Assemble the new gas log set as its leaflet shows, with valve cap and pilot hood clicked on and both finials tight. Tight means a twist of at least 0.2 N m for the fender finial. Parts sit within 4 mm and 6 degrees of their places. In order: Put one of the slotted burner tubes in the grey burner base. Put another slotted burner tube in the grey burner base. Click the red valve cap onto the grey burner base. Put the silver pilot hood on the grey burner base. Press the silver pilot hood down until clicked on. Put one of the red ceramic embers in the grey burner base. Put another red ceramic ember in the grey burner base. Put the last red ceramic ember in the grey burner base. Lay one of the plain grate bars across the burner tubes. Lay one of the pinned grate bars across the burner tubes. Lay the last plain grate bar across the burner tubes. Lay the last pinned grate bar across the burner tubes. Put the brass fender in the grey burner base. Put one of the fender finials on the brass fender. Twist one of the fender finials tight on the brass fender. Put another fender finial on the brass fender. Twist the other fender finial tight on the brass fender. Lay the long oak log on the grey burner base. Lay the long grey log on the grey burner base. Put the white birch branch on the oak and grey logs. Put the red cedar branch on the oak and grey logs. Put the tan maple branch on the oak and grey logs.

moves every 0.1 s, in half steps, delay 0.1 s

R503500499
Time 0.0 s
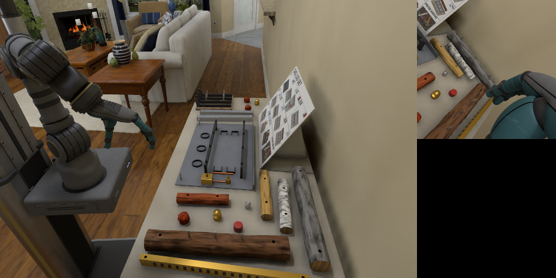C534 R453580362500600500600500501081t513490603i518589604m503590605e376546416

B505502496
B517507487
B532512475
B545517465
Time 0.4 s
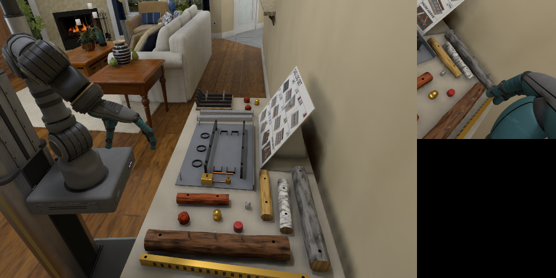C534 R455580362500600500600500499081t513490603i518589604m503590605e378546417

B551518460
B549518461
B539514469
B524509481
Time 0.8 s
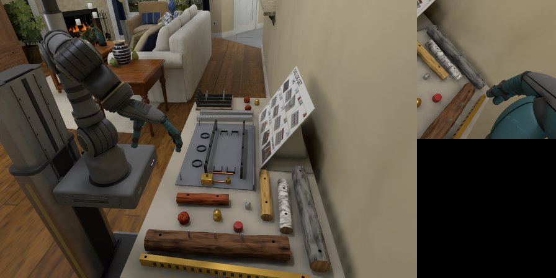C534 R470580360500600500599500489081t513490603i518589604m503590605e397545423

R495498498
hold
hold
hold
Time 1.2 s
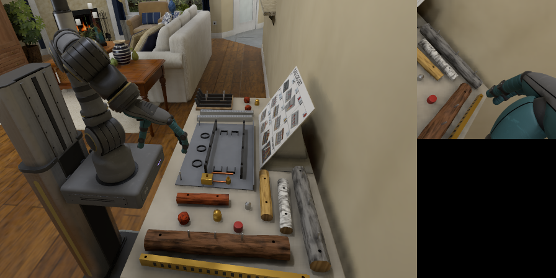C534 R472580359500600500599500487081t513490603i518589604m503590605e403546424

hold
hold
hold
R510512537500488500500
R521526577500478500500t500502501i500498501m500497500
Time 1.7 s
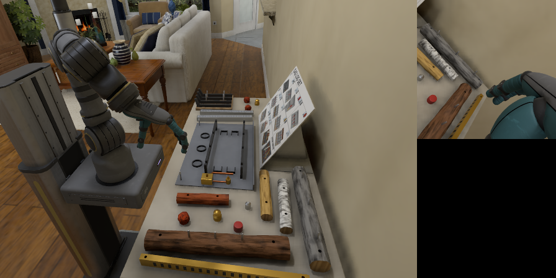C534 R472580359500600500599500487081t513490603i518589604m503590605e403546424

R530542620500464500500t500508501i500492501m500492500
R533550642500458500500t500511501i500489501m500488500
R535554653500454500500t500513500i500488500m500488500
R538554657502454501500t500511500i500489500m500488500
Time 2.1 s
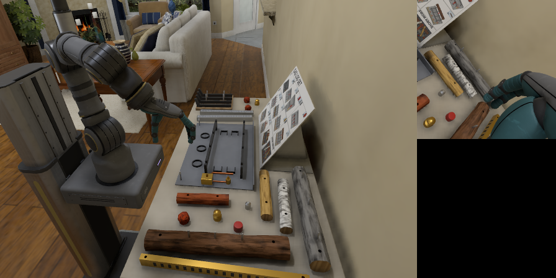C534 R476586377500600499600500505068t513499605i518579606m503580605e398547429

R537554659502454501500t500512500i500489500m500488500
R537554659502452501500t500507500i500489500m500489500
R537554659502452501500t500505500i500496500m500495500
R537556659502452501500t500504500i500496500m500496500
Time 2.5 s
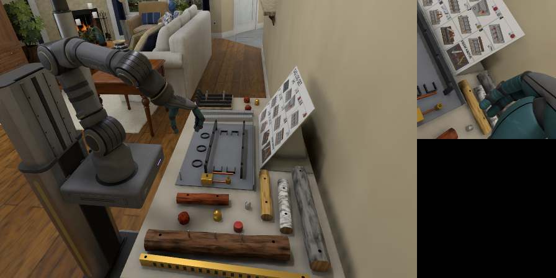C534 R482595402500600499595500530042t513511605i518565606m503566605e391549431

R537556659502452501500i500498500m500498500e507496488
R537556659503452499500i500497500
R537554659503452499500t500509499i500493499m500496499
R539554659503452499500t500501500i500500499m500500499
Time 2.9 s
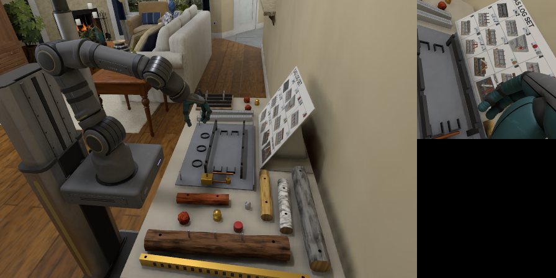C534 R487604427500600499585500553036t513514605i518562606m503563605e391549430

R539554659500454500500i500502500m500501500
R539556659500454500500t500497500
R539554659503454499500
R539554659503452499500
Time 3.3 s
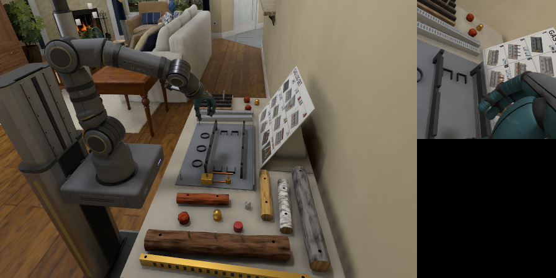C534 R493612452499600499568501573035t513516604i518563605m503563605e400546426

R539554659503452499500
R539554659503452499500
R538554661503452499500
R538554661503454499500
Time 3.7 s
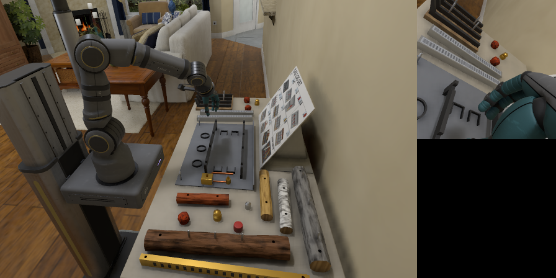C534 R499621477499600499547501588035t513515604i518563605m503563605e419546424

R541554660503454499500
R540554658503454499500
R537552648503456499500
R532546630503462499500
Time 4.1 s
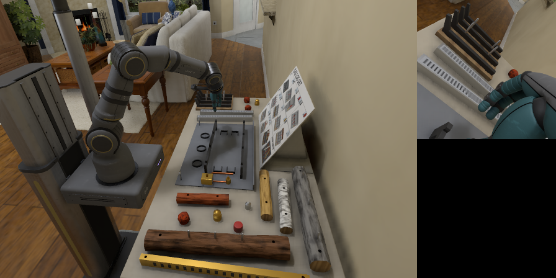C534 R504629502499600499523501597035t513515604i518563605m503563605e441553429

R522534589503474499500
hold
hold
hold
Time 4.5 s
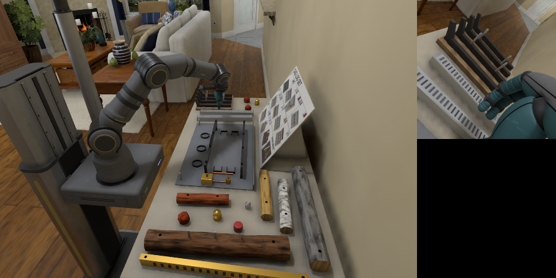C534 R507635517500600499509501600035t513515604i518563605m503563605e454564438

hold
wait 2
R503498497
R503496497
hold
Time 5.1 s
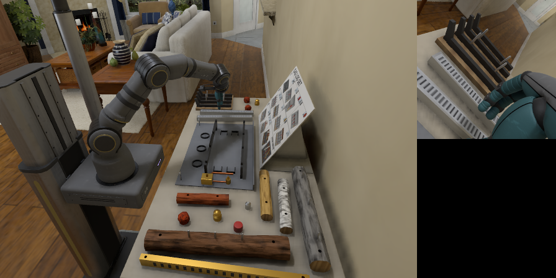C534 R508635517500600500509500600035t513515604i518563605m503563605e454565438

R502496496
hold
hold
R510518517
R521540538
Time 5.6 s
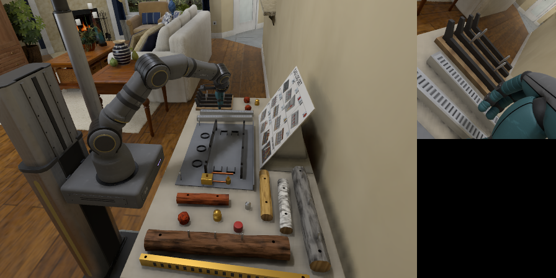C534 R508634517500600500509500600035t513515604i518563605m503563605e454565438

R528564554
R530576555
R523582541501498498500
R514584524
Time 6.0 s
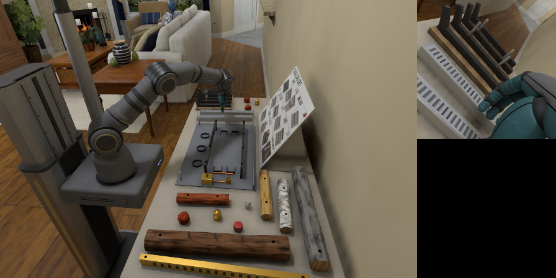C534 R512644525499600500509500600035t513515604i518563605m503563605e459573444

R507572510
R501552503
R500530500
hold
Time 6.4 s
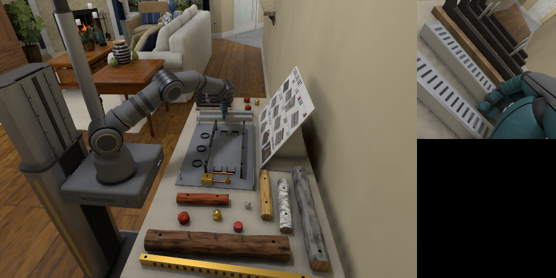C534 R513655527500600500508500600035t513515604i518563605m503563605e463581447

hold
Rt500503500i500497500m500498500
Rt500505500i500495500m500495500
Rt500505500i500495500
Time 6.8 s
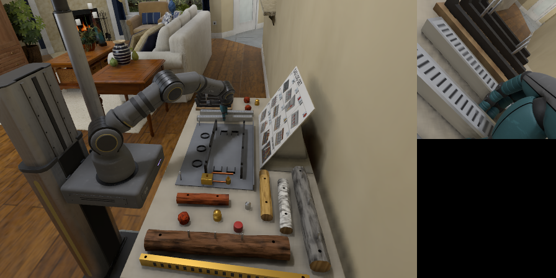C534 R513656527500600500508500600034t513516604i518562605m503563605e463581447

Rt500504500i500495500m500495500
Rt500504500i500499500m500495500
R501498498m500495500
Ri500496499m500499499
Rt501509497i500492498m500497498
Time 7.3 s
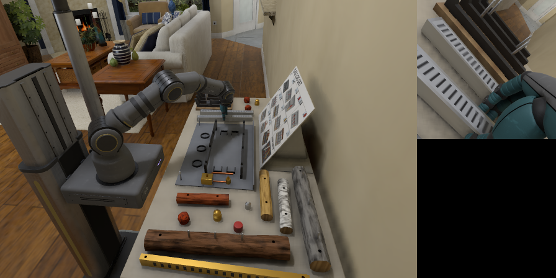C534 R513656527500600500508500600023t513521605i518557605m503557605e463581447

Rt501516495i500488497m500495498
Rt501518495i499488497m500494498
Ri499488497m500493498
Ri499488496
hold
Rt502518494
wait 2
R501470498
R501440494500498500500
R502400481500490500500
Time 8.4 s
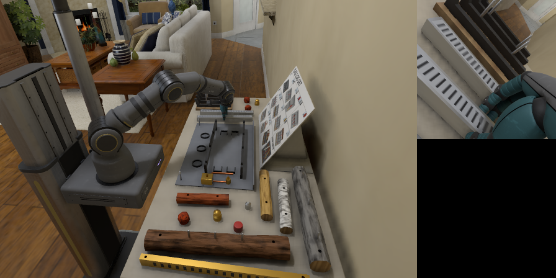C534 R513656527500600500508500600021t513522604i517556605m503556605e463581447

R503380460500476500500
R505392424498454499500
R509418390496430498500
R511450361495412498500
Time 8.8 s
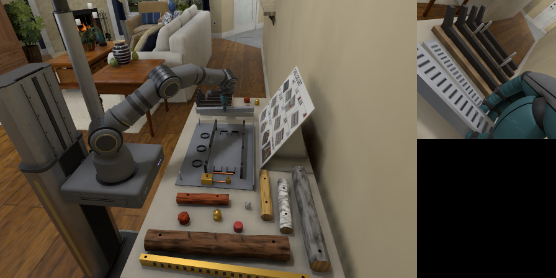C534 R514640522501600500498500600021t513523604i517556605m503556605e461576444

R513470342497400497500
R513480333497394497500
R513484328497392497500t500517495
R513484328497392497500
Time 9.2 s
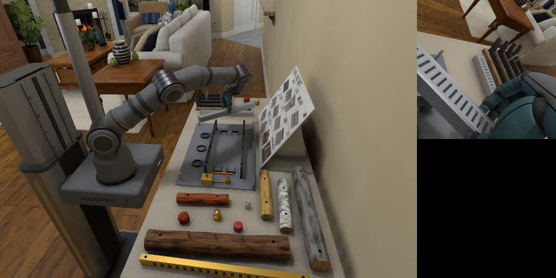C534 R516634500504600499451503587021t513523604i517556605m503556605e466578435

R513486328497394497500
R511490337499398497500
R508502353499408497500
R506538389499430497500
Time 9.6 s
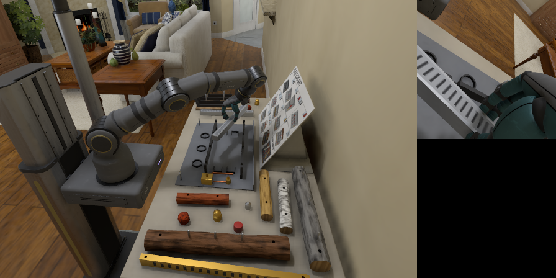C534 R518632474507600501411506546021t512522604i517555605m503556605e469582431

R504572427498454499500
R501594463
R501592483
R499564493
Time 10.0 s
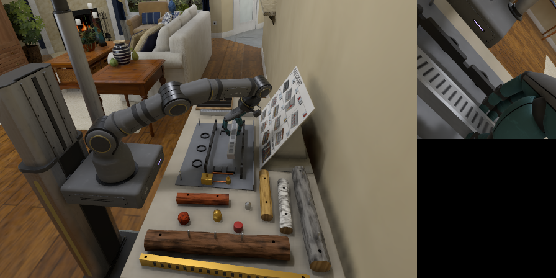C534 R519640459507600503402507516021t512522604i517555605m503556605e470585427

hold
hold
hold
hold
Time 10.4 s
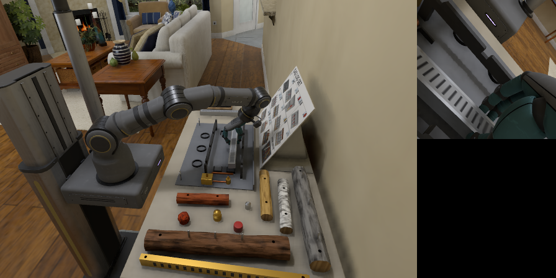C534 R519648459507600503401507515021t512522604i517555605m503556605e471587427

hold
hold
R498498499
hold
Rt502518495
R498498499
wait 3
R499502502504500502500
R498510504
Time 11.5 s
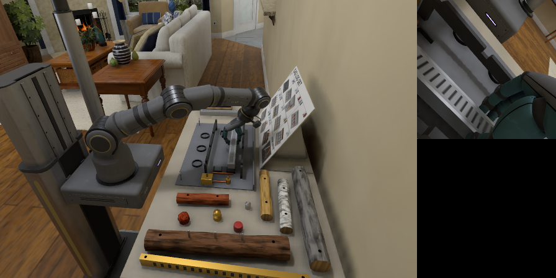C534 R519649459507600503401507515021t512522604i517555605m503556605e471587427

R498516504505498504500
R497518501
R497514497
R497510492500500500500
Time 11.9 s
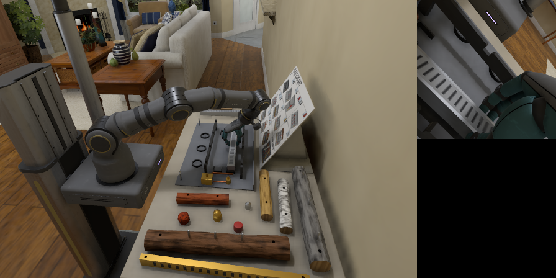C534 R519651460505600504401505514021t512522604i517555605m503556605e472588427

R499506493498500499500
R500506496496500500500
R500508500494500499500
R500510500493500501500
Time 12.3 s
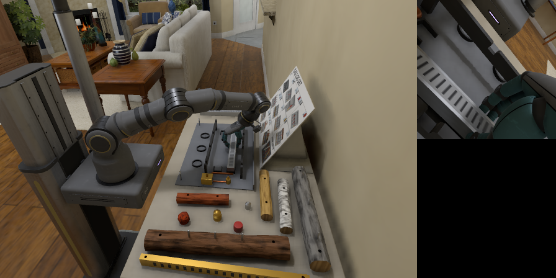C534 R519653459505600504401505514021t512522604i517555605m503556605e472589427

hold
hold
hold
hold
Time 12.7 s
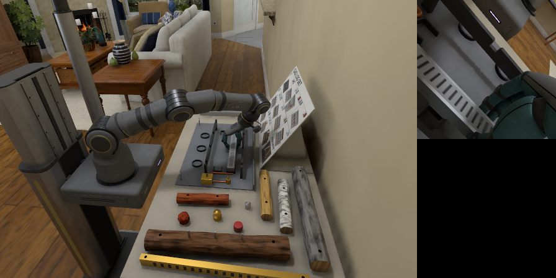C534 R519654459505600501401505514021t512522604i517555605m503556605e473590428

R498500499t501509498i500494499m500497499
Rt501500500i500499500m500499500
Rt500499500i500501500m500501500
Rt500499500i500502500m500502500
Rt500499500i500503500m500503500
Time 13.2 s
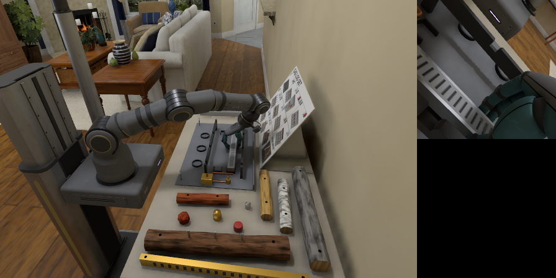C534 R519654459505600501401505514024t513520605i517556605m503556605e473590428

Rt500499500i500503500m500503500
hold
hold
R501488498
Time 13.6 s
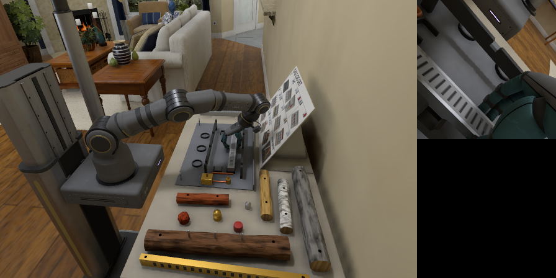C534 R519654459505600501401505514029t512518605i517559605m503560605e473590428

R501470498
R500438500500502500500
R499406502500504500500
R498398514500516500500t500497500i500503500m500503500
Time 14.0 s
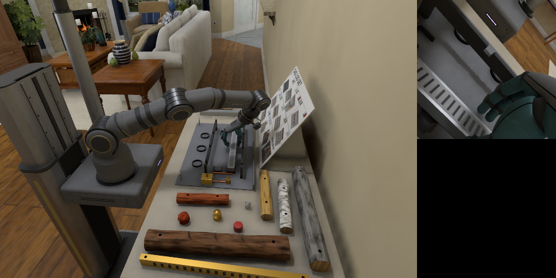C534 R519649459505600501401505515029t512518605i517560605m503560605e472589428

R498414534499536502500
R496446564501564503500
R496474592501592503500
R494494613503614503500
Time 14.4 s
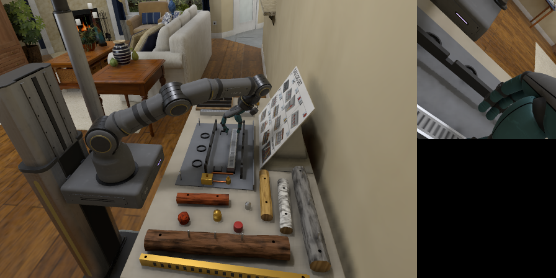C534 R519637465505600499406505535034t512516605i517562605m503563605e470585429

R493502624503626503500
R493506628505630504500
R493506628505630504500
R494506622505626502500
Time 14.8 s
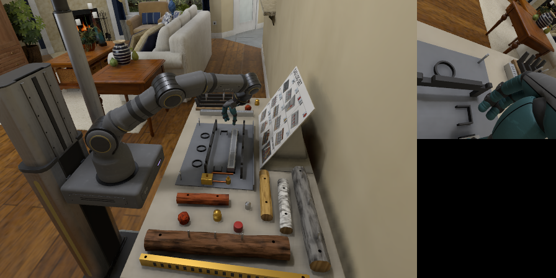C534 R517637485502600497447503585035t512516605i517563605m503563605e466577427

R493506615505620502500
R494504592506596501500
R497502556504562500500
hold
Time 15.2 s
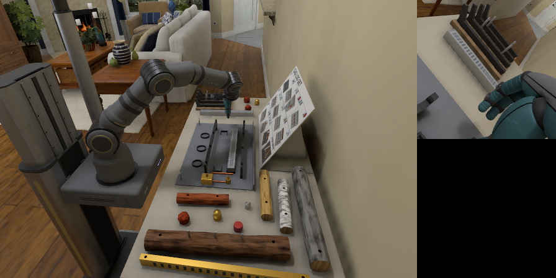C534 R516638502499600499506501600035t512516605i517563605m503563605e459568431

hold
hold
R501500498501500498500
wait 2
B500501500
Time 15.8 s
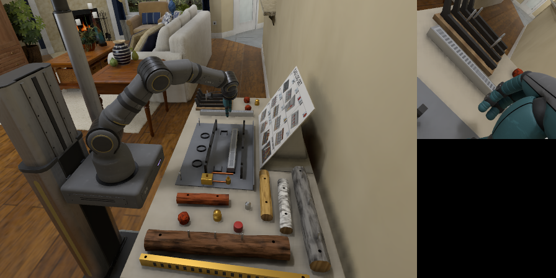C534 R516638504500600500514500599035t512516605i517563605m503563605e457566432

B497509500
B492523500
B487539500
B484548500
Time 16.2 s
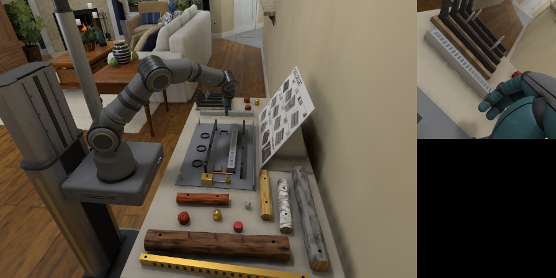C534 R515638509500600500514500599035t512516605i517563605m503563605e456566436

B484549500
B486542500
R500498496 B491528500
hold
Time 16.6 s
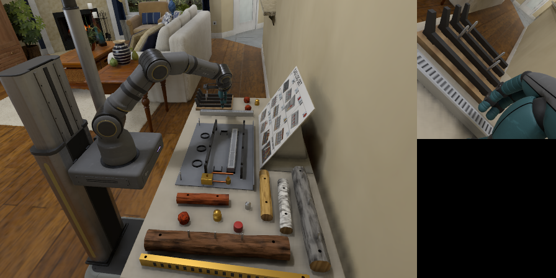C534 R512638529500600500514500599035t512516605i517563605m503563605e453566455

hold
hold
hold
hold
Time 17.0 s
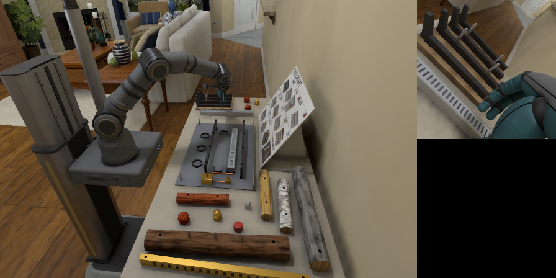C534 R512638530500600500514500599035t512516605i517563605m503563605e452566458

hold
hold
R516518529
R528540556
R534570567
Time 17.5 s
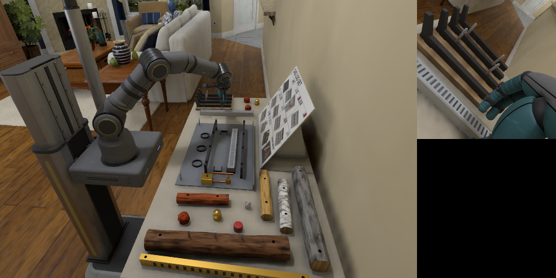C534 R512638530500600500514500599035t512516605i517563605m503563605e453566458

R526588555
R515586531
R507570514
R502542505
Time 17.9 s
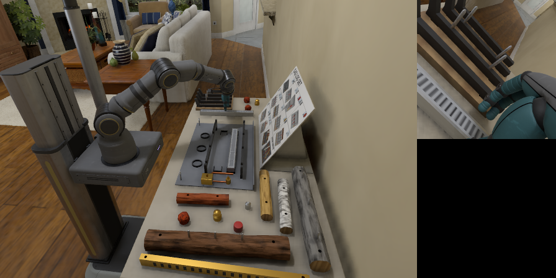C534 R516650540500600500514500599035t512516605i517563605m503563605e459578466

R500520500
hold
Rt500505500i500497500m500497500
Rt500507500i500495500m500495500
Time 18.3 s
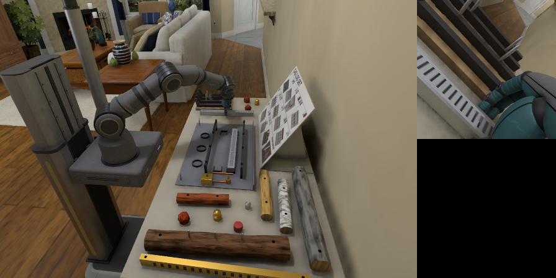C534 R517656541500600500514500599035t512516605i517563605m503563605e461580467

R501498498m500495500
Rt500506500i500495500m500495500
Rt500503500i500495500m500495500
Rt500504499i500498500m500499500
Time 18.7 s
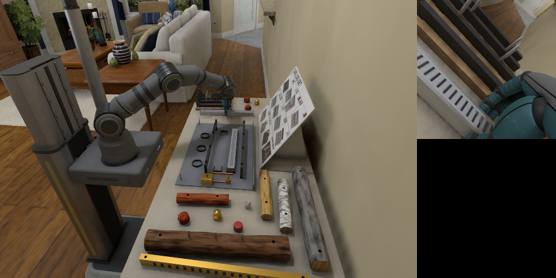C534 R517656541500600500514500599023t512522605i517558606m503558606e461580467

Rt501511496i500494498m501497498
Rt502518494i500490497m501495498
Rt502519493i500489496m500494497
Rt502519494i499488496m500493498
hold
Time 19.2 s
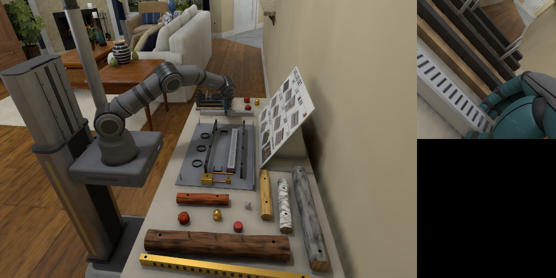C534 R517656541500600500514500599021t513524604i518557605m503557605e461580467

hold
R501470498
R500442496500502500500
R499406488500506500500
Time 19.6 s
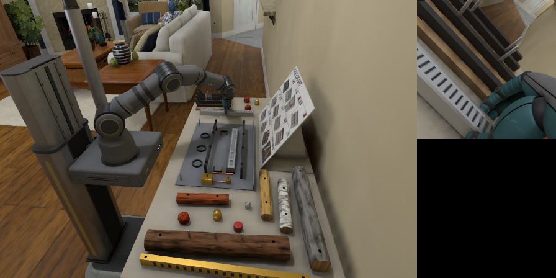C534 R517655541500600500514500599021t513523604i517557605m503557605e461580467

R496390474500514500500
R492398439498534499500
R486420402497556501500
R481448365496576500500
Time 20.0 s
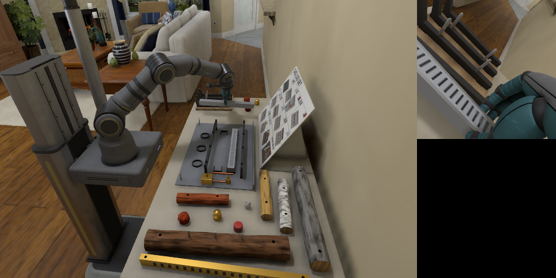C534 R516639536501600500524500597021t513523604i517557605m503557605e456571464

R479468344496588500500
R480480334496594500500
R479484331495596502500
R479486329497598503500
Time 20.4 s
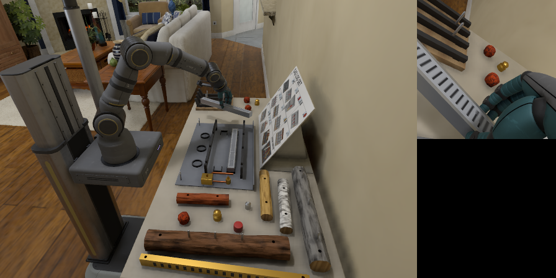C534 R513634512500600497565502576021t513523604i517557605m503557605e439555456

R479484329497598503500
R479486329497598503500
R481486332496596505500
R481492341496590505500
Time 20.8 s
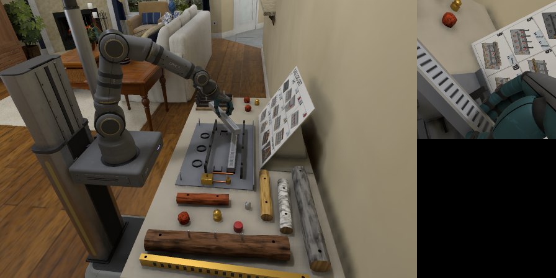C534 R510632486497600497594504533021t513523604i517557605m503557605e424548453

R485504356496582505500
R489538392497562503500t500518494
R494574430497540503500
R498594464
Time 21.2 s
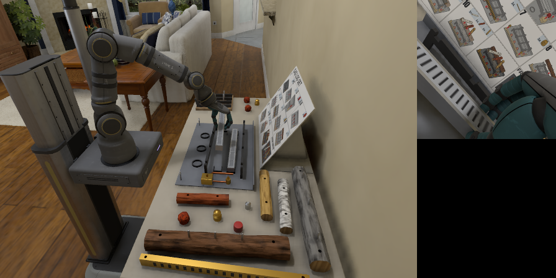C534 R507634465493600498599507491021t513523604i517557605m503557605e417546450

R500592485
R500564496
hold
hold
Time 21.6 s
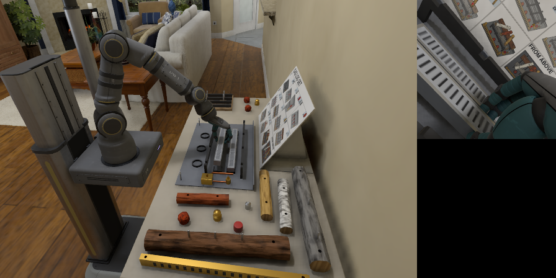C534 R507648462492600498599507486021t512523604i517557605m503557605e425548454

hold
hold
R500506496495500496500
R500512496492500492500
R500518496492500492500
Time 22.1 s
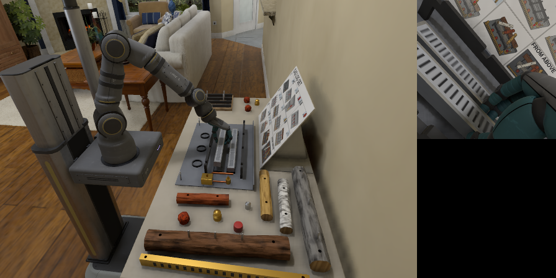C534 R507649462493600497599507486021t512523604i517557605m503557605e426549455

R501520498
R501514503
R500510504
R500506504
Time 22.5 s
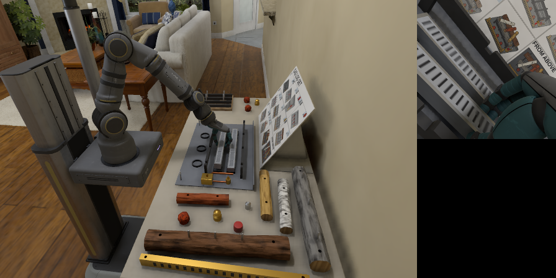C534 R507652461496600494599503485021t512523604i517556605m503557605e427550458

R500508500503500499500
R499510497505500498500
R500512496507500499500
R499508497
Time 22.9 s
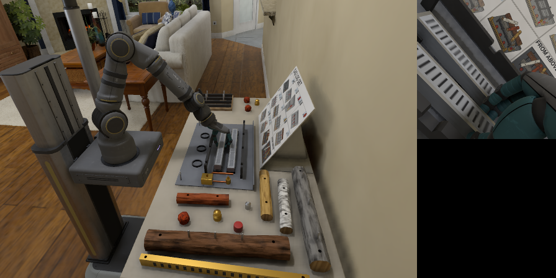C534 R507653462496600495599503486021t512523604i517556605m503557605e428550459

hold
Rt502518495i501489497m500493497
hold
hold
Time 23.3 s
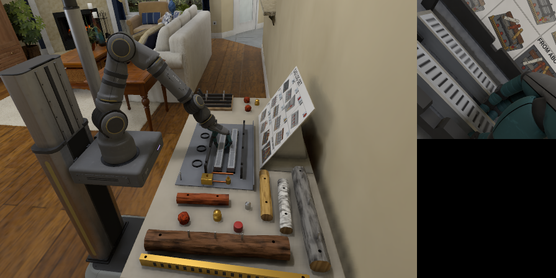C534 R507654462497600497599503485021t512523604i517556605m503557605e428550460

Rt501510498i499494499m500496499
Rt499500500i499500500m500500501
Rt500499500i499501500m500501500
Ri500502500m500502500
Rt500499500i500502500m500502500
Rt500498500i500502500m500503500
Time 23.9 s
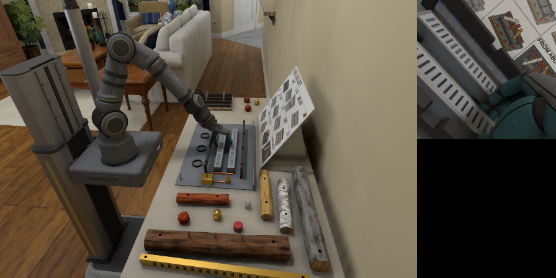C534 R507654462497600497599503485025t512521605i517559605m503558605e428550460

Rt500498499m500503500
Ri500499500
Rt500497499i500499500m500504500
hold
R501490498t499496500m500506501
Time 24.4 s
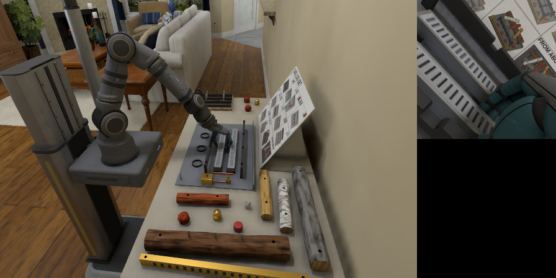C534 R507655462496600497599503485024t512522604i517559605m503558605e428550460

R499470497t499495500
R499438497m500507501
R501404494
R502396477501498498500t500491500i500506500m500504500
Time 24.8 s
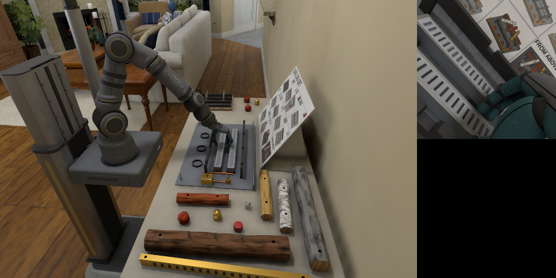C534 R507651462496600497599503485029t512519604i517559605m503563605e426549457

R504414447500496500500t501493500i500507500
R507448411502492501500t501496501i500506500
R510478378502490501500
R513496357501488498500
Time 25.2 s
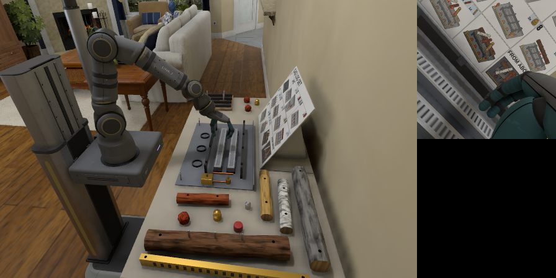C534 R507637456497600497599503487042t512511604i517565605m503566605e418546450

R512504344501488498500i500501500
R512508339501488498500
R514508335501486498500
R515510334502486496500
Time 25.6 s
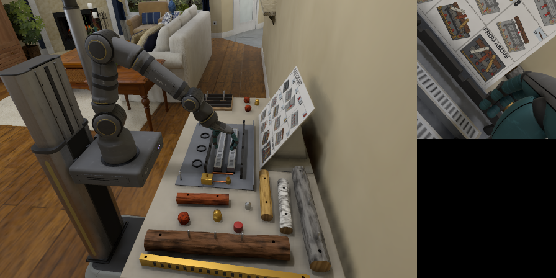C534 R509637433497600498600503493042t512512605i518566605m503567605e420547446

R515508332500484496500
R514510331502486496500
R513514333502486496500
R513518333501486498500
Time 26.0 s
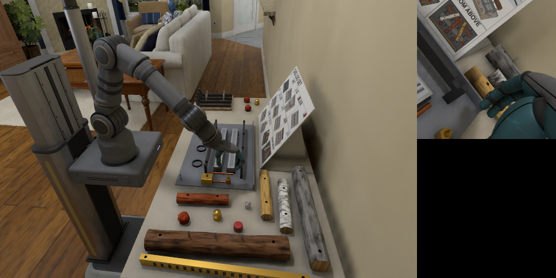C534 R512639407498600499600502501042t512512605i518566605m503567605e429550437

R512522335501486498500
R510522338501488498500e558568414
R509522351501488498500e550574417
R508518379
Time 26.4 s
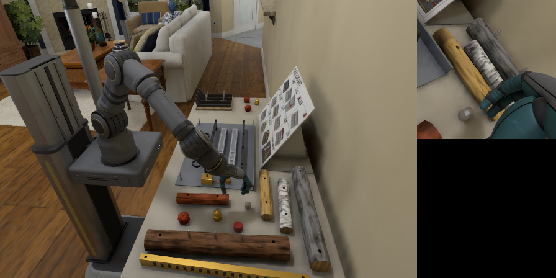C534 R514642381499600500600501508042t512512605i518566605m503567605e438559424

R504512421499494497500
hold
hold
hold
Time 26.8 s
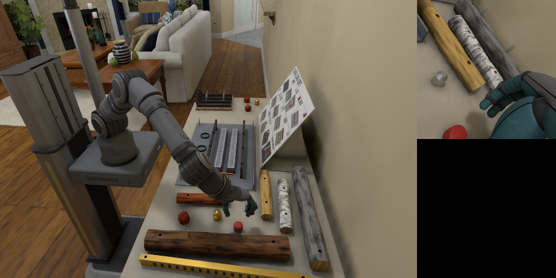C534 R515644365500600501599500512042t512512605i518566605m503567605e443567415

hold
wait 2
R501500503
hold
hold
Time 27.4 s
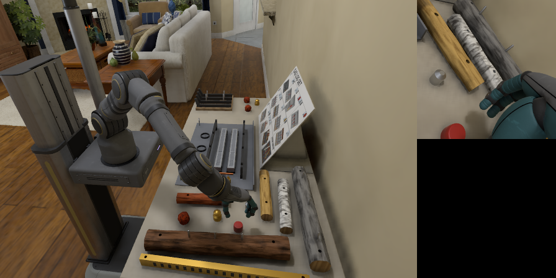C534 R515644365500600500599500512042t512512605i518566605m503567605e443567415

R502498501
hold
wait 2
R502538501
R503572499
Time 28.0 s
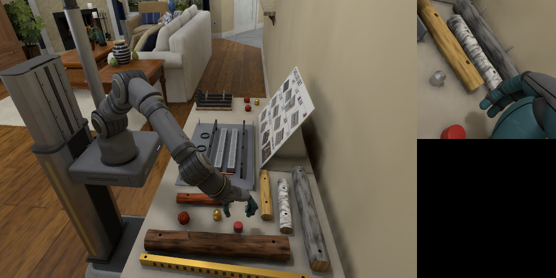C534 R515644365500600500599500512042t512512605i518566605m503567605e443567415

R503588499
R501574498
R500544500
hold
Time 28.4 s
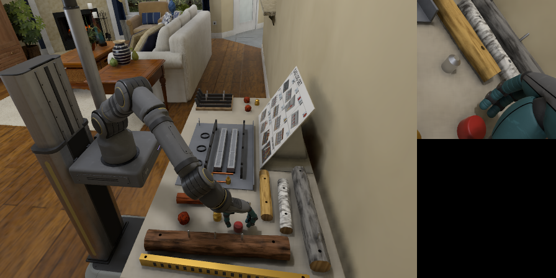C534 R515656365500600500599500512042t512512605i518566605m503567605e445572412

hold
Rt500503500i500497500m500497500
R500500500t500505500i500495500m500495500
Rt500505500i500495500m500495500
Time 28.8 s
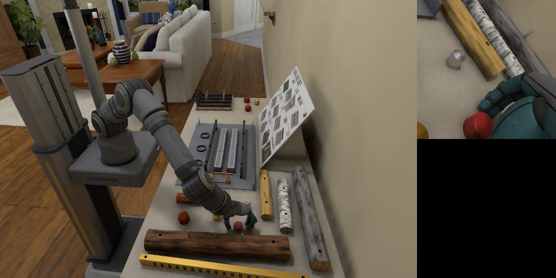C534 R515658365500600500599500512040t513513605i517565605m503565605e446573411

Rt500505500i500495500m500495500
Rt500505500i500495500m500495500
Rt500505500i500495500m500495500
Rt500505500i500495500m500495500
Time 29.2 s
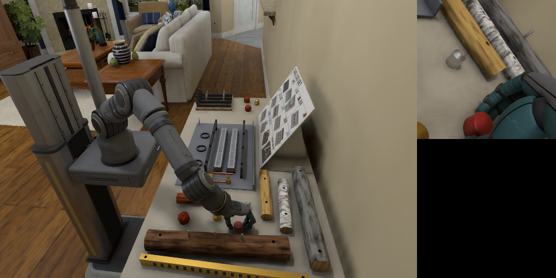C534 R515658365500600500599500512027t513519605i517558605m503559605e446573411

Rt500506500i500495500m500495500
Rt500501500i500499500m500495500
Rt500507498i500496499m500498499
Rt501514496i500492498m501497498
Rt502520493i500489496m501495497
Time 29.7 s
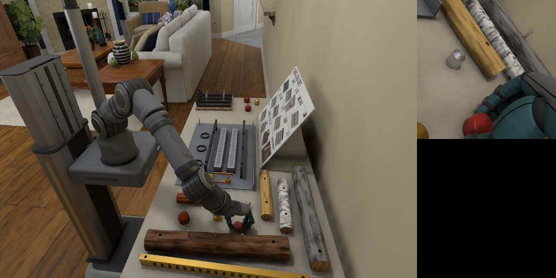C534 R515658365500600500599500512022t513521605i518555605m503555606e446573411

Rt501518494
Rt501518494i499488496m500492497
hold
hold
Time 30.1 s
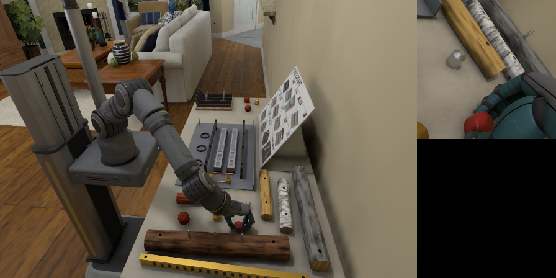C534 R515658365500600500599500512019t513523604i518555605m504556605e446573411

R499474502500498500500
R496450509500496500500
R485430535500484500500
R469430565499472502500
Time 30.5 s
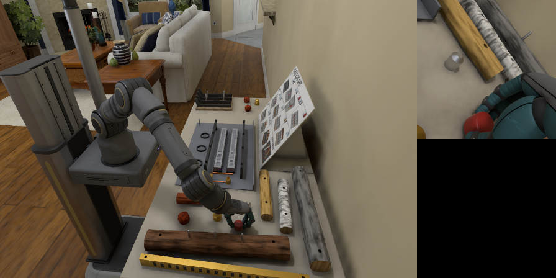C534 R515655365500600500599500513019t513523604i518555605m503555605e445571412

R454438600500456500500
R442448625500444500500
R435454642502436501500
R430458648501432503500
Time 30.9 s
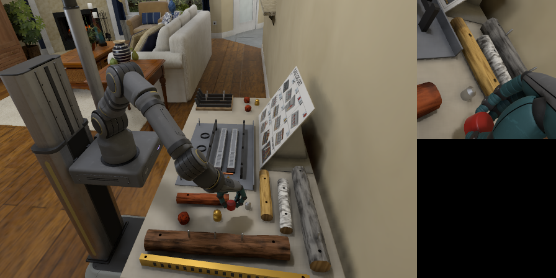C534 R509645378501600500595500531019t513523604i518555605m503555605e439562418

R431458651501430503500
R431462646502432501500
R441480627502442501500
R454506600502454501500
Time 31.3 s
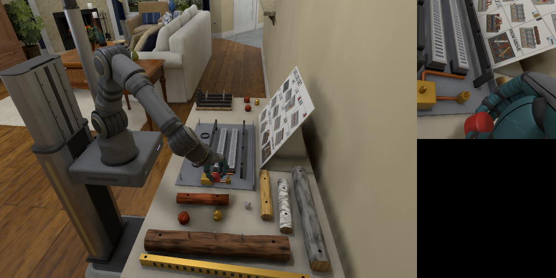C534 R499638401501600499577500563019t513523604i518555605m503555605e429553428

R470538563501470503500
R485556535
R494550515
hold
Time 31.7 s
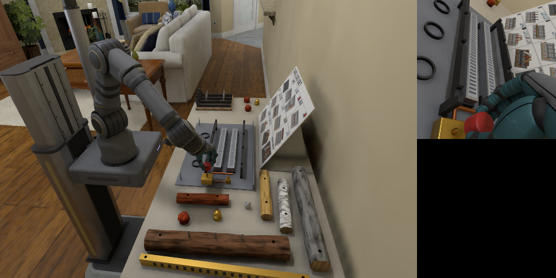C534 R492641414500600500563500578019t513523604i518555605m503555605e427551431

hold
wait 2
R501500498t502520494i499487496m501491497
R501504498t502523492i499485495m501490496
R501508498500498500500t502524491
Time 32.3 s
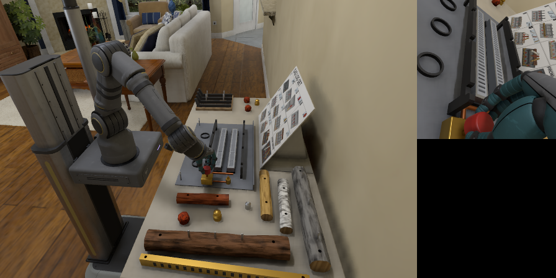C534 R492645415500600500562500578019t513523604i518554605m503555605e428551430

R501512498
R501514498
R501516498
R500516500
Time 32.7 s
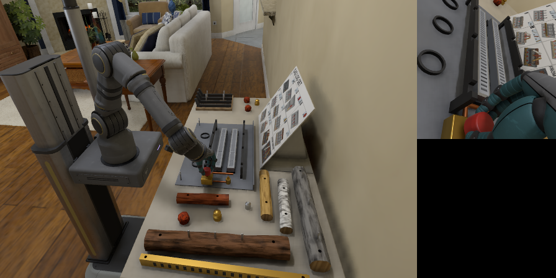C534 R492647415500600500562500579019t513523604i517554605m504555605e429552429

R500516500
R500516500
R501516498
R501516498
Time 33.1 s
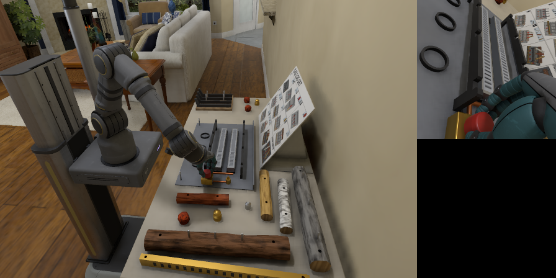C534 R492649415500600500562500579019t513523604i517554605m504555605e430553428

R501516498
R501520498
R501520498500500500500
R503500499
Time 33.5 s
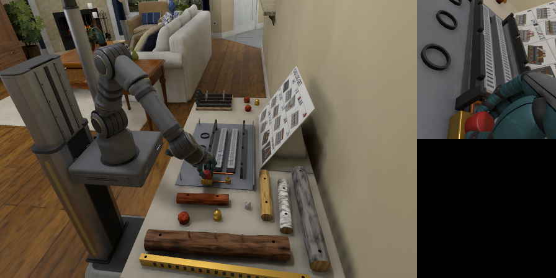C534 R492650415500600500562500579018t513523604i517554605m504555605e431553428

Rm500492498
R501500498
hold
hold
hold
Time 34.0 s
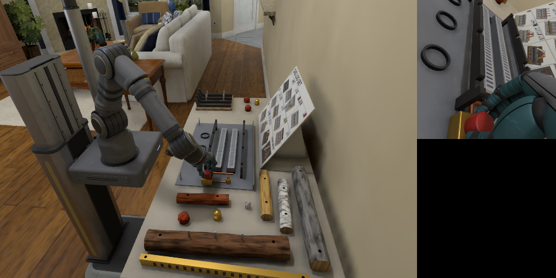C534 R492650415500600500562500579019t513523604i517554605m503555605e431553428

R501498498
R501496498
hold
R501496498
hold
hold
R500500500
Rm500490496
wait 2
Rt501515496i500491497m501494498
Rt500503500i500498500m501499500
Rt500499500i500501500m500501500
Rt500499500i500502500m500502500
Rt500499500i500502500m500502500
Rt500498500i500502500m500503500
Rt500493500i500507500m500507500
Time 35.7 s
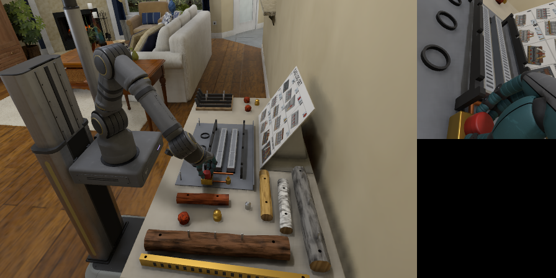C534 R492650415500600500562500579024t513521605i518557605m503557605e430553428

Rt500494500
hold
Rt500499500
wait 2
R501492498
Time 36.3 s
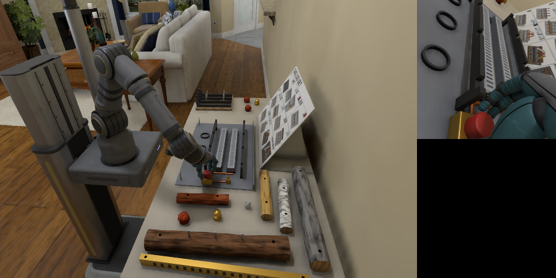C534 R492650415500600500562500579037t512515605i518564605m503564605e430553428

R501474498
R504452495500502500500
R510432491500504500500
R522428479500510500500t500502500i500499500m501499500
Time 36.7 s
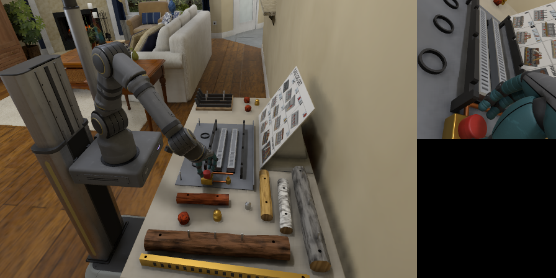C534 R492646414500600500562500579036t513515605i518564605m503564605e429552429

R545448457500520500500t501507499i500496499m501498499
R571474433500532500500t500502500i500499500m500499500
R593500414500542500500i500499500m500499500
R605514402500548500500m500499500
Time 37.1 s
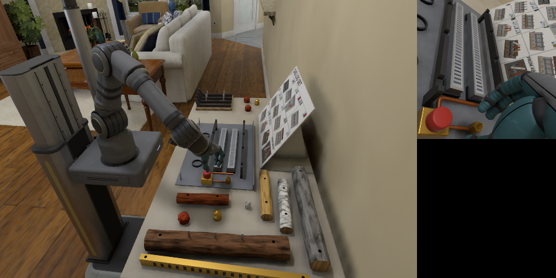C534 R499638408500600500570500571031t513518604i518562605m504563605e429552429

R611524398500550500500
R608530399500550500500
R600532408498546499500
R581528426498538499500
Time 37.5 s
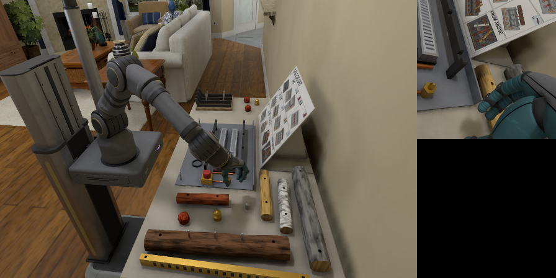C534 R516641392499600501586501550032t513517605i518561605m504562605e439560422

R552518451
R527510475499514497500
hold
hold
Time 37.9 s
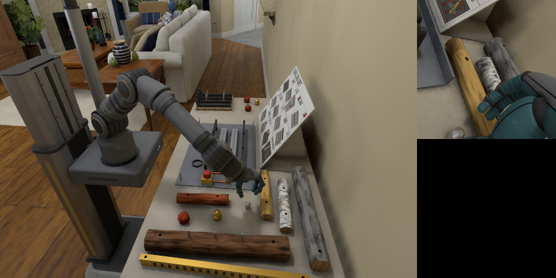C534 R525644384499600500592501538032t513517605i518561605m504562605e446568418

hold
R501534503
R501568503498498499500
R501584503
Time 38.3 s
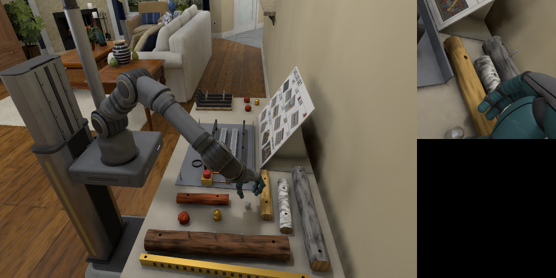C534 R525646384500600500593500537032t513517605i518561605m504562605e446568418

R500572500
R498544499
hold
hold
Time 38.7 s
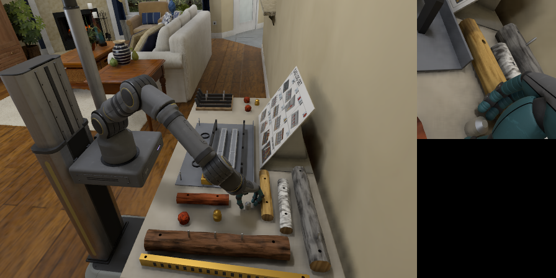C534 R525657384500600500592500538031t513517605i518561605m504561605e448572415

Rt500503500i500498500m500498500
Rt500506500i500496500m500496500
Ri500496500m500496500
Rt500505500i500496500m500496500
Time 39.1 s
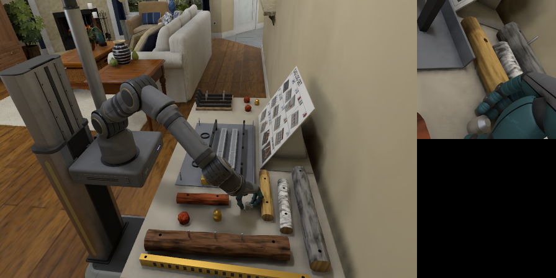C534 R525658384500600499592500538027t513520605i518560605m504560605e448572415

Rt500505500i500496500m500496500
Rt500504500i500496500m500496500
Rt500505500i500496500m500496500
Rt500505500i500496500m500496500
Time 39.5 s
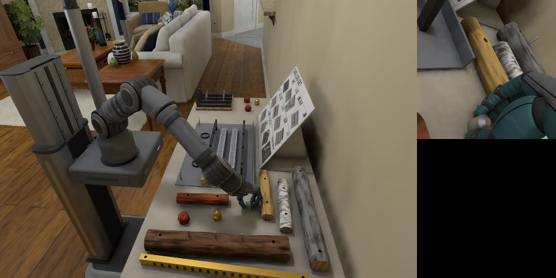C534 R525658384500600499592500538015t513526605i518554605m504554605e448572415

Rt500500499i500501500m500495500
Rt500504499i500498500m500499500
Rt500509497i500495498m500499499
Rt501514495i500492497m500498498
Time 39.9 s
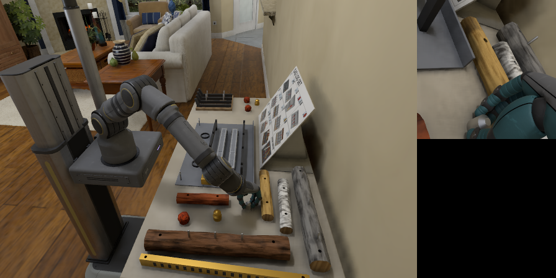C534 R525658384500600499592500538013t513527605i518553606m504552606e448572415

Rt501511497i499494498
Ri499495499
Rt501508498m500496499
hold
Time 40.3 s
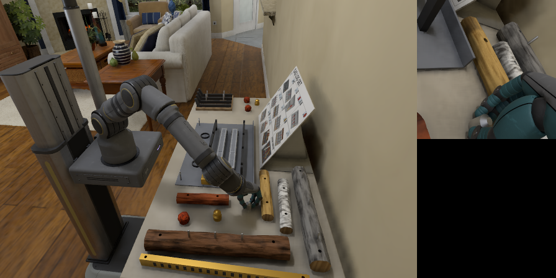C534 R525658384500600499592500538011t513529604i518553605m504553605e448572415

hold
R500476500
R498454504500498500500
R491428520500490500500
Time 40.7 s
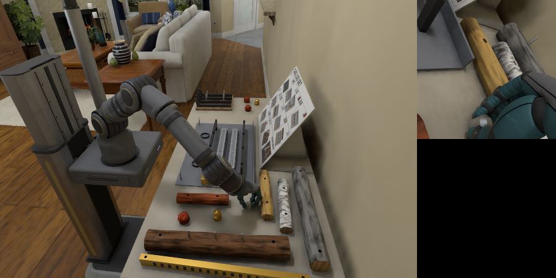C534 R525656384500600499592500538011t513529604i517552605m503553605e448572415

R479416543502478501500
R463416573502462501500
R450422598502448501500
R441438614502438501500t501511497i500493498m500495498
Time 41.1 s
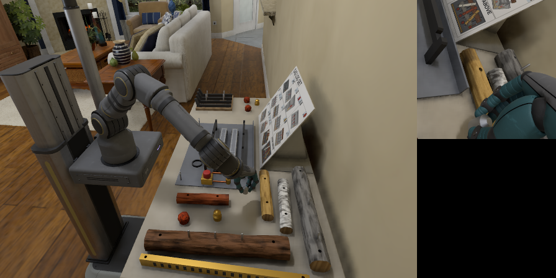C534 R521644391500600500587500549011t513529604i517552605m503553605e444566419

R441456614502436501500t501512496
R452490594501448503500t501513495i500492497
R465524570501462503500
R480552539501478503500t501512496
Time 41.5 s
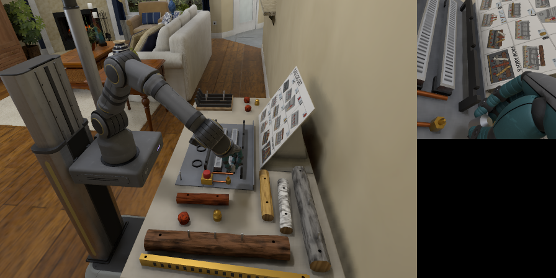C534 R513638408500600500568500574010t513530604i518552605m503553605e438558425

R489562519t501508498i499496499m501496498
R498548505
R497530501
R500510500
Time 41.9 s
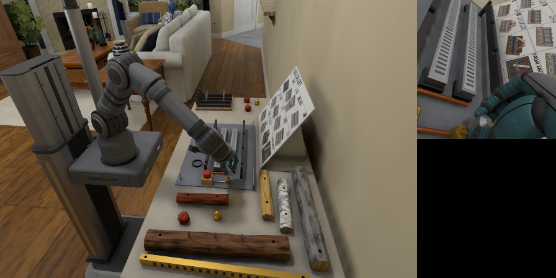C534 R511646412499600500562500578011t513529605i518552605m504553605e439559424

hold
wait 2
R498504499e504500506
R498508499499498497500
R498512499
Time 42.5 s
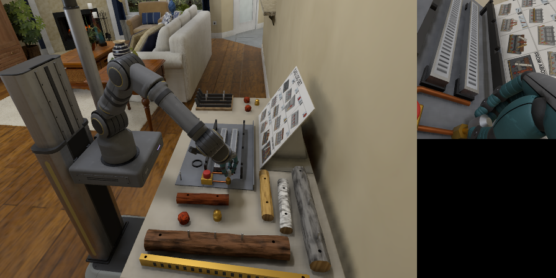C534 R511647412499600500562500578011t513529605i518552605m504553605e440560424

R498512499
R498514499500500500500
R500514500
R500516500
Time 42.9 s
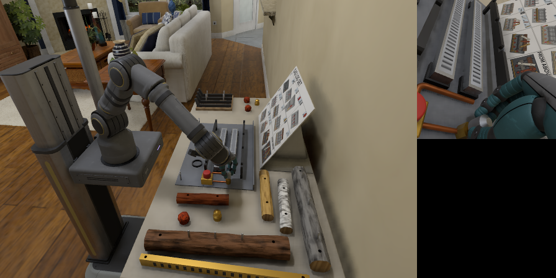C534 R510649412500600500562500579011t513529605i518552605m504553605e441560424

hold
R500508500
hold
hold
Rt501510497i500495499
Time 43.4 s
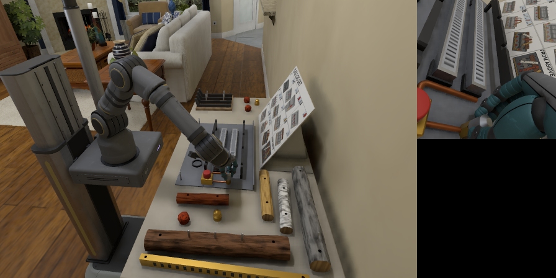C534 R510651412500600500562500579011t513529605i518552605m504552605e441561423

Rt501505498i500497499m500498499
Rt500499500i500501500m500501500
hold
Rt500499500i500502500m500502500
Rt500498500i500502500m500502500
Rt500497500i500504500m500503500
Rt500492500i500506500m500506500
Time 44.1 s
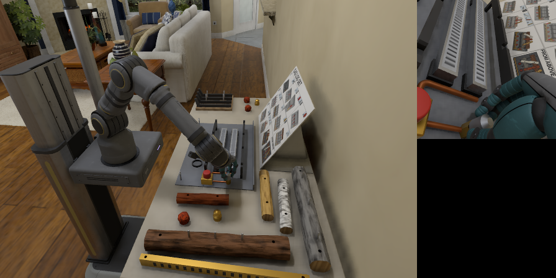C534 R510651412500600500562500579015t513527605i518554605m504554605e441561423

Rt500494500i500504500m500504500
hold
hold
R501492498
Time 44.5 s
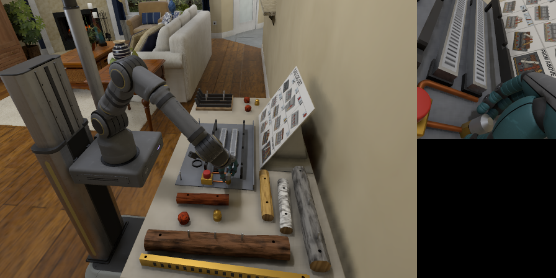C534 R510651412500600500562500579026t513520605i518559605m504559605e441561423

R501482498
R501470498
R500462500t500502500
R500466500t500506500i500495500m500496501
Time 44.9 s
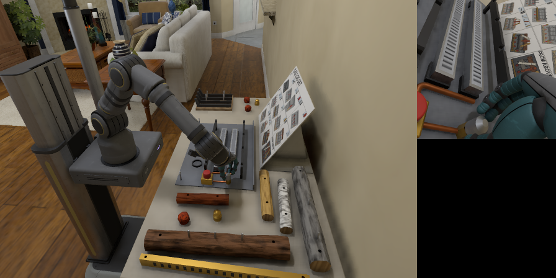C534 R510649412500600500562500579027t513520605i518559605m504559605e441560424

R501478498t500506500
Rt500505500i500495500m500495500
Rt500505500i500495500m500494500
Rt500505500i500495500m500494500
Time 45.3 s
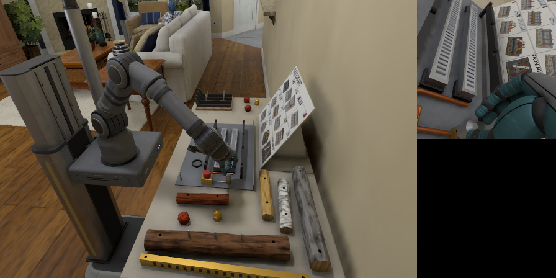C534 R510645411500600500562500579015t513526605i518554605m504555605e439559425

Rt500505500i500495500m500495500
Rt500505500i500495500m500494500
Rt500505500i500495500m500494500
Rt500505500i500494500m500494500
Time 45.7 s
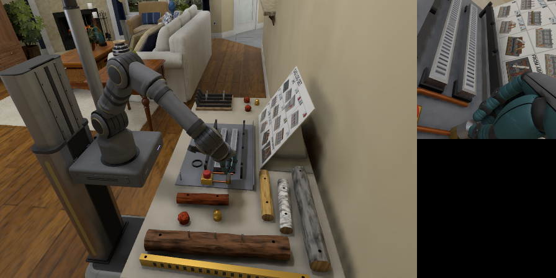C534 R510645411500600500562500579003t513532605i518548606m504547606e439559425

Rt500502499i500497499m500499499
R502500501t501509497i499494498m500496498
R502504501t502520491i499487494m500493496
R502510501t502521491i499486494m500493497
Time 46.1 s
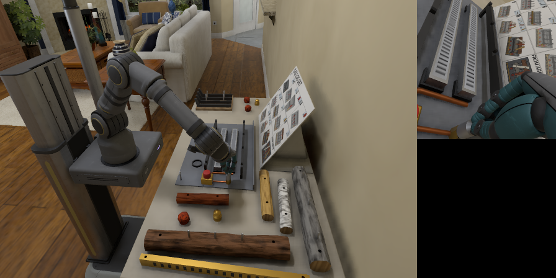C534 R510645411500600500562500579000t513536604i518544605m504543605e439559425

R500514500t501511496i498493497m500497499
R499516502501500503500t501500500i499499500m500500501
R499520502t502504499i501495498m500499500
R499524502t502505498i500493497
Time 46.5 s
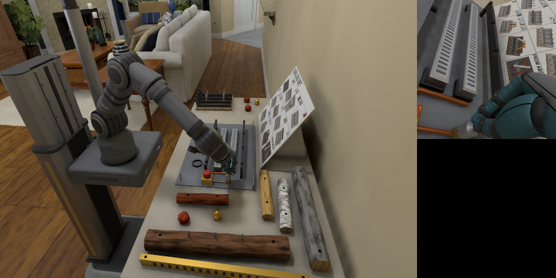C534 R510646412500600500562500579000t512539603i518545606m503542605e440559424

Rt502506498m500498499
R503500499500500500500t502507497i499492497m501497498
R502500501t502508497
Rt502509497i498491497m501496498
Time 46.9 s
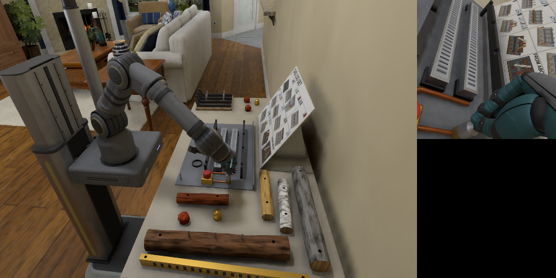C534 R511646411500600500562500579000t512540603i518544605m503542605e440559424

Rt502510496i498490496
Rt502511495m500496498
Rt503512495i499489495m500495498
Rt503514494i500488495
R498498499i500487494m500495497
R498492499t503516493
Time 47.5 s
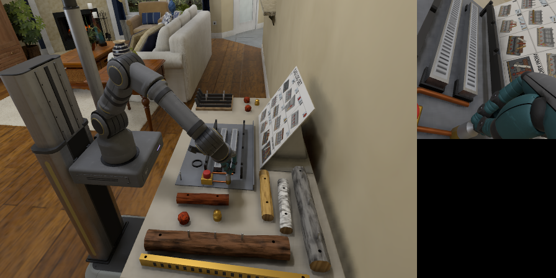C534 R511646412500600500562500579000t512540603i519543605m503541605e440559424

R498478499t503514493i496490495m501495497
R499464497i496494497
R489454486500508500500t502501499i498500500m500503500
R474452471500518500500t501480504i501514502m500515502
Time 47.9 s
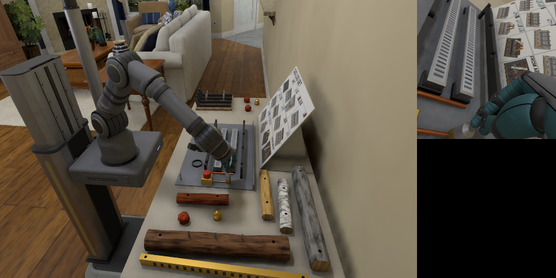C534 R510644412500600500562500579000t511546601i517539604m503541604e439558425

R445466441500534500500t501465504i501528502m499524502
R422486415500548500500i502528502m500526502
R401506397502560501500t501473501i499521500
R393516387502566501500m501508499
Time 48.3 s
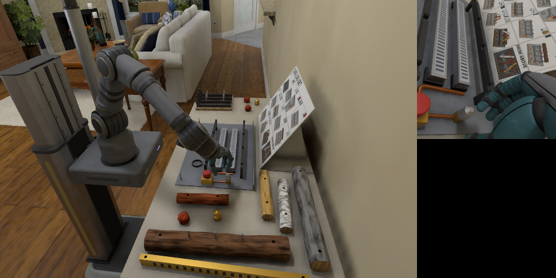C534 R502638402500600500575500566037t512516605i519565606m503565606e432554427

R389520385502568501500
R389522385499568502500
R397520393499564502500
R407518404499558502500
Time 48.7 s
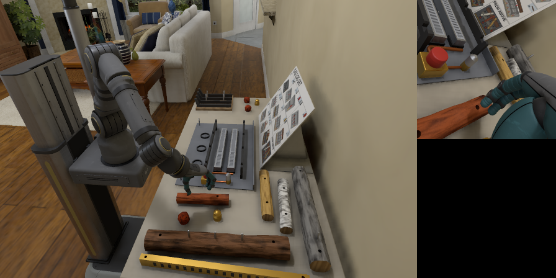C534 R485641384500600501594500534050t512508604i518570605m504570605e425551426

R436512432500540500500
R464508462
R487502485
R497500497499502502500
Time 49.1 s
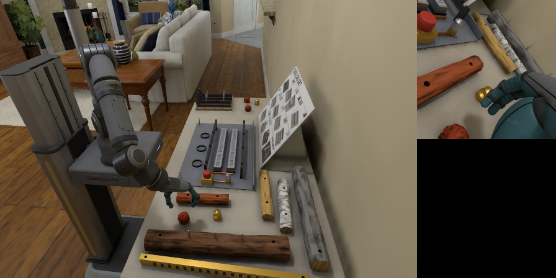C534 R475643374500600501599500513050t512508604i518570605m504570605e421551425

hold
hold
hold
R502536501
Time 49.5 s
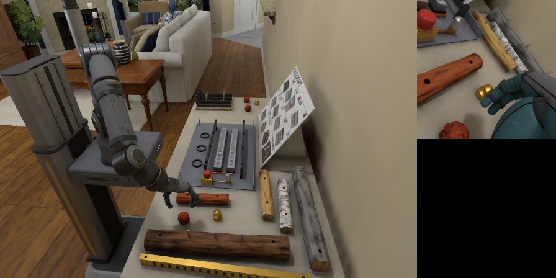C534 R474643374500600500599500513050t512508604i518570605m504570605e421551425

R504570500498500499500
R504586502
R503574499
R500546500
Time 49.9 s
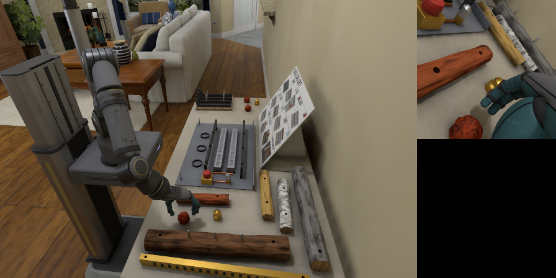C534 R475652374500600500599500513050t512508604i518570605m504570605e424553421

R500522500
hold
Rt501504500i500497500m500497500
Rt501506500i500495500m500495500
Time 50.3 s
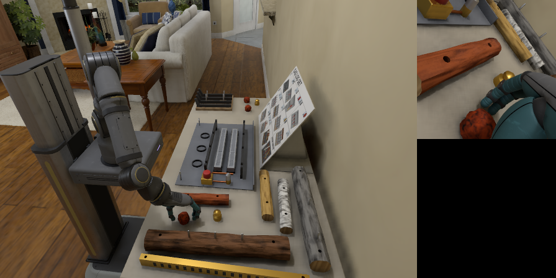C534 R475656374500600500599500513050t512508604i518570605m504570605e425555418

Ri500495500m500495500
Rt500505500i500495500m500495500
Rt500504500i500495500m500495500
Rt500504500i500495500m500495500
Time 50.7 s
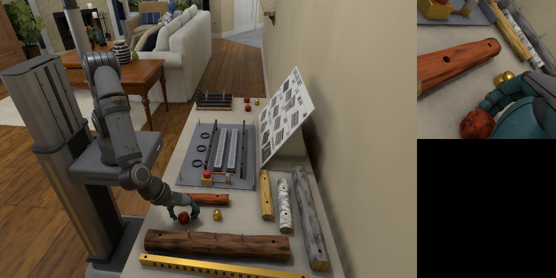C534 R475656374500600500599500513037t513514604i518564605m504564605e425555418

Ri500495500m500495500
Rt500503500i500495500m500495500
Rt500502500i500499500m500499500
Rt500507499i500497499m500499499
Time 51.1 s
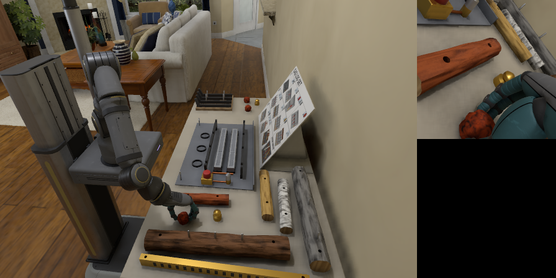C534 R475656374500600500599500513031t513515604i518559605m504559606e425555418

Rt501513498i500494499m500498499
Rt501514497i500493498m500496498
Rt501514497i500491498m500494498
hold
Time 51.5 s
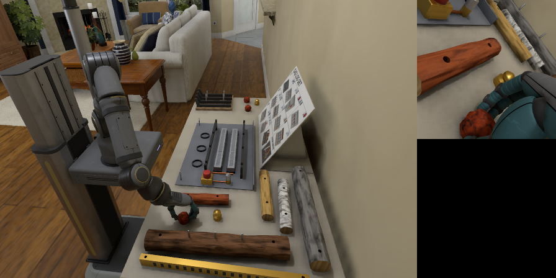C534 R475656374500600500599500513029t513518604i518559605m503560605e425555418

hold
R501474503m500495499
R502450510500494500500
R504430535500480500500
R509430569500460500500
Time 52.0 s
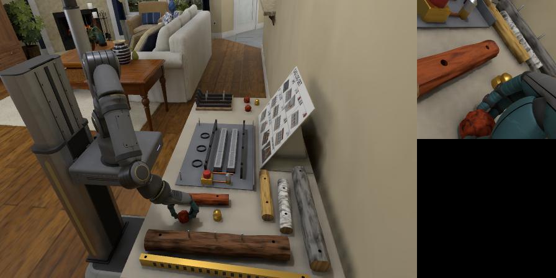C534 R475654374500600500599500513029t513518604i518559605m503560605e424554420

R513442609502440501500
R515458638502422501500
R518472657502410501500
R518484666502406501500
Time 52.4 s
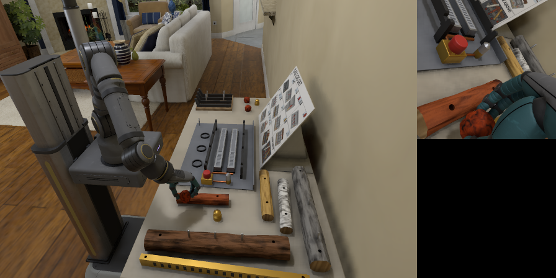C534 R476644388500600499592500539029t513518604i518559605m503559605e421550428

R518498668502404501500
R518510668502404501500
R518524668502404501500
R516532660502408501500
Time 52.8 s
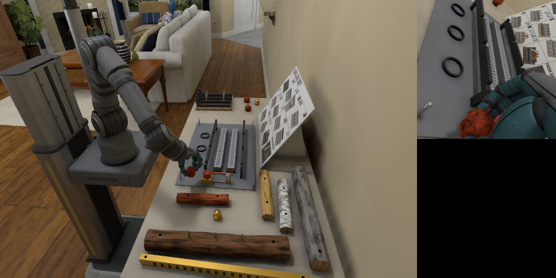C534 R479642414500600499562500579029t513518604i518559605m503559605e420548434

R513540633502424501500
R510542601502442501500
R506534560502466501500
hold
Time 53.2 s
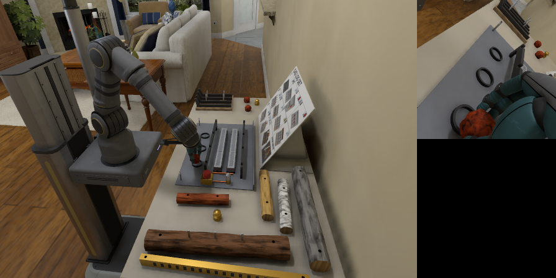C534 R481648436500600500521500598029t513518604i518559605m503559605e426549435

hold
hold
hold
hold
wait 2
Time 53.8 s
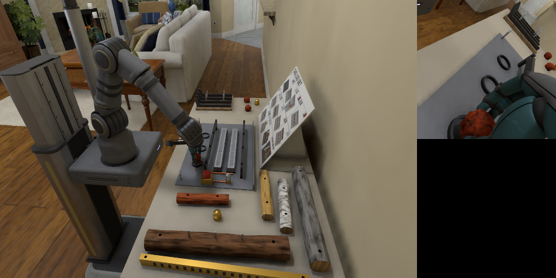C534 R482651440499600500514500599029t513518604i518559605m503559605e428550434

R499500497
hold
hold
R501498498
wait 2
R504508502499500497500
R503518503
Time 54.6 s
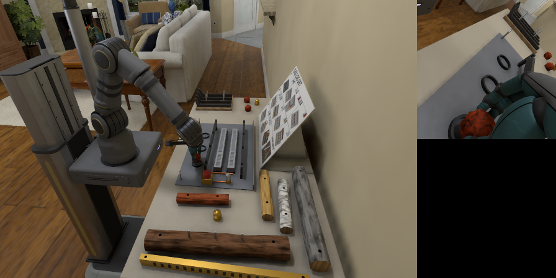C534 R482650440499600500514500599029t513518604i518559605m503559605e428550434

R503526503
R502526501
R502518501
hold
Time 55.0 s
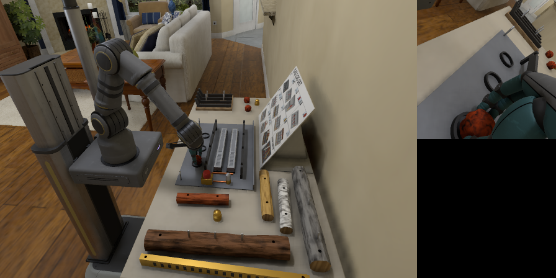C534 R482654440501600500514500599029t513518604i518559605m503559605e430551433

hold
hold
Rt500510498i499493499m501496499
Rt500503500i500498500m500499500
Rt500499500i500501500m500501500
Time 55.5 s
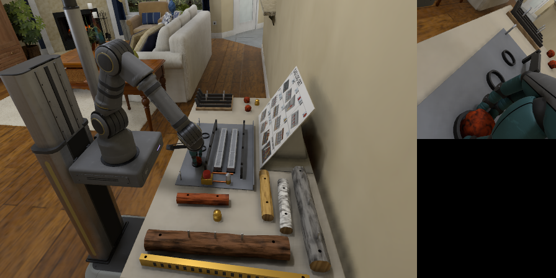C534 R482655440501600500514500599029t513518604i518559605m503559605e431552433

R501502498t500499500i500501500m500501500
Rt500499500i500502500m500502500
Rt500498500i500502500m500503500
Rt500496500i500506500m500505500
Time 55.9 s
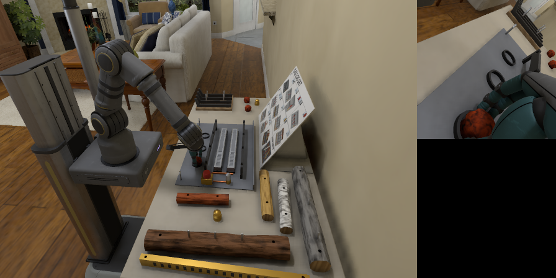C534 R482655440501600500514500599033t513516604i518561605m503561605e431552433

hold
Rm500503500
Rt499499500
R500496500
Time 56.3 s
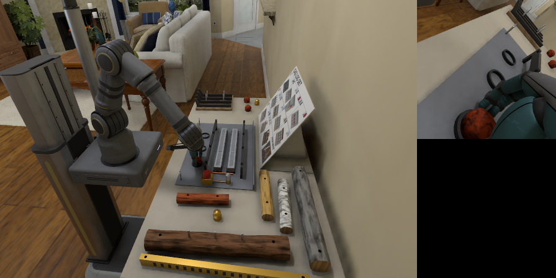C534 R482655440501600500514500599042t513512604i518566605m503566605e431552433

R500478500i499500500
R502454501
R509428510500504500500
R522412525500508500500t500498500i500503500m500503500
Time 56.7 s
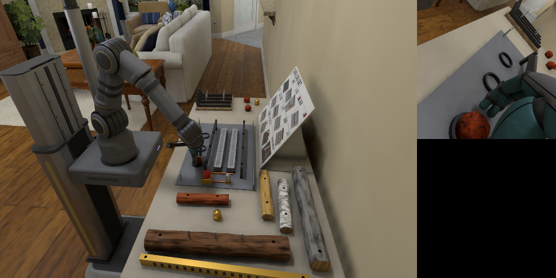C534 R482651440501600500514500599043t513512604i518567605m503566605e429551434

R545422557500518500500t500496500i500504500m500504500
R569444587500526500500t500497500
R588472613502532501500
R597488626502538501500
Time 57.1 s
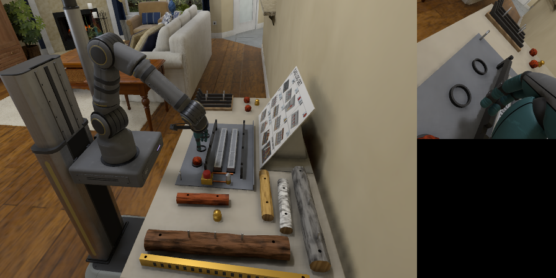C534 R489640449500600499524501597049t512509604i517570605m503570605e424548439

R601496632502540501500
R604498636500542500500
R603500638501540498500
R605500638501540498500
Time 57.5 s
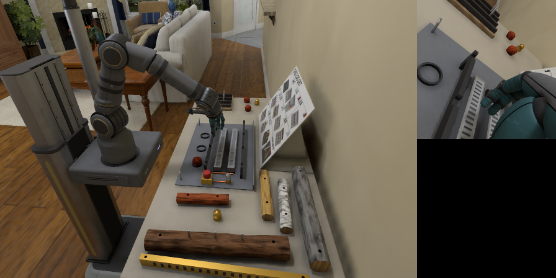C534 R503639467499600499541501591049t512509604i517570605m503570605e429550442

R603500638503540497500
R606500637503542499500
R604500636501542498500
R604500636501542498500
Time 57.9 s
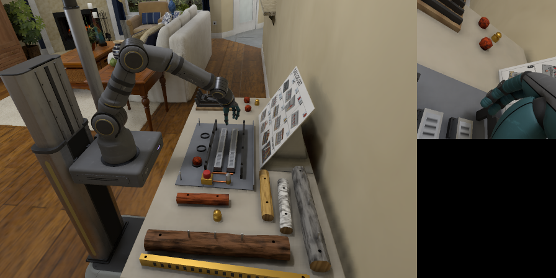C534 R521639491498600500562501578049t512509604i517570605m503570605e440555448

R600500630502540496500
R589500616502536496500
R562500582
R534500546499514497500
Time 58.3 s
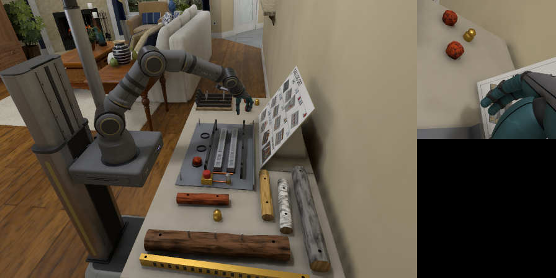C534 R536639511498600500577501564049t512509604i517570605m503570605e449564462

hold
hold
hold
hold
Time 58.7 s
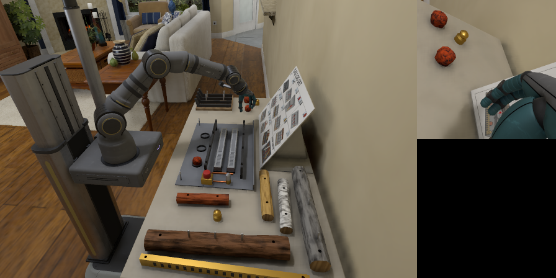C534 R539639515499600500580501560049t512509604i517570605m503570605e451568468

B500503500
B500512500
B500525500
B500539500
B500551500
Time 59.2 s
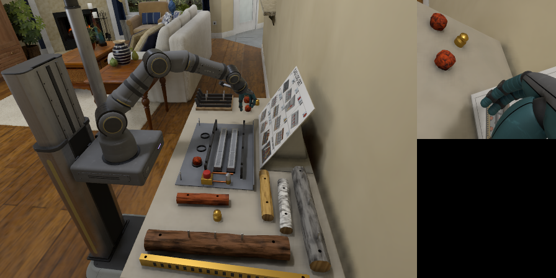C534 R539639519500600500580500560049t512509604i517570605m503570605e452568472

B500560501
B500566501
B500569501
B500569500
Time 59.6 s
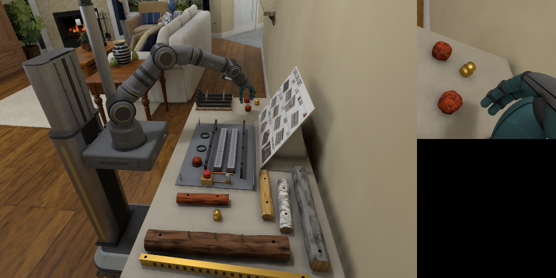C534 R542639542500600500579500561049t512509604i517570605m503570605e455568494

B500566500
B500559500
B500549500
B500537500
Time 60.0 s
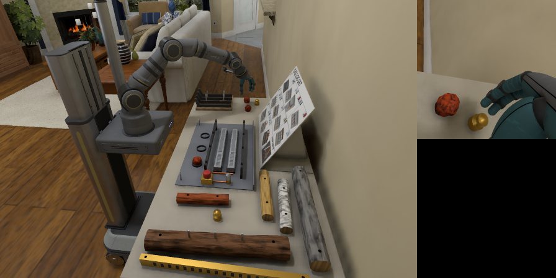C534 R546639568499600500579501561049t512509604i517570605m503570605e458568520

B500524500
B500511501
hold
hold
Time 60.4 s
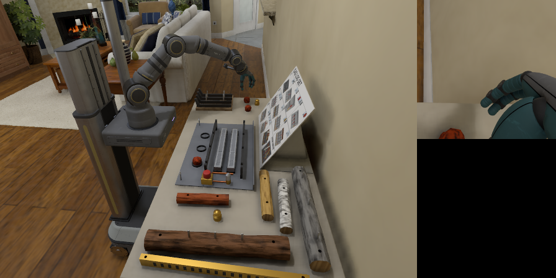C534 R547639579499600500579501561049t512509604i517570605m503570605e460568531

hold
hold
hold
hold
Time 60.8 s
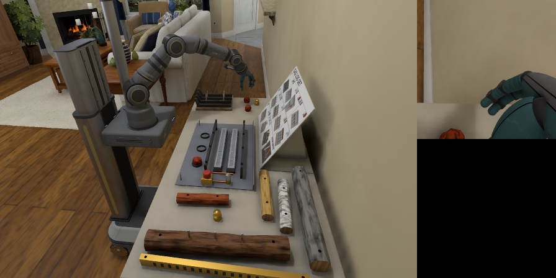C534 R547639579499600500579500561049t512509604i517570605m503570605e460568531

R502528495
R505556489
R506582487
R505586489
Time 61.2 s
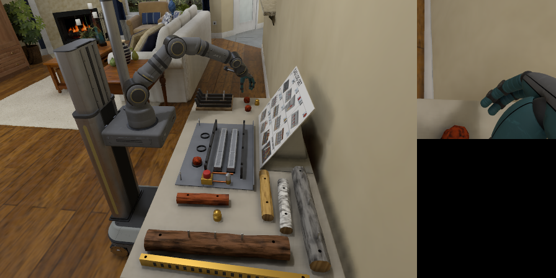C534 R548642578500600500579500561049t512509604i517570605m503570605e461569531

R501572494501500498500
R500554496
hold
R499514497
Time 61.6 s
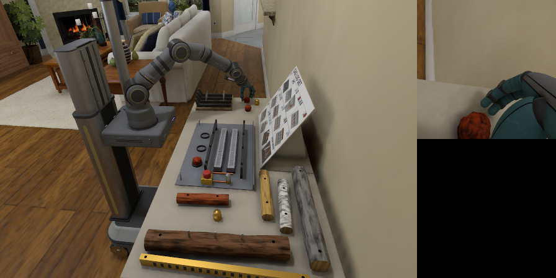C534 R548654577500600500579500561049t512509604i517570605m503570605e464573530

hold
R501500498t500504500i500497500m500497500
Rt500506500i500495500m500495500
Rm500495500
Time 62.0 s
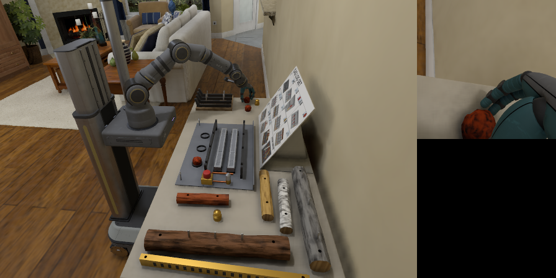C534 R548656577500600500579500561046t512510604i517569605m503569605e465574530

Rt500505500i500495500m500495500
Rt500504500i500495500m500495500
Rt500504500i500495500m500495500
Rt500504500i500495500m500495500
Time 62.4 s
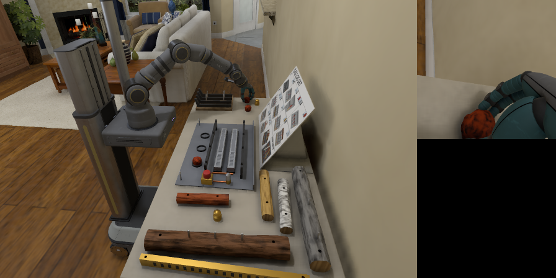C534 R548656577500600500579500561034t513516604i517563605m503562605e465574530

Rt500501500i500494500m500495500
Rt500502500i500498500m500499500
Rt501508499i500496499m500498499
Rt501514497i500494498m500497498
Rt501515497i500493498
Rt501515497i500491498m500494499
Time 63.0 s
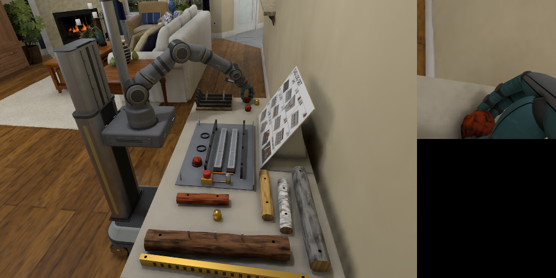C534 R548656577500600500579500561030t513517605i518559605m503560605e465574530

hold
hold
Rm501494498
hold
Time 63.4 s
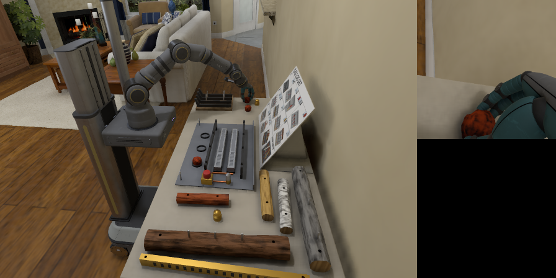C534 R548656577500600500579500561029t513518605i518559605m503560606e465574530

hold
R497472497
R494446489500498500500
R477426463500492500500
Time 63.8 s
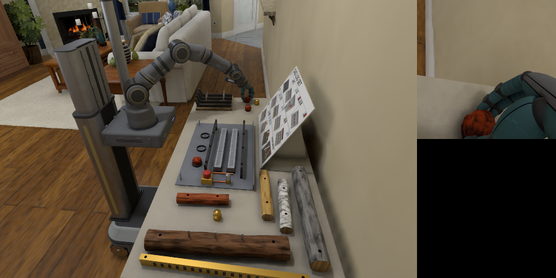C534 R548656577500600500579500561029t513518605i518559605m504559605e465574530

R456426430500484500500
R432434398500476500500
R415444375500468500500
R406454362499464502500
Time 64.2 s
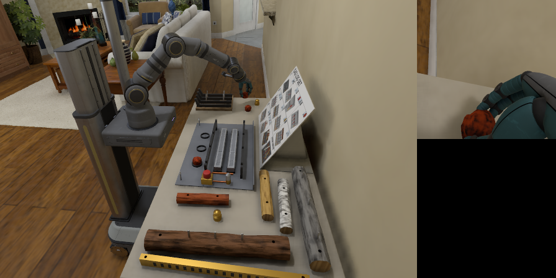C534 R543645569501600500575499566029t513518605i518559605m504559605e459564523

R400464355499462502500
R399474352499462502500e422452430
R399482352499462502500e423460451
R399486352501462503500
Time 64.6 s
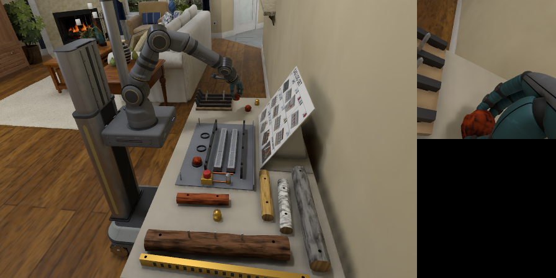C534 R528639547501600500562500579029t513518605i518559605m504559605e448554507

R399488352501462503500
R398492350501460503500
R398494350501460503500
R400498351499460502500
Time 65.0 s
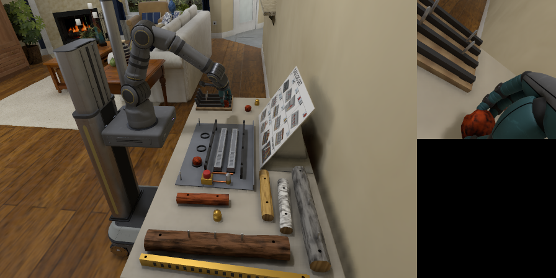C534 R513637524501600500544500590029t513518605i518559605m504559605e437549502

R401506353499462502500
R407530365499466502500
R419554381501470503500
R440574412501478503500
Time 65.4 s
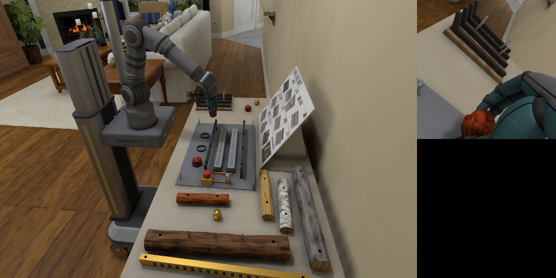C534 R497637501501600500525500597029t513518605i518559605m504559605e432548499

R462580442501484503500
R481562470
hold
hold
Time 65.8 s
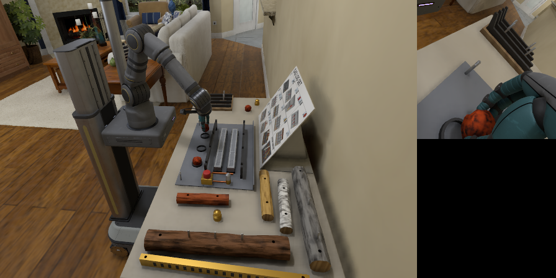C534 R489649490500600501515499599029t513518605i518559605m504559605e436552491

R498502499
hold
hold
R502508501498500499500
R503518503497500501500
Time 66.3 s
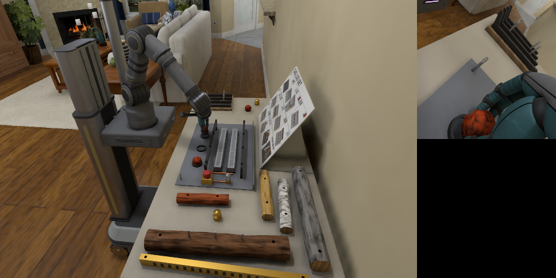C534 R489650489500600500514500599029t513518605i518559605m504559605e437552491

R503526503t502515496
R501526503
R500520500
hold
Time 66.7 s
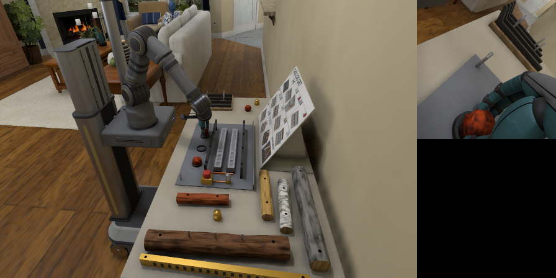C534 R489654490500600499514501599029t513518604i518559605m504559605e439553490

R500504500
hold
hold
hold
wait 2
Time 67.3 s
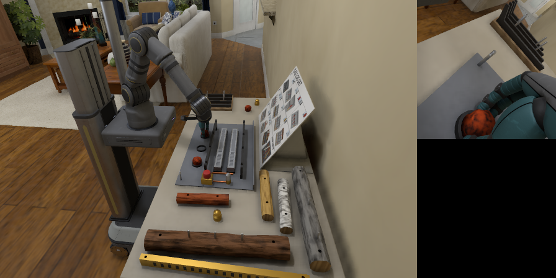C534 R489655490500600499514501599029t514518604i518559605m504559605e439553489

hold
Rt500507499i499495499m500497499
Rt500499500i500499500m500499500
Ri500501500m500501500
Rt500499500i500502500m500502500
R500500500t500499500i500503500m500503500
Rt500498500i500503500m500503500
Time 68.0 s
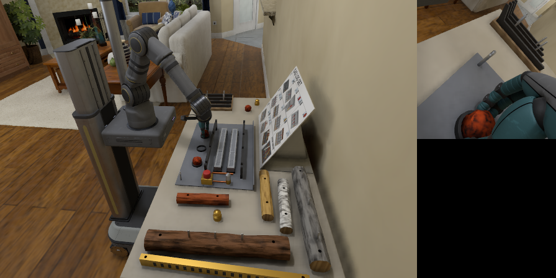C534 R489655490500600499514501599032t513516604i518560605m504561605e439553489

Rt500496500i500505500m500505500
hold
hold
Rt499499500
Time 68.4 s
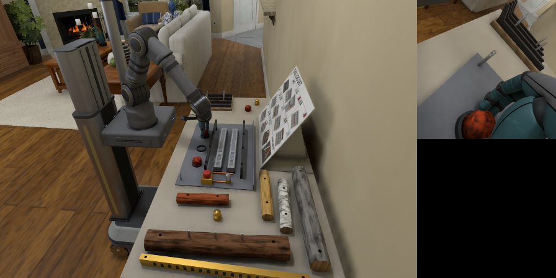C534 R489655490500600499514501599040t513513604i518565605m504566606e439553489

R500488500
R500466500
R507438505500502500500
R517414516500506500500
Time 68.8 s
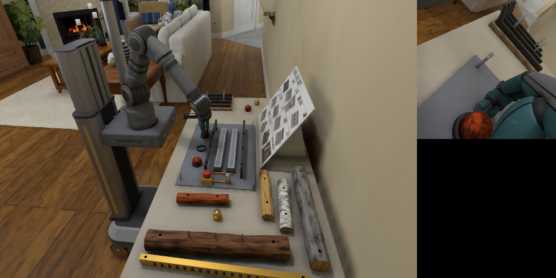C534 R489653490500600499514501599042t513511605i518566605m504566605e438553490

R540414542500516500500t500497500i500504500m500504500
R569434572500526500500
R595460601501536498500t500497500
R612482617503542499500
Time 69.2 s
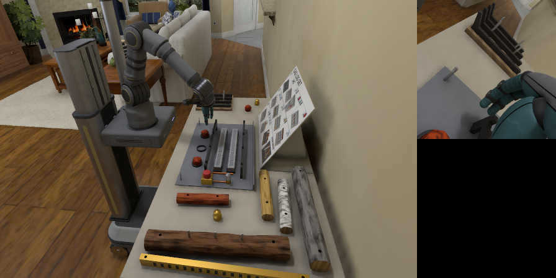C534 R496640497500600499523501597048t512509605i518569605m504570605e434549496

R617492626503546499500
R620498630503548499500
R622500630501548498500
R621500632501548498500
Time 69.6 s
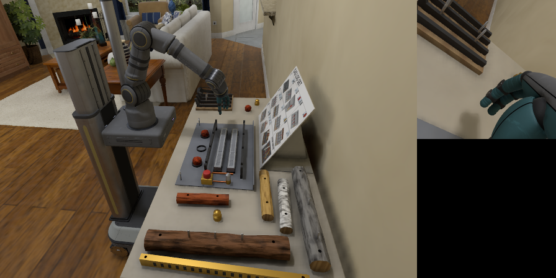C534 R514639516499600499546501589049t512508605i518570605m504570605e438550499

R622500630501548498500
R623500631502550496500
R617500626502548496500
R609500618502544496500
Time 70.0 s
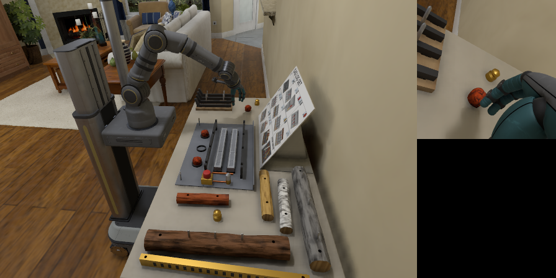C534 R533639536499600499567501574049t512508605i518570605m504570605e448554504

R586500593502534496500
R554500557
R525500527
hold
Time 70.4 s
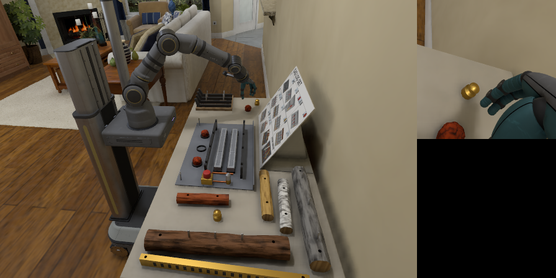C534 R545639550499600500579501562049t512508605i518570605m504570605e457561514

R502500501
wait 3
R499500497
R500498496
hold
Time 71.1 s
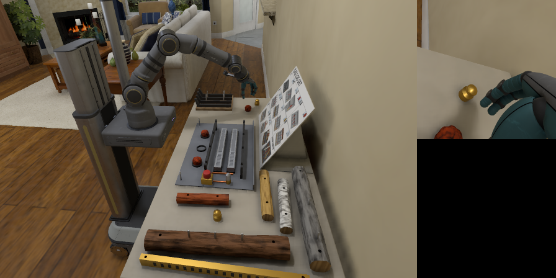C534 R546639551500600500579500561049t512508605i518570605m504570605e457561515

hold
R499500497
hold
hold
R500528500
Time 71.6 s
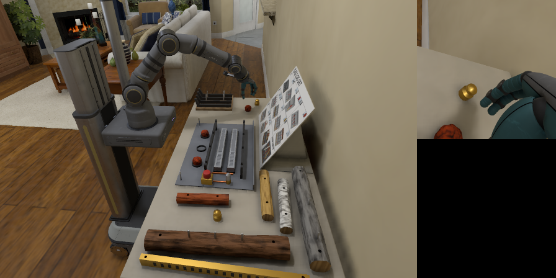C534 R546639551500600500579500561049t512508605i518570605m504570605e457561515

R502558501
R502584501499502502500
R503586499
R501572498
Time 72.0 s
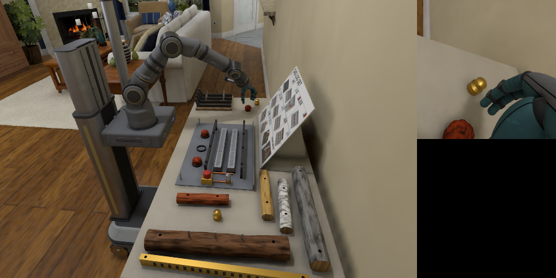C534 R546648551500600500580500560049t512508605i518570605m504570605e460563515

R501552498
R499530497
hold
hold
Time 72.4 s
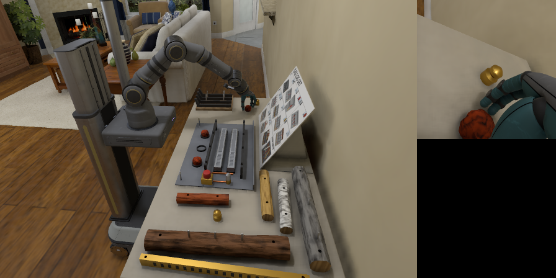C534 R546656551499600500580501560049t512508605i518570605m504570605e463567514

Rt500503500i500497500m500497500
Rt500505500i500495500m500495500
Rt500506500i500495500m500495500
Rt500505500i500495500m500495500
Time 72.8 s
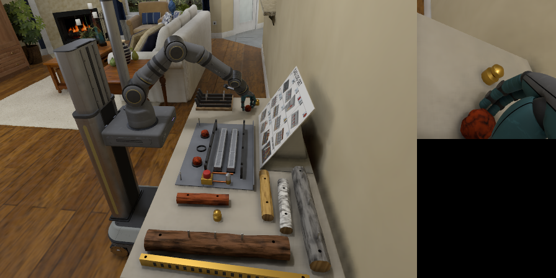C534 R546656551500600500580500560043t512511605i518566605m504567606e464567514

Rt500504500i500495500m500494500
Rt500504500i500495500m500495500
Rt500504500i500495500m500494500
Rt500499500i500495500m500499500
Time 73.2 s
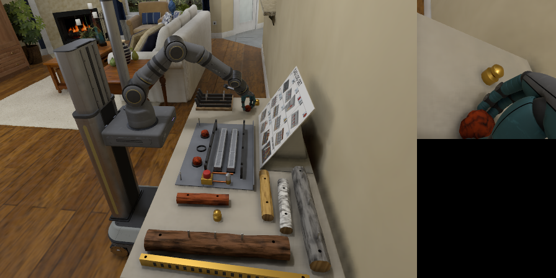C534 R546656551500600500580500560032t513516605i518561605m504561606e464567514

Rt500501500i500499500m500499500
Rt501508499i499497499m500498499
Rt501514497i499494498m500496498
Rt501511498i500495499
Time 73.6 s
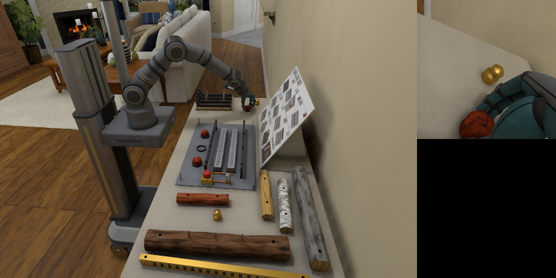C534 R546656551500600500580500560031t513516605i518559605m504560606e464567514

Rt500510498i500494499m500495499
hold
hold
R499476497t500510498
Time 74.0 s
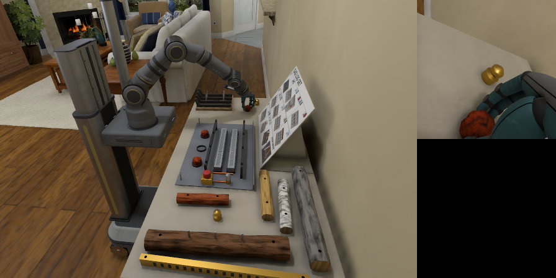C534 R546656551500600500580500560029t513517604i518559605m503560606e464567514

R495452491
R480432471500496500500
R461428445500494500500t500511498i500493499
R440436412500492500500t500512498
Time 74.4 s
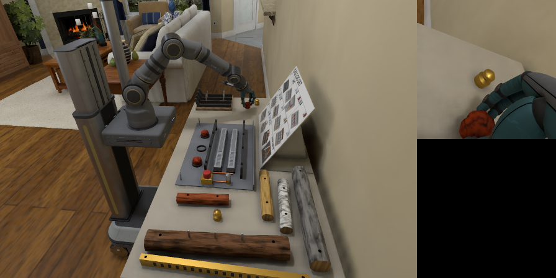C534 R545650549500600500580500561029t513517604i518559605m503559606e461564514

R424446390500490500500t501513497i499492498m500495498
R414454374500490500500t501515497i499492498m500494498
R409458370500488500500
R406464366499488502500
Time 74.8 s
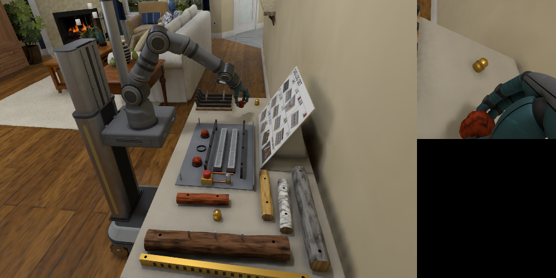C534 R533641532501600500576500564029t512517604i518558605m503559605e450556505

R406470366501488503500
R404482366501488503500
R405490364501488503500
R403496363499488502500
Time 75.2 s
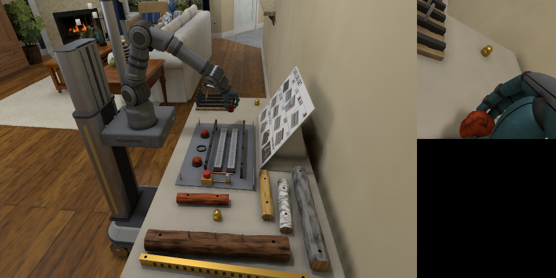C534 R519636512500600500572500569029t512517604i518558605m503559605e437550500

R403500363499488502500
R403500363500488500500
R405502364502488501500
R405506364502488501500
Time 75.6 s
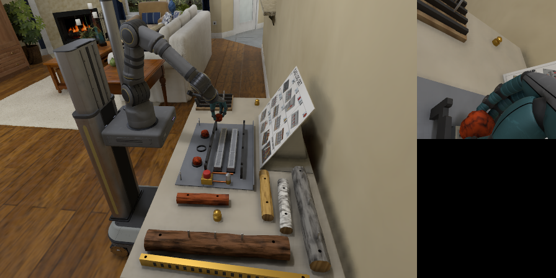C534 R504636490501600500568500574029t512517604i518558605m503559605e429548499

R409514365501490503500
R418536383499490502500
R433556405499492502500
R456572437e526522450
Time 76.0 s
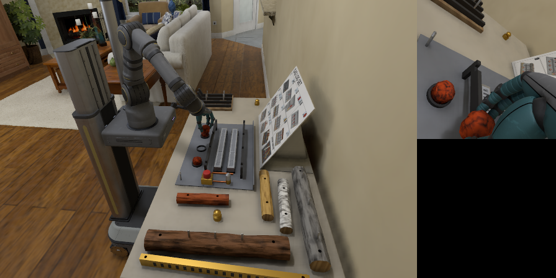C534 R490639470501600500563499577029t512517604i518558605m503559605e428549494

R476576465
R490556487
R497532497
hold
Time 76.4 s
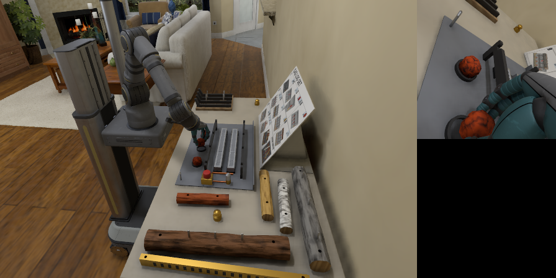C534 R485650464500600500562500579029t512517604i518558605m503559605e432552486

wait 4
R502500501
hold
R504500502
hold
R502498501
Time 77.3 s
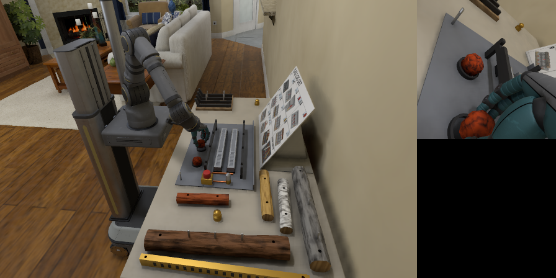C534 R485651465500600500562500579029t512517604i518558605m503559605e433552486

hold
hold
R499508502
R501518503
R501526503
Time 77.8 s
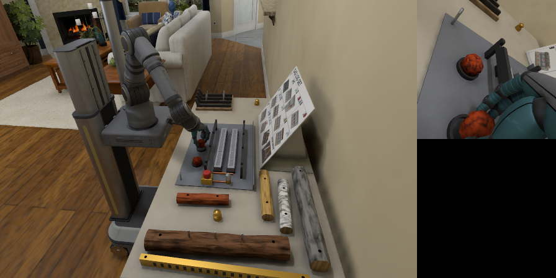C534 R486651465500600500562500579029t512517604i518558605m503559605e433552486

R501526503
R500520500
R500510500t500514497i500491498m501495499
hold
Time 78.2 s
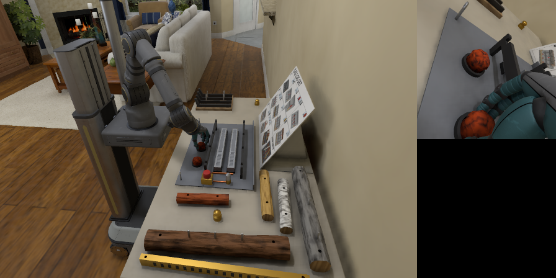C534 R486655465500600500562500579029t512517604i518558605m503559605e434553484

hold
Rt500511498i499494498m500496499
Rt500504500i499498500m500498500
Rt500499500i500501500m500501500
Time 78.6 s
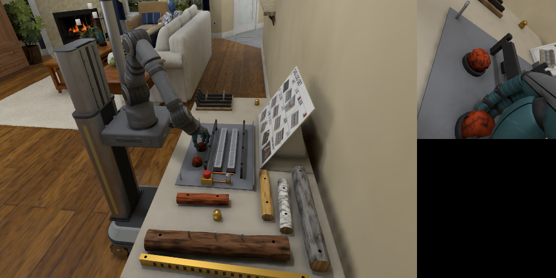C534 R486655465500600500562500579029t512517604i518558605m503560606e434554484

Rt500499500i500501500m500501500
Rt500498500i500502500m500502500
Rt500498500i500502500m500502500
Rt501495500i500507500m500506500
Rt501497500
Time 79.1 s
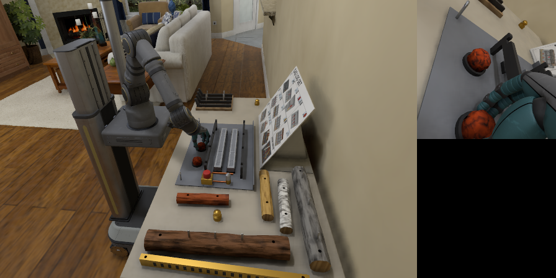C534 R486655465500600500562500579035t512514605i518561606m503562606e434554484

hold
Rm500501499
R500496500
R500478500
R500452500
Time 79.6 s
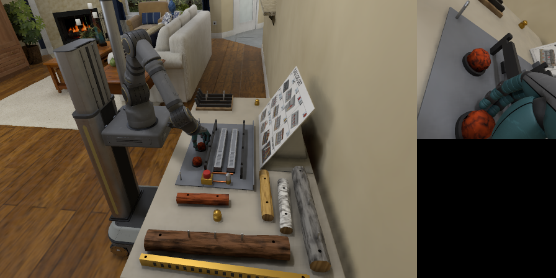C534 R486655465500600500562500579043t513512605i518567606m503567605e434554484

R502418505
R503396517500498500500t500503500i500497500m500497500
R507408549500492500500t500505500i500495500m500495500
R512436586500484500500t500505500i500495500
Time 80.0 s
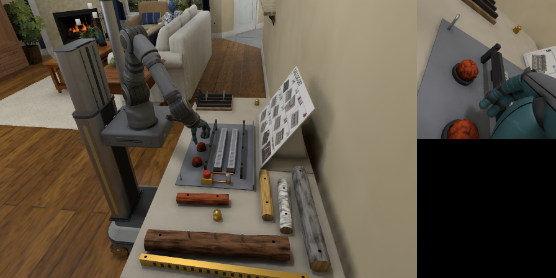C534 R486645466500600500562500579042t513512605i518566606m503566605e430550489

R517468625502476501500t500505500i500494500m500495500
R522488652502472501500t500504500i500495500m500495500
R523496665502470501500t500502500i500498500m500499500
R523500670502470501500t500505499i500496499m500499500
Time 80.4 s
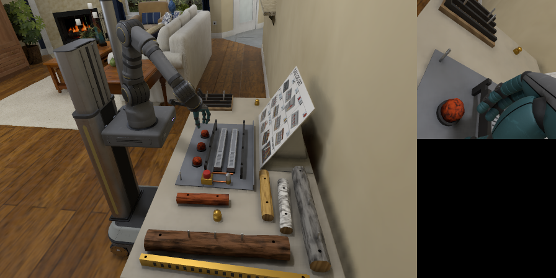C534 R488637482500600500553500584029t513518605i518559606m503560605e426547499

R522500672500470500500t500502500i500499500m500499500
R522502672500470500500t500503499i500497499
R523502674502470501500t500507499i499495499m500497500
R524500673503470499500t500500501i500501500m500499500
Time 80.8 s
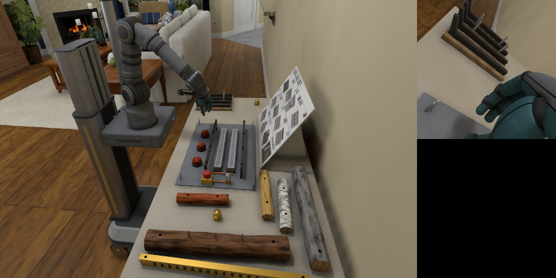C534 R491637509500600499539501592024t513521604i518557605m503558605e424546506

R524500673503470499500t500498500
R525500671503470499500t500497500
R523500661503472499500
R520500642503476499500
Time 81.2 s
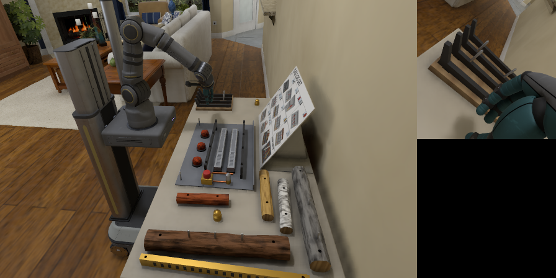C534 R495637533500600499525501597023t513522604i518557605m503557605e427546508

R514500598503482499500
hold
hold
R503498503501500498500
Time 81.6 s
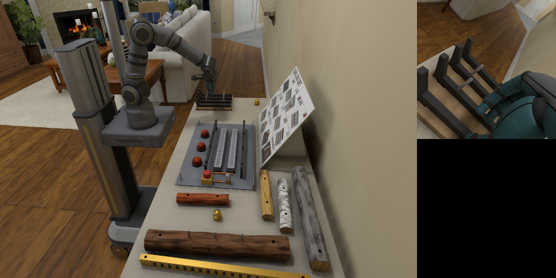C534 R497637555499600500512500599024t513521604i518558605m503557605e435548508

hold
hold
hold
hold
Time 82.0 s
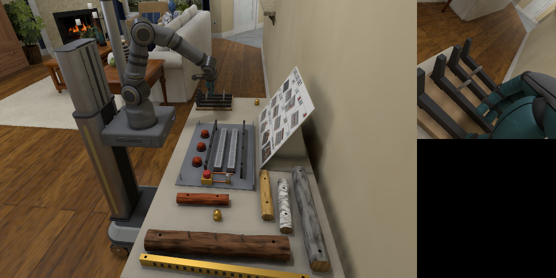C534 R498637556500600500512500599024t513521604i518558605m503557605e435548508

hold
R502500496
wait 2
R502526510
R506554522499500502500
R504582526
R503588519
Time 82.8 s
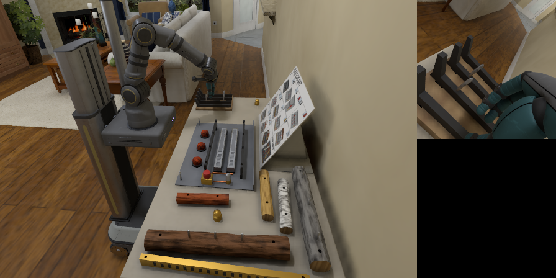C534 R498640557500600500512500599024t513521604i518558605m503557605e437549508

R500576509
R499556502
R500532500
hold
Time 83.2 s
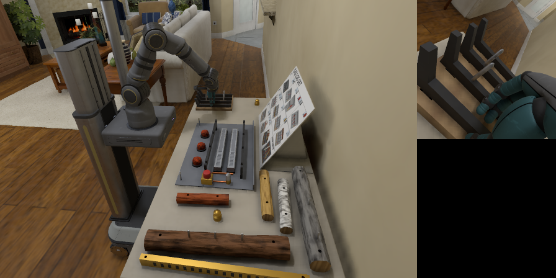C534 R498653559499600500512500599024t513521604i518558605m503557605e447553506

hold
Rt500502500i500498500m500497500
Rt500504500i500495500m500495500
hold
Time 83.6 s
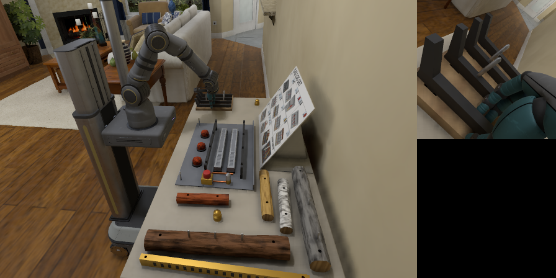C534 R498655559499600500512500599023t513522604i518557605m503557605e448554506

Rt500503500i500495500m500495500
Rt500503500i500495500m500495500
Ri500495500m500500499
Rt500503501i500501500m500501500
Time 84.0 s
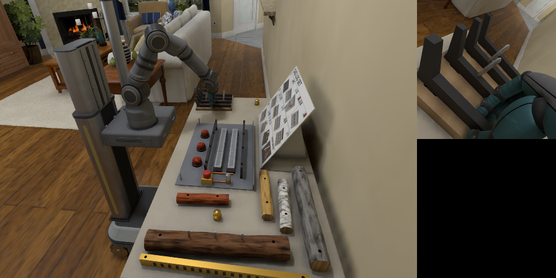C534 R498655559500600500512500599013t513526604i518552605m503551606e448554506

Rt500503501
Rt500504500
Rt500506500
Rt500502500i500499500m500499500
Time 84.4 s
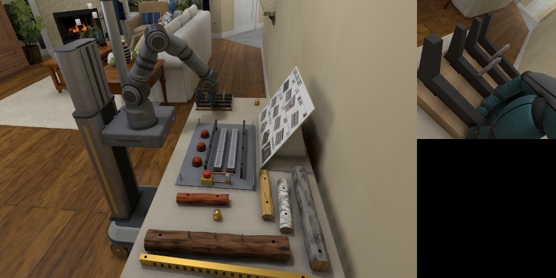C534 R498655559500600500512500599011t513529605i518552606m503553606e448554506

Rt500508497i499494498m500497499
Rt501515494i499490497m500494498
Rt502519492i499488496m500493497
hold
Rt502519492i499488495m501493497
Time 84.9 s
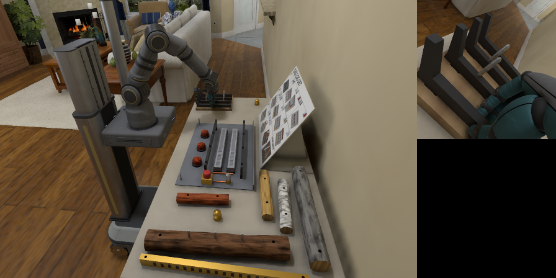C534 R498655559500600500512500599007t513532604i518551605m503551605e448554506

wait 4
R500498500
hold
hold
R500484500
R501470498
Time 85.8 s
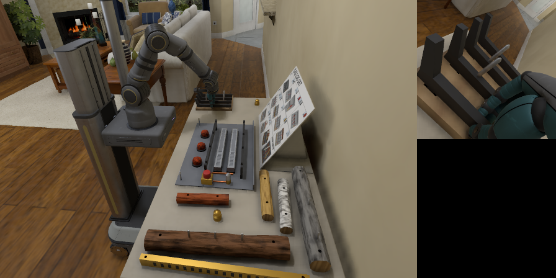C534 R498655559500600500512500599007t513532604i517551605m504551605e448554506

R501444498
R501424494
R504414476
R508418447501500498500
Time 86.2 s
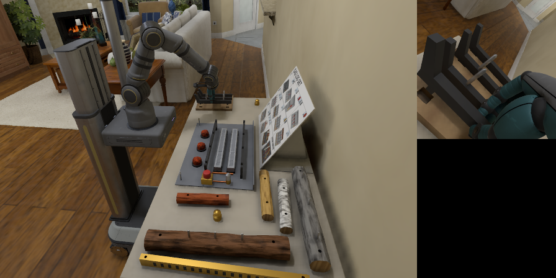C534 R498648559500600500512500599007t513532604i517551605m504551605e443552507

R515438402501502498500
R520458367
R525474340499502497500
R527482330
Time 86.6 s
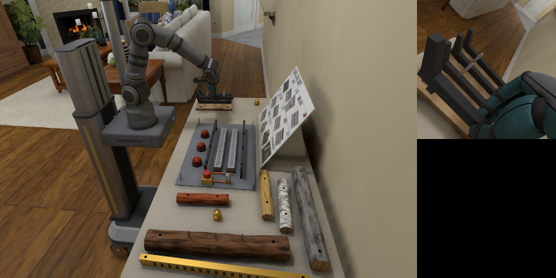C534 R501637544501600500512500599007t513532604i517551605m504551605e435548506

R527484326500502496500
R525484325500500496500
R525484325500502496500
R525484325
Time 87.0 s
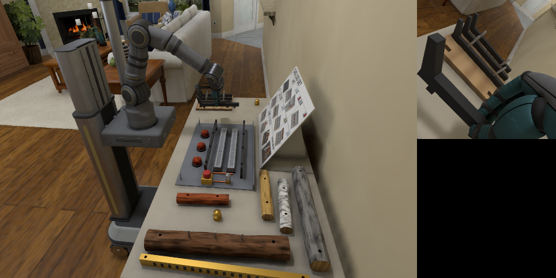C534 R505634518503600500513499599007t513532604i517551605m504551605e435549501

R527486326497502497500
R526486328
R524492338498502495500
R520502356
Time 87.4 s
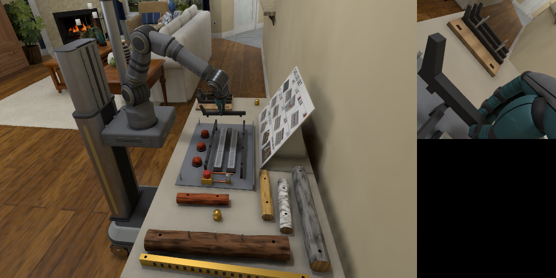C534 R509632491505600500514500599007t513532604i517551605m504551605e440553493

R514524395
R510542437
R505540469
hold
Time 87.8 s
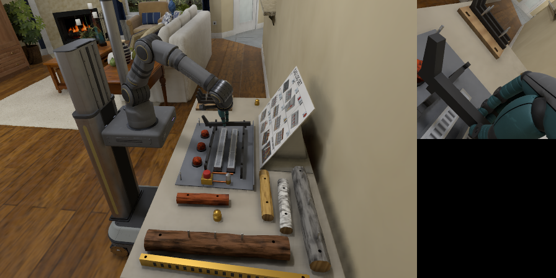C534 R512636474506600500514499599007t513532604i517551605m504551605e445559484

hold
R500500500
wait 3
R499504502501498498500
R497512501502496496500
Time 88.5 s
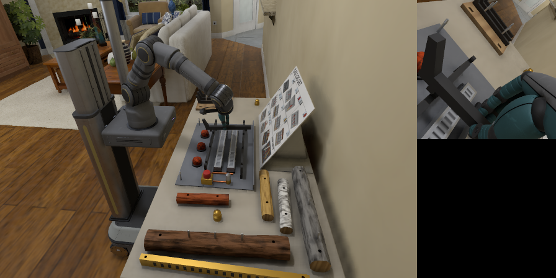C534 R512639473507600499514500599007t513532604i517551605m504551605e446560482

R497518501t501518492i501488496m499493497
R498522499
R501522498
R501522498
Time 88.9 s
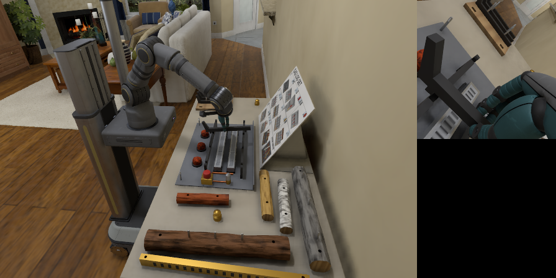C534 R512641473508600500513499599007t513532604i518551605m503551605e446561482

R501518498500500504500i499490496m501494497
R503514499500500509500
R503512499501500512500
R504512500501500512500
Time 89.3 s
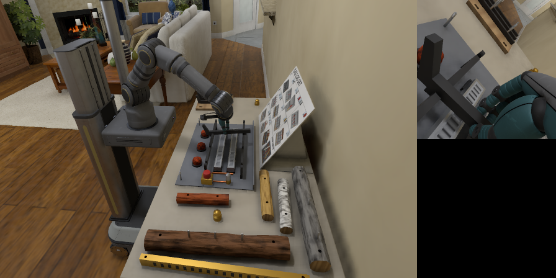C534 R512644473507600500513499599007t513532604i519551605m503551605e448562481

hold
R502504501500500504500
hold
hold
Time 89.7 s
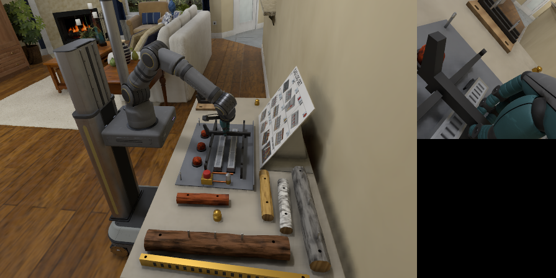C534 R512646473501600501513499599007t513531604i519551605m503551605e450564480

hold
R500498500
hold
hold
hold
R500498500
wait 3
R500500500t501513495i499492497m500495498
Rt500504499i500498500m500499500
Rt500499500i500501500m500501500
Rt500499500i500501500m500502500
Rt500499500i500502500m500502500
Rt500498500i500502500m500503500
Rt500493500i500505500m500504500
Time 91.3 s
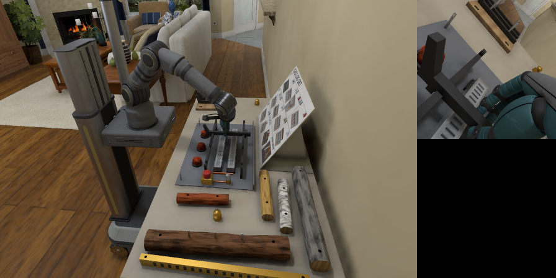C534 R512646473501600501513499599011t513529605i519553605m503553605e450564480

Ri499504500m500502500
Ri499502500m500501500
hold
R500494500
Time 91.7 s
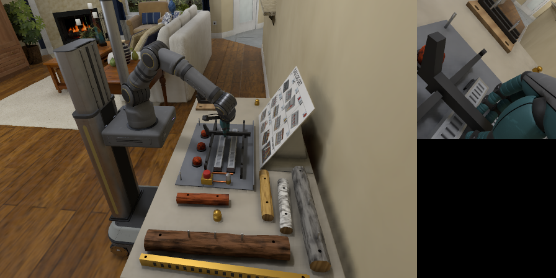C534 R512646473501600501513499599021t513523605i518557605m503556605e450564480

R500478500
R501454503
R501420503
R500396509t500499500i500501500m500502500
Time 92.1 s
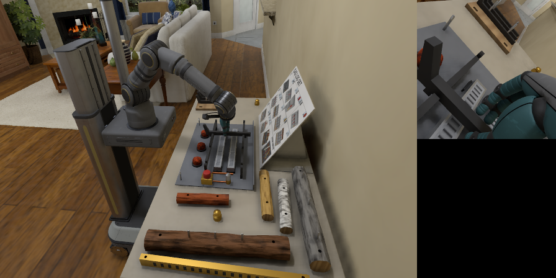C534 R512644473501600501513499599022t513522605i518557605m503556605e449563480

R497402531
R492428562
R488464602t500499500
R483490632
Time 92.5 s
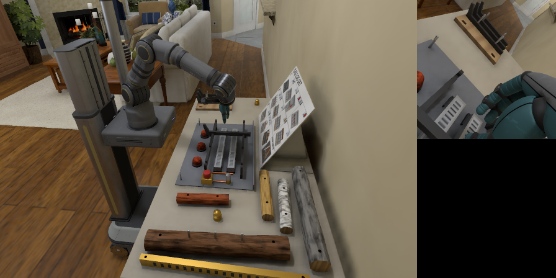C534 R512629477501600500513499599024t513522605i518558605m503558605e445558485

R480504653
R479510661
R479510661
R479510661501498503500
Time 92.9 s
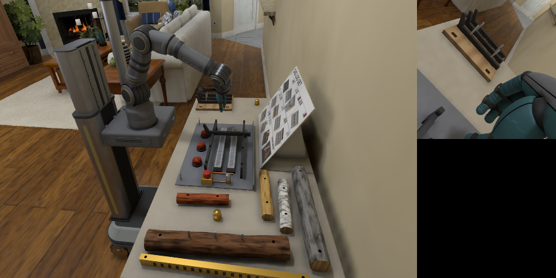C534 R509628499501600500513500599024t513521604i518558605m503558605e439552494

R479510661
R479510661
R479512661
R479512661500500500500
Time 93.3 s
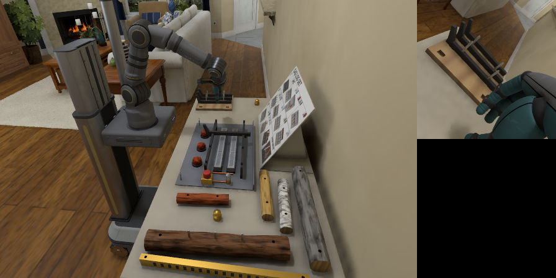C534 R506630525500600500512500599024t513521604i518558605m503558605e435549502

R479512661
R480510659
R480514653
R482522639
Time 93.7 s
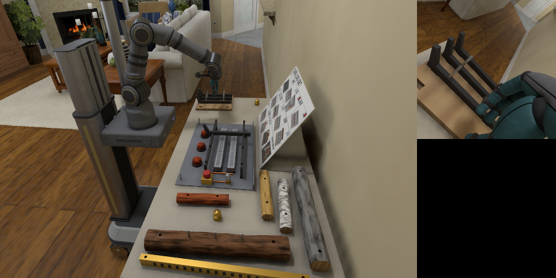C534 R502632550500600500512500599024t513521604i518558605m503558605e435548507

R487542604
R492556567
R497548531
hold
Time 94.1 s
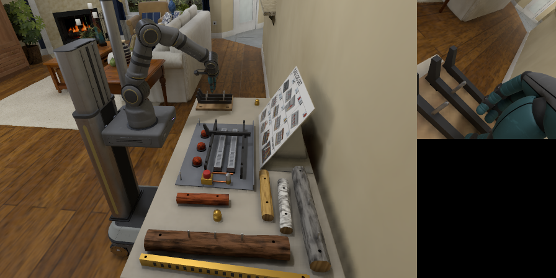C534 R500637569500600500512500599024t513521604i518558605m503558605e441550510

hold
hold
hold
hold
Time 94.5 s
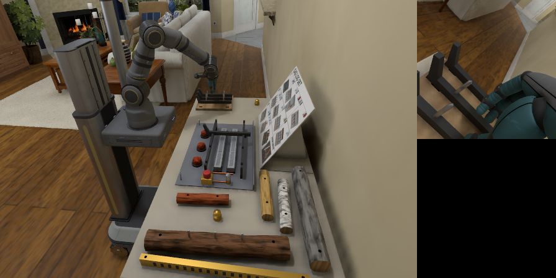C534 R500641571500600500512500599024t513521604i518558605m503558605e443551510

R501506498
R501538498
R501570498499500502500
R500582500
R500572500
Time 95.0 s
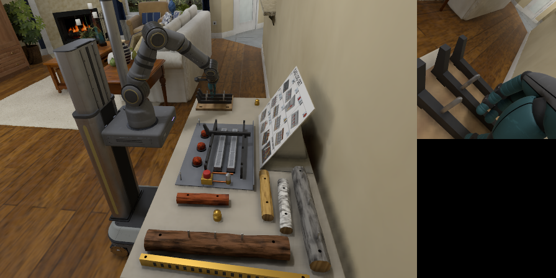C534 R500647571500600500512500599024t513521604i518558605m503558605e446553510

R501544498
R501522498
R501506498
Rt500503500i500497500m500497500
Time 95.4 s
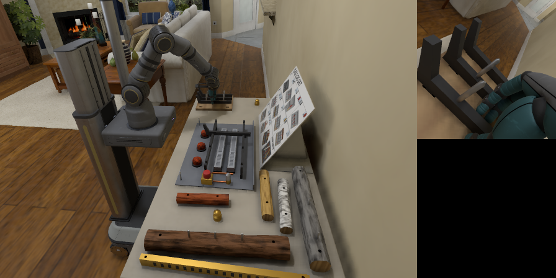C534 R500655571499600500512500599024t513521604i518558605m503558605e452557509

Rt500505500i500495500m500495500
Rt500505500i500495500
Rt500504500i500495500m500495500
Rt500504500i500495500m500495500
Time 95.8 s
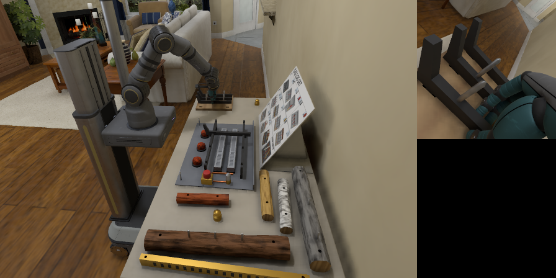C534 R500655571500600500512500599015t513526605i518553605m503553605e452557509

Rt500504500i500495500m500495500
Rt500504500i500499500m500495500
Rt500503499i499497499m501499499
Rt501510496i499492497m501497498
Rt502517493i499488495m501494496
Rt502518493i499487495m500493497
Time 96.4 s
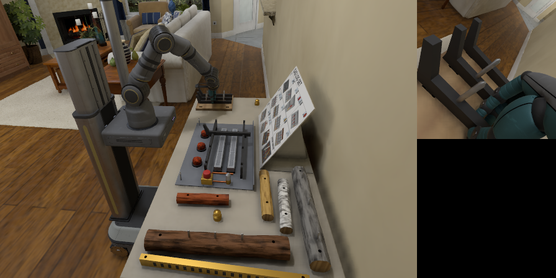C534 R500655571500600500512500599008t513529604i518549605m504550605e452557509

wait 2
R501486498
R501470498
R501442498
R501418494
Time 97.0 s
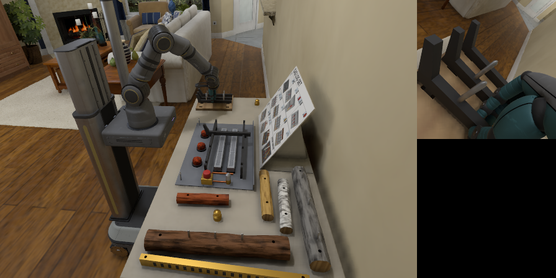C534 R500653571499600500512500599007t513529604i517549605m503549605e451556509

R504408476
R510412448501500498500
R521434404
R529456366500502496500
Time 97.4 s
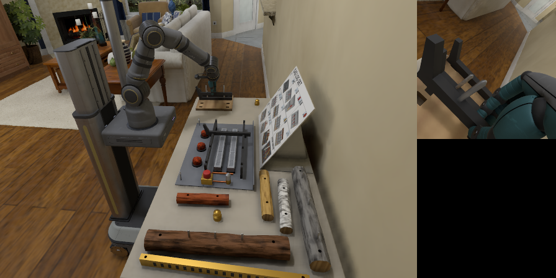C534 R501639567500600500512500599007t513529604i517549605m503549605e443551510

R534474340500502496500
R535480327500502496500
R536482326500500496500
R537482324500500496500
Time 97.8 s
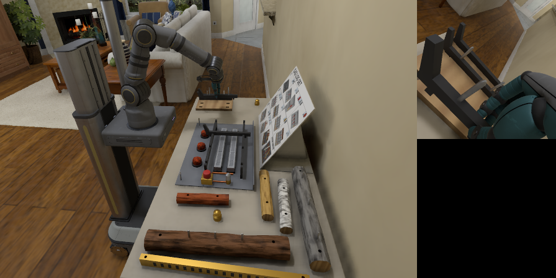C534 R506635543503600500513500599007t513529604i517549605m503549605e437549505

R537484324498502495500
R536484326
R534492335497502497500
R530502354
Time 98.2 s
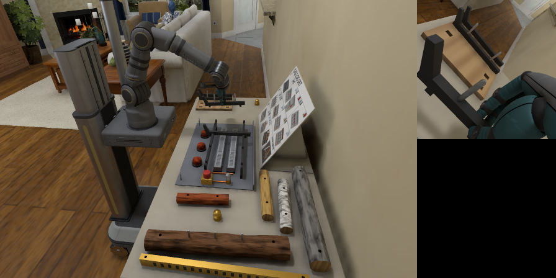C534 R511633519505600500514499599007t513529604i517549605m503549605e439551499

R522524392499500497500
R515542432t501517493
R507540468
hold
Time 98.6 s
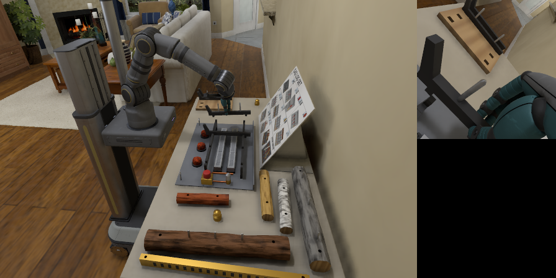C534 R515635499506600500514500599007t513529604i517549605m503549605e443555492

hold
hold
hold
R497504501503498499500
R497510501504496500500
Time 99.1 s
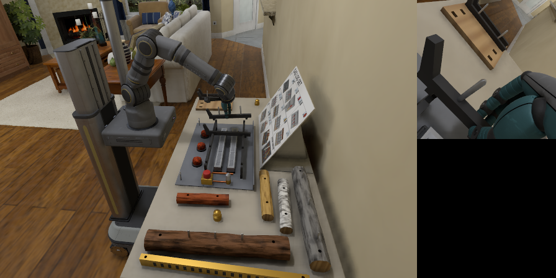C534 R516638498507600499514500599007t513530604i517549605m503549605e445556490

R497516501
R500520500504496502500
R500522500
R500522500
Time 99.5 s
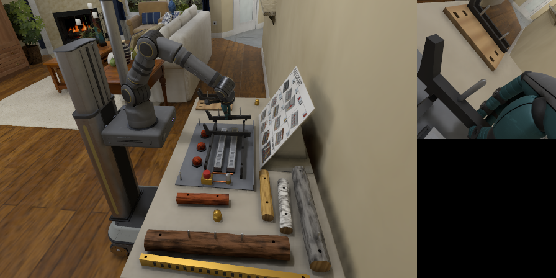C534 R515641498507600501512498599007t513530604i517549605m503549605e446557489

R500518500500500504500
R502514501501500507500
R503512499502500510500
R503510499501500512500
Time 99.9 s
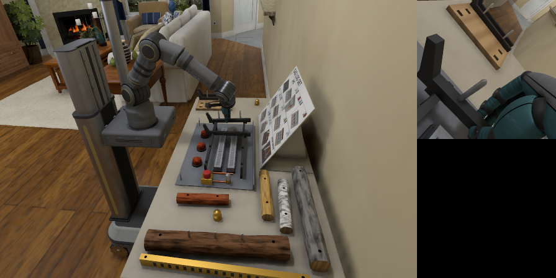C534 R515644498505600502511497599007t513530604i517549605m503549605e448559488

R503506499
R503502499t500517493i500488495
hold
hold
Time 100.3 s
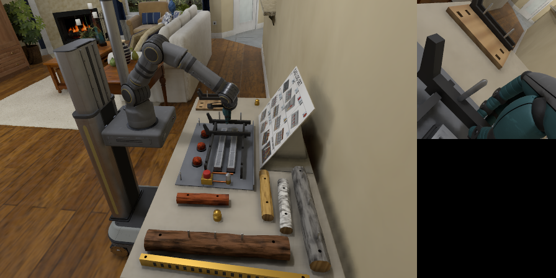C534 R516646498500600503512497599007t513530604i517549605m503549605e450560487

R500502500t500513496i500491497m500496498
Rt500504499i500497499m500499499
Rt500499500i500501500m500501500
Rt500499500i499501500m500501500
Rt500499500i499502500m500502500
Rt500498500i500502500m500503500
Rt500495500i500506500m500506500
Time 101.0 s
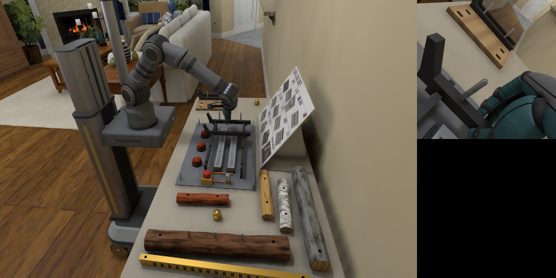C534 R516646498500600503512497599011t513527604i517551605m503551605e450561487

Rt500495500
hold
hold
R501494498
R501476498i501500500
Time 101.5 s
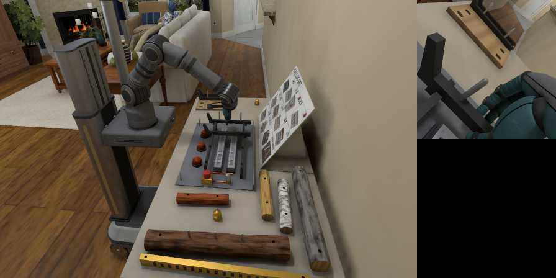C534 R516646498500600503512497599022t513522604i517557606m503557605e450561487

R501450498
R500412500
R499384506t500499500i500501500m500501500
R496392529
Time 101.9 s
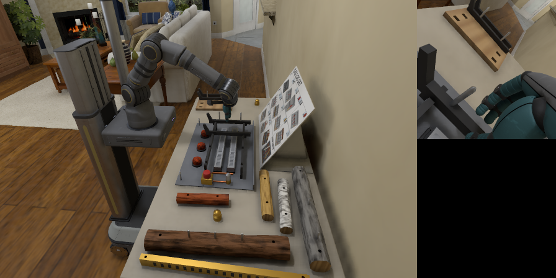C534 R516640498500600503512497599022t513522604i518557606m503557605e448559488

R491420560
R483464602
R479494635
R474512657
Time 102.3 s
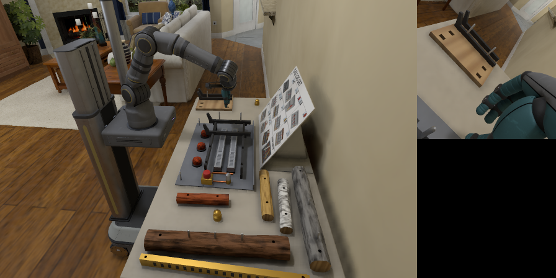C534 R515626503500600502512498599024t512521604i518557606m503558605e443554494

R474518668500500500500
R473522670
R473522670498500499500
R471522669
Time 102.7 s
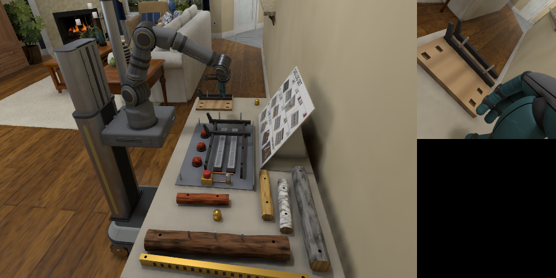C534 R511628531500600502512498599024t512521604i518557606m503558605e439550502

R471520669
R473520670500498500500
R473522670
R473522670
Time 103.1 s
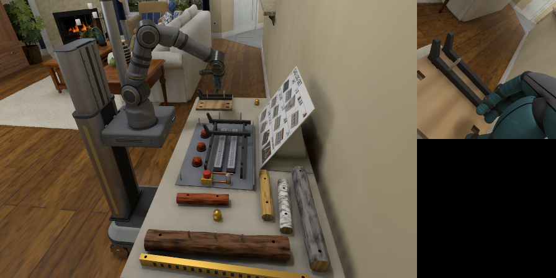C534 R506632558500600501511499599024t512521604i518557606m503558605e440550507

R475524666
R477534645501500498500
R483544617
R489538574
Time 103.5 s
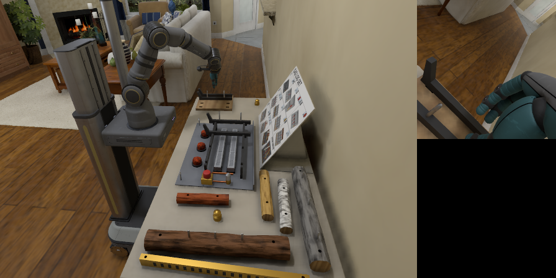C534 R502636584499600500510500599024t512521604i518557606m503558605e447554515

R495524537
hold
hold
R501500498500500500500
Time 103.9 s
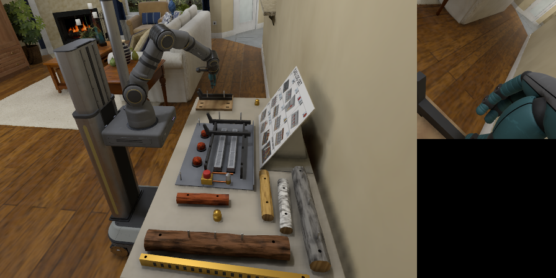C534 R500641593500600500511500599024t512521604i518557606m503558605e451557519

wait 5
R502498496
hold
hold
hold
R507536499500502500500
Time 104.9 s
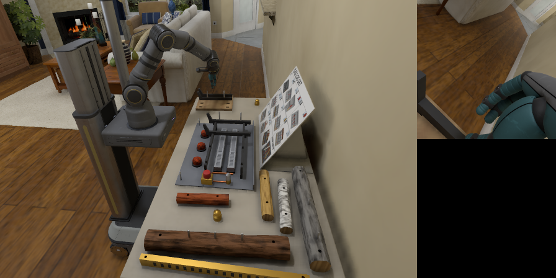C534 R501641593500600500511500599024t512521604i518557606m503558605e451557519

R513570499498502499500
R513586499
R509574500
R504544500
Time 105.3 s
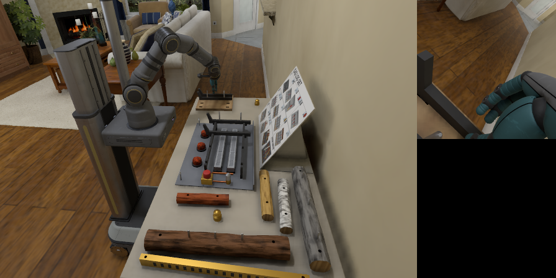C534 R502650593500600499511501599024t512521604i518557606m503558605e455560520

R501522498
hold
Rt500502500i500496500m500497500
Rt500505500i500494500m500495500
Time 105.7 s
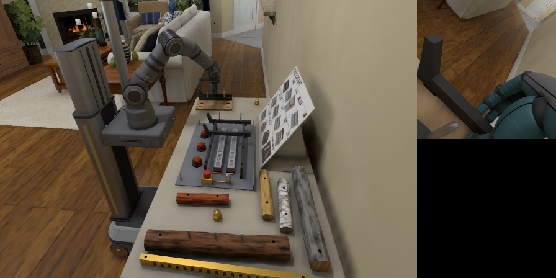C534 R502655593500600499511501599024t512521604i518557606m503557605e458563520

Ri500494500
Rt500504500i500494500m500495500
Rt500504500i500494500m500495500
Ri500499499m500495500
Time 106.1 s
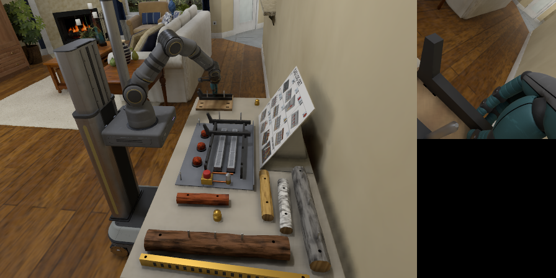C534 R502655594500600499511501599013t513526604i518551606m503552605e458563520

Rt500504500m500499500
Rt500502499i500494498m501499499
Rt501509497i499489497m501496498
Rt502515494i499485495m501493497
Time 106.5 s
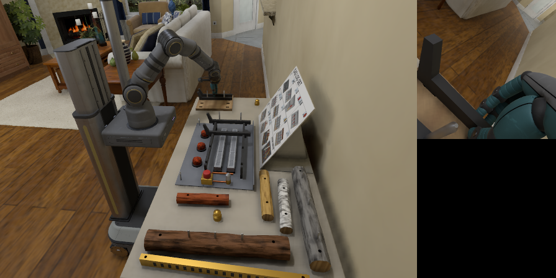C534 R502655594500600499511501599009t513528604i518550605m503550605e458563520

Rt502517494i499485495m500493497
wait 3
R499486497t502517493
R499470497
R501442494
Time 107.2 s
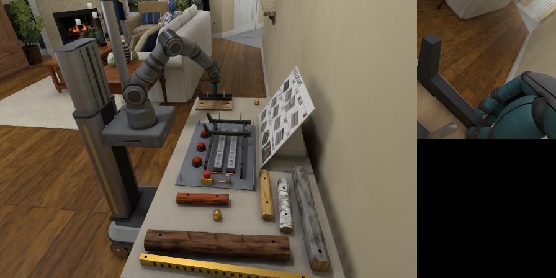C534 R503654594500600500512500599007t513529604i520548606m503549605e458563520

R501416487
R501392463
R502382435501502498500
R503400394
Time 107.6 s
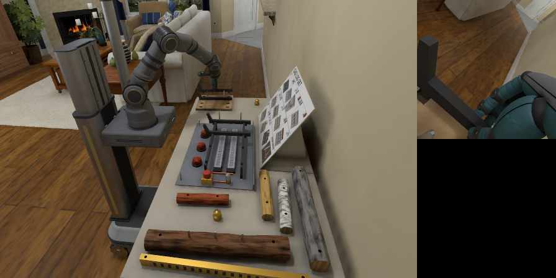C534 R503644592500600500512500599007t513529604i520547606m503549605e453558519

R504428362
R506456339
R506470328498500499500
R504476323
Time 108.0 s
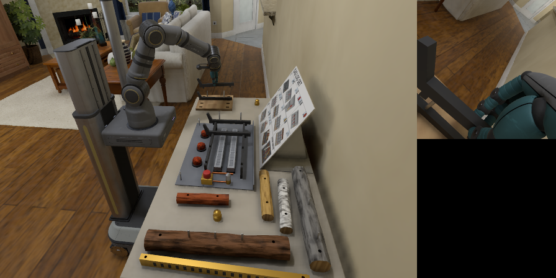C534 R503631574502600500513500599007t513529604i520547606m503549605e441551511

R505478321499500497500
R505478321
R505478321
R505478321
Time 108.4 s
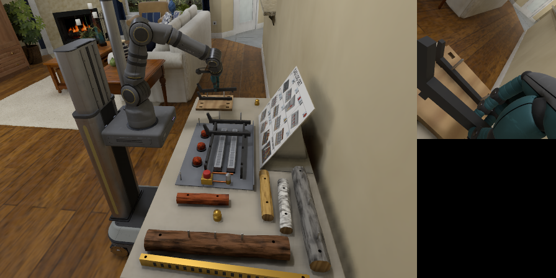C534 R504628550503600500513500599007t513529604i520547606m503549605e433548507

R506478319499500497500
R506480319
R506482319499502497500
R506488319
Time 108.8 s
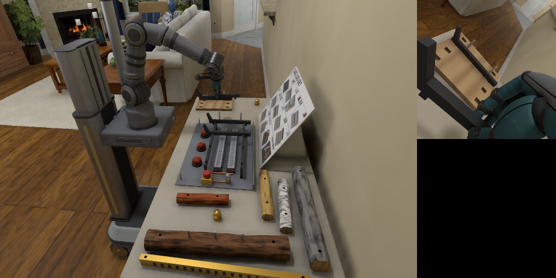C534 R506624519504600500513500599007t513529604i520547606m503549605e432548503

R506496319
R506502319498500499500
R506510319499500497500
R507520321e548548425
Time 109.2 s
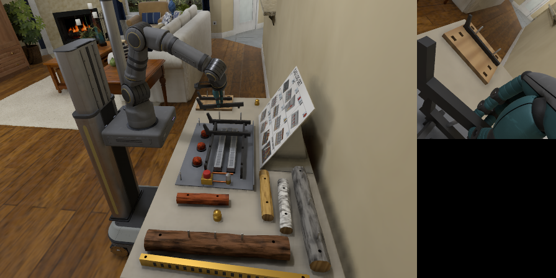C534 R507623491505600500513500599007t513529604i520547606m503549605e436551494

R506532323499502497500
R505544336t504518493i497487494
R504554353
R502564392
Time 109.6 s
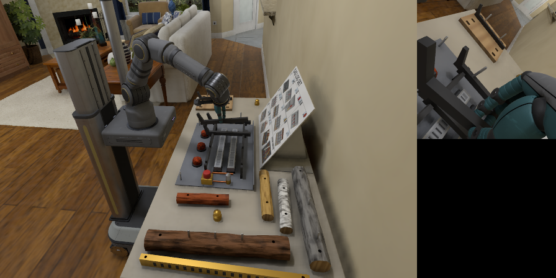C534 R508627463506600500514499599007t513529604i519547606m503549605e444559481

R502568431
R501554468
hold
hold
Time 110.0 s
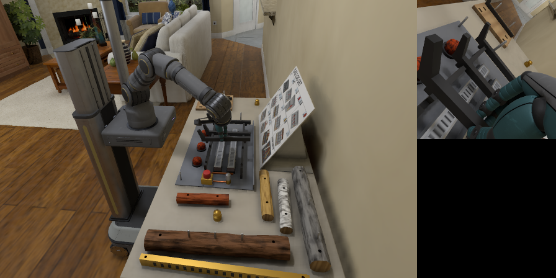C534 R508637449506600500514499599007t514529604i517548606m503548605e449569473

hold
Rt502518493m500496498
hold
hold
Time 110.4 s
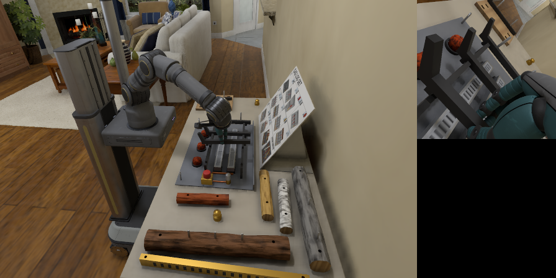C534 R508639448506600499514500599007t514529604i517548606m503548605e449569472

hold
R499498502
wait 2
Rt501517493
hold
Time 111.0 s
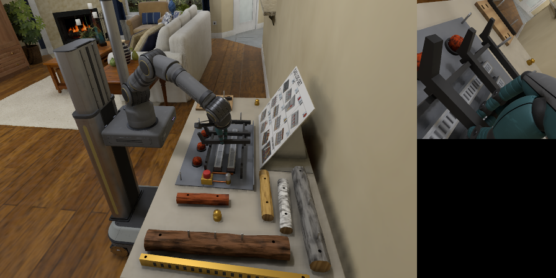C534 R508639449506600499514500599007t514529604i517548606m503548605e449569472

hold
R501502503504496500500
R502508505506492501500
R502514505508490501500
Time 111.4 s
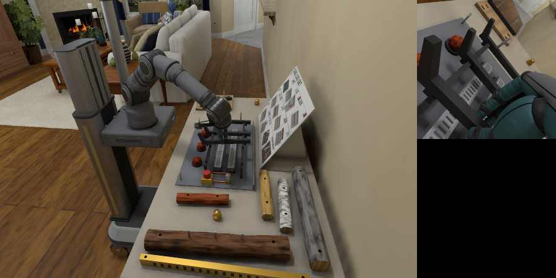C534 R508639449507600500513499599007t513529604i517548606m503548605e449569472

R501520503
R502522501
R500522500
R502518501500500504500
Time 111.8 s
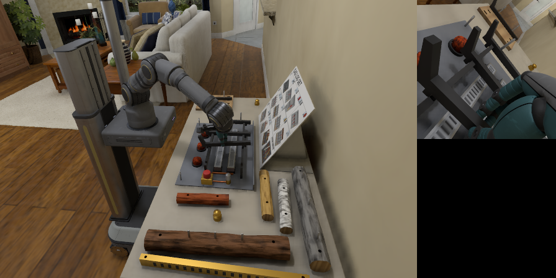C534 R508642449506600503510496599007t513529604i517548606m503548605e450572471

R502514501500500509500
R503512499500500511500
R504510500501500512500
hold
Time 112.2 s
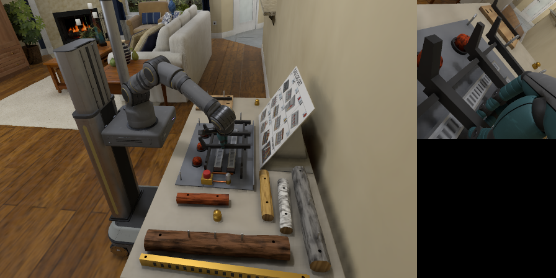C534 R508645449502600503510496599007t513528604i517548606m503548605e452575470

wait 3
R502502501t501514495i500490496m501497499
Rt500505499i500497499m500499500
Rt500499500i500501500m500501500
Rt500499500i499501500m500501500
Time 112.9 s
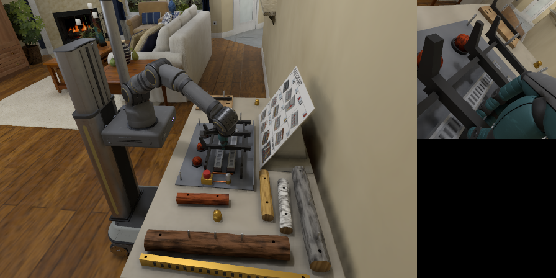C534 R509646449499600504510496599008t513527604i518548606m503548605e453577469

Rt500499500i499502500m500502500
Rt500498500i500502500m500503500
Rt500495500i500507500m500506500
Rt500494500m500506500
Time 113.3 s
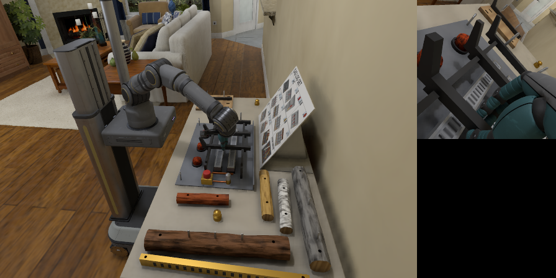C534 R509646449499600504510496599013t513525604i517550606m503551605e454577469

Rt500497500
Rt500501500
R498496499t500501500
R500476500i501501499
R500452500
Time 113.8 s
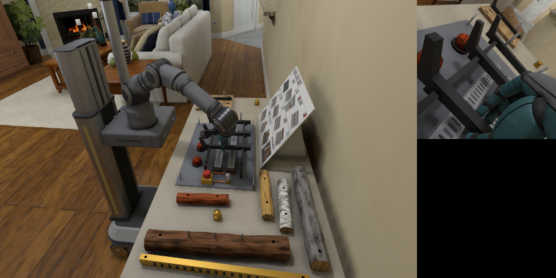C534 R509646449499600504510496599022t513522604i517556606m503556605e454577469

R501416503
R500392511t500499500i500501500m500502500
R497400540
R495426575
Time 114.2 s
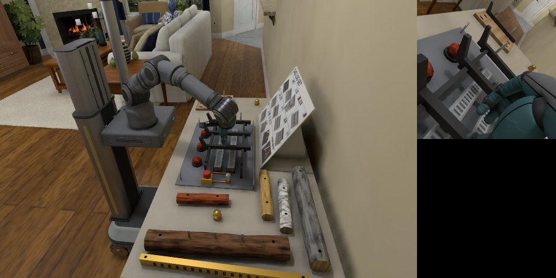C534 R509636450499600504510496599023t513522604i518557605m503557605e452573471

R494460618
R491484645500500500500
R489496663
R489502672498502499500
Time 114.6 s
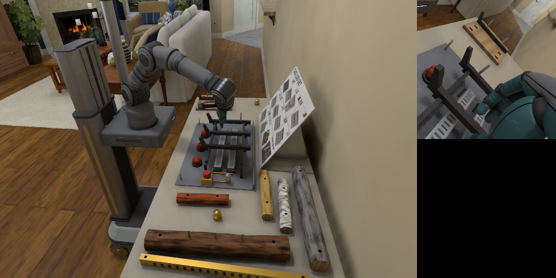C534 R508626464499600504510496599024t513521604i518557605m503558605e447562480

R489502672
R489502672
R489504672499500502500
R489506672
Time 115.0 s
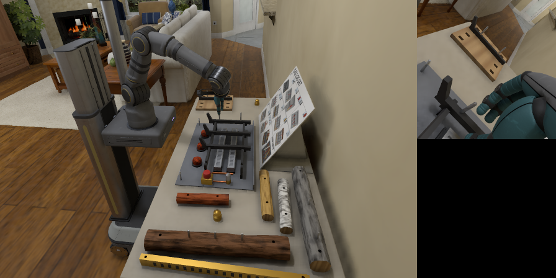C534 R507627491500600502511498599024t513521604i518557605m503558605e440553492

R489510672500500500500
R489512672
R488512670
R490512671500500500500
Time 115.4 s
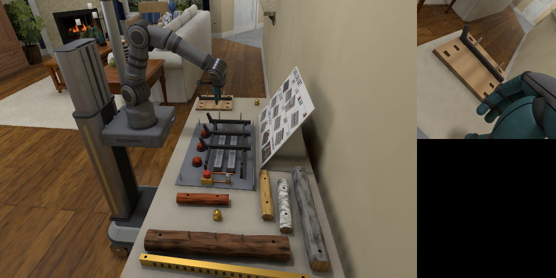C534 R505628519499600502511498599024t513521604i518557605m503558605e435549501

R490512671
R489512672498502499500
R489512672
R490512671
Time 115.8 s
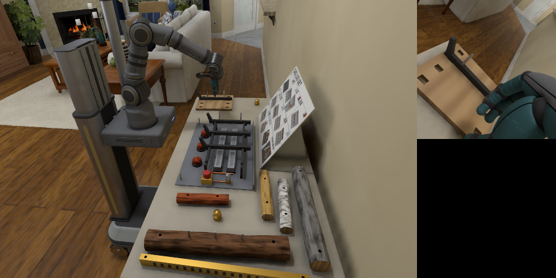C534 R503630546499600501511499599024t513521604i518557605m503558605e435548507

R491514664
R492520652501500498500
R494540618
R496556579
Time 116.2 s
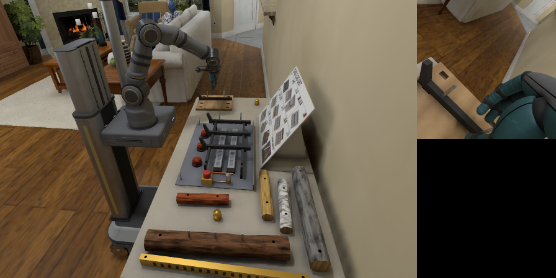C534 R501633572499600500512500599024t513521604i518557605m503558605e441550512

R500552539
R502532516
hold
hold
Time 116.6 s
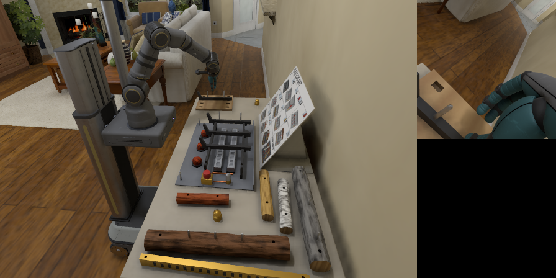C534 R501640582500600500511500599024t513521604i518557605m503558605e447554514

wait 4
R502498496
hold
hold
hold
R501538498
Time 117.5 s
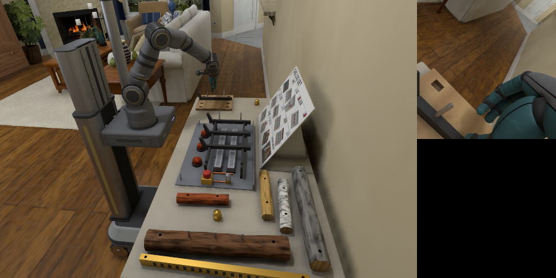C534 R501641582500600500511500599024t513521604i518557605m503558605e448554514

R501572498500502500500
R499588497
R499574497
R499544497
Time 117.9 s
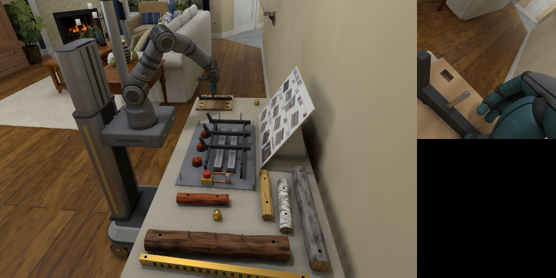C534 R501651582500600500512500599024t513521604i518557605m503558605e452557514

hold
R501506498
Rt500502500i500499500m500498500
Rt500505500i500497500m500496500
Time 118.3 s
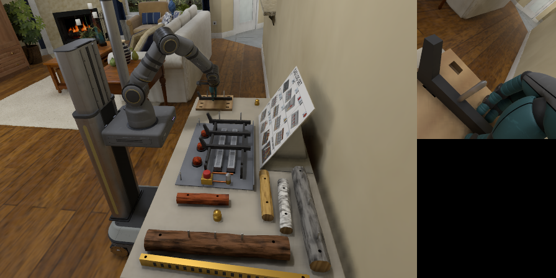C534 R501655582500600500512500599024t513521604i518557605m503558605e455559514

hold
Rt500504500i500496500m500496500
Rt500503500i500497500m500496500
Rt500503500i500496500m500496500
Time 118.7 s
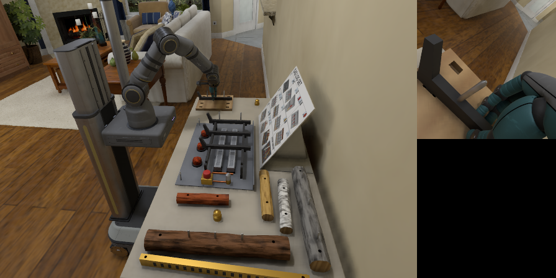C534 R501655582500600500512500599015t513526604i518553605m503553605e455559514

Rt500503500i500496500m500496500
Rt500504500i500496500m500500501
Ri500501500m500501500
Rt500503499i500498499m500498499
Rt501510496i500493497m500495498
Rt501516493i499488495m501493497
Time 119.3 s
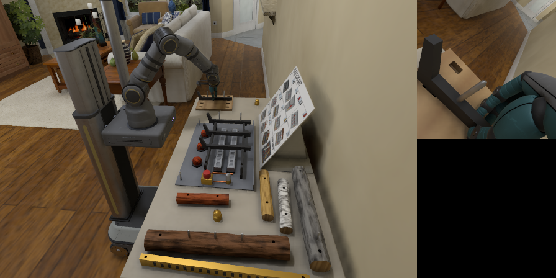C534 R501655582500600500512500599009t513530604i518550605m503551605e455559514

Rt501516493
Ri499489496
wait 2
R501486498
R501474498
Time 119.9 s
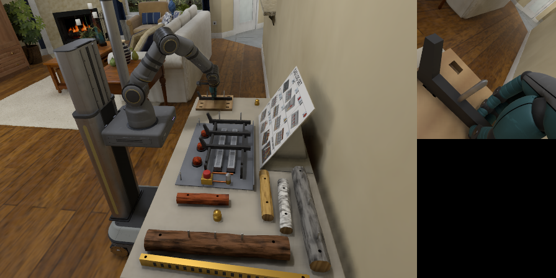C534 R501655582500600500512500599007t513530603i517550605m504550605e455559514

R502452496
R504436491
R516420468498500499500
R532412442499500497500
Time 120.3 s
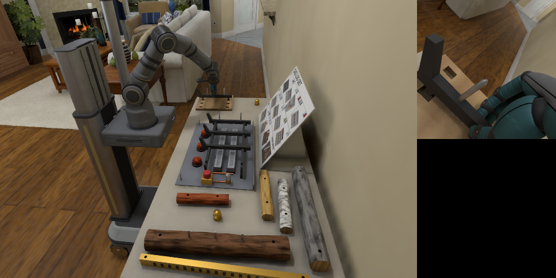C534 R501649582500600500512500599007t513530603i517550605m504550605e452557514

R550412413500502496500
R562416394501502494500
R568420381499502493500
R570424378499502493500
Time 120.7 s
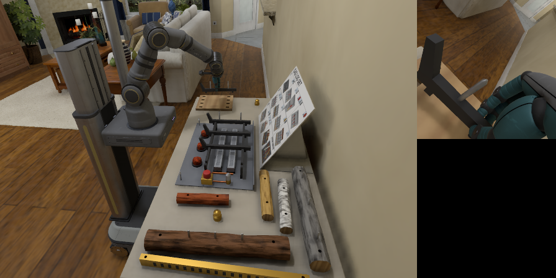C534 R508636571502600500513500599007t513530603i517550605m504550605e446553510

R568428381
R560436393500502496500
R542454425
R523474458499500497500
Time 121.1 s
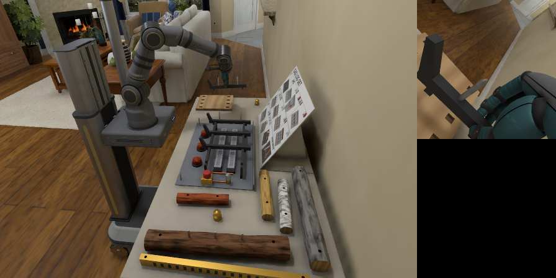C534 R517626555505600500514500599007t513530603i517550605m504550605e444552506

hold
hold
hold
hold
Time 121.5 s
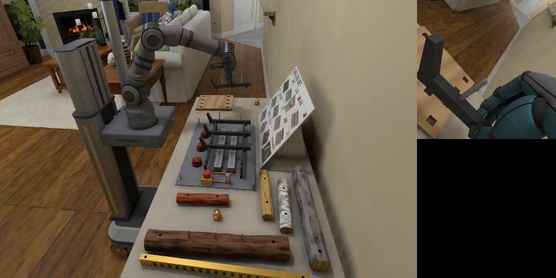C534 R521622548507600499514500599007t513530603i517550605m504550605e445552505

B500498500
B500492500
B500484500
B500475500
B500466500
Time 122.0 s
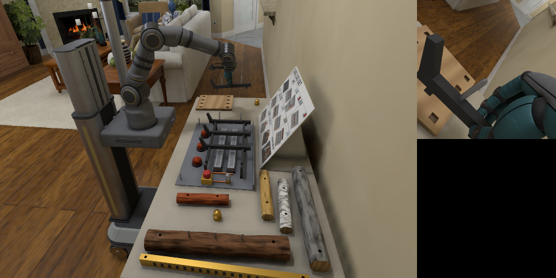C534 R521622545507600499514500599007t513531603i517550605m504550605e444552502

B500457501
B500449501
B500443501
B500437500
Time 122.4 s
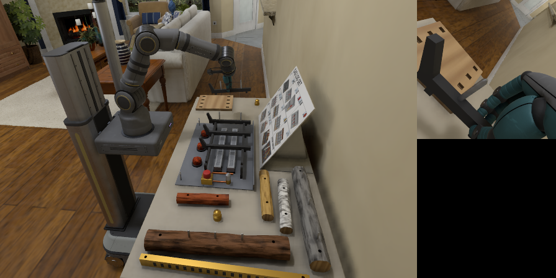C534 R519622529507600499514500599007t513531603i517550605m504550605e442552486

B500432501
B500427501
B500425501
Rt502515495 B500423501
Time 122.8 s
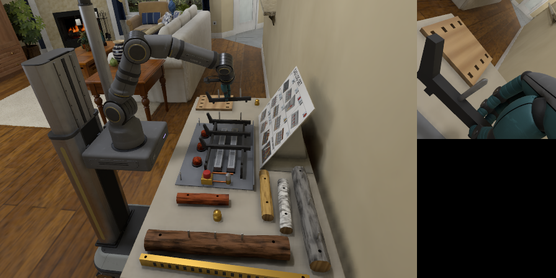C534 R515622503507600499514500599007t513530603i517550605m504550605e439552460

B500422501
B499422501
B499424500
B500427500
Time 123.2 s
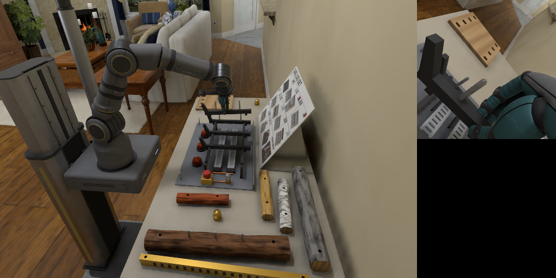C534 R511622473507600499513500599007t513530604i517550605m504550605e435552430

B500431501
B500436501
B500441501
B500448500
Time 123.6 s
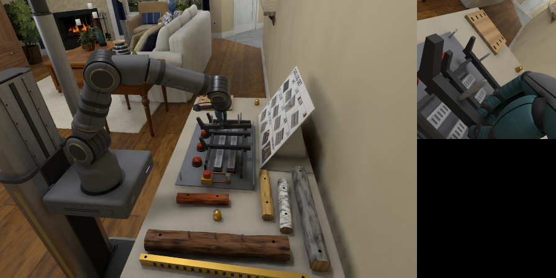C534 R508622446507600499513500599007t513530604i517550605m504550605e431552403

B500455500
B500464500
B500472501
B500481501
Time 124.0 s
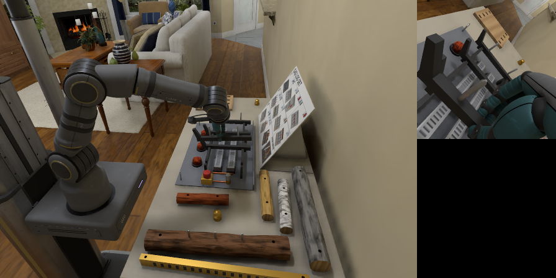C534 R505622427507600499513500599007t514530604i517550605m504550605e429552384

B500490500
hold
hold
hold
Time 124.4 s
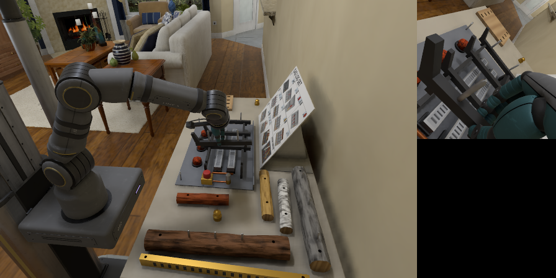C534 R505622422507600499513500599007t514530604i517550605m504550605e428552379

hold
R498536504500502500500
R499574508
R499596508
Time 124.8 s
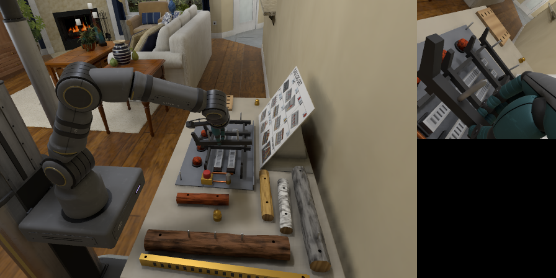C534 R505623423507600499513500599007t513530604i517550605m504550605e428552379

R499588506500502500500
R499558502
hold
hold
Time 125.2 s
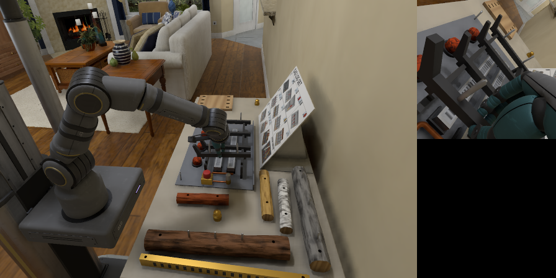C534 R505637424507600499514500599007t514530604i517550605m504550605e433555378

hold
hold
R499502497503498499500
R499508497503496497500
R499516497
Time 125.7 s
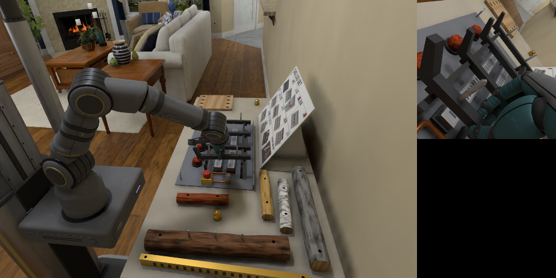C534 R504638424507600499514500599007t514530604i517550605m504550605e434556378

R499520497503496499500
R498522499
R500522500
R501518498500500504500
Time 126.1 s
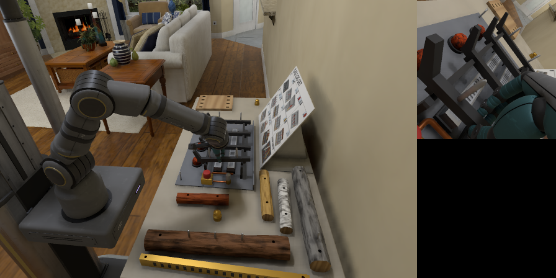C534 R504642424508600501512498599007t514530604i517550605m504550605e435557377

R503514499501500507500
R503512497501500512500
R503508497501500512500
R503506497
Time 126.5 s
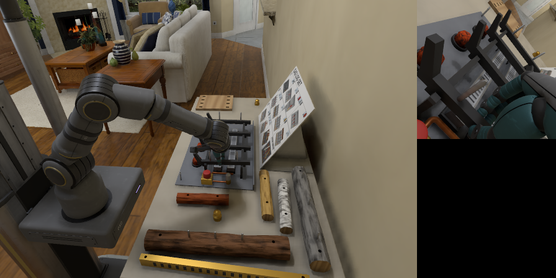C534 R505645424505600501512498599007t514530604i517550605m504550605e438559376

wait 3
R500502500t501512495i500492497m500496498
Rt500504499i500497499m500499500
Rt500499500i500501500m500501500
Rt500499500m500502500
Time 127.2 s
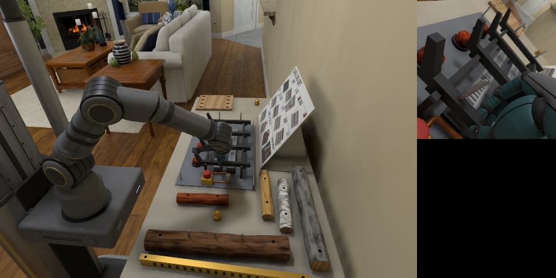C534 R505646424501600502512498599009t514529604i518550605m504551605e440560376

Rt500499500i500502500m500502500
Rt500498500i500503500m500503500
Rt500495500i500505500m500504500
Rt500494500
Rt499496500
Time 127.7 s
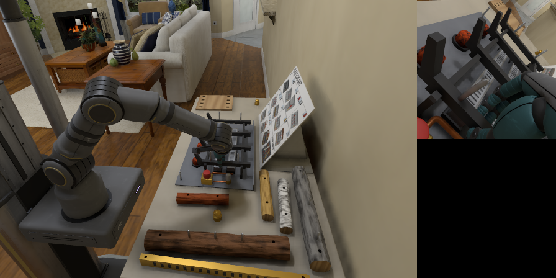C534 R505646424501600501512498599015t513526604i518554605m504554605e440560376

Rm500501500
R499494497
R501478498
R501454498
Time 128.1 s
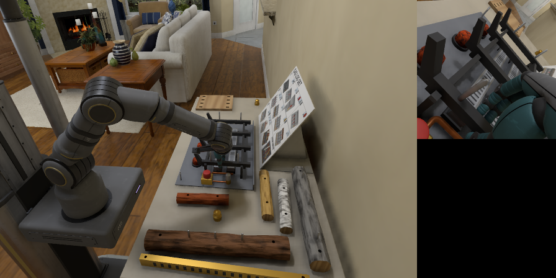C534 R505646424501600501512498599021t513522604i518556605m504556605e440560376

R501416498
R499390493t500497500i500503500m499504500
R493392475t500496500i500504500m499505500
R488418449
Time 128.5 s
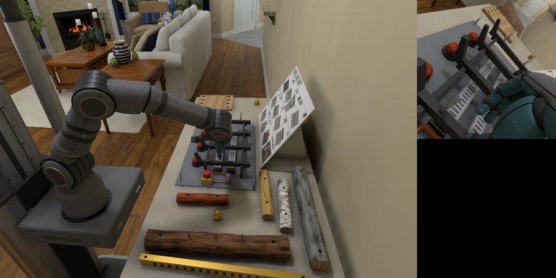C534 R505636424501600502512498599023t513522604i518557605m504557605e436557377

R481456409
R474486375499502502500
R470504351
R468512341
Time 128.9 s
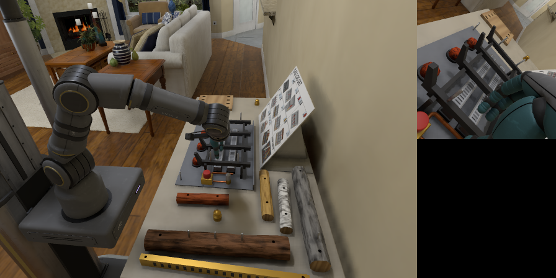C534 R502626410501600501513498599029t513519604i518560605m503561605e429553376

R466516339
R467516337499502502500
R465518338
R465516338
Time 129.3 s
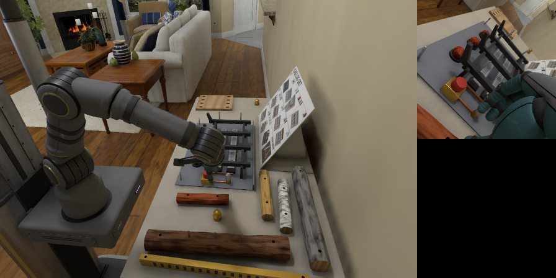C534 R497628384501600501514499599030t513519604i518560605m503561605e425552370

R465516338
R466516339
R466516339497502501500
R466516339
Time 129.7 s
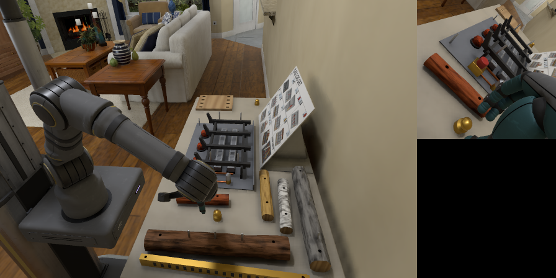C534 R491631359500600501514499599030t513519604i518560605m503561605e425554363

R466516339
R466516340
R468516350499502502500
R472514370
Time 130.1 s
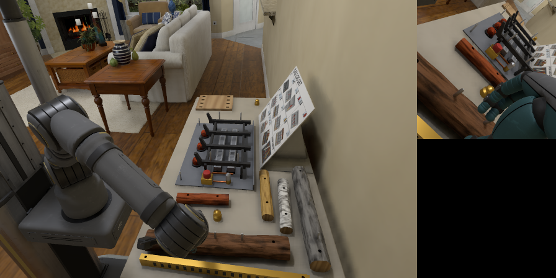C534 R486633333500600501515499599030t513519604i518560605m503561605e426560353

R481510410
hold
R497502483498500499500
hold
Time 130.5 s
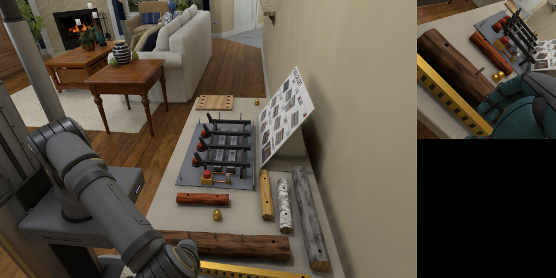C534 R483635319500600501516499599030t513518604i518560605m503561605e428567345

hold
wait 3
R501498503
hold
hold
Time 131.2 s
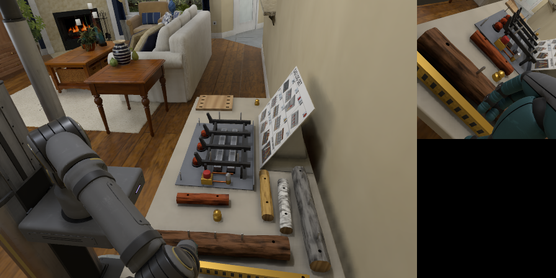C534 R483635319500600500516500599030t513519604i518560605m503561605e428567345

hold
hold
R530514520
R560530542
R589546561
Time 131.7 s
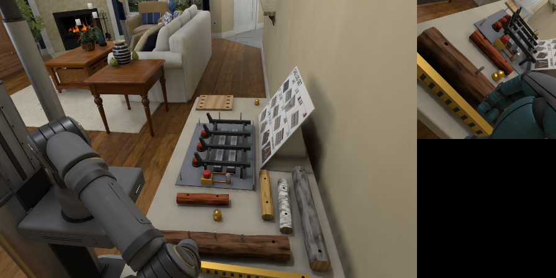C534 R485635321500600500516500599030t513518604i518560605m503561605e428567345

R593558565
R577574554
R552588536
R527584518
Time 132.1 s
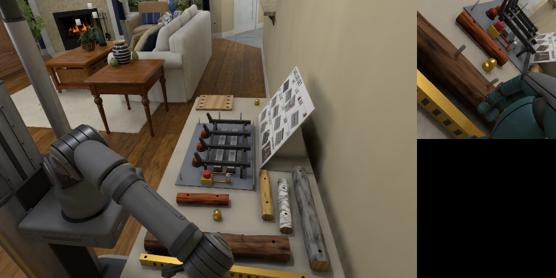C534 R498645330499600500516500599030t513519604i518560605m503561605e436573346

R512568507
R503542503
hold
hold
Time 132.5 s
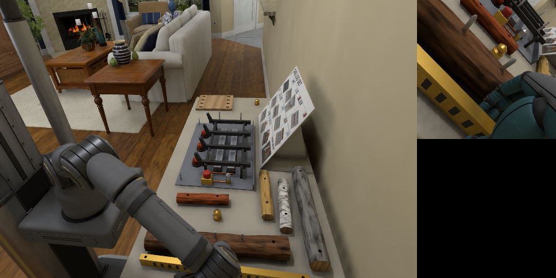C534 R501655331500600500516500599029t513519604i518560605m503560605e439578345

Rt500503500i500499500m500499500
Rt500505500i500496500m500496500
Rm500496501
Rt500504501m500497501
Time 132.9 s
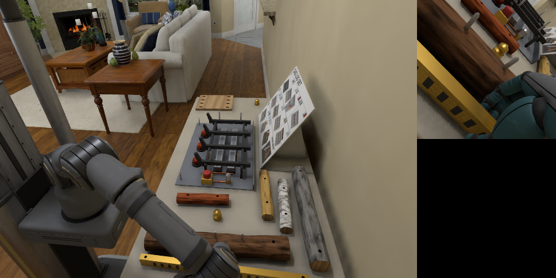C534 R500656332500600500516500599023t513522604i518558605m503556605e439579344

Rt500504500i500497500m500502500
Rt500504500i500497501
Rt500505500i500497501
Rt500505500i500501500
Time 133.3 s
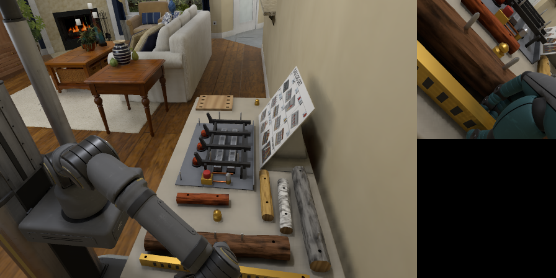C534 R500656332500600500516500599017t513526605i518556606m503556605e439578344

Rt500505500
Rt500505500
Rt500503499i500495499m500499500
Rt501510496i500490498m501497499
Rt502516493i500487496m501495498
Rt502517493
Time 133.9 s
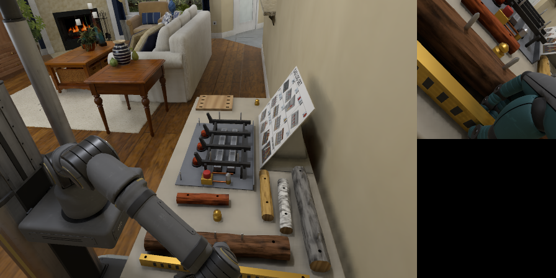C534 R500656332500600500516500599012t513530604i518555605m504556604e439578344

Ri499488496m500496499
R500498500
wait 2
R500472500
R500440500
R500394500
R499362502
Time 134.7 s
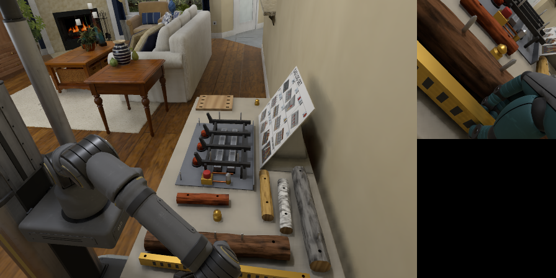C534 R501653332500600500516500599011t513531604i518554605m504555605e439577345

R496364518500494500500
R492384542500486500500
R484422585500472500500
R478450624500458500500
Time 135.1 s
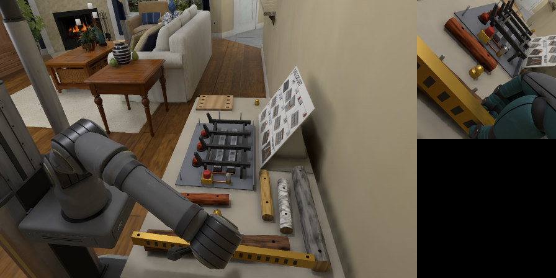C534 R500634334500600500513500599011t513531604i518554605m504555605e436570349

R472468652500448500500
R467476663500444500500
R468480667501444498500
R468480667503442499500
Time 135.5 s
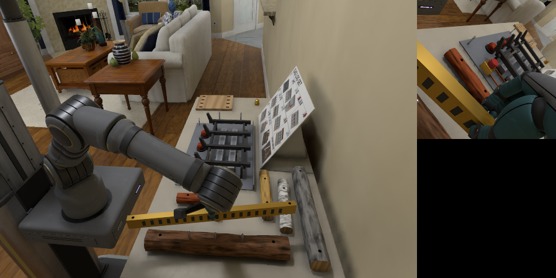C534 R496627354501600499489501599011t513531604i518554605m504555605e432561358

R468480667502442501500
R468480667502442501500
R468484667502444501500
R468488667503444499500
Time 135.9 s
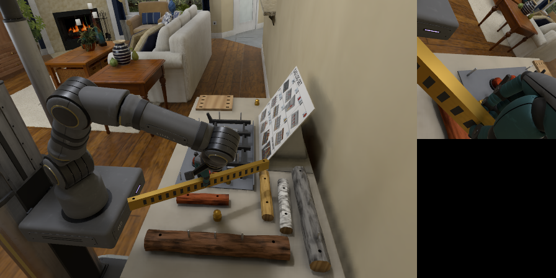C534 R491624381501600500459500591011t513531604i518554605m504555605e430556367

R468492667503442499500
R468496667503442499500
R468496667500442500500e534514557
R466498666500444500500
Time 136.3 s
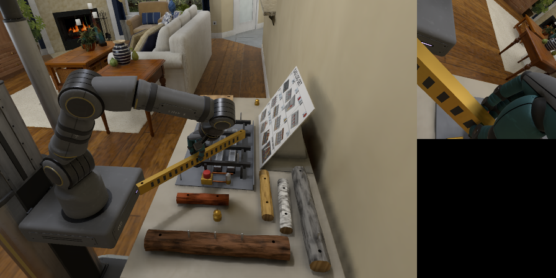C534 R486623407501600501433500574011t513531604i518554605m504555605e432555375

R468498667503444499500
R468500667503444499500
R468504665503444499500
R467512663503444499500
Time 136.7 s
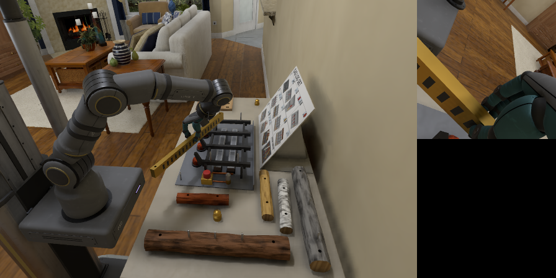C534 R481624434501600501413500550011t513531604i518554605m504555605e439559384

R469538650503450499500
R473566630503456499500
R481584592502468501500
R489584554
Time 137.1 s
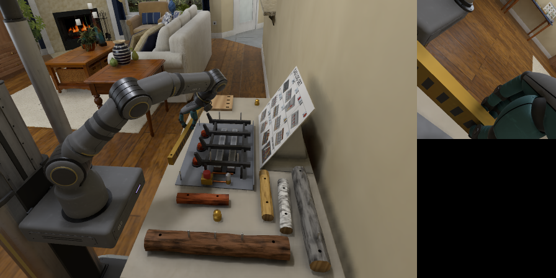C534 R477627456501600502403500526011t513531604i518554605m504556605e448571400

R495560522
R498530505501498498500t503515494m500495498
R500508500
hold
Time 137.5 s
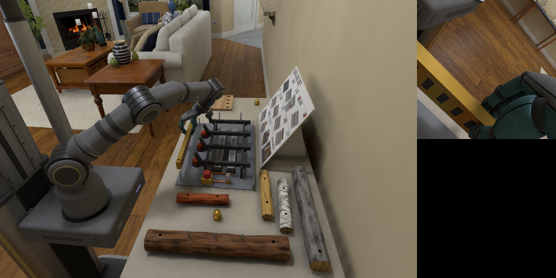C534 R475640466500600502401500515011t512531604i518554605m504556605e451578406

hold
hold
hold
R500496496
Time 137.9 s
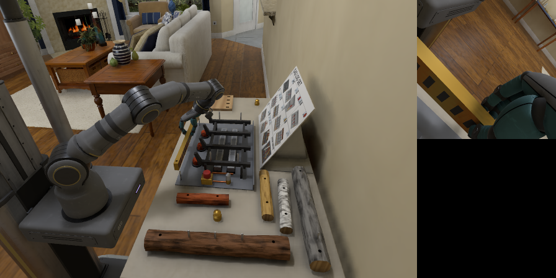C534 R475640466501600502401500515011t513531604i518554605m503555605e451578406

hold
hold
R499494497
hold
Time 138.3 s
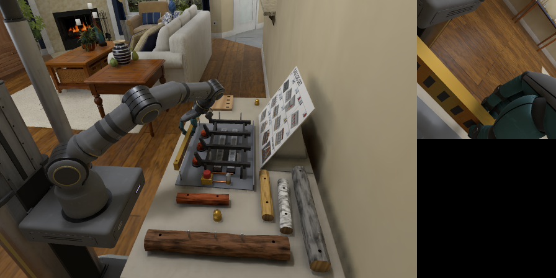C534 R475640466501600502401500515011t513531604i518554605m503555605e451578406

hold
R502502496506498501500
R504510495509498500500
R505514493509498500500
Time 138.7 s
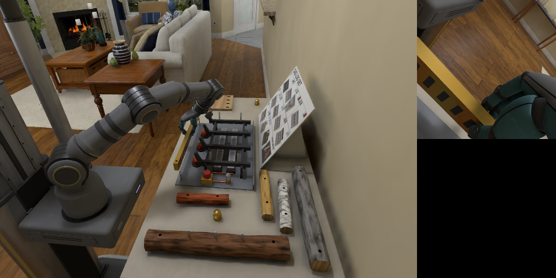C534 R475640466501600503401500514011t513531604i518554605m503555605e451578406

R504516495
R502514496
R501512498
R499508497
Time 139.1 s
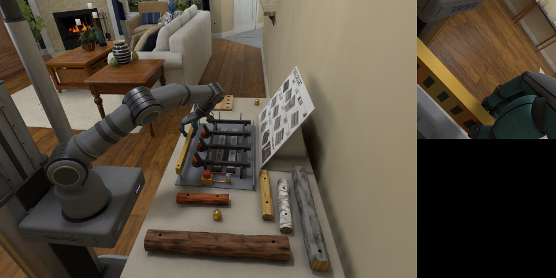C534 R476643465501600506401500514011t513531604i518554605m503555604e451578405

hold
hold
hold
hold
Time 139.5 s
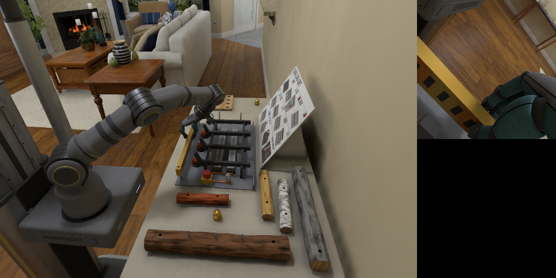C534 R476645465501600506401500513011t513531604i518554605m503555604e452579405

hold
R501496498
R502502501498500499500
R502506501496500500500
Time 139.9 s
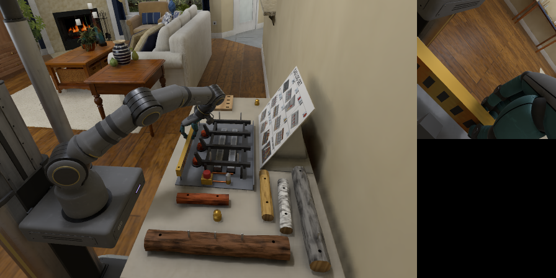C534 R476645465501600506401500514011t513531604i518554605m503555604e452579405

R500508500
hold
hold
hold
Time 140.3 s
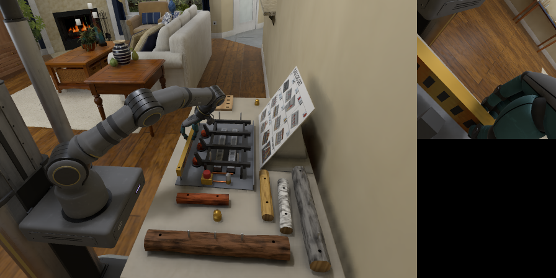C534 R476646466501600504401500513011t513531604i518554605m503555604e452580406

hold
R500498500
R500504500
R500514500
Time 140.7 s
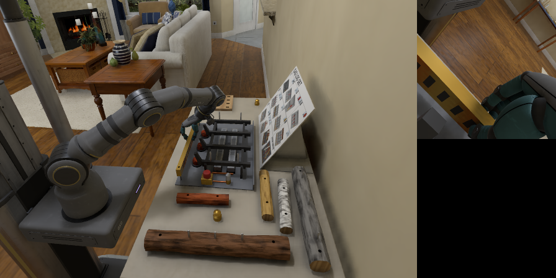C534 R476646466501600504401500514011t513531604i518554605m503555604e452580406

R499524497
R499530497
R499532497
R499528497
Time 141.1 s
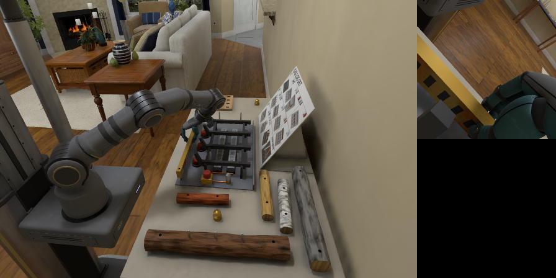C534 R476650466501600504401500514011t513531604i518554605m503555604e453582406

R499524497
R501514498
hold
Rt502514495
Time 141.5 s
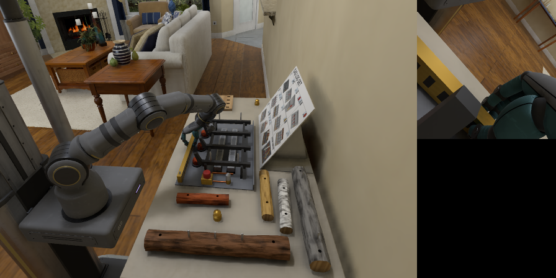C534 R476654466501600504401500514011t513531604i518554605m503555604e453583406

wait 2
R499500497t501507497i500494498m500498499
Rt500501500i500500501m500500501
Rt500499500i500501500m500501500
Rt500499500i500502500m500502500
Rt500499500i500502500m500503500
Rt500498500i500503500m500503500
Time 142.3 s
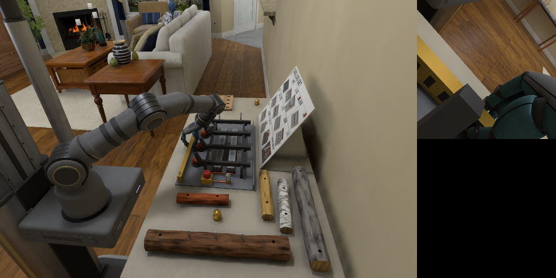C534 R476655466501600504401500514015t513529605i518556605m503556605e454584406

Ri500501500m500501500
Rt500498500i500499500m500498500
Rt500495500
hold
R501488498
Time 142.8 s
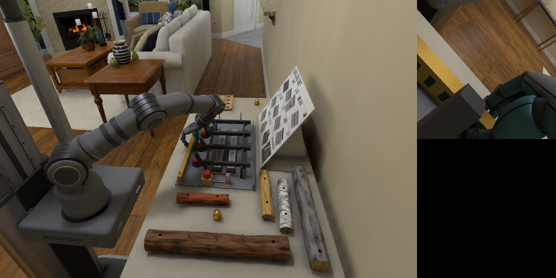C534 R476655466501600504401500514019t513526605i518557606m503557605e454584406

R501468498
R502436495500504500500t500498500
R505400485500508500500
R509380465500520500500t500495500i500505500m500505501
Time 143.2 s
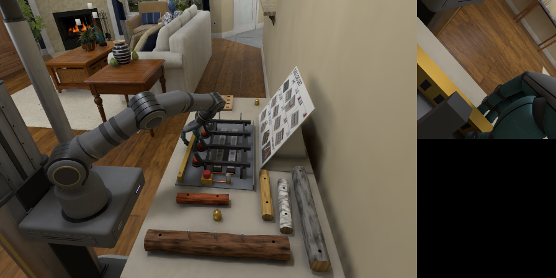C534 R476651466501600504401500514021t513523605i518556606m503556605e453582406

R514376438500534500500t500491500i500509500m500509501
R523396409500552500500m500508500
R529428380499568502500
R536458360499580502500
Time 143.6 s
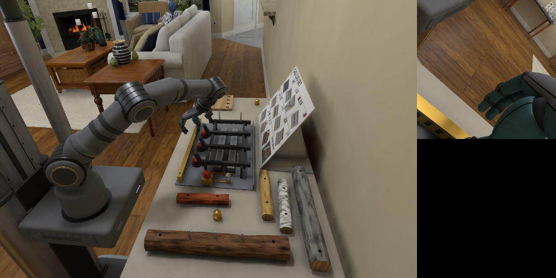C534 R478633458502600504404501529036t513515605i518564606m503564606e448571397

R539478347498586504500m500501500
R539488342498590504500e427438428
R540494341498592504500
R539506342498592504500
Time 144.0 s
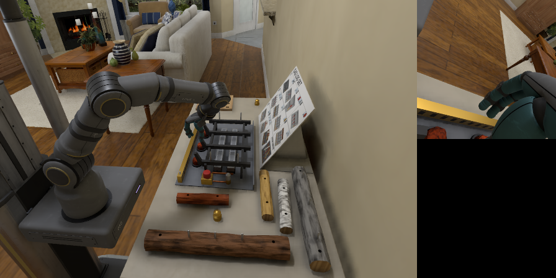C534 R484627436502600503426500568039t513513604i518565606m503566605e438559382

R541522343498590504500
R540538345498588504500
R539550349498586504500
R538556350497584501500
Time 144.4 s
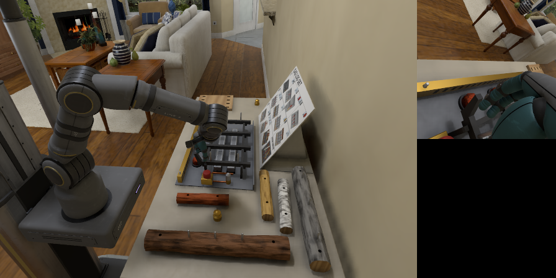C534 R490630411501600501468499595040t513513604i518565606m503566605e430553375

R537560352499584502500
R536558359499580502500
R534554369499576502500
R526542398499558502500
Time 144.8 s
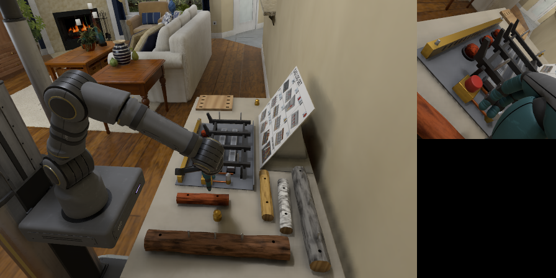C534 R496639388500600501513499599040t513513604i518565606m503566605e428554369

R515526437498536499500
R507512470498516499500
hold
R501500498
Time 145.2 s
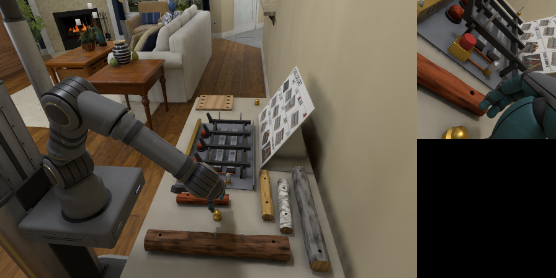C534 R499644375500600500538500593040t513513604i518565606m503566605e428555365

R500500500500500500500
R499504502
R501536503
R503570503
R504584502
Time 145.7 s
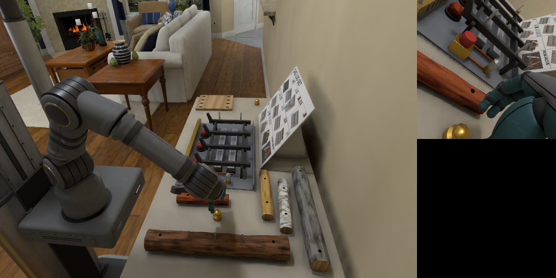C534 R499645375500600500539500592040t513513604i518565606m503566605e429556365

R502572501
R500544500
hold
hold
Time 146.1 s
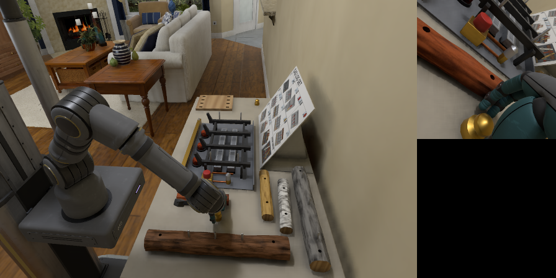C534 R500657375500600500539500592040t513513604i518565606m503566605e434560361

Rt500503500i500496500m500497500
Rt500505500i500494500m500495500
Rt500505500i500494500m500495500
Rt500505500i500494500m500495500
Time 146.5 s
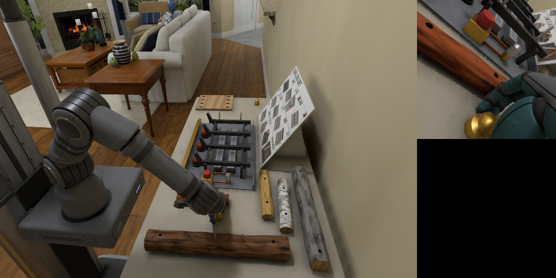C534 R500658375500600500539500592035t513515605i518562606m503563605e434560361

Rt500504500i500494500m500495500
Rt500504500i500494500m500495500
Rt500504500i500493500m500495500
Rt499500500i500498499m500495500
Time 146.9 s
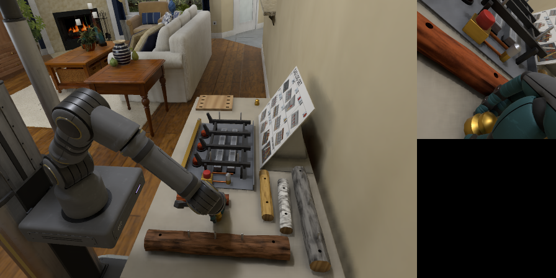C534 R500658375500600500539500592023t513520605i518555606m503557605e434560361

Rm500495500
Rt500507498i500494498m500499499
Rt501514497i499491498m500499499
Rt501515496i499491498m500498498
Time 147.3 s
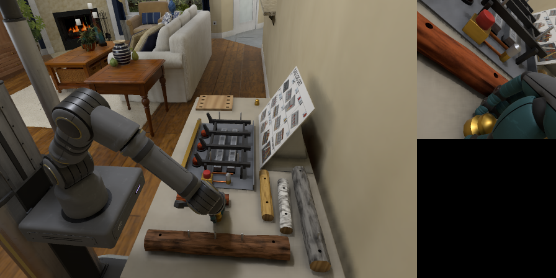C534 R500658375500600500539500592021t512520605i518553605m503554606e434560361

Rt501513497
Rm500496499
Ri500491497
Rt502513497
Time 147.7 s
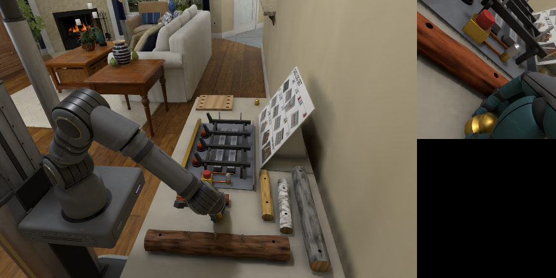C534 R500658375500600500539500592019t512522604i518552606m503554605e434560361

Rm501496498
Rt502514496i499491497
hold
hold
R500500500t502515496i499490497
R500502500
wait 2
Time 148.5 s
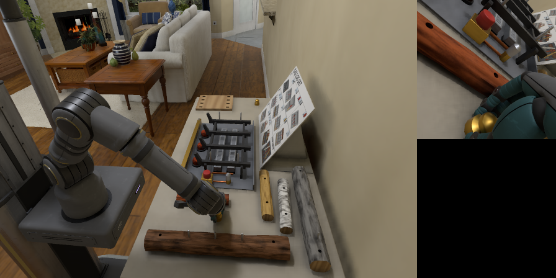C534 R500658375500600500539500592018t513522604i518552606m504554605e434560361

Rt502517495i499489496m500495498
hold
hold
R501476498
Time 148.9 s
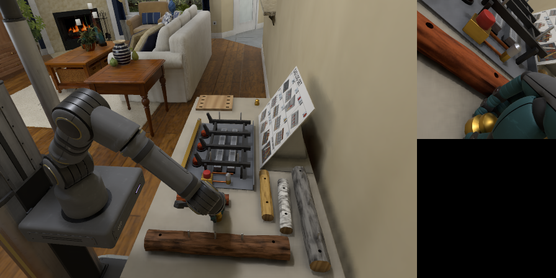C534 R500658375500600500539500592018t513522604i517552605m504554605e434560361

R499450493500496500500
R492416474500486500500
R483394449500470500500
R475388419500454500500
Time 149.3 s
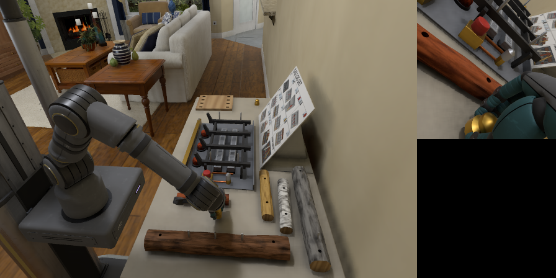C534 R499652375500600500537500593018t513522604i517552605m503554605e432558362

R467394396500442500500
R458414377499432502500
R453432363499424502500
R451448354499420502500
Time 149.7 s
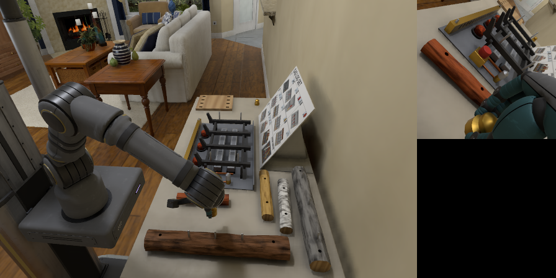C534 R495636361501600500510500599018t513522604i517552605m503554605e429557360

R452456352499418502500
R453462359501420503500
R457466374501428503500
R469476412501450503500
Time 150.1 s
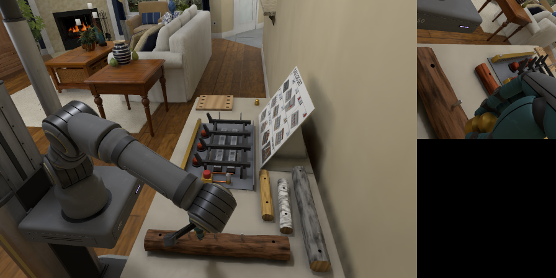C534 R488628338501600500467500595018t513522604i517552605m503554605e433565352

R482486451499472502500
hold
hold
hold
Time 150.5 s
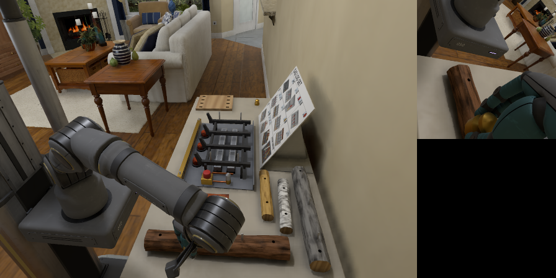C534 R484625327500600501448500585018t513522604i517552605m503554605e435570348

hold
B499502500
B497509500
B494519500
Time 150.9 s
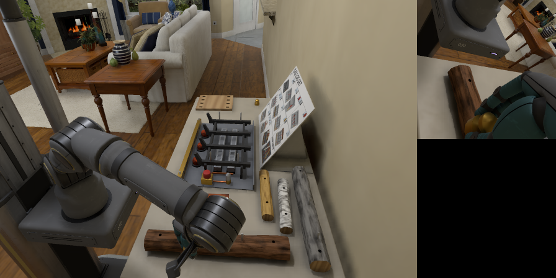C534 R484625327500600500447500585018t513522604i517552605m503554605e435570349

B491531500
B487541500
B485550500
B482557500
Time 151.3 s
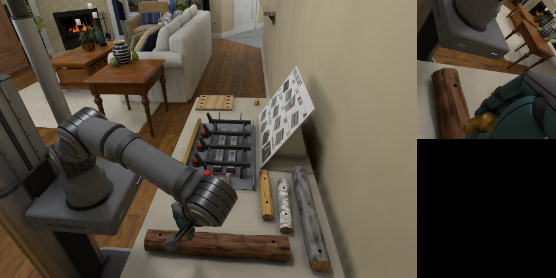C534 R481625341500600500447500585018t513522604i517552605m503554605e433570360

B481563500
B479567500
B478570500
B478571500
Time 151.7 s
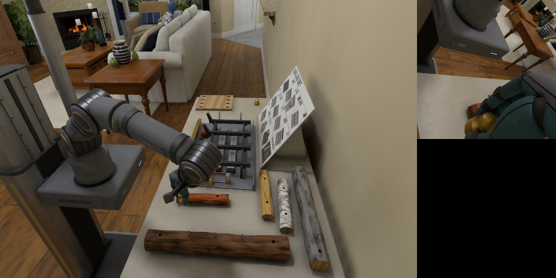C534 R477625367500600500447500585018t513522604i517552605m503554605e429570384

B478570499
B479567499
B480563500
B483557500
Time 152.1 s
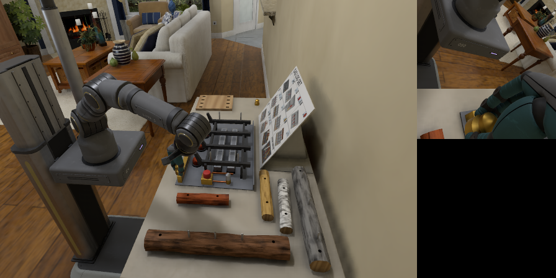C534 R472625392500600500447500585018t513522604i517552605m503554605e424570413

R501500498t501517495i500489497 B485549500
B488540500
B490530500
B494520500
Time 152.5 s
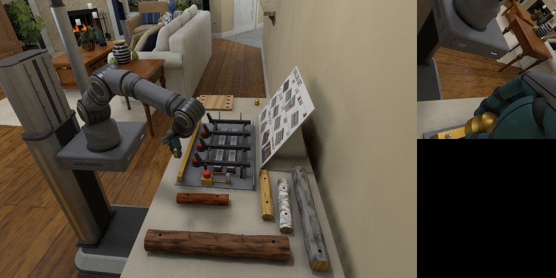C534 R468625414500600500447500585018t513522604i518552606m503554605e420570434

hold
hold
hold
hold
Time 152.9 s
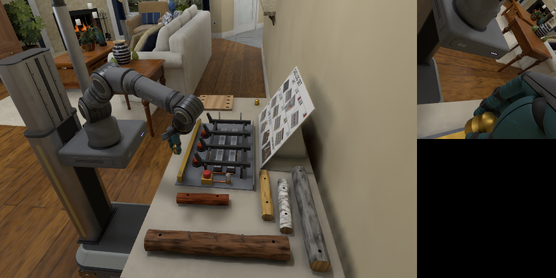C534 R468625417500600500447500585018t513522604i518552606m503554605e419570439

hold
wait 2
R500504500
R500516500e500518500
R500536500e500536500
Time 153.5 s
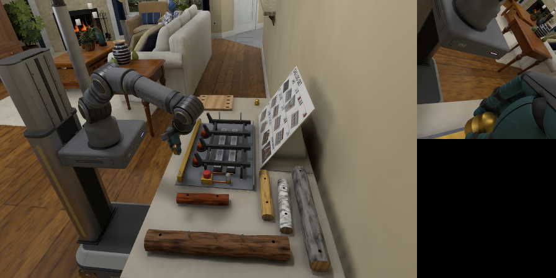C534 R468625417500600500447500585018t513522604i518552606m503554605e419570439

R500554500e500552500
R500564500e500558500
R500566500e500558500
R500560500e500558500
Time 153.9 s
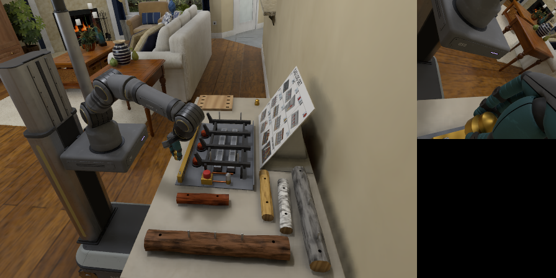C534 R468632417500600500447500585018t513522604i518552606m503554605e419576439

R500548500e500556500
Re499542502
hold
hold
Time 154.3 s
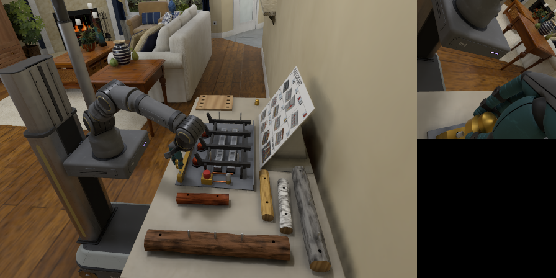C534 R468640417500600500447500585018t513522604i518552606m503554605e419585439

hold
hold
R502514501
R502524501
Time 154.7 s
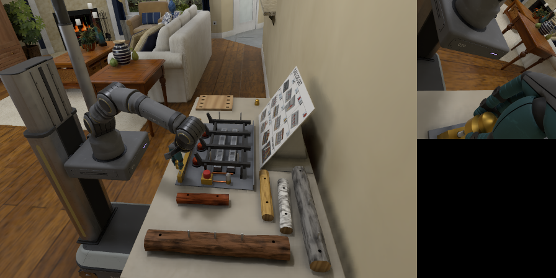C534 R468641417500600500447500585018t513522604i518552606m503554605e419586439

R502526501
hold
hold
hold
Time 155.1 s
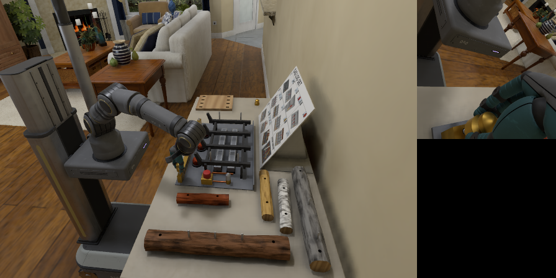C534 R468645418500600500447500585018t513522604i518552606m503554605e420587439

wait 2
R500502500499500506500
R497504501498500510500
R497510501497500512500
R497512501
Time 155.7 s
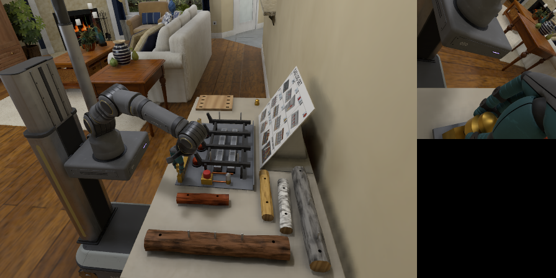C534 R468645418497600500447499585018t513522604i518552606m503554605e420588439

R500514500
R500514500
R500516500
R500516500
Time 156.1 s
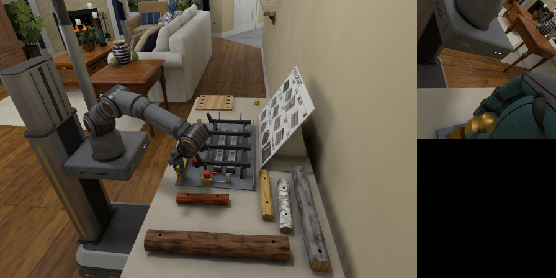C534 R467647418494600499447498585018t513522604i518552606m503554605e421589439

R500512500
Rt503517495i499489496
R500500500
hold
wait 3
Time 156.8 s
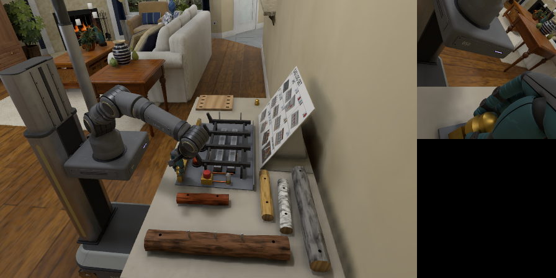C534 R467648418494600499447498585018t513522604i518551606m503554605e421589438

hold
R500500500500508500500
R502500501500546500500
R501500503500590500500
R501500503500628500500
R501500503503646499500
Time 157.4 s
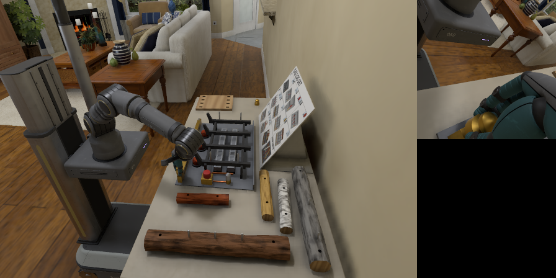C534 R467648418494600500472499596018t513522604i518551606m503554605e419587438

R504500502503652499500
R504500502503654499500
R504500500502654501500
R504500500502654501500
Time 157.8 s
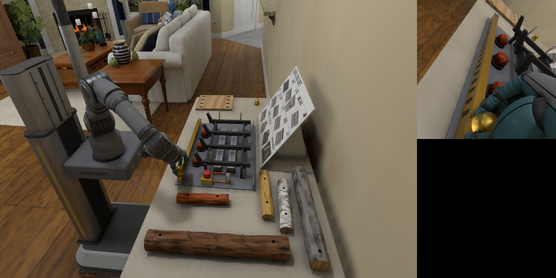C534 R468648419496600505551498586018t514522604i518551606m503554604e408576441

R504500500500652500500
R504500500500652500500
R503500499500646500500
R503500499500640500500
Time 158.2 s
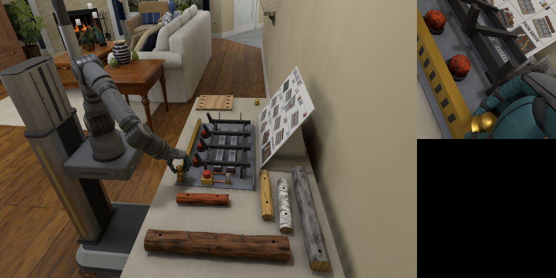C534 R469648419501600506598498520018t514522604i518551606m504553604e397566455

R502500496500618500500
R502500496500594500500
R502500496498572499500
R503500499498562499500
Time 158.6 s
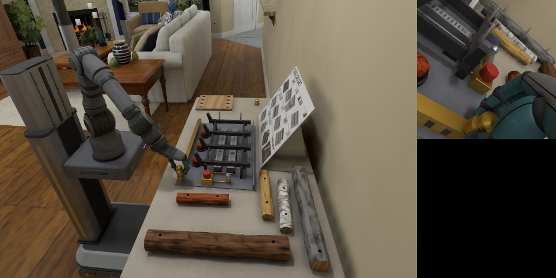C534 R469648418504600505591499458018t513523604i518552606m503554605e391562467

R503500499500558500500
R503500499500558500500
R503500499500562500500
R503500497500566500500
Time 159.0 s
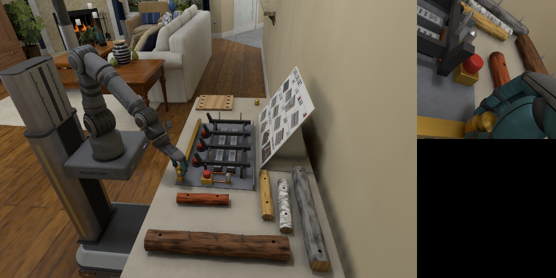C534 R469649418505600504573499431018t513523604i518552606m503554605e389562469

R502500496500570500500
R502500496498574499500
R502500496499596502500
R501500494499620502500
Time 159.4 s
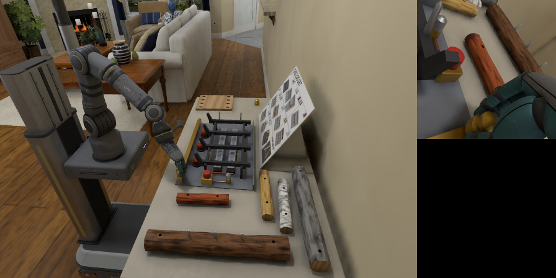C534 R469648418506600502542499409018t513523604i518552606m503555605e391562469

R501500494499642502500
R500500496497650501500
R497500497499654502500
R497500497499654502500
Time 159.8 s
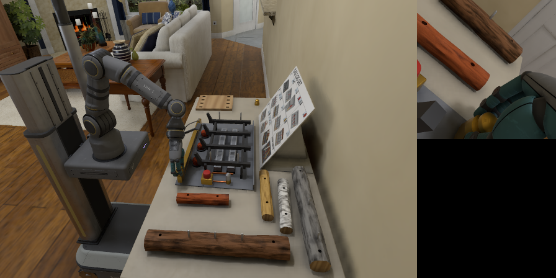C534 R469648417506600497471499404018t513522604i518551606m503554605e403565466

R496500498501654503500
R496500498501654503500t501513496i499492497m500497499
R497500501501654503500t501504499i500498499m500499500
R497500501502646501500t501500500i500501500m500501500e562576444
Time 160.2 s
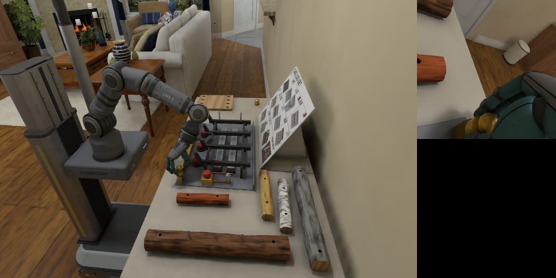C534 R468648417501600494409499458018t512522604i518551605m503554605e419575460

R499500502502606501500t501499500i500502500m500501500
R499500502504562502500t501499500i500502500m500502500
Rt501498500i500502500m500502500
Rt501495500i500507500m500505500
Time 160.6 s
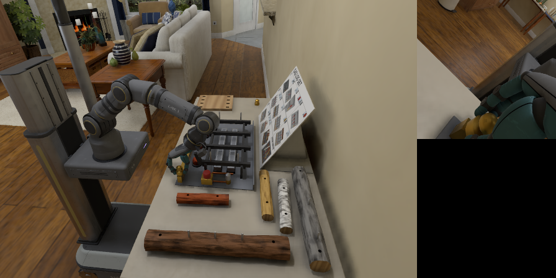C534 R468648417498600495401498512023t512519604i518554606m503557605e427584453

Rt501493500i500512500m500507500
Rt500496500i500509500m500505500
Rt499500500i500504500
R502500501501474498500t500501500
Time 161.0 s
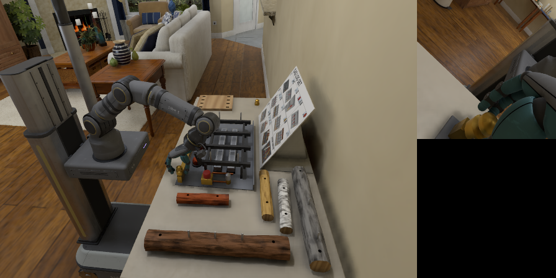C534 R468649417497600495401498514037t513514604i518564606m503563605e427585452

R504500502501430498500t500501500i500499500
R505500502501386498500
R504498502500360500500
R502498501500350500500
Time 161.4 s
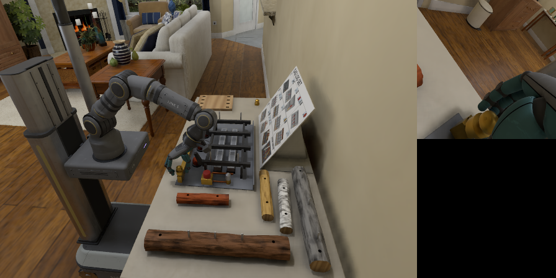C534 R468649417500600495403499478036t513515604i518564606m503563605e425581455

R501498503500348500500
R499498502500346500500
R501498503500346500500
R499498502499346502500
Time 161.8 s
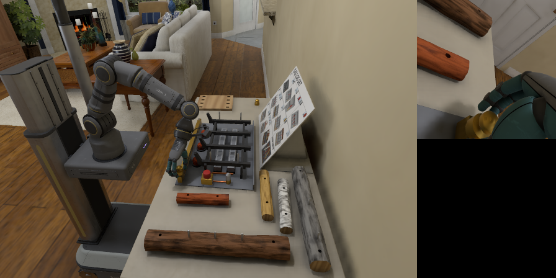C534 R469649417503600497451499413036t513515604i518563606m503563605e412570463

R499498502499348502500
R498498504499360502500
R499500502500382500500
R499500502500402500500
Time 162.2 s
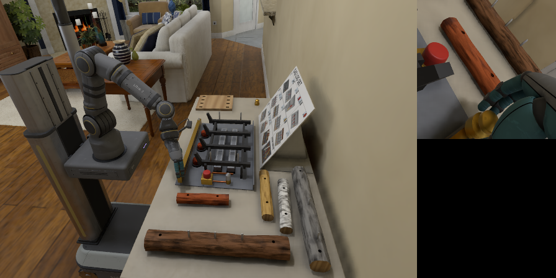C534 R469649418503600500529499404036t513515604i518563606m503563605e396563468

R500500500501416498500
R501498498501424498500
R500496496499432497500
R501498494498436499500
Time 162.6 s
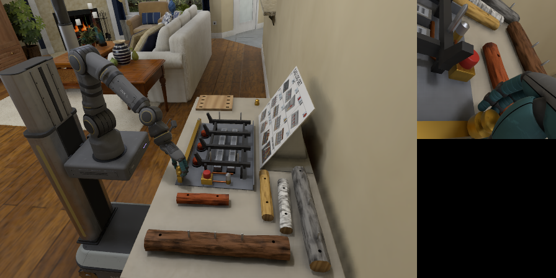C534 R468649419503600502566500425036t513515604i518563606m503563605e390562470

R500498496498438499500
R501500498498438499500
R501500498500426500500
R503498499498406499500
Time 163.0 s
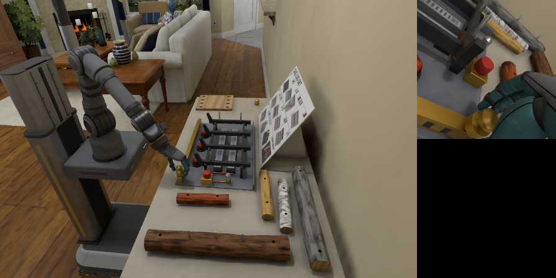C534 R468649418502600502589500455036t513515604i518563606m503563605e390562468

R504496500499384497500
R504496500499366497500e540522424
R503498499499356497500
R501500498499350497500
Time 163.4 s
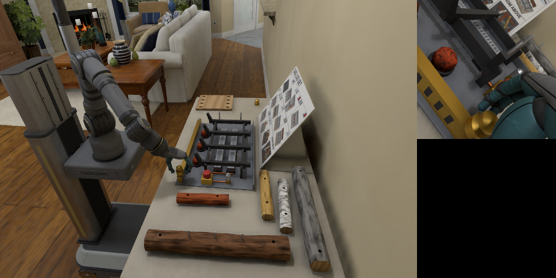C534 R468649418500600502599500514036t513515604i518563606m503563605e394564462

R498500499499348497500
R496502498501346498500
R496502498498346499500
R497502497498346499500
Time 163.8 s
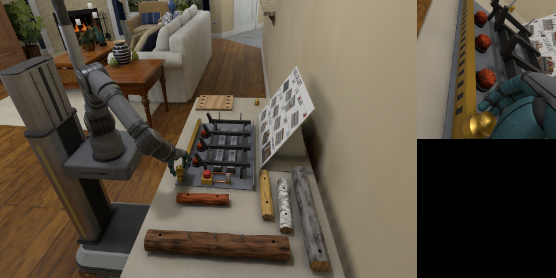C534 R468648418500600501565499576036t513515604i518563606m503563605e403571447

R499500497498348499500t500504500i500495500m500496500
R499500497498348499500t500505500i500494500m500495500
R501500498500362500500t500505500i500494500m500495500
R501500498499402502500t500504500i500493500m500495500
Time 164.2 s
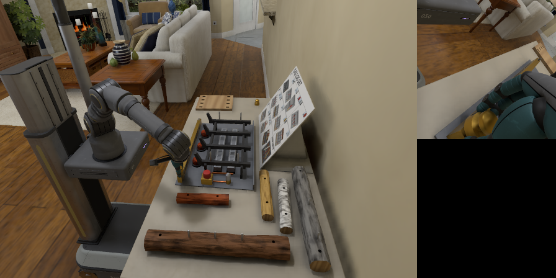C534 R468648418501600501477500597028t513519604i518559606m503559605e414583438

Rt500504500i500493500m500495500
Rt500504500m500495500
Rt500501500i499496499m500499500
Rt500507498i499492497m500499499
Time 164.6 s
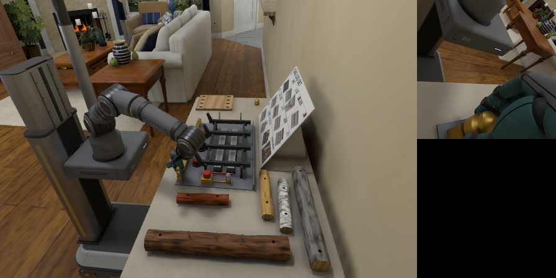C534 R468648418500600501447499585021t513521605i518555607m503555606e420588438

Rt501513496i499489496m500497498
R500500500500532500500t501517495i499486495m500495498
R500500500500578500500
R500500500500620500500t501515496
R502500501500644500500t502515496
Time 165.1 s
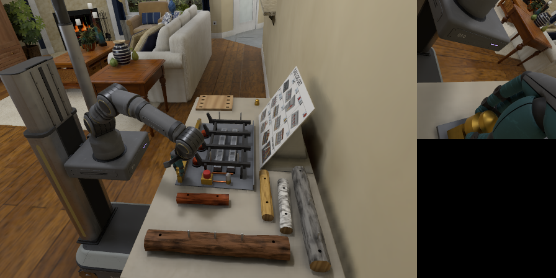C534 R468649418500600501459500591019t512522604i518554606m503554605e418586438

R502498501500652500500
R502500501500654500500
R502500501502654501500
R502500501502654501500
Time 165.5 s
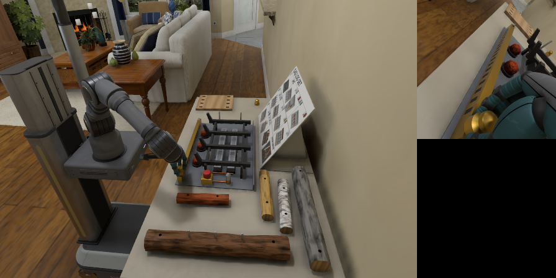C534 R468649418500600500525500597019t512522604i518554606m503554605e407576442

R502500501502654501500
R503500499500652500500
R501500498500644500500
R501500498500632500500
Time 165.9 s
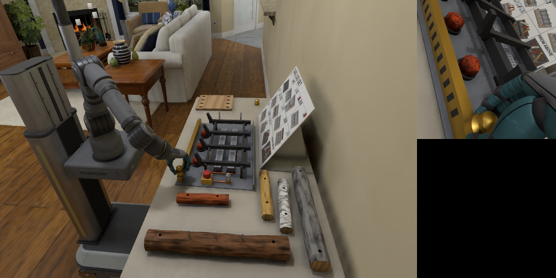C534 R468649418499600501593500536019t512522604i517553605m503554605e397566455

R498500499500620500500
R498500499498600499500
R500500500498582499500
R501500498498570499500
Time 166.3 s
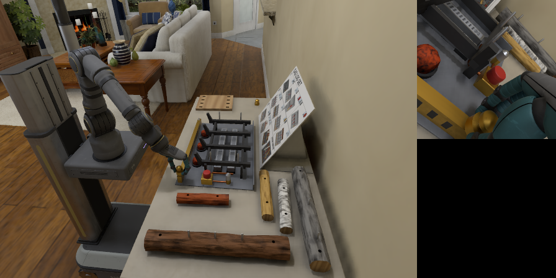C534 R468649418499600501595501469019t512523604i518555606m503554605e391562467

R502500501500564500500
R502500501500566500500
R502500501499572502500
R501500498499580502500
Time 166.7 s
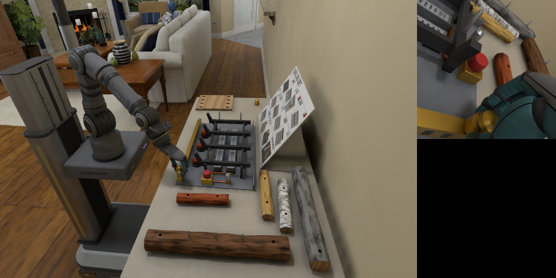C534 R468649418501600502577501436019t511523604i518555606m503555605e390562469

R502500496497588503500t505514496
R502500496497604503500
R502500496497624503500
R502500496498640504500
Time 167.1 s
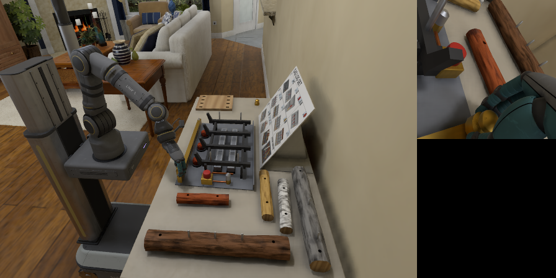C534 R468649418501600502540501408019t512523604i518555606m503555605e393562469

R502500496498650504500
R501500498498654504500
R501500498498654504500
R501500498498654504500
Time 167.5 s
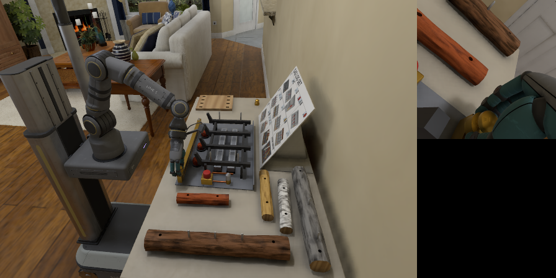C534 R468649418501600502474502403019t513522604i517554606m503554605e407567464

R501500498500652504500t502513496i500489497m501497499
R500500500501652503500t501506499i500495499m500499500
R500500500501650503500t501500500i500501500m500501500
R500500500501614503500t501499500
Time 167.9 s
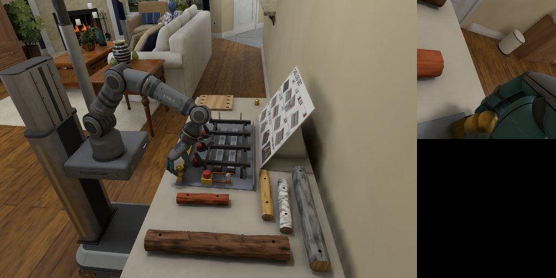C534 R468649418501600500407501464020t512522604i518555606m503554605e422578458

R500500500503570503500t501498500i499501500m500501500
R500500500t500498500i499502500m500502500
Rt500496500i500505500m500504500
Rt500495500i500508499m500507500
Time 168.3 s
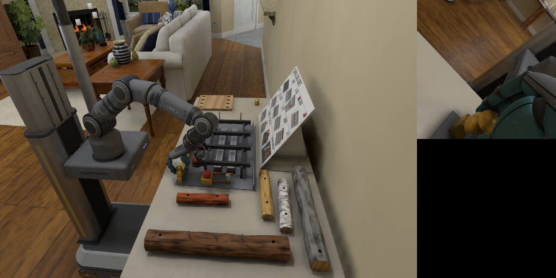C534 R468649418500600500401500513024t513520604i517557606m503556605e427585453

Ri500506499
Rt500498500i500502500
R500500500500482500500
R501500498500440500500e482474516
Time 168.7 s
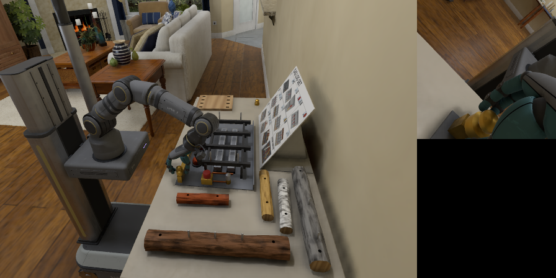C534 R468649418500600501401500514035t513516604i517564605m503563605e428585453

R501498498501396498500
R502498501501364498500
R502498501500352500500m501500500
R503498503498346499500
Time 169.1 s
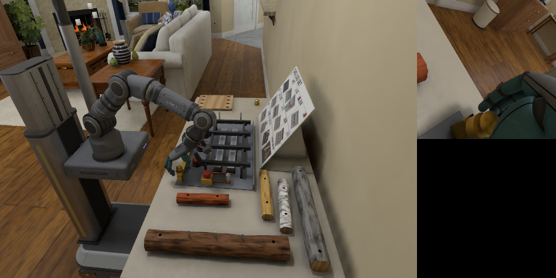C534 R468649417501600501404501472035t513515604i517563606m503563605e424579456

R501498503498346499500
R501498503498346499500
R501498503498348499500
R501500503498348499500
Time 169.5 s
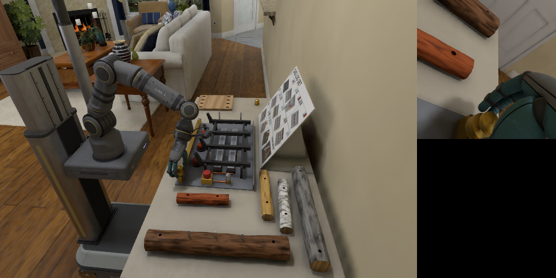C534 R469649417500600501456501410035t513515604i517563606m504563605e410568464

R500500504498354499500
R498500504499372497500
R498498504501390498500
R499498502501404498500
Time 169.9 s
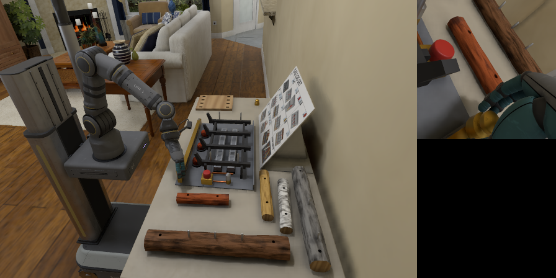C534 R469649418499600501534501406035t513515604i517563606m504563605e395563468

R499498497501416498500
R500498496499426497500
R501498494499434497500
R502498496498436499500
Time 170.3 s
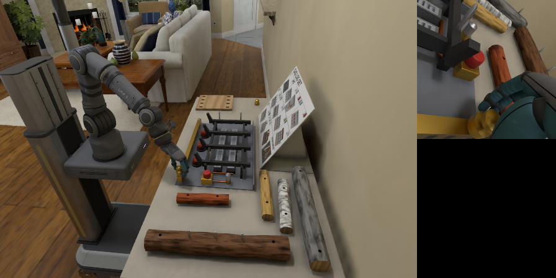C534 R468649419499600501574501433035t513515604i517563606m504563605e390562469

R501500498498434499500
R501498498500420500500
R503498499501404498500
R503498499501386498500
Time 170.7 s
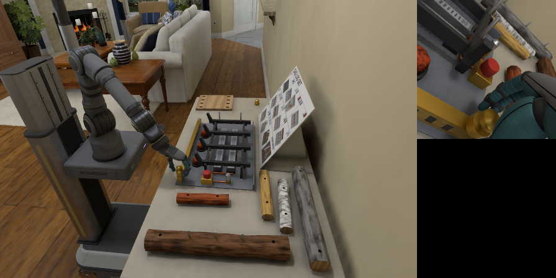C534 R468649418499600500593501464035t513515604i517563606m504563605e391562467

R503496499500370496500
R501498498500358496500
R501498498502350496500e555546402
R499500497501346498500
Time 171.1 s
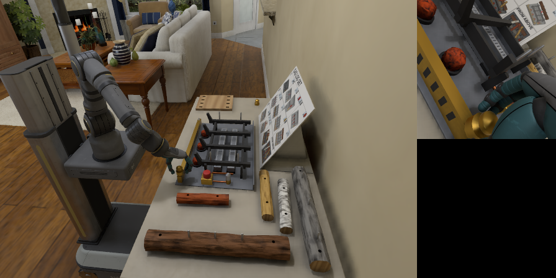C534 R468649418500600500596500528035t513515604i517563606m504563605e396565458

R497502497502346501500
R497502497500348500500
R497502497500348500500
R499502497499348502500t500505500i500494500m500495500
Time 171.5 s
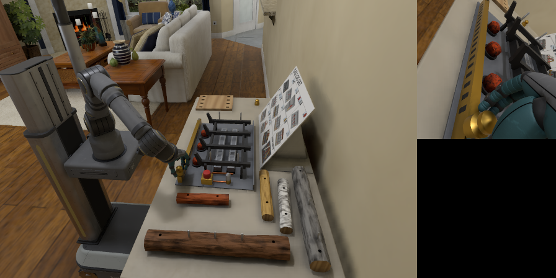C534 R468649418501600500544499590035t513515604i517563606m504563605e406574443

R499500497499348502500
R501500498499368502500t500505500i500494500m500495500
R501500498499412502500t500504500i500493500m500495500
Rt500504500i500498500m500495500
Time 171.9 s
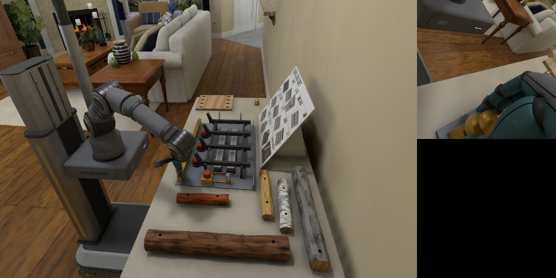C534 R468649418501600501465500594026t513520604i517558606m504559605e417585438

Rt500504500m500495500
Rt500502500i500495499m500499500
Rt500507498i500490498m500498499
R500500500500504500500t501511497i500488497m500497498
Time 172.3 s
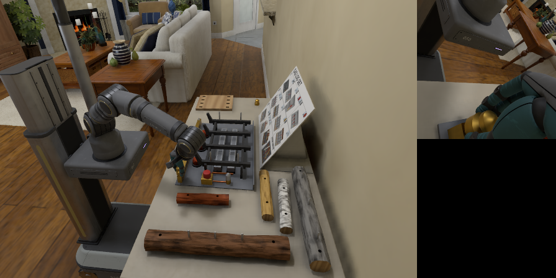C534 R468649418500600501447499585021t513522605i518555606m504556606e420588438

R500500500500542500500t501512497m500496498
R500500500500586500500t501512496
R501500503500626500500
R502500501500644500500t501513496i499489496m500496498
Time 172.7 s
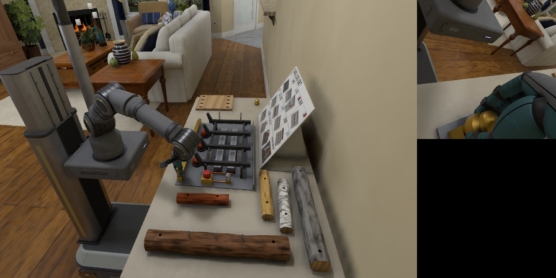C534 R468649418500600500462500592019t513523604i519554606m504555605e418586438

R502500501502652501500t501515496i499488496m500495498
R502498501502654501500
R502498501502654501500
R502498501500654500500m500496499
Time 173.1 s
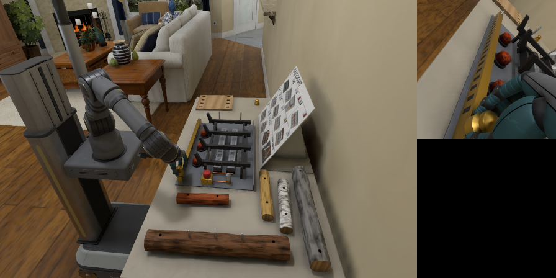C534 R468649418500600500539500592019t513523604i519553606m504555604e407575442

R503500499500652500500
R501500498500652500500
R501500498500642500500t503516495
R501500498500630500500
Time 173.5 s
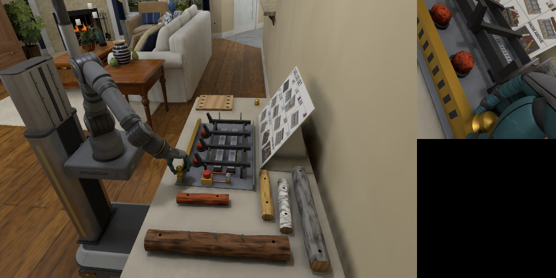C534 R468649418500600500597500523019t512523604i519553606m504555605e396565456

R499500497500616500500
R501500498500596500500
R501500498498580499500
R501500498498568499500
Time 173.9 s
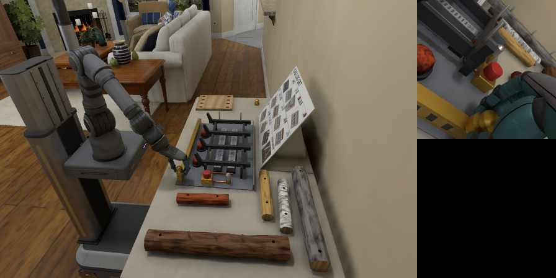C534 R468649418500600501592501461018t513524604i519554606m503556605e391562467

R503500499500564500500
R503500499500566500500
R501500498499574502500
R501500498498582504500
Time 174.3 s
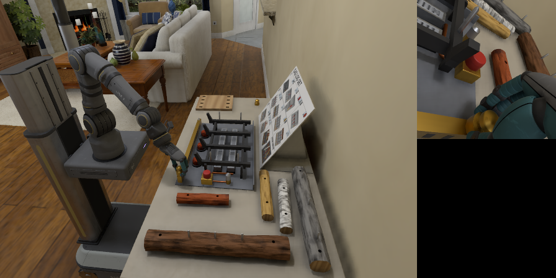C534 R468649418501600502572501431018t512524604i519554606m503556605e390562469

R502500496497590503500t504513496i498487496m500493498
R502500496497608503500
R502500496497628503500
R502500496498644504500
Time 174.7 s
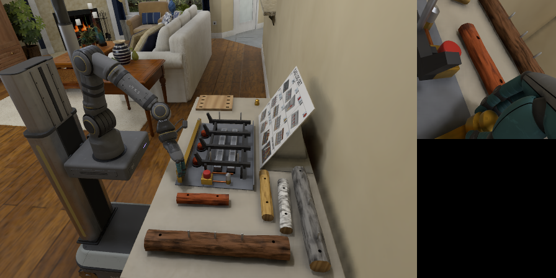C534 R469649418501600502530501405018t514524604i518554606m503555605e394562469

R500500496498650504500
R499500497498652504500
R498500499498654504500
R500500500500654504500t501515496i499488496m501496499
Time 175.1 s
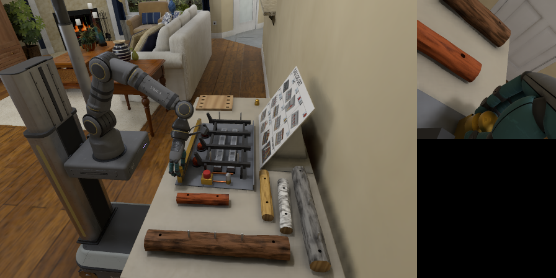C534 R468649417501600501451501413018t514523604i518553606m503554605e409568464

R500500500501654503500t500512497i499491497m501497499
R500500500501652503500t500504499i500497499m500499499e573578445
R500500500501644503500t501500500i500501500m499500500
R500500500501604503500t501499500i500501500m499501500
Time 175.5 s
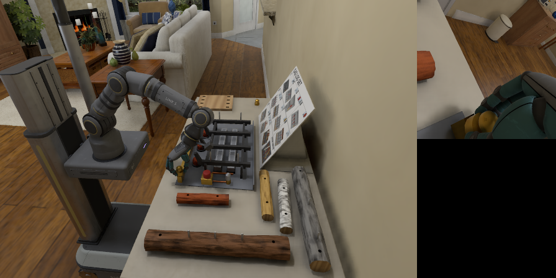C534 R468649417501600500402501478020t513522604i518555606m503555605e423578458

R500500500502560501500t501498500i500501500m500501500
Rt500497500i500501500m500502500
Rt500494500i500506500m500505500
Rt499495500i500509499m500506500
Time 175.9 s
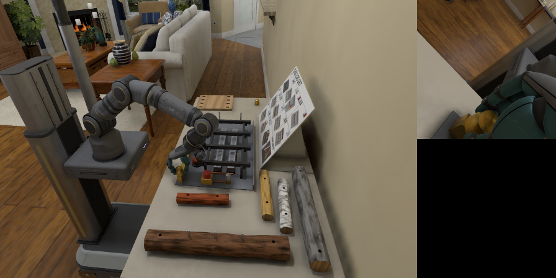C534 R468649418500600500401500514025t514520604i518557606m503558605e427585452

hold
Ri500503499
R501500498500474500500i500499500
R501500498500430500500
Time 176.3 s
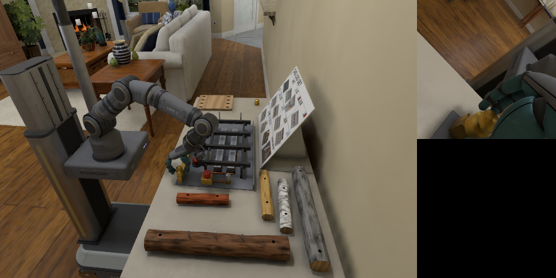C534 R468649418501600501401500514035t513516604i518565605m503563605e427585452

R502500501501388498500
R502498501500362500500
R502498501500350500500
R502498501498346499500
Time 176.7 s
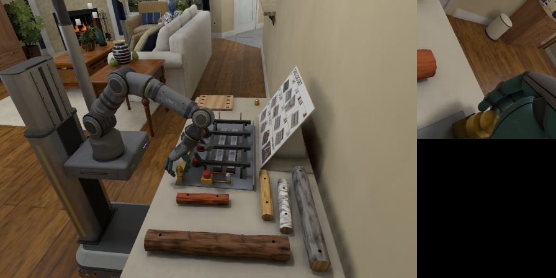C534 R468649417501600501409501459035t513516604i518563605m503563605e423579457

R501498503498346499500
R500498504498346499500
R500498504498348499500
R500498504498348499500
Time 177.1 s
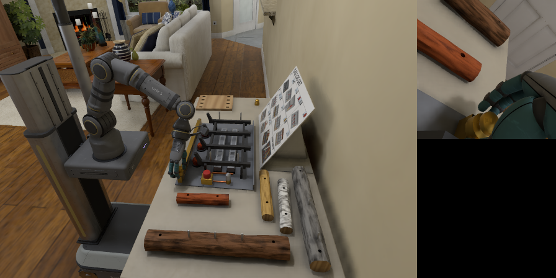C534 R469649417500600501469501405035t513516604i518563605m503563605e410568464

R500498504498358499500
R499500502501376498500
R499500502501394498500
R498500499501406498500
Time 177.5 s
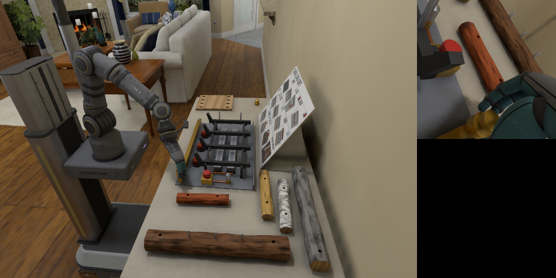C534 R468649418499600501543501410035t513516604i518563605m503563605e395563469

R499498497499418497500
R500498496499428497500
R501496494499434497500
R500498496498436499500
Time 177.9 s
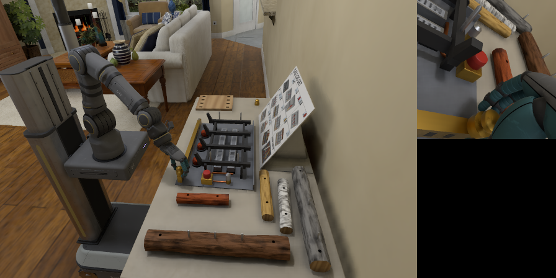C534 R468649419499600501578501438035t513516604i518563605m503563605e390562469

R501498498498430499500
R502498501500416500500
R504498502501402498500
R503498499502384496500
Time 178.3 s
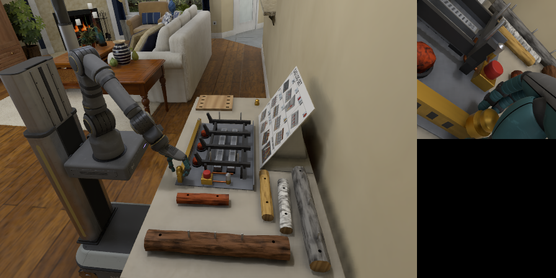C534 R468650418498600500596502472035t513516604i518563605m503563605e391562467

R503498499500368496500e539526421
R501498498500356496500
R499500497501348498500
R499500497501346498500
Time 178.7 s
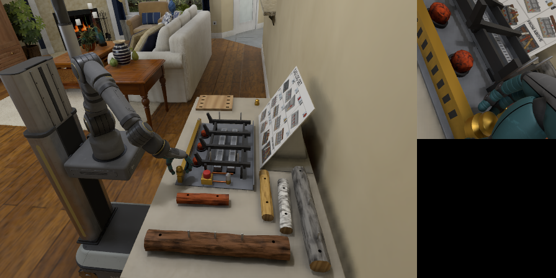C534 R468649418500600500591500541035t513516604i518563605m503563605e396565457

R497502497500346500500
R497502497500346500500
R497502497500348500500i500499500m501499500
R499502497499348502500t499504500i500495500m501495500
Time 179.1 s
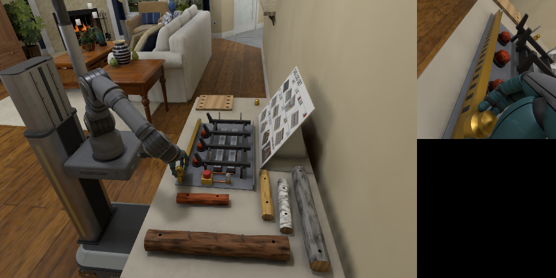C534 R468649418501600500530500595035t513516604i518563605m503563605e406575443

R499502497499348502500m500495500
R501500498499376502500t500504500i500495500m500495500
R501500498499422502500t500504500i500495500m500495500
R501500498499464502500i500495500m500495500
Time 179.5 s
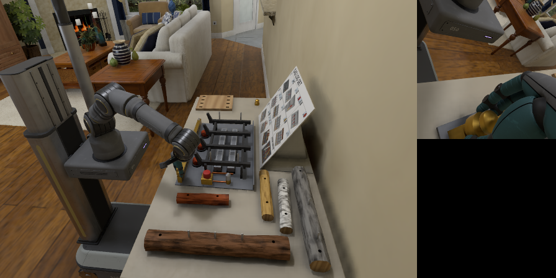C534 R468649418501600501455500589025t513520604i518557605m504557605e417586437

R500500500t500503500i500499500m500495500
Rt500501500m500500499
Rt501509498i499492498m500497498
R501500498499508502500t501518494i499486495m500493497
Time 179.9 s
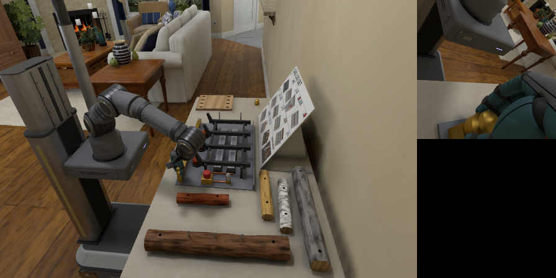C534 R468649418501600501447499585022t513521604i518557606m503556605e420588438

R501498498497540501500t502520493i499484495m500492497
R501498498497574501500t501515495i499488496m501494498
R500498500497602501500i499488496m501494498
R500498500500614500500t502517495i499486496m501493498
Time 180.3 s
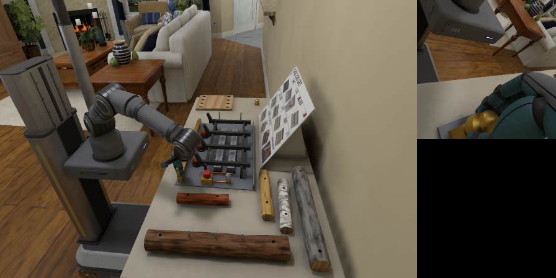C534 R468649418500600500467500594019t512523604i518555605m503555605e418586438

R500498500500620500500t502520493i499484494m500492497
R503498499500618500500t503522492i499483494m500491497
R501498498500606500500
R501498498500592500500m501492497
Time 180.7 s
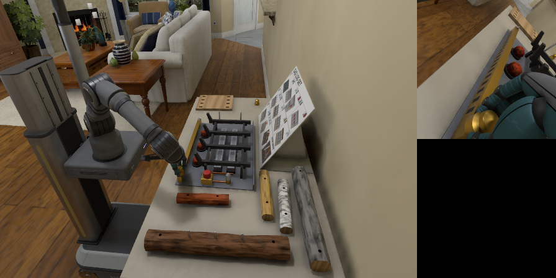C534 R468649418499600500529501596018t512523604i517555605m503554605e409578440

R501498498499582497500t503523492m501493497
R501498498498578499500
R500498500498576499500
R500498500500576500500
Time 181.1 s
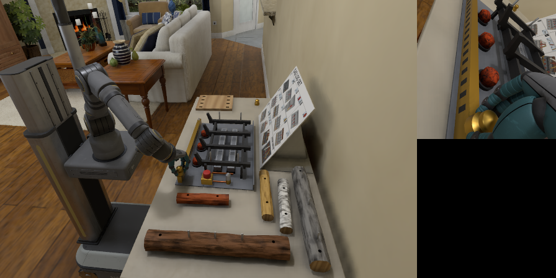C534 R468649418500600499568501573018t512523604i517555605m504554605e403571446

R501498498500574500500
R501498498500574500500
R501498498500574500500
R500498500500574500500
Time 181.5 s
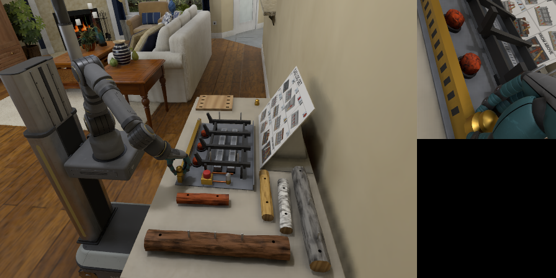C534 R468649418499600500592501540018t512523604i517555605m504554605e398567453

R500498500498574499500
R500498500498572499500
R501498498498572499500
R501498498500572500500
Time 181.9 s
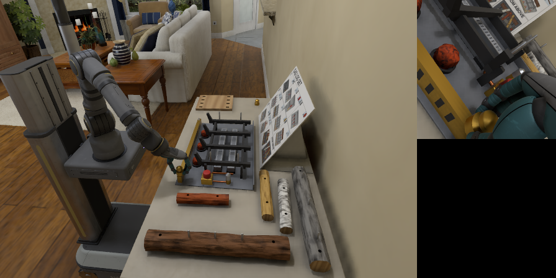C534 R468649418499600499600501501018t512523604i517555605m504554605e394564461

R501498498500574500500
R500498500500574500500
R500498500500572500500
R502498501501568498500
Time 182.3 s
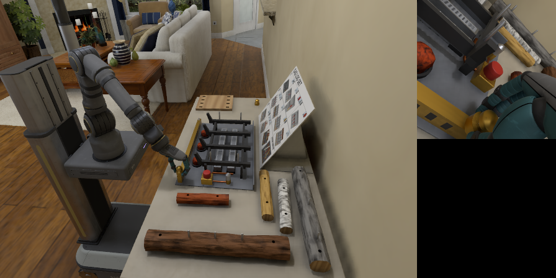C534 R468649418499600500592501462018t512524604i517555605m504554605e391562467

R502498501501566498500
R502498501499566497500
R503498499498568499500t505522492
R503498499498570499500
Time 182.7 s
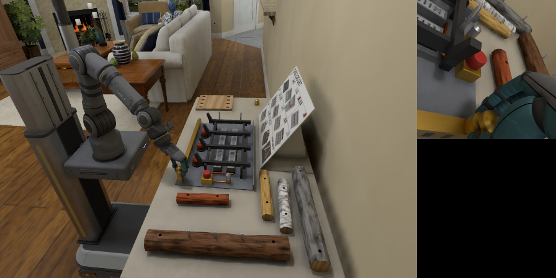C534 R468649418500600500573501432018t511524604i517555605m504555605e390562469

R501498498498574499500
R501496498498574499500
R501498498497576501500
R503498499499576502500
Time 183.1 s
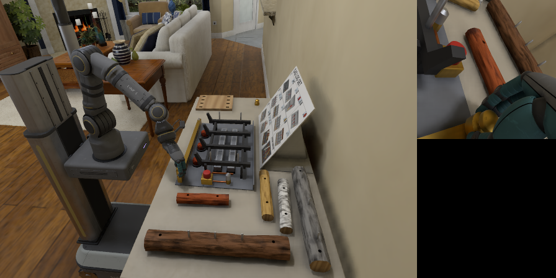C534 R468649418500600500542500409018t512524604i517555605m504554605e393562469

R501498498499576502500
R501498498499574502500
R501498498499574502500
R501498498500574500500
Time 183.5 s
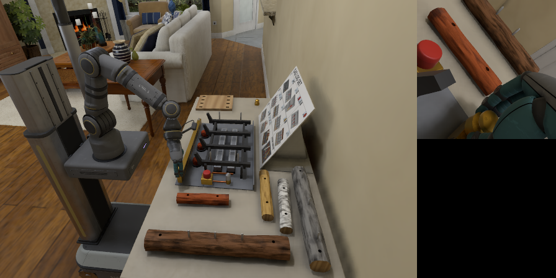C534 R469649418500600500503500400019t512523604i517555605m504554605e399564467

R501498498500576500500
R501498498500576500500
R501498498499576502500
R501498498499574502500
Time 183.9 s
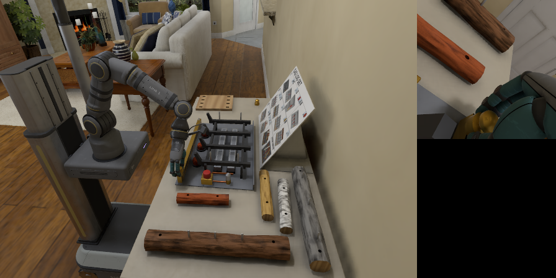C534 R469649418501600499463500407018t511523604i517554605m504554605e408567465

R501498498501574503500t507523491m500492497
R500498500502574501500
R498498499502576501500
R498498499500576500500
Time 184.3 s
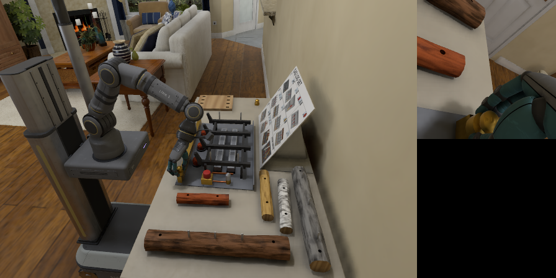C534 R469649417500600499430499429018t510524604i517554605m503555605e416572462

R498498499502566501500
R500498500502552501500t510523492
R500498500502538501500e518520479
R500498500500530500500
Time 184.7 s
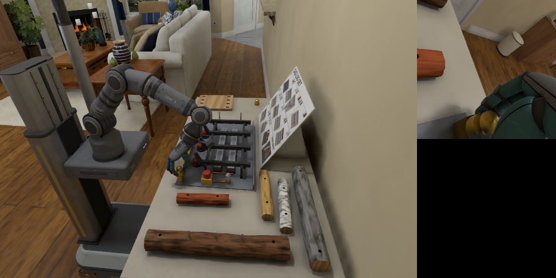C534 R469649417500600499410500456018t508524604i518554605m503555605e422577459

R500500500500494500500t512523491
hold
hold
Rt513523491
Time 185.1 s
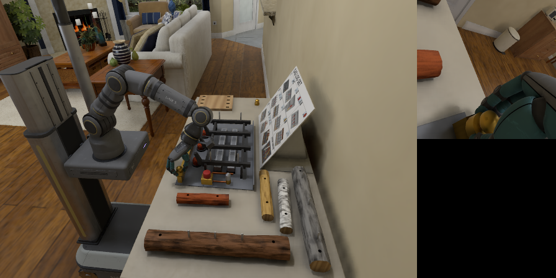C534 R468649417500600499410500457018t509524604i518554605m503555605e422577458

hold
R501498498500504500500t513528487i499481492m500490496
R501498498502516501500t513531486i499479491m500489496
R499498497502528501500t513531485
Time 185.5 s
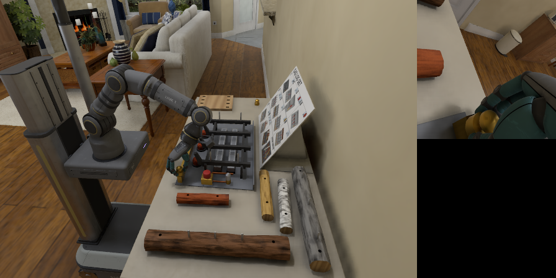C534 R468649418500600499410500456017t510524604i519554605m503554605e422577458

R500498496503538499500i497479490m501490496
R501498494501538498500
R500498496500528500500
hold
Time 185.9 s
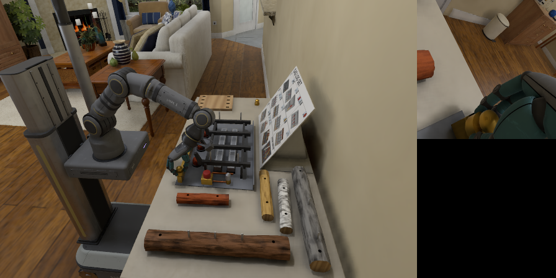C534 R468649417500600500404500472017t509524603i519553605m502554605e424579457

Rt516531485i498479491
hold
hold
Rt512522492i501486495m501494497
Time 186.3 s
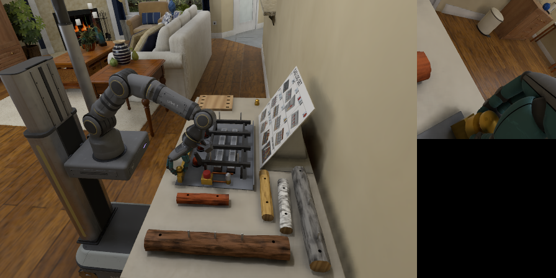C534 R468649417499600500403499476018t508524604i515554605m502554605e425580456

Rt503505499i501496499m500499499
Rt500499500i501500500m500501500
Rt500499500i500501500m500501500
R501500498t501499500i499502500m500502500
Rt501498500i499502500m500502500
Rt503493500i500507500m500507500
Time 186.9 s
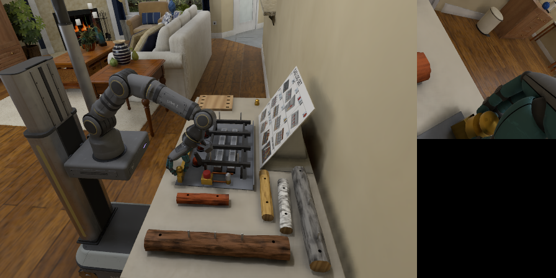C534 R468649417500600500403500477022t507521604i516556605m502556605e425580456

Rt505490500i501510500m501508500
Rt504494501i502506500
Rt502498501
R500492500t501501500
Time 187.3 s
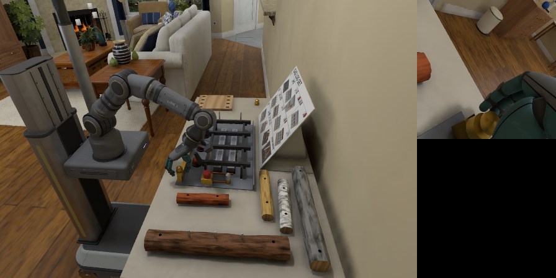C534 R468649417500600500403500477039t511513604i517565605m503564605e425581456

R500472500t501501500
R502442501500498500500
R509404504500490500500
R524384511500474500500t500499500i500501500m500501500
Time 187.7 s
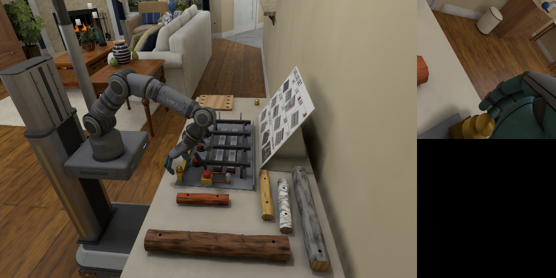C534 R468646417500600500403500477039t512514604i518565605m503565605e424580456

R555392524500444500500
R583418539500414500500
R611452551500386500500
R624476557500370500500
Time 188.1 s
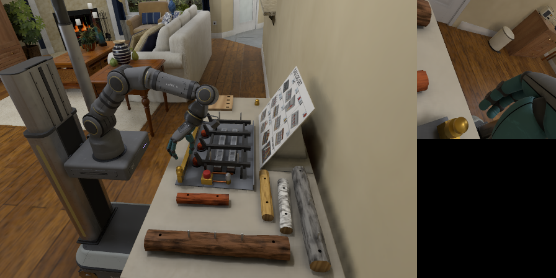C534 R475630420500600500411500455040t512513604i518566605m503566605e423578460

R631492560500362500500
R633498561500360500500
R636500564501358498500
R634500564501358498500
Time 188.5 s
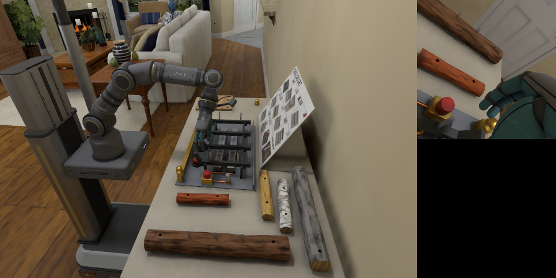C534 R492627428499600501454500411040t512513604i518566605m503566605e425578465

R636502564499358497500
R633502561499360497500
R627502559500366496500
R610502549502384496500
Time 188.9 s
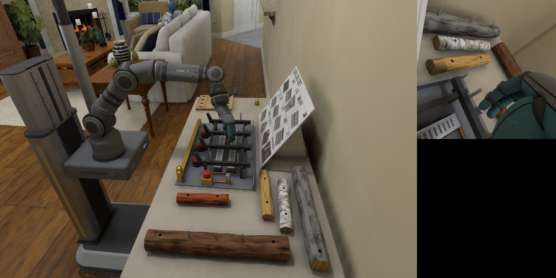C534 R516627439498600500537501407040t512513604i518566605m503566605e425578466

R573500532502422496500
R539500515502458496500
hold
hold
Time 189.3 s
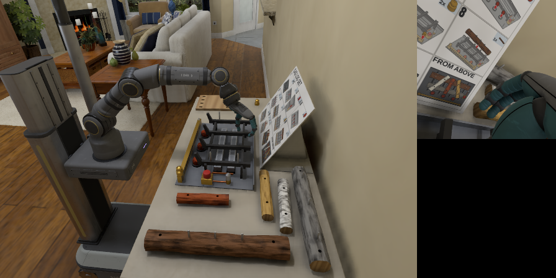C534 R529627446499600500578501437040t512513604i518566605m503566605e429583463

hold
hold
B500503500
B501509500
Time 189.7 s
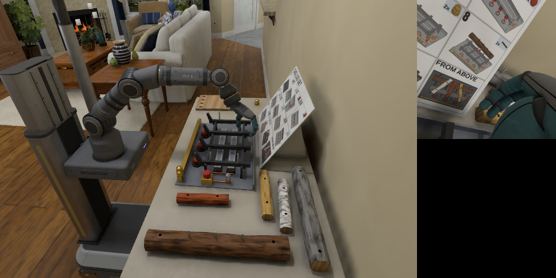C534 R530627446500600500579500439040t512513604i518566605m503566605e429583462

B503518500
B504527500
B505536500
B505544500
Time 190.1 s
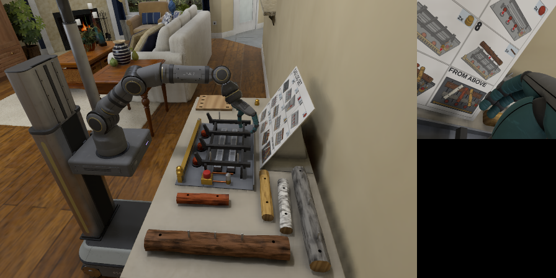C534 R532627453500600501579500439040t512513604i518566605m503566605e431583468

B507552500
B508558499
B508564499
B508568500
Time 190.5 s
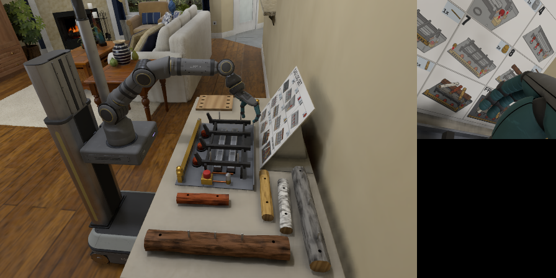C534 R537627474500600501579500439040t512513604i518566605m503566605e436583487

B509573500
B510575500
B510577500
B510577500
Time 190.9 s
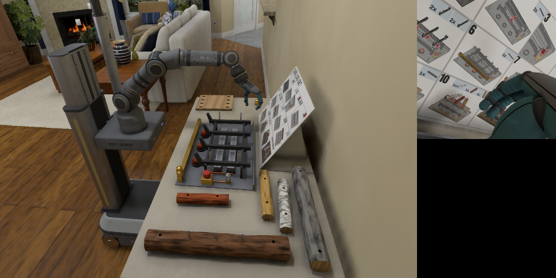C534 R544627498500600500579500439040t512513604i518566605m503566605e443583515

B510577499
B510574499
B510571500
B509567500
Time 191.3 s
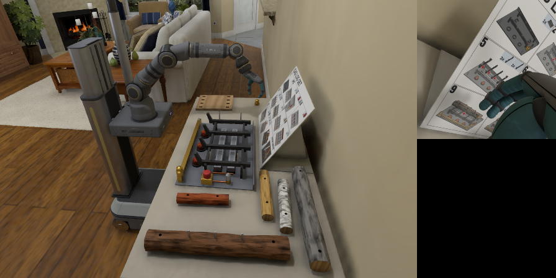C534 R552627531500600500579500438040t512513604i518566605m503566605e450583544

B508563500
B507557500
B506550500
B506542500
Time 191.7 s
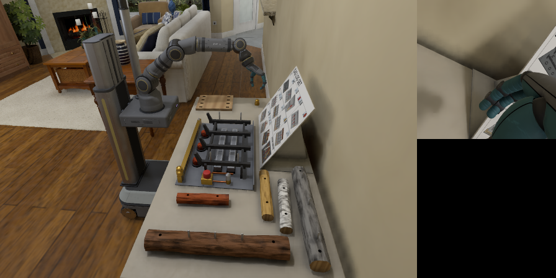C534 R558627555500600500579500439040t512513604i518566605m503566605e457583569

B505534500
B503525500
B502516499
hold
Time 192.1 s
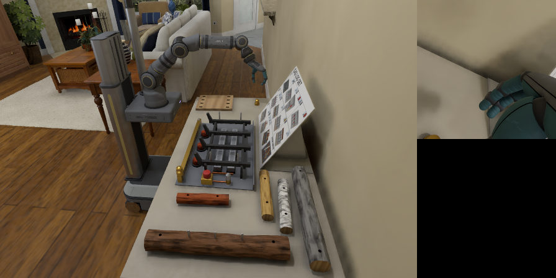C534 R562627567500600500579500438040t512513604i518566605m503566605e461583583

hold
hold
hold
hold
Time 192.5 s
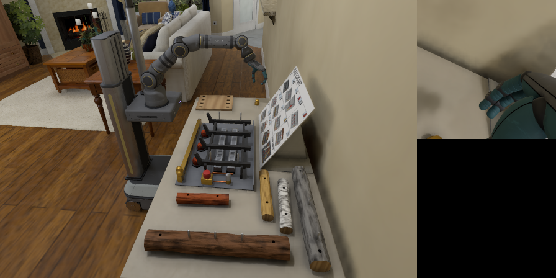C534 R562627568500600500579500438040t512513604i518566605m503566605e461583585

R498534499
R497570501
R497598501
R499598502
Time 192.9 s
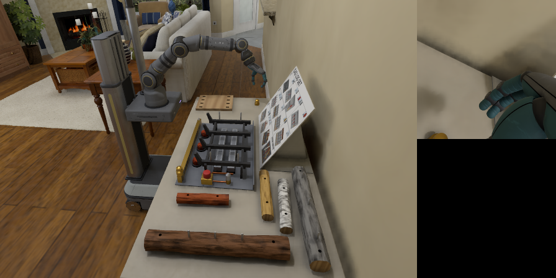C534 R562633568500600500579500438040t512513604i518566605m503566605e461582585

R498570499
R498540499
hold
hold
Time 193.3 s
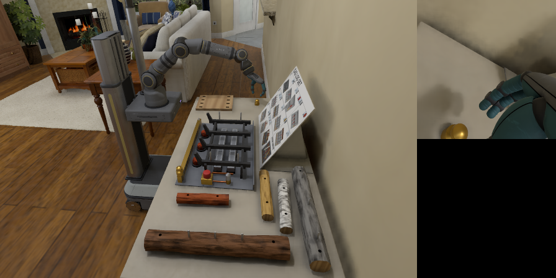C534 R562644568500600500579500438040t512513604i518566605m503566605e462583584

hold
hold
R503536499498498499500
R503570499
R503586499
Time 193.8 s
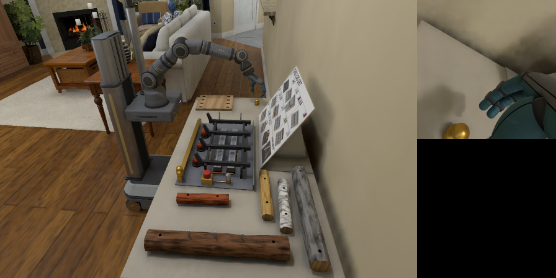C534 R562646568500600500579500439040t512513604i518566605m503566605e462584584

R501572498
R500544500500500500500
hold
hold
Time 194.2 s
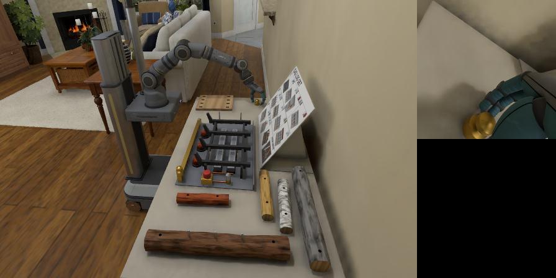C534 R562658568500600500579500439040t512513604i518566605m503566605e465586585

Rt500503500i500497500m500497500
Rt500505500i500495500m500495500
Rt500505500i500495500m500495500
Rt500505500i500495500m500495500
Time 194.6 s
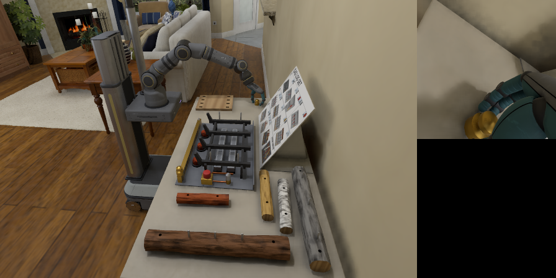C534 R562658568500600499579500439034t512516604i518562605m503562605e465587585

Rt500504500i500495500m500495500
Rt500504500i500495500m500495500
Rt500504500i500495500m500495500
Rt500504500i500495500m500495500
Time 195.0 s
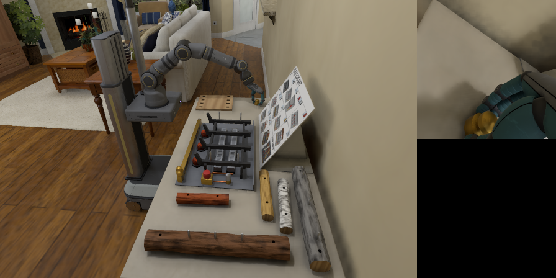C534 R562658568500600499579500439023t513521605i518556605m503556605e465587585

Rt500502499i500498499m500499499
Rt501509498i500495498m500498499
Rt501515496i500492497m501496498
Rt501517495i500491497m501495498
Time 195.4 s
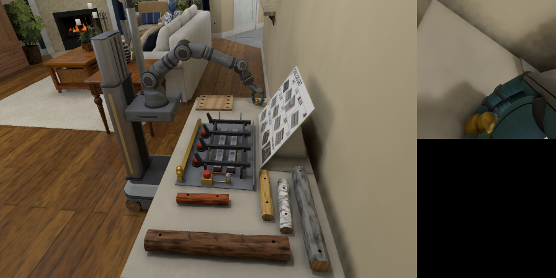C534 R562658568500600500579500439020t513522604i518554605m503555605e465587585

Ri499490497m500494498
Rt501513497i499492498
Rt501510498i499493499m500495499
hold
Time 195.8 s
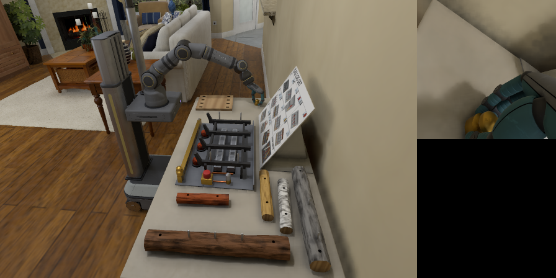C534 R562658568500600499579500439019t513523604i518554605m503555605e465587585

hold
Rt500511497i500493498
hold
R499488497
R497464497500498500500
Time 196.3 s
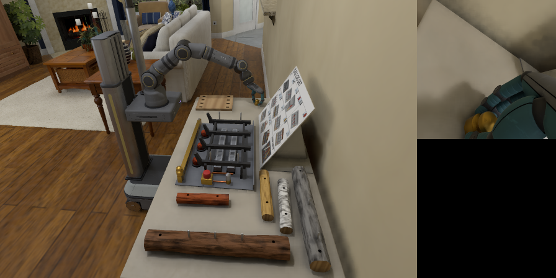C534 R562658568500600499579500439019t513523604i518554605m503555606e465587585

R483444488500488500500
R461436474500472500500
R429446453502448501500m500495498
R399460431502426501500t501513496i499492497
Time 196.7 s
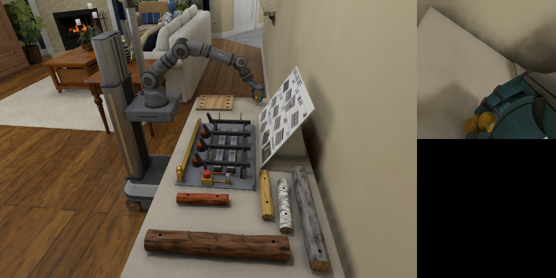C534 R560652566500600500582500443019t513523604i518554605m503555606e461583583

R379470418502410501500t501515496i499491497m501494497e373458387
R369476411500402500500t501516495e365486370
R365476410500398500500e364516363
R365474410501398498500e370542368
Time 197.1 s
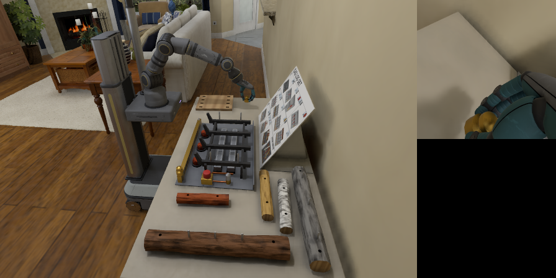C534 R546647557499600500597501476019t513523604i518553605m503555605e444575569

R363472409502396496500
R363472409503396497500
R363474409503396499500
R364478407503396499500
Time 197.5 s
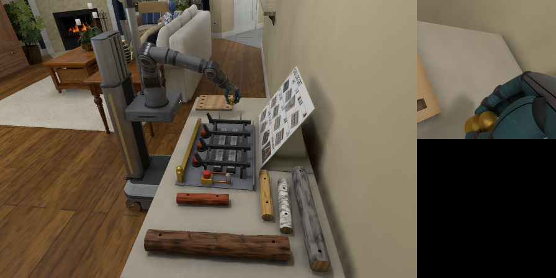C534 R522643541500600499593501537018t513523604i518553605m504555605e425582550

R361480408502396501500
R361482408502398501500
R366486412501402503500
R378494420501408503500
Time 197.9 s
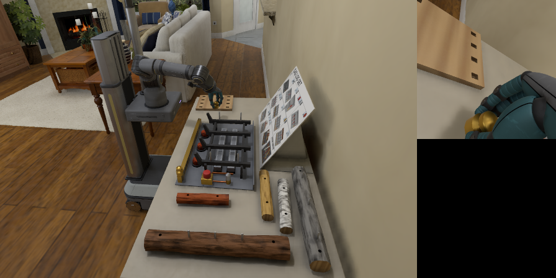C534 R501640527501600499559500580018t513523604i518553605m504555605e418593541

R401510437501426503500
R432532457501448503500
R462540477501470503500
R483532488
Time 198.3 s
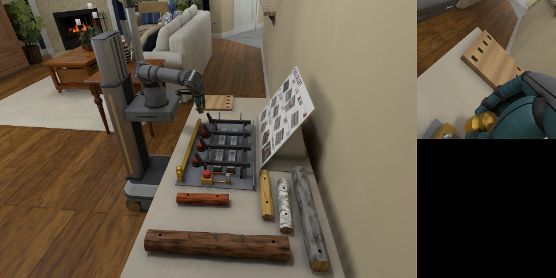C534 R484640516501600500520500598018t513523604i518553605m504555605e420599538

hold
hold
hold
hold
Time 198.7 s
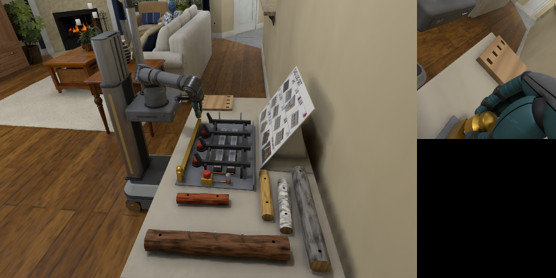C534 R482644514500600500514500599018t513523604i518553605m504555605e421601537

R499502502
R501506503499500502500
R501510503
R501514503
R500514500
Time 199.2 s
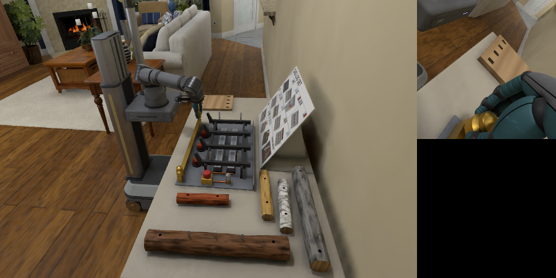C534 R482645514500600500514500599018t513523604i518553605m504555605e420601537

R500514500
R500514500
R500516500
R500514500
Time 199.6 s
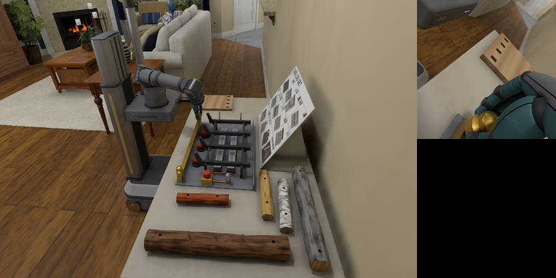C534 R482648514500600500514500599018t513523604i518553605m504555605e420601537

R500510500
R500498500
R500498500
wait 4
R500500500500508500500
R499500502500548500500
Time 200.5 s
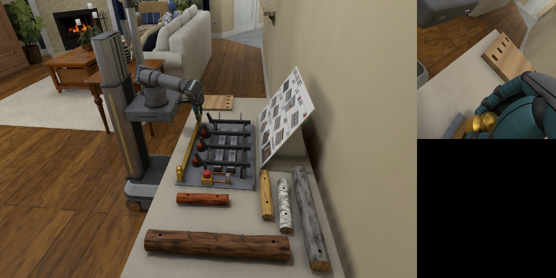C534 R482648514500600500514500599018t512523604i518553605m504555605e420602537

R501500503500594500500
R501498503500632500500
R504498502500650500500
R504498502501658498500e399408580
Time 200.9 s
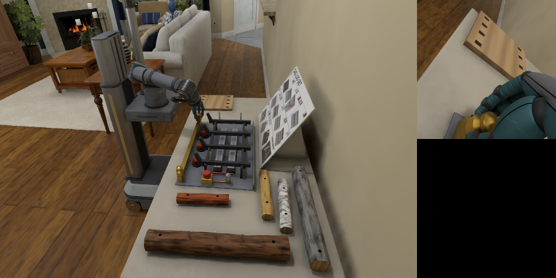C534 R482648515499600499549501587018t512523604i518553605m504555605e411597539

R504500502501660498500
R503500499501660498500
R503500499501658498500
R503502499500654500500
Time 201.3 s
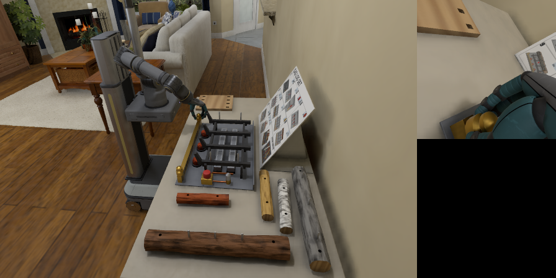C534 R482648515499600500598501521018t512523604i518553605m504555605e398581552

R501504498500650500500
R501504498498632499500t503515496m500493498
R499500497498612499500
R499498497498596499500
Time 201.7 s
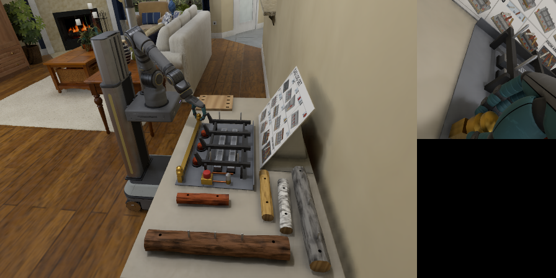C534 R483649515499600502582502443018t512524604i518553605m504555605e412565575

R499498497498588499500
R499500497498596499500
R499500497497604501500
R500500496497618501500t501513496i499489496m500492497
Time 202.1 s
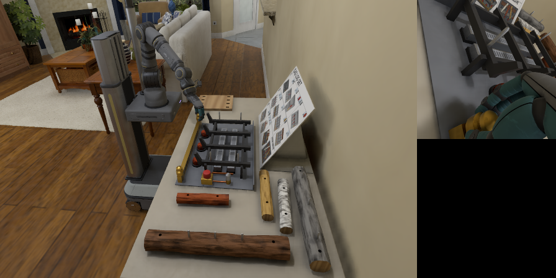C534 R483649515500600502544502410018t514525604i518554605m504556605e420563584

R498500495497632501500
R498500495497646501500
R497500497497654503500
R497500497497658503500
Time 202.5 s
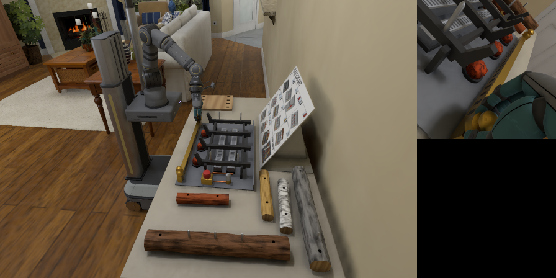C534 R483649514501600502478502402018t515523604i518554605m503554605e427565578

R496500498498658504500t499515495i499491497m500495498
R496500500499658502500t499510498i500495499m500497499e577580425
R496500500501658503500t500502500i500499500m500499500
R496500500501638503500t501500500i500501500m500501500
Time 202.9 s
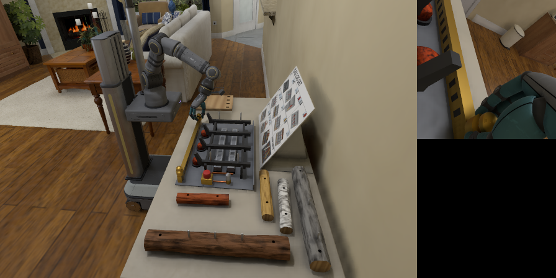C534 R482649514501600500412501453018t514522604i518553605m503554605e440575565

R497502501501594503500t501499500i500502500m500502500
Rt501499500i500503500m500502500
Rt501499500i500503500m500503500
R500498500500504500500t501495500i500507500m500506500
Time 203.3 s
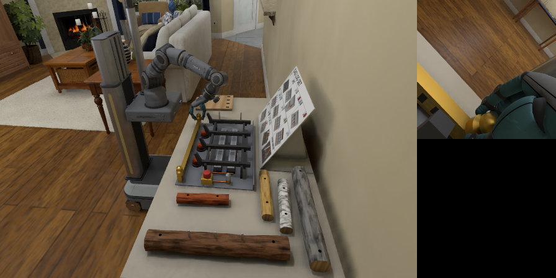C534 R482649514500600500401500512024t514520605i518555605m503556605e446585558

Rt500495499m500506500
Rt499496499i500505500
R500500500500498500500t499499500
R502500501500462500500t499500500m501501500
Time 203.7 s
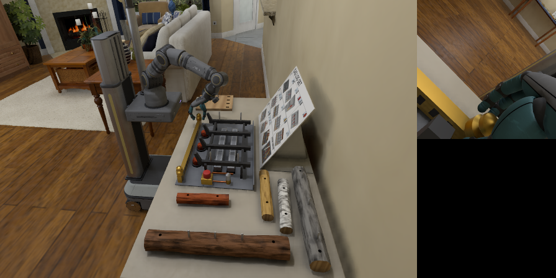C534 R482649514500600500401500514034t514515604i518562605m503562605e447585558

R504500502500416500500e471452531
R505498502500372500500t499501500
R504498502500352500500
R503498503500344500500
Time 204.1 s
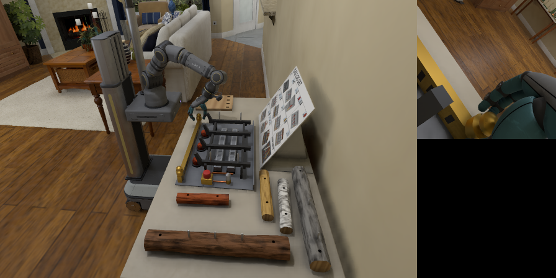C534 R482649514500600500402500481035t513515604i518563605m504563605e443580561

R501498503500344500500
R500498504500342500500
R500498504500344500500
R500498504500354500500
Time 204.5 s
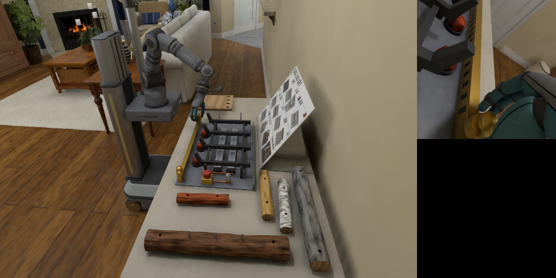C534 R482649514500600500450501414035t513516604i518563605m504563605e432568573

R501498503498368499500
R499500502498382499500
R500500500499396497500
R499498497499410497500
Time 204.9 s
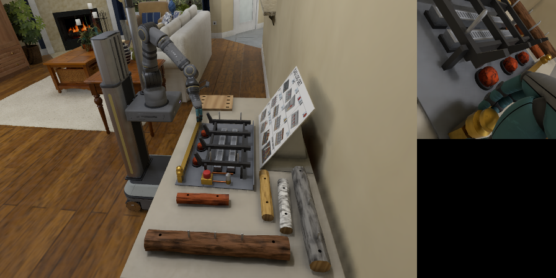C534 R482649515499600501523501403035t513516604i518563605m504563605e423563584

R501496494499420497500e472502485
R501498494499422497500
R502498496500410500500
R503496497501394498500
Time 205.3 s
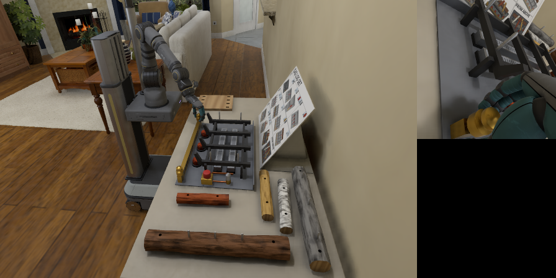C534 R482649515499600500565501424035t513516604i518563605m504563605e419562584

R503494497501378498500
R503492497502362496500e402576360
R501494498502352496500
R499496497502344496500
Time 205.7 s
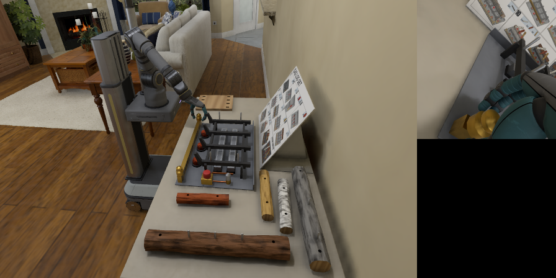C534 R482649515498600500597502475035t513516604i518563605m504563605e407568568

R495500496501342498500
R495504496502342501500
R497506497501342503500t500504500i500496500m500495500
R496506498501342503500
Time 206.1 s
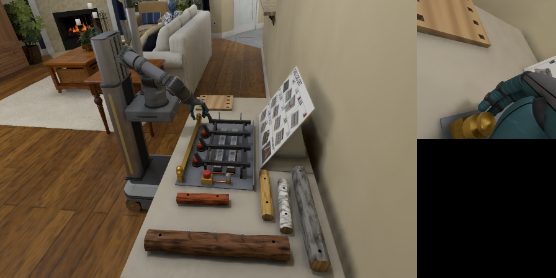C534 R482648515501600499583500557035t513516604i518563605m504563605e404585547

R498506499501364503500t500504500i500496500m500495500
R500504500503410503500t500504500i500496500m500495500
Ri500496500m500495500
R499502502500484504500t500504500i500496500m500501500
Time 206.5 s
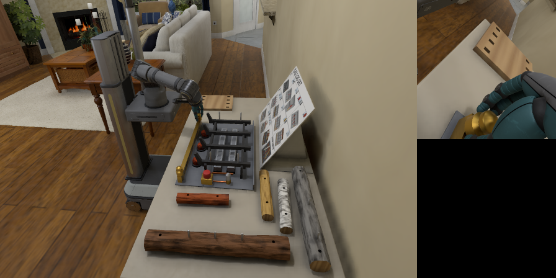C534 R482648514502600500521500598025t513520604i518558605m504557605e419597538

Rt500499500i500501500m500499500
Rt500505499i500497499m500497499
R500500500500504500500t501510497i499494498m500495498
R500500500500542500500t501506499i500496499m500497499
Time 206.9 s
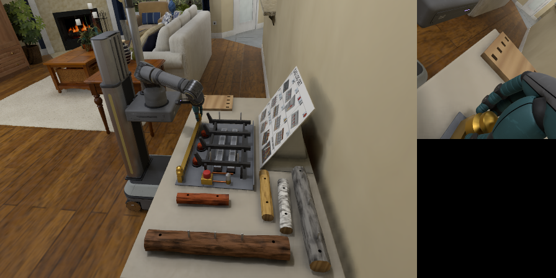C534 R482649514500600500514500599023t513521604i518557605m504556605e422598538

R500500500500590500500t501507498i500496499m500496499
R502498501500630500500t501509498i500495499e393434538
R502498501500650500500t501510498i499494499m500495499
R502498501500658500500t502511497i499493498m500495498
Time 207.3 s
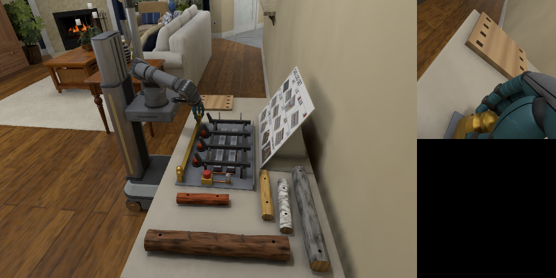C534 R482649515500600499547501588020t512523604i518556605m503556605e413593540

R502500501501660498500t502513497i499492498m500494498
R502500501501660498500t501514496i499491497
R502500501501658498500
R500502500500652500500
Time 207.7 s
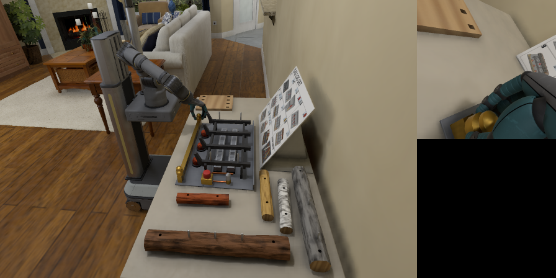C534 R482649515499600500597501523020t513523604i518555605m503555605e402578555

R500504500500644500500
R499502497498628499500
R499500497498610499500
R498498499498594499500
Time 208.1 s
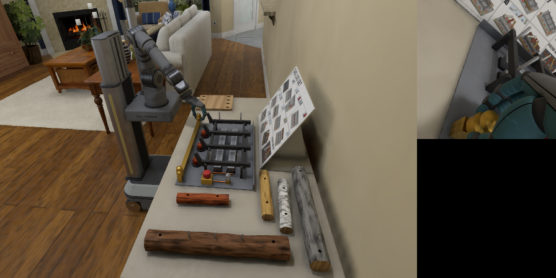C534 R482649515499600501584502446019t512524604i518556605m503555605e413564577

R500498500498586499500
R500500500498588499500
R499500497498598499500
R500500496497608501500
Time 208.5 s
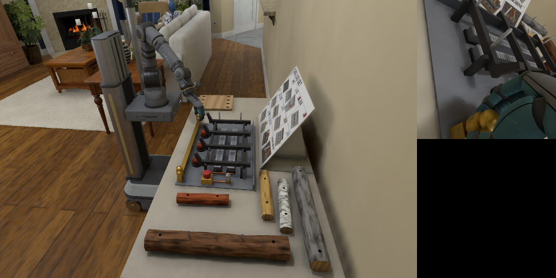C534 R483649515500600501553501415019t512524604i518556605m503556605e421562585

R500498496497622501500t502511496i500489497m501493497
R500500496497638503500
R500500496497650503500
R499500497498656504500
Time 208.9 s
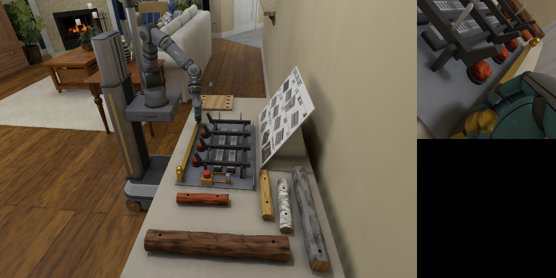C534 R483649514501600501488501401019t513523604i519556605m503555605e426564580

R498500499499656502500t502514497i499492498m500496499
R498500499499656502500t502512497i499494498m500497499
R497500501499656502500t501505499i499498500m500499500
R497500501501654503500t500500499i500501500m500500499
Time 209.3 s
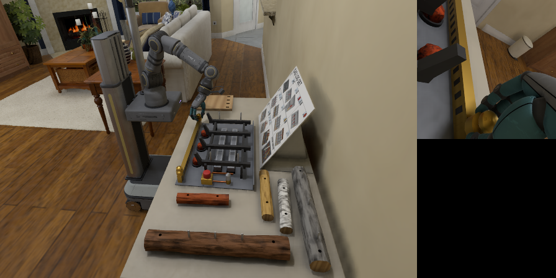C534 R482649514501600500417501444019t512522604i518555605m503554605e439573568

R497500501501618503500t500499500m500501500
R498500499501572503500t501499500i501502500m500502500
Rt501498500i500502500m500503500
Rt501496500i500505500m500505500
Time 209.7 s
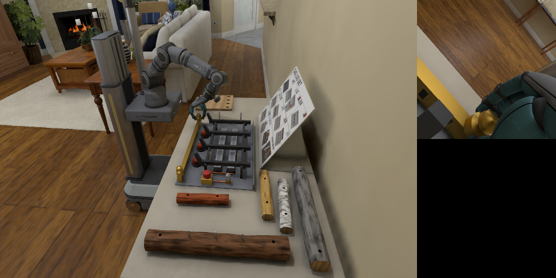C534 R482649514500600500400500507023t511520604i518556605m503555605e448584560

Rt501496500m500506500
Ri499504500
R502500501500482500500
R502500501500438500500i499502501m500502501e480468522
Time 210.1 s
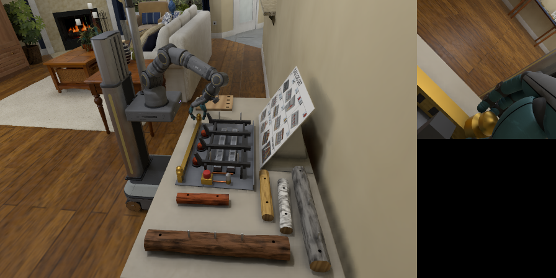C534 R482649514499600500401499514033t513516604i518561605m503562605e448585559

R502500501500394500500
R502498501500360500500
R502498501500348500500
R504498502500344500500
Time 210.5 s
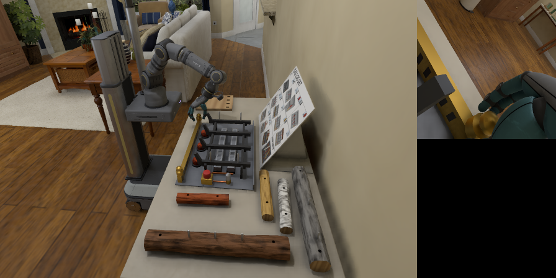C534 R482649514500600500404500471035t513515604i517563606m503563606e444578564

R503498503500344500500
R503498503500342500500
R500498504500348500500
R498498504498360499500
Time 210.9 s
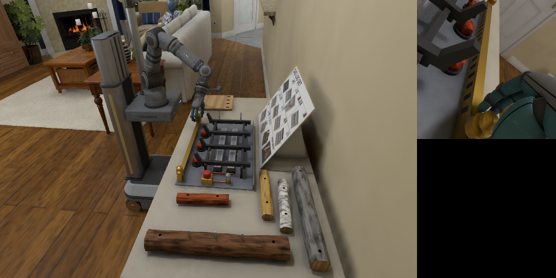C534 R483649514500600500459500409035t513515604i517563606m503563606e432567576

R498498504501374498500
R499498502501390498500
R501498498501406498500
R502498496499418497500
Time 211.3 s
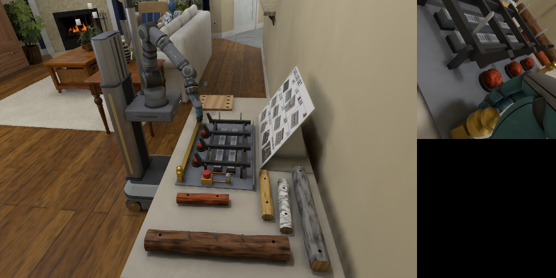C534 R482649515499600501531501405035t513515604i517563606m503563606e423563585

R501498494499426497500e477500483
R500498496498426499500
R500498496498418499500
R503498499499408497500e450516434
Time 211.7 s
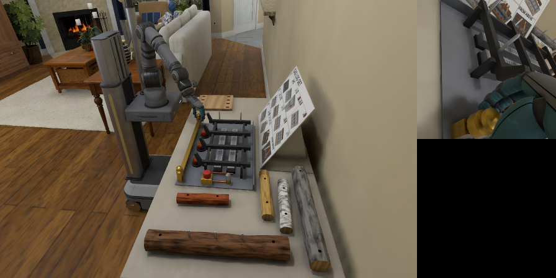C534 R482649515499600501564501423035t513515604i517563606m503563606e419562584

R503496499501396498500
R503496499502378496500
R501494498501360498500
R499498497501348498500
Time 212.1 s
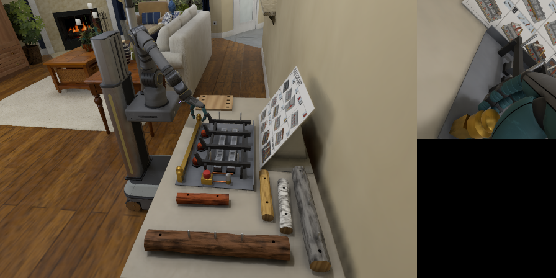C534 R482649515499600500596501471035t513515604i517563606m503563606e412566572

R497500497501344498500
R496504498500342500500
R496504498499342502500t500503501i500495500m500496500
R497506497499342502500t500505501i500493500m500494500
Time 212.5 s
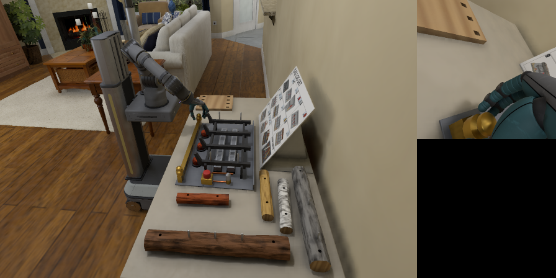C534 R482648515501600500586499551035t513515604i517563606m503563606e408579552

R497506497500354504500i500493500m500494500
R498506499500396504500t500505500i500493500m500494500
R498504499500442504500t500506500i500498500m500494500
Ri500499499m500494499
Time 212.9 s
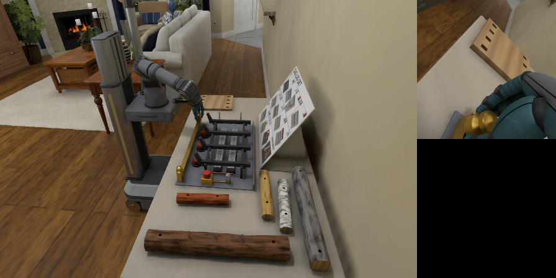C534 R482649514502600500524500597024t513520605i517556606m503557606e421593541

R500500500t500503499i500494499m500498499
Rt500508497i500490497m501497498
Rt501511496i500489497m501495498
R500500500499528502500t501512497
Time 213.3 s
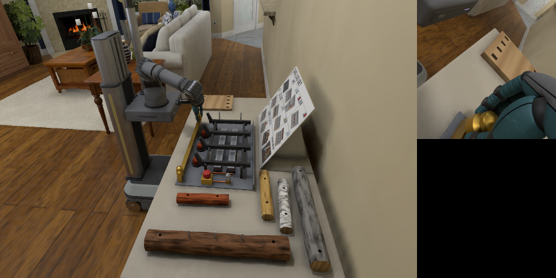C534 R482649514500600500515500599020t513522605i518554606m503555606e424595541

R500500500500574500500t501513496i499490497m500495498
R500498500500620500500t500514496
R502498501500646500500t501515496i499489497m500494498e405416561
R502498501500656500500
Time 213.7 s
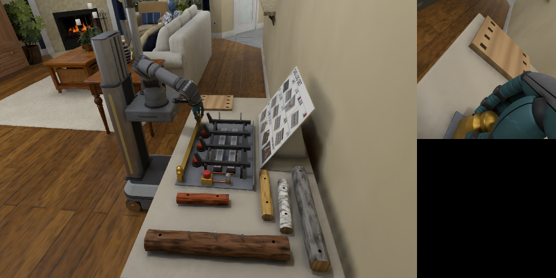C534 R482649515500600500542500591018t513523604i518553605m503555605e418590543

R502498501500658500500i499488496
R503500499501660498500
R501500498500660500500t502516495
R499500497500652500500
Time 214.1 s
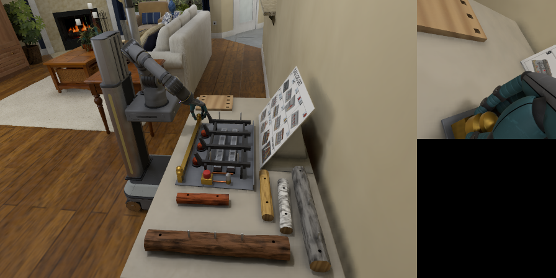C534 R482649515499600500596501529018t512523604i518553606m503554605e407575557

R499502497500636500500
R496502498498622499500
R496502498498606499500
R498500499498592499500
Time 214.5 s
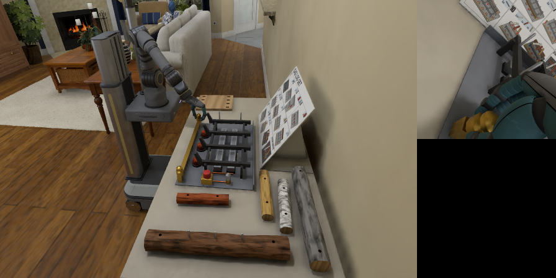C534 R483649515499600501589501454018t513523604i518553606m503555605e415564576

R498500499500582500500
R500500500500576500500
R498500499500582500500
R498500499499592502500
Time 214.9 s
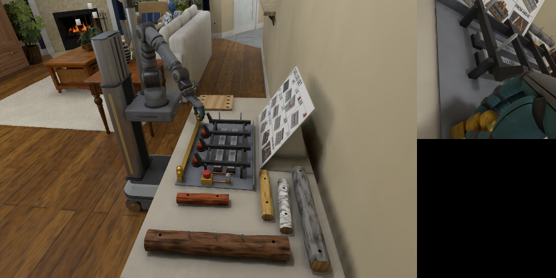C534 R483649515500600501557501418018t513524604i518554606m503555606e420562585

R499500497497604501500
R497500497497620503500t502513496i499487496m501492497
R497500497497636503500
R497500497498650504500
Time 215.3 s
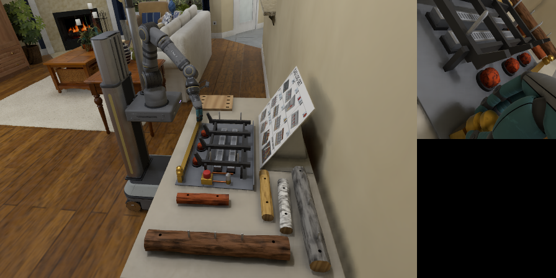C534 R483649514501600501509501400018t513524604i518554606m503555605e425563583

R498500499499656502500
R498500499499658502500
R497500501499658502500t500514496i499490497m500495498
R497500501501656503500t500507499i500496499m500498500
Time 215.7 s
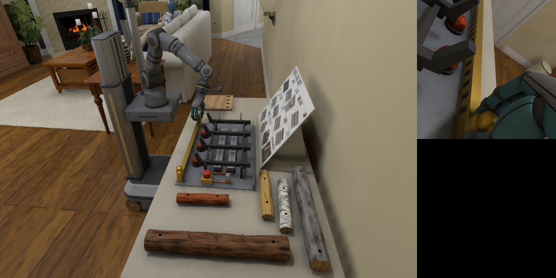C534 R483649514501600501433501426018t514522604i518553606m504554605e437570573

R499500502501654503500t501500500i500501500m500501500
R499500502501622503500t501499500i500501500
R499500502501576503500t501499500i500502500m500502500
Rt500498500i500502500m500502500
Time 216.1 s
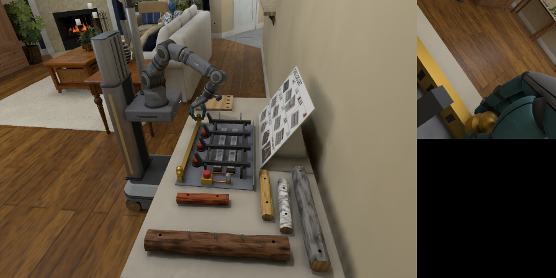C534 R482649514501600500400501500021t514521605i518554606m504555605e448582563

Rt500496500i500504500m500503500
Rt500493500i499509500m500506500
R500500500t499496500
Ri500504500
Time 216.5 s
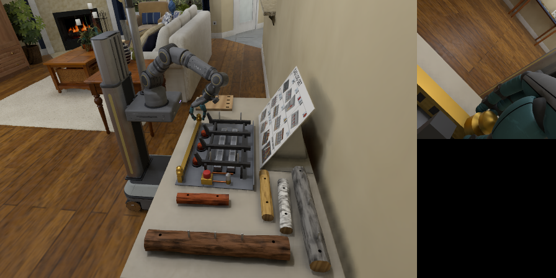C534 R482649514500600500401500515030t514517605i518559606m504559606e449585561

R500500500500486500500
R503500499500444500500
R503500499500398500500
R502498501500364500500
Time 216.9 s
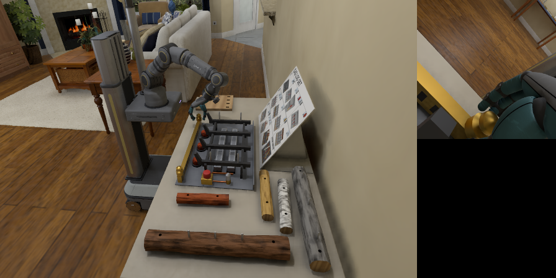C534 R482649514500600500400500508036t513515605i518564606m504563606e449584562

R501498503500348500500
R501498503500344500500e417424568
R503498503500342500500
R501498503498342499500
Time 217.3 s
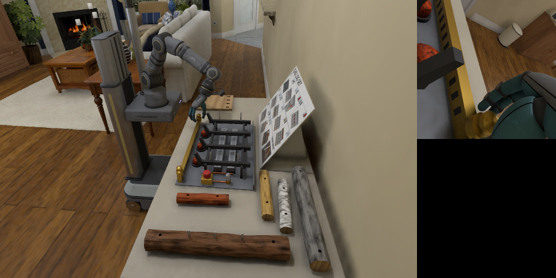C534 R482649514500600501423501436036t513515605i518564606m504563606e440572572

R505498504498346499500i500498499
R509498504498358499500i501495499
R515498505499370497500
R523498503500382496500i506494500
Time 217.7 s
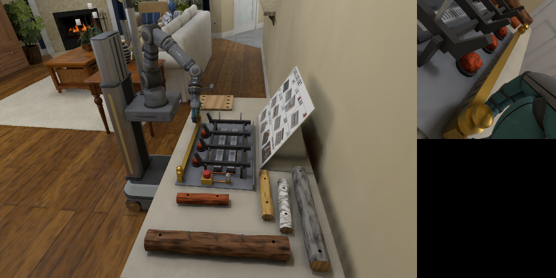C534 R480650514498600501494501400037t513515605i512567605m503563606e427564582

R517500501501400498500
R500498496499416497500i502500500m500501500
R498498495499424497500m500502500
R500498496498426499500
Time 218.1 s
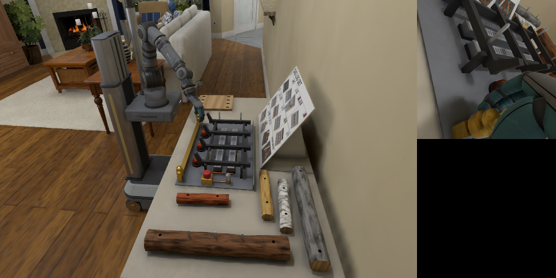C534 R483650515499600501550501414034t513515605i518562605m504562605e422562586

R500500496500420500500e474506460
R502498496500412500500
R503496499501404498500
R504496500502386496500
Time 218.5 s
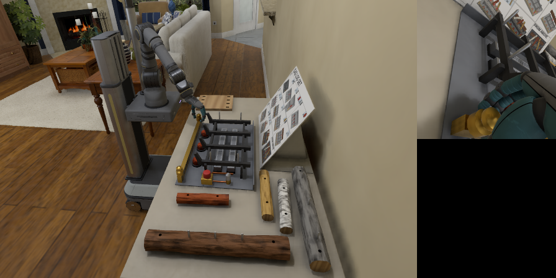C534 R482650515498600500581502441036t513515605i518563605m504564605e418563581

R502496501502368496500
R501498498502352496500
R499500497501344498500
R496502498500342500500
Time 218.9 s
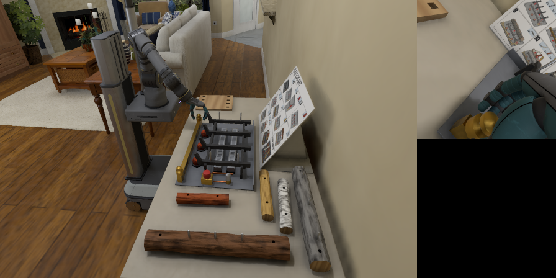C534 R483649515499600500600501504036t513515605i518563605m504564605e413569566

R496504498500342500500t500502500i500499500m500499500
R496504498499342502500t500505500i500496500m500495500
R497504497501346503500t500505500
R497504497500382504500t500505500i500496500m500495500
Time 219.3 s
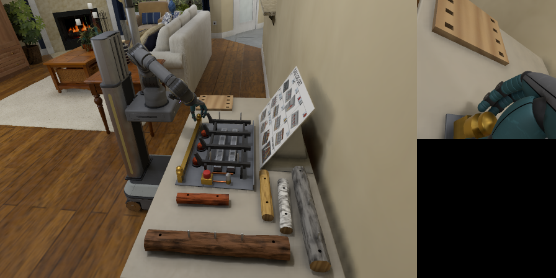C534 R482649515501600500562500578032t513517605i518561605m504562605e416583548

R498502499500428504500t500504500i500496500m500495500
Rt500504500i500496500m500495500
Rt500504500i500496500m499500500
Rt500502500i499499500m500499500
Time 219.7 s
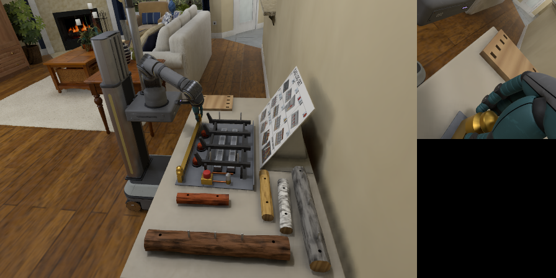C534 R482649514500600500515500599022t513521605i518557605m504556605e426592543

Rt500508498i499496499m500497499
R502502501500518500500t501514495i499492497m501495498
R502500501500562500500t501517495i500490497m501494498
R502498501500608500500t502518495i500489497m500493498
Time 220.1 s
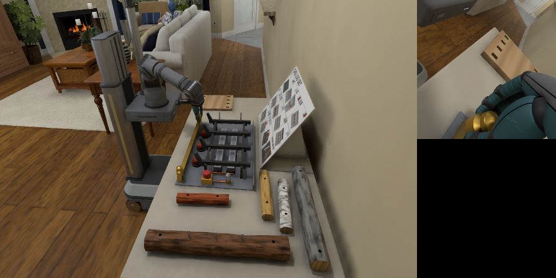C534 R482649514500600500518500598019t513523604i518555605m504556605e426592543

R502498501500640500500t501517495e416418557
R502498501500654500500t501518494m500492498
R502500501500658500500t501521493i499488496m501491497
R503500499500660500500t502523491i498486495
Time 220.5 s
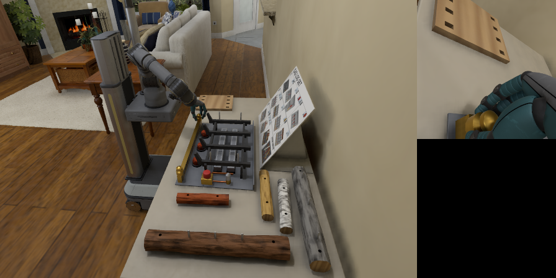C534 R482649515499600500579501562019t513524604i519554605m503556605e415581550

R503500499500660500500t502525490i498486495m500491496
R501500498500654500500
R500500496498638499500
R500500496498622499500
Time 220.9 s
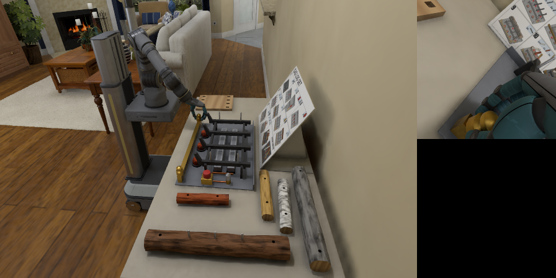C534 R482649515499600501598501481018t513524604i517554605m503555605e413567569

R499500497497608501500
R499500497498594499500t500520493i500486496
R501500498498584499500t500522491i499484494m501490496
R501500498498576499500
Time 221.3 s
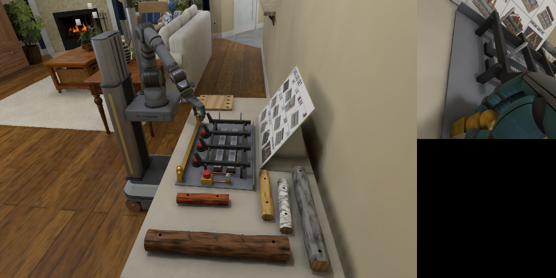C534 R482649515499600501571501429018t514525604i518555605m502556605e419563583

R501500498500576500500
R499500497499586502500
R498500495499602502500e538508493
R498500495497610503500
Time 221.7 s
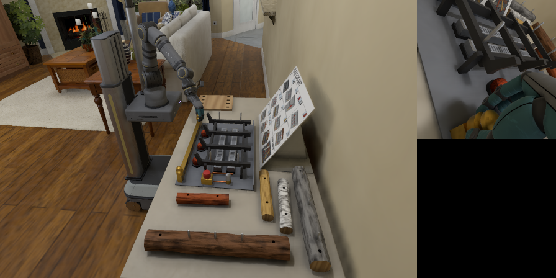C534 R483649515501600502535501406018t514526604i517555605m502556605e422562586

R498500495497604503500
R497500497497592503500
R497500497498582504500
R496500498498578504500t499523491
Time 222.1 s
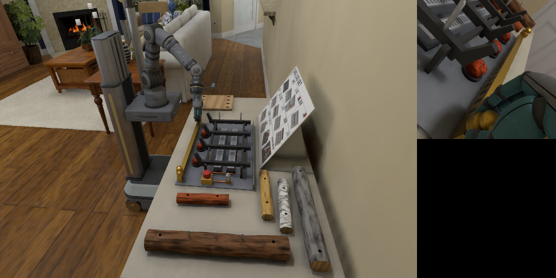C534 R483649514501600500480501402018t514525604i517555605m503556605e429564583

R496498498501578503500
R496500498501578503500
R496500498501578503500
R496500498499576502500
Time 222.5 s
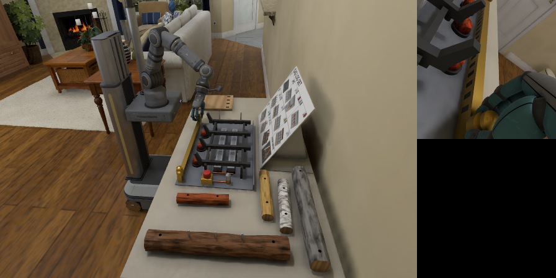C534 R483649514501600500442501419018t514525604i517554605m503555605e437568578

R496500500499576502500
R496500500499576502500e539538462
R496498500501576503500t498523491i500485495
R496500500501576503500
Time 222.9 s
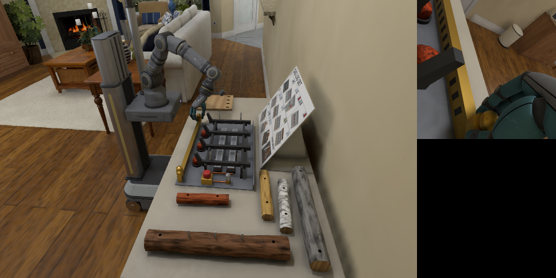C534 R483649514501600499414500449018t514524604i517554605m503555605e444573574

R496500500501576503500
R497500501502576501500
R497498501502576501500
R497498501502568501500
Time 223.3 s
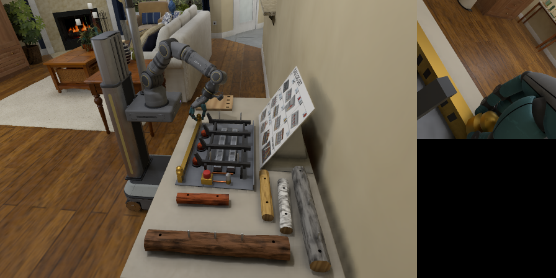C534 R483649514500600499401500488018t511524604i518553605m503555605e449580568

R498500504502546501500
R498500504
R498498504502508501500
Rt503524491i499487496
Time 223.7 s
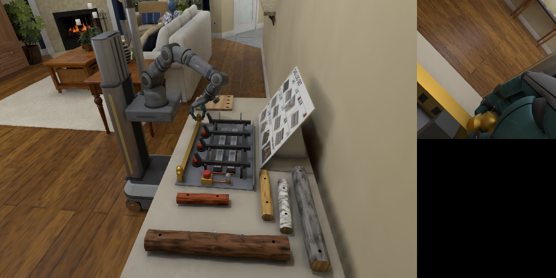C534 R482649513500600499401500514018t510524604i518553605m503555605e452584564

hold
R499498502500500500500
hold
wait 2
R500498500500500500500
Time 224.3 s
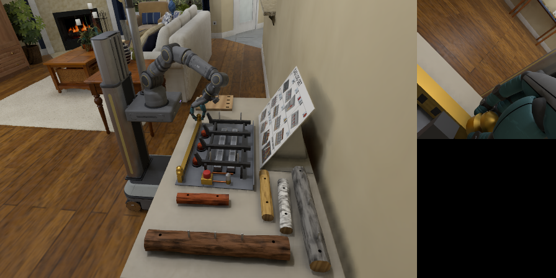C534 R482649514500600499401500515018t511524604i519553605m503555605e452585564

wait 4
Rt502514496i499493497m501495498
Rt500501500i500499500m500499500
Rt500499500i500501500m500501500
Rt500499500i500501500m500501500
Rt500499500i500502500m500502500
Rt500498500i500502500m500502500
Rt501493500i500509500m500507500
Rt501494500i499507500m500505500
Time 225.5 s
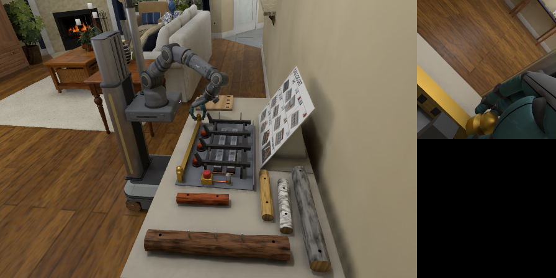C534 R482649514500600499401500515025t511520604i519556605m503559605e452585564

R500500500t501496500
Rt501499500m501500500
R500500500502478501500
R501500503502438501500
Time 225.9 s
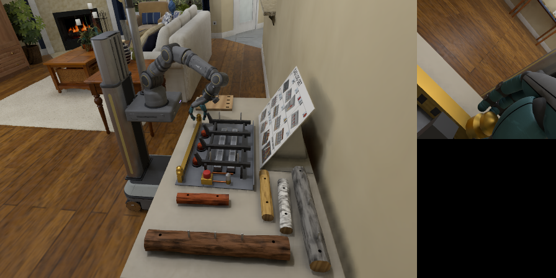C534 R482649514500600499401500515035t512515604i518563605m503563605e452585564

R502500505500394500500
R502500505500366500500
R503498503500354500500
R501498503499352502500
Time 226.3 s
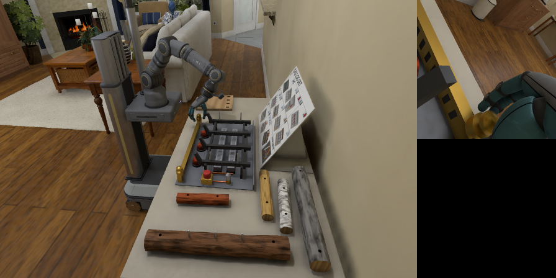C534 R482650514501600500407501462035t512515604i518563605m504563605e448577570

R501498503499352502500
R501498503500352500500
R503500503500354500500
R501498503500356500500
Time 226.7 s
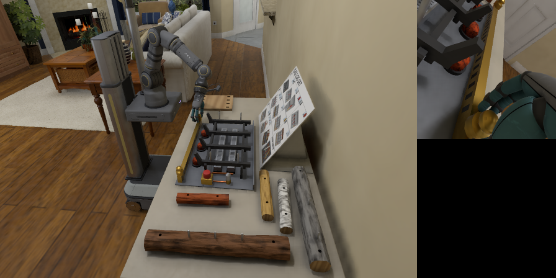C534 R483649514500600501464500407035t512515604i518563605m504563605e436567580

R500500504501366498500
R499500502501386498500
R500498500499406497500
R501498498499420497500m500501500
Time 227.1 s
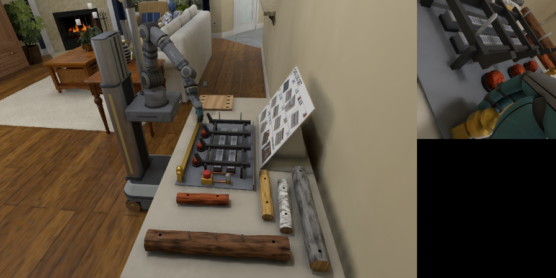C534 R482650515499600502534502406035t512515604i518563605m504562605e425563586

R502498496498426499500
R500500496498426499500e478502475
R500500496498424499500
R501498498498422499500
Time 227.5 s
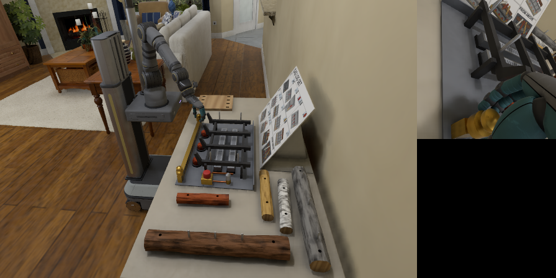C534 R482650515499600501568501426035t512515604i518563605m504563605e422562585

R501498498501410498500
R503498499501392498500
R503498499501372498500t500505500i500495500m500496500e467536398
R501498498501358498500
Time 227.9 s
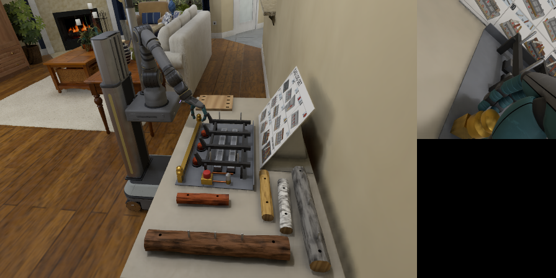C534 R482650515499600500595502468035t512515604i518563605m504563605e418564578

R499498497501368498500t500505500i500495500m500496500
R495500498501408498500t500504500i500495500m500496500
Rt500504500i500495500m500496500
Rt500499500i500495500m500496500
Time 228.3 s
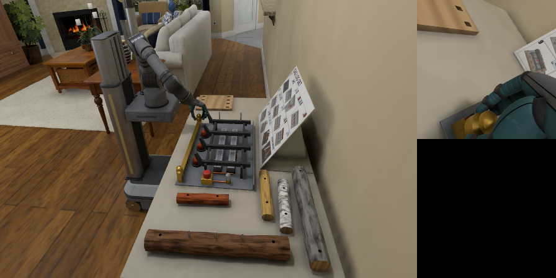C534 R482649515500600500596500529025t513520605i518557605m504558605e414572561

R500500500i500499500m500496500
Rt500508498i499494498m500499499
Rt501518495i499488496m500496498
R499500497500518500500t503526491i499483494m500493497
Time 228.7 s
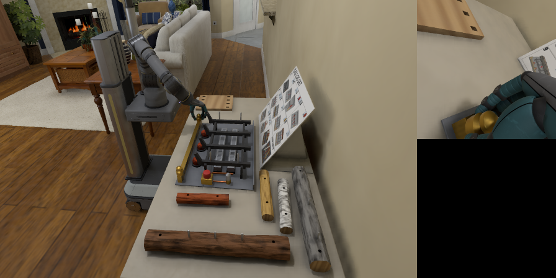C534 R482649515500600500593500536022t513521604i518555606m503556605e414573560

R499498497500540500500t502524491i499483493m500492497
R502498496500560500500t501518494i499486495m500493498
R502498496500570500500
R502498496500574500500t502520493i499484494m501492497
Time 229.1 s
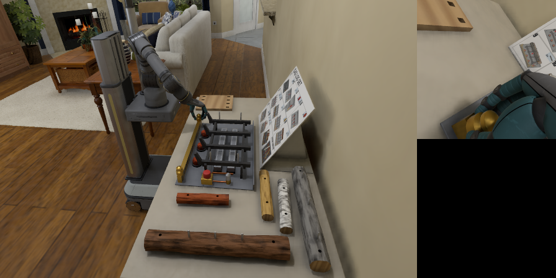C534 R482649515500600500599500516018t513524604i518554605m503555605e414570563

R500498496500576500500t502523491i499483493
R500498496500576500500
R500498496499576502500i498483494
R499498497497576501500
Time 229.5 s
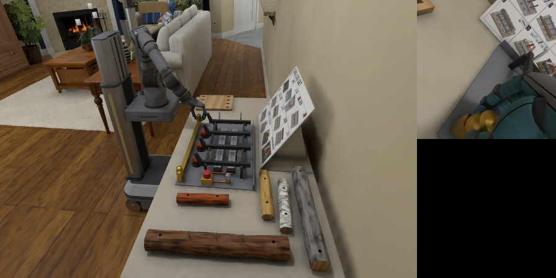C534 R482649515500600501597500477018t513524604i519553605m504555605e416566572

R499498497497576501500
R499498497498576499500
R500498496500576500500
R500498496500574500500
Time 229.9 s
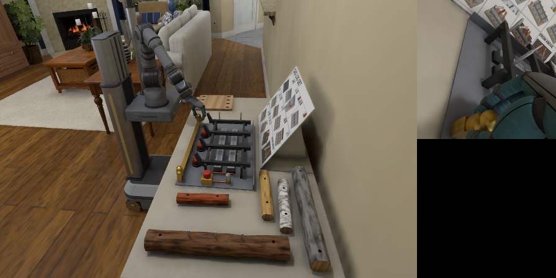C534 R483649515499600500580501440018t513525604i519554606m504556605e419563581

R499498497500574500500
R499498497498576499500
R499498497498576499500
R498498495498576499500
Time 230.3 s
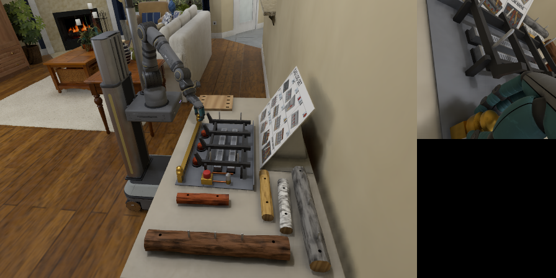C534 R483649515500600501550501414018t512525604i519554606m504556605e422562585

R498498495497576501500
R498498495497578501500
R498498495497578501500
R495498496497578501500t504523491i498483493
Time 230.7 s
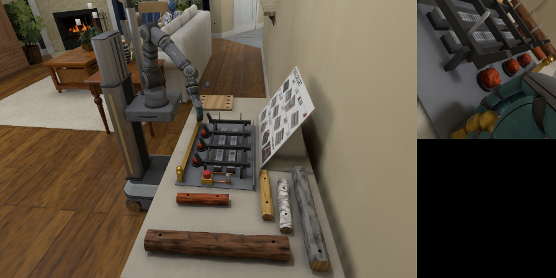C534 R483649515500600501512501401018t511524604i519553605m504556605e425563585

R495498496499576502500
R495498496499576502500
R495498498500576500500t507523492m500491497
R495498498500564500500
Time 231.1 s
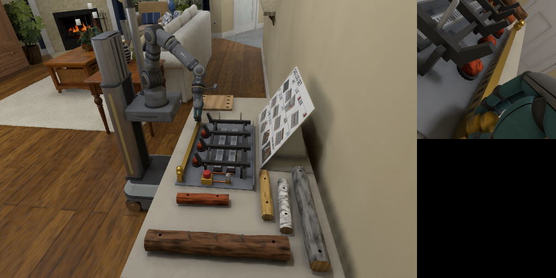C534 R483649514500600500472500404017t510524604i519552605m504556605e430565581

R494498499500550500500
R494498499499536502500t508524491i498486494
R499498502500494500500
hold
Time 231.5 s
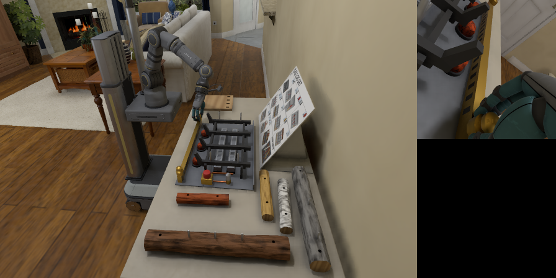C534 R483649514500600500448500415017t510524604i518551605m504556605e435568577

Rt509524491
R497498501
hold
Rt508528488i499483493m500489496
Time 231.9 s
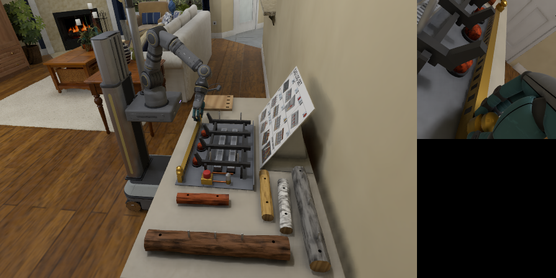C534 R483649514501600500456500410017t511524604i518552605m504555605e434567578

R495498502t508531486i499481492m500488495
R493498501499504502500t508532485i499480491
R490498502499516502500
R491498500499528502500
R494498499500538500500
R496498498500538500500
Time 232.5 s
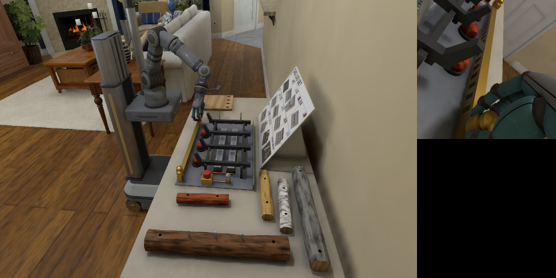C534 R483649514500600500451500413016t514524604i522550605m504555605e435567578

R496498498500528500500
hold
hold
Rt510532485
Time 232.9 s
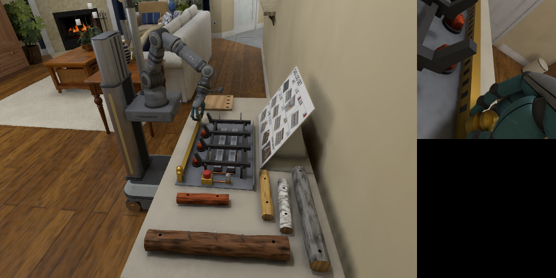C534 R483649514500600500438500421015t512525604i523550604m503555605e438569576

hold
R500500500500500500500
hold
Ri494481491
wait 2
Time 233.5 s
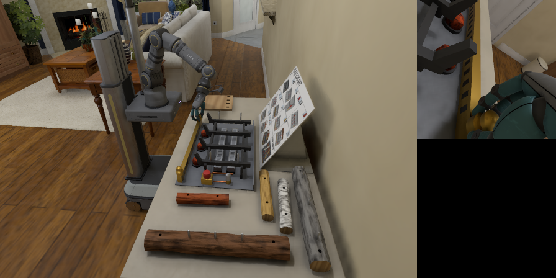C534 R483649514501600500438500421017t511525604i519552605m503556605e438569576

Rt510532484i500480491
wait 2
Rt506519493i501489496m501493497
Rt500502500i500499500m500499500
Rt500499500i499501500m500501500
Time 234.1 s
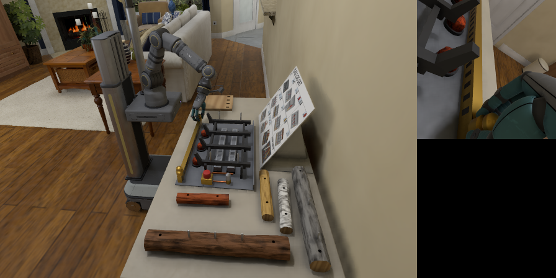C534 R484650513501600500439500421017t513524604i516552605m503556605e438569576

Rt500499500i498501500m500501500
R497500503t500499500i499501500m500502500
Rt500498500i499501500m500503500
Rt500492500i500507500m500507500
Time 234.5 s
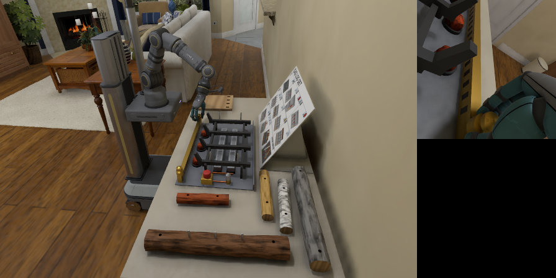C534 R483649514501600500438500422022t513522604i516556606m503558605e438569576

Rt500491500i501508499m500505500
Rt500495500i501508499m500502500
Rt500499500i502505499
Rt500501500i502500500
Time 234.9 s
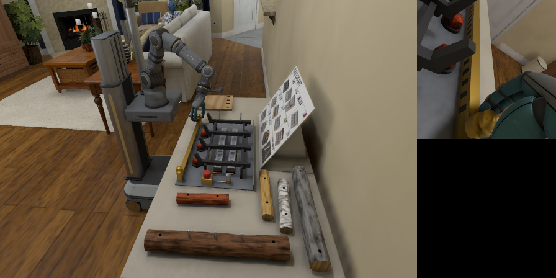C534 R483650514500600500438500422037t513514605i516563605m503563605e438569576

hold
hold
R498496499500456500500
R496496500500410500500
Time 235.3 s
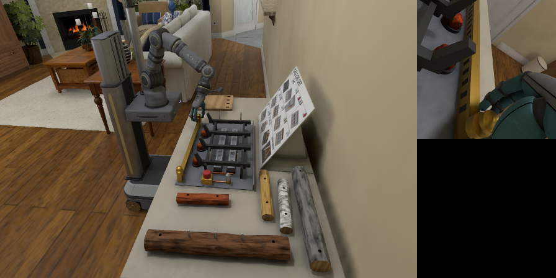C534 R483649514500600500438500422036t513515605i518564605m503563605e438569576

R496494500500370500500
R497496503500358500500t500503500i500498500m500497500
R500498504500372500500t500505500i500496500m500495500
R500500504498390499500t500505500m500495500
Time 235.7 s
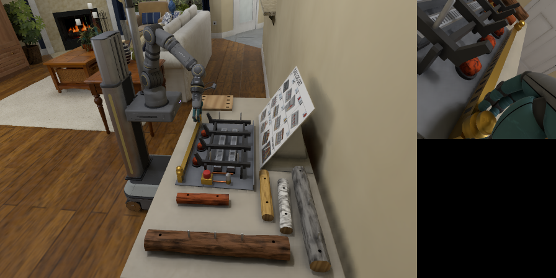C534 R482649514500600501488501401034t513516605i518563605m503562605e429564583

R501500503498406499500t500505500i500496500m500495500
R501498498498426499500t500504500i500496500m500495500
R500496496498452499500t500504500m501500500
Rt500504500i500502500
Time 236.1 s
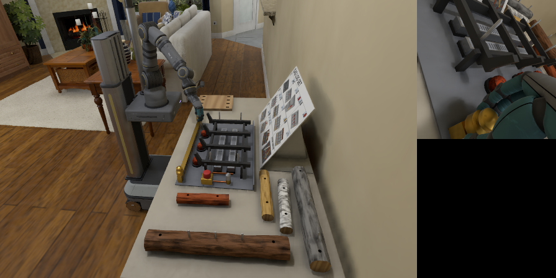C534 R482649515500600501538501408025t513521605i518559605m503557605e423562586

Rt500503499i500499500m500498499
R500500500t501513496i499492498m500494498
Rt502522492i499486496m500491497
R502500501500502500500
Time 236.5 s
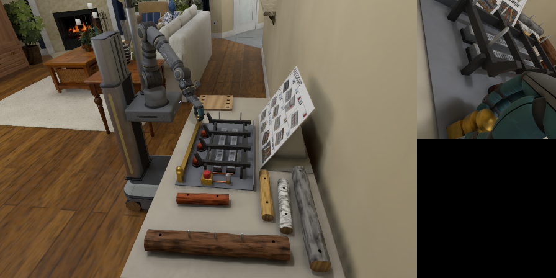C534 R482649514500600500552500415020t513523604i518557605m503555605e422562586

R503502499500520500500t501517494i500490497m500494498
R504502500502542501500t502516495
R505502498502562501500
R503502497500572500500t504519494i499489497m501493498
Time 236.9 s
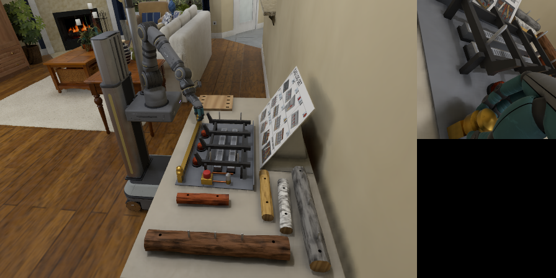C534 R482649515500600500545500411018t511524604i518556605m503554605e422562586

R503500497498576499500t506521492i499488496m501491497
R502500496498574499500t508524491i498487496m500490497
R501500498500494500500t510525491m500489496
Ri498489497
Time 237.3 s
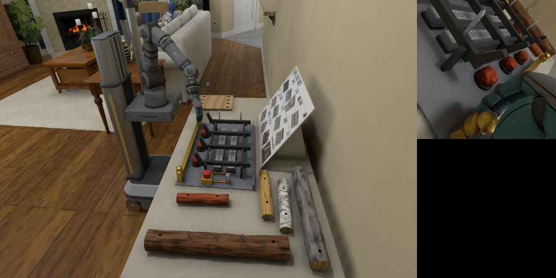C534 R483649515501600501508500400018t508524604i519554604m504556605e426563585

Rt511525491
hold
hold
R501500498500512500500
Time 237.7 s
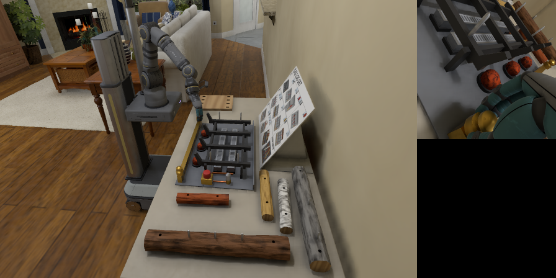C534 R483649515500600501521501402018t511524604i518555605m503555605e425563586

R499500497499524502500t509531486i499483494m500487495
R499500497499536502500t509532484i499482493m500487494
R499500497499538502500
R499500497500530500500
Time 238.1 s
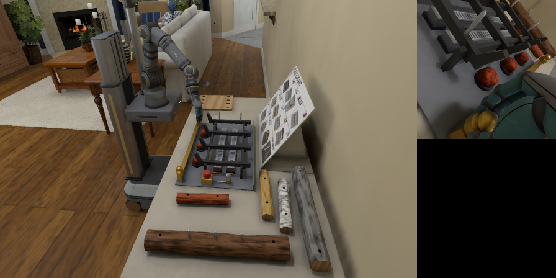C534 R483649514500600500512500401017t511524604i519554605m502554605e426563585

hold
hold
R499500497500504500500
Rt512532485m502488495
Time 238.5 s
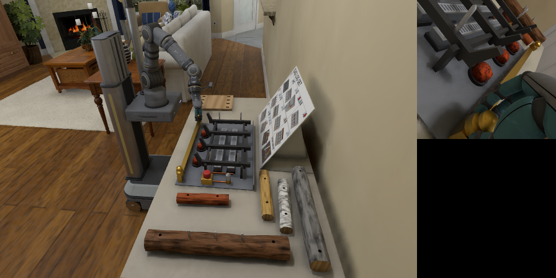C534 R483649515500600500500500400016t509525604i519554605m502554605e427564584

hold
hold
R500500496500514500500t513532484
R500500496500526500500
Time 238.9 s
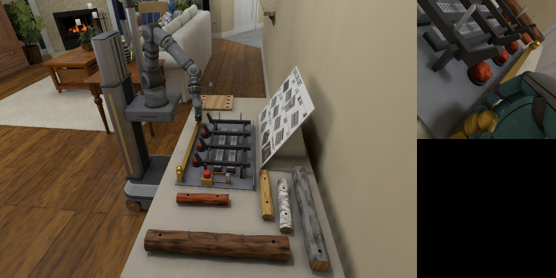C534 R483649515500600500500500400017t509525604i520554605m502554605e427564584

R500500496500538500500
R500500496502540501500
R497500497502532501500
R497500497t515532484i497483493m501487494
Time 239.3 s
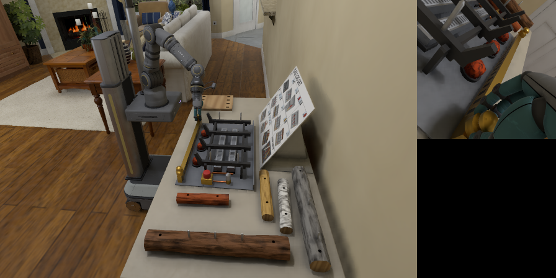C534 R483649514500600500482500402016t509525604i520553604m503555605e430564583

hold
hold
hold
R500500500500500500500
hold
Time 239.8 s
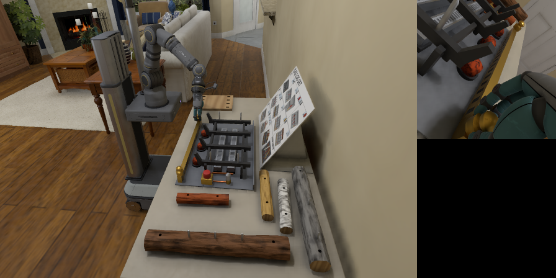C534 R483649514500600500478500403017t510525604i520553604m503555605e431565582

Rt515533483m501486494
hold
R500500500500500500500
hold
hold
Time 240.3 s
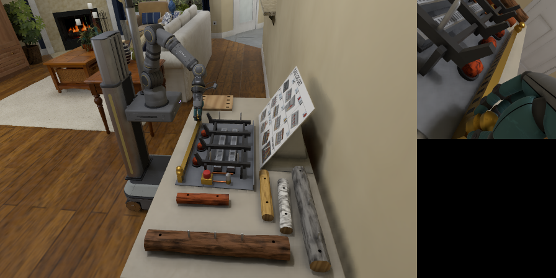C534 R483649514500600500479500402017t511525604i519553604m502555605e431565582

hold
R500500500500500500500
hold
hold
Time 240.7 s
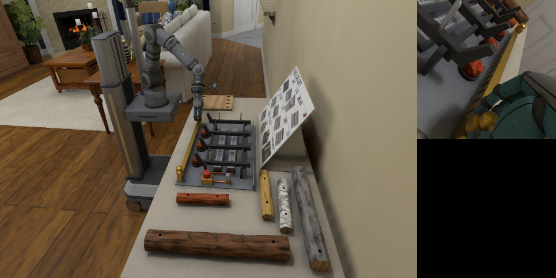C534 R483649514500600500480500402017t512525604i519553604m502555605e431565582

hold
Rt511527488i498485494m502488495
Rt505511497i499495498m501495498
Rt500499500i500501500m500501500
Rt500499500
Rt501499500i499502500m500501500
Rt501498500i500502500m500502500
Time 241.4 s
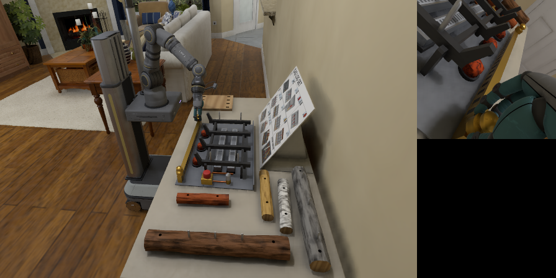C534 R483649514500600499480499402020t511523604i520554605m502557605e431565582

Rt501495500i500505500m500505500
Rt501490500i499511501m500509500
Rt501493500i498511501m501506500
Ri498505500
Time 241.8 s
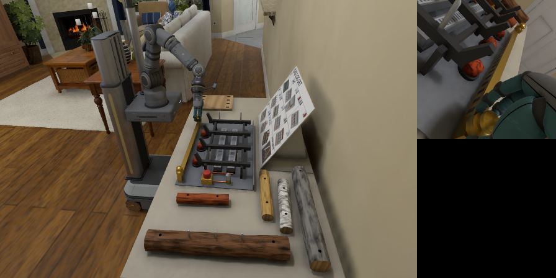C534 R483649515500600500480500402031t512518604i520561605m502562605e431565582

R501498498i499499500m501500500
R499484497502506501500
R499466497t500498500i500501500m501502500
R508440506t500493501i500508500m500507500
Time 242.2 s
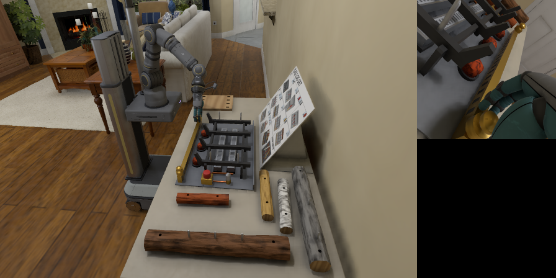C534 R483649514500600500479500402039t513514604i518565605m503565606e431565582

R525424518500498500500t500487501i500513500m500513500
R555424540500492500500t500488500i500512500m500512500
R581434560500488500500
R599448577500486500500
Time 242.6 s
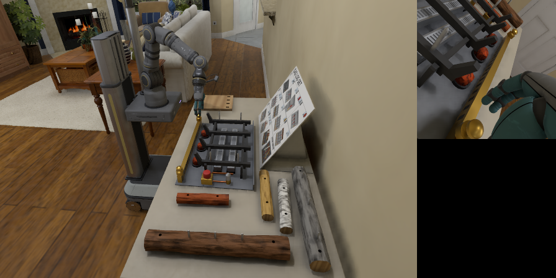C534 R486639517500600500478500402061t512503605i518577606m503577606e429564585

R611456584500484500500
R610460584500484500500
R599464577500484500500t500499500
R572474556
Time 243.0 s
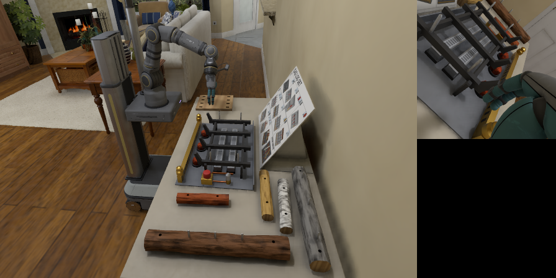C534 R502631529500600500486500401067t512500604i518579606m503579606e433565585

hold
hold
hold
hold
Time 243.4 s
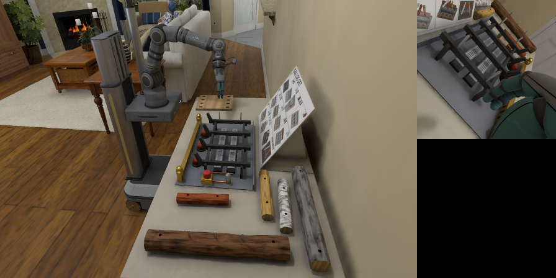C534 R511627536500600500491500400068t512499604i518579606m503579606e437566585

hold
B500497500
B501492500
R501500498 B502484500
B503477500
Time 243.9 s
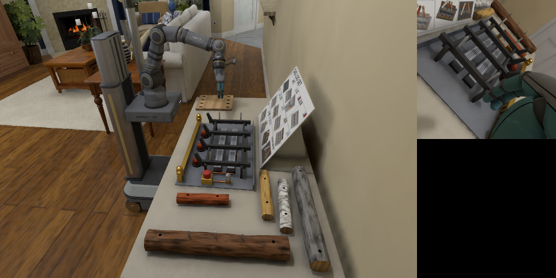C534 R511627534500600500491500400068t512499604i518579606m503579606e437566584

B503470500
B504464500
B504458501
B505452501
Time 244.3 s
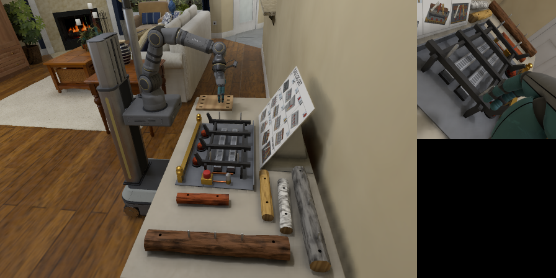C534 R511627522500600500491500400068t512499604i518579606m503579606e437566573

B506446501
B507440500
B507436500
B507432501
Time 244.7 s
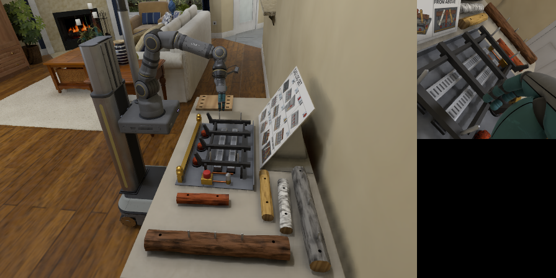C534 R511627500500600500491500400068t512499604i518579606m503579606e437566552

B507429501
B508425501
B508423500
B509421501
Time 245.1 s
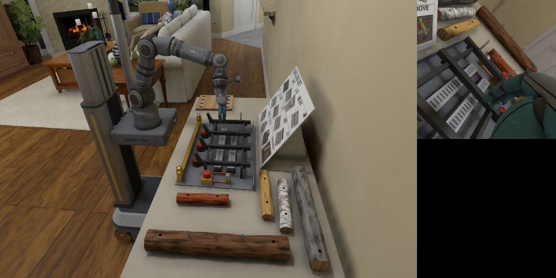C534 R510627472500600500491500400068t512499604i518579606m503579606e436566524

B508421501
B509420501
B508421500
B509421501
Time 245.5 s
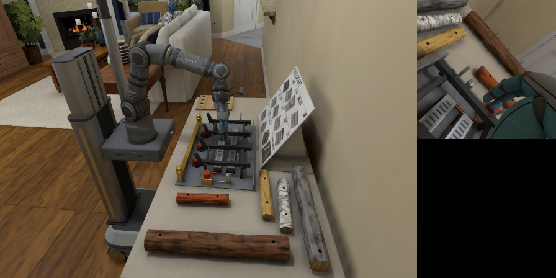C534 R510627440500600500492500400068t512499604i518579606m503579606e435566493

B508423501
B508425501
B507428500
B507431501
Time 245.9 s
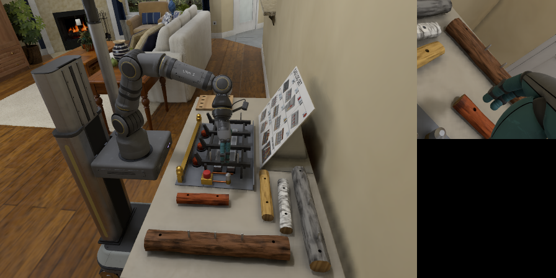C534 R509627410500600500492500400068t512499604i518579606m503579606e435566462

B507436501
B507440501
B506445500
B505450500
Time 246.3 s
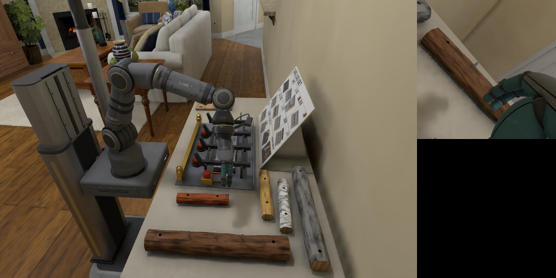C534 R509627384500600500492500400068t512499604i518579606m503579606e434566436

B505457500
B504463501
B503470501
B502476500
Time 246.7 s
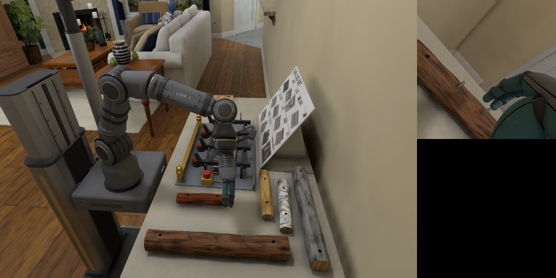C534 R509628368500600500492500400068t512499604i518579606m503579606e434566418

B502483500
B501490500
hold
hold
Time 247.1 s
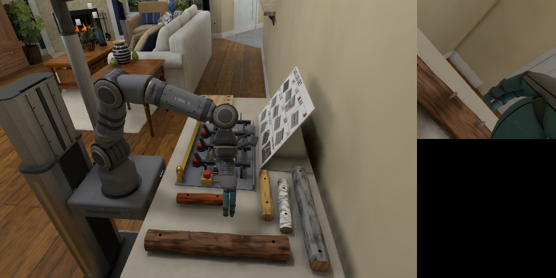C534 R509628361500600500492500400068t512499604i518579606m503579606e434566410

hold
hold
hold
R495510491500502500500
R492518483500504500500
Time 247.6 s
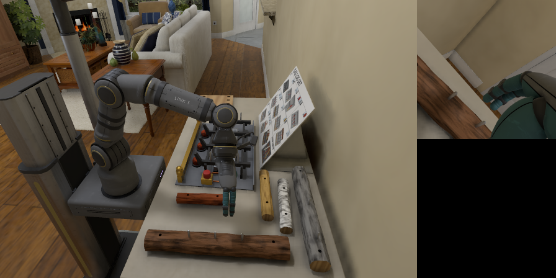C534 R509627362500600500492500400068t512499604i518579606m503579606e434566410

R490518483
hold
hold
hold
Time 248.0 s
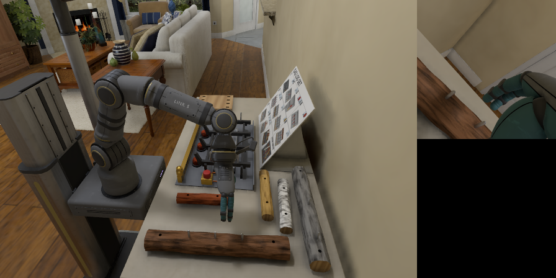C534 R507630360500600500490500400068t512499604i518579606m503579606e434566410

hold
R485522480
R468544459
R454570440
R451582439
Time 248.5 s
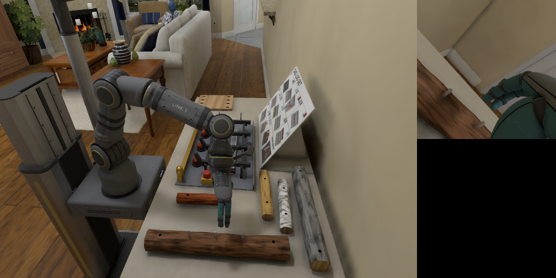C534 R505634356500600500490500400068t512499604i518579606m503579606e434566409

R462594453
R477600472
R490588487
R497566497
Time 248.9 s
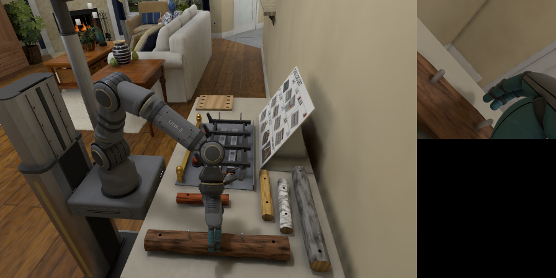C534 R499646349500600500490500400068t512499604i518579606m503579606e434567407

R498538499
hold
hold
Rt500503500i500498500m500498500
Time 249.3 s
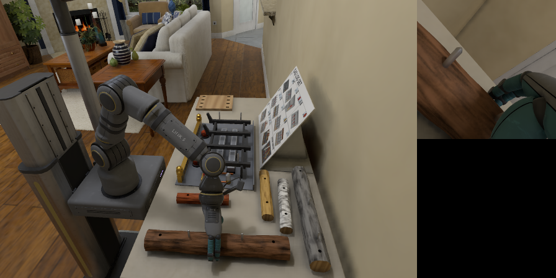C534 R499655349500600500490500400068t512499604i518579606m503579606e437569405

Rt500505500i500496500m500496500
Ri500496500m500495500
Rt500505500i500496500m500495500
Rt500505500i500496500m500495500
Rt500505500i500496500m500495500
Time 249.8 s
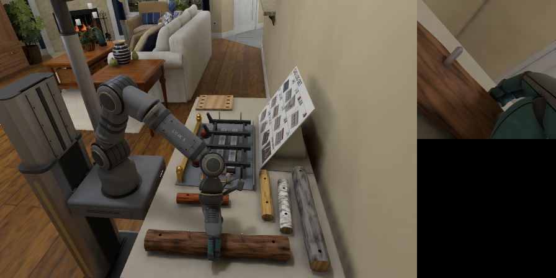C534 R499655349500600500490500400058t512504604i518575606m503574606e437569405

Rt500504500i500496500m500495500
Rt500499500i500499500m500500499
Rt501509500i500495500m500497499
Rt501519498i499489499m500494499
Rt502526496i499484498m500491499
hold
Rt502525495i500483498m500489498
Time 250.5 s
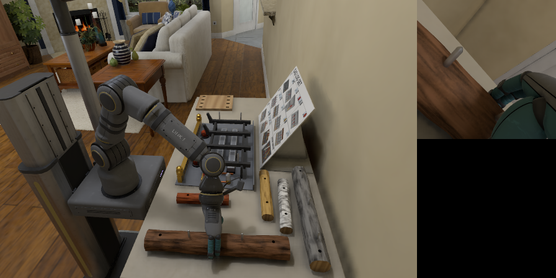C534 R499655349500600500490500400049t513509604i518571605m503571605e437569405

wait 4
R502470501
R504442511500496500500
R512410538500484500500
R518394573500470500500
R527386608500458500500
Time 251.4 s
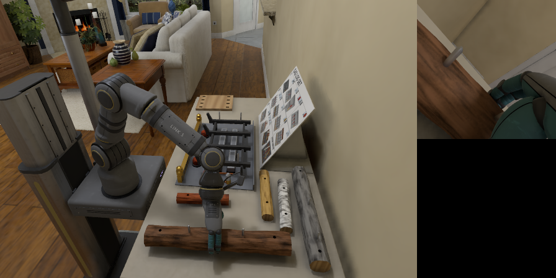C534 R499649350500600500492500400049t513509604i518570605m503571605e435567407

R531386627500450500500
R535390638501446503500
R535394643501442503500t500526495
R534396644501442503500
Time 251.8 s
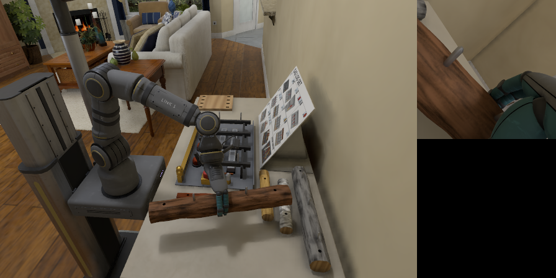C534 R504632368500600500517500401049t513509604i518570605m503571605e425563416

R536398647499442502500
R536412651500440500500
R538428657500438500500
R540458662500434500500
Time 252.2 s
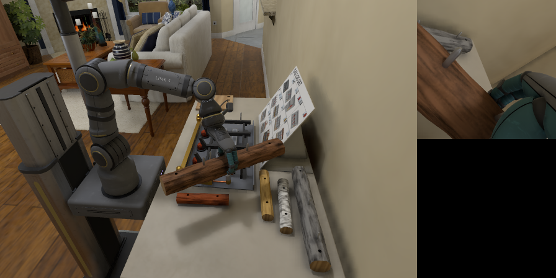C534 R509617391499600499546500411049t512509604i518570605m503571605e417561422

R542484667499432502500
R543504670499432502500
R542514672499432502500
R542516672500432500500
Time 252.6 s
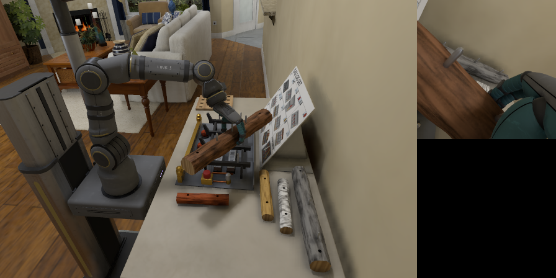C534 R515613417499600498575500434049t512509604i518570605m503571605e417561424

R543516670500432500500
R540520662502434501500
R537526650502440501500
R528540611500456500500
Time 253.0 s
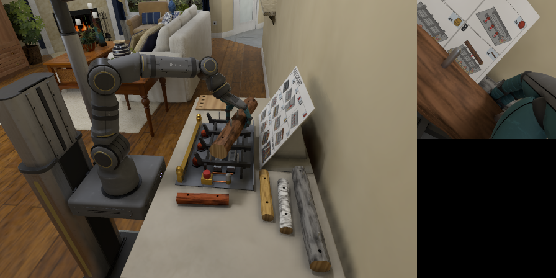C534 R522616444499600497594500465049t512509604i518570605m503571605e424562424

R519550572501472498500
R509542535501486498500
hold
hold
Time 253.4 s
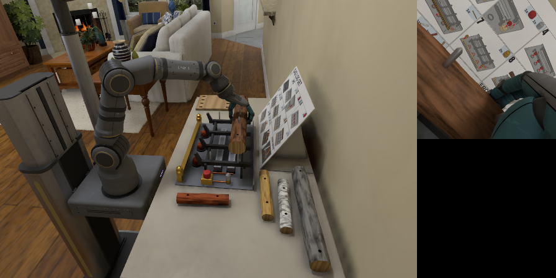C534 R525622458499600496599500484049t512509604i518570605m503571605e431564425

hold
hold
hold
hold
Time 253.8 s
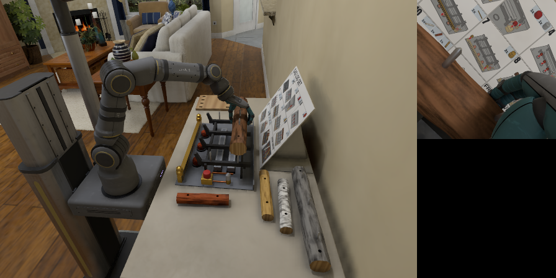C534 R526625460500600497599500486049t512509604i518570605m503571605e431564425

hold
R500494496
hold
hold
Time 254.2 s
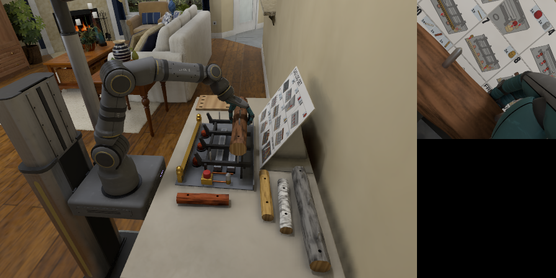C534 R526625459500600497599500485049t512509604i518570605m503571605e431564425

hold
hold
R499502497502500501500
R499508497504500502500
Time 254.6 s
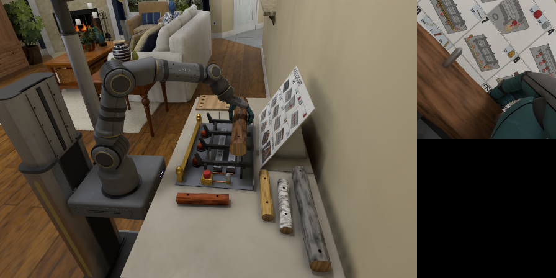C534 R526625459500600497599500485049t512509604i518570605m503571605e431564424

R499516497
R499516497
R499516497e508502492
R498516499
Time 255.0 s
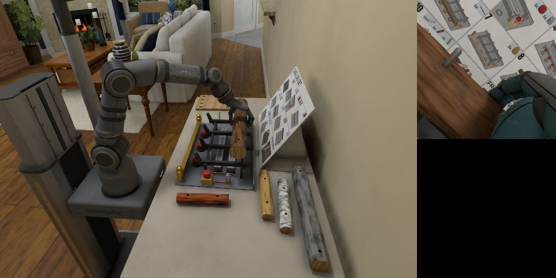C534 R526627459499600498599501485049t512509604i518570605m503571605e432564424

R499516497t502526495m501490499
R499514497
R498510499
hold
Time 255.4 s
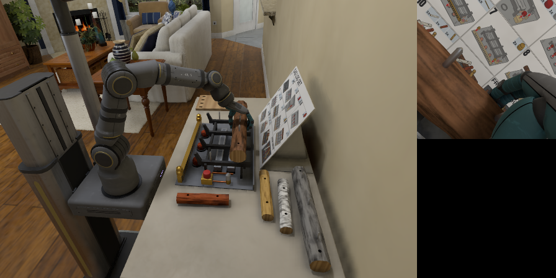C534 R525631459499600498599501485049t512509604i518570605m504571606e433565423

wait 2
R501494498
hold
R501498498
R501504498497502501500
R501516498496502500500
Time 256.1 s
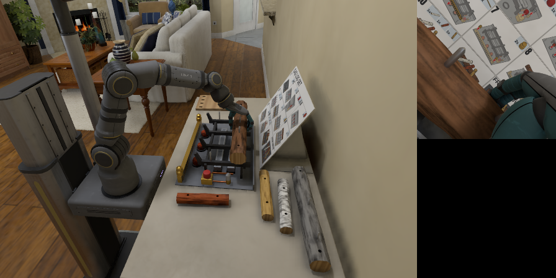C534 R525631459499600498599501485049t512509604i518570605m504571606e433565423

R501528498
R499532497
R499528497t503526495
R498520499
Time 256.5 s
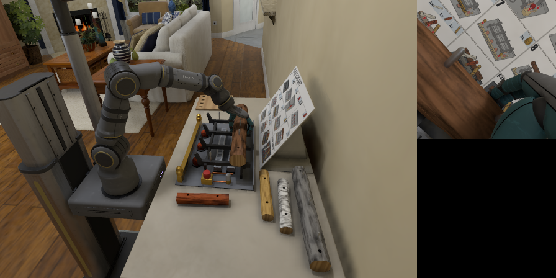C534 R526636459499600496599501485049t512509604i518570605m504571606e435566424

hold
hold
hold
R499502497t502520498i499488499m500492499
Rt501507500i500496500m500497500
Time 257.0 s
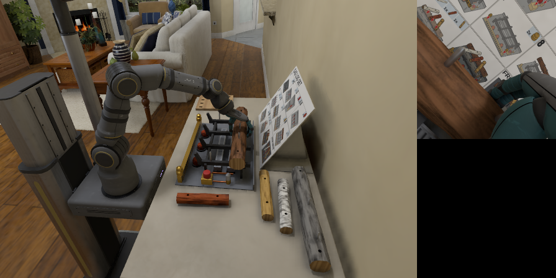C534 R525638459499600496599500485049t513509605i518570605m504571606e436566424

Rt500499500i500501500m500501500
Rt500499500i500501500m500501500
Rt500499500i500502500m500502500
Rt500498500i500502500m500502500
Rt500494500i500505500m500506500
Ri500506500
R501498498i499503500m500502500
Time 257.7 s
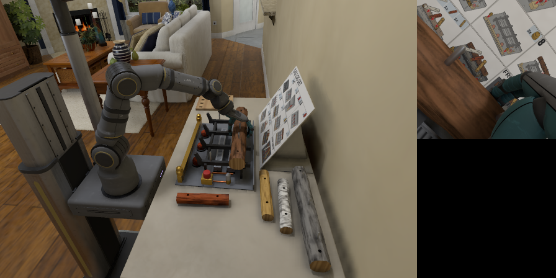C534 R525639459499600496599501485061t513503605i519576605m504577606e436566424

Rt500499500i499500500
R501494498m499499499
R501474498
R501444498
R500406500
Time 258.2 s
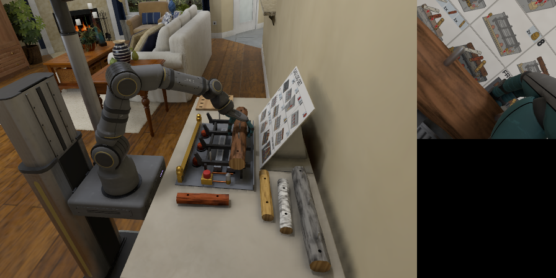C534 R525638459499600496599501485064t513501605i518577605m503577605e435566424

R500382500
R500402500
hold
R501478498
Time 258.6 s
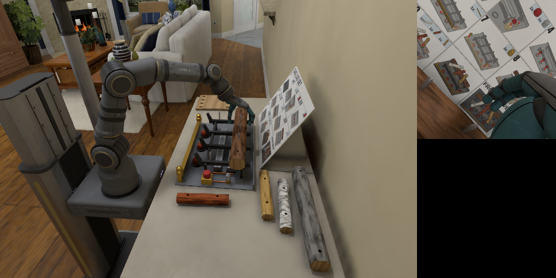C534 R525623459499600496599500484064t513501605i518577605m503577605e432564424

hold
R501498498
hold
R501496498
R501488498e501490498
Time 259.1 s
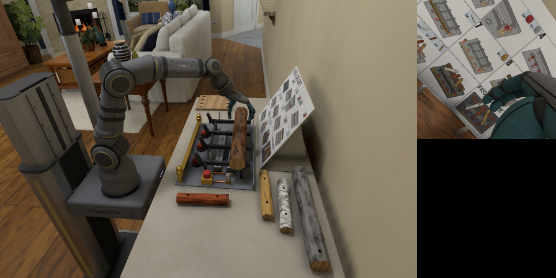C534 R525620459499600496599501485064t513501605i518577605m503577605e431564424

R501474498e501476498
R501458498e501460498
R499444497e500450500
R499434497e499446502
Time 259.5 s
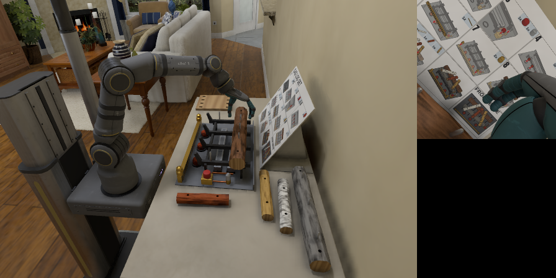C534 R525617459499600496599501485064t513501605i518577605m503577605e431562424

R501436498e499444502
R501438498e502444501
R501442498e502444501
R501442498e500444500
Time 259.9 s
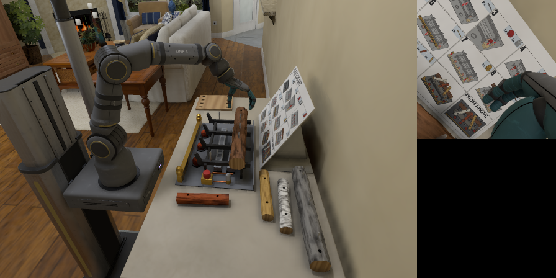C534 R525607459499600496599501485064t513501605i518577605m503577605e431553424

R501446498e502444501
R500444500e502444501
R501444498e500444500
R499444497e500444500
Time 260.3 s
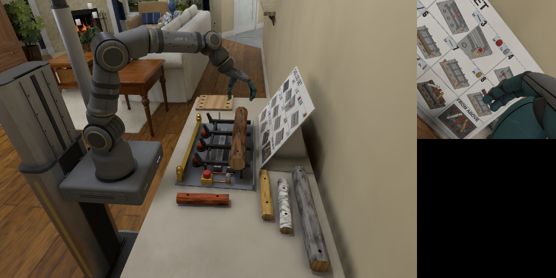C534 R525598459499600496599501485064t513501605i518577605m503577605e431544424

R499444497e500444500
R499444497e500444500
R501444498e502444501
R501444498e502444501
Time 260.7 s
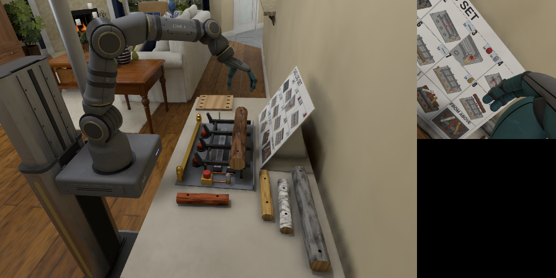C534 R525589459499600496599501485064t513501605i518577605m503577605e431535424

R501446498e502444501
R501452498e502444501
R501464498e502450501
R501478498
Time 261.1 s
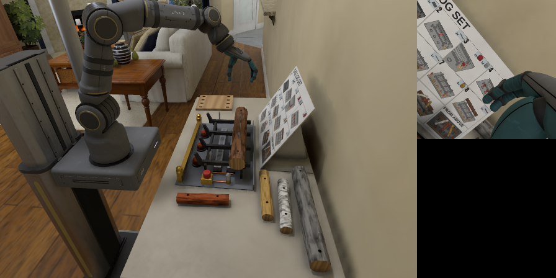C534 R525580459499600496599501484064t513501605i518577605m503577605e431526424

hold
hold
hold
R513518466
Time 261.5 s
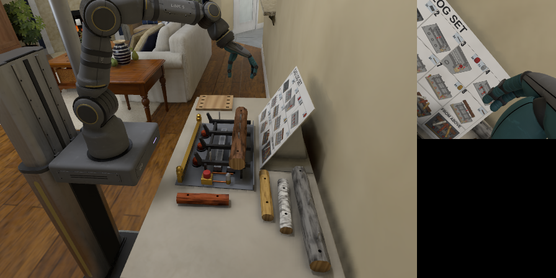C534 R525578459499600496599501485064t513501605i518577605m503577605e431522424

R527542435499500497500
R542566400500500496500
R549580384501500494500
R551586374501500492500
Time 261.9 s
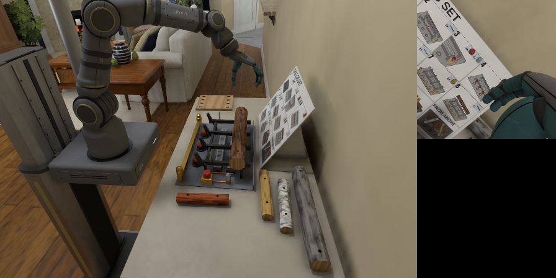C534 R529585450500600496599499485064t513501605i518577605m503577605e432523422

R552588372501500492500
R552588372501498492500
R552588372501498492500
R552588372501498492500
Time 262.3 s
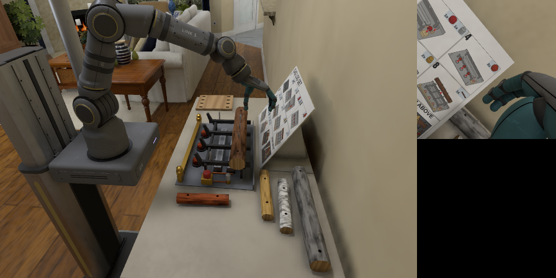C534 R538598430504600497599496485064t513501605i518577605m503577605e437525417

R552590372501500492500
R552588372501500492500
R552588372501500492500
R552588372500500491500
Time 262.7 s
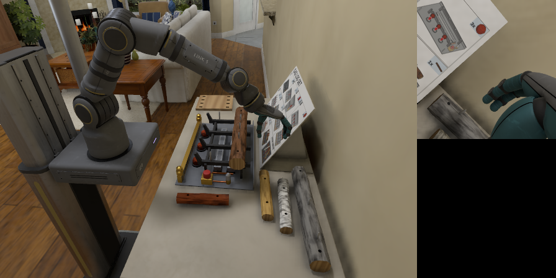C534 R547613410508600498599492485064t513501605i518577605m503577605e446530410

R551588374500500491500
R549582384500500491500
R544572397
R530548428
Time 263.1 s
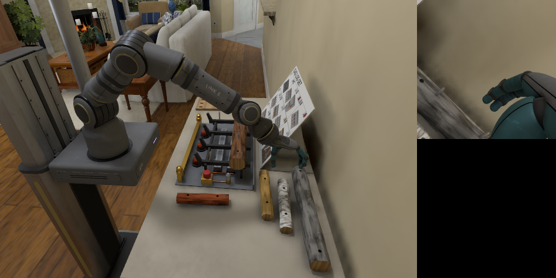C534 R555626391512599498598488486064t513501605i518577605m503577605e455541399

hold
hold
hold
R500498500501500498500
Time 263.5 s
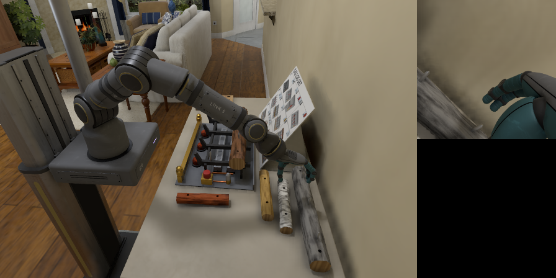C534 R558631384513599498598487486064t513501605i518577605m503577605e458549393

hold
hold
hold
R523520484501498507500
R543540467502498514500
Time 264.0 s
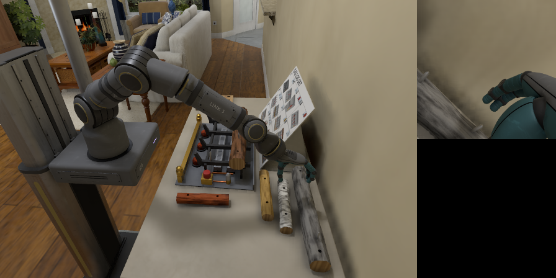C534 R558631384514599498598486486064t513501605i518577605m503577605e458549393

R561564451502498521500
R563576447504500521500
R544590460502500516500
R524600476
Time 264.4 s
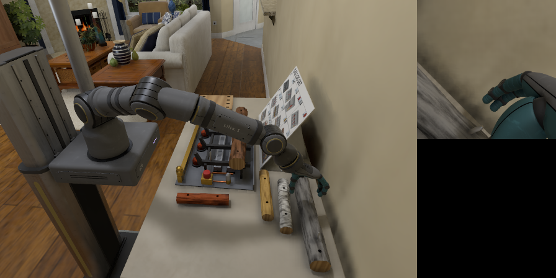C534 R566640378503600500599497487064t513501605i518577605m503577605e464565388

R507588488500500504500
R502566495
R501536498
R500518500
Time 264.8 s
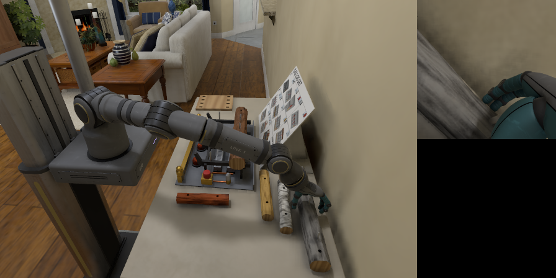C534 R568653375500600500599500487064t513501605i518577605m503577605e468582390

hold
R500500500t500502500i500498500m500497500
Rt500504500i500496500m500495500
Ri500496500m500495500
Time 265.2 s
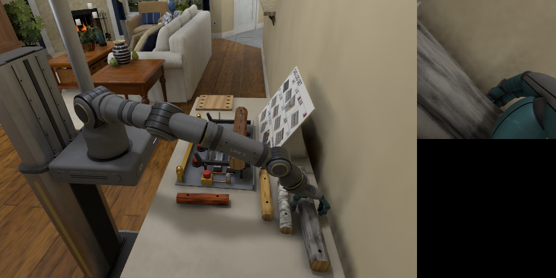C534 R568655375500600500599500487063t513501605i518577605m503576605e469583391

Rt500504500i500496500m500495500
Rt500504500i500496500m500495500
Rt500504500i500496500m500495500
Rt500504500i500496500m500495500
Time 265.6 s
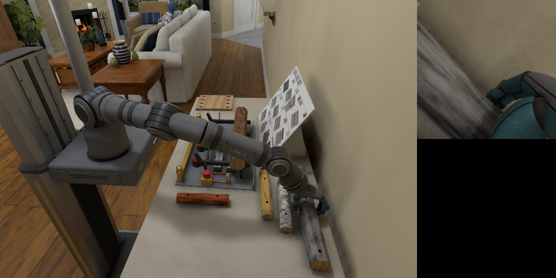C534 R568655375500600500599500487051t513507605i518571605m503569605e469583391

Rt500504500i500495500m501500500
Rt500504500i500495500m500501500
Ri500498500m500498500
Rt500513499i500492499m500494499
Rt501522496i500486497m500491498
Rt502524495i500484497m500491498
Rt502525494i499483497m500490498
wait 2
Ri500483497
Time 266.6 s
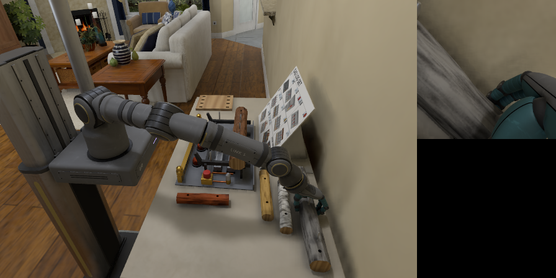C534 R568655375500600500599500487043t513511604i518567605m503567605e469583391

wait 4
R499498502
hold
hold
hold
R498478499
R493452495
R480414491e471426467
R459386488e454390460
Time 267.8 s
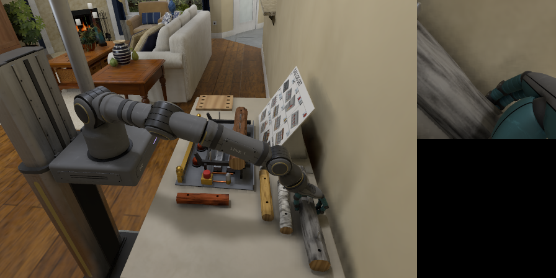C534 R568653376500600500599500487043t513511604i518567605m503567605e468581390

R432370492e432362457
R410372495
R394382503
R383392512
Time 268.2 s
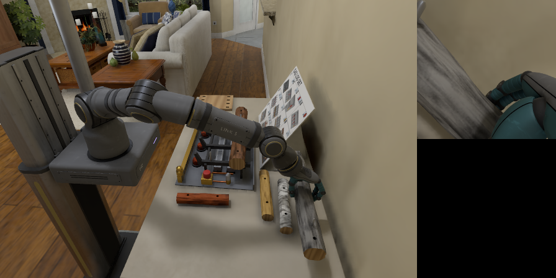C534 R560636374501600500599499487043t513511604i518567605m503567605e460563384

R379400521499500502500
R377408531
R384424554
R393440579499500502500
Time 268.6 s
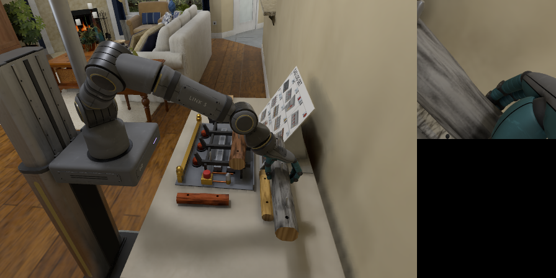C534 R542620376501600499599499487043t513511604i518567605m503567605e443541385

R411462607
R424480626
R435490637499502502500
R439494642
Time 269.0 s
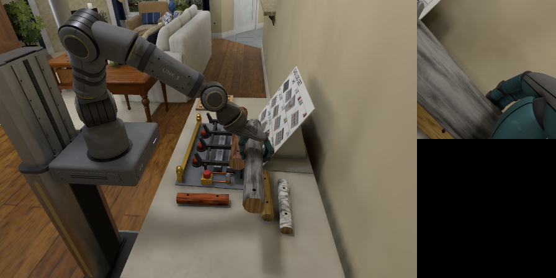C534 R526612390501600499599499487043t513511604i518567605m503567605e431528397

R441494642
R441494642499500502500
R444496641
R445496644499500502500
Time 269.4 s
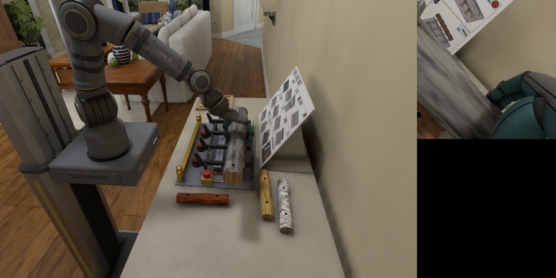C534 R517612413500600498599499486043t513511604i518567605m503567605e425521414

R449498644499500502500
R453502645
R459504646
R465508644
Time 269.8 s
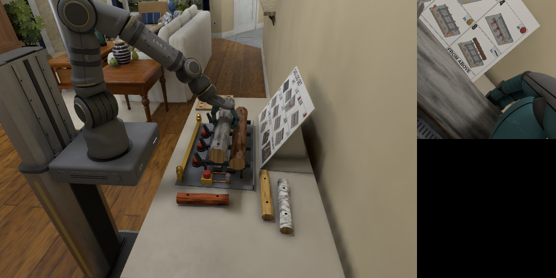C534 R508612435499600497599500486043t513511604i518567605m503567605e419520423

R470520633500500500500e560510483
R473534615
R482554580
R491564546
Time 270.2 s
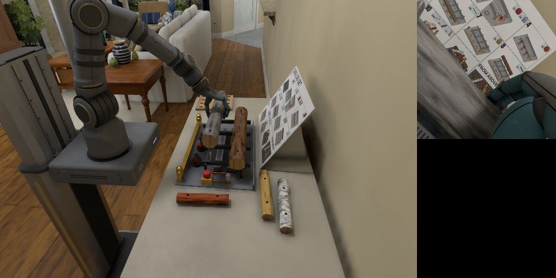C534 R503615457499600496599500486043t513511604i518567605m503567605e426521422

R496552518t500525495m501490498
R498530505
hold
R499500497
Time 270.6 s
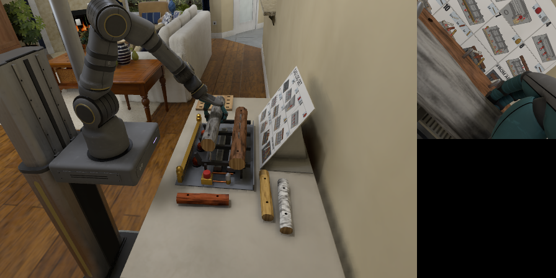C534 R501624463499600496599500486043t513511604i518566605m504567605e438525420

hold
hold
R502504496496502500500
R503510497493504501500
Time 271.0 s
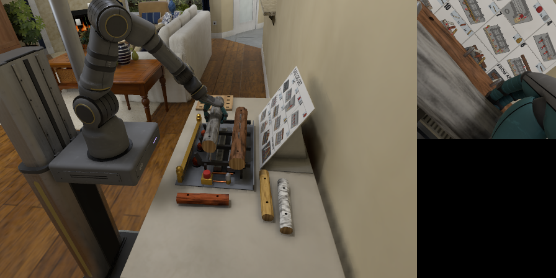C534 R501624463499600497599500486043t512510605i518566605m504567605e438525420

R503516497493504501500
R503518497
R501518498t503526494
R499518497
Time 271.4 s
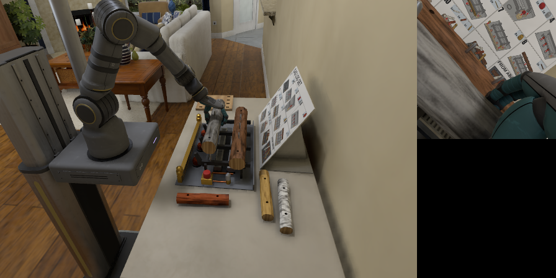C534 R502627463499600493599500484043t512510605i518566605m504567605e441526421

R499516497
R499516497
hold
hold
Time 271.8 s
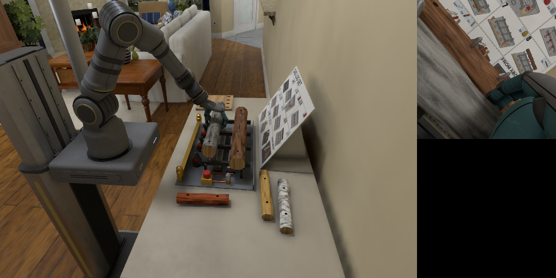C534 R502630463499600493599500484043t513511604i518566605m504567606e444528421

hold
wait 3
R501498498
hold
hold
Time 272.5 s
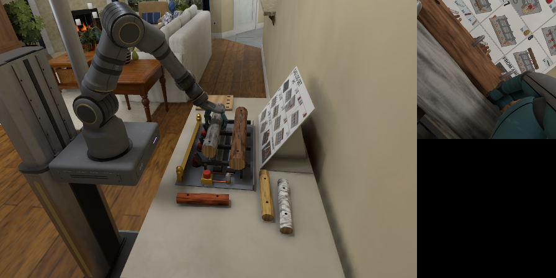C534 R502631463499600493599500484043t513511604i518566605m504567605e445528421

hold
R499496497
hold
Rt504526495i499484497
hold
R500504496505500498500
R500514496508500497500
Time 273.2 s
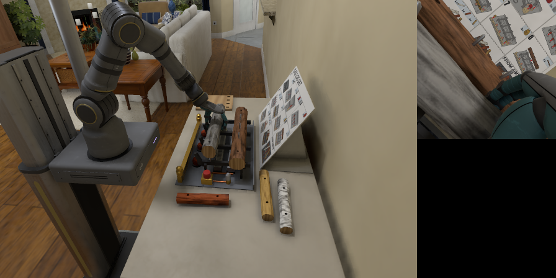C534 R502631462499600493599500484043t513511605i518566605m504567605e445528421

R500524496
R499532497
R499530497
R499524497
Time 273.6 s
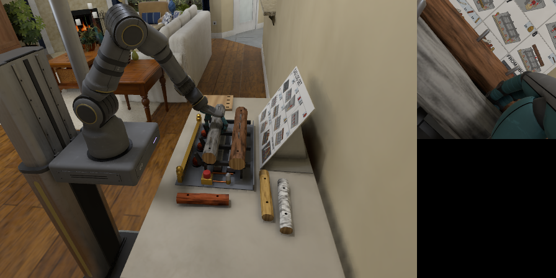C534 R502636462500600497599499484043t513511605i518566605m504567606e447530421

R499514497
hold
hold
hold
R501502498t502520497i499488498m499492498
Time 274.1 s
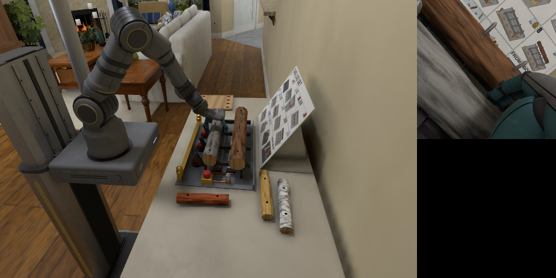C534 R502638462500600497599499484044t513510605i518566605m504567606e450532421

Rt501507500i500496500m500497500
Rt500499500i500501500m500501500
Rt500499500i500501500
Rt500499500i500502500m500502500
Rt500498500i500502500m500502500
Rt500495500i500506500m500506500
R500498500t500494500i500506500m500506500
Rt500497500
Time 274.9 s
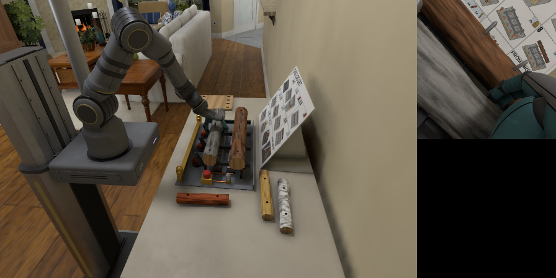C534 R502639462500600497599499484052t513506605i518571605m504571606e450532421

hold
R501494498m499500500
R501476498t500501500
R501450498
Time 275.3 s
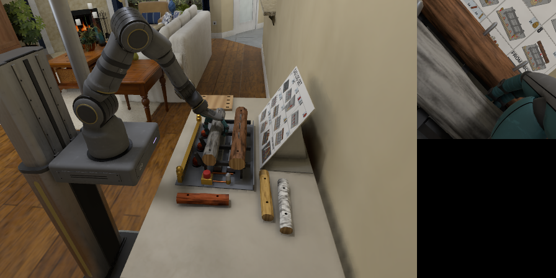C534 R502638462500600497599499484059t513503605i518575605m504575606e450532421

R501408498
R502378495i500497500m500497500
R511382474t500503500i500495500m500495500
R525408450502500501500
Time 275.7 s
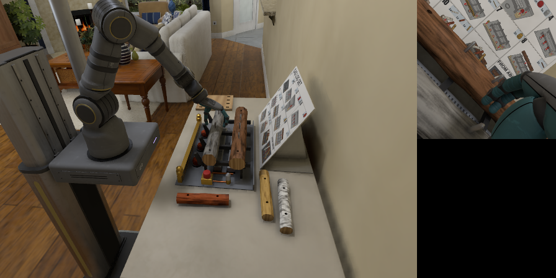C534 R502624462500600497599499484057t513504605i518573605m503573606e440526421

R546450411t500503500i500496500m500496500
R563480377t500503500e482496472
R576498352t500503500
R579506342502502501500t499500500
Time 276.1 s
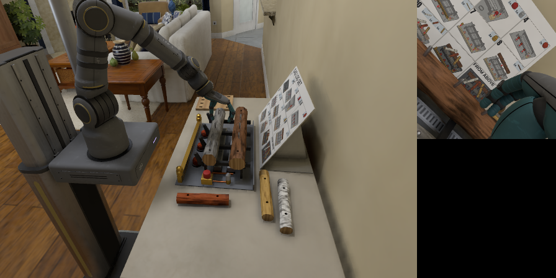C534 R509616449500600498599500484048t513508605i518569605m503569606e429521420

R580508339t500504500i499496500m500498499
R579510340t500501500i499500500m500500499
R579512340501502498500t500503500i500498500m500499500
R579518340t500501500i500502500m500501500e542546405
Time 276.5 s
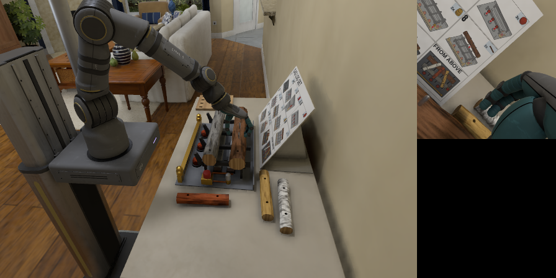C534 R522617424499600499599501483045t513510605i517567605m503568605e433524411

R575538345
R573558351
R569578358501500498500
R567586363
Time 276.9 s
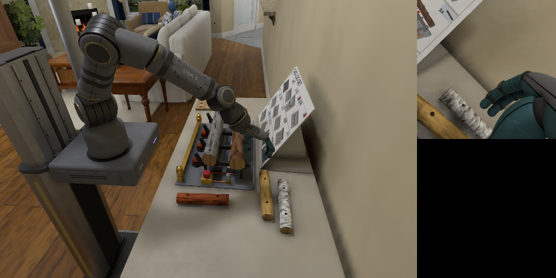C534 R534623400500600499598500483045t513511605i517568605m503568605e441532396

R562586374501502498500
R553578390500502500500
R538554425
hold
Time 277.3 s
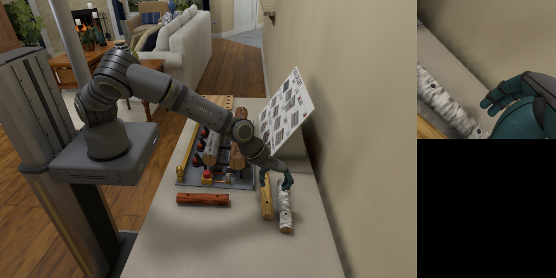C534 R543636381499600500598501482045t513511605i517568605m503568605e449548383

R508510486
hold
hold
hold
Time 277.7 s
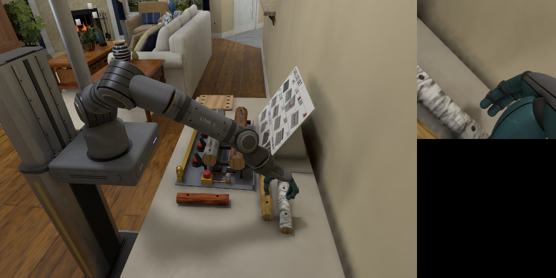C534 R545639377499600500598500482045t513511605i517568605m503568605e451553380

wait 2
R501498503
hold
R501498503
hold
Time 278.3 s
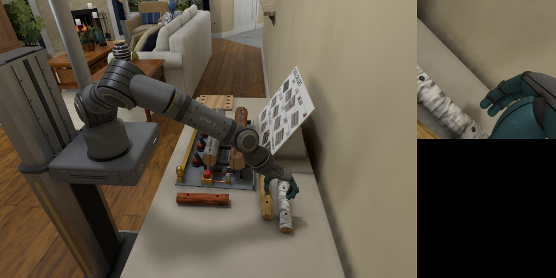C534 R545639378500600499598500482045t513511605i517568605m503568605e451553381

hold
R524520519
R547542538501500498500
R555572544e559560524
R544590535
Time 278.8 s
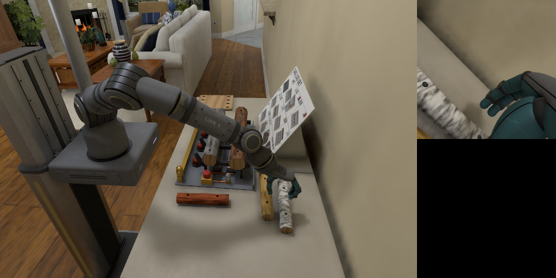C534 R549642381500600500598500482045t513511605i517568605m503568605e454555382

R524586519
R511570509
R505542504
hold
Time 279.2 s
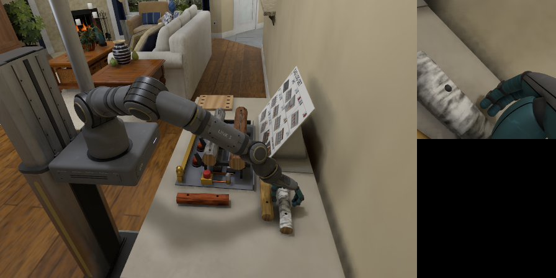C534 R553655385500600500598500482045t513511605i517568605m503568605e461564385

hold
Rt500502500i500497500m500497500
Rt500504500i500495500m500495500
Rt500505500
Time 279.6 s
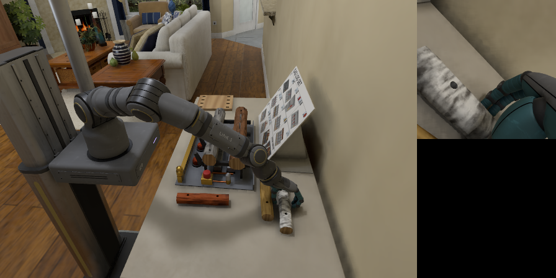C534 R553657385500600500598500482042t513512605i517567605m503567605e462565386

Rt500505500i500495500m500495500
Rt500505500i500495500m500495500
Rt500505500i500495500m500495500
Rt500504499i500498500m500499500
Rt500511497i500494498m500498499
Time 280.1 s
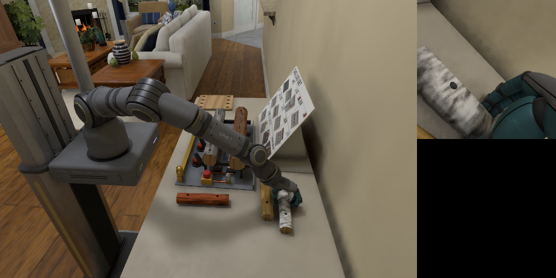C534 R553657385500600500598500482032t513516605i517561606m503561605e462565386

Rt501519495i500489497m500496498
Rt501519495i500488497m500494498
Rt501519495i500487497m500493498
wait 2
R500472500
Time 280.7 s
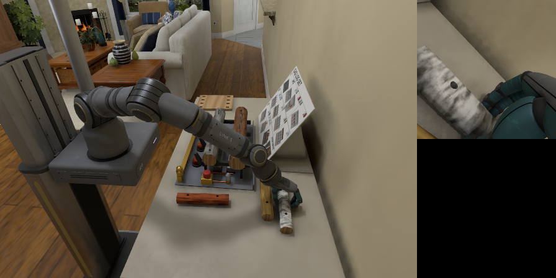C534 R553657385500600500598500482030t513518604i518561605m503561605e462565386

R498440504
R493396516502494501500
R485368533502488501500
R480348550502482501500e444424488
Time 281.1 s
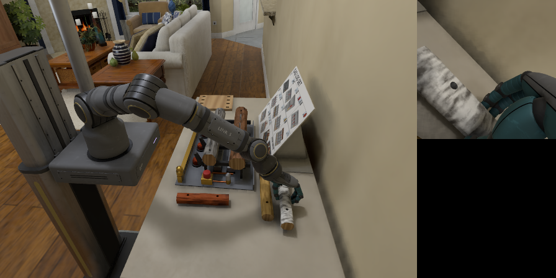C534 R553650385500600500598500482030t513518604i518561605m503561605e460561385

R476344564500478500500e443426495
R471360579500474500500e446436498
R465386594499468502500
R456422618499460502500
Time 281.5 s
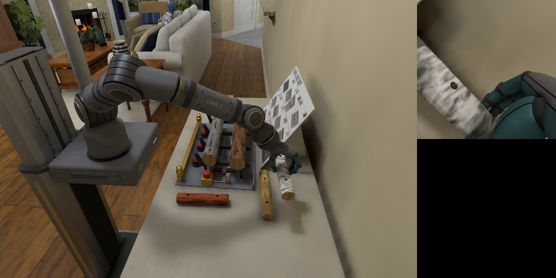C534 R550627394501600500600499493030t513518604i518561605m503561605e452549384

R447450639499452502500
R442470656502448501500t503519495
R439482661502444501500e490484507
R439488663502444501500e501494507
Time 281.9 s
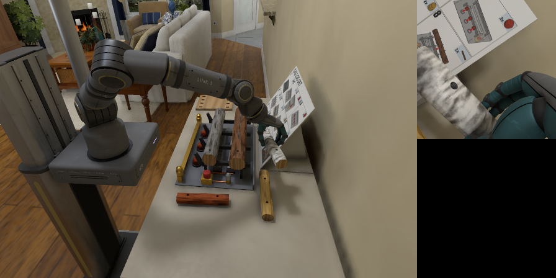C534 R543616414500600499599500516030t513518604i518561605m503561605e446542386

R439494663502444501500e511502509
R439496663500444500500e520506513
R439498663500444500500
R439498663500444500500
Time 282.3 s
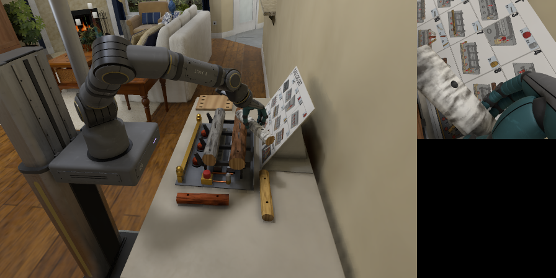C534 R533615439500600500590500544030t514518604i518561605m503561605e447542388

R439498661502444501500
R439498661501444503500
R443502654501448503500
R451512629500456500500e551532542
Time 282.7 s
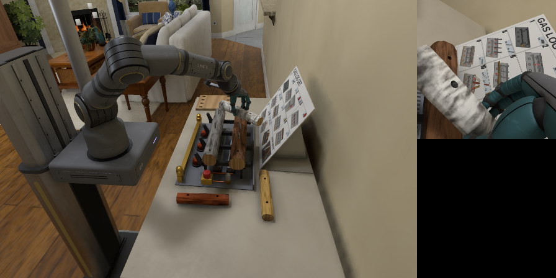C534 R524615465500600500572500569030t514518604i518561605m503561605e453544393

R463522598500468500500
R478522556502480501500
R489512526502490501500
hold
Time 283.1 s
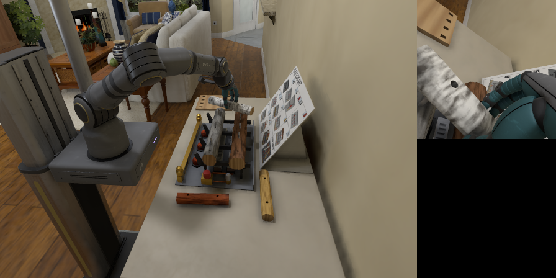C534 R517618483500600499556501583030t514518604i518561605m503561605e460548399

hold
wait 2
Rt500519495i499487497m501493498
hold
R502498496
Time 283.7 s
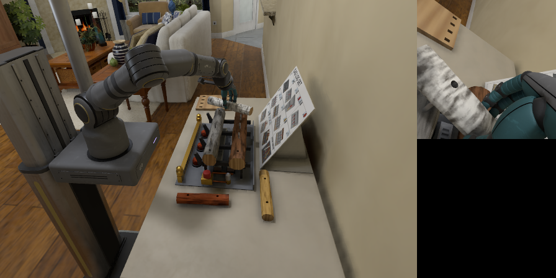C534 R516619484499600500555500584030t514518604i518561605m503561605e461549399

hold
hold
hold
hold
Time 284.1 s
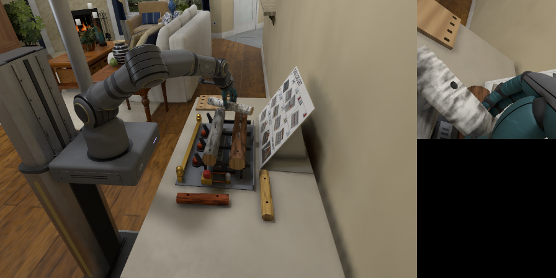C534 R517619484499600500555500584030t513518604i518560605m504561605e461549399

R499500497501500498500
R496506498502498496500
R496510498
R496512498502496496500
R498514499
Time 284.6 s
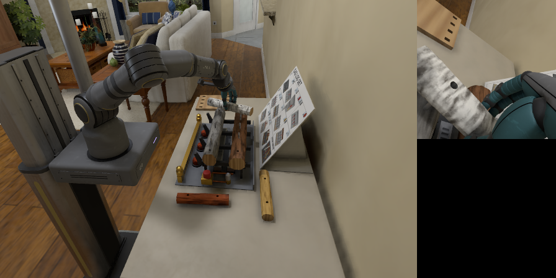C534 R516620484501600500554499584030t513518604i518560605m504561605e461549399

R498514499
R499514497501500498500
R501514498
R501514498
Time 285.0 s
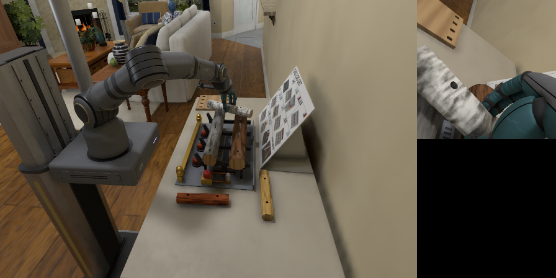C534 R516622484502600501553498585030t513518604i518560605m504561605e461549399

R500514500
R500514500
R500514500t502519495
R500514500
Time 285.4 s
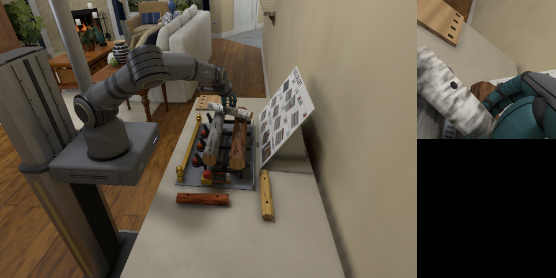C534 R516625484502600501553498584030t513518604i518560605m504561605e462550399

R499514497
R499514497
R499512497
hold
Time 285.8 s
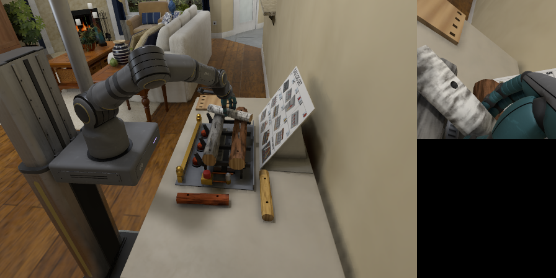C534 R516627484502600501553498584030t513518604i518560605m504561605e462550400

hold
hold
R501502498t501514497i500491498m500495499
Rt500504500i500497500m500499500
Rt500499500i500501500m500501500
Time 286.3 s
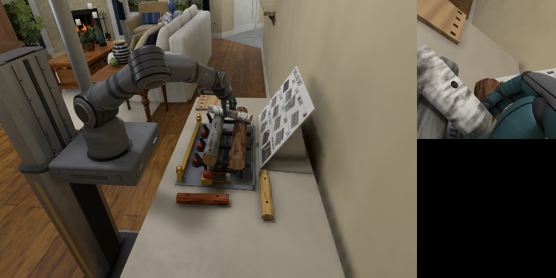C534 R516628484502600501553498585030t513518604i518561605m504561605e462550400

Rt500499500i500501500m500501500
Rt500498500i500502500m500502500
Rt500498500i500502500m500502500
Rt500495500i500504500m500504500
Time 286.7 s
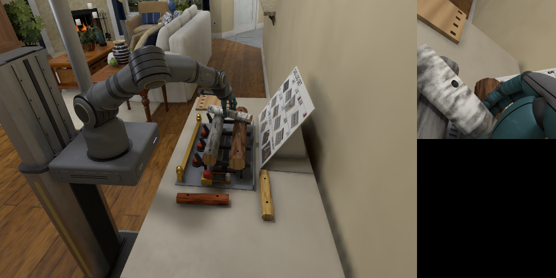C534 R516628484502600501553498584034t513516605i518563605m504563605e463550400

Rt500496500m500503500
Rt500498500
hold
R500492500
R500472500
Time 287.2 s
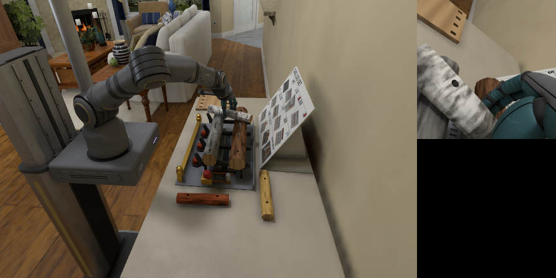C534 R516628484502600501553498585042t513512605i518566605m504566605e463550400

R500448496t499500500
R498424484500498500500
R492418464500496500500t500499500i500502500m500502500
R484438423499490502500e459508420
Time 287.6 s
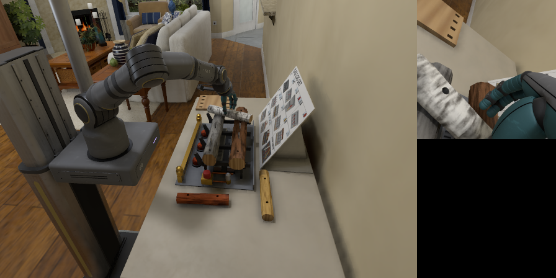C534 R516622483502600501553498585042t513512605i518566605m504566605e461549399

R476466382499484502500t500499500i500501500
R469492348499478502500
R465504331499476502500
R461508325499476502500e411570380
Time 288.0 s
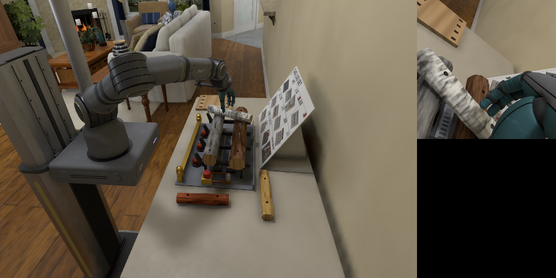C534 R514615472502600501549498587045t513511605i518568605m504568605e453551385

R462510324499476502500
R462510324499476502500
R462512324499476502500
R462512324498476504500
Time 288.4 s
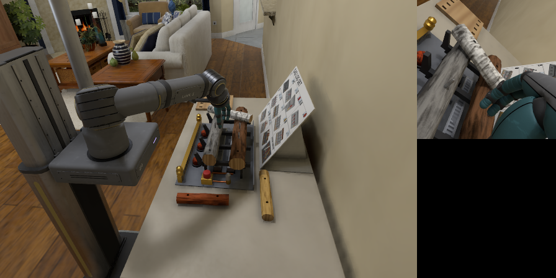C534 R507616441502600501536499593045t513511605i518568605m504568605e439562367

R461518325498476504500e420560458
R464540333498476504500
R467568343499478502500
R470596355499478502500
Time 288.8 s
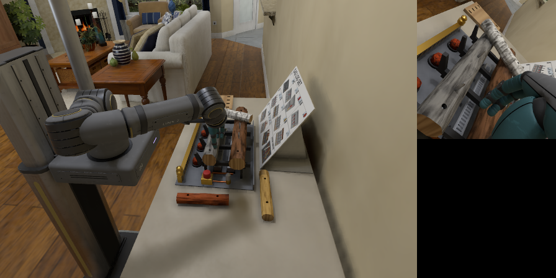C534 R502618414501600501524499597045t513511605i518568605m504568605e425571359

R471610367499480502500
R472612380497482503500e484558493
R477600398497486503500
R484568432
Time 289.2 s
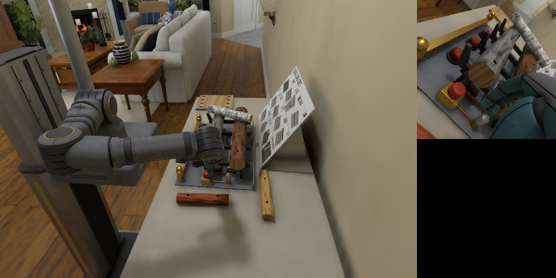C534 R497634392501600501513499599045t513511605i518568605m504568605e419580357

R492538464
hold
R499504497
hold
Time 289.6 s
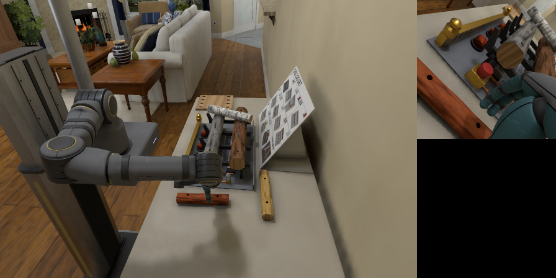C534 R495642384500600500509500600045t513511605i518568605m504568605e419585356

hold
hold
hold
R501500503
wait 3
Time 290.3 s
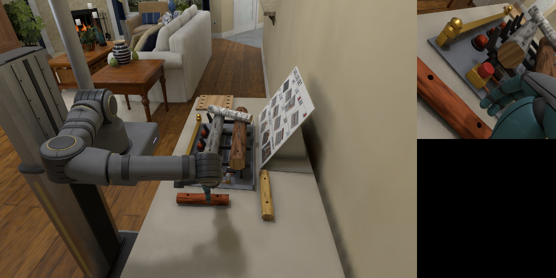C534 R495642384500600500509500600045t513511605i518568605m504568605e419585356

R498502504
R481510524
R462524547
R458548549501500498500
R467568540e474532499
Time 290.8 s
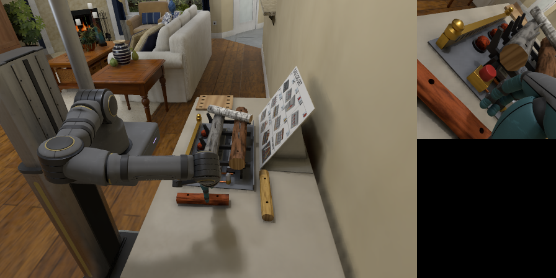C534 R493644386500600499509501600045t513511605i518568605m504568605e417585356

R481572522
R493562510
R498538504
hold
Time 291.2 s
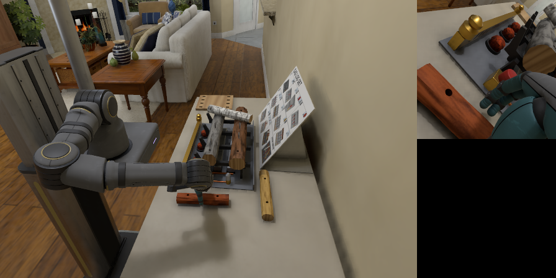C534 R488654391500600500509500600045t513511605i518568605m504568605e413589356

hold
R500502500t500503500i500497500m500497500
Rt500505500i500495500m500495500
Rt500505500i500495500m500495500
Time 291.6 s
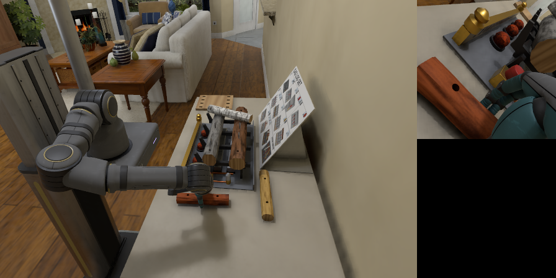C534 R489657392500600500509500600044t513511605i518567605m504568605e414590356

Rt500505500i500495500m500495500
Rt500505500i500495500m500495500
Rt500505500i500497500m500495500
Rt500504499i500497499m500499499
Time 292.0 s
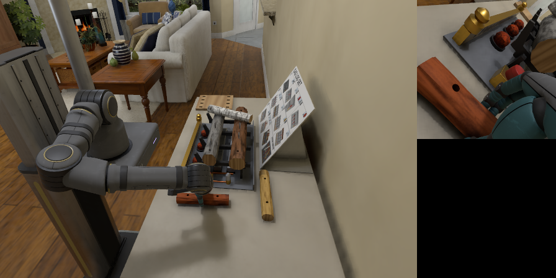C534 R488657392500600500509500600033t513516605i518562606m504562606e414590356

Rt501512497i500493498m500497498
Rt501519495i499488497m500495498
Rt501519495m500494498
Rt501519495i499487497m500493498
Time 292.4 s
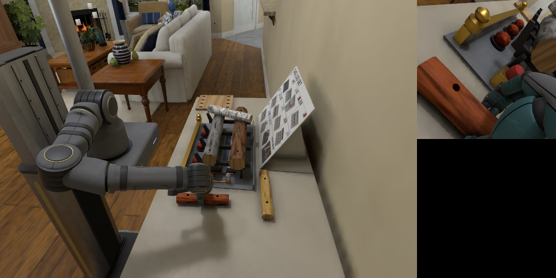C534 R488657392500600500509500600030t513518604i517561605m504562605e414590356

Ri500487497
hold
hold
R502472501
R505442504500504500500
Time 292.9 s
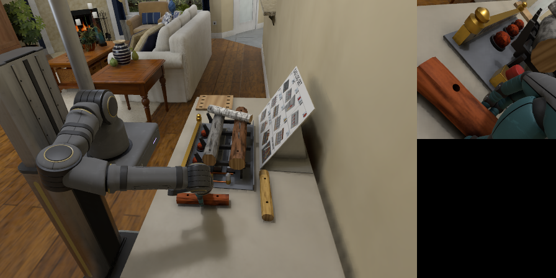C534 R488657392500600500509500600030t513518604i518561605m504561605e414590356

R520402513500518500500
R538376528500534500500e500440500
R557360540500552500500e507430503
R568356550502562501500e510424507
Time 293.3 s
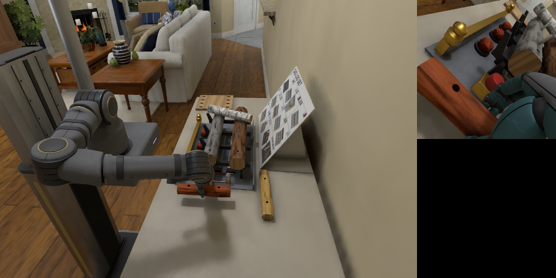C534 R490648392501600500514500599030t513518604i518561605m504561605e413584356

R572362554502570501500e514410513
R577372558502578501500e522402520
R585404564500592500500
R593438572501606498500
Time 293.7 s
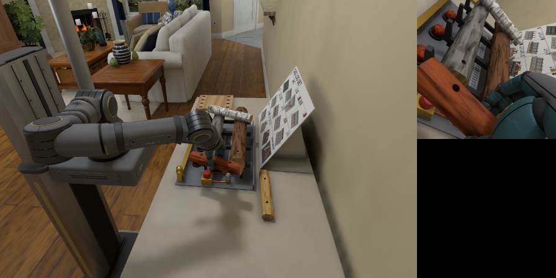C534 R502623401500600499550501587030t513518604i518561605m504561605e416571358

R593472576501618498500
R588490578501622498500
R574500579501624498500e583314714
R564498577499624497500e579360727
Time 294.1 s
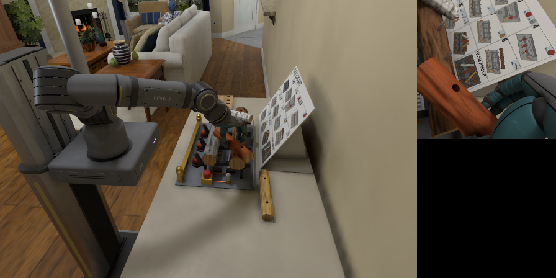C534 R516616412498600499590502543030t513518604i518560605m504561605e425545371

R551490577498626495500e570418697
R540484577497630492500e571470645
R523484580497632492500e580506601
R508490586496634494500e591532580
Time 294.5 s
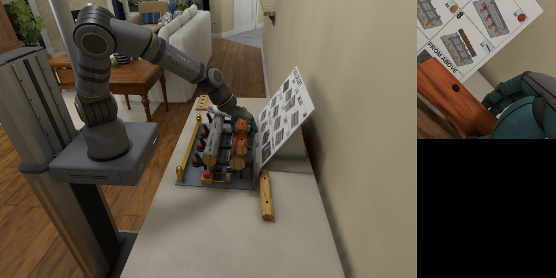C534 R524616425497600500597503477030t512518604i518560605m504561605e437528402

R488496595497634497500e599550579
R472498603496634498500e598564585
R455500611496632500500e591572595
R444502617497630503500e580578601
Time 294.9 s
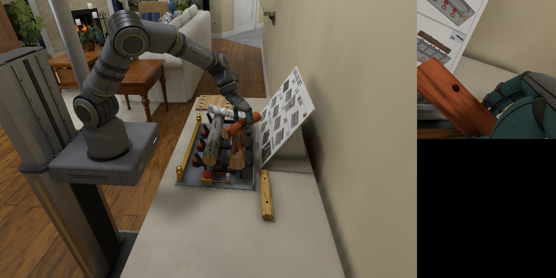C534 R524615440500600502558501418030t512518604i518560605m504561605e452534414

R442512606497610503500e564574592
R449524585497586503500
R466524553497554503500
hold
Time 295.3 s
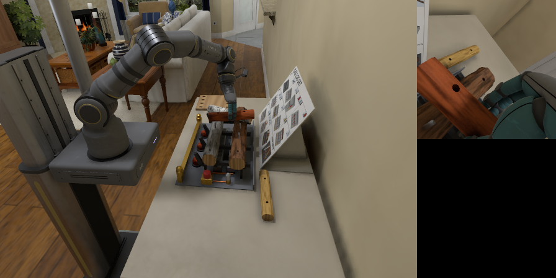C534 R516616457500600501498501400030t512518604i518560605m504561605e463545429

hold
R498502499t503519495
hold
hold
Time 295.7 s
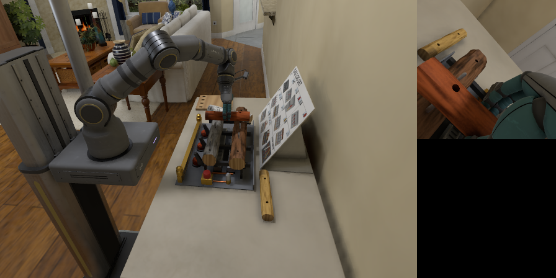C534 R514618461500600500486500401030t513518604i518560605m504561605e465548432

hold
hold
R500498496
hold
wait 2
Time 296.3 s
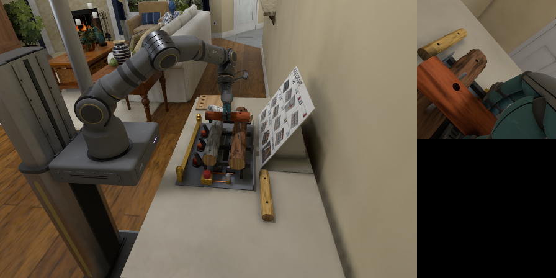C534 R514619460499600500486500401030t514518604i518561605m504561605e465548432

R499498497
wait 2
R499500497
R499504497
R499508497498498499500
R498512499497496501500t501519495m500494499
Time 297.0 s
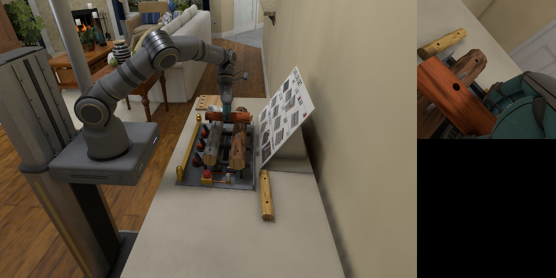C534 R514619460499600500486500401030t514518604i518561605m504561605e464548432

R498514499
R498514499
R501514498
R501514498
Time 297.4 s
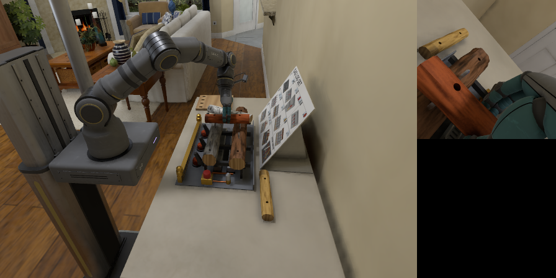C534 R513621460499600498488498401030t513518604i518561605m504561605e465549432

R501514498
R499514497
R499514497
R499514497
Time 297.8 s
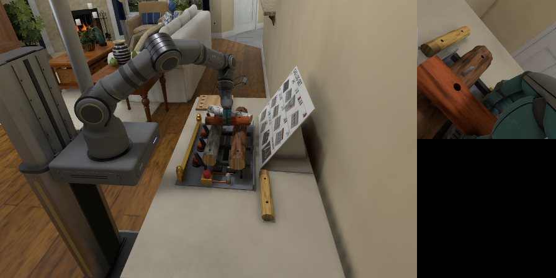C534 R513624460499600498488498401030t513518604i518561605m504561605e466550432

R501514498
R501514498
R501514498
R501512498
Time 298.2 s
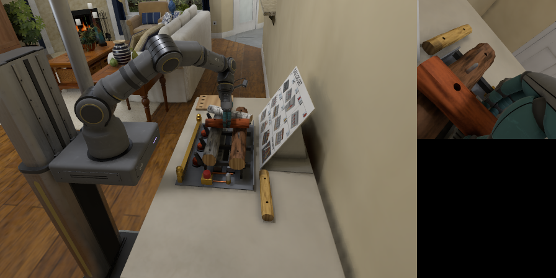C534 R514627460499600498488498401030t513518604i518561605m504561605e466551433

R499508497
hold
hold
hold
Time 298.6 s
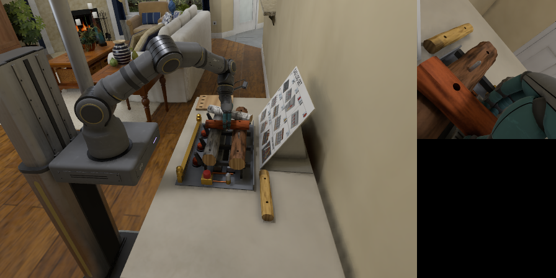C534 R514628460499600498488498401030t513518604i518561605m504561605e466552433

R500502500t500510498i500494499m500497499
Rt499500500i500499500m500499500
Rt500499500i500501500m500501500
Rt500498500i500501500m500502500
Rt500498500i500502500m500502500
Rt500498500i500502500m500503500
Rt500496500i500505500m500504500
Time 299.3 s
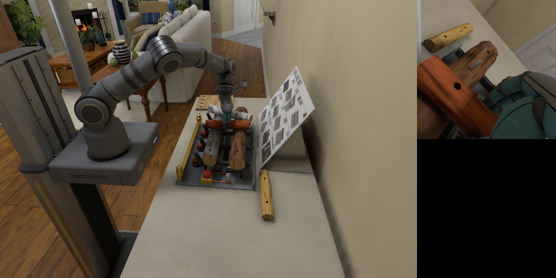C534 R514628460499600498488498401036t513515605i518563605m504564605e467552433

Ri500503500m500503500
R499498497m500501500
hold
R499486497
R501464498
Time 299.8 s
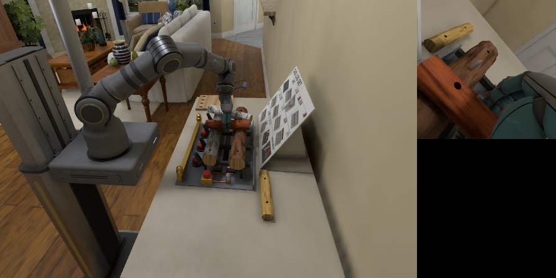C534 R514628460499600498488498401042t513512605i518567605m504567605e467552433

R501440492500496500500
R506420481501490498500e477460477
R514426449503470499500t500498500i500502500m500502500
R525450408506444501500
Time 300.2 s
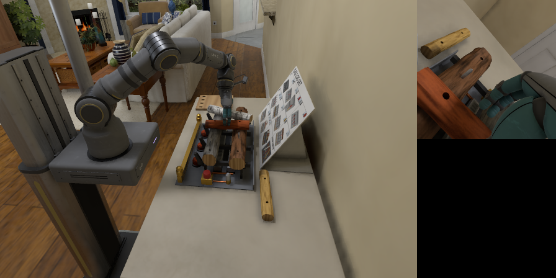C534 R514621460499600499490498401042t513512605i518567605m504567605e464548432

R538480370508420501500
R545502345510404502500e425430392
R548512333509398504500e420440395
R548516329509394504500e421456397
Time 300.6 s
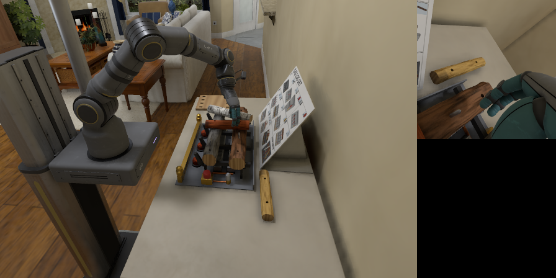C534 R519615443499600502525503403046t513510605i518568605m504568605e456537419

R548518329508394506500e430474401
R548522329508394506500e445498397
R548540337507398505500e471528389
R544570351507408505500e494560381
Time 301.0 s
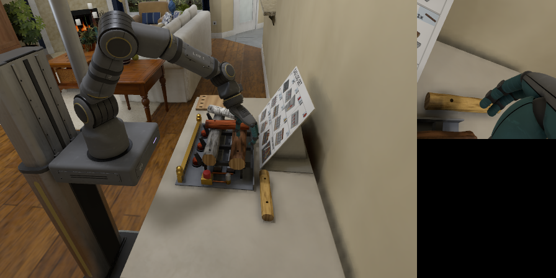C534 R526618417492600505573509433046t513510605i518568605m504569605e445532403

R540594371505420504500e511586382
R534606388503432503500e518602390
R526590417501450503500
R514560449502470501500
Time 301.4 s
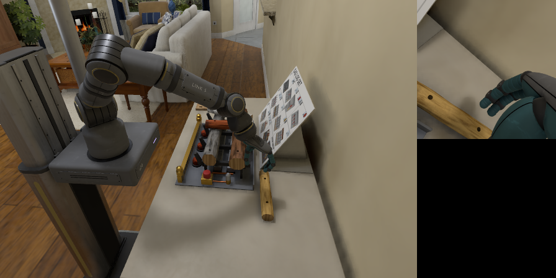C534 R532628398487599503594513470046t513510605i518568605m504569605e445543385

hold
hold
R501502498
hold
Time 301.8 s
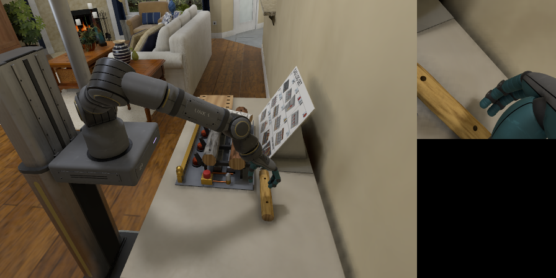C534 R534638389486599502598514487046t513510605i518568605m504569605e446551378

hold
hold
hold
R501498503
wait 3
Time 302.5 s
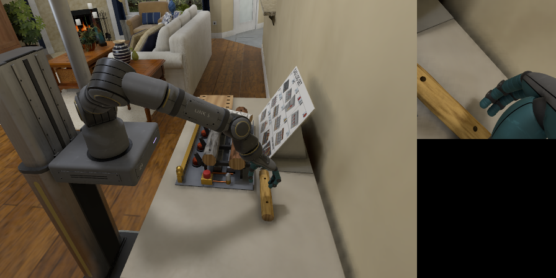C534 R535638389486599502598514487046t513510605i518568605m504569605e447551378

hold
R519524522500498500500
R536548538
R541580545
R535596535498498499500
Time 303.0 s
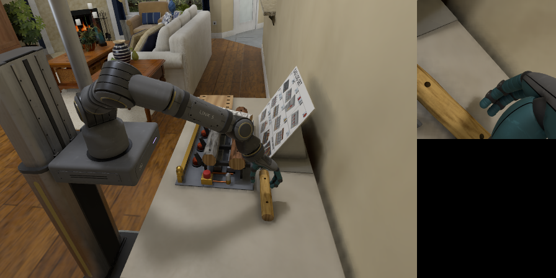C534 R538642393486599502598514487046t513510605i518568605m504569605e449552379

R520588520e544550515
R509568510
R501540503
hold
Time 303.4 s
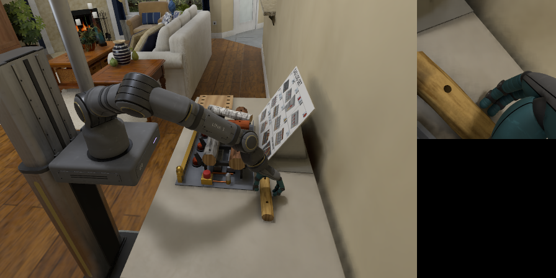C534 R541655396486599501598514488046t513510605i518568605m504569605e458560382

hold
Rt500503500i500497500m500497500
Rt500506500i500495500m500495500
Ri500495500m500495500
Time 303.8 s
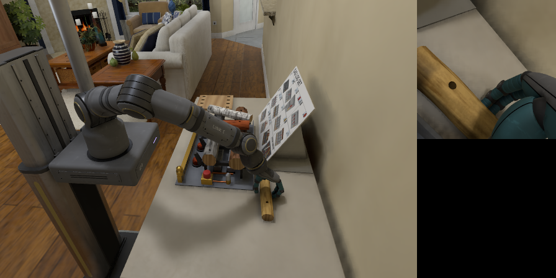C534 R541657396486599501598514488043t513511605i518567605m504567605e458562383

Rt500505500i500495500m500495500
Rt500504500i500495500m500495500
Rt500504500i500495500m500494500
Ri500498499m500499499
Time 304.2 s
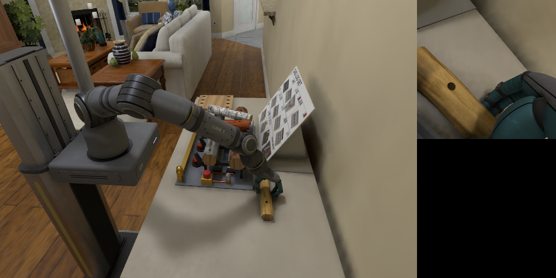C534 R541657396486599501598514488034t513516605i518562605m504562606e458561383

Rt500511498i499494499m500497499
Rt501519496i499490498m500495498
Rt501519495i499489498m500494498
Rt502520495i500487497m500492498
hold
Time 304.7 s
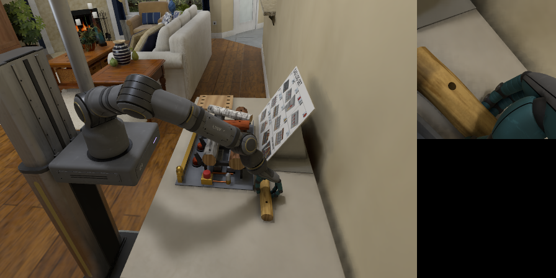C534 R541657396486599501598514488031t513518605i517561605m503561605e458561383

Ri500486497
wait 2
R500472500
R500438500
R500390500
R497356503500504500500e455436498
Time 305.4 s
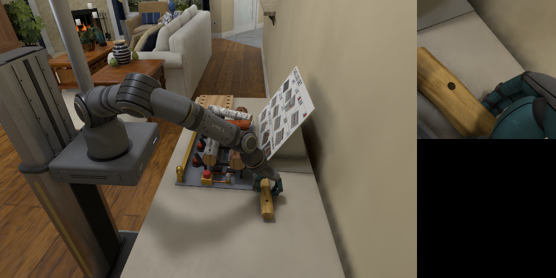C534 R541654396486599501598514488030t513518605i518560606m503561606e457560382

R484344521500518500500
R467348545502536501500
R444364576501560503500
R428386599501578503500
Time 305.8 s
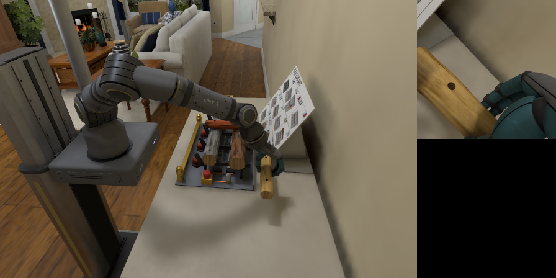C534 R540634397487599502598513484030t513518605i518560606m503561606e450548384

R412418621499594502500e464408611
R402448632500606500500e478434608
R398474636500612500500e495460596
R399488635500612500500e511482584
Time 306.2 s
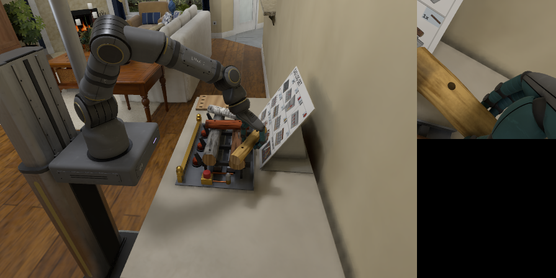C534 R527617416489599509579514440030t513518605i518560606m503561606e444532400

R413506612497594501500
R434520585497572501500
R460522550497542501500
R481516524500522500500
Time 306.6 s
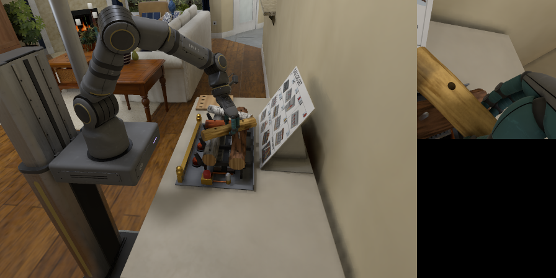C534 R513616435495599513537514408030t513518605i518560606m503561606e446530412

hold
hold
hold
hold
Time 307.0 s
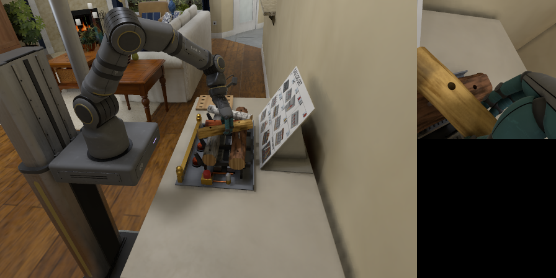C534 R511618438496599513528513405030t513518605i518560606m503561606e448531413

R501500498499498502500
R501504498
R502510496499496502500
R502514496
R499514497
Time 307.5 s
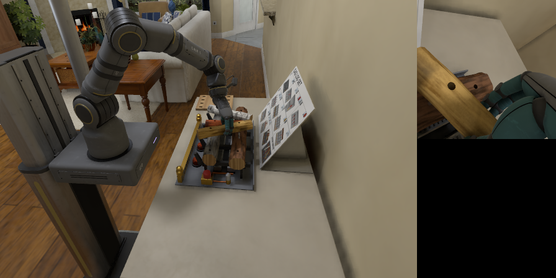C534 R511619438495599513529513405030t513518605i518560606m503561606e448531413

R499514497
R498514499
R501514498
R501514498
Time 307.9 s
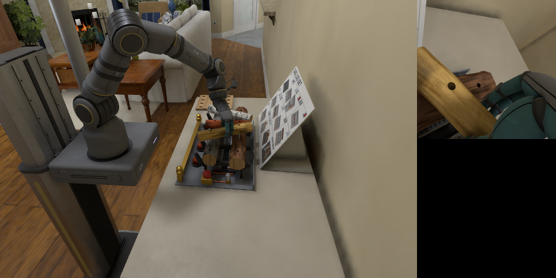C534 R511622438495599512530513405030t513518605i518560606m503561606e449532413

R501514498
R500514500
R498514499
R500514500
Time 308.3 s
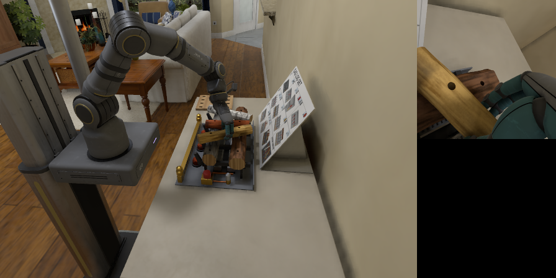C534 R511624438495599512530513405030t513518605i518560606m503561606e451533413

R499514497
R501516498
R501512498
R501508498
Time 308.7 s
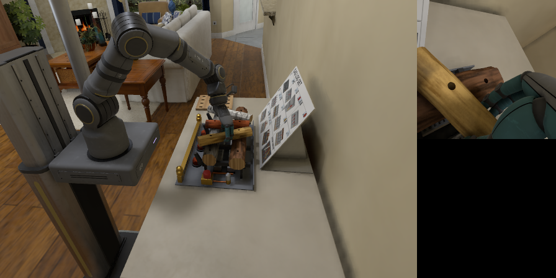C534 R511627438495599513530513405030t513518605i518560606m503561606e452534413

hold
hold
Rt500511498i499493499m500496499
Rt500501500i500499500m500499500
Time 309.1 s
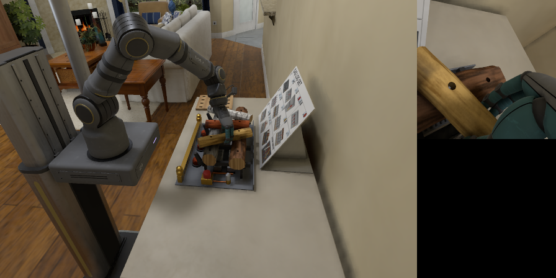C534 R511628438495599512530513405030t513518605i518560606m503561606e452534414

Rt500499500i500501500m500501500
Rt500499500i500502500m500502500
Rt500499500i500502500m500503500
Rt500498500i500503500m500503500
Rt500496500i500505500m500504500
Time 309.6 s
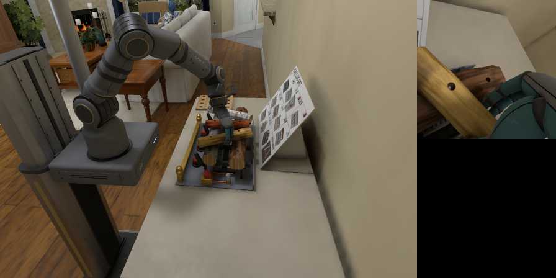C534 R511628438495599512530513405035t513515605i518563606m503563606e452534414

Ri500503500
Rt500498500
R500500500
R500492500
R500476500
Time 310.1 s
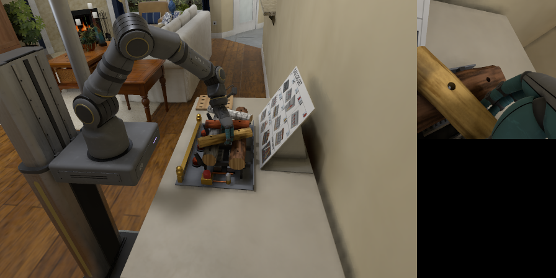C534 R511628438495599512530513405043t513512605i518566606m503567606e452534414

R498450499
R493422497e458470497
R476406494t500496500i500505500m500504500
R448404490t500490500i500510500m500510500
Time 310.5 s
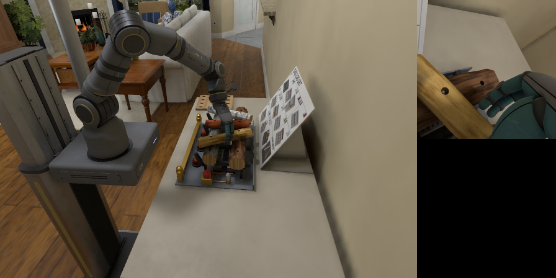C534 R510622438495599513530513405043t513512605i518566606m503567606e449532414

R419410486t500486500i500515500m500514500
R392420483t500483499i500514500m500517500
R382428480t500487498i500510499m500513499
R386438480i500507498
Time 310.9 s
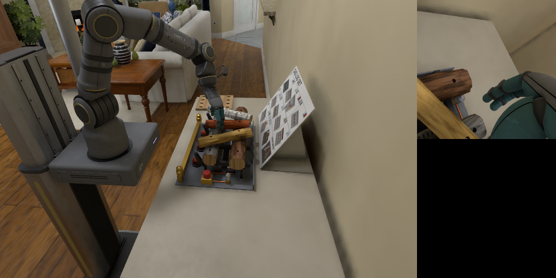C534 R500607436496599513530514406072t513497605i518582606m503582606e431523417

R409452484
R445470491
hold
hold
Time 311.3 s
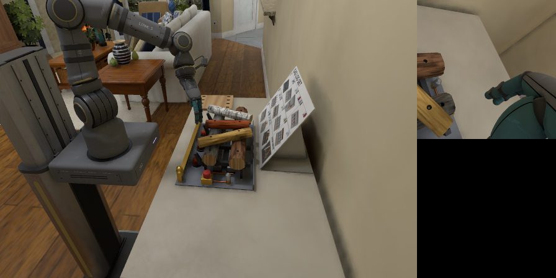C534 R484599434496599512530513405081t513490603i518586605m503589605e405521435

hold
hold
hold
hold
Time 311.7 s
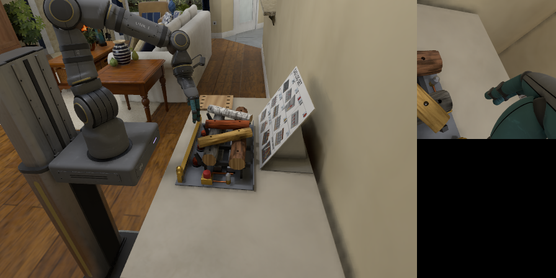C534 R483598434495599513530513405081t513490603i518586605m503589605e403521436

R502500496
hold
hold
R502498496
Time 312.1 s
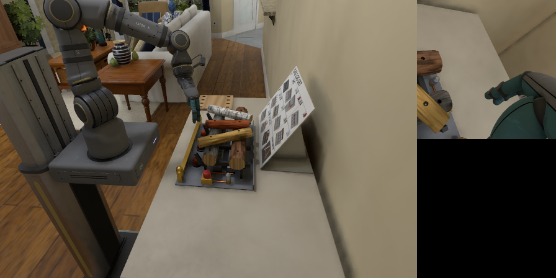C534 R483598434495599513530513405081t513490603i518586605m503589605e403521436

hold
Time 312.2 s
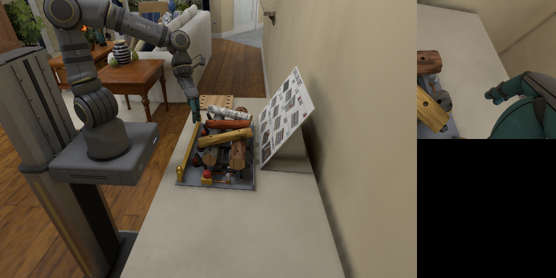C534 R483598433495599513530513405081t513490603i518586605m503589605e403521436

hold
R501500498
hold
hold
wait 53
done
